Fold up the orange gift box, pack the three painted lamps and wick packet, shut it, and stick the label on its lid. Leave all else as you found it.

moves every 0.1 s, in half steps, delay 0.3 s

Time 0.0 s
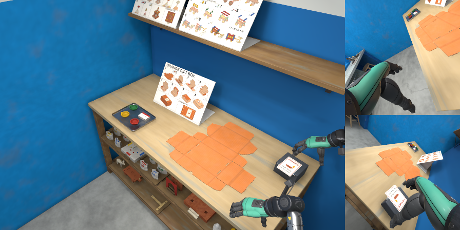C539 R652725441500600499415500552096t515488623i521606624m504606625r487607622l472604602e723744430 L569731373500600500585500448096t515512623i521394624m504394625r488393622l472396602e589718283

hold
B500502498
B501507494
B503514488
B505522482
B506530476
B508536471
B509542465
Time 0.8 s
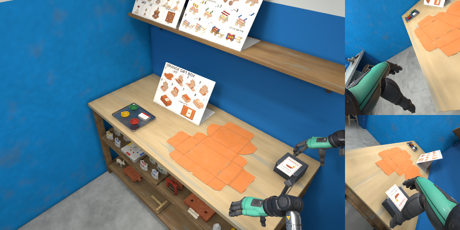C539 R652725439500600499416500555096t515488623i521606624m504606625r487607622l472604602e723744425 L567731374500600499584500445096t515512623i521394624m504394625r488393622l472396602e584718282

B511549460
B512555455
B514559451
B515563447
B516567444
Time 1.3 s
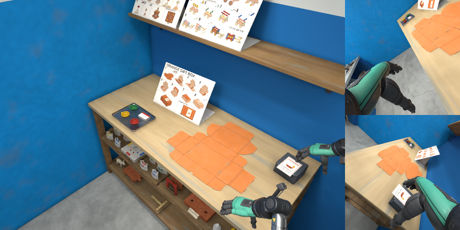C539 R650725428500600499424500565096t515488623i521606624m504606625r487607622l472604602e718744405 L557731374500600500576500435096t515512623i521394624m504394625r488393622l472396602e563718281

B517570442
B518572440
B518574439
B518575438
B518574438
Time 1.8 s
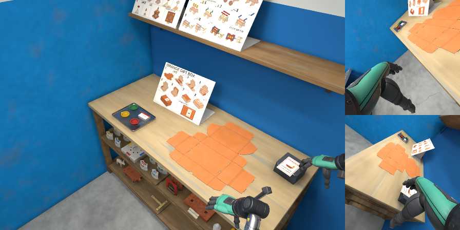C539 R645725411500600500438500579096t515488623i521606624m504606625r487607622l472604602e707744375 L543731377500600500561500421096t515512623i521394624m504394625r488393622l472396602e530718285

B518573439
B517571441
B517569443
B516566445
B515563448
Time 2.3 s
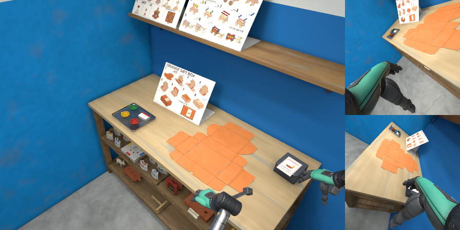C539 R635725395500600500457500590096t515488623i521606624m504606625r487607622l472604602e688744346 L528731384500600500543500410096t515512623i521394624m504394625r488393622l472396602e496718297

B513558452
R502500500 B512552457
B510547462
B509541467
B507534472
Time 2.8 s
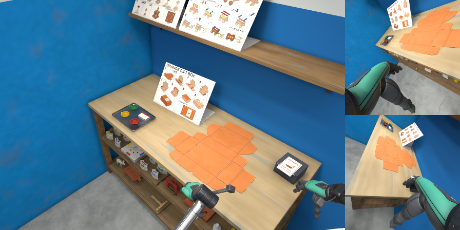C539 R624725383500600500474500597096t515488623i521606624m504606625r487607622l472604602e668744326 L517731391500600500526500403096t515512623i521394624m504394625r488393622l472396602e470718312

B506527477
L504498500 B504520483
B503512490
hold
B502504497
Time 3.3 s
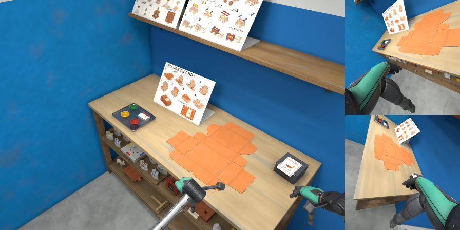C539 R618725378500600500483500599096t515488623i521606624m504606625r487607622l472604602e656744317 L512731396500600500517500401096t515512623i521394624m504394625r488393622l472396602e458718321

B505508495
B509514491
B512519487
B516525483
B520530480
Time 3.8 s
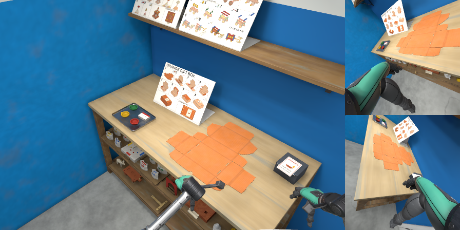C539 R617725378499600500485500599096t515488623i521606624m504606625r487607622l472604602e653744316 L511731399500600500515500401096t515512623i521394624m504394625r488393622l472396602e454718325

B523535476
B526540472
B529544470
B532548467
B534552464
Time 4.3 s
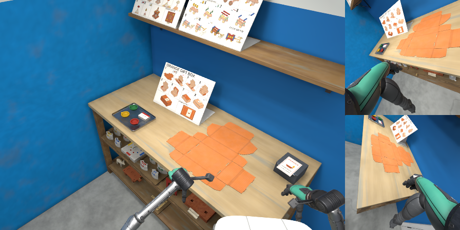C539 R607725382499600500493500600096t515488623i521606624m504606625r487607622l472604602e639744317 L504731410500600500507500400096t515512623i521394624m504394625r488393622l472396602e441718341

B537555462
B539558461
B540560459
B541562457
B543563456
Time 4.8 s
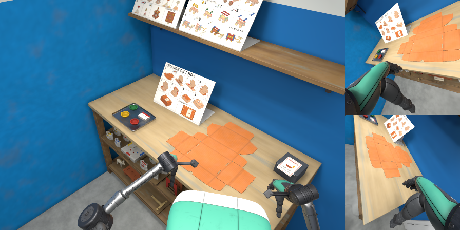C539 R592725389499600500506500600096t515488623i521606624m504606625r487607622l472604602e615744321 L493731431500600500494500400096t515512623i521394624m504394625r488393622l472396602e423718370

B544564456
B544564456
B543564456
B543564456
B542562457
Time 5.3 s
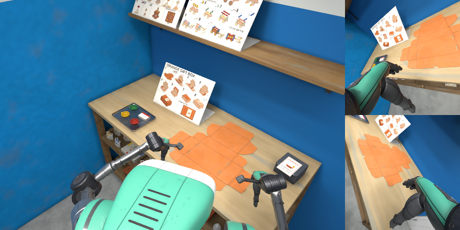C539 R575725401500600500521500598096t515488623i521606624m504606625r487607622l472604602e588744330 L484731458500600500479500402096t515512623i521394624m504394625r488393622l472396602e406718409

B541561458
B540559459
B538556461
B535552464
B533549466
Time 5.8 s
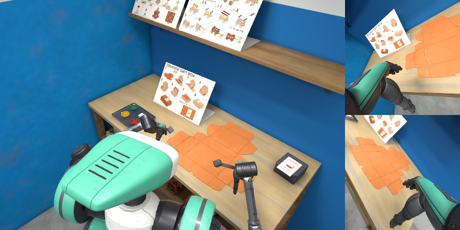C539 R561725415500600500536500593096t515488623i521606624m504606625r487607622l472604602e563744343 L480731485500600500464500407096t515512623i521394624m504394625r488393622l472396602e395718448

B530546468
B527542472
B524537475
B521532478
B518527481
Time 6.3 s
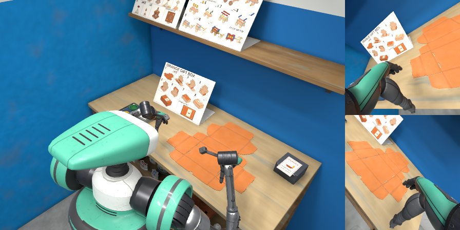C539 R552725427500600500547500588096t515488623i521606624m504606625r487607622l472604602e545744355 L479731506500600500453500412096t515512623i521394624m504394625r488393622l472396602e390718480

B514522486
B510516489
B506511493
hold
hold
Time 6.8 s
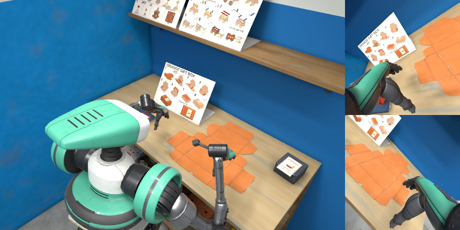C539 R548725434500600500552501585096t515488623i521606624m504606625r487607622l472604602e536744362 L480731517500600500448499415096t515512623i521394624m504394625r488393622l472396602e390718496

hold
hold
hold
hold
hold
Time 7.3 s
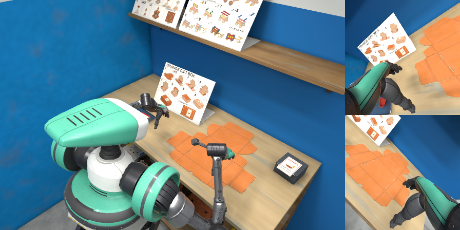C539 R548725434499600500553500585096t515488623i521606624m504606625r487607622l472604602e535744363 L480731518500600500447500415096t515512623i521394624m504394625r488393622l472396602e390718498

hold
hold
R500510500e504506496 L500512500e507526496
R501528501e510520490 L501530501e517560492
R501548501499500501500e513534487 L501550501499500501500e524588490
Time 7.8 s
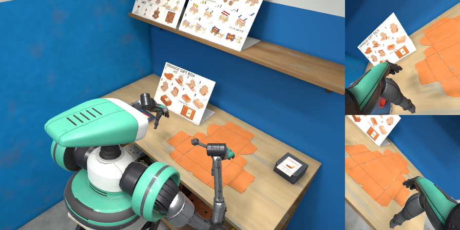C539 R547725434499600500553500585096t515488623i521606624m504606625r487607622l472604602e535744363 L480731518500600500447500415096t515512623i521394624m504394625r488393622l472396602e390718498

R503556503499500501500e517534480 L501554501e526592492
R504564507497500503500e514538483 L500552500e524590493
R504564507494500503500e511544495 L499540499e527582496
R503550506e511544509 L499522499e531570498
R501522501499500501500 L499504499501500499500e526544495
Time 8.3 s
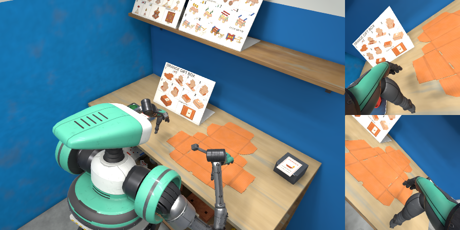C539 R548738435498600498553502585096t515488623i521606624m504606625r487607622l472604602e538751359 L480743518499600499447499415096t515512623i521394624m504394625r488393622l472396602e395738496

Le514518495
hold
hold
hold
E499503
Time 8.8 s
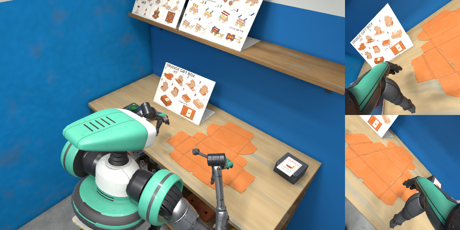C539 R548744436497600497553504585096t515488623i521606624m504606625r487607622l472604602e540757360 L480745518500600500447500415096t515512623i521394624m504394625r488393622l472396602e399748495

E496520
E490545
E486565
E485566
E490546
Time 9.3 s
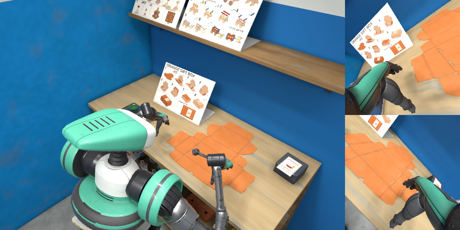C539 R548744436497600497553504585096t515488623i521606624m504606625r487607622l472604602e540757360 L480745518500600500447500415096t515512623i521394624m504394625r488393622l472396602e399748495

hold
hold
hold
hold
hold
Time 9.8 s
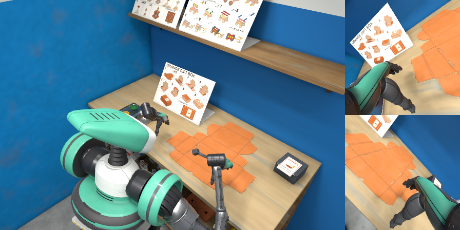C539 R548744436497600497553504585096t515488623i521606624m504606625r487607622l472604602e540757360 L480745518500600500447500415096t515512623i521394624m504394625r488393622l472396602e399748495

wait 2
Li499500500m500508500r500502501
Li497500500m500530494r500525500l501510505
Li495500500m501553474r501555484l504540505
Li495500500m502552453r502560458l507562484
Lm502531456r502540446l506553458
Lm501510474l503526457
Ll500504472
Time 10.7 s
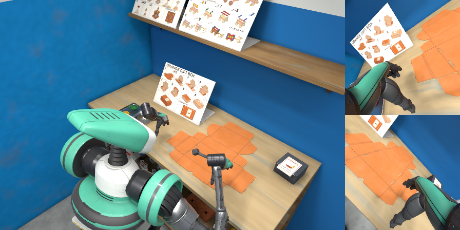C539 R548744436497600497553504585096t515488623i521606624m504606625r487607622l472604602e540757360 L480745518500600500447500415081t515512623i517395624m505437611r488434616l474421610e399748495

Lm500501498r500500495l500500492
Ll501500498
Rm500498500 Ll501500498
Ri498500500m500481499r500489501l500498501
Ri496500500m500456485r500458494l502476507
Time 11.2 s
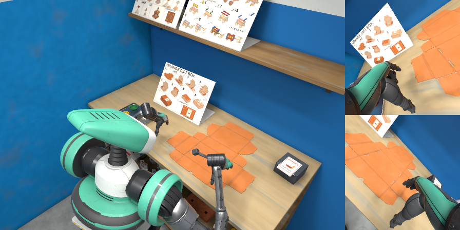C539 R548744436497600497553504585096t515488623i521606624m504606625r487607622l472604602e540757360 L480745518500600500447500415071t515512623i515395624m506456575r490460566l478462563e399748495

Ri495500500m502444462r502436467l506446496 Ll500500499
Rm502457456r503448447l507438468
Ri498500500m502481468r502476454l504461454
Rr501496475l502488462
Rm500499494r500500493
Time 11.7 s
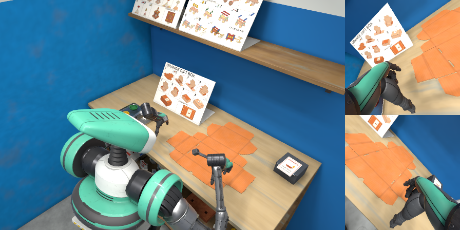C539 R548744436497600497553504585074t515488623i516605624m505548592r489543592l477551599e540757360 L480745518500600500447500415071t515512623i515395624m506457574r490460566l479461560e399748495

Rm500500495l501500495
Rr500500498l500500498
hold
Rl500500499
hold
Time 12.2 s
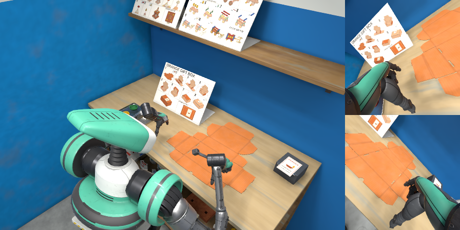C539 R548744436497600497553504585072t515488623i516605624m506544575r490540567l479539560e540757360 L480745518500600500447500415071t515512623i515395624m506457574r490460566l478462560e399748495

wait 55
R519508509499500501500t500503501i500498501e511484488 L513508509500512503500t500497501i500508502
R542518522496500502500t500508501i499492501e521468476 L531516520499524504500t500492502i500514502
R567530536496502502500t500511501i499489501e534450471 L551528530496538507500t500489501i500516497
R583536545496502502500t500511501i500488501e533456490 L564536539496548507500t500488501i500512494
R592540548496502504500t500510498i500487492 L572540543496554507500t500491498i500510487
R593540549496502504500t500511492i500487487 L572540543496556507500t500491493i501510485
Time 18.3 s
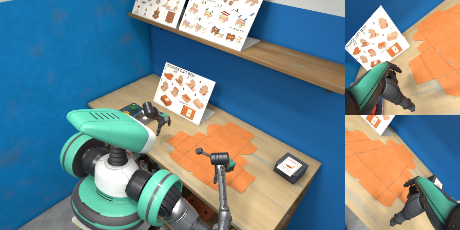C539 R556748440496600494553507585061t515495624i515597625m506544574r490540566l478539560e544751357 L486748521496600499435497424057t515505625i515408625m506457574r490460566l478462560e401746496

R592540551496502504500t500512485i501488483 L572540543496556507500t500489486i500504492
R592540551496502502500t500510484i500497492 L572540543496556507500t500489484i500503494
R592540551496502502500t500504491i501497495 L573540545496556507500t499495491i500501498
R589540548496502502500t500502498i500499500 L570540542495554506500t500497496i500500499
R574534540499502501500t500507500i501492498m500500498r500501498l501500498 L558532534497546503500t500496500i501504499m500500499r500500499l501499498
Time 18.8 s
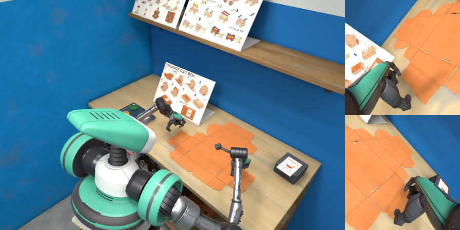C539 R579758452492599488554514583033t516513612i516578609m506544574r490540566l478539560e550745365 L503759533487599497408487464033t516487612i516421610m506457574r490460566l478462560e415739497

R555526531499502501500t500502500i500499500m501500500r500501500l501500500 L542522525499534501500t501498498i500501500m500499500r501500500l500499499
R531512517t501507498i501494498m500500498r500501498l500500498 L522510512501518501500t500497500i500504499m500500499
R510502507t501498498i500503499m500500501r500500501l500500501 L507502504t501500498i500499500m500500501r500500501
Rt500498498i500503499 L500500500t500501499
Li500498500
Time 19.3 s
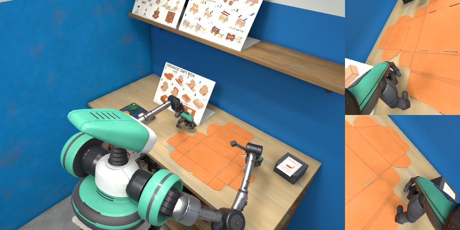C539 R595766461489598485555518582026t516519608i516574608m506544573r490540565l479539559e552743378 L516766541482598499402482498027t516483608i516424607m506456574r490460566l478461559e434725495

hold
hold
R499514499 L500516497
R496530499 L498532496
R494540497 L497540494
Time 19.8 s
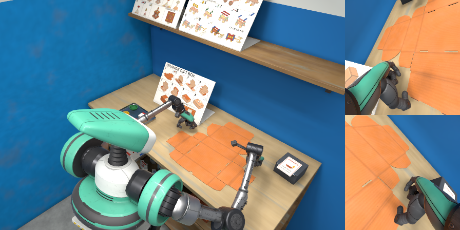C539 R595766461490598485555518582029t516517607i516577607m506544574r490540566l479539560e552743378 L516766541482598500402482498028t516484607i516423607m506456575r490460566l478461559e434725495

R494538497 L498536496
R497524497 L498524496
hold
hold
Li500499501
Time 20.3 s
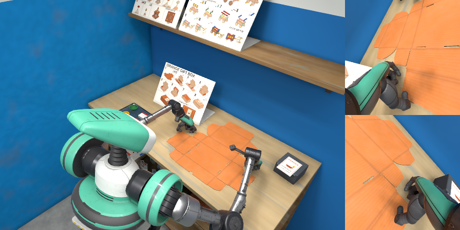C539 R594775461490598485555518582029t516517607i516577607m506544574r490540566l479539560e551746376 L516774540482598500402482498028t516484607i516424607m506456575r490460566l478461559e433729494

R500500500
R500502500 L499504499
R500506500 L499506499
R499508499 L499508499i499499502
R499508499
R499508499 Li499498502
R499510499
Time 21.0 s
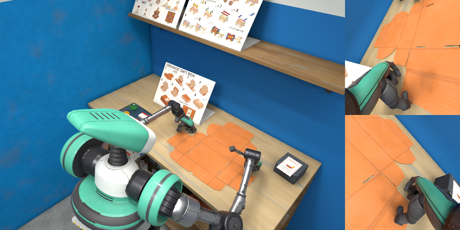C539 R594775461490598486555517582029t516517607i516577607m506544574r490540566l479539560e550747375 L516774540483599500401483498028t516484607i516424607m506456575r490460566l478461559e433730494

hold
R497508500i499500502 L497510497
R489508501 L498510490i499497502
R480508501 L499510480
R473510500 L500510473
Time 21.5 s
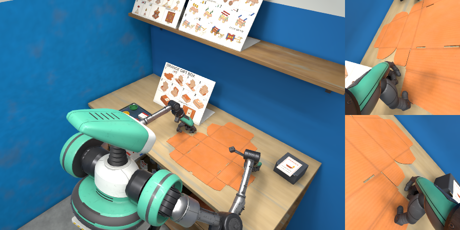C539 R594776461491599487555516582029t516517607i516577606m506544574r490540566l479539560e550747375 L516774540483599500401483498028t516484607i516423607m506456575r490460566l478461559e433730494

R472508499 L497510473
R466508493i499501502 L489508474
R463508488 L479508476
R455508481 L466508475
R451506477496500502500 L458508475497502503500
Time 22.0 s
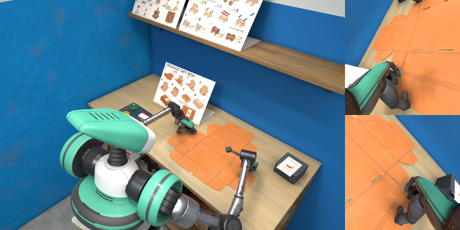C539 R588776460491599487555516582029t516517607i516577607m506544574r490540566l479539560e549748372 L515774535484599500401484498029t516484607i516423607m506456575r490460566l478461559e429734494

R448506474 L453506474
R449504476i500500502 L453504474
R449504476499500501500 L453502474499502504500
R449504476 L453502474
R449504473 L453504474i500499501
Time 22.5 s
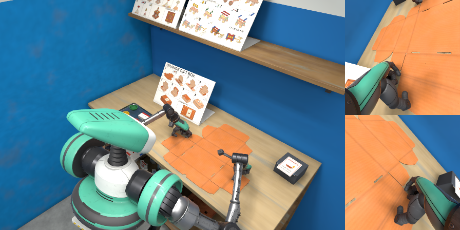C539 R577775454491599486556516581029t516517607i516577608m506544574r490540566l479539560e547750364 L506774528484599500401484498029t516484607i516422608m506456575r490460566l478461559e418743495

R449504473 L453504474499502501500
R449502476i500501500 L452502475i500499500
R449502476497500503500 L452502475
R451502474 L455500475i500499500
R451502474497500500500 L455500475500502503500
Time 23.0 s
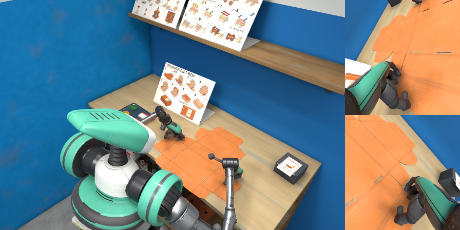C539 R565775448491599487556516581029t516517607i516577609m506544574r490540566l479539560e544750355 L494774522483599501401484499029t516484607i516422608m506456575r490460566l478461559e405748494

R451500474i500499500 L453502474i501500500
R452500475 L454502477499502501500i500501500
R455502475499502501500i500499499 L458500478
R461502478 L462500479499502501500
R475500486 L477500487
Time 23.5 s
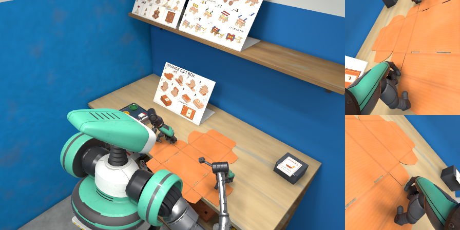C539 R553774441491599486557516581029t516517607i516578608m506544574r490540566l479539560e540751348 L483774516483599501401483500029t516484607i516422608m506456575r490460566l478461559e394752492

L490500496
hold
hold
R506478500 L500476503
R508456500 L500456508
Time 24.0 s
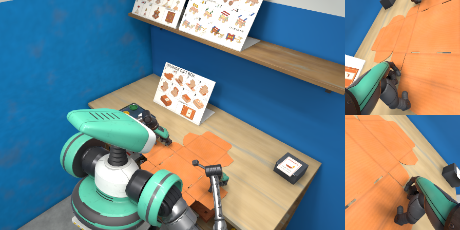C539 R548775438490599486557517580029t516517607i516577607m506544574r490540566l479539560e538752345 L477774513482598501402482501029t516484607i516423608m506456575r490460566l478461559e389752491

R511444499 L502444513
R510450498 L501450511
R507468498 L499466507
R503486500 L499486504
R500498500
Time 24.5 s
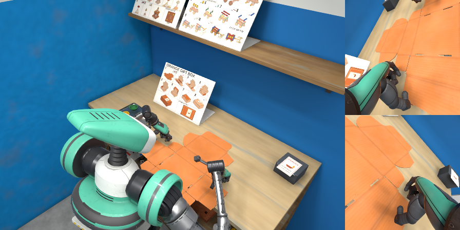C539 R550765438490599486557517580029t516517607i516577607m506544574r490540566l479539560e541749349 L478764515482598501402482501029t516484607i516423608m506456575r490460566l478461559e392749494

L500500500
B499501500
B491504499
B478509497
B467514495
B465515495
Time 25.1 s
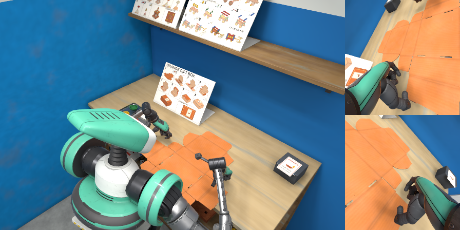C539 R550764438490598486557517580029t516517607i516577607m506544574r490540566l479539560e541749349 L477762515482598500402482501029t516484607i516423608m506456575r490460566l478461559e391748494

B473512496
hold
hold
hold
hold
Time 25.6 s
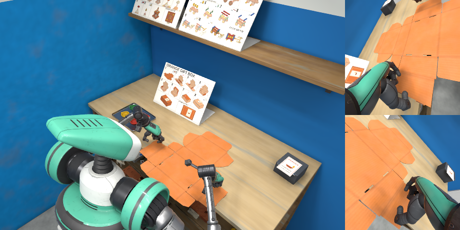C539 R536762427491599486558516579029t516517607i516577607m506544574r490540566l479539560e528749339 L465761505483599501401483502029t516484607i516423608m506456575r490460566l478461559e380748486

hold
hold
hold
hold
hold
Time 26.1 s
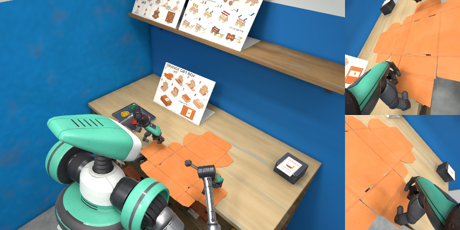C539 R537763427490599486558517579029t516517607i516577607m506544574r490540566l479539560e528749339 L466762506483598501402483502029t516484607i516423608m506456575r490460566l478461559e381748486

hold
R508482512 L503488484501504498500
R518470531499502502500e542466534 L512480468504512495500
R538476560496504505500e558456559 L524488439508522491500
R555492583495506506500e547474589 L534502413511530488500
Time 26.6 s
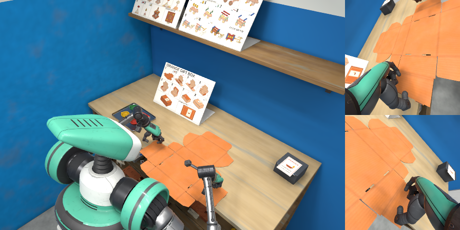C539 R538763428490598486558517579029t516517607i516577607m506544574r490540566l479539560e530748340 L466762506482598501402482502029t516484607i516423608m506456575r490460566l478461559e381748487

R564500599495508506500 L539510398512534486500
R565500602495508506500 L540508397512536484500
R562502602495506506500 L539510395512536484500
R562504602495506506500 L539510395512536484500
R562504602495506506500 L539512398513536485500
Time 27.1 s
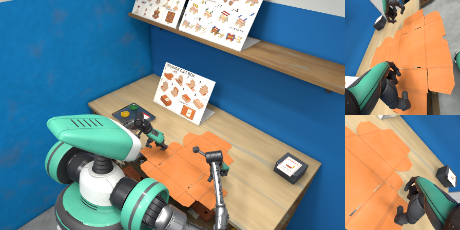C539 R550760446485597481561524575029t516517607i516577607m506544574r490540566l479539560e539743364 L475761487493599512403490524029t516484607i516423608m506456575r490460566l478461559e384752483

R563504601496508505500 L539512398513536485500
R562504599496508505500 L537510400510536485500
R559506597496506505500 L535510403510536485500
R546518583497504503500 L533516411510532485500
R534532564499504502500 L528524423509526487500
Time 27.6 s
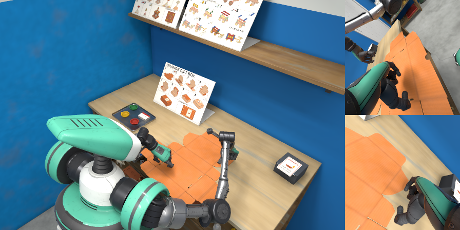C539 R565761472478595477564532570029t516517607i516577607m506544574r490540566l479539560e538735394 L486764462512596524415497553029t516484607i516423608m506456575r490460566l478461559e391757479

R518544534 L517534451505516491500
R505546512 L509538478503508497500
R499536502 L501528496
hold
R499502502500500500500
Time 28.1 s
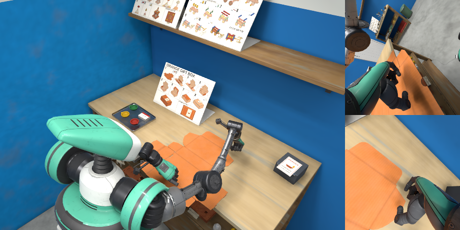C539 R575767488474593474566536566029t516517607i516577607m506544574r490540566l479539560e532726410 L494770444526593527429500570029t516484607i516423608m506456575r490460566l478461559e395760474

hold
hold
L500508500
L500518500
L500522500
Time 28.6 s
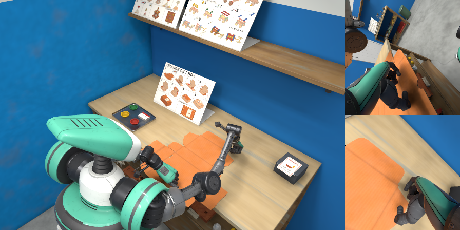C539 R574771488474593475566536566029t516517607i516577607m506544574r490540566l479539560e532727410 L494773443526593527429500571029t516484607i516423608m506456575r490460566l478461559e394761474

R498498499 L500522500
L500516500
hold
R500500500
hold
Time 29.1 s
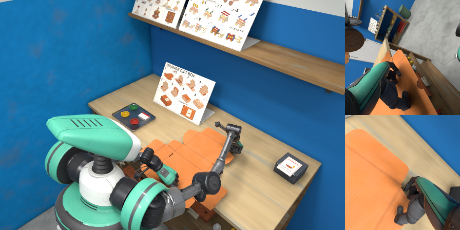C539 R574771488475593475566536566029t516517607i516577607m506544574r490540566l479539560e532727410 L494777443527593527429500570029t516484607i516423608m506456575r490460566l478461559e393762473

R498500499 Li500499500
R491500492
R480500483
R474498478
R473496476 L498498499
R476486482 L500486500
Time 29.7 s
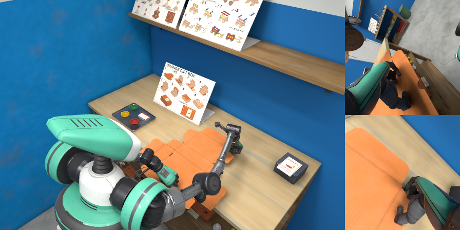C539 R573771487475593475566536566029t516517607i516577607m506544574r490540566l479539560e533730407 L494777443527593526429500570029t516484607i516423607m506456575r490460566l478461559e392762473

R482476487500500500500 L505470504501500498500
R491468492 L509458511505500494500
R497470495i500499500 L517456517512500486500
R498480499 L529470528525500474500i500501500
R498492499 L538488536535500464500
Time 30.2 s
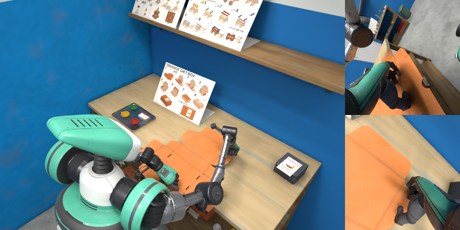C539 R568767482475594475566535566029t516517607i516578608m506544574r490540566l479539560e534734402 L495773444527592527429500571029t516484607i516422607m506456575r490460566l478461559e394760474

L544500541540500458500
L544504541541500456500
L541512538538500459500
L533522535533500465500
L520532520521500479500
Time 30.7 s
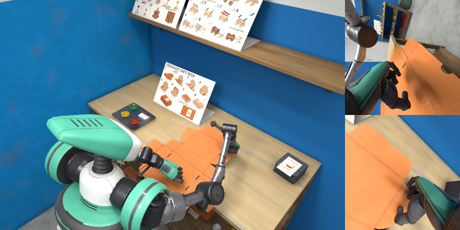C539 R567764482475593475566536566029t516517607i516577608m506544574r490540566l479539560e535733402 L504768453549572549429500571029t516484607i516423608m506456575r490460566l478461559e391761475

L508534507
R500498500 L500524500
hold
Lt502500500
Lt503500500
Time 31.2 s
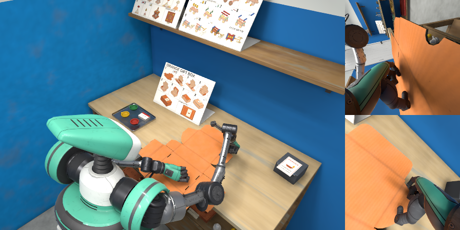C539 R567764482475593475566536566029t516517607i516577608m506544574r490540566l479539560e535733402 L510772460561550561429500571028t514484607i516423607m506456575r490460566l478461559e387764471

hold
R490486494502500501500 L500510500
R478466483504502501500 L500512500t504500500
R464440474507500501500 L500512500
R453418469509498502500 Lt505500500i500499500
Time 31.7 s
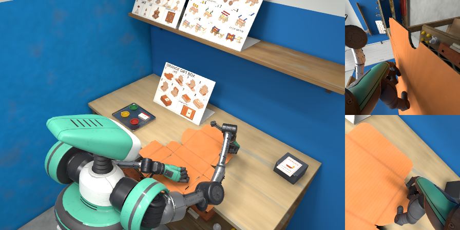C539 R567764482475593475566536566029t516517607i516577608m506544574r490540566l479539560e535733401 L510773460561550561429500571028t514483607i516423607m506456575r490460566l478461559e386764471

R442406463510496504500i501496498
R439406454509496505500i501494498e520488465 L499510502
R434418445509496505500i501493498m500499500e532476446 Lt505501500
R431430436509494505500i501492498e536468428 Lt506501500
R425442431510494506500i501492498m500500501e536466417
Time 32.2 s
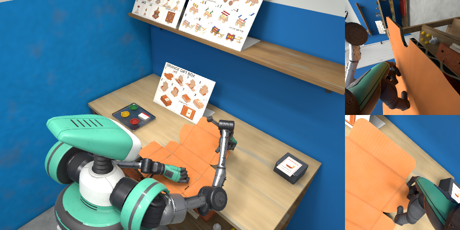C539 R557745475473595483565531569031t516517607i515582608m506544574r490540566l479539560e538733394 L510773459561550561429500571028t514483607i516423607m506456575r490460566l478461559e386764471

R420454427510494506500i501492498e531462407 Li500500501
R417470422508494507500e523458398 Lt506501500
R417484419506492508500i501495498m500501502e514456393 Lt507501500
R417500419502492513500e504468402 Lt507502500
R421512420498490517500i500498500m500501500e496480414 Li500500499
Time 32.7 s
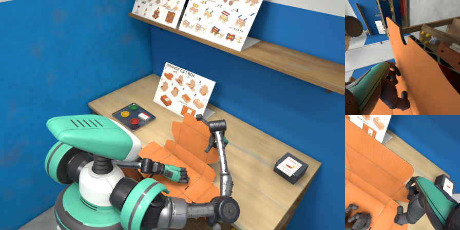C539 R538729458471595491562526574028t516517607i516576607m506543574r490540566l479539560e547724372 L510773460561550562429500571028t515483607i516422608m506456575r490460566l478461559e386764471

R424524423493490520500i500500501e490482417
R427538425491490519500m500500499e483472410
R436546436493490517500i500501501e477456408 Lt507502500
R447550448492490515500i500502500e476442415
R461548460494492513500i499502500e473432434
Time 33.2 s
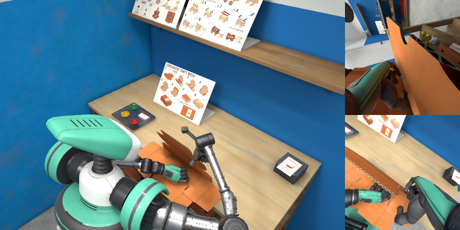C539 R517732436460591487552534578027t516517607i517574606m506544574r490540566l479539560e546717348 L510773460561549562429500571028t515483607i516422607m506456575r490460566l478461559e387764471

R470542471495494512500i499502501 Lt507502500
R482530481496496507500
R491514492i500501501
Ri500501502 Lt509503500l501501500
R500506500499500502500 Li500501501
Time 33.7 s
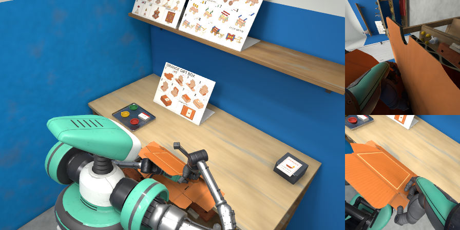C539 R505743424451585480543543579029t516517607i516577606m506544574r490540566l479539560e541701332 L510773459561549562429499571028t515483607i516422607m506456575r490460566l479461559e387765471

hold
hold
R506492508500500497500i499501503 Lt510503500
R517472520502502494500e521560537 Lt510503499
R538452539506504490500e529588570
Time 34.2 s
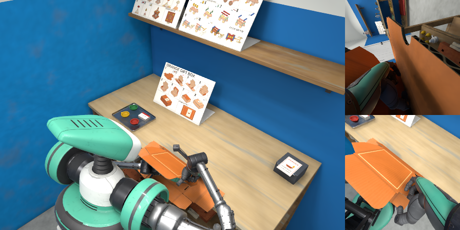C539 R505743423451585480543544579029t516517607i516577606m506544574r490540566l479539560e540700331 L510773459562548562430499571028t515483607i516423607m506456575r490460566l479461560e386765471

R556440557508508485500e533594598
R568444571507510483500
R577452579507510483500 Lt507502499
R580466581505510483500i500500499
R582480583503510484500
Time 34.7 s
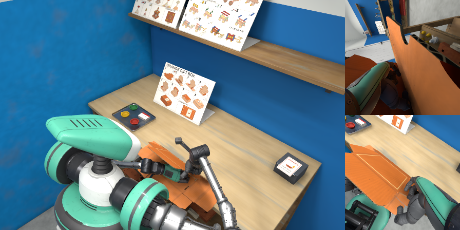C539 R513734432457589485549537579029t516517607i516578609m506544574r490540566l479539560e546718349 L511773459562549562429499571028t517484607i516423608m506456575r490460566l479461560e387764471

R582496585501508487500 L499514502497500500500t506503500
R582508583496506489500e503488566
R578512569494504492500i500499499e502480549
R572510545494504495500m500500502 Lt505503500
R577496512
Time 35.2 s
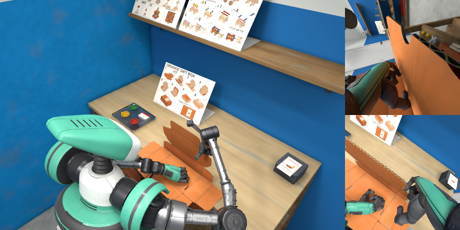C539 R533728453467594490558528576029t516517607i516578608m506543573r490540566l479539560e548721370 L510773459562549562429500571028t517483607i516423608m506456575r490460566l479461560e387764471

R588478479498502496500
R575474454502490494500
R542484446509470489500
R501504453515454486500 L499498502t505502500
R469518465517444483500 L497476500
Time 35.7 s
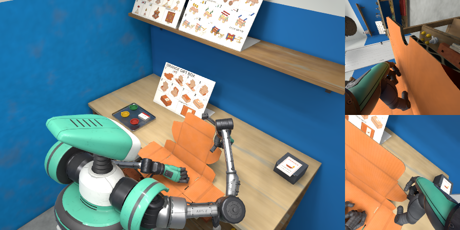C539 R553727457471595487561529574028t516517607i516577607m506543574r490540566l479539560e549717371 L510773459562549561430500571029t516484607i516423608m506456575r490460566l479461560e386764471

R452526473517440480500 L480466480497500500500
R446528477517438480500 L456470448497500500500t498499500
R441534480517438483500 L438486422497500503500t496499499
R435540489517438483500 L434494415496500505500t496498499
R429552505515438483500 L434498415496500505500
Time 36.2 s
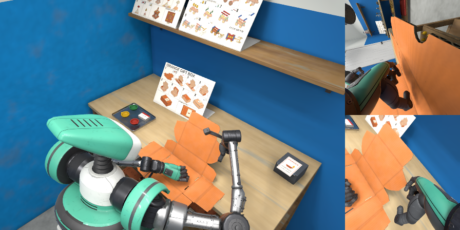C539 R550730447489599491525511596028t516517607i516577607m506543574r490540566l479539560e547716351 L508768457561550561429500571030t520485607i516423608m506456575r490460566l479461560e385764471

R424564523510440485500 L434502415496500505500t499500500
R419574535508442485500 L438506419
R419576541508444485500 L455506442497500503500
R438556531506458490500 L478504473
R470528516504480495500
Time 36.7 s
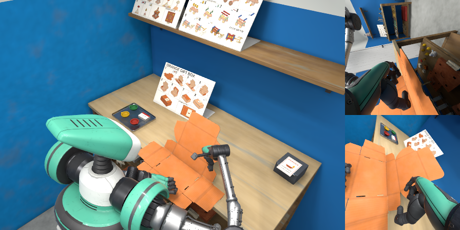C539 R533743448506600503472499596028t516517607i516577607m506543574r490540566l479539560e545718345 L491767435560554559430500571028t516483607i516423608m506456575r490460566l479461560e378770461

R495506503501494498500
hold
hold
hold
B496501500
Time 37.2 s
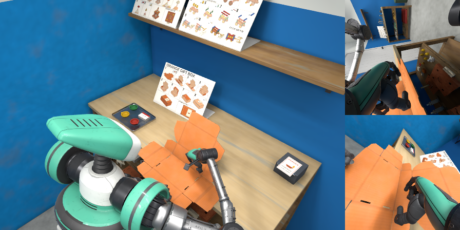C539 R523752453511599508449498586028t516517607i516577607m506543574r490540566l479539560e545724349 L487768429559555559430500571029t516484607i516423608m506456575r490460566l479461560e377771459

B486503500
R497498497 B478505500
B479504500
hold
hold
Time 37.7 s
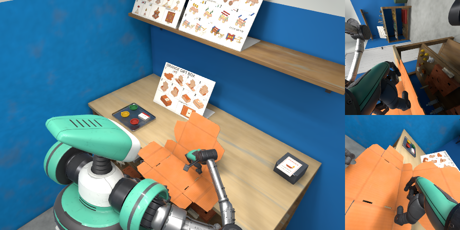C539 R520753450511599508449498586028t516517607i516577607m506543574r490540566l479539560e542724346 L484768426559555558430500571029t516484607i516423608m506456575r490460566l479461560e373771455

hold
hold
hold
hold
hold
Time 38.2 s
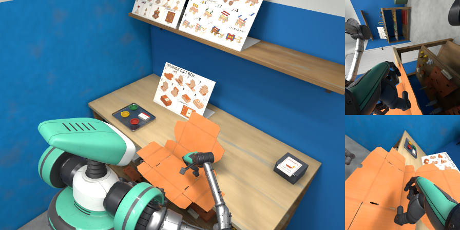C539 R518753448511599508449498586028t516517607i516577607m506543574r490540566l479539560e540724344 L483769424559555558430500571029t516484607i516423608m506456575r490460566l479461560e371771453

hold
hold
hold
R491512513501490496500 L493512505
R484528531502480494500 L489526512
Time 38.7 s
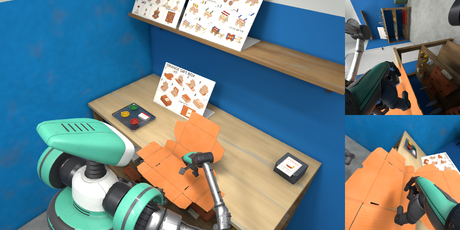C539 R518752447511599508449498586028t516517607i516577607m506543574r490540566l479539560e540724344 L482768424559555559430500571029t516484607i516423608m506456575r490460566l479461560e371771453

R479546545504472493500 L487542515499500502500
R478556550504470493500 L490546515
R483558538504476493500 L492546509
R490554520502486494500 L496536505
R496548507 L499522502
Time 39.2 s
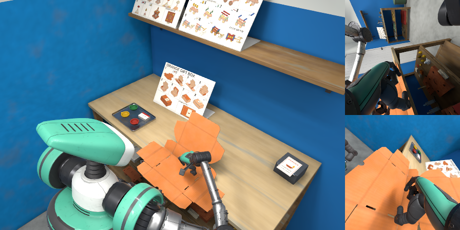C539 R514761455513598513435499576028t516517607i516577607m506543574r490540566l479539560e539732353 L480776426559556558430500571029t516484607i516423608m506456575r490460566l479461560e365769454

R499544502500498500500
R499540502
R500536500
R500520500
hold
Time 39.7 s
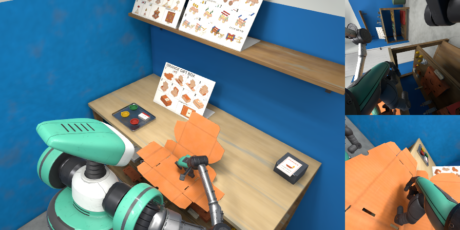C539 R512773458515598514430500571028t516517607i516577607m506543574r490540566l479539560e537737355 L479781427559556558430500571029t516484607i516423608m506456575r490460566l479461560e362769454

hold
R500508500i500501501 L512496511
R500514500 L521490521
L530486529
L530482529
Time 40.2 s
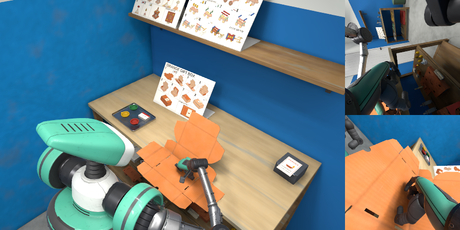C539 R512776458515598515430500571028t516517607i516577606m506543574r490540566l479539560e536738354 L480781427559556558430500571029t516484607i516423608m506456575r490460566l479461560e362769454

Ri500501502 L520466526497500503500
L506448521496500505500
L503438530493500508500m500500499
Rt502499501i500502503 L505438539491500511500t498500500i500499499
Rt502498501 L510444549489500512500t497500500
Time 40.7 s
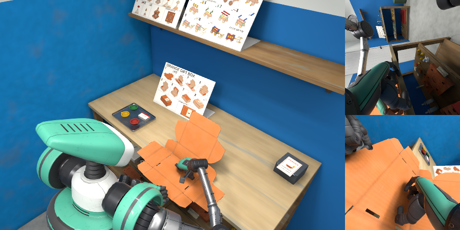C539 R512776458515598515430499571028t515517606i516577606m506543574r490540566l479539560e536738354 L485774433558558557430500571029t518484607i516423608m506456575r490460566l479461560e369767459

L516452554489500512500
L522464562489500512500t497500500i499501500
L527478563491500511500t497501500i499501500
Rt502498500 L528494562
L528506556497498503500
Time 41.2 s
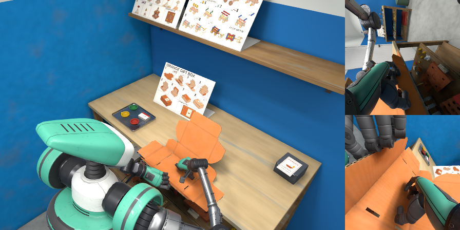C539 R512776459514598516430499571028t515517607i516577607m506543574r490540566l479539560e536738354 L487762445552568552430500571028t516483607i517422607m506456574r490460566l479461560e377761470

L523514550i499501500
Rt501498500i499503503 L521516540
L514512526t500501500
Lt500502500
Li500500501
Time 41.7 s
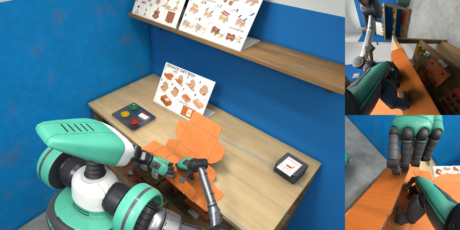C539 R512775459514598516430499571028t516517607i516577607m506543574r490540566l479539560e536738354 L493763457550571550430500571027t515482607i516423607m506456574r490460566l479461560e379757473

Lt500503500
L499502502
L490490484
L478476467
Ri499504503 L462460464494500500500t501501499
Rt500499500 L449450479487500502500t501500500
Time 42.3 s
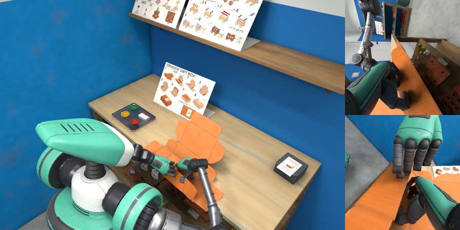C539 R512775459514598516430499571029t517516607i516577607m506543574r490540566l479539560e536738354 L493763458550571550429500571029t515484607i516423608m506456574r490460566l479461560e379757473

L443446522478498507500t501499500
L445446566469498510500
L451452595465500509500
L457462606465504504500
L472476614470508495500e451484502
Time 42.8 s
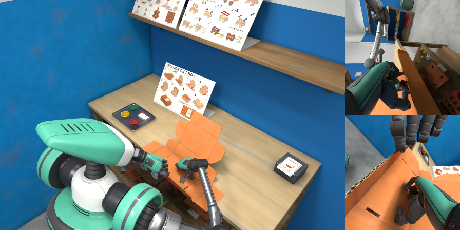C539 R512775458514598516430499571029t516516607i516577608m506543574r490540566l479539560e536738354 L482752455548577543429506570029t516484607i516423608m506456574r490460566l479461560e372753477

Ri499504502 L486490618475512486500e468500494
Rt499500500 L501506620479512479500
L512518620484512476500
L531534607488514474500
L546548591494514473500
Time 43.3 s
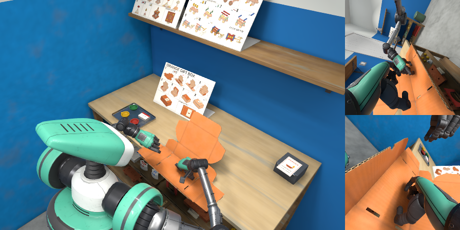C539 R512775458514598516430499572029t516516607i516577608m506543574r490540566l479539560e536738354 L473745481554583518435527571029t516484607i516423608m506456574r490460566l479461560e362749478

L547550568496512478500
L538540547499508483500
L523524525501504490500
hold
hold
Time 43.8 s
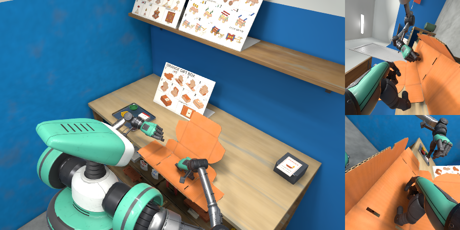C539 R512775458514598516430499572029t516516607i516577607m506543574r490540566l479539560e536738354 L482754504572570503452546574029t516484607i516423608m506456574r490460566l479461560e375754476

hold
R500516497 L511510509
R500518497 L523520520
L536530529500502500500
L541534536
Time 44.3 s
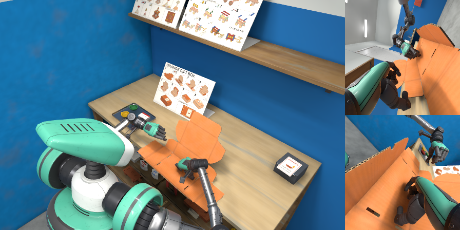C539 R512775458514598516430499572029t516516607i516577607m506543574r490540566l479539560e536738354 L484756506574567503454547575029t516484607i516423608m506456574r490460566l479461560e377754476

Ri500504503 L539530534500502500500
L533524523
L528514501
L528506480
L528502468
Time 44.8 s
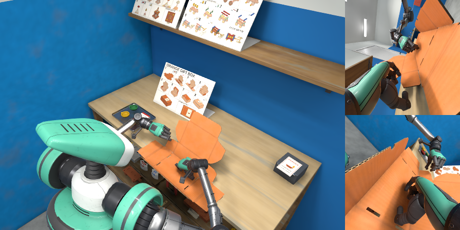C539 R512776458514598516430499572029t516517607i516578607m506543574r490540566l479539560e536738354 L492763514574567502455547576029t516484607i516423608m506456574r490460566l479461560e389751478

L525498466
L506486466497502503500
Ri500503504 L485472466493504505500
L476464460486510509500
L480462453480512514500e488490511
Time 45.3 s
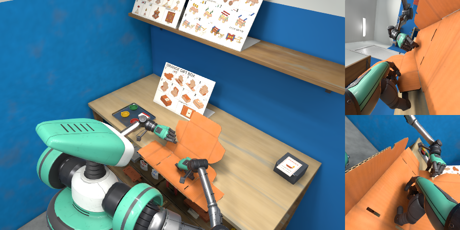C539 R512776458514598516430499572029t516517607i516578607m506543574r490540566l479539560e536738354 L499764508574567502455547576029t516484607i516423608m506456574r490460566l479461560e391752476

L495464448475506507500
L510470450474494499500t500499499
L529480458474486490500
L546486469479482487500
L560500481493482496500t499499499
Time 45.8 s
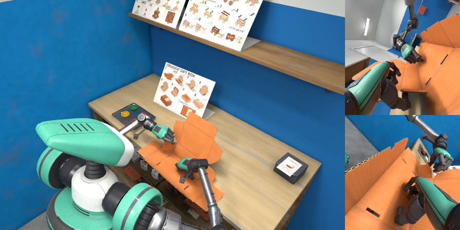C539 R512775458514598516430498572029t516516607i516577608m506543574r490540566l479539560e536738354 L495755495569571487456556570029t516484607i516423608m506456574r490460566l479461560e387754476

Ri499504503 L564512487508484509500
L565526490517486517500
L562536490518488519500
Rt501500500i500505503 L548538497514490515500t500501500
L531532501508494509500
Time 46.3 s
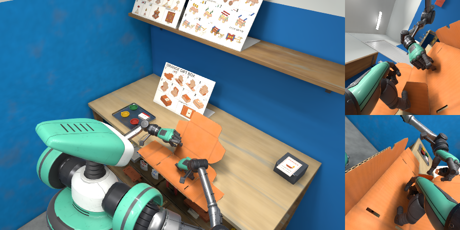C539 R512775458514598516430498572029t516516607i516577608m506543574r490540566l479539560e536738354 L508754490571570493447560560027t515482606i516423608m506456574r490460566l479461560e393755473

Lt501502500
L499502502498500499500
L480474504495504493500
L466450508491508489500
L460424513488510487500t500501500e477492517
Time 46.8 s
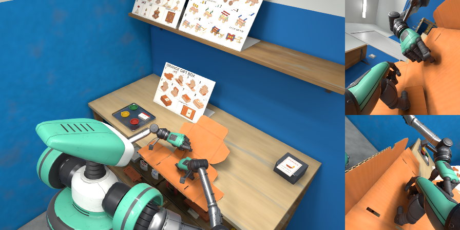C539 R512775458514598516430498571029t516517607i516578607m506543574r490540566l479539560e536738354 L516761489565576502438550561028t516483607i516423608m506456574r490460566l479461560e398754473

L456414514486510488500e477486520
L434436508486512495500t499500500
L408472499483514504500
L390500491481514510500
Ri500504503 L387508489482514511500
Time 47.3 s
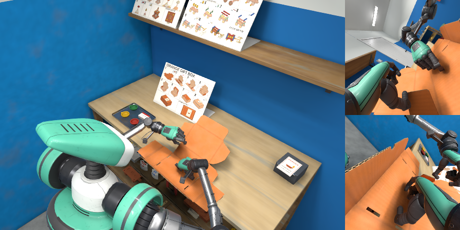C539 R512775458514598516430498571029t516517607i516578607m506543574r490540566l479539560e536738354 L507745490571569491448561560029t516484607i516423608m506456574r490460566l479461560e391752476

L387512489484514512500t501500500
L387514489485514514500
L390520486485514514500e416500487
L394528481484512512500
L408548472486510509500
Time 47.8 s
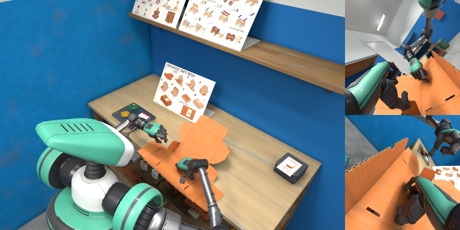C539 R512776458514598516430498571029t516517607i516578607m506543574r490540566l479539560e536738354 L479744487564572474450565556029t516484607i516423608m506456574r490460566l479461560e371756474

L424568465492506506500
L447572464496504505500
L468560467
L499536467
L526514464
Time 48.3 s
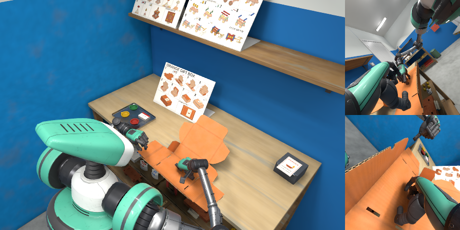C539 R512776458514598516430498571029t516517607i516578607m506543574r490540566l479539560e536738354 L455755479557573463449567554029t516484607i516423608m506456574r490460566l479461560e352758465

L540502461
L542500465
L540490490
Ri500503503 L542480519
L549476532e550492534
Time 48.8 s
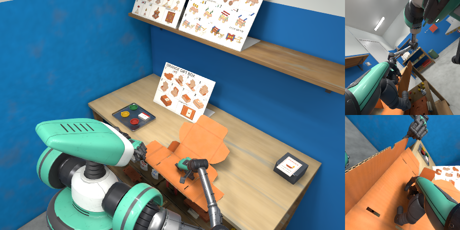C539 R512776458514598516430498571029t516517607i516578607m506543574r490540566l479539560e536738354 L458762469556574462449567554029t516484607i516423608m506456574r490460566l479461560e353761462

L557476532
L562478517t499499500
L561480498
Ri500504504 L545484470t498499499
L529488449
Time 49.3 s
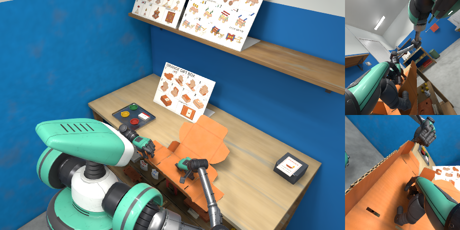C539 R512775458514598516430498571029t516516607i516577607m506543574r490540566l479539560e536738354 L470757474555574461449567554029t517484607i516423608m506456574r490460566l479461560e366760469

L516498434
L508508430
L500520436
L497526446
L495526463
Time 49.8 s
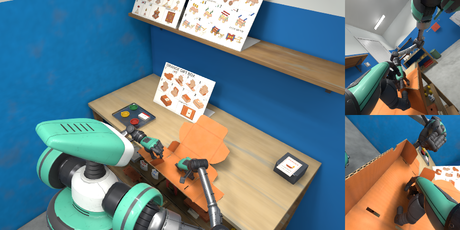C539 R512775458514598516430498571029t516516607i516577608m506543574r490540566l479539560e536738354 L479754463556574462448567554028t515483607i516423608m506456574r490460566l479461560e369762467

L496518478
L499510492
Ri500504503
L502502501t501501500
hold
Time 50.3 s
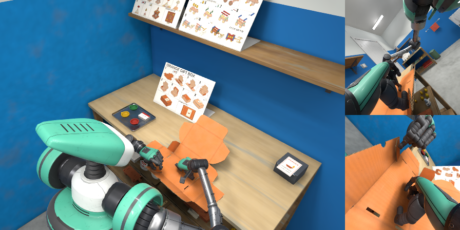C539 R512775458514598516430498571029t516516607i516577608m506543574r490540566l479539560e536738354 L478759452556574462449567554028t515483606i516423608m506456574r490460566l479461560e366764463

hold
Lt501501500
L502502501
L502504501t501501500
hold
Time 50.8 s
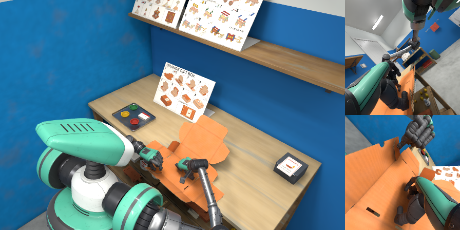C539 R512775458514598516430498571029t516517607i516577607m506543574r490540566l479539560e536738354 L478759452556574462449567554028t515483607i516423608m506456574r490460566l479461560e366764463

hold
Lt501500500
hold
L504494511
L506484524
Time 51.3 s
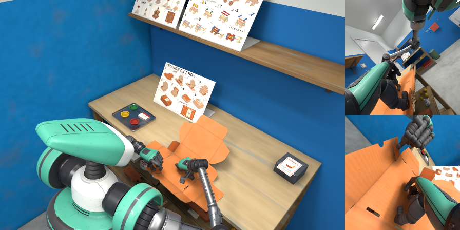C539 R512775458514598516430498571029t516517607i516577607m506543574r490540566l479539560e536738354 L478759452556574462449567554028t516484607i516423608m506456574r490460566l479461560e366765463

L506468532
Ri500504503 L502452534
L491438537e506474532
L476430548e497470537
L459446565t499500500e485472529
L446482580e471482515
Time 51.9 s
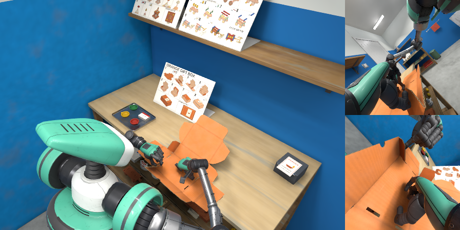C539 R512775458514598516430498571029t516517607i516577607m506543574r490540566l479539560e536738354 L479752458556574462449567554028t517483607i516423608m506456574r490460566l479461560e369761468

L438512589e465484506
L435526592500498503500
L438538589504494511500
L444554582507488519500
L454568574510482528500
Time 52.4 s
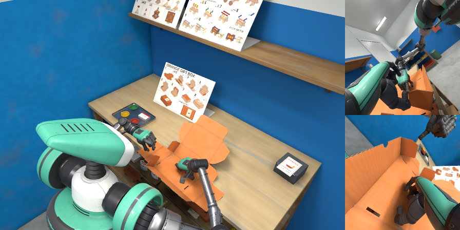C539 R512775458514598516430498571029t516517607i516578607m506543574r490540566l479539560e536738354 L465745477556574462449567554028t516483607i516423608m506456574r490460566l479461560e361756472

L460580566514476536500
L470578556512476537500
L476566543512480532500
L486544528507486522500
L494520513504492511500
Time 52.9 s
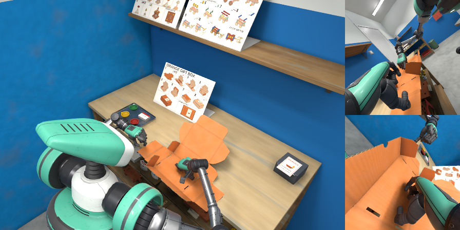C539 R512775458514598516430498571029t516517607i516577607m506543574r490540566l479539560e536738354 L452761496543587475428549549028t516483607i516423608m506456574r490460566l479461560e353751473

hold
L502500501
hold
L503512500
L501532496
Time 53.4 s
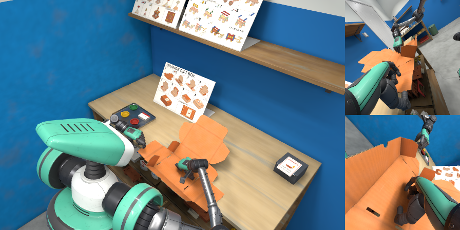C539 R512775458514598516430498571029t516517607i516578607m506543574r490540566l479539560e536738354 L448768501533593482418537544028t516483607i516423608m506456574r490460566l479461560e351749473

L508544488
L517540480
L528524474
L535502472
L531480477
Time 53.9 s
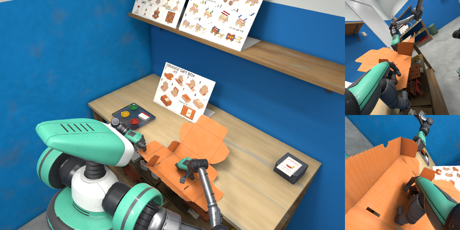C539 R512775458514598516430498571029t516517607i516577607m506543574r490540566l479539560e536738354 L450775499533593482418538544028t516483607i516423608m506456574r490460566l479461560e351752471

L518460486e505488512
L514444493500508497500
L526432491497520495500
L542428492494528492500
L552428492491530489500
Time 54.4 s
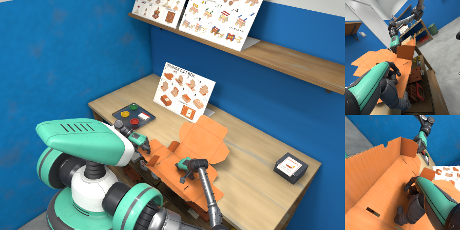C539 R512775458514598516430499571029t516516607i516577607m506543574r490540566l479539560e536738354 L456769494533593482419538545029t516484607i516423608m506456574r490460566l479461560e354751473

L556430491488530487500
L557432484486528485500
L557438475485522484500
L556446464482510484500t500499499
L557458454483502485500
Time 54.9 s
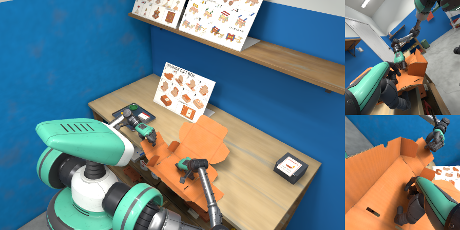C539 R512775458514598516430498571029t516517607i516577607m506543574r490540566l479539560e536738354 L468751491536587466437550560029t516484607i516423608m506456574r490460566l479461560e374748480

L558468447486500488500
L559484442495500496500
L556498443505500504500e528498498
L555512444514498512500
L555526444521498518500
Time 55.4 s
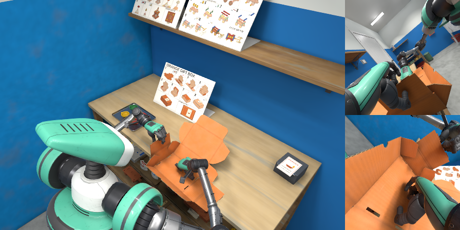C539 R512775458514598516430498571029t516517607i516577607m506543574r490540566l479539560e536738354 L483741478543578454446562557029t516483607i516423608m506456574r490460566l479461560e386750479

Ri500504504 L542526455520500517500
L524514476512500511500
L500494503t499500500
L479474527497500497500
R500520497 L462466544
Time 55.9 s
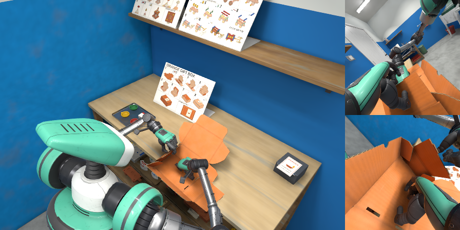C539 R512775458514598516430498571029t516517607i516577607m506543574r490540566l479539560e536738354 L494745467532588466439547564028t516483606i516423608m506456574r490460566l479461560e393747480

L455470551500500500500t500501500
L462474549513498503500
Rt500499500 L477474541527494505500
L489472530536490505500
Ri500505503 L494476524537490506500
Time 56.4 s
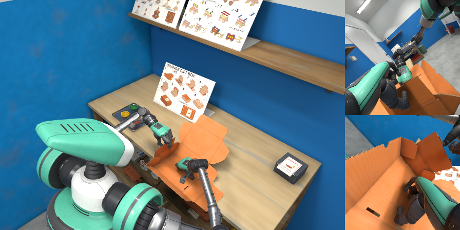C539 R512775458514598516430498571029t516516607i516577608m506543574r490540566l479539560e536738354 L485738476533589468439546565028t515483607i516423608m506456574r490460566l479461559e389744483

L497482519529494504500
hold
hold
L502502501500500500500
hold
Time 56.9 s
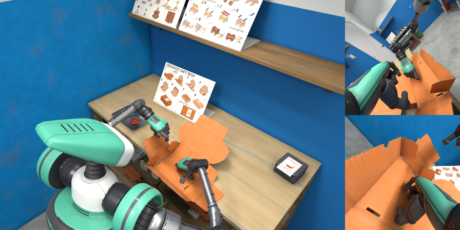C539 R512775458514598516430498572029t516517607i516577607m506543574r490540566l479539560e536738354 L483733483530595493433526570028t516483607i516423608m506456574r490460566l479461559e387736487

hold
Re487524502
Re478540504
Re473546506
hold
hold
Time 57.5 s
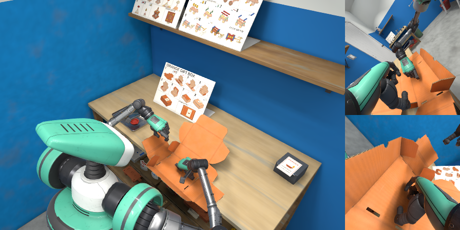C539 R512775458514598516430498571029t516517607i516577607m506543574r490540566l479539560e534742354 L483733483531595494433526570028t516483607i516423608m506456574r490460566l479461559e387736487

hold
R500496497
R500470494 L504502498502500501500
R501432496 L515510489510500506500
R505404491504498498500t500501500i500498499 L527520476519500514500
R521404473517498502500i500496498 L542540465528500519500
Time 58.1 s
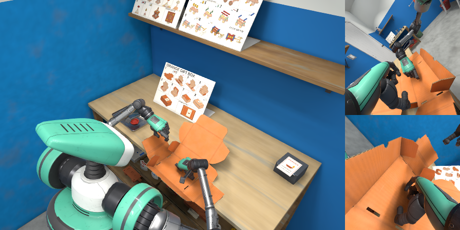C539 R512775458514598515430499571031t516516607i516580610m506543574r490540566l479539560e533744355 L483733483530595494433526570028t516483607i516423608m506456574r490460566l479461559e387736487

R541420453529496504500i500496497 L550560461530500521500
R548448446530496505500 L541566469521498513500
R545470449530494505500i500499499e490444393 L527560481509498505500
R538480456530494505500e478462406 L515558492
R550486459536494505500e457518428 L514562493502500501500
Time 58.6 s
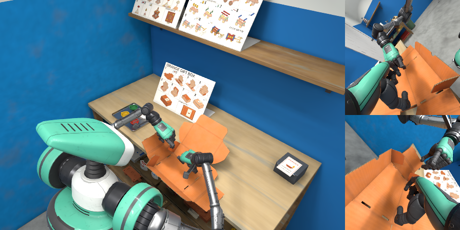C539 R518753452513595528429489569029t516517607i516578608m506543574r490540566l479539560e536734343 L492743477516598512432503573028t516483607i516423608m506456574r490460566l479461559e396734487

R574496458544494504500 L514572493
R595518471544496504500 L514572493e494524489
R595538504538498502500 L508564497e491520492
R578546529530498500500 L504554501
R559544533520498499500 L502548501
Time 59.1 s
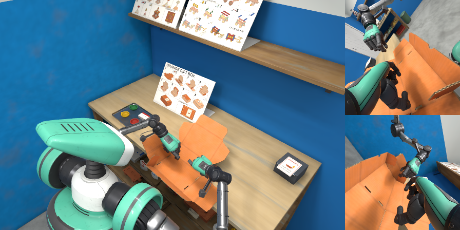C539 R533749443506581558427464558029t516517607i516577607m506543574r490540566l479539560e525742327 L496760475514598514431499572028t516483607i516423608m506456574r490460566l479461559e397740484

R537528522513500498500 L500540500500500497500
R516514509 L498538499
L498528499
R497500500500500500500
Li500499500
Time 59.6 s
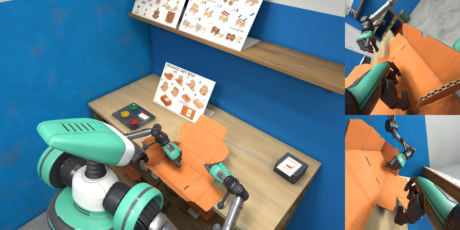C539 R549758449506568573426453549029t516517607i516577607m506543574r490540566l479539560e522751336 L497773474515598514431500572028t516483607i516423608m506456574r490460566l479461559e395744481

hold
Lt501500500
R506510505 L498510499i500499501
R517530515 L500514500
R523546523 L500516500
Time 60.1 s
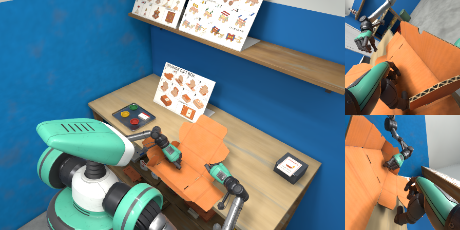C539 R548758449506568573426453549029t516517607i516577607m506543574r490540566l479539560e522751336 L497774474516598514431501572028t515483607i516423607m506456574r490460566l479461559e395745481

R526552525
R514542526500500500500 Li500499502
R493522529
R475506531 Lt502501501
R468500533
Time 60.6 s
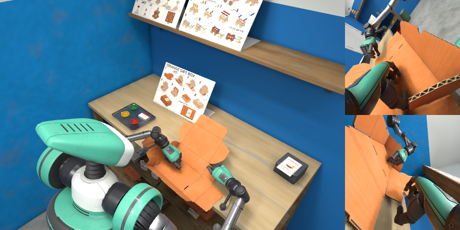C539 R552768454505568573426453549029t516517607i516577607m506543574r490540566l479539560e522754343 L497774474516598514431501572028t515483606i516423607m506456574r490460566l479461559e395745481

R469490520499500502500
R473474500
R471460482498496506500e508480473
R462454477492492512500e512476474 Li499499502
R458456481490490518500e512478484
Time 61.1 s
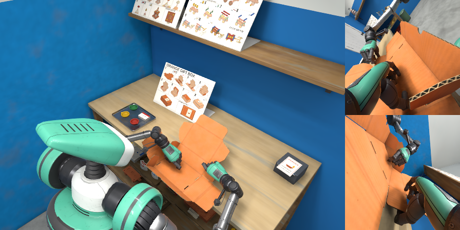C539 R545766459505568573426453549029t516517607i516577607m506543574r490540566l479539560e522755344 L497774474516598514431501572028t516483607i516423607m506456574r490460566l479461559e395745481

R454464492490490520500 Lt502501500
R457470507496496523500
R462476528507508522500t500500499
R472482544513518519500 Lt502501500i500498502
R479492554511520515500
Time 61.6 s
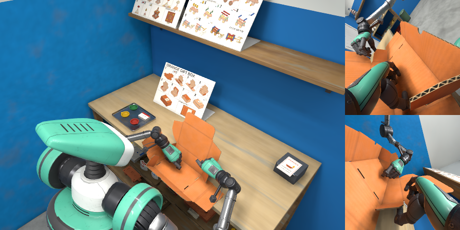C539 R534756455490572569431446548029t516516607i516577607m506543574r490540566l479539560e524751340 L497774474516598514431501572028t516483607i516423607m506456574r490460566l479461559e395744481

R485504559502518504500
R486520565488516492500 Li499497503
R490530563481514486500
R496536555481512486500
R501534541487510491500 L497516500500500503500
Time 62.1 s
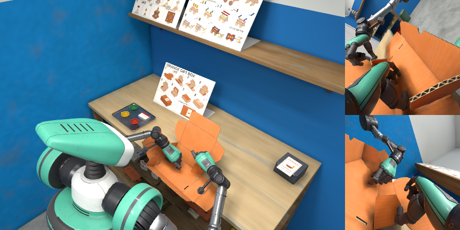C539 R528755469496570572443439555029t516517607i516577607m506543574r490540566l479539560e523755346 L497774474516598514431501572028t516484607i516423607m506456574r490460566l479461559e395744481

R504528525494506495500 Li499496503
R503512505e504498501
R501490487504498501500e503494484
R503464473509494505500t500499500
R505438467513492509500
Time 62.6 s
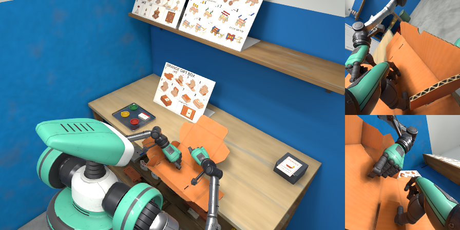C539 R528762477506576565443449564028t516517607i516577607m506543574r490540566l479539560e526753352 L497774474516598514431501573028t516484607i516423607m506456574r490460566l479461559e395745481

R507426458512490511500
R505424446509488514500
R498442426505488515500 Li499495502
R488476407497488516500
R482502396491486516500 Li499495503
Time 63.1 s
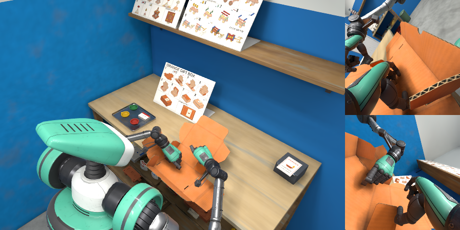C539 R528747468495570571443440556029t516516607i516577607m506543574r490540566l479539560e527750345 L497774474516598514431501573028t516483607i516423607m506456574r490460566l479461559e395745481

R480512392488486516500
R479514391488486516500
R479514391488486516500e448504438
R476520394488486516500e443506444
R471530397487488515500e434508448
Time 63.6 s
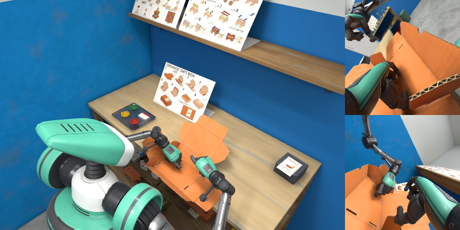C539 R524745441478572566446435553029t516516607i516577607m506543574r490540566l479539560e518750327 L497774474516598514431501573028t516483607i516423607m506456574r490460566l479461559e395745481

R464548410489490512500e426512454
R457570430493492508500e420514461 Lt502502501
R456576450e424512468 Li499495503
R462568464e438506477
R468546488e461504487
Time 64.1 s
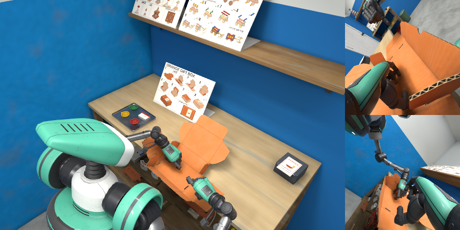C539 R515754417466573559449433554029t516516607i516577607m506543574r490540566l479539560e500753314 L497774474516598514431501573028t516483607i516423607m506456574r490460566l479461559e395745481

R469522518e487504499
R465506536e505506507
R465500543e511506509 Lt501502500
R479492542e521506513
R507478538e535504520
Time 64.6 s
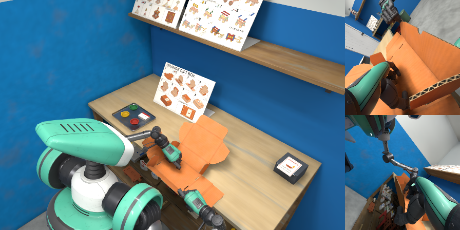C539 R506764416465574558448433554029t516516607i516577607m506543574r490540566l479539560e491755311 L497774474516598514431501573028t516483607i516423608m506456574r490460566l479461559e395745481

R532468539e553500528
R541466547 Li499494503
R535472554 Lt501502500
R519474560t499501500
R498478554
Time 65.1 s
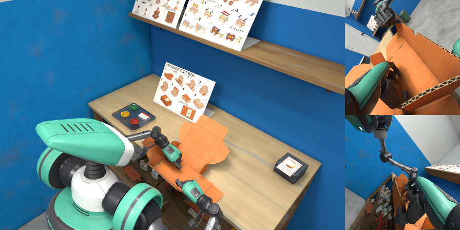C539 R507759427464574557448433554029t516516607i516577607m506543574r490540566l479539560e502755317 L497774474516598514431501572028t516483607i516423608m506456574r490460566l479461559e395745481

R473482543 Li499494502
R453490533
R439500527e498502499
R435512520t500501499e491502492
R435524510
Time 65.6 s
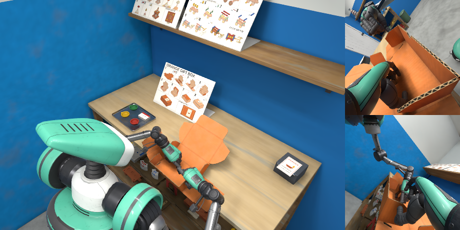C539 R504754439464574557448434554029t516516607i516577607m506543574r490540566l479539560e510755325 L497774474516598514431501573028t516483607i516423607m506456574r490460566l479461559e395745481

R446526503
R464524498 Li499494503
R483516498 L500516500
Rt501499500
hold
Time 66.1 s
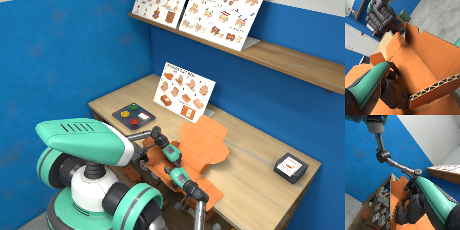C539 R490759441465574557448433554028t515518606i516577607m506543574r490540566l479539560e507756323 L497774474516598514431501572028t516483607i516423607m506456574r490460566l479461559e395745481

hold
Rt501499500
Lt500503500
R503502503
hold
Rt500499500
hold
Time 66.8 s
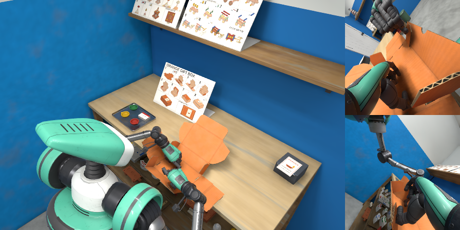C539 R489760440465574557448433554029t516517607i516577607m506543574r490540566l479539560e506756322 L497774474516598514431501572028t516483607i516423607m506456574r490460566l479461559e395744481

hold
R511494502
R521484503
R530466502
R535450496
R541432483 Li499493503
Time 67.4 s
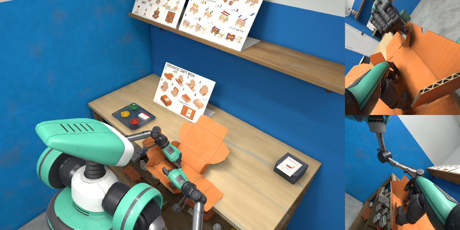C539 R491759441465574557448433554029t516516607i516577607m506543574r490540566l479539560e507756323 L497774474516598514431501572028t516483607i516423607m506456574r490460566l479461559e395745481

R550428467
R565456448
R579494434
R587520425497502500500e471502475
R587530425494504500500e477496475
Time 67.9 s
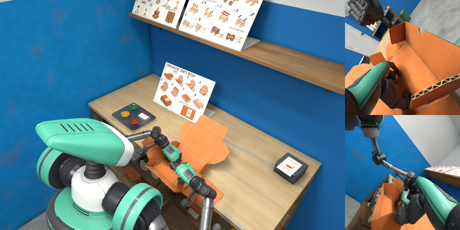C539 R501744436465574558448433553029t516516607i516577607m506543575r490540566l479539560e511753323 L497774474516598514431501572029t516484607i516423607m506456574r490460566l479461559e395744481

R582544431486508498500e486488474
R577560440476514494500e491482474
R568576450465520491500e494476471
R560584459461526490500e494472471
R549574469463524491500e497474476
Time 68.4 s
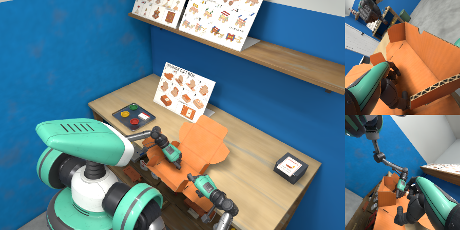C539 R523750418468577555450437560029t516516607i516577607m506543575r490540566l479539560e505752316 L497774474516598514431501572029t516484607i516423607m506456574r490460566l479461559e395745481

R537558476470520492500e500480484
R522532487481512494500
hold
R502502501
hold
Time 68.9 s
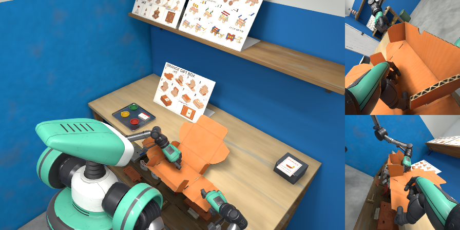C539 R536768409483592535460461583029t516516607i516577607m506543575r490540566l479539560e504747311 L497774474516598514431501572029t516484607i516423607m506456574r490460566l479461559e395745481

R502504501
R500520503 L500518500t500502499
R499538507
R493544517
R486534528
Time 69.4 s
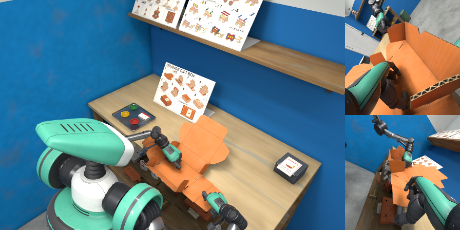C539 R536769408484593534460463584029t516516607i516577607m506543575r490540566l479539560e504747311 L497774474516598514431501572029t516484607i516423607m506456574r490460566l479461559e395745481

R480512535
R477492535
R483470525
R492454515502496501500
R498438520504486501500e541482514
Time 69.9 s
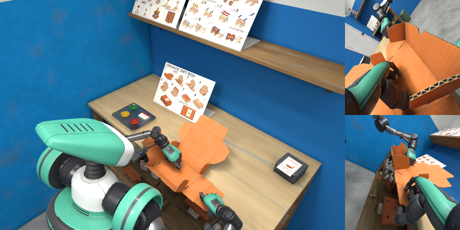C539 R532777414484593533460463584029t516516607i516577607m506543575r490540566l479539560e505749313 L497774474516598514431501572029t516484607i516423607m506456574r490460566l479461559e395745481

R498428533507476504500t500501500e561476527 L500518500
R497426546510470506500
R496430553513468509500
R491432556516472512500
R485436556517476515500
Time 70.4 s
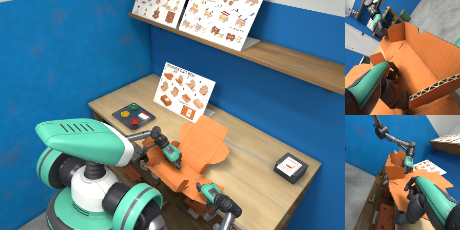C539 R530762421479591535451459577029t516516607i516577607m506543575r490540566l479539560e516744319 L497774474516598514431501572029t516484607i516423607m506456574r490460566l479461559e395745481

R474444560518484516500
R464452562520494517500 Lt500502500i499493504
R456464562517500515500t499500499
R450476563511500509500
R449490561500500500500e516496533
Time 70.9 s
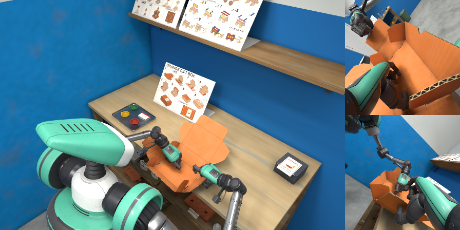C539 R524746435461583541443444559029t516517607i516577607m506543575r490540566l479539560e528742332 L497774474516598514431501572029t516484607i516423607m506456574r490460566l479461559e395745481

R448504559491502492500e523484534
R450520557483502483500e527482542
R454528555480502480500
R471520539485502484500
R491506513492502493500
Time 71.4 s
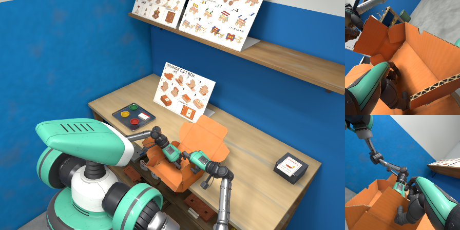C539 R511742450460582541443442559029t515517607i516577607m506543575r490540566l479539560e532741342 L497774474516598514431501572029t516484607i516423608m506456574r490460566l479461559e395745481

R515486486500502500500
R532470467505500504500 Lt501501499i499492503
R544468453502500501500
R547474453497500495500
R542476465493504481500
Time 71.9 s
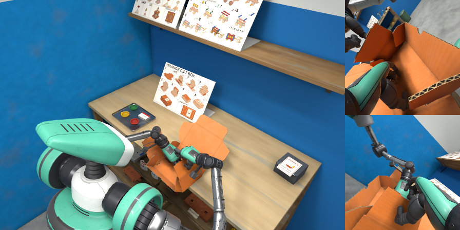C539 R508743454467588535439452564029t515517607i516577607m506543575r490540566l479539560e534738345 L497774474516598514431501572029t516484607i516423608m506456574r490460566l479461559e395745481

R534474479491508468500t501499500 Li499493503
R528474490491510462500
R524476494492508466500
R515486498496506480500e507470495
R507496498498502493500
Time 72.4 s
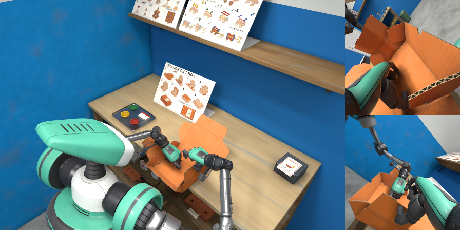C539 R518736445482593532435464567029t516517607i516577607m506543575r490540566l479539560e537728338 L497774474516598514431501573029t516483607i516422607m506456574r490460566l479461559e394745481

R503502500 Li499494503
hold
hold
Rt500499504i500503506m500500504 Lt500502500
Rt503492512i501512514m499505522
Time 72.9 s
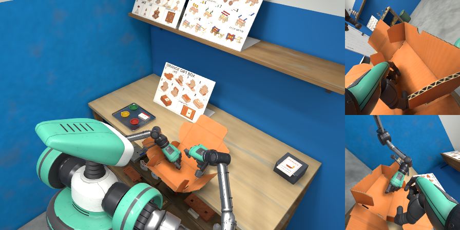C539 R521734444495595530433474570029t516516607i516577607m506543575r490540566l479539560e538724338 L497774474516598514431501573029t516483607i516422607m506456574r490460566l479461559e394745481

Rt500482516i503522516m498527543
Rt499476512i505522510m498552545 Lt501502500
Rt498480505i506515503m498552528
Ri505506500m503538508
Rt499495499m502519500
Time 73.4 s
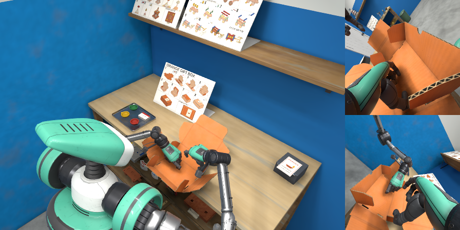C539 R521734444495595530433474570068t517500623i518600624m504566617r490540566l479539560e538724338 L497774474516598514431501572029t516483607i516422607m506456574r490460566l479461559e394745481

hold
Li500494504
hold
hold
hold
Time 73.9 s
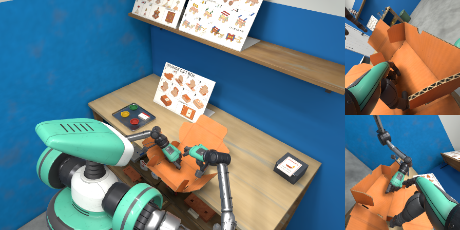C539 R521734444495595530433474570096t515488623i523606624m506606625r490540566l479539560e538724338 L497774474516598514431501573029t516484607i516423608m506456574r490460566l479461559e395745481

R508504507498500499500t500511502i500495501m500495500 Li499494503
R515508513494500498500
R518510516491500498500i500495501m500495500
R517510517491500498500t500505500i500495500m500495500
R520512517491500498500t500504500i500495500m500495500
R524514521490500496500t500504500m500495500
R527516524488500495500t500505500i501496500m501495500
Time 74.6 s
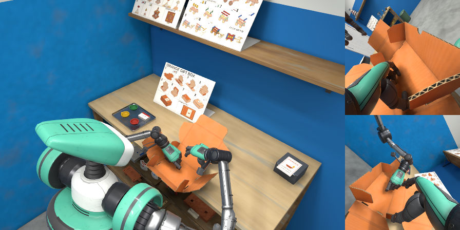C539 R523735447497597526433479571086t515499625i523599626m506600625r490540566l479539560e539726343 L497774474516598514431501573029t516484607i516423608m506456574r490460566l479461559e395745481

R529518528487500497500t500505500i501496500m501495500 L500520500
R529520528487500497500i500495500m500495500
R530520526487500497500t499504500i500496500m500495500
R527520524488500495500t499504500i500495500m500495500 Lt500501500
R526520522490500496500t500504500i500495500m500495500
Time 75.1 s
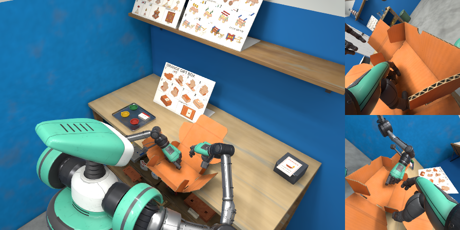C539 R530740452500599516432488572072t516505625i524592625m507592625r490540566l479539560e540729355 L497774474516598514431501573029t516484607i516423608m506456574r490460566l479461559e395745481

R524522521490500496500t500504500i500495500m500495500
R523524520491500498500t500503500i500495500m500495500
R518524516494500498500t500504500i500495500m500495500
R514524512i500495500m500495500
R509524508497500497500t500504500i500495500m500495500
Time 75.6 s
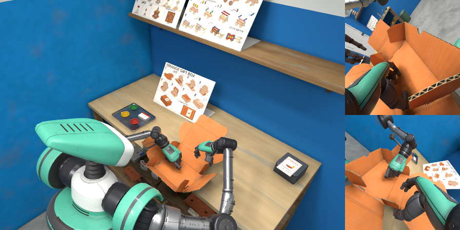C539 R536745457503600506432497573059t515511625i524584625m506585625r490540566l479539560e540730364 L497774474516598514431501572029t516484607i516423607m506456574r490460566l479461559e395745481

R508526507t500503500i500495500m500495500
R508526507t500504500i500495500m500495500
R506524505t500504500i500495500m500495500
R505522504t500504500i500495500m500495500
R505522504t500504500i500495500m500495500
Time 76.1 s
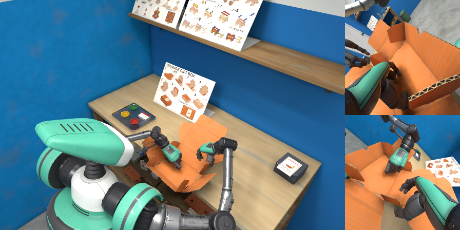C539 R538751459504600504431500573046t515516625i524577626m506577625r490540566l479539560e539731366 L497774474516598514431501572029t516484607i516423608m506456574r490460566l479461559e395745481

R505522504t500504500i500495500m500495500
R503520503t500504500i500495500m500495500 Lt501500500
Rt500505500i500494500m500495500
Rt500505500i500495500m500495500
Rt500505500i500494500m500495500
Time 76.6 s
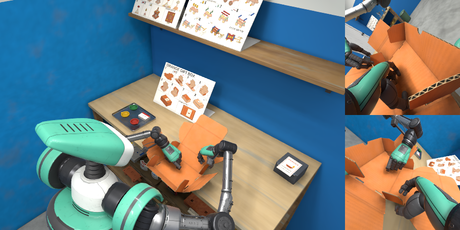C539 R539757460504600504431500573033t515521625i524569626m506569625r490540566l479539560e539733366 L497774474516598514431501572029t516484607i516423607m506456574r490460566l479461559e395745481

R503502503t500505500i500494500m500495500
Rt500505500i500494500m500495500 L500520500
Rt500505500i500494500m500495500
Rt500505500i500494500m500495500
R500502503t500505500i500494500m500495500
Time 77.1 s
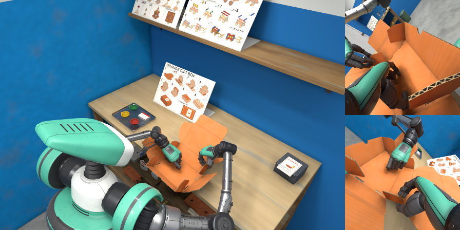C539 R539757460504600504432500573018t515529625i524560626m506562625r490540566l479539560e539733366 L497774474516598514431501573029t516483607i516422607m506456574r490460566l479461559e395745481

Rt500505500i500494500m500495500
Rt500506500m500494500
Rt500506500m500495500
Rt500503499i500497499m500498499
Rt500506497i499495498m500498498l500500499
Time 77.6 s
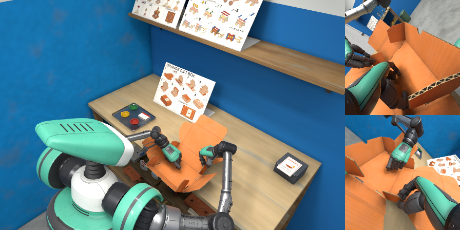C539 R538757460504600504432500573003t515536625i524552626m506554626r490540566l479539560e539733366 L497774474516598514431501573029t516483607i516422607m506456574r490460566l479461559e395745481

R500502503t501511496i498492497m499496497r500500497l500500497
Rt501515495i497492497m499494497l501500497
R499500502r500500497
R492498493503498497500i497492497r500500497l501501498
R483494485505500494500l501500498
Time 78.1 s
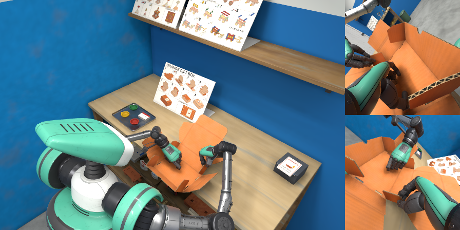C539 R538757460504600504432500573000t515537624i524551626m506552625r490540564l479539557e539733366 L497774474516598514431501573029t516483607i516422607m506456574r490460566l479461559e394745481

R477496477508500491500r500500497l500500498
R473498476509500489500i498491496r500500497l500500498
R476500476508500491500 Li500495503
R477504480507500492500m500496498r500501497l500501498
R486504488504500495500
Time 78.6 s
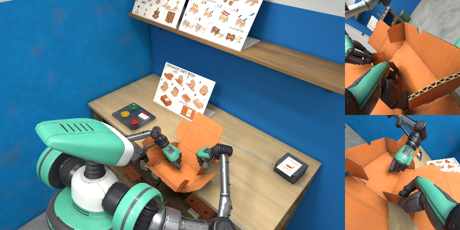C539 R534756456511599510431500573000t515538624i523551626m506551624r490540560l479540554e539733358 L497774474516598514431501573029t516483607i516422607m506456574r490460566l479461559e394745481

hold
Ri498492497r499501499l500501499 Lt500501500i499495503
hold
Rt503519493i497490497m500495498r500502499 L503520500503500503500
R501500498t505530486i495485493m499490494r500501500 L513512501508500497500
Rt506536481i494481491m499486492 L527506500515500489500i499495503
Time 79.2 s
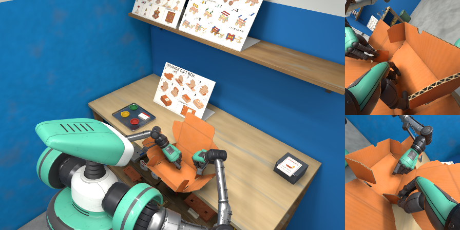C539 R531756454514598513431500573000t514537624i524550625m506551624r490541557l478541552e539732353 L497774474516598514431501573029t516483607i516422607m506456574r490460566l479461559e395745481

Rt506537480r500501500 L547506501524500479500
Rt507538480i495482491r500501499 L560510502531500471500
R502498501 L558514503529500473500
R505498504i495480490m500486492 L552516511521500479500t500499500
R517500515 L547516523512498489500i500496503
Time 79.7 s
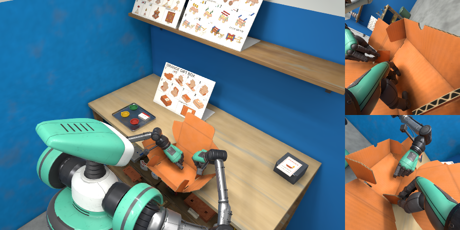C539 R531756453514598513431500573000t514538624i523549625m505550624r490543557l478541552e539732353 L504774475527593525431500573029t516484607i516422608m506456574r490460566l479461559e396746480

R532498528500498500500 L543516533
R544500541 L547516541
R550498546 L550516549t500501500
R550498546500498500500 L553516552i500498502
R553496546 L551516551503498503500
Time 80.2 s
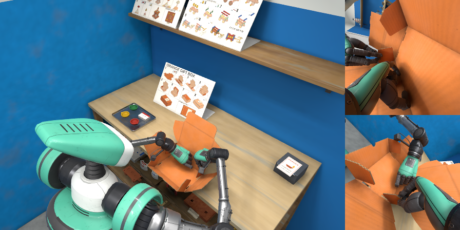C539 R535756457514598513431500572000t514538624i523550626m505551624r490543556l478541551e539733359 L517774480538585536431500573028t516483607i516421608m506456574r490460566l479461559e403745478

R553496546 L551516551503496503500
R550496546 L550516552
R545496542500498500500 L546516548i500499502e560458481
R539494537 L535514539500496503500i500499503e550454485
R524494524 L505504518496490507500e513466509
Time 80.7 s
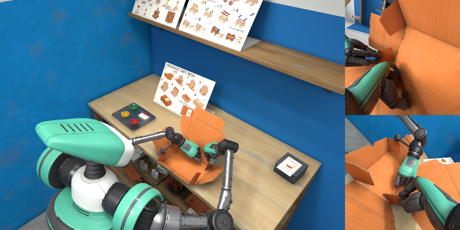C539 R548757469514598513430500572000t514539624i523550626m505551624r490543556l478541551e538732374 L530774491538585537431500572029t516483607i516422608m506456574r490460566l479461559e418737474

L471492493488484514500t501501500e474484530
R502496501501500498500 L440474471479474518500t500501500e445496545
R500498497504500495500 L428454461470464516500t500501500i501502500
R491504489516500485500 L440440466465456506500t499500500i500502498
R482514479527502473500e506524412 L460436476463452494500
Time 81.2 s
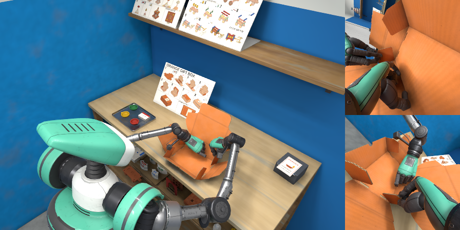C539 R554756475513598513430500571000t514539624i523550626m505551625r490543556l478541551e537730381 L531773495530589534425500566030t516484607i515420610m506456574r490460566l479461559e418731478

R476520473535502464500 L475434480464448487500t500499500i500501498e453520514
R476524473537500461500 L476434482465448482500
R479526479530500465500 L479438479470448476500
R485526487522500474500 L484438478478450470500
R491518495512500486500 L490444472489450464500
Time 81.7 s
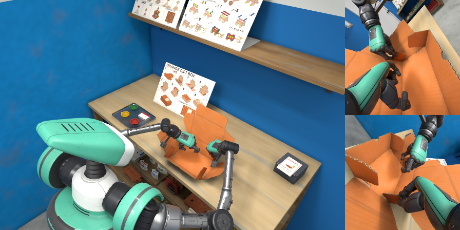C539 R551758472532589532430500572000t514539624i523550626m505551625r490543556l478541551e538735361 L519758487522596515406517528029t516484607i516422608m506456574r490460566l479461559e403734484

L494448471496452459500
L497450468500452457500
Rt506537480i494480490m500487493l500501499 L498450469502452459500
L498456475502458464500
R501508498 L499468480503468473500
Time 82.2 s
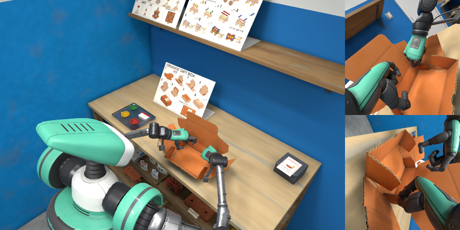C539 R549760470545578544430500571000t514539624i523550626m505551624r490543556l478541551e537736352 L516743481545588518413547484028t516483607i516423608m506456574r490460566l479461559e396745481

L499484489500482484500
hold
L503500500
hold
hold
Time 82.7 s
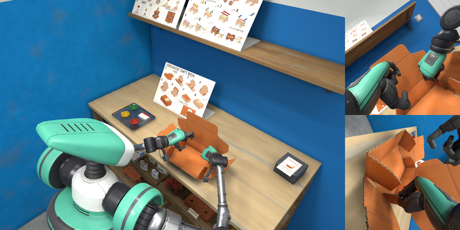C539 R549760470545578544430500571000t514538624i525549625m503550624r490543556l478542551e537736352 L516734476558575533435566463028t516483607i516423608m506456574r490460566l479461559e399753473

Lt501502504i500497506m500500505
Lt502509512i501488514m499496522
Lt501519516i503479516m499473543
Ri492479490 Lt497524512i505478510m500448545
Lt499519505i505488503m501447528
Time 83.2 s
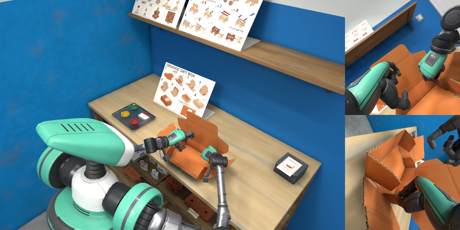C539 R549760470545578544430500571000t514538624i525549625m503550624r490543556l478542551e537736352 L517734476557575533435566463033t517486612i516418615m506457581r490460566l479461559e400753473

Lt499511500i505494500m501461509
Lt500505499m501481500
hold
Li501499500
hold
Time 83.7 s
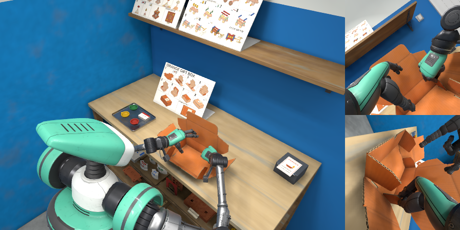C539 R549760470545578544430500571000t514538624i524549625m503550624r490543556l478542551e537736352 L517734476557575533435566463096t516511623i523395624m506396626r490460566l479461559e400753473

hold
R501512498
R501520498
R501528498 L518500500503492497500
R503534500 L545502500506480490500
R503536500 L568504507509474487500
Rt507537480i494482491m501485491 L578504520508474488500
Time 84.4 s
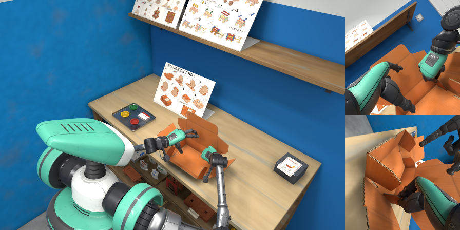C539 R549760470545577545430500571000t513538624i524549625m503550624r490543556l478542551e537736352 L517733476557575534435567463096t515513623i524395625m506394625r490460566l479461559e401753472

L575502539505482491500
R503532500495498503500 L564500551e540466503
R503532500 L553506555e526454525
L549512554e519454527
L546520548e518458521
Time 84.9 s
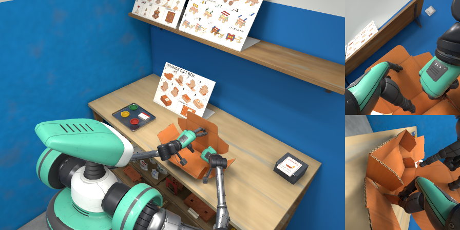C539 R549761470546577545430499571000t511538624i524548625m506549624r490543556l478542551e537736352 L533733482556567548449574457096t515513623i524395625m506394625r490460566l479461559e416751465

L541520544e517460517
L520512523e505468518
L494500495m500498500e491486519
L461486466497502500500e473506519
L436478449496502502500m500498500e459518520
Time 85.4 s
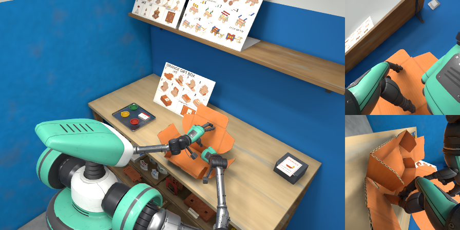C539 R549761470545576546430499571000t511537624i524548625m507549624r490543556l478542551e537736352 L543737493556567549449575457096t515513623i524395625m507395625r490460566l479461559e420740471

L415470463490504502500m499499500e440518529
L402468491483508501500e422514538
L393468518475512502500m500501500e409516537
L391466530473514500500
L393468534475514502500
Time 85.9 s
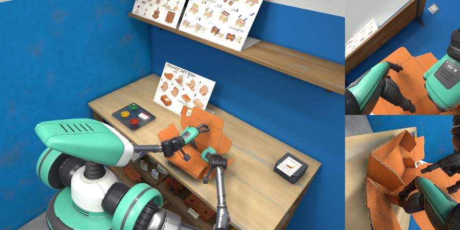C539 R549761470545576546430499571000t511537624i524548625m507549624r490543556l478542551e537736352 L529731485558568544448573455096t515513623i524395625m506393625r490460566l479461559e408743477

L394468532475514502500
L393478534476512497500
L392492538480508493500e370492508
L392512544485500487500
L397532548490494481500
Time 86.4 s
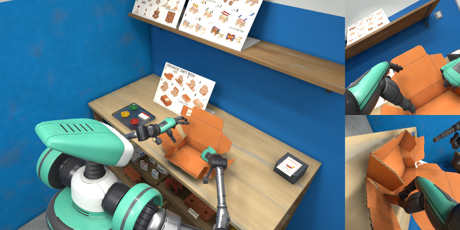C539 R549761470545577546430499571000t511537624i524548625m507549624r490543556l478542551e537736351 L501723490562575521443562446096t515513623i524395625m506394625r490460566l479461559e381744484

L402548547496490478500
L405552547497488476500
L420566539499490480500
L442586529500494484500
L469592518499496492500
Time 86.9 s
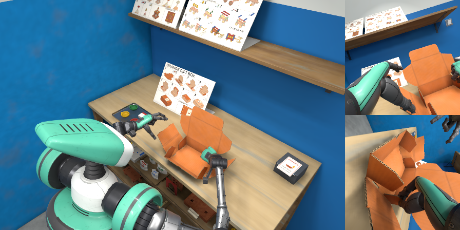C539 R549761470545577546430499571000t511537624i524548625m507549624r490543556l478542551e537736351 L474728500573566517455566439096t515513623i524395625m506394625r490460566l479461559e346745474

L489582509
L500552503
L503524503
hold
hold
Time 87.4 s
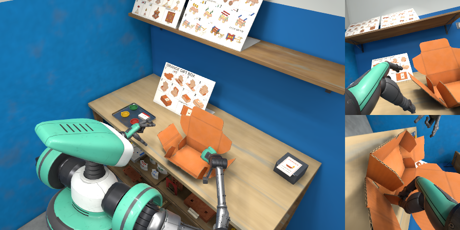C539 R549761470545577546430499571000t511537624i524548625m507549624r490543556l478542551e537736352 L463747505579558520465569437096t515513623i524395625m506394625r490460566l479461559e337753458

hold
hold
L506502502
hold
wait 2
R504534501 L508524499496500499500e505508494
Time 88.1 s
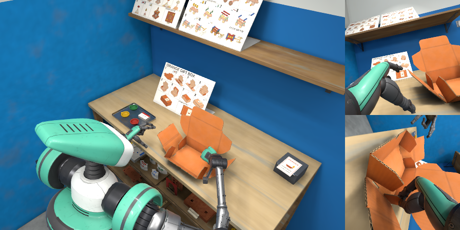C539 R549761470545577546430499571000t511537624i524548625m507549624r490543556l478542551e537736352 L463748505578559520465569437096t515513623i524395625m506394625r490460566l479461559e337753458

R504536501 L518544495487498499500
L536548489466500502500
L553532482451500505500
R504536501 L562516466465490506500
L562504448492478509500
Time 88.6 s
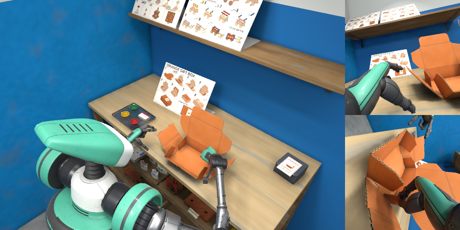C539 R548761470546576546430499571000t511537624i524548625m507549624r490543556l478542551e537736352 L466755503579560514465562430096t515513623i524395625m506394625r490460566l479461559e340756458

L561494437518468510500e607582439
L561486434532460515500e622574428
L560484438532456521500e633558431
L559484448523456523500e637534444
L562484475503468521500e628504488
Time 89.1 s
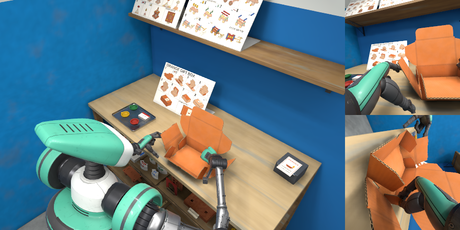C539 R548761470546576546430499571000t510537624i524548625m507549624r490543556l478542551e537736352 L481755491571566527477557421096t515513623i524395625m506394625r490460566l479461559e363771451

L564482500487480518500e615478529
L562482512481488518500e605464544
L563486507482490521500t500499500i500498499e599458536
L562490499486492522500e592454528
L559496493489496525500e581450529
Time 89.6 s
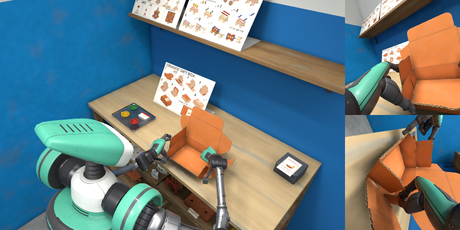C539 R548761470546576546430499571000t510537624i524548625m507549624r490543556l478542551e537736352 L495751486549576543487555418096t515513623i524395625m506394625r490460566l479461559e394771450

L555506492484508531500t503498501e564442543
L552514495476522540500i502498499e552430556
L543522503470532546500i503498499e538424563
L529528512468534546500e529432552
L514528523468538546500i503497499e519450536
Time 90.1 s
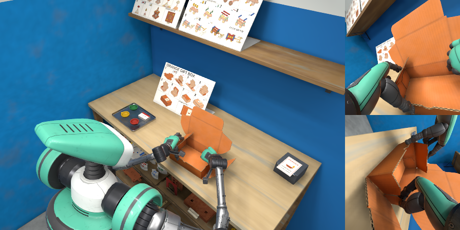C539 R549761470546576546430499571000t510537624i524548625m507549624r490543556l478542551e537736352 L508751484529591530474538411096t515513623i522395624m506394625r490460566l479461559e413757460

L502528528472542544500t501497501e509456532
L491530532474542536500t500497501i500497499e493458542
L481528534475538529500t499497501i499499500e479458548
L475524534479526521500e477464541
L474518530483514517500t498497501e479468533
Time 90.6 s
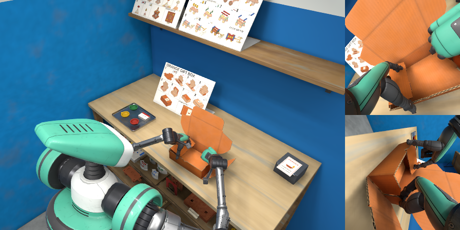C539 R549762470546576546430499571000t509537624i524548625m507549624r490543556l478542551e537736351 L509756486497600502438500422096t517513623i525394624m507393625r490460566l479461559e417742471

L467512513490516515500m498502501e474476530
L462508501498526514500e468480530
L466506505505542510500t498498500m497505501e462488528
L477506517509552505500t499501500m497506502
L485508524509550502500t500502499
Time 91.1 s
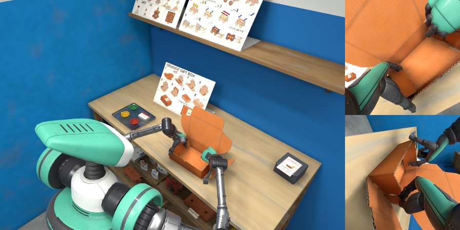C539 R549762470545576546430499571000t509537624i523548625m507549624r490543556l478542551e537736351 L501758489481598494424481438096t516511624i524394624m508390625r490460566l479461559e411734480

L489508522507538501500m497507501
L492508515504522501500m497506501
Lt500501500m497506501
hold
Lm497507501
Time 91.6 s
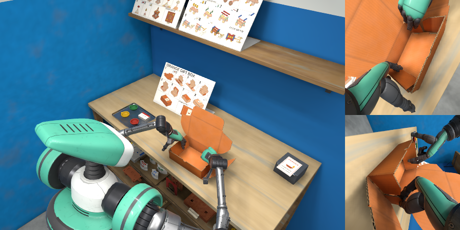C539 R549762470546576546430499571000t509537624i523548625m507549624r490543556l478542551e537736351 L496759493479598508407483469096t515512623i524394624m507392625r490460566l479461559e404734484

hold
Lt500498500i500505501m498507500
L501506508503502500500t500493501i500510501m500510500
L502508513506510500500t500487501i500515501m500514500
L502508515508518499500t500486501i500512500
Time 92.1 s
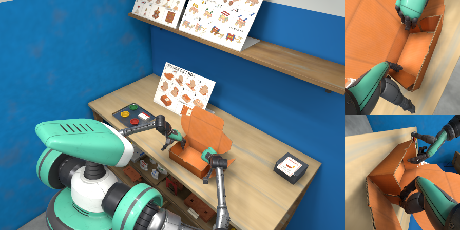C539 R549762470545576546430499571000t509537624i523548625m507549624r490543556l478542551e537736351 L496759493479598508406483470096t515512623i524395624m506392625r490460566l479461559e404734484

L503510518510524498500i500512500m499514501
L503510518511528496500i500512500m499513501
L501510520513528498500i500512500m498500500
L503508518513528498500t500499498i500512500
L504508520513528498500t500493500i499500500
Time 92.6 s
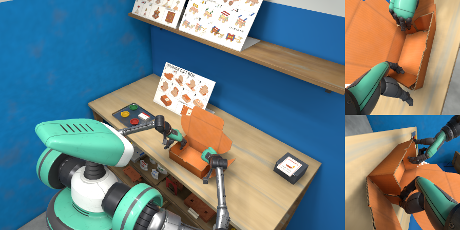C539 R549762470546576546430499571000t509537624i523548625m507549624r490543556l478542551e537736351 L497759496483597518402486486071t515496626i524416625m508402625r490460566l479461559e402734485

L505508518511528499500t500488500i499499500
L504510520511528499500t500489500
L505510518513528498500t500490500
L507510517511530496500t500491500i499501500
L507510514511530496500t500497500i499505500m500505501r500500499l500499500
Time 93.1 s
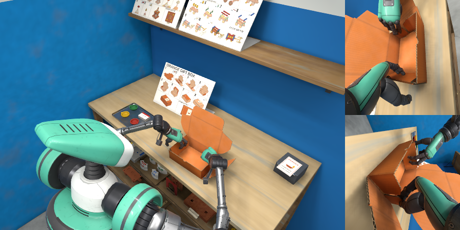C539 R549762470546576546430499571000t509537624i523548625m507549624r490543556l478542551e537736351 L498760499491595531401487510062t515486625i525418626m506400625r490460566l479461559e399733486

L505510515510530495500r500499498l500499499
L505510515509530492500t500499499i499507499m500507500l500499498
L507510517508530491500t500497499i499507499r500500498
L507512517507528492500m500503499r500500498
L507512517507528492500t500497500i499507500m500503500l500500499
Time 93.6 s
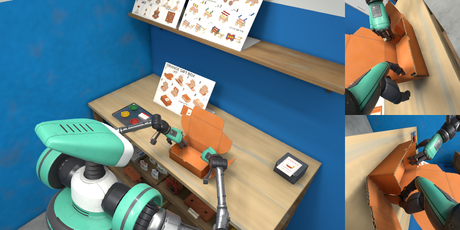C539 R549762470546576546430499571000t509537624i523548625m507549624r490543556l478542551e537736351 L500760501505591540407490536053t515480624i524419625m506405626r490459565l479460558e396734487

L507512514505530491500
L507512514505530491500
L507512514507526492500
L506510511505520494500t500496499i499508499m500503500
R503528503493500505500 L505510507t500495499m500504500r500500499
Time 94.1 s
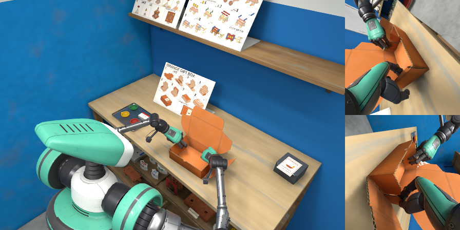C539 R549762470546576546430499571000t509537624i523548625m507549624r490543556l478542551e537736351 L502761503523588541419494559045t515476624i524422625m506410625r490459563l478460557e394735486

R503520503492500506500 L506510505501504498500t500494499i499509499m500504500l500500499
R503514505489500506500 L506508502t501494499i499509499m500504500
R503510505 Lt501494498i499509499m500504499r500499499
R505504504492500506500 L502506501t501493498i499509499m500505499l501500499
R505498504 L500506503t500493499i500509499m500505500r500499499
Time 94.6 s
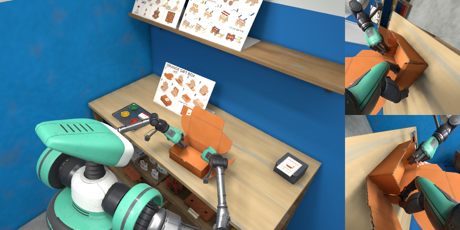C539 R549761470544579544430500571000t510537624i524548625m507549624r490543556l478542551e537736353 L504762504530586540425495566034t515470623i523427625m506414625r490460562l478460556e394736486

R505498504495498503500 Lt500494499i500509499m500504500r500500499
Lt500494499i500509499m500505500
Lt500493498i499510498m500505499r500499498l500499498
Lt500496499i499508498m500503499r500500497
Lt500499500i499506499m501500500l500499498
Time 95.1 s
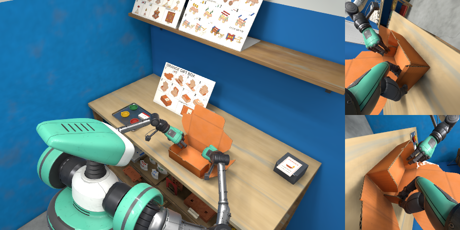C539 R549760471542581541429501571000t510537624i524548625m507550624r490543556l478542551e537736356 L504762504530586541425495566020t516463621i524433625m506421625r490459561l479460555e394736486

Lt501496499i499508498m501500500r500499498l500499498
Lt502486495i499512497m500505499
L499504502t502485495i499513497m500506499
Lt502484494i499514496m500507499
L500504500t502484494i498515496m500505499e499494504
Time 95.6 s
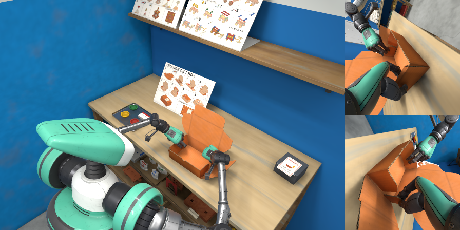C539 R549760471541581541429501571000t510537624i524548625m507550624r490543556l478542551e537736356 L504762504530586541425495566017t516462622i523434625m506425624r490458558l478459552e394736486

Lt503483493i498517495m500504499r499500499
Lt503481492i498517495m500504499
Rt508537481m497485490 L500506500t503480491i498519494m500504499
Lt503478490m500504499l500500499
Li497520493r500499499
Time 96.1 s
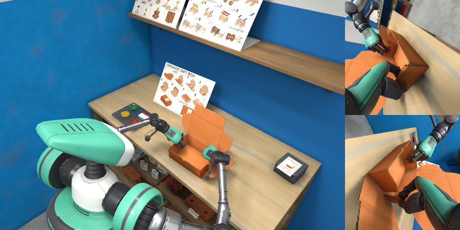C539 R549760471542581541429501571000t510537624i524548625m507550624r490543556l478542551e537736356 L504762504530586541425495566009t516459621i524436626m506434622r490458557l478458552e394735487

Lt504478490i496520493m500503500
hold
L500508500
hold
hold
L501514498
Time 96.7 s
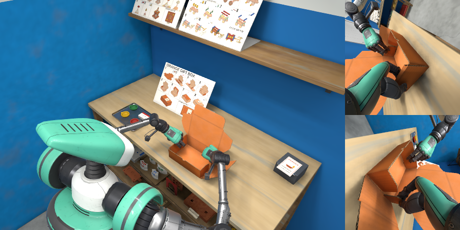C539 R549760471542581541429501571000t510537624i524548625m507550624r490543556l478542551e537736356 L504762504530586541425495566006t516458622i524437626m506436622r490457556l478458551e394735487

L501522498
L501528498
R500504500499500502500 L503534500
L502540501t504478490
R502504501 L502540501
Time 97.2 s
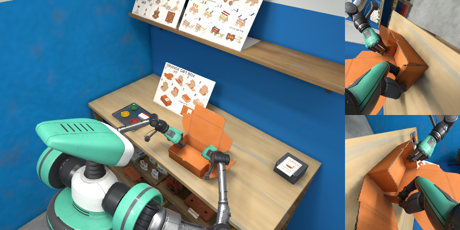C539 R549760471542581541429501571000t510537624i524548625m507550624r490543556l478542551e537736356 L504763504531586541425496566006t515458622i523438626m506437622r490457556l478458551e393736486

L502532501
hold
hold
L502536501
L502542501
L502548501
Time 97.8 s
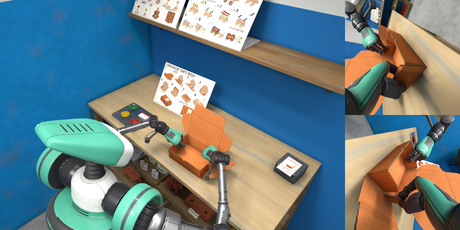C539 R549760470541582541430500571000t510537624i524548625m507550624r490543556l478542551e537736356 L504765504531586541425496566005t514459622i523439625m506437622r490456556l478458551e393737486

L499552502
L499552502
hold
hold
Lt504480491i498514495m500498500
Lt504483493i499512496m500497500
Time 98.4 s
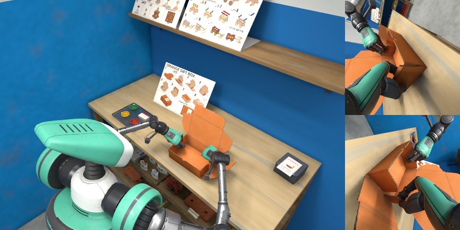C539 R549760470541582541430500571000t510537624i524548625m507550624r490543556l478542551e537736356 L504765504532585541425496566005t514459622i523440625m506438622r490456555l478458551e393737486

Lt503486495i499511497m500496501
L499552502t503487495i499510497m500496501
Lt503488495i498509497
L497552503t503488496m500498501
Lt502488496i499508498
Lt502489497
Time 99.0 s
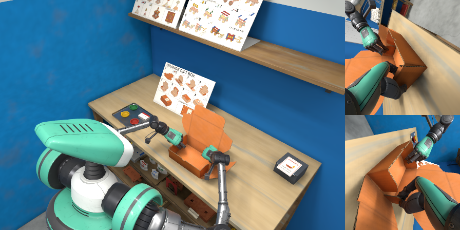C539 R549760470541582541430500571000t510537624i524548625m507550624r490543556l478542551e537736356 L504765504532585541425496566009t514461623i524441625m506433623r489457554l478458551e393737486

Li499507498m500499500
hold
Lt502490497i499506498m500498500
Lt502493498i499505499m500498501
Lt502494498i499504499m500497501
Lt501496499i499503499
Lt501496499m500498500r500500503l501500501
Lt501497499m500498500r500500504
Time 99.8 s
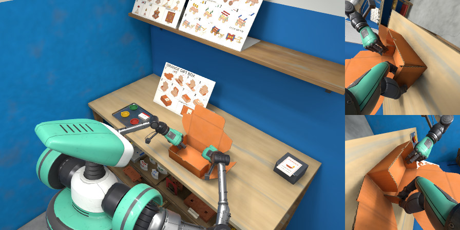C539 R549760470541582541430500571000t510538624i524548625m507550624r490543556l478542551e537736356 L505765504532585541425496566012t514463624i524441626m506430624r489457553l478458551e394737486

Li500502499r500501505l501501502
Lt501497499
Rt508536481 Lr501501506l501501502
Ll501500502
hold
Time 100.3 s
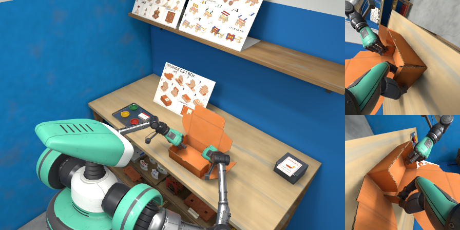C539 R549760470541582541430500571000t510538624i524548625m507550624r490543556l478542551e537736356 L505765504532585541425496566014t514464624i524441625m506427624r489458553l478459552e394737486

Lt501497500
L493540505r500501507l501500501
L493530505
L496518505
L496506505
L499498504
L499490504
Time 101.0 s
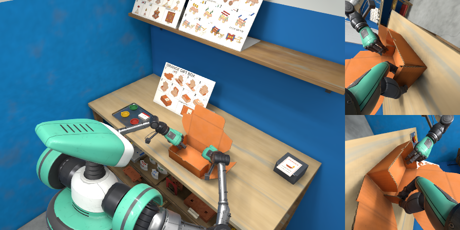C539 R549760470541582540430500571000t510538624i524548625m507550624r490543556l478542551e537736356 L504765504531586541425496566014t515463624i524440625m506427624r490458555l478459554e393737486

L500490503t500499499i499505499
hold
hold
hold
L499500502t500496499i499507498m500501500r500500501l500501501
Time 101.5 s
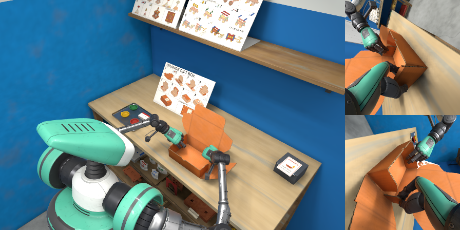C539 R549760471541582540430500571000t510538624i524548625m507550624r490543556l478542551e537736356 L504763504530586541425495566014t515462624i524438626m506427624r490459560l478459554e394736486

Lt501487496i498511497m500505499
Rt507536482 L497500503t502477490i497516494m499511497r500499499l500500499
Lt503474488i497518493m499511496r500499498l501499498
Li497519492m500509497r500499497
L499502502l501499498
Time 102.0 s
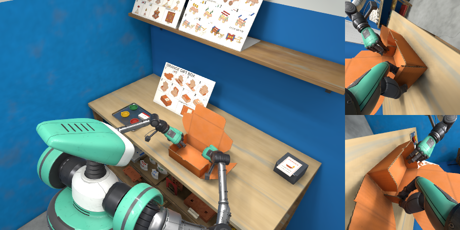C539 R549760471541582540430500571000t510538624i524548625m507550624r490543556l478542551e537736356 L504763504530586541425495566008t515460623i524440626m506432623r490459560l478460555e394736486

Lt503476489i496520492m500503500r500499498l500499498
L496502502r500499498
hold
hold
Lt502478489i494522491m500504498l500500499
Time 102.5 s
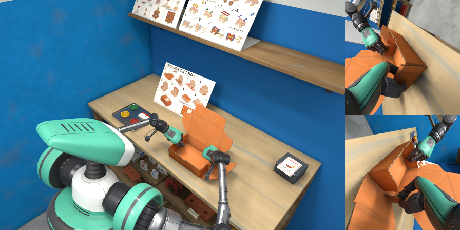C539 R549760471541582540430500571000t510538624i524548625m507550624r490543556l478542551e537736356 L503763505530586541425495566003t516457623i526439626m506438622r490457557l478458552e393736486

hold
L499500502
hold
hold
L499506502
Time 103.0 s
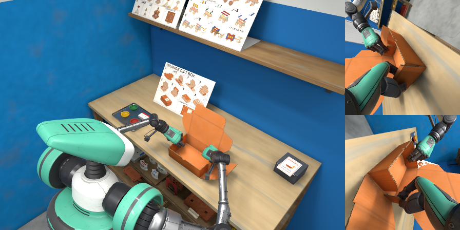C539 R549760471541582540430500571000t510538624i524548625m507550624r490543556l478542551e537736356 L503763505530586540425495566003t514457623i520439626m506438622r490457556l478458551e393736486

L499514502
L499520502
L502520501
L500524503
L499530502
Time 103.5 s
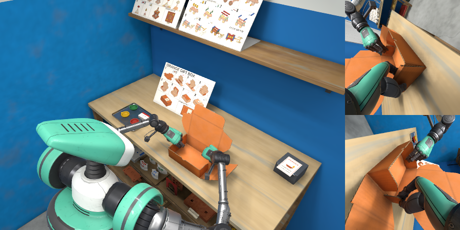C539 R549760471541582541429500571000t509538624i524548625m507550624r490543556l478542551e537736356 L503764505530586541425495566003t514457623i520439626m506438621r490457556l478458551e393736486

hold
Lt505475488i501519493m500502500
L500530503
hold
L499532502
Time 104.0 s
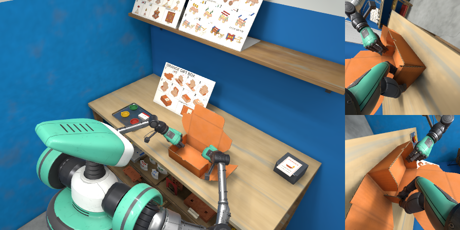C539 R549760471541582541429500571000t509538624i524548625m507550624r490543556l478542551e537736356 L503765505531586541425496566003t514458623i521440626m506439621r490456555l478458550e393737486

L497536503
L497542503
L497548503
L497554503
hold
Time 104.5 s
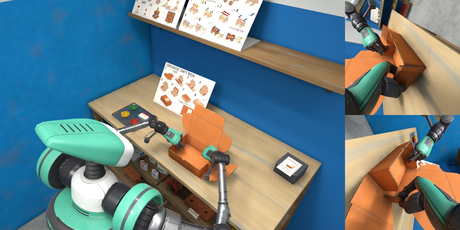C539 R549760470541582541429500571000t509538624i524548625m507550624r490543556l478542551e537736356 L503765505532585542425496566003t514458623i525440626m506439622r490456555l478458550e392737486

L497554503
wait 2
Lt504479490i496516494m499500500
Lt503482492i496514495m500499501
Lt503484493i496513495m500497501
L497554503t503485494i497512496
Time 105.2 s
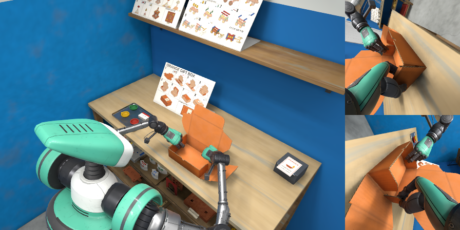C539 R549760470541582541430500571000t509538624i524548625m507550624r490543556l478542551e537736356 L503765505533585542425496566003t514458623i525441626m506439622r490456555l478458550e392738486

Lt503486495i498511496m500497501
L496554505t503487495
hold
L496554505t503487496i498510497m500499500
hold
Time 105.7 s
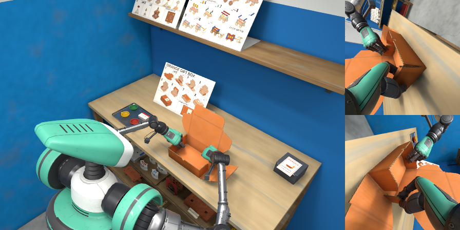C539 R549760470541582541430500571000t509538624i524548625m507550624r490543556l478542551e537736356 L504765504532585542425496566006t514460623i524441626m506435623r490457554l478458550e393738486

Lt503487496
hold
Lt502490497i499508498m500498501
Lt502492498i499507498m500497501
Rm497484489 Lt502494498i499506498m500497501
Lt502495498i499505498m500497500l501500501
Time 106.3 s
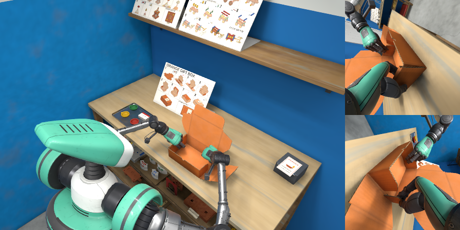C539 R549760470541582541429500571000t509538624i524548625m507550624r490543556l478542551e537736356 L504765504532585542425496566008t514461624i524442626m506434623r490457554l478458550e393738486

Lr500501503
Lt501495498m500498500r500501504l501501502
Lt501495499i499504499l501501502
Lt501496499r500501505l501501502
Ll501500502
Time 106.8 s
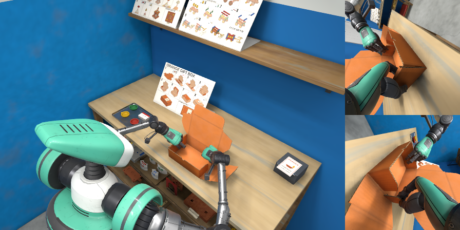C539 R549760470541582541429500571000t509538624i524548625m507550624r490543556l478542551e537736356 L504765504532585542425496566011t514462624i524442626m506430624r490457554l478459551e393738486

Lr500501506
hold
L493546505l501500501
L493536505
L495526506
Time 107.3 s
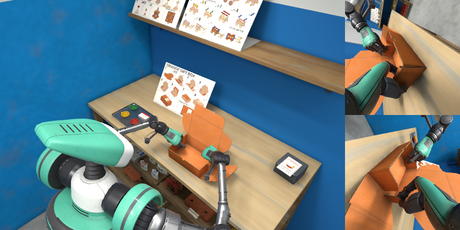C539 R549760470541582541430500571000t509538624i524548625m507550624r490543556l478542551e537736356 L504765504532585542425496566011t514462624i524442626m506429624r489458554l478459553e393738486

L495514506
L496502505r500501505l500500501
L499492504t501498500
L499490504
L499490502
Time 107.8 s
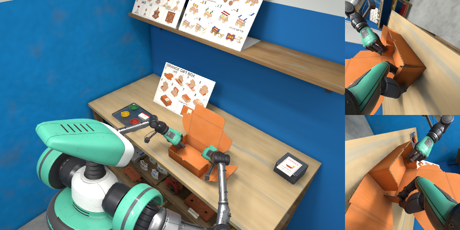C539 R549760470541582540430500571000t509538624i524548625m507550624r490543556l478542551e537736356 L503765504531586541425495566011t515461624i524439627m506429624r490458558l478459554e393737486

Lt500498499
hold
hold
Lt500491497i499510497m500503500r500500501
L499502502t501482492i498515494m500508498r500499500
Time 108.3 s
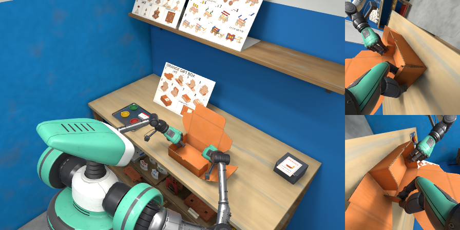C539 R549760471541582540430500571000t509538624i524548625m507550624r490543556l478542551e537736356 L503763505530586541425495566011t515461624i524440627m506429624r490459560l478459555e393736486

Lt503473487i497519492m500512496r500499499l501500498
L497502503i496520492r500499498l501499498
Lr500499497
L497500503i494522491m500504499l500499498
Lr500499498
L497502503
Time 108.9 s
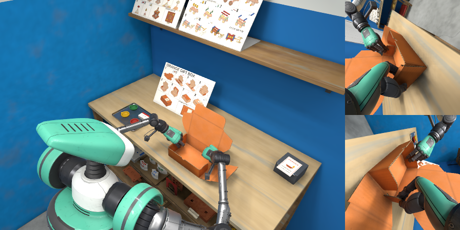C539 R549760471541582540430500571000t509538624i524548625m507550624r490543556l478542551e537736356 L503763505530586541425495566004t516457623i526439627m506438622r490458559l479459553e393736486

L497502503
hold
L497500503
hold
hold
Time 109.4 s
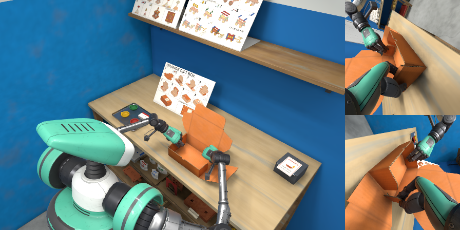C539 R549760471541582540430500571000t509538624i524548625m507550624r490543556l478542551e537736356 L502763505530586540425495566004t515457623i523439627m506437622r490457557l478458552e393736486

L499506502
L499514502
L499520502t503477489r500500499l500500499
L499520502
L499524502
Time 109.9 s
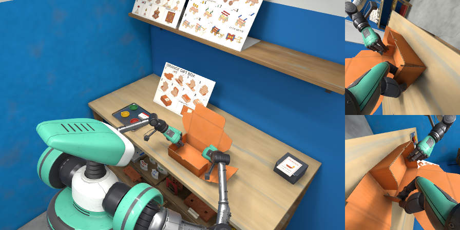C539 R549760471541582541429500571000t509538624i524548625m507550624r490543556l478542551e537736356 L502764506530586540425495566004t515457623i523439627m506438622r490457556l478458552e392737486

L499530502
hold
Lt504474487i497520492
hold
hold
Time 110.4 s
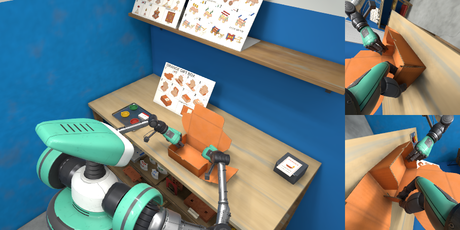C539 R549760471541582541429500571000t509538624i524547625m507550624r490543556l478542551e537736356 L502765505531586541425496566003t514458623i523440626m506438622r490456555l478458551e392737486

L499536502
L499542502
L497548503
L497554503
L497554503
hold
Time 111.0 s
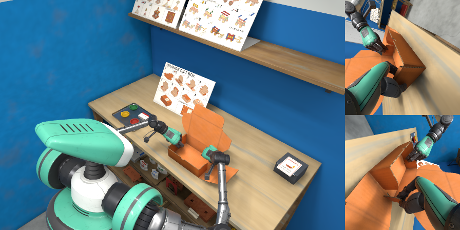C539 R549760470541582541429500571000t509538624i524547625m507550624r490543556l478542551e537736356 L502765505532586541425496566003t514458623i522440626m506438622r490456555l478458551e392738486

hold
Lt505476489i499518493m500502499
L497554503t504480491i499517494m500501500
Lt504482493i499515495m500499501
Lt504484493i497514495
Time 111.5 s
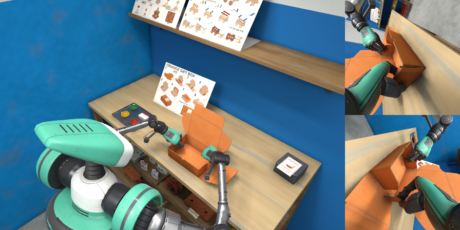C539 R549760470541582541429500571000t509538624i524547625m507550624r490543556l478542551e537736356 L502765505532585541425496566004t513458623i523440626m506439622r490456555l478458551e392738486

Rt509535483 L496554505t503485494i497512495m500498500
Li498512496m500498500
Lt503486495i498511496m500498500
hold
Lm500499501
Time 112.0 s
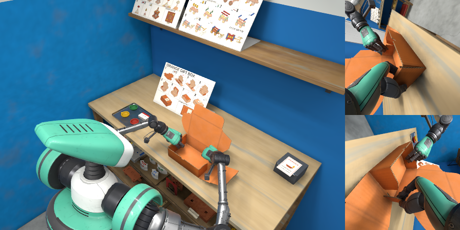C539 R549760470541582541429500571000t509538624i524547625m507550624r490543556l478542551e537736356 L503765505532585541425496566006t514460623i524441626m506437623r490456555l478458550e392738486

Lt503486496i498510497
hold
R501502508 L496544502t503487496m500499500
R497502513 L497540500t503487495
R495502514 L500534500
L500528500
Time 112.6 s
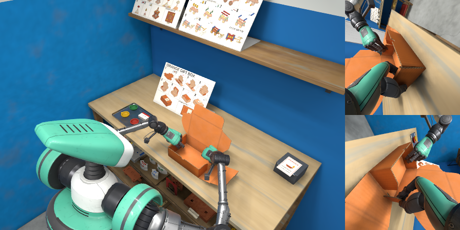C539 R549760470541582541429500571000t509538624i524547625m507550624r490543556l478542551e537736356 L503766505532585541425496566007t514461624i524441626m506435624r490456554l478458550e392738486

R499504507500500500500
L500526500
hold
hold
Rt504520493i497491496m499492496
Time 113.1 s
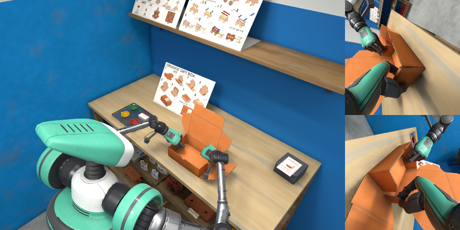C539 R548760471541582540430500571000t510537624i524547625m507549623r490543556l478542551e537737357 L503766505531586541425495566008t513461624i523442626m506434624r490456554l478458550e393738486

Rt500501500i500499500m500499500
Rt500499500i500501500m500501500
R502504504t500499500i500501501m499502500
Rt500499499i500502500m500503499
Rt500499499i500503500m500503500
Rt502493500i499513500m500509501r500498504l500498503
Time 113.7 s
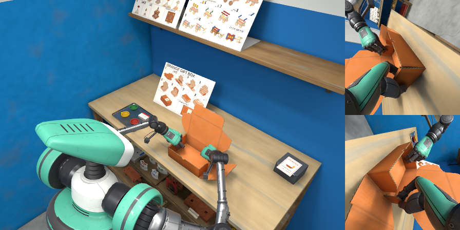C539 R548761472541582540430501571000t510534625i524549625m507550624r490543556l478542551e537737357 L503766505531586541425495566008t513461624i523442626m506434624r490456554l478458550e393738486

Rt505487500i500522500m500515502r500499503l500499503
Rt505484500i501524499m499519502r500498507l500499503
Ri500517499m499515501r500500504l501499505
Rt501496500r500500504l501499503
Ri500503500r500500502l500500503
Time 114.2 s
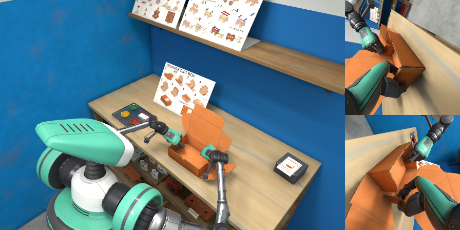C539 R548761472541582540430501571023t513525624i523563625m507563625r490542559l478541553e537737357 L503766505531585541425495566008t513461624i523442626m506434624r490456554l478458550e392738486

Rr500500502l500500502
Rm500501500
Rr500500502
Rr500499501
Rr500499501l501499501
hold
R502492501
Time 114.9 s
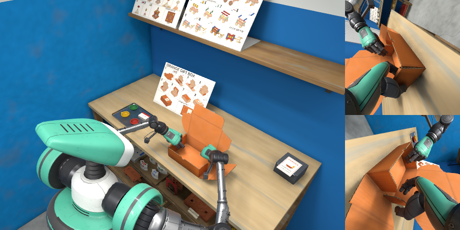C539 R548761472541582540430501571042t515518624i524575625m506575625r490541566l478540559e537737357 L503766505531585541425495566008t513461624i523442626m506434624r490456554l478458550e392738486

R498472499
R497448497
R495426496
R494422495
R495434496
R498460499
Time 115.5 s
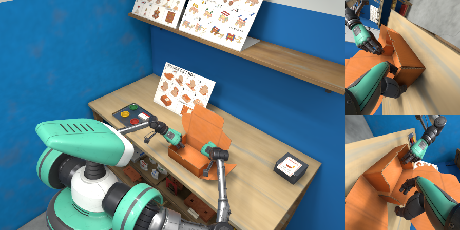C539 R547751471541582540430500571042t515518624i524575625m506575625r490540566l479539559e539734358 L503766505531585541425495566008t513461624i523442626m506434624r490456554l478458550e392738486

R502484501
hold
hold
hold
hold
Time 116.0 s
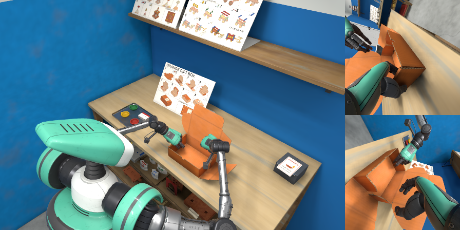C539 R546741470541582540430500571042t515518624i524575625m506575625r490540566l479539559e540731359 L503766505531585541425495566008t513461624i523442626m506434624r490456554l478458550e393738486

hold
R502504504
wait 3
R513490482504498511500
R526478459509496526500
R540466434513494543500
R549464420518492553500
R559478411521490555500
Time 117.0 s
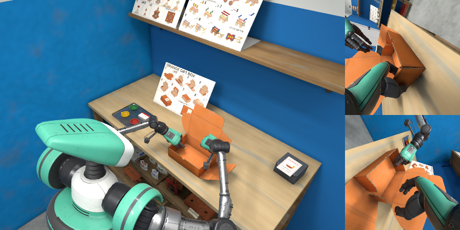C539 R547739468537583542429496571042t515518624i524575625m506575625r490540566l479539559e540730355 L503766505531586541425496566008t513461624i523442626m506434624r490456554l478458550e393738486

R565502411525492551500
R564538421524494542500e476528458
R564566434523496534500e474540478
R560584444522498527500e476548494
R556586448520500523500 Le500500500
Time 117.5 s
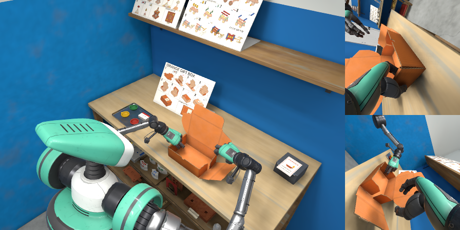C539 R560734447498582558436454562042t515518624i524575625m506575625r490540566l479539559e536732341 L503766505531585541425496566008t513461624i523442626m506434624r490456554l478458550e393738486

R548574457517500517500
R536556468512498513500
R520534483506498508500
hold
hold
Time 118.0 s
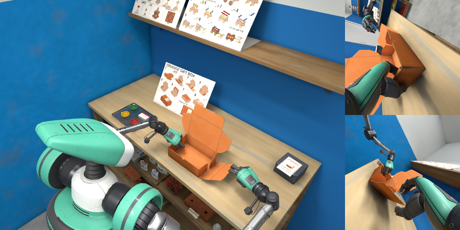C539 R573752434482568571448432551042t515518624i524575625m506575625r490540566l479539559e531742342 L503766505531585542425495566008t513461624i523442626m506434624r490456554l478458550e392737486

hold
R498514509 L499528502
R490526518498502499500
R478528531
R466516542
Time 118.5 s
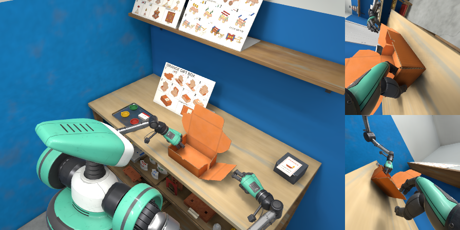C539 R574755432480566572449430550042t515518624i524575625m506575625r490540566l479539559e531743343 L503766505531585541425495566008t513461624i523442626m506434624r490456554l478458550e392737486

R459488547497500497500
R459460547495500496500e502492489
R458446548494500495500
R455448548494500495500
R452456551494500495500
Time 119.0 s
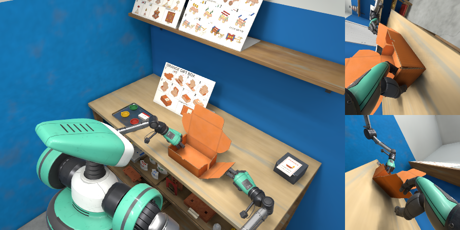C539 R566756441481567571448432551042t515518624i524575625m506575625r490540566l479539559e530745342 L503766505531585542425495566008t513461624i523442626m506434624r490456554l478458550e392737486

R450466554494500495500
R455478551492502493500
R462490546492502491500e512484508
R467498543488502487500
R467502543485502481500
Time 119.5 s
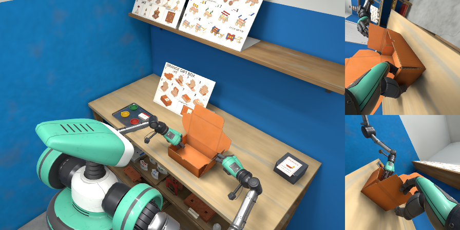C539 R554745453485572567444437555042t515518624i524575625m506575625r490540566l479539559e532742344 L503766505531585542425495566008t513461624i523442626m506434624r490456554l478458550e392737486

R466506545480502477500
R469512545475502470500
R473524543469504462500i500501501
R478536537465504458500i500502501
R489546528463502457500
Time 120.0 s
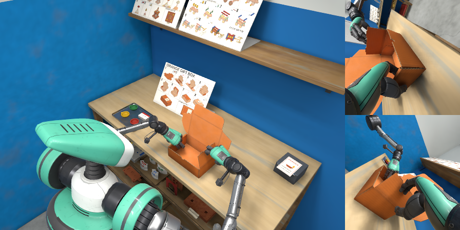C539 R545745463498582557436455562041t515518624i524574625m506575625r490540566l479539559e536736349 L503766505531585542425495566008t513461624i523442626m506434624r490456554l478458550e392737486

R502550515466502457500i500502501
R514550505474502463500
R522546496484502473500
R525540493504500480500
R524536491520498483500i500497499
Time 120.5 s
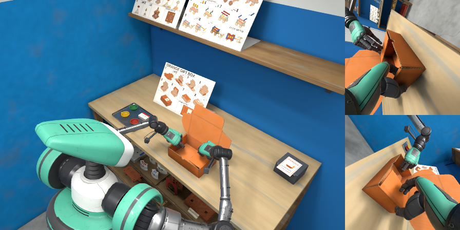C539 R542755468531590532429500570043t515518624i524577626m506575625r490540566l479539559e539732359 L503766505531585541425496566008t513461624i523442626m506434624r490456554l478458550e392737486

R519524493518498489500i500496499
Ri500495499
Ri500495499
Ri500494499
Rt500503500i500498500m500497500
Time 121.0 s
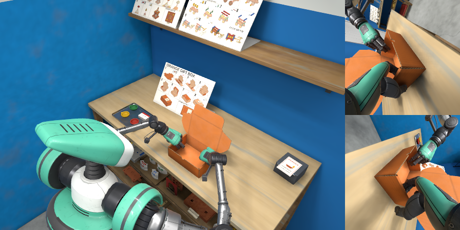C539 R546762466543582538429506570044t515518624i524578626m506575625r490540566l479539559e538733352 L503766505531585542425495566008t513461624i523442626m506434624r490456554l478458550e392737486

R504504501497502497500t500505500i499500500m500495500
R505504504493502496500m500495500
R503506505490502494500t500504500m500500499
R505506504487502494500t500504500i501500500m500501500
R502508504484502491500i501500500
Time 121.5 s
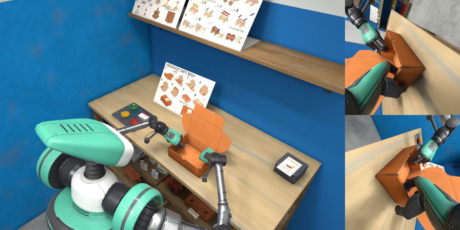C539 R546762467545582536429508570039t515522624i523579625m506574626r490540566l479539559e539733353 L503766505531585542425495566008t513461624i523442626m506434624r490456554l478458550e392737486

R500510506481502491500t500504500i501500500
R501510508480502490500t500504500i500499500
R502510507478502489500i500499500
R502510504482500490500t500503500i500499500
R503508503485500492500t500503500i500499500
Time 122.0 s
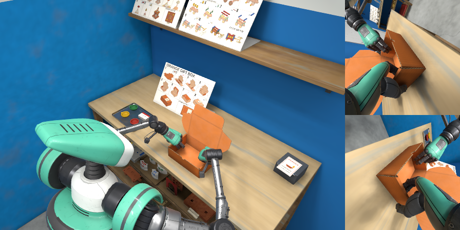C539 R546763467552582524431523569036t515528624i524581625m506576626r490540566l479539559e539733361 L503766505531585542425496566008t513461624i523442626m506434624r490456554l478458550e392737486

R503510503487502494500t500503500i500499500
R503510503488502495500i501500500
R506510500t500502500m500499499
R508508497496500499500t500503500
hold
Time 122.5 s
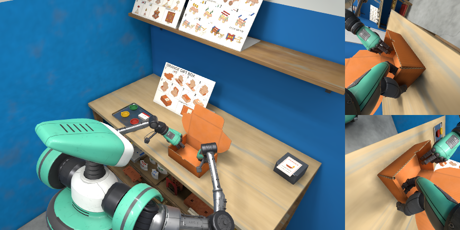C539 R545764468558580514434536566033t515532624i523582625m506577626r490540566l479539559e539733367 L503766505531585541425496566008t513461624i524442626m506434624r490456554l478458550e392737486

R508508497t500503500i500499500m501500500
R511508496t500503500
R511510496i500499500m501500500
R511510494t500503500i500499500m501500500
hold
R511510496t499503500m501500500
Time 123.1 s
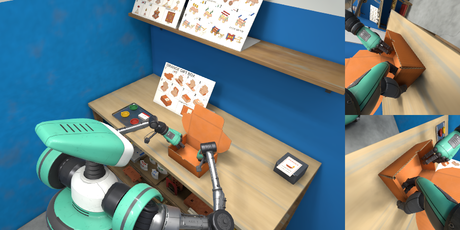C539 R546763467558580514434537565031t515536624i523585625m506580625r490540566l479539559e539733367 L503766505531585541425496566008t513461624i524442626m506434624r490456555l478458550e392737486

Rt499503500i501498501
Rm501500500
Rt500503500i501498501m500499500
Rt500500499i501498500m500499500
Rt501505497i500494500m500496499r500500499l500500499
R508510497495500496500t501504498m500496500r500500498
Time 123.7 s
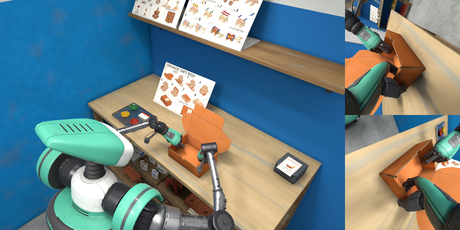C539 R546764467558580514434536565030t515541624i523588625m506583625r490540566l479539559e539733367 L503766505531585541425496566008t513461624i524442626m506434624r490456555l478458550e392737486

R508510497494500495500l500500498
Rr500500498
R510510498493502496500
R511510496493502496500
R511510496493500496500
R512512495494500495500
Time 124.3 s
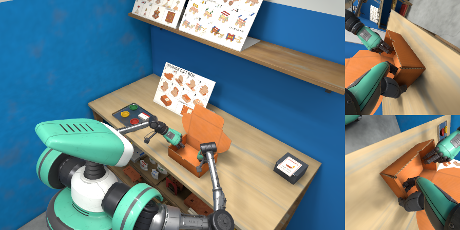C539 R546764467559579513434539565026t516544623i523587625m506583625r490540564l479539557e539733368 L503766505531585541425496566008t513461624i524442626m506434624r490456555l478458550e392737486

hold
R512512495494502498500
hold
Rt499501500m501495500
hold
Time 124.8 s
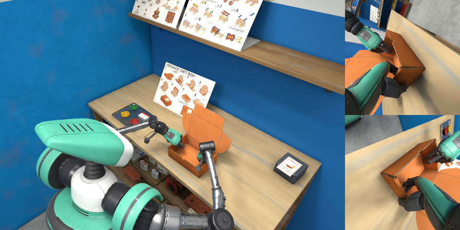C539 R546763467561578511435542564027t516544623i522588625m506583625r490540563l479539557e539732368 L503766505531585541425496566008t513461624i524442626m506434624r490456555l478458550e393737486

hold
R512514495495502496500
R514514493494502495500
R514514493491500495500
hold
R515516492493502496500
R515516492491502495500
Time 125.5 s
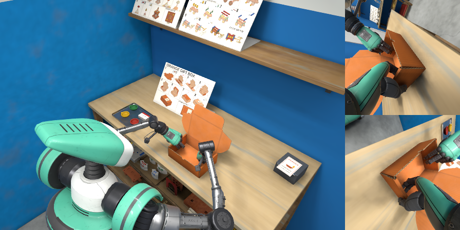C539 R546763467563577510436543563027t515544623i522589625m506584625r490540563l479539557e539732369 L503766505531585541425496566008t513461624i524442626m506434624r490456555l478458550e393737486

hold
R517518493491502495500t500501499m501495500
R518518492493502496500
hold
hold
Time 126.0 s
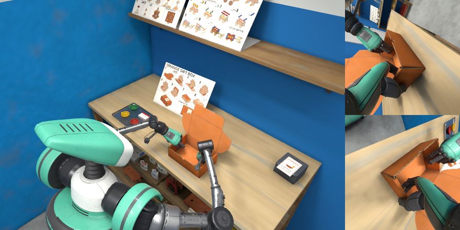C539 R546763467564576509436546562027t515544623i522589625m505584625r490540563l479539557e539732370 L503766505531585541425496566008t513461624i524442626m506434624r490456555l478458550e393737486

hold
R518518492493502496500
R518518492491502495500
hold
R519518490491502495500
R519520490490502494500
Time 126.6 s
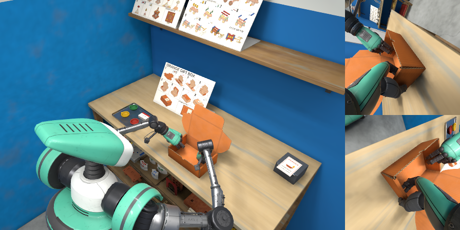C539 R546763467565576508437547562028t515544623i522589625m505584625r490540563l479539557e539732370 L503766505531585541425496566008t513461624i524442626m506434624r490456555l478458550e393737486

R519520490
R521520489490504494500
hold
hold
R519522490490502496500
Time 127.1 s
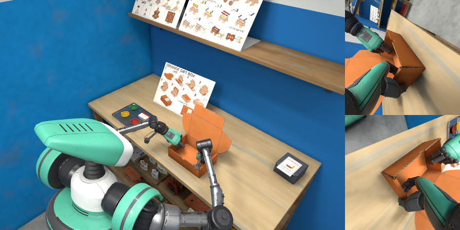C539 R546763466566575507438549561029t515544623i521590625m505585625r490540563l479539557e539732371 L503766505531585541425496566008t513461624i524442626m506434624r490456555l478458550e393737486

hold
hold
R519518490494502498500
R519514490
R518510492496502499500
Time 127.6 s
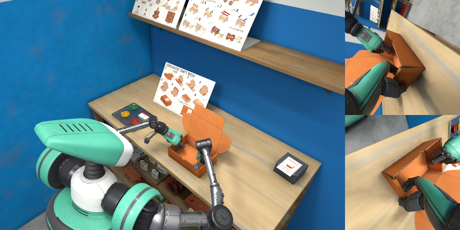C539 R546763466566574506438550561029t515544623i521590625m505585625r490540563l479539557e539732371 L503766505532585541425496566008t513461624i524442626m506434624r490456555l478458550e393737486

R518508492
R517504493496502499500i502492501
R514502493497502500500
R512500495
R512498495498502499500l500501500
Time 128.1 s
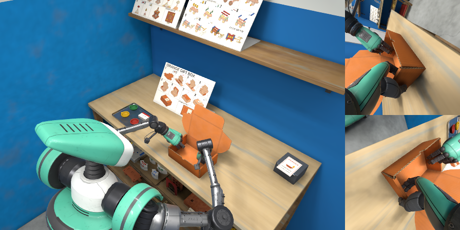C539 R547762466565575507438549561030t515545622i522591625m506587626r490540563l479539557e539732371 L503766505532585541425496566008t513461624i524442626m506434624r490456555l478458550e393737486

R511498496498502499500
Rm500492499
hold
hold
R502502501500500500500 L502502501500500500500
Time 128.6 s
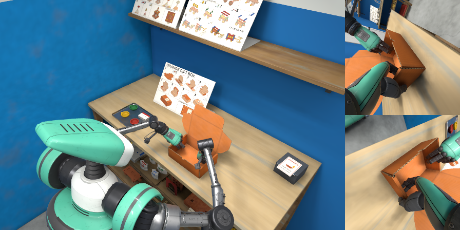C539 R547762466565576507438548562030t515545622i523592625m506587626r490540563l479540557e539731371 L503766505532585541425496566008t513461624i524442626m506434624r490456555l478458550e393737486

hold
hold
Rt500504499i500494500m500497500
Rr500501499l500500499
R500500500
R500500500t500505498i500493500m500496499
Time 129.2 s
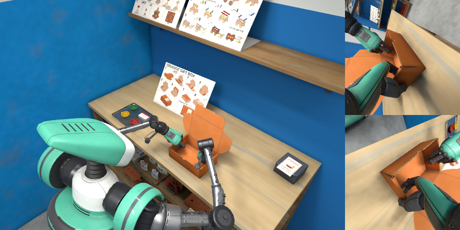C539 R547762466565576507437548562027t515544623i523589625m506582625r490540563l479540557e539732371 L504765505532585542425496566007t514460624i524440626m506434624r490457555l478458551e393737486

Rt501507497
Rt501508497i500493500m500495499r500500499
Rt500509496i500492500l501500499
Rt500510496m500495499 Lt502487495i498513495m500501499
Ri500491500m500494499 L499510502t504476490i497518493m500506498r500501501l501500501
Rt500511495r499500499 L499516502t505467483i496523490m499511496
Rt500512494i499490500m500493499l500500499 L497522500t505467482r500500501
Rt500513494 L497530500t505466482i497525489
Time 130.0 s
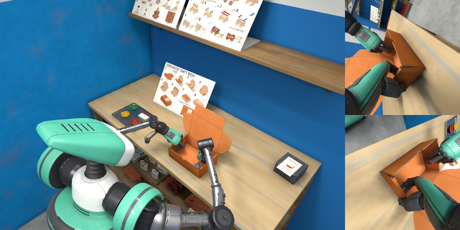C539 R547761466565576507437547562025t516545622i524588625m506582625r490541561l479540555e539732371 L504765505532585542425496566006t514460624i525441626m506436623r490457555l478458551e392737486

R502504501497500497500t501514494i499489500m500492499r500501499 Li503526489
R504502501495500496500t501515493i500489500 L499530502t506466481i503524490m500507497
R504502501493500496500t501516493i500488500m501491499r500501499
R504500501494500495500t501517492r500500499l500501499
R503500503494500495500t501518491i500487499m501490498
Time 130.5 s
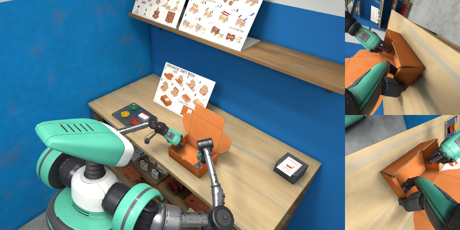C539 R547761466565575507438548561024t516545622i523587625m506581625r490542560l479540555e539731371 L504766505533584542425496566003t514459624i522441626m505440622r490456555l478458551e392738486

R503500503494502495500
R503500503492502493500t501519490i499487499m500490498r500500499
R502500501492500493500
R502500501494500495500t501519490i499487500m500489498r500501499l501500499
R502500501494500495500t502519490m500489498r500501499
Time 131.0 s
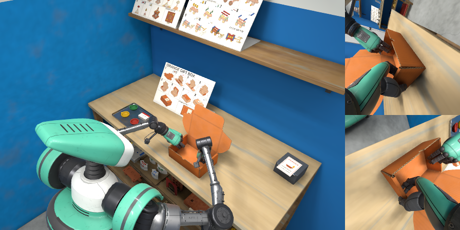C539 R547761466568573503440553560019t516548621i524584625m506579625r490542559l478541554e539731373 L504766505533584542425497566003t514459624i522441626m505440622r490456555l478458551e392738486

Rt502520490i500489499m500491498
Rt502520489m500490497r500500499l500500499
Rt502522488i500488498m500489497
Rt502523487i499487498m500487496r500500499
Rt502520489i499489499m500489497
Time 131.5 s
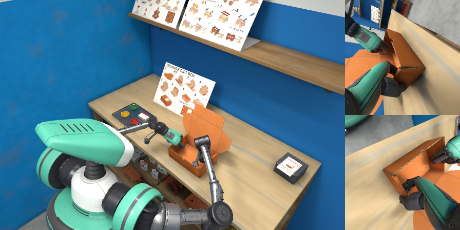C539 R548760465570571502441557558011t516551621i523579625m506575624r490542558l478541552e539731374 L504766505533584542425497566003t514459624i522441626m505440622r490456555l478458551e392738486

R500502503502500504500t501509496i500496500m500495499
R500502503508500509500t500499500i500501500m500501500
R503504503515500516500t500499500i500501500
R502506501521500521500t500499500i500502500m500503500 L497528500
R503506500526500525500t500500499
R504504501529500528500i500499500m500499500
R504506501529498528500i500498500m500497500
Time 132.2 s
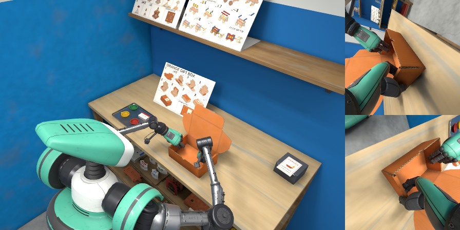C539 R547761466564577507437547562014t516548622i523580625m506575624r490542557l478541552e539732369 L504766505533584542425497566003t514459624i522441626m505440622r490456555l478458551e392738486

R504506501527498527500t500503499i500496500m500496500 L499526502
R503506500523500523500i500496500m500496500
R503506503518500519500t500504498i500495500m500496500
Rt500505498i500495500m500495500
R502504504505500504500i500495500m500496500
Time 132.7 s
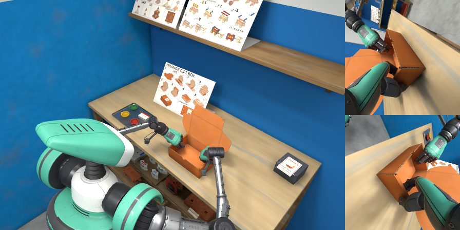C539 R547762466544586527429515569015t515546622i523578625m506573624r490542557l478541552e539734357 L504766505533584542425496566003t514459624i522441626m505440622r490456555l478458551e392738486

Rt500506498i500496500m500497500
Rt500506497i500496500
Rt500507497
Rt500492502i501496500m500502501r500498509l501498508
R500504503t500491503i501495500
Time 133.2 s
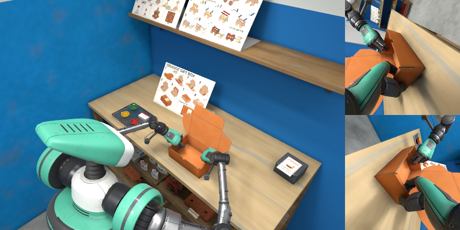C539 R547762466539586533429505570009t515546622i523571625m506568624r490542557l478541552e538734355 L504766505533584543425496566003t514459624i522441626m505440622r490456555l478458551e392738486

Rt500491503i500495500
Rt500495501i500499500l500500502
Rt501507497i499496498m500495498r500500499l500500499
Rt502520492i499490497m500490497r500500497l500500497
Rt503528487i498485495m500485495l501500497
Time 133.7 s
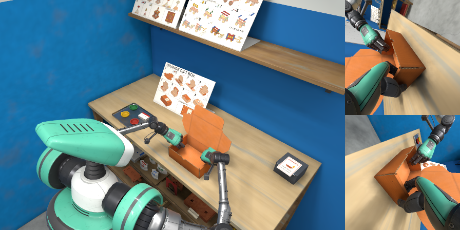C539 R547762466539586533429505570015t515538624i524566626m506570625r490540566l479539560e538734355 L504766505533584542425496566003t514459624i522441626m505440622r490456555l478458551e392738486

Rt503522489m500489496r500500497
Ri498486495r500500497l501501497
R502504501i498485495m499490496
R503504500r500500497
Rr500500497l500500498
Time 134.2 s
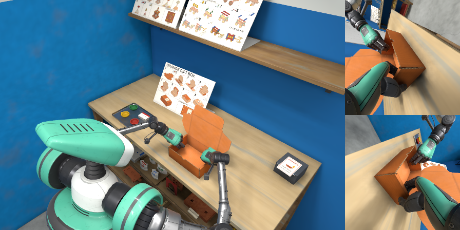C539 R547762466539586533429505570004t516545622i524565625m507564624r490540562l479539556e538734355 L504766505533584542425496566003t514459624i522441626m505440622r490456555l478458551e392738486

R504504501
Rr500501497l500500498
hold
R506504500
R506506500r499501499l500501499
hold
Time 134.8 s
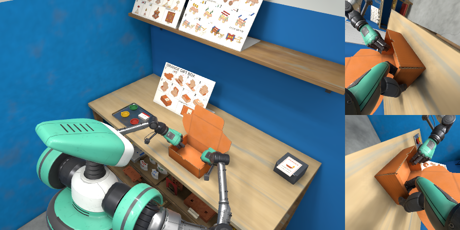C539 R547763466538586533429505570004t516546622i524565625m506565624r491541557l479540552e538734355 L504766505533584543425496566003t514459624i522441626m505440622r490456555l478458551e392738486

hold
R506506500r500502499l500501499
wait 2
R506512500t502518491i498487496m500491496
R506518500t502514494i499489497m500493498
R506524500497500500500t501511495i499490497m500494498
R506530500t502509496i499491497m500495498
R506536500t502508497i499492498m500495499
R506536500m500496499
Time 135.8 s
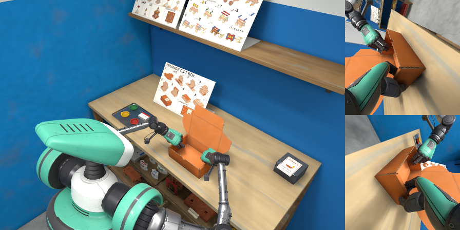C539 R547763466539586534429504570004t515546622i523565625m506565624r490543556l478542551e538734354 L504766505533584543425496566003t514459624i522441626m505440622r490456556l478458551e392738486

R506532500t502507497
R506532500t502507497i499493498
Rm499497499 L497526503
R506532500
hold
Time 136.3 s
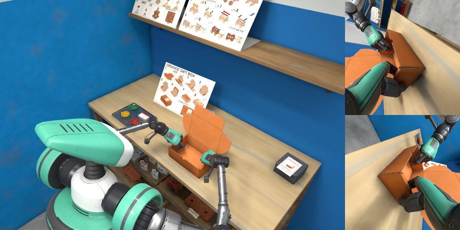C539 R547766466538586534429504570005t515545622i523565625m507565624r490543555l478542551e537735354 L504766505533584543425496566003t514459624i522441626m505440622r490456556l478458551e392738486

Ri500494499
hold
Rt501507498
R506532500
R506536500
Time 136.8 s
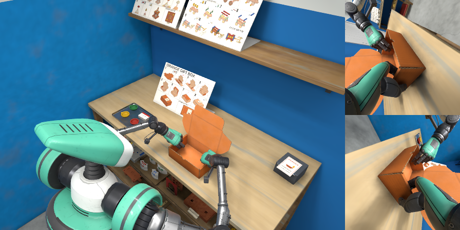C539 R547767466539586534429504570005t515544622i523565625m506565624r490544555l478542551e537736354 L504766505533584542425496566003t514459624i522441626m505440622r490456556l478458551e392738486

R506538500
R507540498
R507542498
R507544498
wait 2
R506506505499500502500 L506506505499500502500
hold
L505506504
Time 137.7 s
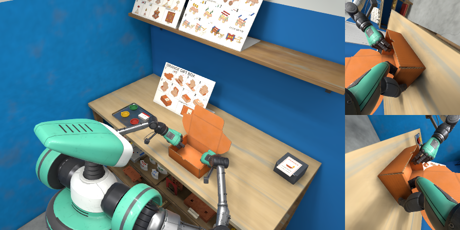C539 R547767466539585535429504570006t515544622i524564625m506564624r490544555l478542550e537736354 L504766505533584543425496566003t514459624i522441626m505439622r490456556l478458551e392738486

hold
hold
R500500500500500500500 L500500500500500500500
hold
hold
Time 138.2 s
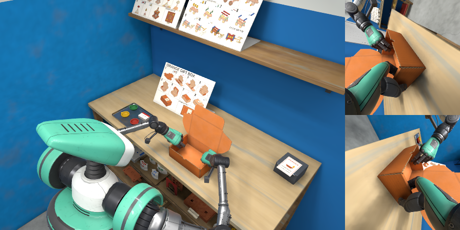C539 R548766467538585535429503570006t515544623i524564625m506564624r490543555l478542551e537736354 L504765505533584542425496566003t514459624i523441626m505439622r490456556l478458551e392738486

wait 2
Rt501506498i499496499 Lt503477489i498516494m500505498
Rt500501500i500499500m500499500 Lt501494498i500504499m500501500
Rt500499500i500501500m500501500 Lt500501500i500499500m500499500
Rt500499500i500502500m500502500 Lt500501500i500499500m500499500
Rt500498500i500502500m500502500 Lt500502500i499498500m500498500
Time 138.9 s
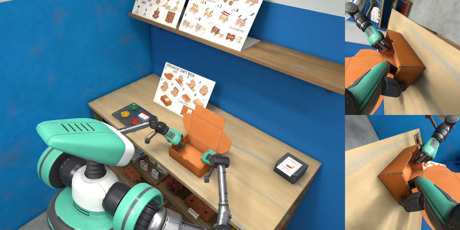C539 R548766467538585535429503570006t515543623i524565625m506565624r490543556l478542551e537736354 L504765505533584543425496566004t515459624i523440627m505439622r490457556l478458552e392738486

Rt500497500i500503500m500503500 Lt500502500i499498500m500498500
Rt500489501i500507500m500507501r500499502l500499501 Lt500510500i499493499m500492501r500501502l500501501
Rt500480501i500512500m500513501r500496504l501498505 Lt500516500i500486498m500485502r500503504l500502503
Rt500477501i500513500m500515501r500499505l500499504 Lt500520500i501485498m501480502r500501503l500501503
Ri500508500m500510500r500499504l501498504 Lt500520500i501485499m501479501r500502507l501501505
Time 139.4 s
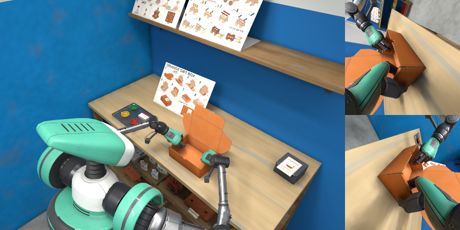C539 R548766467538585535429503570015t515539623i524569625m506569624r490543556l478541551e537736354 L504765505533584543425496566013t515464624i522436627m505435623r490457557l478458552e392738486

Rt500491500i500502500m501503500r500501506l500499504 Lt500519500i501485500m501480501r500501507
Rt500496500i500498500m501498500r500500506l501499504 Lt500519500i501484500m500481500r500501507l501501504
Rm500496500r499500506l500501503 Li501489500m500489500r500500505
Rr499500505l500500502 Lm500496500r499500505
Rr500499505l500500501 Lm500502500l500500501
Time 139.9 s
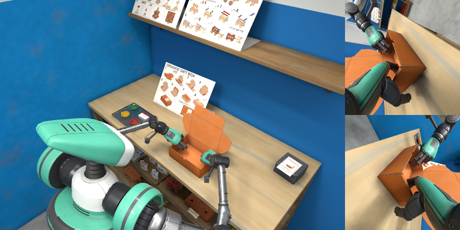C539 R548766467538585535429503570050t515516624i524580625m506582625r490541564l479539558e537736354 L504765505533584543425497566070t515493624i523412625m506404625r490460564l479460558e392738486

Lm500504500r499499504
Lm500505500
Lm500504500r500499503
R502506501497500500500 L503506500499500504500m500503500
R501508498492500501500r500500501 L500498497498500506500
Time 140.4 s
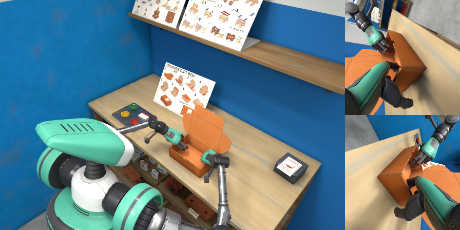C539 R547766466539585535429503570049t515515624i524579625m506579625r490539568l478539560e537736354 L504764505534584543425497566080t515501624i524407625m506403625r489460567l479461560e392738486

R500504497 L500486494r501499502
R497482500r500501501 L502464494
R496456502 L504442495r500500499
R495436503r500500499 L501430493r500500498
R492430493r500500498 L491426495499500502500
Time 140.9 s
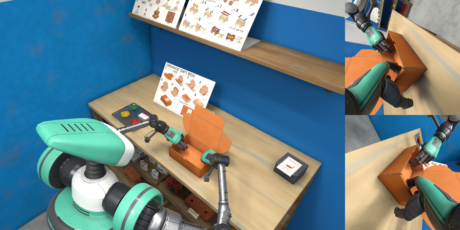C539 R547765466538587532429505570049t515515624i524579625m506579625r490540568l478539560e538735355 L504762504532585542425496566079t515501624i524407625m506406625r490460569l479461560e393736486

R493420475500502500500 L470418498497496500500r500500498
R492412458502508504500 L447416506496488499500
R487412446504520514500r500500499 L426428515490470496500
R483414440506532524500 L415442527484454494500
R479418439506542529500 L411454531480444493500
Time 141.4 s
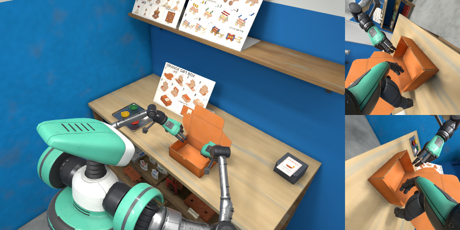C539 R546746462538587532430504572049t515515624i524579625m506579625r490540567l479539560e540729354 L499742504530586541423497563079t515501624i524406625m506406625r490460567l479461560e391729490

R479420439508548534500 L413458533478442491500
R478422438509552535500 L413462533478440491500e425488503
R476420439509550535500e474386405 L414462534480440493500
R473422439508550534500e451354401 L413462535480440493500
R476424442509548532500e435364411 L411460534478442491500
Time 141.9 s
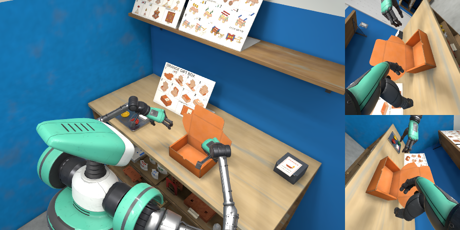C539 R541724447526593526462485591049t515515624i524579625m506579625r490540566l478539560e539715336 L476729511518591538403511520079t515501624i524406625m506406625r490460567l479461560e372727491

R481440452507540528500e439410436 L411464534477440493500
R489456467506528521500e456450459 L417464534480444493500
R496480483e479480482 L432470528484452494500
R500494494500504503500e494496495 L452478522487466497500
Re500502500 L475490510493482499500
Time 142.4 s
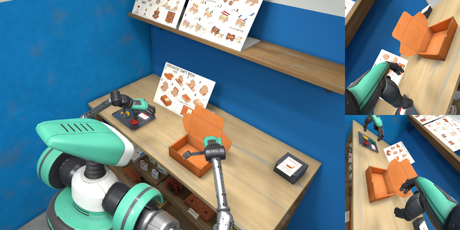C539 R535708434511596525503474597049t515515624i524579625m506579625r490540566l479539560e526688317 L453720519508596528407518467079t515501624i524406625m506406625r490460567l479461560e356723489

R502500501500500500500
L500500500
hold
hold
hold
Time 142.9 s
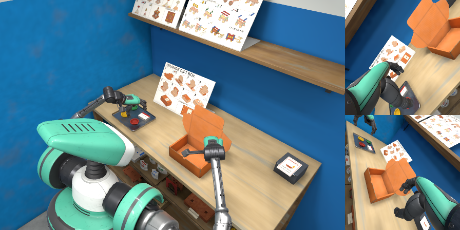C539 R536707433510596525506474596049t515515624i524579625m506579625r490540566l478539560e526687316 L446717521506597523414517451079t515501624i524406625m506406625r490460567l479461560e353721489

R498498499 L498500499
R497498497 L497498497
R497498497
hold
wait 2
B500500496
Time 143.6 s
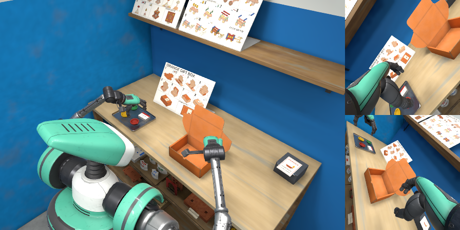C539 R535706433510596525506474596049t515515624i524579625m506579625r490540566l478539560e525687316 L446717521506597523414517451079t515501624i524406625m506406625r490460567l479461560e353721489

B502501483
B504503465
B505504450
R502500501 B506504443
B506503445
B505503456
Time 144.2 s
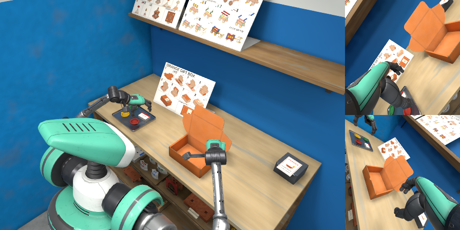C539 R540706424513596524514474596049t515515624i524579625m506579625r490540566l478539560e520687308 L459717519508597523410517459079t515501624i524406625m506406625r490460567l479461560e363721495

B502502474
hold
hold
L498500499
hold
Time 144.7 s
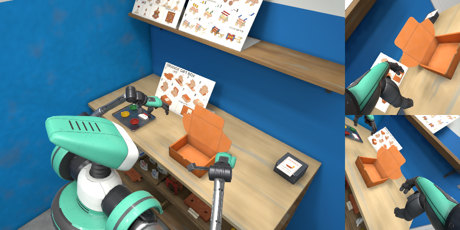C539 R545706410515596522526474593049t515515624i524579625m506579625r490540566l479539560e510687297 L477717515511597522406517471079t515501624i524406625m506406625r490460567l479461560e378721503

hold
hold
hold
E503500
E520499
E551498
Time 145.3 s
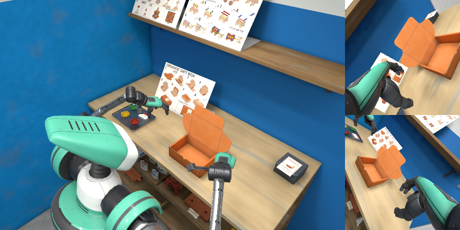C539 R545706410515596522526474593049t515515624i524579625m506579625r490540566l478539560e510687297 L476717515511597522406517471079t515501624i524406625m506406625r490460567l479461560e378721503

E586496
E612495
E620494
E609495
E580496
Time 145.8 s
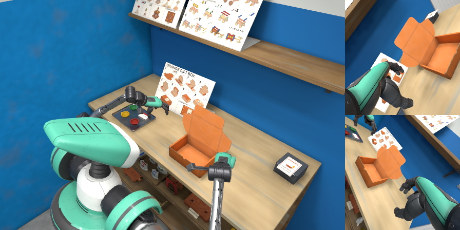C539 R545706410515596522526474593049t515515624i524579625m506579625r490540566l479539560e510687297 L476717515511597522406517471079t515501624i524406625m506406625r490460567l479461560e378721503

hold
hold
hold
hold
hold
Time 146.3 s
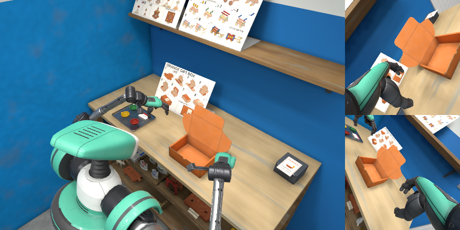C539 R545706410515596522526474593049t515515624i524579625m506579625r490540566l478539560e510687297 L476717515511597522406517471079t515501624i524406625m506406625r490460567l479461560e378721503

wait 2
L484510515501496502500
L469524531504492505500
L451538551505488507500
L441546562506484509500
L435550569508482510500
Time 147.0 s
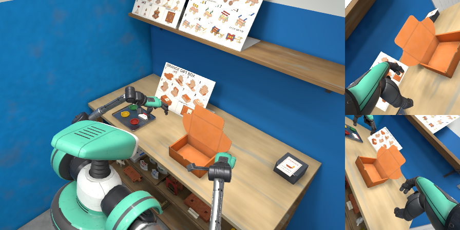C539 R545706410515596522526474593049t515515624i524579625m506579625r490540566l478539560e510687297 L473719518509597523406516468079t515501624i524406625m506406625r490460567l479461560e375721502

L435552569509482512500
L435552569509482512500
L435552570508482510500
L435552570508482510500
L433552569508482510500
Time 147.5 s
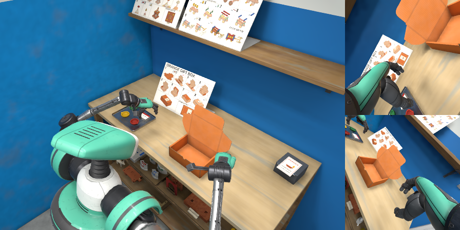C539 R545706410515596522526474593049t515515624i524579625m506579625r490540566l478539560e510687297 L457732535496596529411510456079t515501624i524406625m506406625r490460567l479461560e359719498

L435552569508482510500
L436550568508484510500
L447544557506486509500
L458532542505488507500
L478518521
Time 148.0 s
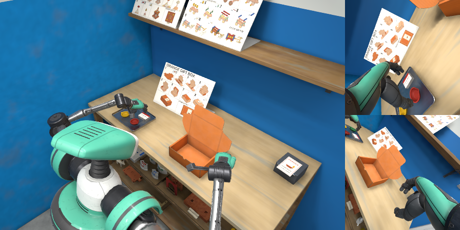C539 R545706410515596522526474593049t515515624i524579625m506579625r490540566l478539560e510687297 L440745553483593534418506443079t515501624i524406625m506406625r490460567l479461560e349714493

L492504507
hold
hold
hold
hold
L502498499
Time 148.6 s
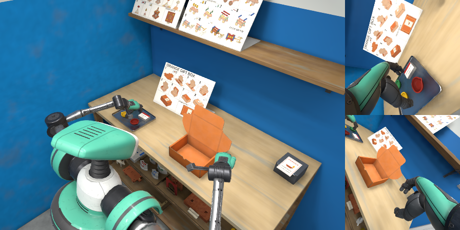C539 R545706410515596522526474593049t515515624i524579625m506579625r490540566l479539560e510687297 L434750559479591535421505439079t515501624i524406625m506406625r490460567l479461560e348713492

hold
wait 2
L498520505
L496542512
L496564517
L496568517500498500500
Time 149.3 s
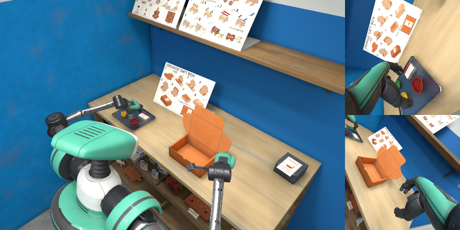C539 R545706410515596522526474593049t515515624i524579625m506579625r490540566l478539560e510687297 L434751559479591535421505439079t515501624i524406625m506406625r490460567l479461560e348713492

L497562510
L499546503
L499524498
L499508498
hold
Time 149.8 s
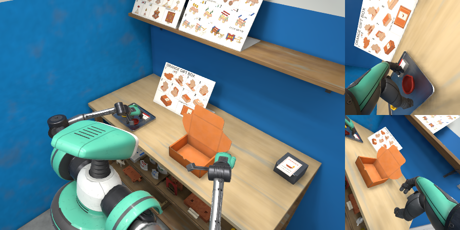C539 R545706410515596522526474593049t515515624i524579625m506579625r490540566l478539560e510687297 L433766562478591534422505438079t515501624i524406625m506406625r490460567l479461560e349717492

L500500500
Lt500496500i500504500m500503500
Lt500491500i500510500m500509500
Lt500487500i500513500m500512500
Lt500488500i500513500m500512500
Lt500488500i500512500m500512500
Lt500490500i500505500m500510500
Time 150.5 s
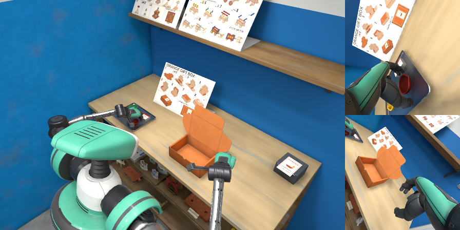C539 R545706410515596522526474593049t515515624i524579625m506579625r490540566l478539560e510687297 L433767562478591535422505438068t515495624i524413625m506411625r490460567l479461560e349717492

Lt501499500i499500500m500499500
Lt501494500i499501500m500500499r500500498l500500499
Lt501490499i499504500m500502499r500500497l500500497
Lt501489499m500505499l501500497
Lt501488499i500507499m500507499r500500497
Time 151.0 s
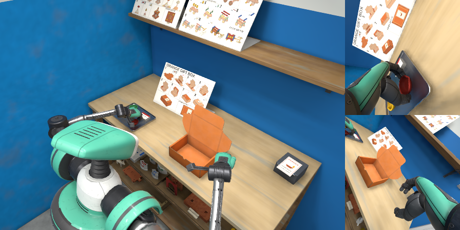C539 R545706410515596522526474593049t515515624i524579625m506579625r490540566l478539560e510687297 L433767562479591535422505438052t515488625i524422625m506420626r490460567l479461560e349717492

Lt500488499i500508499r500500497l501499498
Lm500507499l500500498
Lr500500497l500500498
Lr500500497l500500498
hold
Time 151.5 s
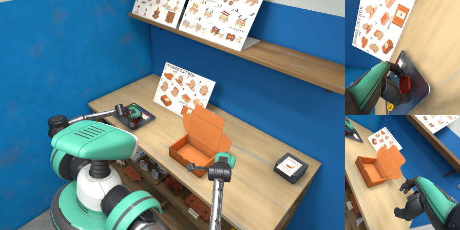C539 R545706410515596522526474593049t515515624i524579625m506579625r490540566l479539560e510687297 L433767562479591535422505438050t515487625i524422625m506421625r490460562l479460555e349717492

L500496500r500499497l500499498
L500474500
L500452500
L500438500r499499498l500499499
L500442500
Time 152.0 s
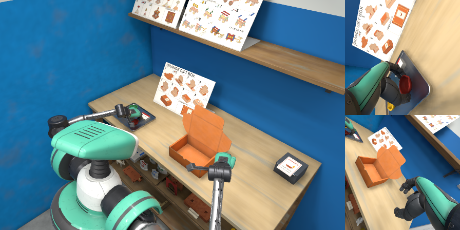C539 R545706410515596522526474593049t515515624i524579625m506579625r490540566l478539560e510687297 L433766562478591535422505438050t515487625i524423625m506421625r490459558l479460552e349717492

L500462500
L500484500r500498499l500499499
hold
hold
L500476500
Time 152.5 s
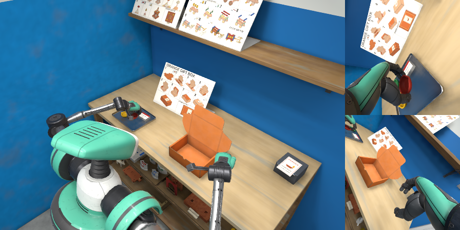C539 R545706410515596522526474593049t515515624i524579625m506579625r490540566l478539560e510687297 L433755562479591535422505438050t515487625i524423625m506421625r490458556l478458551e349715492

L503450497500502500500
L521432481500512500500e507490506
L543434462497522499500
L562454444493532498500
L574480432490538497500
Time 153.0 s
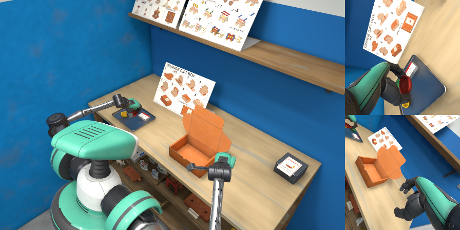C539 R545706410516596522526474593049t515515624i524579625m506579625r490540566l479539560e510687297 L435747560480591535420505441050t515487625i524423625m506421625r490457556l478458551e349714493

L581496427490540497500
L583498427492542497500
L583500427492542497500
L583500427492542497500
L583500427490542497500
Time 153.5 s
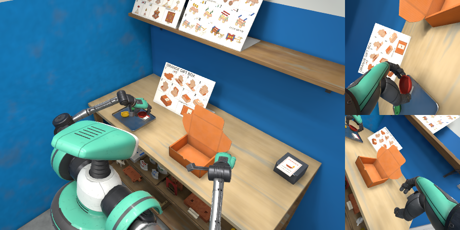C539 R545706410516596522526474593049t515515624i524579625m506579625r490540566l478539560e510687297 L454741544493594534405504469050t515487625i524423625m506421625r490457556l478458551e357719497

L581498427492542497500
L582498429492540497500t502487498i499507499
L584498429494538496500
L586500430497536497500e573516506
L586502430501532497500
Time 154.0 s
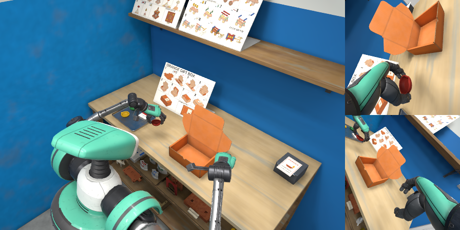C539 R545706410516596522526474593049t515515624i524579625m506579625r490540566l478539560e510687297 L476741525506596527400505505050t515487625i524423625m506421625r490457556l478458551e373727500

L587502432505528496500
L587504432507524495500
L588504433509522494500
L587504432509522496500
L589504431511522496500t500488499
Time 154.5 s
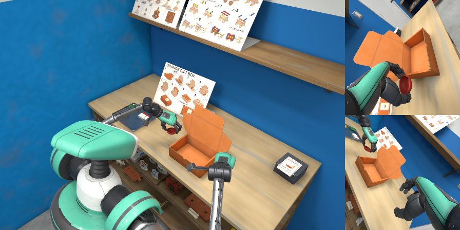C539 R545706410516596522526474593049t515515624i524579625m506579625r490540566l479539560e510687297 L499742507516595525406507533050t516487624i524423625m506421625r490457556l478458551e394730501

L590502433511522496500
L588502433510522494500
L585506437509522494500
L574526447507518495500
L560544461507514495500
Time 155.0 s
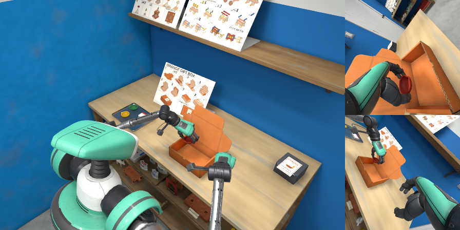C539 R545706410516596522526474593049t515515624i524579625m506579625r490540566l478539560e510687297 L522743490524592530414506551050t515487624i524423625m506421625r490457556l478458551e415731496

L537564484
L518574502e498522490
L506572509500500500500e490522495
L503560507
L502550506
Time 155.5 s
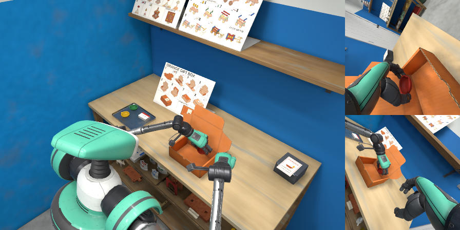C539 R545706410515596522526474593049t515515624i524579625m506579625r490540566l478539560e510687297 L536755482529591531420505560050t515487624i524423625m506421625r490457556l478458551e424734490

L504540505
L501524504
hold
hold
hold
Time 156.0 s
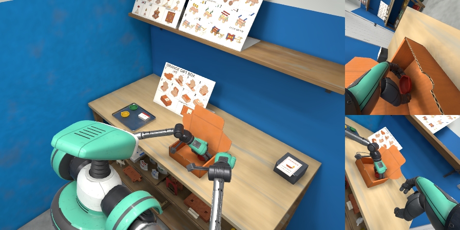C539 R545706410515596522526474593049t515515624i524579625m506579625r490540566l478539560e510687297 L537767484529591531420505560050t515487624i524423625m506421625r490457556l478458551e423738488

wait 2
Lt500493500i499503500m500503500
Lt500501500i500501500m500501500
Li500499500m500499500
Lt500501500i500498500m500498500
Lt500501500i500497500m500497500
Lt500502500i500497500m500497500
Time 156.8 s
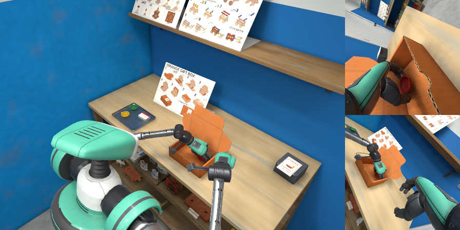C539 R545706410515596522526474593049t515515624i524579625m506579625r490540566l478539560e510687297 L537767484529591531420505560052t515489624i524422625m506421626r490457556l478458551e423738488

Lt500505500i500493500m500494500r500502504l500502503
Lt500504500l500501503
Lt500502500m500497500r500502507l500501504
Lr500500504l501502504
L499486498r500500504
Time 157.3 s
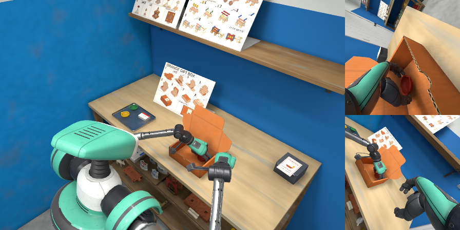C539 R545706410515596522526474593049t515515624i524579625m506579625r490540566l478539560e510687297 L537767484529591531420505560063t515493624i524415626m506414626r490458558l478459553e423738488

L499464498r500500502l501501503
L496436495r500500502l501501502
L489416489r500500502l500500502
L486410486l500500502
L487424488r500501501
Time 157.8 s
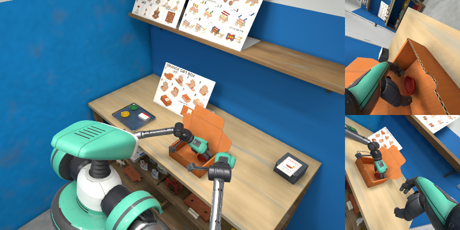C539 R545706410515596522526474593049t515515624i524579625m506579625r490540566l478539560e510687297 L537760483529591531420505560064t515493624i524414626m506414626r490459564l479461558e424736489

L491450493r500501501
L497476497
hold
hold
hold
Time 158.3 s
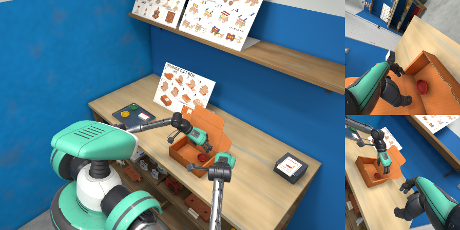C539 R545706410515596522526474593049t515515624i524579625m506579625r490540566l478539560e510687297 L534744481529590531420505560064t515493624i524414626m506414626r490460566l478461560e425730491

L480498514498496501500t500506500i500494500m500494500
L457496532494490502500t500507500i500493500m500493500
L432496552493484503500
L417494563490482502500
L409492568489480504500e415500531
L409492568489480504500
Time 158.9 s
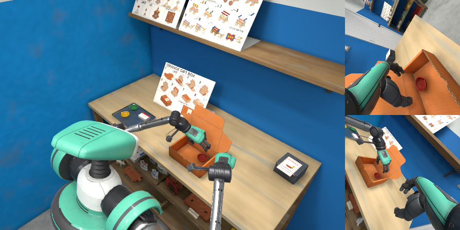C539 R545706410515596522526474593049t515515624i524579625m506579625r490540566l478539560e510687297 L528744485527591530418505556075t515498624i524408626m506408626r490460566l478461560e418731494

L409492568489480504500
L409494568489480504500
L409494570488478507500
L409494570490478506500
L410494572491476506500
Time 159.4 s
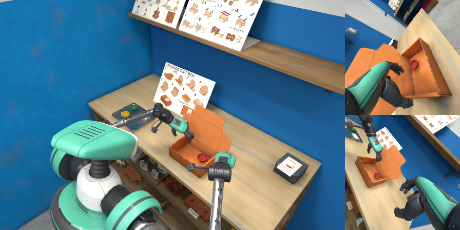C539 R545706410515596522526474593049t515515624i524579625m506579625r490540566l478539560e510687297 L505742502520595526409508540078t515500624i524407626m506407626r490460566l478461560e396731500

L410498572493474505500
L413502573495472504500
L415504574500468504500
L418508575504466505500e425470491
L418510575506462504500
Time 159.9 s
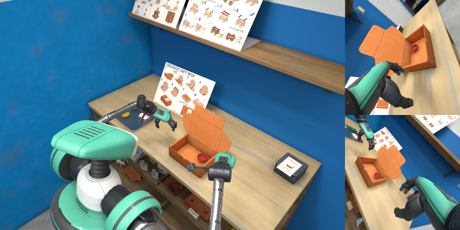C539 R545706410515596522526474593049t515515624i524579625m506579625r490540566l479539560e510687297 L481741520511597522402507519078t515500624i524407626m506407626r490460566l478461560e376728500

L418512575508462503500
L418510577508462503500
L418510577508462503500
L420510576508460503500
L420512576508460503500
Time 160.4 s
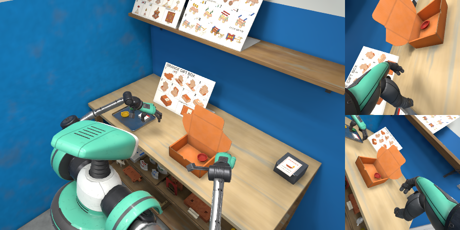C539 R545706410515596522526474593049t515515624i524579625m506579625r490540566l478539560e510687297 L460744539501596527401504488078t515500624i524407626m506407626r490460566l478461560e359721497

L418512577508462503500
L418512577508462503500
L419512579509462505500
L421512578509462505500
L422512576508462503500
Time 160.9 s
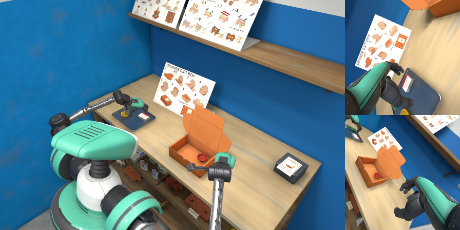C539 R545706410515596522526474593049t515515624i524579625m506579625r490540566l478539560e510687297 L438747560488594531411503455078t515500624i524407626m506407626r490460566l478461560e349714493

L434508562508468503500
L450506548507476502500
L473504525505486502500
L490502508
hold
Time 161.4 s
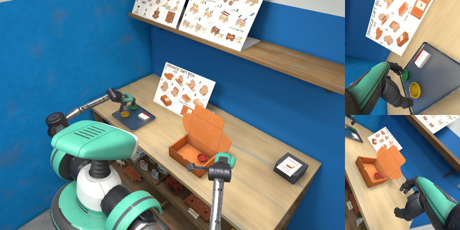C539 R545706410515596522526474593049t515515624i524579625m506579625r490540566l478539560e510687297 L419749578475592531429505430078t515500624i524407626m506407626r490460566l478461560e348713492

hold
L493518505
L485540512500498500500
L481562516
L482570514500498500500
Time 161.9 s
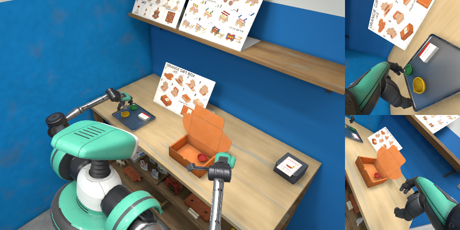C539 R545706410515596522526474593049t515515624i524579625m506579625r490540566l478539560e510687297 L416750580473591532432506427078t515500624i524407626m506407626r490460566l478461560e348713492

L488564509500498500500
L496546501
L500524500
L500508500
L500500500
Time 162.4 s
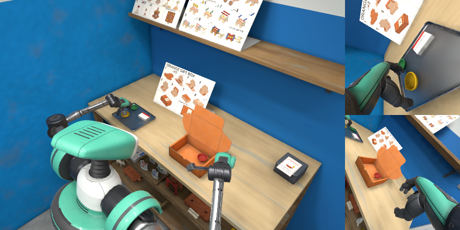C539 R545706410515596522526474593049t515515624i524579625m506579625r490540566l478539560e510687297 L412765583473591531433505426078t515500624i524407626m506407626r490460566l478461560e348716492

hold
Lt500497500i500502500m500503500
Lt500492500i500508500m500508500
Lt500488500i500512500m500512500
Lt500488500i500511500m500512500
Lt500489500i500511500m500512500
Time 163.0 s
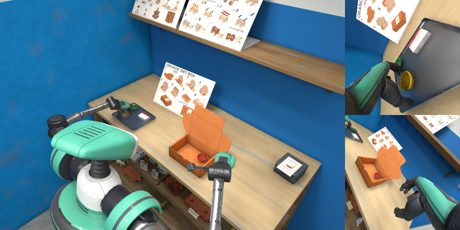C539 R545706410515596522526474593049t515515624i524579625m506579625r490540566l478539560e510687297 L412767583473591531433505426076t515499624i524408626m506408626r490460566l478461560e348716492

Lt500490500i500510500m500505500
Li500505500m500506500
Lt501500500i499501500m500501500
Lt501496499i499503499m500503499r500500498l500500498
Lt501492499i499505499m500503499r500500497l501500497
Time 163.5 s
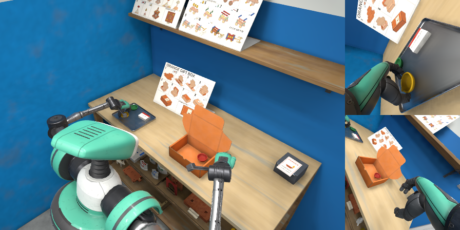C539 R545706410515596522526474593049t515515624i524579625m506579625r490540566l478539560e510687297 L412767583473591531433505426046t515484625i524423626m506424626r490460566l478461560e348716492

Lt501490499
Lt501489499i499508499m500505499r500500497l501499497
Li499509499m500505499r500500497
Lt501489498i499510499l501500498
Lr500500497l500500498
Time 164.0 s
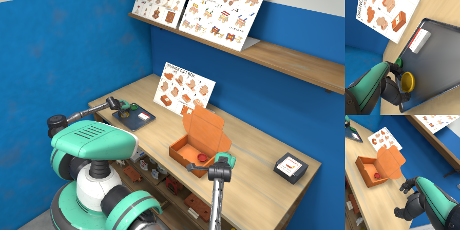C539 R545706410515596522526474593049t515515624i524579625m506579625r490540566l478539560e510687297 L412767583473591531433505426042t515483624i524422625m506429625r490460562l479460556e348716492

Ll500500498
L500496500
L500474500r500499498l500499498
L500452500
L500438500
L499442498r500499498l500499499
L500462500
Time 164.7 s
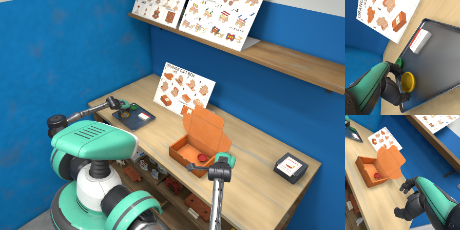C539 R545706410515596522526474593049t515515624i524579625m506579625r490540566l479539560e510687297 L412764583473591531433506426041t515483624i524423626m506430624r490460558l479460553e348715492

L500486500
Lr499498499
hold
L499494498
L499472498
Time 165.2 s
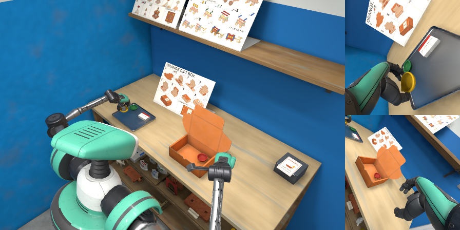C539 R545706410515596522526474593049t515515624i524579625m506579625r490540566l478539560e510687297 L412755583473591531433505426041t515483624i524423626m506430624r490458556l478458551e348714492

L503446497500502500500
L524434478497510499500
L547438456495520498500
L569460434495528498500
L580482424495534498500e503494503
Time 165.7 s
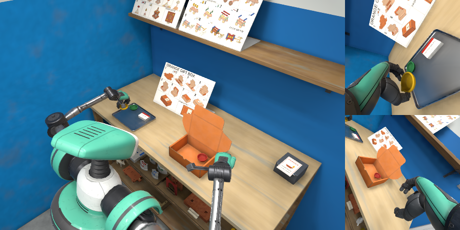C539 R545706410516596522526474593049t515515624i524579625m506579625r490540566l478539560e510687297 L414746581474591531431505428041t515483624i524423626m506430624r490457556l478458551e348713492

L585498420493538498500
L584498420492538497500
L586500419492538497500
L586498419494536496500
L587498421494536496500
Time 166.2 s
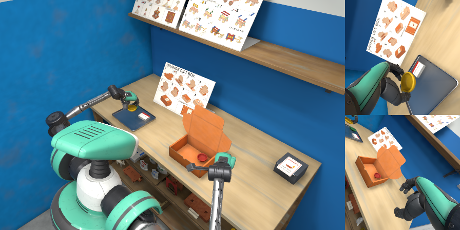C539 R545706410515596522526474593049t515515624i524579625m506579625r490540566l478539560e510687297 L435741563485593533413503451041t515483624i524423626m506430624r490457556l478458551e350713494

L585498421495536498500
L585500421493538498500
L585500420492538497500
L585500421492538497500
L585498421494536496500
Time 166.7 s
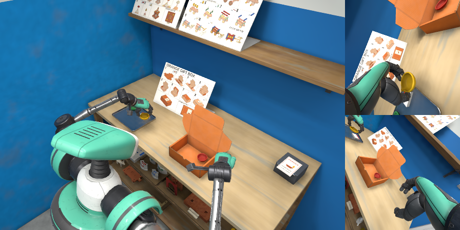C539 R545706410516596522526474593049t515515624i524579625m506579625r490540566l478539560e510687297 L457741542497595531402504481041t515483624i524423626m506430624r490457556l478458551e360721497

L588498423497536497500
L588500423497536497500e573518510
L589502425500536496500
L590502428505536496500
L593504431509536496500
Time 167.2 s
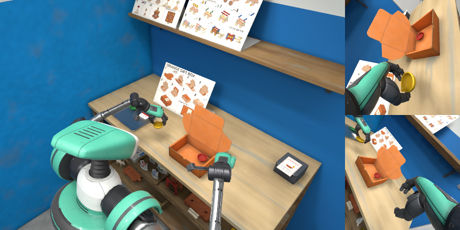C539 R545706410516596522526474593049t515515624i524579625m506579625r490540566l478539560e510687297 L480741522509596525401506514041t515483624i524423626m506430624r490457556l478458551e377728501

L596506432511534496500
L597508434512534493500
L596508437514534492500
L588520444514530492500
L575538456513526495500
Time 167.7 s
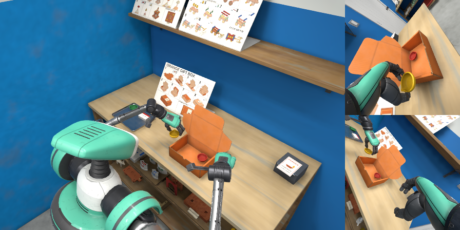C539 R545706410516596522526474593049t515515624i524579625m506579625r490540566l478539560e510687297 L505742505520594528410506544041t515483624i524423626m506430624r490457556l478458551e399731500

L547560477
L523574498501506497500
L507576508
L504566509
L504554505
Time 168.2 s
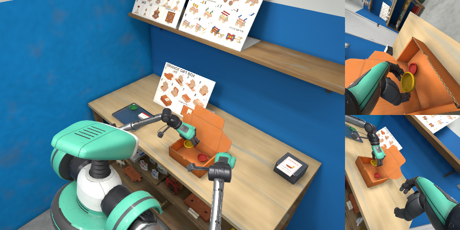C539 R545706410515596522526474593049t515515624i524579625m506579625r490540566l478539560e510687297 L521754496528591531420505560041t515483624i524423626m506430624r490457556l478458551e411736495

L503544503
L501526502
hold
hold
hold
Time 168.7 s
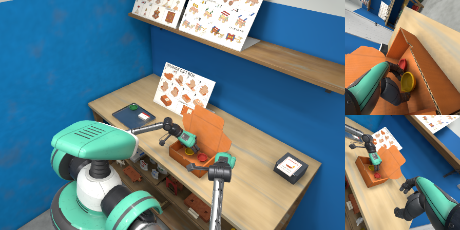C539 R545706410515596522526474593049t515515624i524579625m506579625r490540566l479539560e510687297 L522767497529591530420505560041t515483624i524423626m506430624r490457556l478458551e410741493

L500498500
hold
Lt500494500i500505500m500501500
Lt500501500i500501500m500501500
Li500499500m500499500
Lt500501500i500498500m500498500
Lt500501500i500497500m500497500
Lt500502500i500497500m500496500
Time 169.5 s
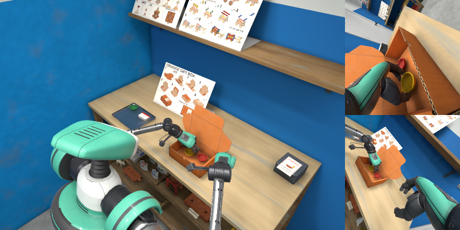C539 R545706410515596522526474593049t515515624i524579625m506579625r490540566l478539560e510687297 L522767497529591531420505560043t515484624i524423626m506430625r490457556l478458551e410741493

Lt500508500i500492500m500488500r500501504l500501502
Li500492500m500487501l501502505
Li500495500r500502507l500501504
Lm500495500r500500504
Lr500499503l500500502
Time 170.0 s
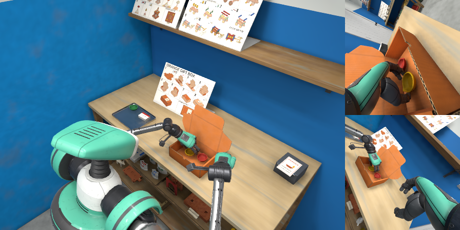C539 R545706410515596522526474593049t515515624i524579625m506579625r490540566l478539560e510687297 L522767497529591531420505560055t514489624i524416626m506421625r490458558l478459552e410741493

Lr500500502
L500486500r500500502
L499464498l500500502
L496436495r500501501e503472514
L489414489r500501501
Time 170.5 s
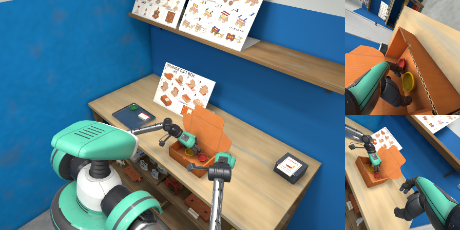C539 R545706410515596522526474593049t515515624i524579625m506579625r490540566l478539560e510687297 L522767497529591531420505560065t514493624i524413626m506413625r490458564l478460557e410740493

L487410488l501500501
L487424488r500501501
L491452493
L497478497l500501501
hold
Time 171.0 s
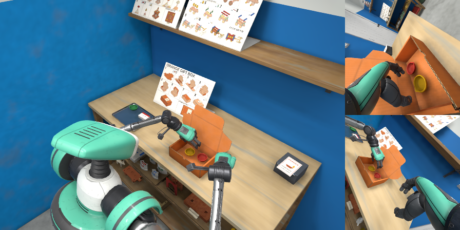C539 R545706410515596522526474593049t515515624i524579625m506579625r490540566l478539560e510687297 L521749495529590531420505560065t514493624i524413626m506413625r490459565l478460559e411733496

hold
hold
L479496512498494501500t501506500i500494499m500494500
L456494530494486502500t501507500m500493500
L429492549489478504500i500494500
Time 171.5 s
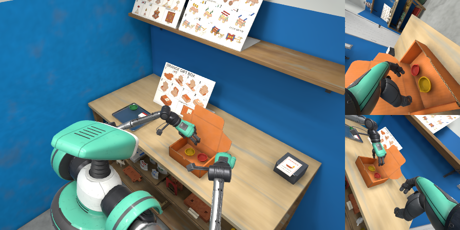C539 R545706410515596522526474593049t515515624i524579625m506579625r490540566l478539560e510687297 L520745495529591531420505560065t514493624i524413626m506413625r490460566l478461560e411732497

L413490558485474506500t500503500m500497500
L406490562485472506500
L404490563485470506500
L408492566485470506500e419482508
L409494570485468506500
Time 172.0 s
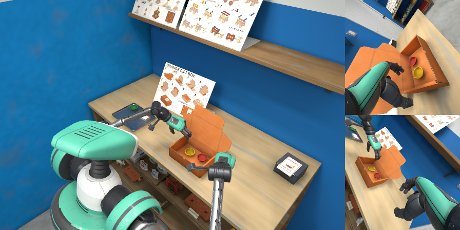C539 R545706410515596522526474593049t515515624i524579625m506579625r490540566l478539560e510687297 L502743506521594527410508544079t515500624i524406626m506406625r490460566l478461560e396732500

L414496577487466505500
L420500581489464504500
L427504587493462503500
L433508591494462500500
L436510594496460500500
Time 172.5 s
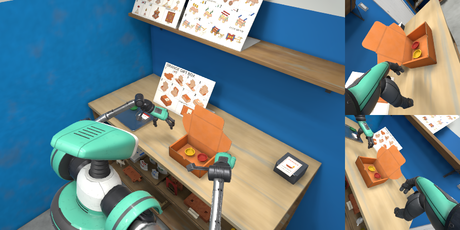C539 R545706410515596522526474593049t515515624i524579625m506579625r490540566l478539560e510687297 L479742524511597520401508515079t515500624i524406626m506406625r490460566l478461560e376728500

L437508596496460500500
L437510596498460501500
L438510595498460501500
L438510595497460499500
L438510595497458499500
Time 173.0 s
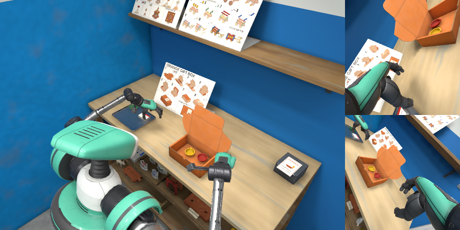C539 R545706410515596522526474593049t515515624i524579625m506579625r490540566l478539560e510687297 L462744548504598518402508480079t515500624i524406626m506406625r490460566l478461560e366725499

L437510596498458501500e499490503
L438508595498460501500e509490505
L439508597497460499500e518494508
L438510595497460499500
L438510595498460501500
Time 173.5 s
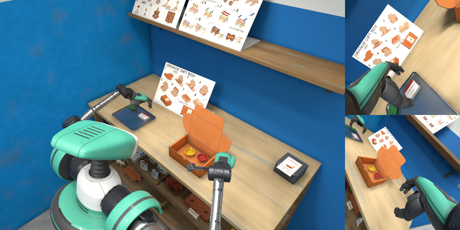C539 R545706410515596522526474593049t515515624i524579625m506579625r490540566l479539560e510687297 L445747573498599515416507446079t515500624i524406626m506406625r490460566l478461560e366723499

L441508592498460501500
L452506579498466501500
L463506560500474500500
L481502533
hold
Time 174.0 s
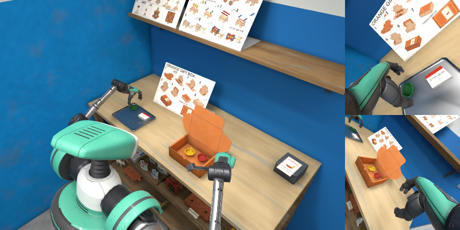C539 R545706410516596522526474593049t515515624i524579625m506579625r490540566l478539560e510687297 L429749596495599510440505421079t515500624i524406626m506406625r490460566l478461560e375721502

L501498502
hold
hold
L500520500500498500500
L499542503
L497562503
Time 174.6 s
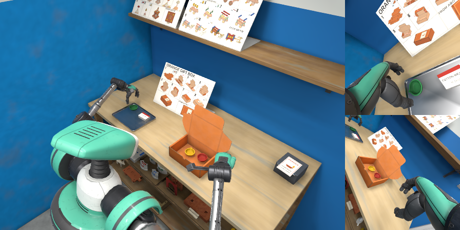C539 R545706410516596522526474593049t515515624i524579625m506579625r490540566l478539560e510687297 L427750600494599510444505417079t515500624i524406626m506406625r490460566l478461560e378720503

L497568503
L498562501
L500546500
L500524500
L500508500
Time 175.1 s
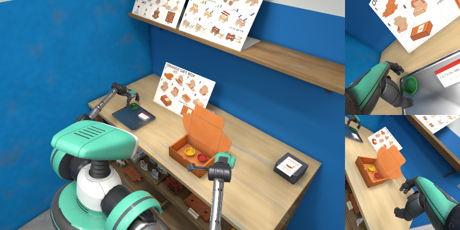C539 R545706410515596522526474593049t515515624i524579625m506579625r490540566l479539560e510687297 L426763601494599510445505417079t515500624i524406626m506406625r490460566l478461560e378725502

hold
hold
Lt500494500i499504500m500506500
Lt500489500i499510500m500511500
Lt500488500i500511500m500512500
Lt500489500i500510500m500512500
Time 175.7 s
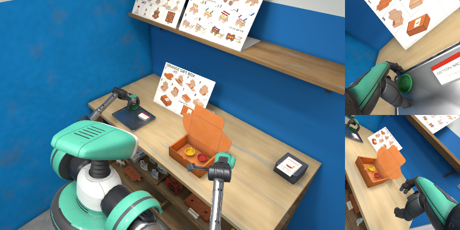C539 R545706410515596522526474593049t515515624i524579625m506579625r490540566l478539560e510687297 L426767601494599510445505417077t515499624i524407626m506407625r490460566l478461560e378726501

Lt500489500i500511500m500512500
Lt500491500i500510500m500505500
Lt500499500i500500499m500500499
Lt500494499i500499499m500501499r500499498l501500498
Lt501490499i499502499m500504499r500500497
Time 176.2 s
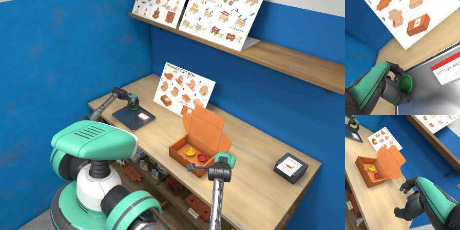C539 R545706410515596522526474593049t515515624i524579625m506579625r490540566l479539560e510687297 L426767601494599510445505417050t515487625i524421626m506422626r490460566l478461560e378726501

Lt501489499i499504500l501499497
Lt501489499i499507500m500508499r500500497
Lr500500497l501500497
Lr500500497l500500498
Lt500488499r500500497l500500498
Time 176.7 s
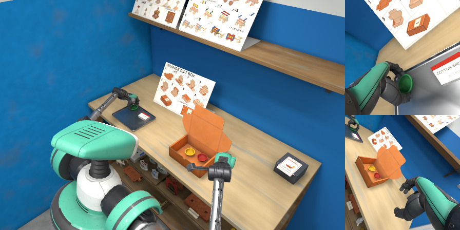C539 R545706410515596522526474593049t515515624i524579625m506579625r490540566l478539560e510687297 L426767601494599510445505417049t516485624i523420625m506421625r490460563l479460557e378726501

Lr500500497l500500498
hold
L500486500t500488498r500499498l500499498
L500462500
L500444500
L499436498r500499499l500499499
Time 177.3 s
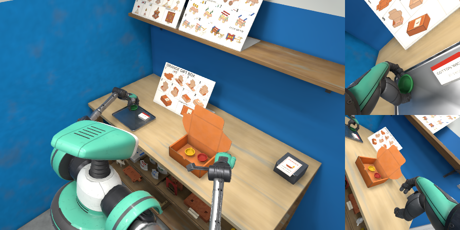C539 R545706410515596522526474593049t515515624i524579625m506579625r490540566l479539560e510687297 L426767601494599510445505417049t516486625i523421626m506422625r490460558l479460553e378726502

L499450498
L498474501
Lr499499499l500499499
L500500500
hold
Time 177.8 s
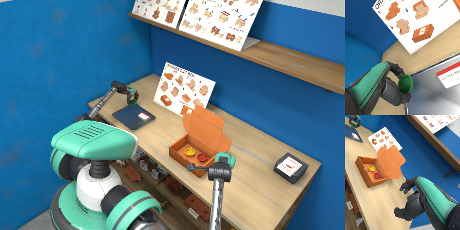C539 R545706410516596522526474593049t515515624i524579625m506579625r490540566l478539560e510687297 L426755601494599510445505417049t515486624i523421626m506422625r490459557l478459552e378722503

L500484500
L500460500
L509440486500506500500e493478503
L527432459503516501500
L543444434503526501500
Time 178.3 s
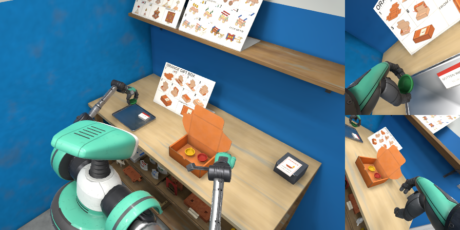C539 R545706410515596522526474593049t515515624i524579625m506579625r490540566l479539560e510687297 L426751601494599510445505417049t515486624i523421626m506422625r490458556l478458551e379721503

L556472413503534501500
L563492404503538501500
L566502401504540500500
L567500403504540500500
L566500401503540501500e483504494
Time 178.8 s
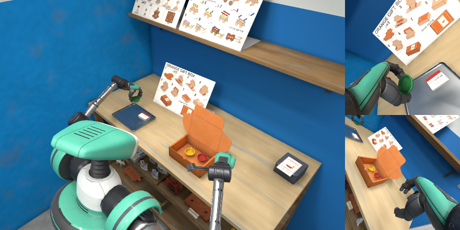C539 R545706410515596522526474593049t515515624i524579625m506579625r490540566l478539560e510687297 L438741585496599515427507432049t515486624i523421626m506422625r490458556l478458551e370721501

L566500401503540501500e490502495
L566500401503540501500
L567500403503540501500
L567500403503540501500
L567500403502540499500t499488499r500499499
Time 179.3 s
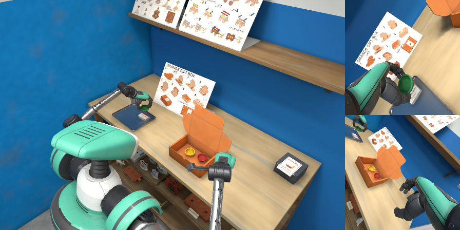C539 R545706410516596522526474593049t515515624i524579625m506579625r490540566l478539560e510687297 L455741560500598520408508461049t515486624i523421626m506422625r490458556l478458551e366722499

L566500401503540501500
L565500404504540500500
L565498404504538500500
L566500405503538501500
L569500407501536502500e556510506
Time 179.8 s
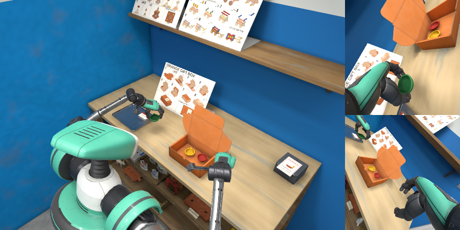C539 R545706410515596522526474593049t515515624i524579625m506579625r490540566l478539560e510687297 L473741535507597522400508496049t514486624i523421626m506422625r490457556l478458551e372727500

L571502408499534503500
L573502411496530501500
L575502413494528502500
L578502414493526503500
L578504414493526503500
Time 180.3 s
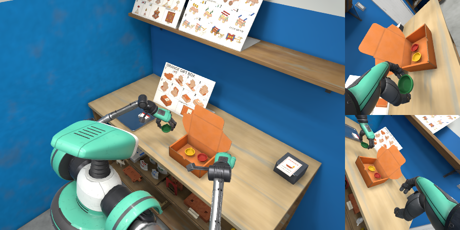C539 R545706410516596522526474593049t515515624i524579625m506579625r490540566l478539560e510687297 L491741511511597520404506527049t514486624i523421626m506422625r490457556l478458551e388730501

L579504416493524505500
L579504416493524505500
L579504416493524503500t502488499
L572512420494524502500
L563526430494520502500
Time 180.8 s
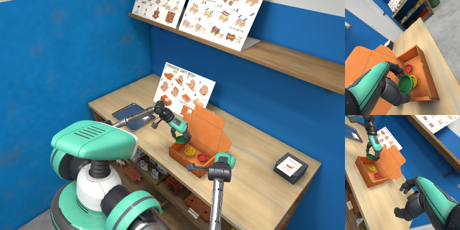C539 R545706410516596522526474593049t515515624i524579625m506579625r490540566l478539560e510687297 L511743489511599511412504547049t514486624i523421626m506422625r490457556l478458551e411731497

L542548449496514501500
L519568471e504526488
L500576489499502498500
L495570498
L495556498
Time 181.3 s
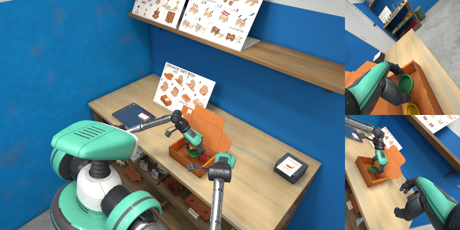C539 R545706410515596522526474593049t515515624i524579625m506579625r490540566l478539560e510687297 L525752473510599505420504560049t516486624i523421626m506423625r490457556l478458551e424733490

L497548497
L497534499
L498518501
hold
Lt499488498i500505499
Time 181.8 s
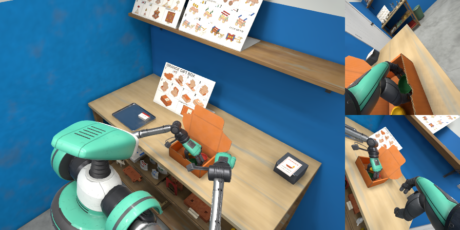C539 R545706410515596522526474593049t515515624i524579625m506579625r490540566l478539560e510687297 L524767473510599505420505560049t516486624i523421626m506423625r490457556l478458551e421739489

hold
hold
hold
hold
hold
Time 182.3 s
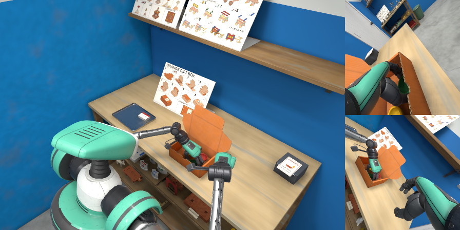C539 R545706410515596522526474593049t515515624i524579625m506579625r490540566l478539560e510687297 L524767473510599505420505560049t514486624i524421625m506422625r490457556l478458551e420740489

Lt501494500i500502500m500503499
Lt501500500i500500501m500501500
Lt500501500i500499500m500499500
Lt500501500i500498500m500498500
Lt499502500i500498499m500497500
Lt499502500i500497500m500497500
Lt500505500i500494500m500493500r500501504l501502502
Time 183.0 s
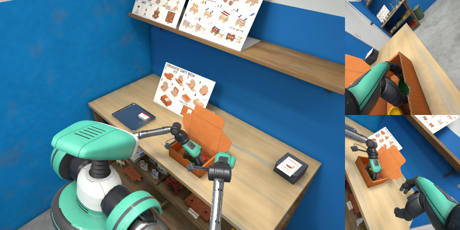C539 R545706410515596522526474593049t515515624i524579625m506579625r490540566l478539560e510687297 L524767473510599505420505560052t515488624i524420625m506421625r490457556l478458551e420740489

Li500495500r500501503l500501502
Lr500502507l500501504
Lr500501504l500501503
L498486501l501502504
L498464501r500500502l501502503
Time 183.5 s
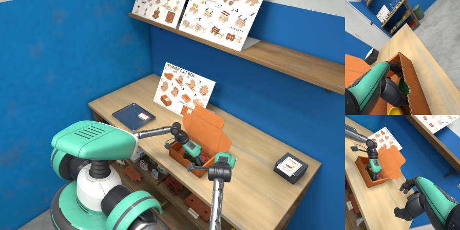C539 R545706410515596522526474593049t515515624i524579625m506579625r490540566l478539560e510687297 L524767473510599505420505560064t515493624i524414625m506414625r490459559l478459553e420740489

L501436502r500500502l501501504
L503414501r500500502l501500502
L505410502r500500502l500500502
L503424503
L503450503l500500501
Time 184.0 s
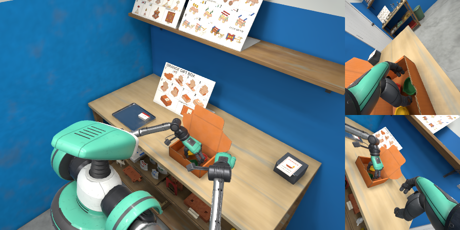C539 R545706410515596522526474593049t515515624i524579625m506579625r490540566l478539560e510687297 L524756473511599505420505560065t515493624i524413625m506413625r490459564l479461559e423735490

L501476502r500500501
L500494500
hold
hold
L481498518502496499500
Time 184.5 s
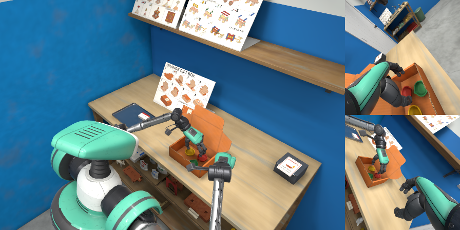C539 R545706410515596522526474593049t515515624i524579625m506579625r490540566l478539560e510687297 L525744474510599505420505560065t515493624i524413625m506413625r490459566l478461560e426730491

L461496539502490499500
L441496562503484497500e433504533
L428494573503480497500
L422492580506478498500
L423494582506478498500
L423492582504478499500
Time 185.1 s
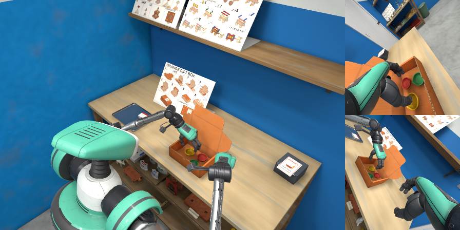C539 R545706410515596522526474593049t515515624i524579625m506579625r490540566l478539560e510687297 L514744485512599509415506552065t515493624i524413625m506413625r490459566l479461560e413731496

L421494583503478497500
L421494583504476499500
L421494585504476499500
L426496585504472499500
L429500588502468499500
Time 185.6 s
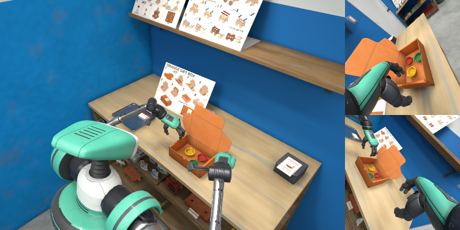C539 R545706410515596522526474593049t515515624i524579625m506579625r490540566l478539560e510687297 L494742506512598515406506533065t515493624i524413625m506413625r490459566l479461560e391731501

L434506590499462498500e435482498
L438510593497456499500
L441512596496452500500
L444514597496450500500
L444516599496448500500
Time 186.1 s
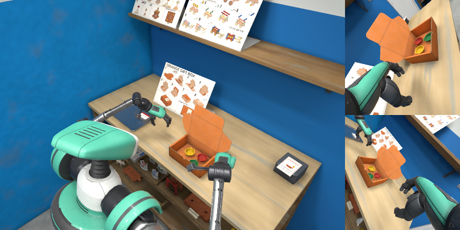C539 R545706410515596522526474593049t515515624i524579625m506579625r490540566l479539560e510687297 L476743529508598518400508503065t515493624i524413625m506413625r490459566l479461560e374728500

L444516599496446500500
L444516599496448500500
L446516598496448500500
L446516598496448500500
L447514596496448501500
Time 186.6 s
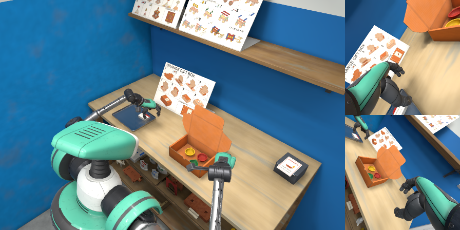C539 R545706410515596522526474593049t515515624i524579625m506579625r490540566l478539560e510687297 L461747555501599515409507458065t515493624i524413625m506413625r490459566l479461560e368726499

L457514581498456501500
L468510560498466501500
L481506533500482500500
hold
hold
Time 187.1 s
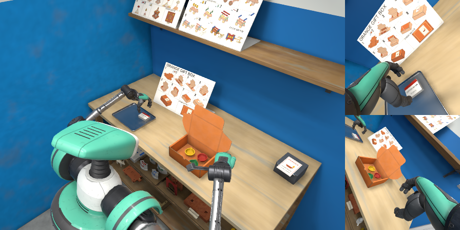C539 R545706410516596522526474593049t515515624i524579625m506579625r490540566l478539560e510687297 L448751576496599511433505426065t515493624i524413625m506413625r490459566l479461560e372726500

hold
hold
L500520500
L497542499500498500500e490504495
L496562500
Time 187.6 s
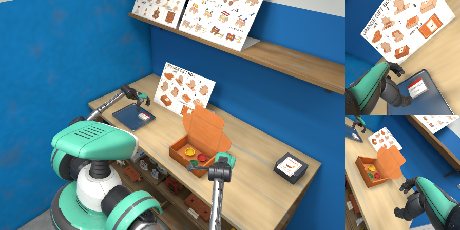C539 R545706410515596522526474593049t515515624i524579625m506579625r490540566l478539560e510687297 L447751578496599511435505424065t515493624i524413625m506413625r490459566l479461560e372726501

L495568498
L497564499
L500546500
L502524499
hold
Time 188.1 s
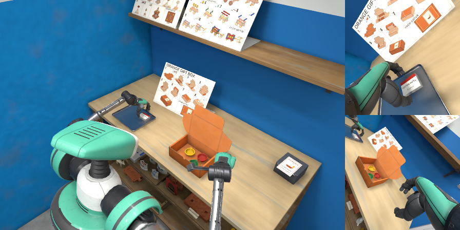C539 R545706410515596522526474593049t515515624i524579625m506579625r490540566l479539560e510687297 L446765578495599511436505423065t515493624i524413625m506413625r490459566l479461560e370729499

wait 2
Lt500496500i500504500m500503500
Lt500491500i500509500m500508500
Lt500488500i500513500m500512500
Lt500488500i500513500m500512500
Lt500490500i500512500m500512500
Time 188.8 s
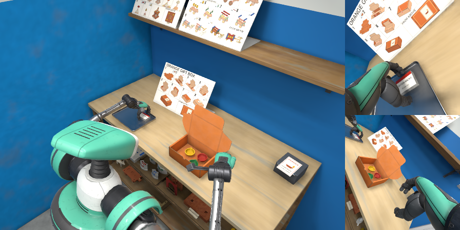C539 R545706410515596522526474593049t515515624i524579625m506579625r490540566l479539560e510687297 L447768578495599511436505423062t515492624i524415625m506415625r490459566l479461560e370730498

Lt500501500i500502500m500505500
Lt501496499i499500500m500500499r500500499l500500499
Lt501490498i499501499m500501498r500500497l501500497
Lt501487498i499502499m500502498
Lt501490499i499504499m500504499r500500497
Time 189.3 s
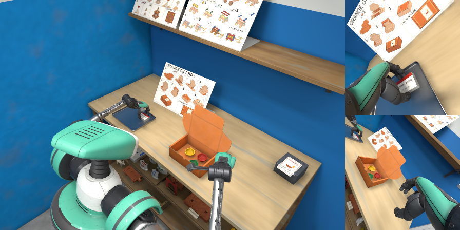C539 R545706410515596522526474593049t515515624i524579625m506579625r490540566l479539560e510687297 L447768578495599511436505423042t515485625i524428626m507427626r490459566l479461560e370730498

Lt501489499i499507499m499507499r500500497l501499497
hold
Lr500500497
Lt500489498r500499497l500500498
L500496500
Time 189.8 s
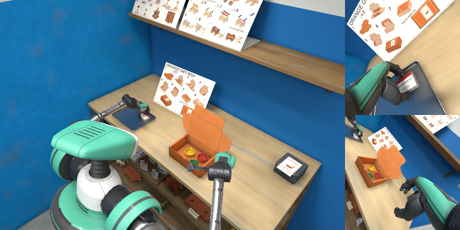C539 R545706410515596522526474593049t515515624i524579625m506579625r490540566l478539560e510687297 L447768578495599511436505423040t515482624i523426625m506426625r490459562l479461556e370730498

L500476500t500488498r500499497l500500498
L499452498
L497438499
L498442501r500499498l500499499
L498462501
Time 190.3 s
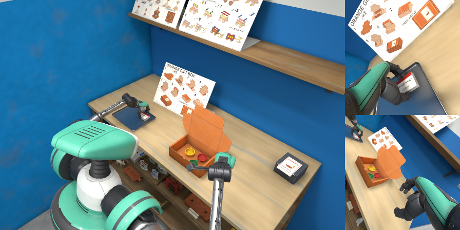C539 R545706410515596522526474593049t515515624i524579625m506579625r490540566l478539560e510687297 L447764577495599511436506423040t515482624i523427625m506427625r490458557l479460552e370729499

hold
hold
L500500500l500499499
L500494500
L500472500
L502448495500502500500
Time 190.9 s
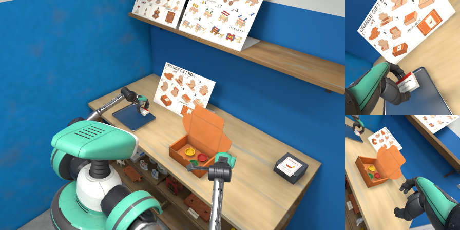C539 R545706410515596522526474593049t515515624i524579625m506579625r490540566l478539560e510687297 L446756577495599511436505423040t515482624i523427625m506427625r490458556l478459551e370727500

L517434472503512501500
L535436446503526501500
L549456423505540502500
L557480409505548502500
L560498401505550502500e488502496
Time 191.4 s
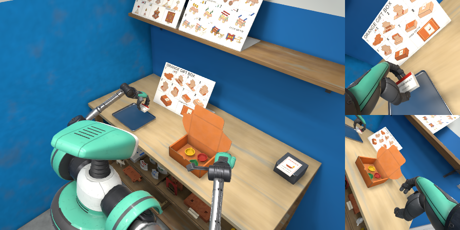C539 R545706410516596522526474593049t515515624i524579625m506579625r490540566l478539560e510687297 L450744572496599513429506429040t515482624i523427625m506427625r490457556l478458550e371724501

L559500399506550500500
L559498399506552500500
L561498399504552500500
L564498400504552500500t499488498r499499500
L562500401505552502500
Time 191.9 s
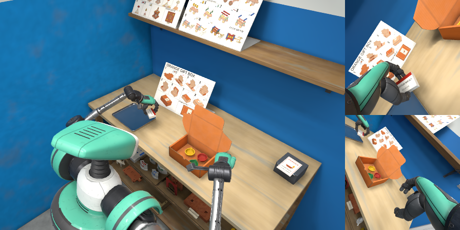C539 R545706410515596522526474593049t515515624i524579625m506579625r490540566l479539560e510687297 L465741548501598520406508466040t515482624i523427625m506427625r490457556l478458550e370725500

L563500402505550502500
L563500404503550501500
L566500405501550502500
L569502408497548503500
L575502413493548505500
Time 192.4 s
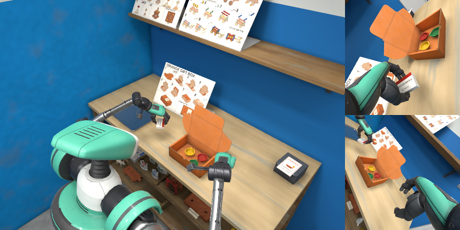C539 R545706410516596522526474593049t515515624i524579625m506579625r490540566l478539560e510687297 L482741523509597522401507511040t513482624i523427625m506426625r490457556l478458550e379729501

L579506416491548506500
L579506417490546506500
L576510419490544506500
L563524430491538506500
L547546445494528502500
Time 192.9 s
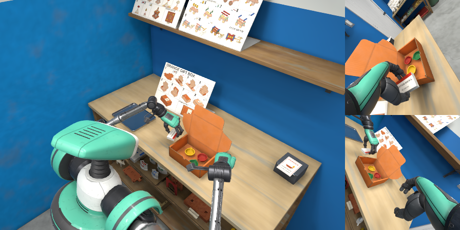C539 R545706410516596522526474593049t515515624i524579625m506579625r490540566l478539560e510687297 L501742500512599512414505551040t513482624i523427625m506426625r490457556l478458550e402731500

L524566469496516501500t502489498i500505499e516520485
L506576487
L495574498
L495564498
L497552497
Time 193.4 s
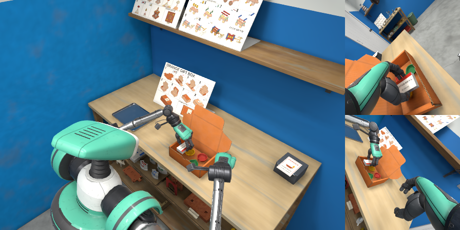C539 R545706410515596522526474593049t515515624i524579625m506579625r490540566l478539560e510687297 L512755488510599504427505568040t514482624i524427625m506426625r490457556l478458550e413734495

L499542496
L497526499
L498510501
hold
L500500500
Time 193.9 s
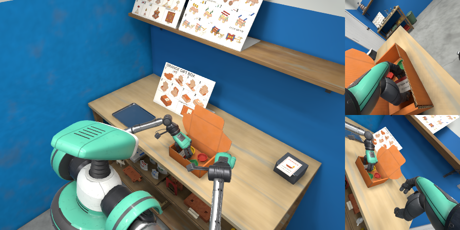C539 R545706410516596522526474593049t515515624i524579625m506579625r490540566l478539560e510687297 L511768487511599504427505568040t514482624i524427625m506426625r490457556l478458550e410740493

hold
Lt500492499i500504500m500504499
Lt500498500i500501500m500501500
Lt500501500i500499500m500499500
Lt500501500i500499500m500499500
Lt500502500i500498500m500498500
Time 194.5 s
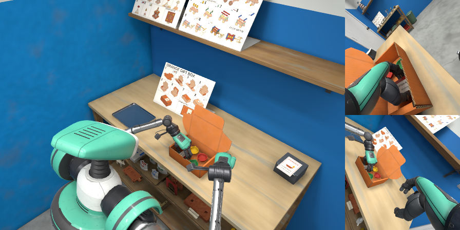C539 R545706410515596522526474593049t515515624i524579625m506579625r490540566l478539560e510687297 L511768488511599504427505568040t514482624i524427625m506426626r490457556l478458550e410740493

Lt500502500i500497500m500498500
Lt500506500i500494500m500493500r500501502l500501501
Lt501504500i500494500r500502504l501502505
Lm500496499r501503505l500501504
Lr500501506l501501506
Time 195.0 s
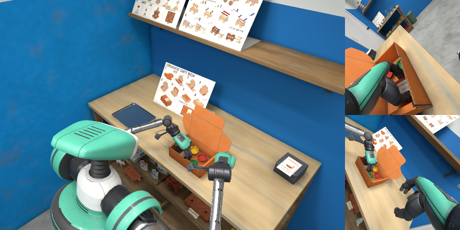C539 R545706410515596522526474593049t515515624i524579625m506579625r490540566l478539560e510687297 L511768488511599504427505568046t514485624i524424625m506423626r490457556l478458550e410740493

L500494500
L500474500r500500504l501501504
L500450500l500500502
L503422501r500500502
L503408503r500500502l500500501
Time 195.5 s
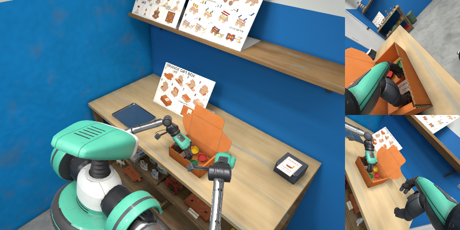C539 R545706410515596522526474593049t515515624i524579625m506579625r490540566l478539560e510687297 L511767488511599504427505568055t515489624i524418625m506418625r490459563l479461557e410739494

L503414503
L503438503
L501466502
hold
L500498500
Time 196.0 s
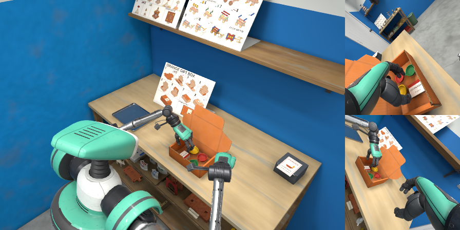C539 R545706410516596522526474593049t515515624i524579625m506579625r490540566l478539560e510687297 L511748488511599504427505568055t515489624i524418625m506418625r490459566l478461559e415731496

hold
L500494500t500496500i500503500m500503500
L500474500t500491500i500509500m500509500
L495452504499496498500t500488500i500512500m500512500
L482440515494478496500t500489500i500511500m500511500e476480516
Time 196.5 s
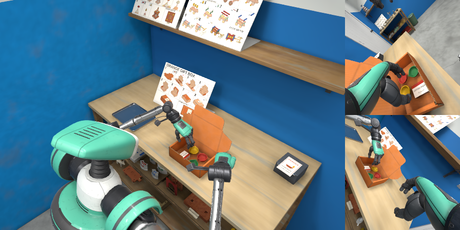C539 R545706410515596522526474593049t515515624i524579625m506579625r490540566l478539560e510687297 L512745488511599504427505568054t515488624i524419625m506419625r490459566l478461560e415730496

L466440528489460494500t500498500i499501500m500501500r500500499
L455452539484448493500t500494499i499503499m500502499r500500497l501500498
L452464542482442492500t500498500i500502500m500502500r500501500l501500500
L450472543482442492500t500497500r500500501
L452472542484442491500t500499500i500501500m500501500r500500501l500500501
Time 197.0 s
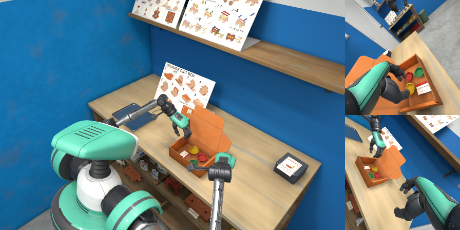C539 R545706410515596522526474593049t515515624i524579625m506579625r490540566l478539560e510687297 L506732493514599501413512548032t515477624i523430625m506429625r490459565l479461559e408727499

L451472541484442491500m500501500
L451472541484442491500t500498500i500502500
L451472541482442492500t500494499i500504499m500503499r500500498l500500498
L455472539484444491500t500500501i500499500m501500500r500500501l501500500
L463476532486454492500i500499501r500500501l500500501
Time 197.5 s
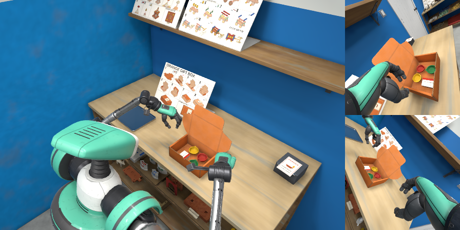C539 R545706410515596522526474593049t515515624i524579625m506579625r490540566l478539560e510687297 L494725504523597496403523496025t515473624i524433625m506433625r490460566l479461559e389729501

L473484524490466495500i500498501m500499501l500500501
L484492513495482498500
Lt500501500
hold
hold
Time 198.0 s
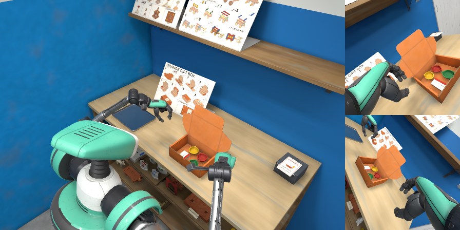C539 R545706410515596522526474593049t515515624i524579625m506579625r490540566l478539560e510687297 L486720511531595495412526460025t515473625i524433626m506433625r490460566l479461560e379727501

hold
Re511522502
Re522538506
Re522540506
Re517532506
Re518534508 L500500500
hold
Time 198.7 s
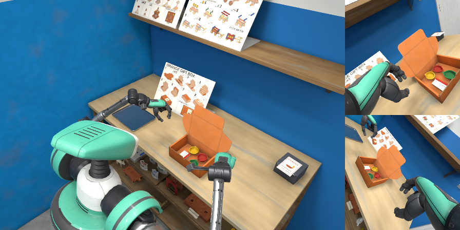C539 R545706410515596523526474593049t515515624i524579625m506579625r490540566l478539560e513693298 L486719511531595495412526460025t515474625i524433626m506433625r490460566l479461560e379727501

Re511520506
hold
hold
hold
hold
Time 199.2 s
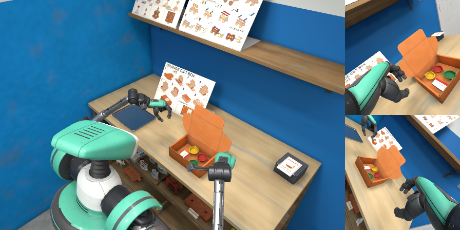C539 R544706410515596522526474593049t515515624i524579625m506579625r490540566l478539560e516698300 L486720511531595495412526460025t515474625i524433626m506433625r490460566l479461560e379727501

E498500
E481495
E453486
E424477
E409472
E416474
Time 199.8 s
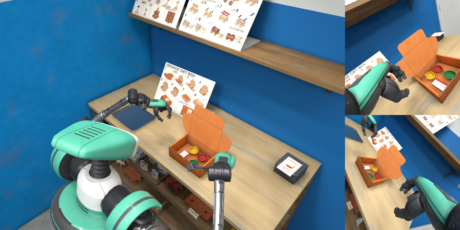C539 R545706410515596522526474593049t515515624i524579625m506579625r490540566l479539560e516698300 L486720511531595495412526460025t515474625i524433626m506433625r490460566l479461560e379727501

E443482
hold
hold
hold
hold
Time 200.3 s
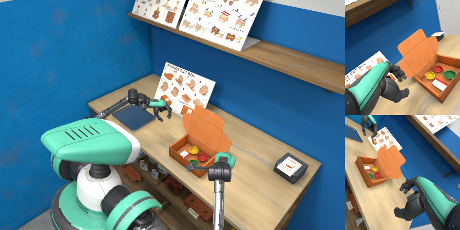C539 R545706410515596522526474593049t515515624i524579625m506579625r490540566l478539560e516698300 L486720511531595495412526460025t515474625i524433626m506433625r490460566l479461560e379727501

hold
hold
R512506519503504511500t500503500i500497500m500498500 L514484488504500498500
R524516542506506522500t500508500i500492500m500492500 L532466475510500495500
R537528568510508536500t500501500i500498500m500498500 L553446462515502492500
R546534582511510546500t500505500i500498500m500498500r500500499l500500499 L565436457520502491500
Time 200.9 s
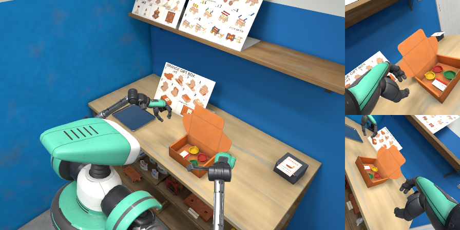C539 R545707411513596523527474593048t515515624i524578625m506578625r490540566l478539560e518699301 L486719511531595496412527460025t515474625i524433626m506433625r490460566l479461560e380727502

R548538592513512551500t500501500i500498500m500499500r500501500l501500500e558546585 L577430459518498492500
R548538592513512551500t500504500i500495500m500495500 L583436471514494494500
R547536593514514549500t500504500i500495500 L590446492503486497500
R548540592514514549500t500504500i500495500m500496500 L598462515492480500500
R555538590514514549500t500504500i500497500m500497500 L602474535483474503500
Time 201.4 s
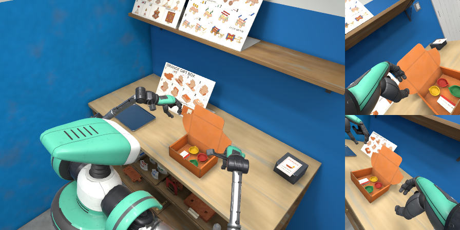C539 R555715432478592532544481588036t515521624i524572625m506573625r490540566l479539559e533710321 L504703502536593510415537464025t515474625i524433626m506433625r490460566l479461560e401721503

R562536586516516548500t500504499i500497499r500500499 L600482545480472506500
R570532577517520543500t500501500i500499500r500499500 L582488541482474505500
R576528566517522538500t500502500i500498500m500499500 L562490531486480503500
R568522553515520531500t501507499i499496500m500497499r500500498l500500498e503512564 L533494517492488500500
R554514539512516522500t500501500i500499500m500499500r499500500l499500500
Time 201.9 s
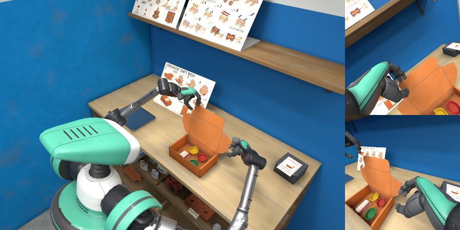C539 R568725455447571546561494579026t515527624i524566625m506568625r490540566l479539560e538721345 L528696510531595504423528443025t515474625i524433626m506433625r490460566l479461560e426708495

R530506520506510511500t500498500i500502500
Rr500500501l500500501
hold
hold
hold
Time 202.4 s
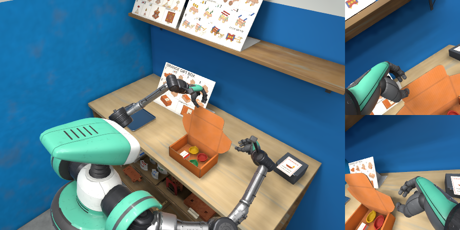C539 R579728464441558557570500572025t515527624i524566625m506567625r490540566l478539559e538722356 L532696512530595503426525438025t515474625i524433626m506433625r490460566l479461560e430705493

hold
L499500501
R500498500501500501500 L499500501
hold
hold
L500514500499496501500e497500503
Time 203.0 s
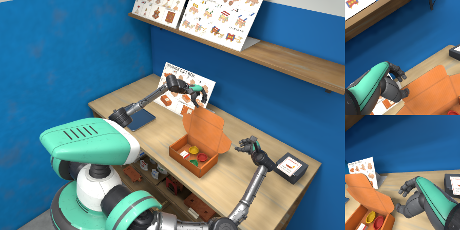C539 R579728464442558557570500571026t515526624i524567625m506567625r490540566l479539559e538722355 L532696512531595503426525438025t515474625i524433626m506433625r490460566l479461560e430706493

L501530499497494503500
L501540496497492503500
L501544496496492504500
L501542496496492504500
L503536497497492503500
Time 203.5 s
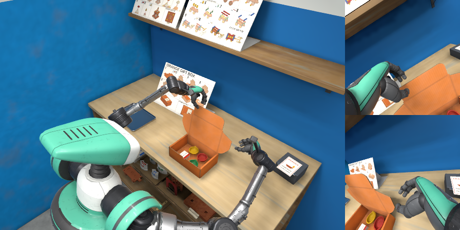C539 R579728464441557558570500571026t515526624i524567625m506567625r490540566l479539559e538723356 L532700512529596502427524435025t515474625i524433626m506433625r490460566l479461560e429707493

L500522497
L499508499500498503500
hold
hold
hold
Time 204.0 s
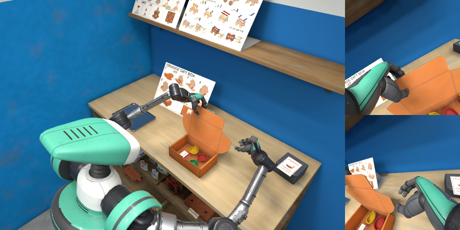C539 R579728464441557558570500571026t515526624i524567625m506567625r490540566l479539559e538723356 L533708512527596502431521431026t515474625i524433626m506433625r490460566l479461560e429711493

hold
hold
hold
L500498497
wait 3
Lt500494500i500506500m500505500
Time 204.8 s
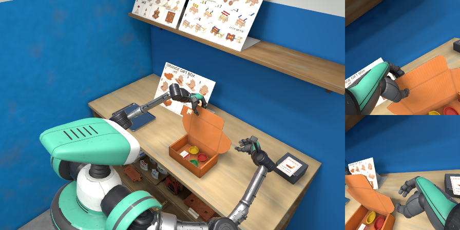C539 R579728464441557558570500571026t515526624i524567625m506567625r490540566l479539559e538723356 L533708511526597502431520431026t515474625i524433626m506433625r490460566l479461560e430711493

hold
Lt500494500i500506500m500505500
Lt500494500i500506500m500505500
Lt500495500i500506500m500505500
Lt500495500i500506500m500505500
Lt500494500i500507500m500505500
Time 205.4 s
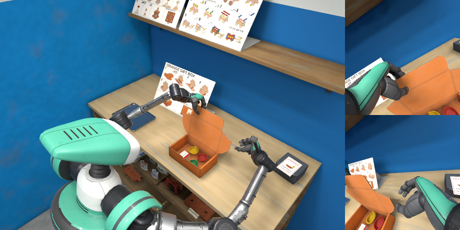C539 R579728464441557558570500571026t515526624i524567625m506567625r490540566l479539559e538723356 L533708511526597502431520431013t515467625i524440626m506439625r490460566l479461560e430711493

Lt500495500i500507500m500505500
Lt500494500i500503499m500505500
Lt500493498i499506498m500502499
Lt502480492i497510496m500505496r500500498l500500498
Lt504470486i496514494m499509494r500500497l501500497
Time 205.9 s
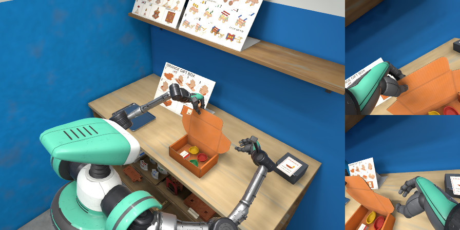C539 R579728464441557558570500571026t515526624i524567625m506567625r490540566l479539559e538723356 L533708511526597502431520431001t515463626i525446627m506447626r490460566l479461560e430710493

Lt505467484i496514494m499510494
Li496513494r500500497l501499497
L494500497505500494500t505469486m500508496r500500497
L486500489514500485500l500500498
L477500478523500475500i497515493m500510495r500500497l500500498
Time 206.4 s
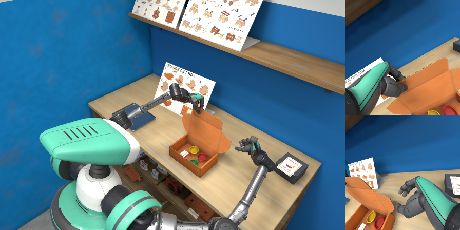C539 R579728464441557558570500571026t515526624i524567625m506567625r490540566l479539559e538723356 L533708511526597502431519430000t514462625i524449626m505449623r490460563l479461556e430710493

L466504468533500465500
L461512463538500459500t504471486m499511494r500499497l500499498e422562525
L459520462540502458500
L464530466540502458500
L468540470540500458500r500499498l500499498
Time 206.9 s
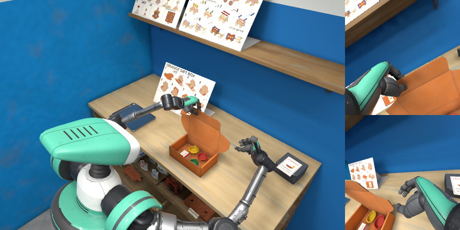C539 R579728464441557558570500571026t515526624i524567625m506567625r490540566l479539559e538722356 L527708506547585523439550438000t514460624i521447626m506448624r490460559l479460553e417722498

L474548475541498459500e439568489
L480554481540498461500t504474487i499518492
L487560488540500461500t504475488m501514492r499499499
L493564496538500459500t504475488i499519492m501513493
L497562500534500464500e478552471
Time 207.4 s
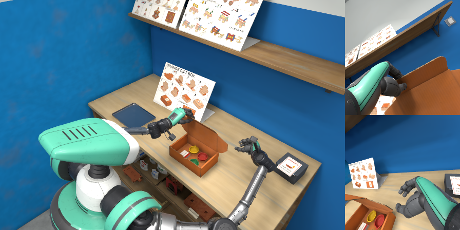C539 R578728463441557558570500571026t515526624i524567625m506567625r490540566l479539559e538723356 L519713498572549548465587465000t514457623i521445627m504445625r490458556l478459551e400738497

L501552501529500472500
L503536503519500482500
hold
Lt504472487i499517493r500499500
hold
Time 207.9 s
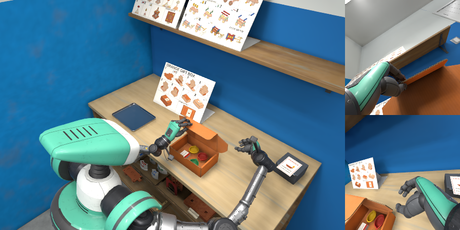C539 R579728464441557558570500571026t515526624i524567625m506567625r490540566l479539559e538723356 L518721497582511557492599492000t514458624i521445626m504445625r490458556l478458551e395749491

hold
L501502501500500500500
hold
hold
Lt504472486i494517493m501512495
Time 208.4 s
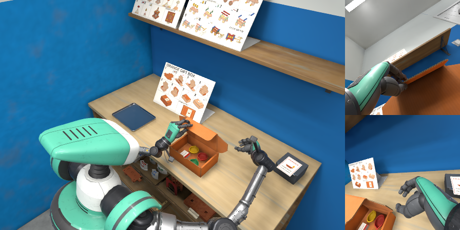C539 R579728464442557558570500571026t515526624i524567625m506567625r490540566l479539559e538723356 L518721497582508557494600494000t515458624i525446626m505445625r490457556l478458551e395749491

L500500500500500500500
hold
hold
hold
hold
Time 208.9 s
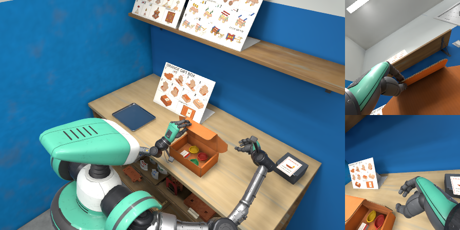C539 R579728464441557558570500571026t515526624i524567625m506567625r490540566l479539559e538723355 L517720496582507557495600495000t515458624i517446626m507446625r490457556l478458551e395749491

Lt502485494i503511496m498506497
Lt499500500i501500500m499500500
Lt500501500i500499500m499499500
Lt500502500i499499500m501499500
Lt500502500i499499500m501499500
Lt500503500i499498499m501499499
Lt500509500i500492499m501493499r500500503l500501501
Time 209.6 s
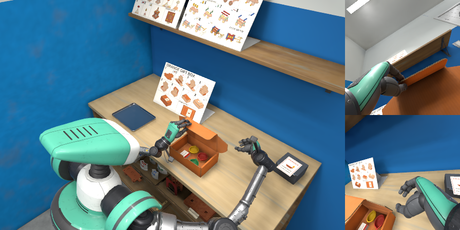C539 R579728464441557558570500571026t515526624i524567625m506567625r490540566l479539559e538723356 L517721496582507557495600494001t514460624i518443627m506443626r490457556l478458551e395749491

Lt501513500i502492499m500489499r500501504l500502505
Li504491500m500493500r500502507
Li503497499r500502506
Li503500499r500500504l501501503
Lm500502500r500500504l501501503
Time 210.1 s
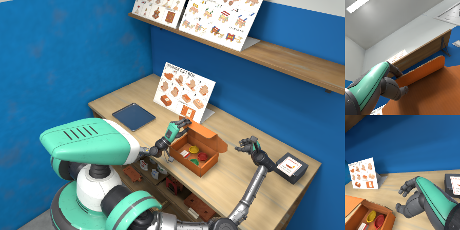C539 R579728464441557558570500571026t515526624i524567625m506567625r490540566l479539559e538723356 L517721496582508557495600494024t515471624i519433626m507432625r490458560l478460555e395749491

L499494504490504510500i502502499r500501504
L492484506478510520500i502503499
L478474518468516528500i502503499m499503499r500501503l500499501
L463468534461522529500i502503499r500500501
L452466551456528530500r500500499e418410544
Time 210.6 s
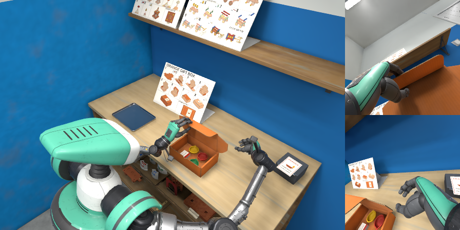C539 R579728464441557558570500571026t515526624i524567625m506567625r490540566l479539559e538723356 L517720497583517554488598487027t515474624i523431625m507431626r490460567l479462558e393748492

L444472565451530528500i500501500m501500500e405392540
L444478568450528527500i499500501m500499500r500500498e407392526
L452488562450524524500i498499501m500499500e425402512
L462494558451520520500e446414504
L470504552452514518500
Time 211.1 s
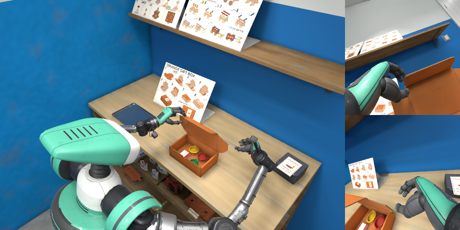C539 R579728464441557557570500571026t515526624i524567625m506567625r490540566l479539559e538723356 L505715509582553521459581458025t515474624i525433625m506433625r490460567l479461559e373727501

L477510547455512518500
L482514543457512517500
L483516542457510517500
L483516542457510517500e513500504
L490520543452510518500e527518506
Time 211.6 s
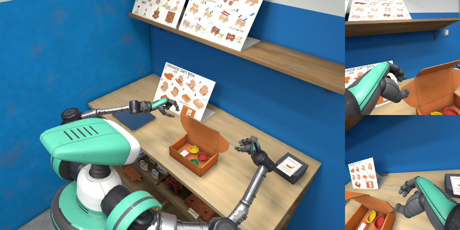C539 R579728464441557558570500571026t515526624i524567625m506567625r490540566l479539559e538723355 L498716520574566485441551438026t515474624i523433626m506433625r490460566l478461559e365710501

L496534548445512520500
L509540546445510517500
L524544539455506513500
L526534525471502508500
L514518511486500503500
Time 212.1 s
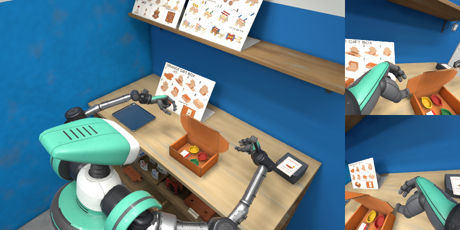C539 R579728464442557558570500571026t515526624i524567625m506567625r490540566l479539559e538722355 L495723531561562450430512429026t515474624i523433626m506433625r490460566l478461559e373713503

R499498499
L499498499500500500500
hold
hold
R487502507 L508502491
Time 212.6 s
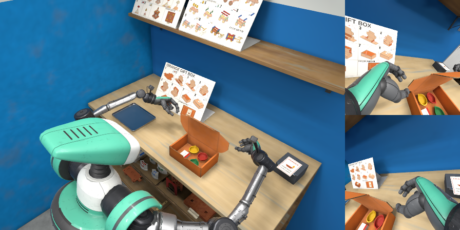C539 R579728464441557558570500571026t515526624i524567625m506567625r490540566l479539559e538722356 L498727534558556441429500429026t515474624i523433626m506433625r490460566l478461559e380716504

R475504515 L518504481500498500500
R467504518500498500500 L525506474
R464506521 L526504472
R462506522501498501500 L526506472500498500500
R462506522 L527506474
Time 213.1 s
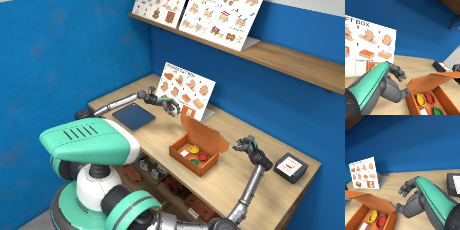C539 R575729466441557557570500572026t515526624i524567625m506567625r490540566l479539559e538723355 L502728531559556441430499429026t515474624i523433626m506433625r490460566l478461559e381716504

R465504519 L526506475500498500500
R469504518500498500500 L522504477
R481502512 L512502484e504494501
L505500494e499490501
Le499496501
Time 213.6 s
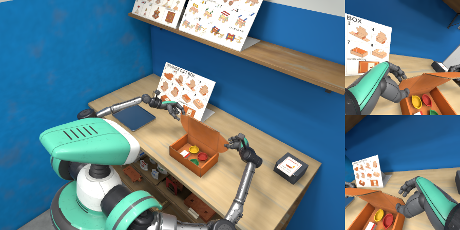C539 R565730472440556557569500573026t515526624i524567625m506567625r490540566l479539559e537725355 L508730525559556442430499428026t515474624i523433626m506433625r490460566l478461559e385716504

hold
hold
hold
hold
Rt500504500i500496500m500496500 Lt500495500i500505500m500504500
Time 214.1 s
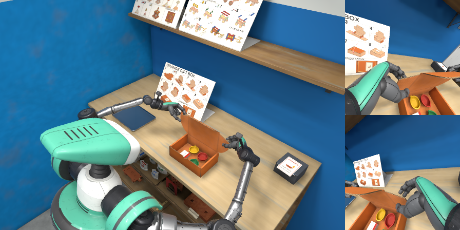C539 R564730472440556556568500573026t515526624i524567625m506567625r490540566l479539559e538726356 L509730524559556442431499428026t515474624i523433626m506433625r490460566l478461559e385715505

hold
Rt500504500i500496500m500496500 Lt500495500i500506500m500504500
Rt500504500i500495500m500496500 Lt500496500i500506500m500505500
Rm500496500 Lt500496500i500506500
Rt500503500i500495500m500496500 Lt500496500i500506500m500505500
Rt500503500i500495500m500496500 Lt500496500i500500499m500505500
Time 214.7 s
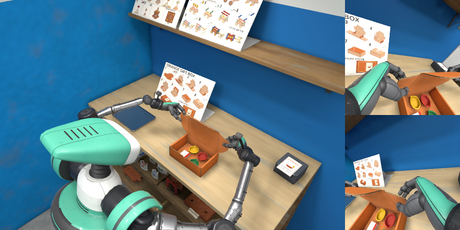C539 R565730472440556556568500573017t515531624i524562625m506562625r490540566l479539559e538726356 L509730524559556442431499428015t515469624i524439626m506437625r490460566l478461559e385715505

Rt500503500i500495500m500496500 Lt500496500m500505500
Rt500503500i500495500m500496500 Lt499496500m500505500
Rt500504500i500495500m500495500 Lt499495500m500499500
Ri500495500m500495500 Lt500495500i500499501m500498500
Rt499504500 Lt500499499i500499500m500501499
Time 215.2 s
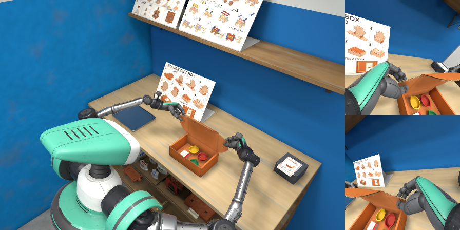C539 R565730472440556556568500573005t516535624i524555626m506556625r490540566l479539559e538726356 L509730524559556442431499428004t515463624i524441625m506444625r490460566l478461559e385715505

Rt500503499i499497499m500499499 Lt501492497i499504499m500507498r500500498l500500499
Rt501513496i498494497m500495497r500500498l500500498 Lt502483493i499508497m499511496r500500497l500500497
Rt502521491i497490495m499491494r500500497l501500497 Lt503477490i498510496m499512494l501500497
Rt503523490i497488495m499490494 Lt503479490m499512494r500500497
Rm499489494r500500497l501501497 Lm500513494r500500497l501499498
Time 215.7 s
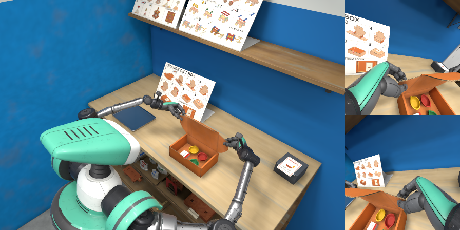C539 R565730472440556557568500573000t515537624i524552626m506552625r490540566l479539559e538726356 L509730524559556442431499428000t515459624i523444624m506445626r490460565l478461558e385715505

Ri497487495r500500497 Ll501499498
Rt502522491l500500498 Lt502480491r500500497l500500498
Rr500500497l500500498 Lr500500497l500500498
hold
Rt502523490m501491495r500501497l500501498 Lm497513493r500499497l500499498
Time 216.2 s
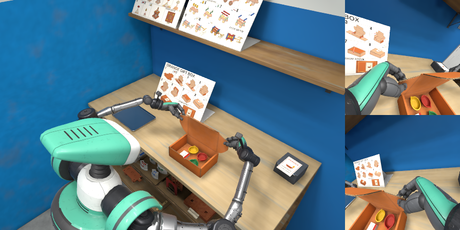C539 R565730472440556557568500573000t516539624i525551626m505551624r490540561l479540555e538726356 L509730524559556442431499428000t516458623i522445623m508445625r490460561l479460554e385715505

R499500499500504500500 L497500497500496500500
R491504492500520500500 L491504489500480500500
R480508484500536500500r499501498l500501499 L482510478499464501500
R470510480500544500500 L479512470499458501500r500499499l500499499
R466512484500546500500e493500446 L483512465499458501500
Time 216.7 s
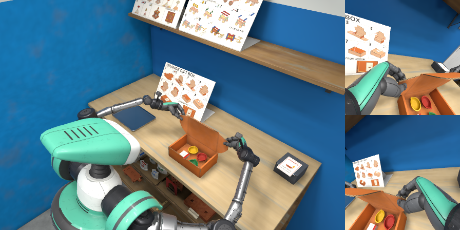C539 R564731472443556560572500569000t516539624i526551626m508551624r491541558l479541552e538726353 L509730523563556446435500424000t515458623i522445623m504445625r490459557l478459552e382714505

R467512491500546500500e490510466 L490514464499456501500
R460512498499550501500r500502499l500501499 L497514459499450501500i500505499r499498499
R453512506500556503500 L506512453499444501500
R448510514501560501500 L514510450497440500500
R448508523501562501500 L521508451499438499500
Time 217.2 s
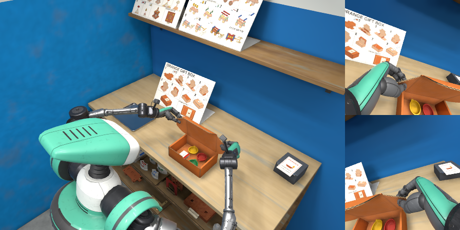C539 R558731467471557577594500535000t515539623i526550625m508553625r490542556l478542551e536726340 L505731517578557475469500405000t514458623i522445623m504445625r490458556l478458551e375712503

R451506531501558501500 L530508454499442499500i498508497
R454506537501552501500 L535508456499450501500e623512492
R458510527503536500500 L526512458499466499500t500481491i498510496e590506489
R461514513506520500500 L511518459498484496500t501479490i499510496m501513494
R463522498507504498500 L497526459500498492500
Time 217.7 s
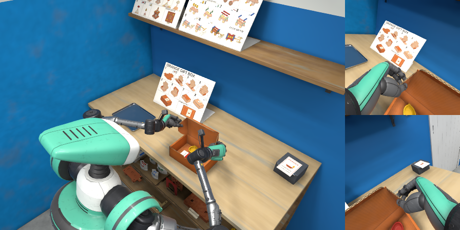C539 R549732471514555582599500483000t518538624i526554626m508551624r490543556l478542551e534735358 L508731509581555518521500402000t516458623i523442625m504445625r490457556l478458551e397717504

R463530490510496498500 L489534459501504490500
R466536487510494498500e495516468 L486540462500508489500
R468540487510494498500 L486544465498508490500
R473542488508492500500 L485546469498508490500t501481492e477542492
R477546489507492498500 L485550475500508492500e474554489
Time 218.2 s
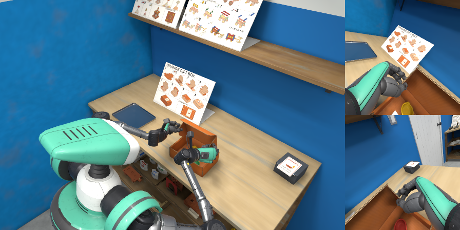C539 R543736468525547584596499472001t518538624i527555627m508552625r490543556l478542551e532740359 L505735502583548529532502405001t517457623i524439625m504442627r490457556l478458551e400721503

R483546492506492500500t501523490m497488494 L487548482498510493500e468554487
R487544493503490500500 L490548488496510496500e467546488
R490532499 L494534492496508499500e476528491
R494518503
hold
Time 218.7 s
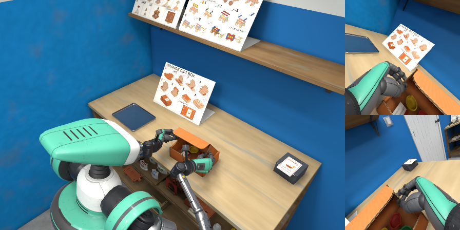C539 R539745463524540588596499474000t517538624i527555627m505551625r490543556l478542551e530743350 L501744498587541527530501404002t517457623i524439625m504441627r490457556l478458551e394732500

hold
Rt502520492i493485494m501491495
Rt502516494i494487494m501493496 Lt501480491m502518491
Rt501513495i495488495m501495497
R497504506499496501500t500510496i497490496m500496498
Rt499509497i497491497m500498499 Lt497480491i498510497
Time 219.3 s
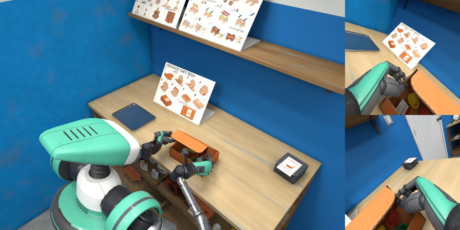C539 R538747462523540589597499475000t518538624i525555627m506551625r490543556l478542551e530744349 L500746497587541527529501404002t518458623i524439625m505441627r490457556l478458551e393733500

Rt499508498
Rt498507499i497492498m500499500r500500501l501499501 Lt497484494i499507498m496515493
Rr500499502 Lt499495498i500502499m498505498
Rt498506498l501499502 Lt500501500i500499500m500499500
Ri498492497r500499502 Lt501501500i500499500m501499500
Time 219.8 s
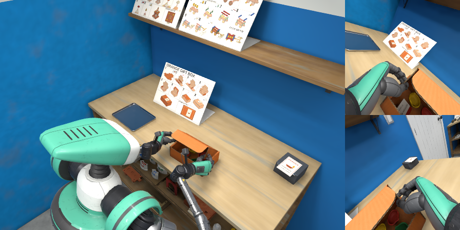C539 R538747463522540589597499476002t518536625i525555627m506551625r490543556l478542551e530743348 L500746498587542527529500404002t521458623i523441625m510441627r490457556l478458551e393733500

Rl500499502 Lt500502500i500499500m501498500
Rr500500502 Lt500502500i500499500m501498500
Lt499507500i500495500m500494499r500501501l500501501
Rr500500501 Lt497514501i500488500m500490498r500501502l500500503
Rl501500501 Lt496519501i500480499m498487498r500502506l500501503
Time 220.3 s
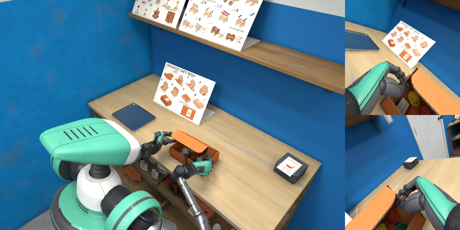C539 R538747463522540589597500476003t517536625i525555627m506551625r490542559l478541553e530743348 L501746497588541525528500404008t521461624i524437625m510438628r490457556l478458551e392733500

Ri498493498m500499500 Lt496518500i499477498m499487498r500501504l501502506
Lt497512500m499491499l501502504
Lt498507500i500498500m498496500r500502503l500500503
Li500507501r500502503l500500502
Li501510501r500501503l501501502
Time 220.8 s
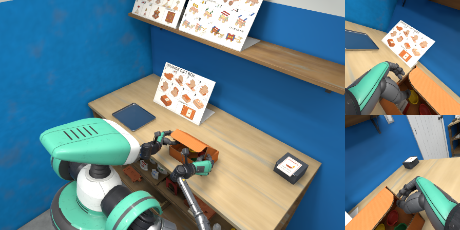C539 R538747463522540589597500476002t517536625i524554627m506552625r490542560l479540555e530743348 L501746497588541524527500404050t517482624i523412624m509422625r490459561l478460557e392733500

L497500500500504500500l501501502
L484498496500520503500r500499502e450500500
L471496492499540504500e407486503
L463494493500552506500e384460504
L463492495502558507500e383438499
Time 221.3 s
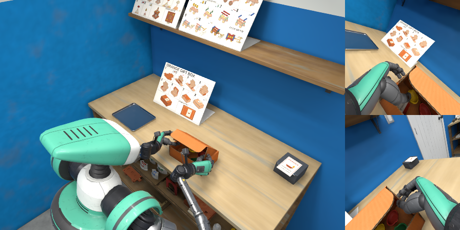C539 R538747463522540589597500476002t517536625i524554627m506551625r490542560l479540555e530743348 L500746496589542520522500402049t516485625i524421625m507421625r490461565l479461559e389733500

L465490505502560510500
L467488515503560514500
L469478518506558517500
L472466518513552518500
L478438512525542523500
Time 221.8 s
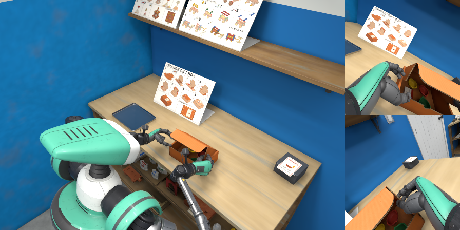C539 R538747463522540589597500476002t517536625i524554627m506551625r490542560l479540555e530743348 L491745495584550477473500404049t515485625i524421625m507421625r490460566l479461560e361720498

L484414502538532530500
L502404489545526534500
L523414475545524537500e575470532
Rt499506499i499495498m500499499 L553432462538518536500e619464537
L578448449532512533500
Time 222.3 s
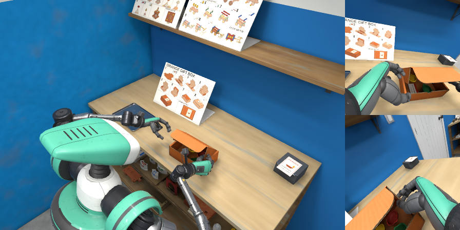C539 R538747463522540589597500476002t517536625i524554627m506551625r490542560l479540555e530743349 L486730496559574467441510420049t515485625i524421625m507421625r490460566l479461560e358709499

L592462443528508532500
L596466442526508530500
L596480442522508532500
L596494442519510535500e652450459
L593520445511510538500e638464446
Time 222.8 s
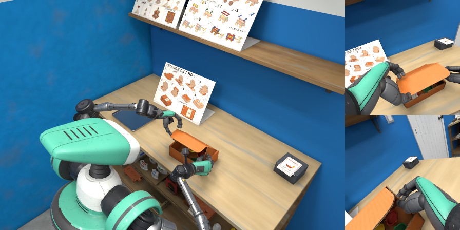C539 R538747463522541589597500476002t517536625i525554626m506551625r490542560l479540555e530743349 L503717485529594485429511431049t515485625i524421625m507421625r490460566l479461560e394699505

L586542449504510539500e630480435
L571550460500508535500e606494437
L553542470499508527500
L529524484499504513500
L510510495
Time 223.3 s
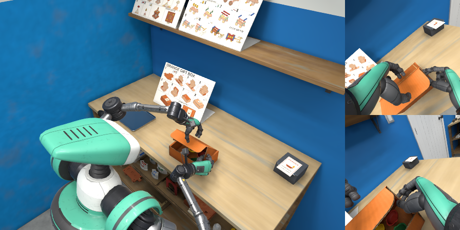C539 R538747463522541589597500476002t517536625i525554626m506551625r490542560l479540555e530743349 L524723472495599491422491438049t515485625i524421625m507421625r490460566l479461560e429691491

L500502503500500500500
hold
hold
L500508503499500501500
L497516506496498504500
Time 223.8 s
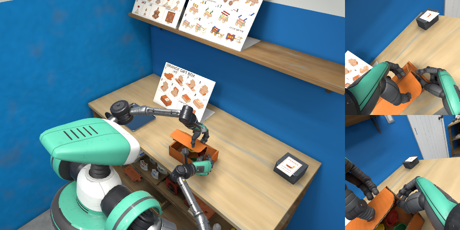C539 R538747463522541589597500476002t517536625i525554626m506551625r490542560l479540555e530743349 L528726470488599491422485440049t515485625i524421625m507421625r490460566l479461560e435692487

L496520507493498507500
L496520507495500509500i499501501
L497516503496500507500
Li499502501m499501500
Li500503500
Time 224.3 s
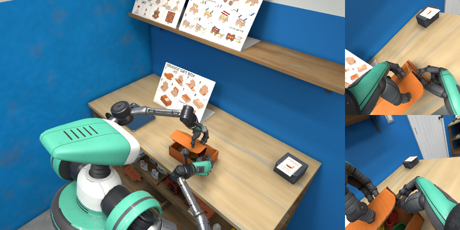C539 R538748463522541589597500476002t515535625i524554626m506551625r490542560l479540555e530744348 L527729471485598488423481440050t515485625i524420625m507421625r490460566l479461560e435693487

hold
Rt502505498i499497499 Li500504500
Rt501502500i500499500
Rt500499500i500501500m500501500 Li500504500
Rt500499500i500502500m500502500 Li500504500
Rt500499500i500502500m500503500 Li499504500
Rt500498500i500503500m500503500
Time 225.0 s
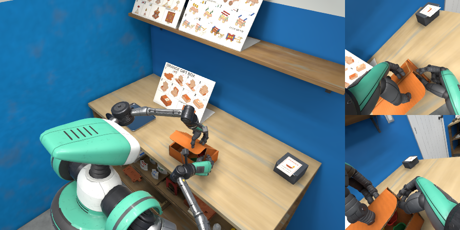C539 R538747463522541589597500476004t515533626i524554626m506551624r490542560l479540555e530744349 L527730471484598487423479440049t515486625i524420626m506421625r490460566l479461560e436693487

Rt500495500i500507500m500507501r500500501l500500501 Li499503499
Rt500490499i500513500m500512501r500500502l500499502
Rt501493499i500510499m500512501r500500503l500498503
Rt501498499
Rr500500502l500500502 Li500501500
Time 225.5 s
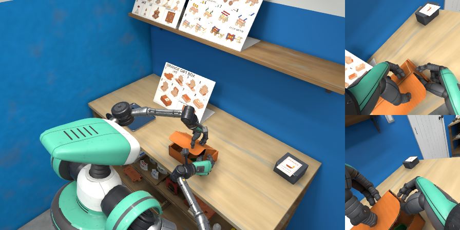C539 R538747463521541589597500477017t514528625i524561626m506559625r490542561l479540555e530743349 L527730471483598487423479440048t515485625i523423625m506421625r490460566l479461560e436694487

Rr500500502
R499500499500496500500t500501500i499500500l500500502 Li501500500
R498498490497478500500r500499501
R494496480496458499500r500499501 Li501499501
R491494472496444499500e510428396
R491494472494438500500r500499501e504416397
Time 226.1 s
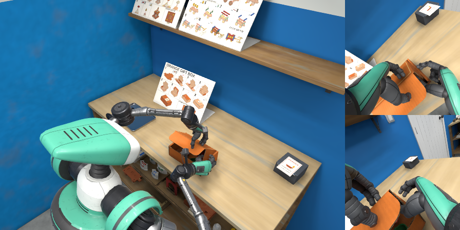C539 R537747463519541589598500479026t515526624i524567625m506567626r490542565l478539559e530742345 L527730471483598487423479440048t515485625i523423625m506421625r490460566l479461560e436694487

R500494470490436499500e499412411
R509494473487438496500e496416431
R515494475489448498500e497430456 Li499500500
R515490481491460497500e498448476
R512494484493466496500 Li499500499
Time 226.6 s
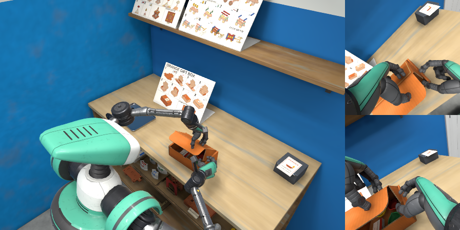C539 R535747456476546585596499528026t515526624i523567625m506567626r490540566l478539560e531723323 L527730471483598487423479440049t515485625i524421626m506421625r490460566l479461560e436694487

R511492488491466495500
R517490497493466487500
R523486508492464479500
R527488515492460473500
R530484523492456468500 Li501501500
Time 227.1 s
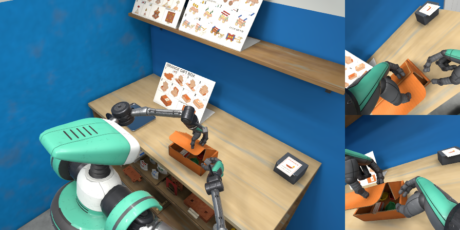C539 R538745451451553569581499558026t515526624i523567625m506567626r490540566l478539560e532714320 L527730471483598487423479440049t515485625i523421625m506421625r490460566l479461560e436693487

R535480527492452462500
R538480530492452456500
R539482529492452456500
R539482529492452456500 Li500500501
R538482530492452456500
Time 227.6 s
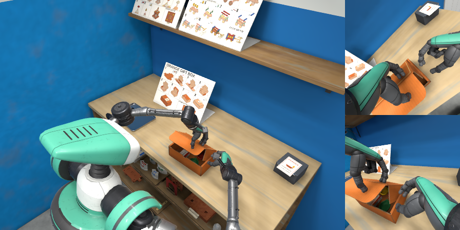C539 R547742456447572546553485584026t515526624i523567625m506567626r490540566l478539560e537716334 L527730471483598487423479440049t516485625i524421625m506421625r490460566l479461560e436693487

R535484533493454458500e510480592
R530488542497454456500
R519494553504454455500
R506502569513456457500
R496510584520458458500
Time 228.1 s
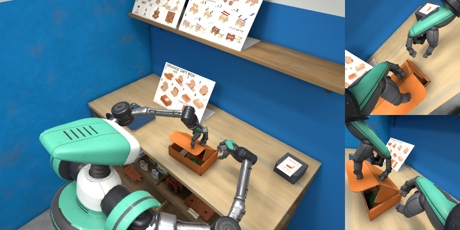C539 R557739463464591521506480598026t515526624i523567625m506567626r490540566l478539560e540714358 L527730471483598487423479440049t515485625i524421626m506421625r490460566l479461560e436693487

R486516594527458460500 Li499501499
R482518595530458459500
R480528591529462464500
R474548580522472471500
R469568562514482483500
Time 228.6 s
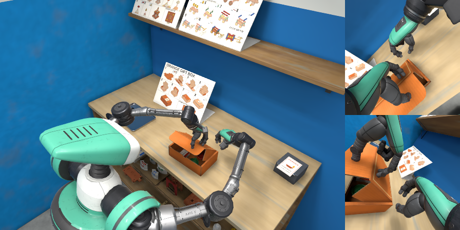C539 R558741484490596527460471587026t515526624i523567625m506567626r490540566l478539560e534714382 L527730471483598487423479440049t515485625i524421625m506421625r490460566l479461560e436693487

R471570539507492490500
R478554520
R487528507 Li501501500
R496508502 Lt499500500
Li501500501
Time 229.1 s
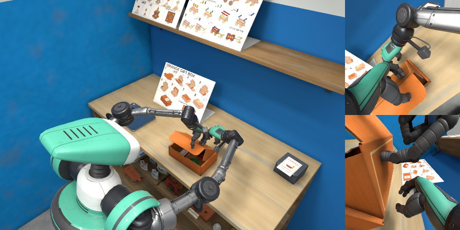C539 R551755500501592539439470573026t515526624i523567625m506567626r490540566l478539560e526720394 L527730471483598487423479440049t516485625i523422625m506421625r490460566l479461560e436693487

hold
R500498497t500504500i500497500m500496500e507496493
R495500487500502500500t500505500i500496500m500494500e516504474
R491500478500504500500i500496500e524512454 L499502499503502497500
R486500474500506500500t500504500i500496500 L497508497511508494500
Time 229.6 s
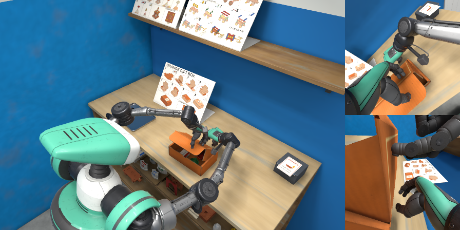C539 R550757500502592539439470573025t515527624i523567625m506567626r490540566l478539560e527720393 L527730471483598487423479440049t515485625i524421626m506421625r490460566l479461560e436694487

R487502476500506500500t500504499i500498500m500498499r500500499l501501499 L499516499525510491500
R491500486t499500500i501500500m500499500r500501500l501500500 L504526504541508486500
Rt500501500i500499500m500499500 L510532510548502482500i499501499
Rt502502500m500498500r500500499l500500499 L513536512542500482500t500497499e503496497
Ri500498500m500498499r500500497l500500498 L509538511536498479500t499498499
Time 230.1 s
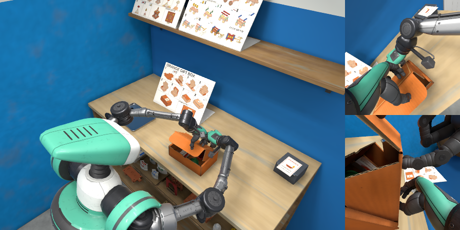C539 R548757495504592540442470576012t514534624i524562625m506561625r490540565l479539559e532723383 L528733472489599504419494442051t515487625i524421626m506421625r490460566l479461560e434693488

Ri500498499l500500497 L496544502534498469500t500493500i500503500m500502500
Rr500500497l500500498 L484552491533500459500t500490500i500504500m500503500r500499498l500500498
Rt502500500m500501500l500501498 L478552488528500458500t500489500
Ri500499500l500501499 L481544488523500464500r500500497l501500497e497522506
Rt502501500i500499500m501500500 L490528493515500478500t500493500r500500497
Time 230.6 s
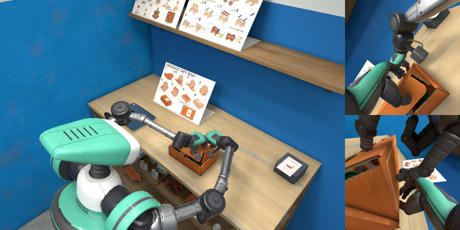C539 R548757495503592539442469576009t513536624i524561625m506558624r490540563l479539557e532723383 L529742473511593536423531445050t515489624i523424625m506423625r490460565l479461559e433695490

Rm500499500r500501499 Ll501499498
Rl500500499 Lt500496500r500499497l500499498
Lt500497500i500502500m500499500
Rt501500500m500501500 Lt500498500l500499498
Rt501499500r500500501l501500501 Lt500499500l500500499
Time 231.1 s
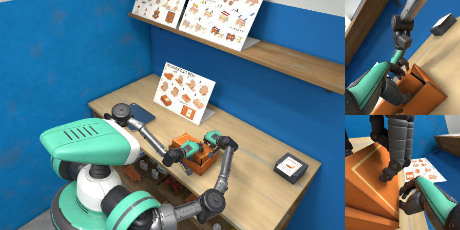C539 R548757495503592539442470576008t514537623i524560625m506558625r490541561l479540556e532723383 L527748471526585546429550450047t515486624i523423625m506424625r490459561l479460556e433698490

Li500502500m500499500r500500501l500500501
Rt501498500 L500500503497500500500t500499500i500501500
Rt501499500l500500501 L496496504480504506500t500499500r500500501l501500500
Rt502501500i500499500m500499500 L493492507461510515500t500499500i500499500r500500499l500500499
Rl500500499 L489490509450512521500t500501500i500499500m500499500
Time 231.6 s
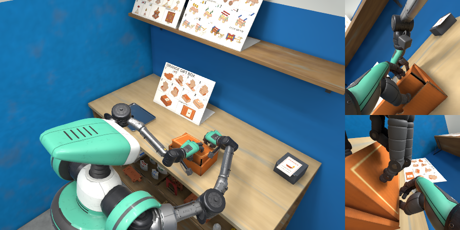C539 R548757495503592539442470576009t514536623i524560625m506559625r490541562l479540556e532723383 L527748471526585546429549449049t515487624i524422625m506423625r490459561l478460555e433698490

Rr499500499 L489492506447510527500t499501500i500499500m500498500e462498522
L490504499456504533500t500503500i500499500m500498500e489496506
Rt501499501 L496516496467502535500i500498500e513500493
Rt500498501m500501500 L496528493478500529500t500501500
Rt500495502i500501501m500502501r500501503l500500503 L497528494485500519500
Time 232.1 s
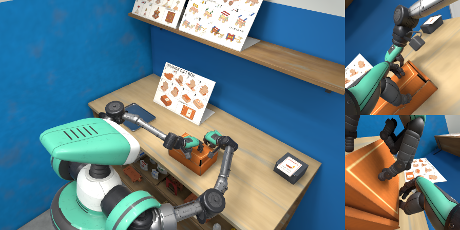C539 R548757495503592539442470576007t515537623i524559625m506558625r490541561l479540555e532723383 L524747471511599508420514442055t515489625i524418626m506418625r490459560l478460554e425698496

Rt500494501 L496518496493500510500
Ri500501500
Rt501495501r500500502l500500502 L499502499i499503500
Rr500499501
L500500500i499504500
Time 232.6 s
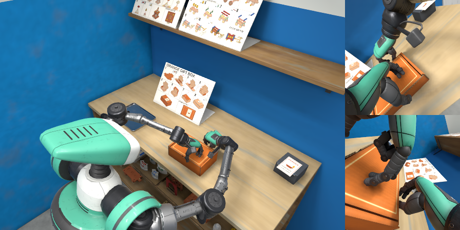C539 R548758495503592539442470576012t514533624i524560626m506560625r490542564l478540558e532723383 L522752469496600497419495442058t515490625i524415625m506419625r490459560l478460554e427700494

Rt501499500r500499501l501499501
Li500504500
hold
Rt502500500
R500492500t502496500i500504500m500504500 L500492500t500496500i501504500m500502500r500501506l501501506
R503472503t502494500i500505500m500506500 L500470500i500502500l501501505
R504446501500502500500t501493500m500505500 L493448510500508500500t500487499i500505499m500506499r500500503l501501503
R508420491501508501500t499498500 L477444542500526503500t501479497i499510499m500511498r500499498l500500498
R516412471503516506500t499501500 L460452572500546506500t500499500i500499500m501500500r500500501l500500501
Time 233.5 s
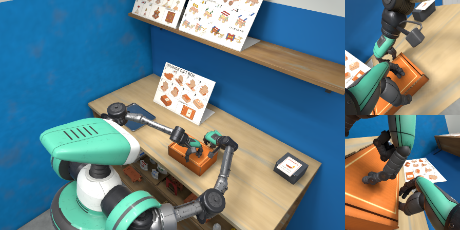C539 R548757495503592539442470576017t516530625i524562625m506562625r490541566l479539560e532722383 L523751469495600497419494442053t515489625i524421625m506420625r490460563l479461557e427699494

R521432440507532513500e532486407 L450468591499558507500t500507501i501496501
R524458410509544517500e535496366 L448482596499562507500r500500502l500500502
R525474395510550518500e524496349 L448486596499564507500i500498500r500500501
R524476393511550521500e508490357 L448488596500564508500
R524476396511550521500 L449486598500564508500
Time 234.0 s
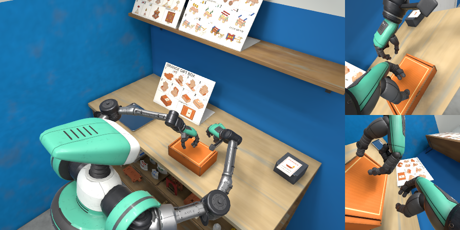C539 R552739488505591542457464583023t515527625i524565625m506566626r490541566l479539560e538717367 L514740484491600499405491472045t515482624i524422626m507423625r490460565l479461559e412699501

R528480397512550519500 L449490592499562507500
R542482405512550517500 L459490576499552507500
R561488417513548512500 L469492556500538506500
R580498438512544508500 L485494527500520503500
R595506455511540502500
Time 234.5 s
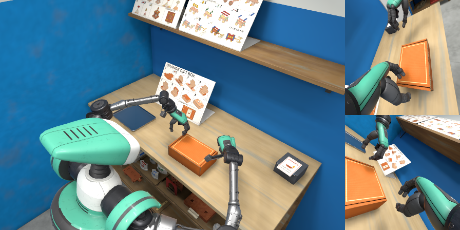C539 R559733461510587548503452587023t515528625i524565625m506566626r490541566l479539560e537713333 L500737508485599504405485526048t515485625i523421625m507422625r490460566l479461560e405702503

R601510469510536498500
R605510476510532495500 L500502500501500501500
R604510480508532494500 L500500500
R605512478508532494500
R605512478508532494500e506514522
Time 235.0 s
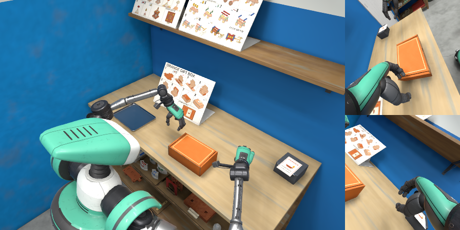C539 R582733448525583550535444575023t515528625i524565625m506566626r490541566l479539560e535714326 L497736513484599506409483538048t515485625i523421625m507422625r490460566l479461560e405702503

R605512478508532494500
R604512480508532494500
R600512481508532494500
R583508485507526496500
R559506490506520497500
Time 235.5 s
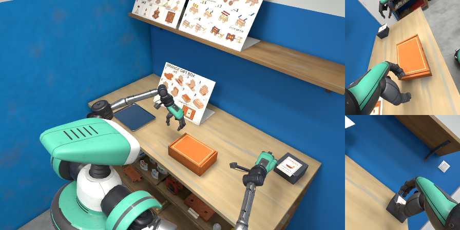C539 R610736443542578547550437559023t515528625i524565625m506566626r490541566l479539560e536718333 L497736513484598507409483538048t515485625i523421625m507422625r490460566l479461560e406702503

R531502493
hold
hold
hold
hold
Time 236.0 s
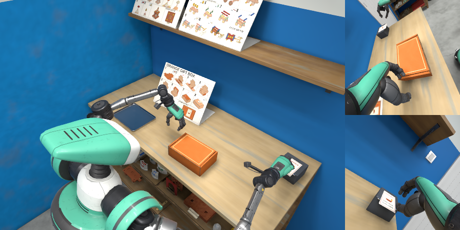C539 R626738439551575543557433548023t515528625i524565625m506566626r490541566l479539560e537722339 L498736513484598506409483538048t515485625i523421625m507422625r490460566l479461560e406702503

R502524504505502491500
R506548508512502484500
R510570512518502478500
R516574512519504477500
R523572513514504483500
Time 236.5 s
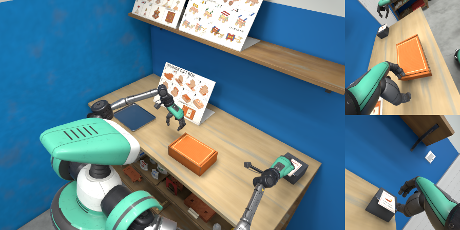C539 R626741440554572544555430546023t515528625i524565625m506566626r490541566l479539560e536728340 L497736513484598506409483538048t515485625i523421625m507422625r490460566l479461560e406702503

R532550516508504488500
R533522523
R531510526
R520502519
R507500510
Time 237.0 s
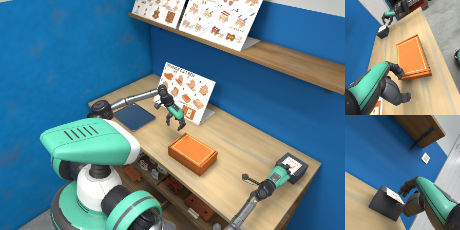C539 R631755445564558551545418536023t515528625i524565625m506566626r490541566l479539560e527747358 L498736513484598506409483538048t515485625i523421625m507422625r490460566l479461560e406702503

hold
hold
R500498500
hold
Rt500505500i500497500m500496500
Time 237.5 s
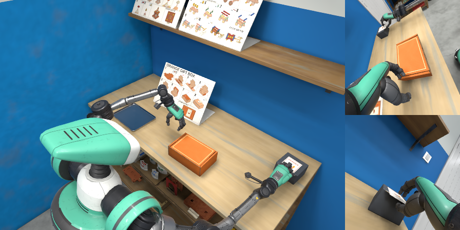C539 R635756448564557551545418536023t515528625i524565625m506566626r490541566l479539560e528746364 L497736513484598506409483538048t515485625i523421625m507422625r490460566l479461560e406702503

Rt500506500i500496500m500495500
Ri500496500m500495500
Rt500505500i500496500m500494500
Rt499505500i500496500m500494500
Rt499505500i500496500m500494500
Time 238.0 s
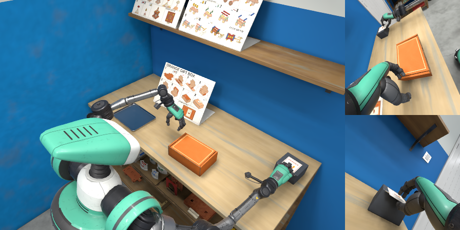C539 R635756448564557551545418536014t516533625i524562625m506562626r490541566l479539560e528746364 L497736513484598506409483538048t515485625i523421625m507422625r490460566l479461560e406702503

Rt500505500i500495500m500494500
Rt500505500i500495500m500494500
Rt500502500i500495500m500499499
Rt500500499i500495500
Rt501506498i500499499m500495498l500500499
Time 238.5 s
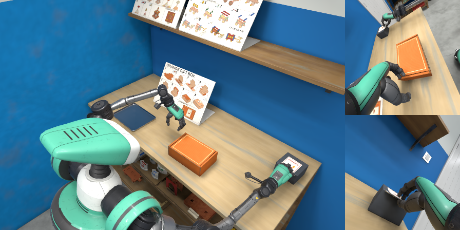C539 R635755448564557551544418536002t515538625i524556625m506554627r490541566l479539560e528746364 L497736513484598506409483538048t515485625i523421625m507422625r490460566l479461560e406702503

Rt501511497i499498499m500493498r500500498l500500498
Rt501516495i498496498m499492497r500500497l501500497
Rt501509498i499497499m499495498r500500498l501500499
Rt500500499i500499500m500498499r500500501l500500501
Rt500496500i501500500m500500499r500500502 L500500500
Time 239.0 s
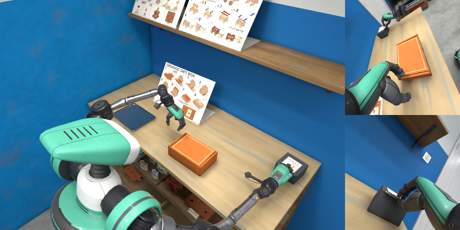C539 R635755448564557551544418536000t515541625i524555626m507554626r490541564l479539558e528746364 L497736513484598506409483538048t515485625i523421625m507422625r490460566l479461560e406702503

Rt500495500i501501500m500501499r500500502
Rt500496500i500502500m500503500l500500501
Rt500497500i500503500m500504500
Rt500493500i500507500m500508500
Rt500488500i500510500m500509500
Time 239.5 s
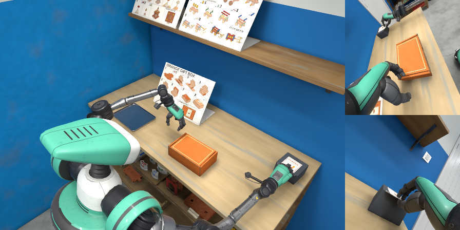C539 R635756449564557551545418536004t515537624i524555626m506556626r490540566l478539559e528746364 L497736513484598506409483538048t515485625i523421625m507422625r490460566l479461560e405702503

Rt500487500m500507500
Rt500488500
Rt500495500
Rt500503500
R501500501
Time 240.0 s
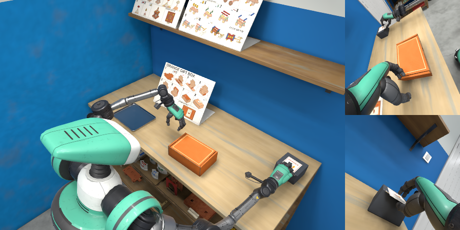C539 R635756449564557551545418536026t515524624i524566626m506566626r490540566l478539560e528746364 L497736513484598506409483538048t515485625i523421625m507422625r490460566l479461560e406702503

R507500504t500504500
R512498508
R512498511
R510500510
R506500505
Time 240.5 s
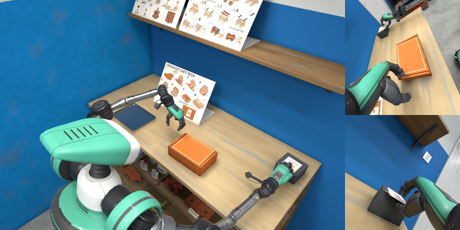C539 R636756449564557551545418536024t515527624i524566626m506566626r490540566l478539560e528744366 L497736513484598506409483538048t515485625i523421625m507422625r490460566l479461560e405702503

hold
hold
Ri500498500m500498500
Rt500504500i500494500m500494500
hold
Rt500504500i500493499m500494499
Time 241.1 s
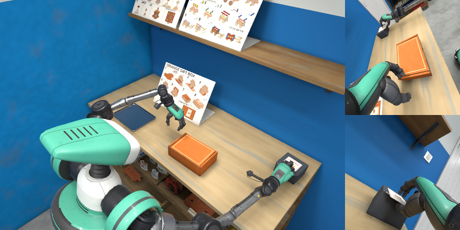C539 R638756451564557551545418536023t515528624i524566626m506565626r490540566l478539560e528743369 L497736513484598506409483538048t515485625i523421625m507422625r490460566l479461560e405702503

Rt500504500i500493499m500494499
Rt500504500m500494500
Rt500504500i499496500
Rt500499500i499496500m500495500
Rt500499500m500496500
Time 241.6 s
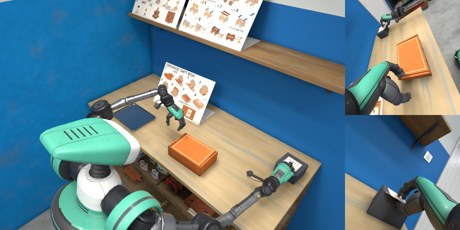C539 R638756451564557551545418536008t515533624i524556625m506556625r490540566l478539560e528743369 L497736513484598506409483538048t515485625i523421625m507422625r490460566l479461560e405702503

Rt500503499i500501500m500499499
Rt500509498i500500499m500498498r500500499l501501499
Rt501513496i499497498m499497497r500500497l501500497
Rt501513496m499495497
Ri499496499r500500497l501500497
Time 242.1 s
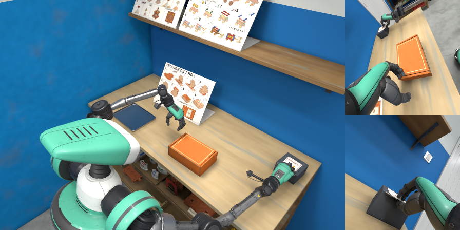C539 R638756451564557551544418536005t515534624i524554625m507553625r490540566l479539560e528743369 L497736513484598506409483538048t515485625i523421625m507422625r490460566l479461560e405702503

Rt501511497r500500497l501500497
hold
Rr500500497l500500498
Rr500501497l500500498
R499498499
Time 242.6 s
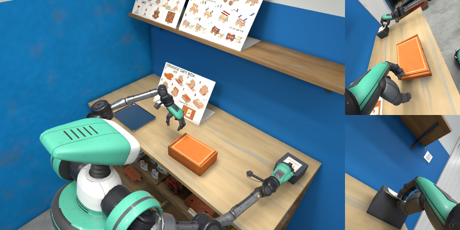C539 R638756451564557551544418536003t515535624i523553625m506554625r490540561l479539555e528743369 L497736513484598506409483538048t515485625i523421625m507422625r490460566l479461560e405702503

R496498496m500495498r500501497l500501498
R494498495
R491498495
R490498493m500494497r500501499l500501499
R493498493i499495498m499493497
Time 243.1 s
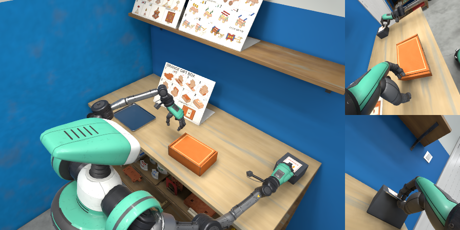C539 R637756450564557551544418536003t515536624i523553625m506554625r490541557l479540552e528744368 L498736514484598506409483538048t515485625i523421625m507422625r490460566l479461560e405702503

R494502495t500506498i499494498m499493497l500501499
R494502495r499501499l500501499
R494500495
hold
hold
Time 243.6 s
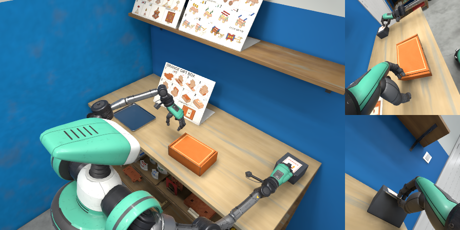C539 R636755449564557551544418536000t515540623i523553625m506554626r490542556l478541551e528745365 L498736513484598506409483538048t515485625i523421625m507422625r490460566l479461560e405702503

R487492488
R478480479
R469462474501500499500
R468446476505500494500
R470430477508500491500
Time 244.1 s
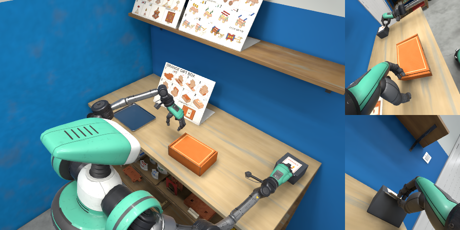C539 R634754447564557551545418536000t515539623i523551625m506551624r490543556l478542551e528746360 L498736514484598506409483538048t515485625i523421625m507422625r490460566l479461560e406702503

R472422477508500488500t501508498m500496499
R477428481508500488500
R481448485505500491500
R490472493t501509497i499495498
R497488497501500499500
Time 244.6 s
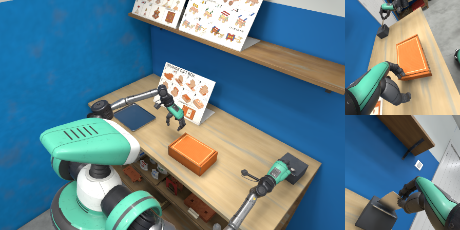C539 R627737442568549554538413531000t515539624i523551624m506550625r490543556l478542551e527747348 L497736513484598506409483538048t515485625i523421625m507422625r490460566l479461560e405702503

hold
hold
R475498506500498500500 L517504491e513494495
R445496512500496500500 L535508481e525494491
R416494520499494501500e487508461 L544510473
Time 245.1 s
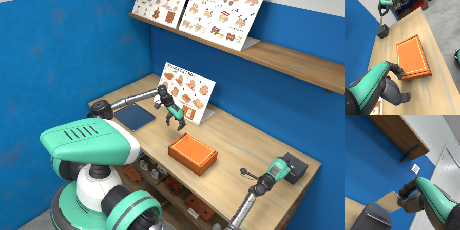C539 R625733441569547555537412529000t515539624i523551624m506550625r490543556l478542551e527747347 L497736513484598506409483538048t515485625i523421625m507422625r490460566l479461560e405702503

R399494526497494503500e489508459 L540510475
R388492532497494503500e486508465 L525506485
R385492532499494501500e485510475
R385490532499492501500e485510481 L500498500
R384494530497492503500e486512489
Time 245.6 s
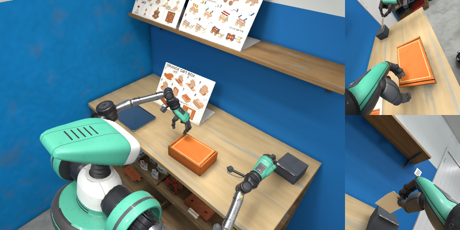C539 R604732446566549557537413532000t515539624i523551624m506550625r490543556l478542551e524750339 L506738508483598506409482538048t515485625i523421625m507422625r490460566l479461560e413702501

R386494530497492503500e487514496
R386494530497492503500e489514503
R388492532497492503500e489516512
R388492532497494503500e488520522
R388496535499494501500e484526532
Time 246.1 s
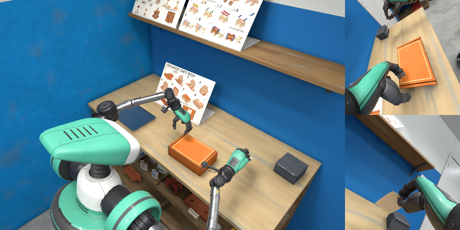C539 R574730453562551560536414536000t515539624i523551624m506550625r490543556l478542551e520753336 L507738508484598506409482538048t515485625i523421625m507422625r490460566l479461560e413702501

R388500540500494500500e482532543
R394502549e473536557
R397506557501496499500e465540569
R403510565504498496500e459538576
R409514568505500494500e454534575
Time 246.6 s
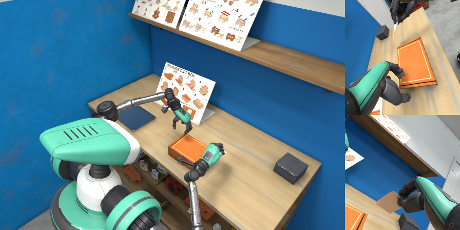C539 R546730463558552562535414538000t515539624i523551624m506550625r490543556l478542551e515760345 L507738508484598506409483538048t515485625i523421625m507422625r490460566l479461560e413702501

R424512560e458524565
R442510544504498498500e469516548
R468506525
R489502509
hold
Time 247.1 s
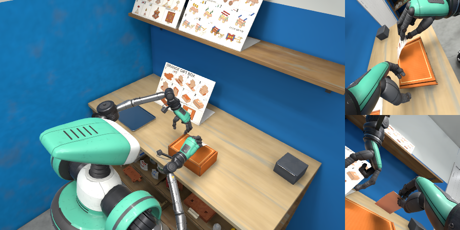C539 R524732478559548565532412535000t515539624i523551624m506550625r490543556l478542551e505768363 L506738509484598506409483538048t515485625i523421625m507422625r490460566l479461560e413701501

hold
hold
hold
hold
L499500501
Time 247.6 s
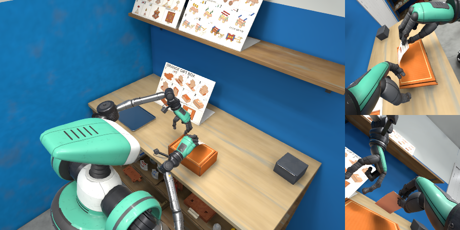C539 R523732479559547565532412535000t515539624i523551624m506550625r490543556l478542551e504768364 L506738508484598506409483538048t515485625i523421625m507422625r490460566l479461560e413702501

hold
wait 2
R496516499500504500500t501508497i499494498m500495497
R492534500501508499500
R490544499500508500500
R490540496500508500500
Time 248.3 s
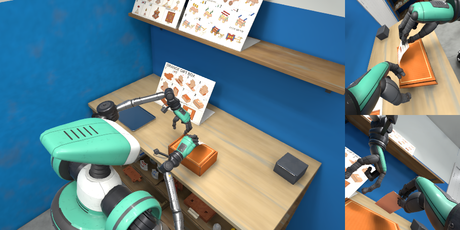C539 R523732479559547565532412535000t515539624i523551624m506550625r490543556l478542551e504769364 L506738509484598506409483538048t515485625i523421625m507422625r490460566l479461560e413702501

R488536492
R487532490 L503500497
R488530489 L516502483
R490526488 L534504466
R494516492 L558508447
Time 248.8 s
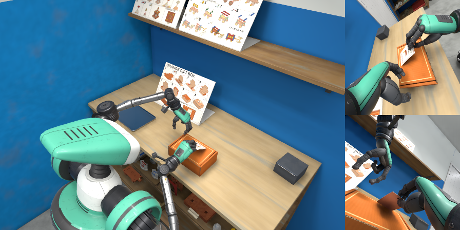C539 R520743478563547562534412533000t515539624i524550624m506550625r490543556l478542551e498772361 L506738509484598506409483538048t515485625i523421625m507422625r490460566l479461560e413702501

L570512437
L565520440e556500470
L549530453e542504476
L527538474e521512487
L511542488
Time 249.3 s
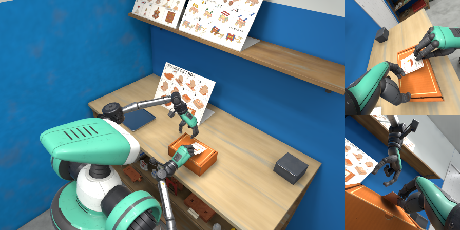C539 R518747476563547562534412533000t515539624i524550624m506550625r490543556l478542551e497773358 L519741498484598506409482538048t515485625i523421625m507422625r490460566l479461560e426702495

L501540499
L500538500
L500524500
Lm500498501
hold
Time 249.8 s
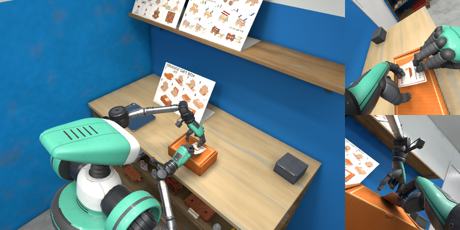C539 R518747476563547562534412533000t515539624i524550624m506550625r490543556l478542551e497772358 L524750493484598506409483538048t515485625i523421625m507422625r490460566l479461560e428706494

Li501497501m499497501
Rt501507498i499497499m499497499 Lm499496501
Rt500502500i500499500m500499500
Rt500499500i500501500m500501500 Li501496501
Rt500499500i500501500 Lm500496502
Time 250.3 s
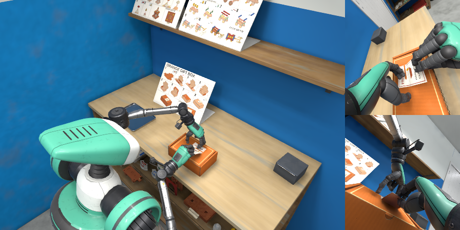C539 R518747476563547562534412533000t515538624i524549624m507550625r490543556l478542551e497772358 L524751493485599506409484538047t515485625i523423625m506423625r490460566l479461560e428706494

Rt500498500i500502500m500502500 Li501495501m500496502
Rt500498500i500503500m500503500 Lm501495502
Rt500494500i500508500m500508500r500499502l500499501 Li502495501
Rt500489500i500512501m500512500l501497503 Li502494500
Rt500489500r500500505l500499504
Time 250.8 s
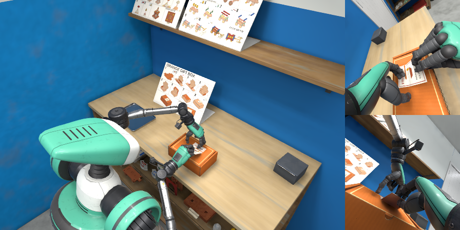C539 R518747476563547562534412533000t515536624i524551625m506552625r490543556l478542551e497772358 L524751493486599506409484538047t515485625i523423625m506422625r490460566l479461560e428706494

Rt500490499r500499503l501499503 Lm500495501
Ri500503500r500499507l501500506
Li501494501
Rr500499505 Lm500494502
Rt500501500r500500502 Li500494501
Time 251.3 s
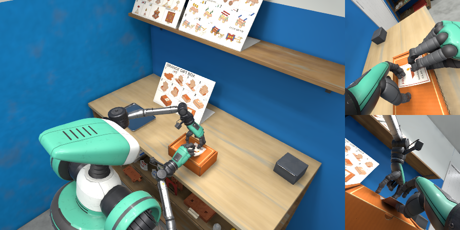C539 R518747476563547562534412533026t515523624i524563626m506564625r490541560l478540555e497772358 L524751493486599506409484538048t515485625i524422625m506422625r490460566l479461560e428706494

Rt501503501l500500501
Rt501504501
R500502500t501504501 Lm501494501
R496502496500496500500t501503500
R491502489500494500500t501503500e512498481
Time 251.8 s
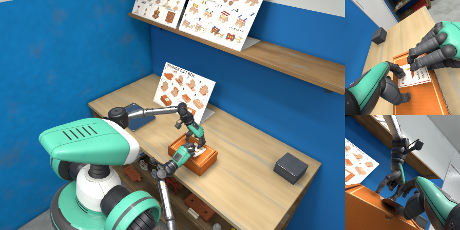C539 R518747476563547562534412533027t515523624i524565625m506564625r490540566l479539559e497772358 L524751493486599506409484538049t515485625i524422626m506422625r490460566l479461560e428706494

R487500482500492500500e512496476
R480496478500494500500 Li500494500
R472496468500496500500t499502499
R473500461497498503500t499502500
R496490449489500512500 Lm500496502
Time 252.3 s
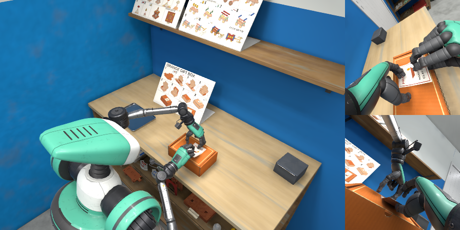C539 R516747473561547564532412534023t516527625i524565625m506564625r490540566l479539560e499772354 L524751493486599506409484538049t515486625i524421626m507421625r490460566l479461560e428706494

R525474438479500519500e526484464
R557460436471498525500e554468469
R577452438468496528500e571454477 L497516500m500497502
R585448442470492526500e576442475 L484516488
R579448445472488523500e574436471 L468516473i500496501
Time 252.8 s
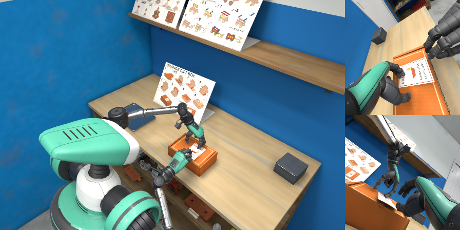C539 R515744460555558560539418542021t515529625i524565625m506564625r490540566l479539560e503769345 L524751493486599506409485538050t515486625i524420625m506420625r490460566l479461560e428706494

R566454453478488520500e560442471 L455518458i501498501
R548464463483490515500e542454479 L450518451
R529480481492496509500e521474489 L460520446i502502500m501499500
L476518450i502503500m501499501
R503502500499500501500 L508516469m501499501
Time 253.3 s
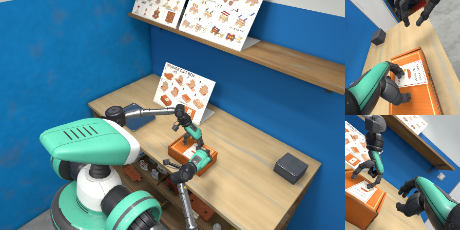C539 R535732446538580547549440563021t515529625i524565625m506564625r490540566l479539560e519755338 L519750487487599506408485537053t515486625i522416626m506419626r490460566l479461560e420707498

L532514495i502501500m501499501
R501502501 L549512521i501498500m501496501
L549512541m501494501e547496473
L548510551i500496500
L541512555i499495501m500492502
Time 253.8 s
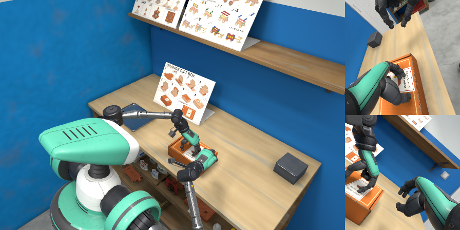C539 R537730444535582546550442565021t515529625i524565625m506564625r490540566l479539560e520754337 L519751480485599506409484538046t515486625i525425625m507424625r490460566l479461560e424707496

L517512557i499495501
L489512558m499493502
L465514555i499497500
L450516541
L444518510m498499501
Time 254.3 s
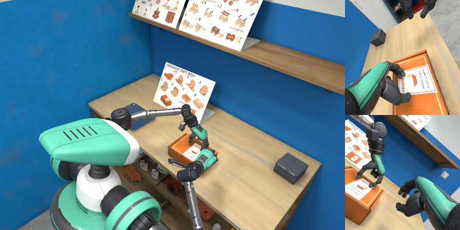C539 R537730444535582546550442565021t515529625i524565625m506564625r490540566l479539560e520754338 L528750491485599506409484538050t515485625i525420626m508420625r490460566l479461560e431706492

L444518478i500502500m498502502e446500529
L446518458i500503500m499503502
L448518454m501503502
L452516455m501502501
L458516460
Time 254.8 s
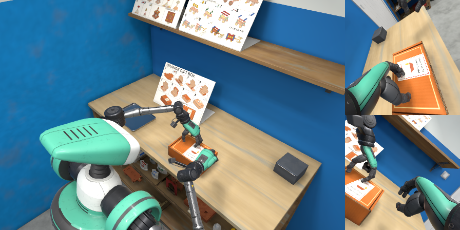C539 R537730445535582546550443565021t515529625i524565625m506564625r490540566l479539560e520754338 L517751493487599507409485538052t515486625i524419626m504417625r490460566l479461560e418706499

L472514474m502499501
L486514489
Lm502498501
Li501499500
R501498499t500497500i500503500m500503500 L494510497t500502500i501496500m502495501
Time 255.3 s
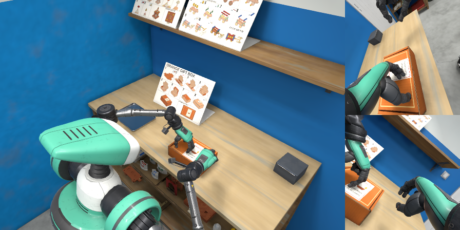C539 R537730445535582546550443565021t515529625i524565625m506564625r490540566l479539560e520754338 L508751484486599507408485537048t515486625i523422625m505422625r490460566l479461560e411707502

R501490493t500492500i500508500m500509500 L494490500t500508500i501490500m502488501
R501482487t500486500i500513500m500514500 L489464506500500503500t500513500i501482500m502480500
R499476483t500483500i500517500m500517500 L474440531498496496500t500515500i500483500m501477499e469474509
R497476483t500486500i500514500m500513500 L454432555497490492500i500491500m499490499
R495484490i500508500 L440436573494488489500i499499500m498499500
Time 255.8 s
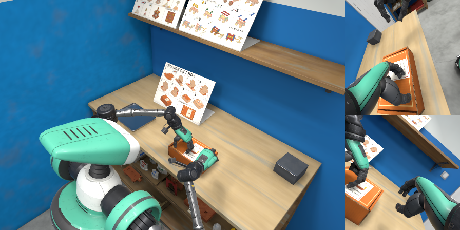C539 R537729443535582545550443565035t515522625i524572625m506572625r490540566l479539560e521753337 L507748485485599506409483537065t515492625i524412626m508412626r490460566l479461560e411706502

L437440576494486489500m498504500
L437444578495486487500
L441444574497486489500
R501500499 L450454562497490492500m500501500e442490500
L462464546496492493500
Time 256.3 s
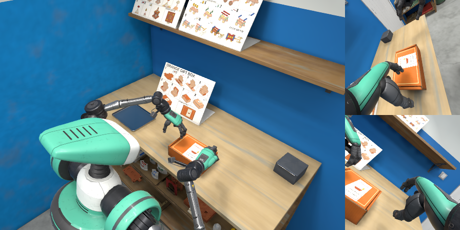C539 R537725441535582546550443565062t515508625i524585625m507585625r490540566l479539560e522752336 L494732501495600502404494528084t515503625i523404626m506403625r490460566l479461560e393703505

L480480528
hold
L500500500
hold
hold
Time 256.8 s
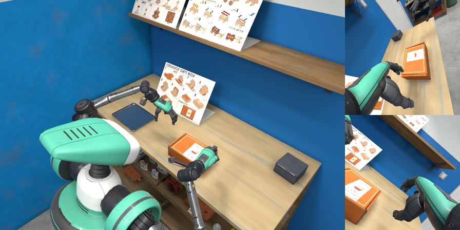C539 R537725441535582546550443565062t515508625i524585625m507585625r490540566l479539560e522752336 L485725512500600499402500522083t515503625i523404626m506404625r490460566l479461560e384701505

hold
hold
hold
hold
hold
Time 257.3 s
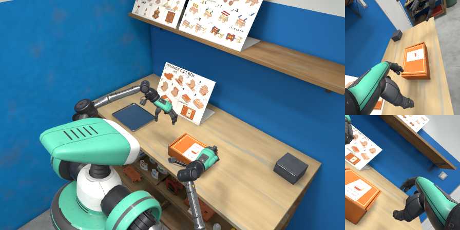C539 R537726441535582546550443565062t515508625i524585625m507585625r490540566l479539560e522752337 L485725512500600500402500522083t515503625i523404626m506404625r490460566l479461560e384701505

hold
hold
hold
hold
hold
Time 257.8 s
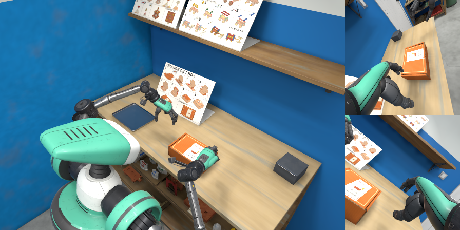C539 R537726441535582545550443565062t515508625i524585625m507585625r490540566l479539560e522752337 L485725511500600500402500522083t515503625i523404626m506404625r490460566l479461560e384701505

done
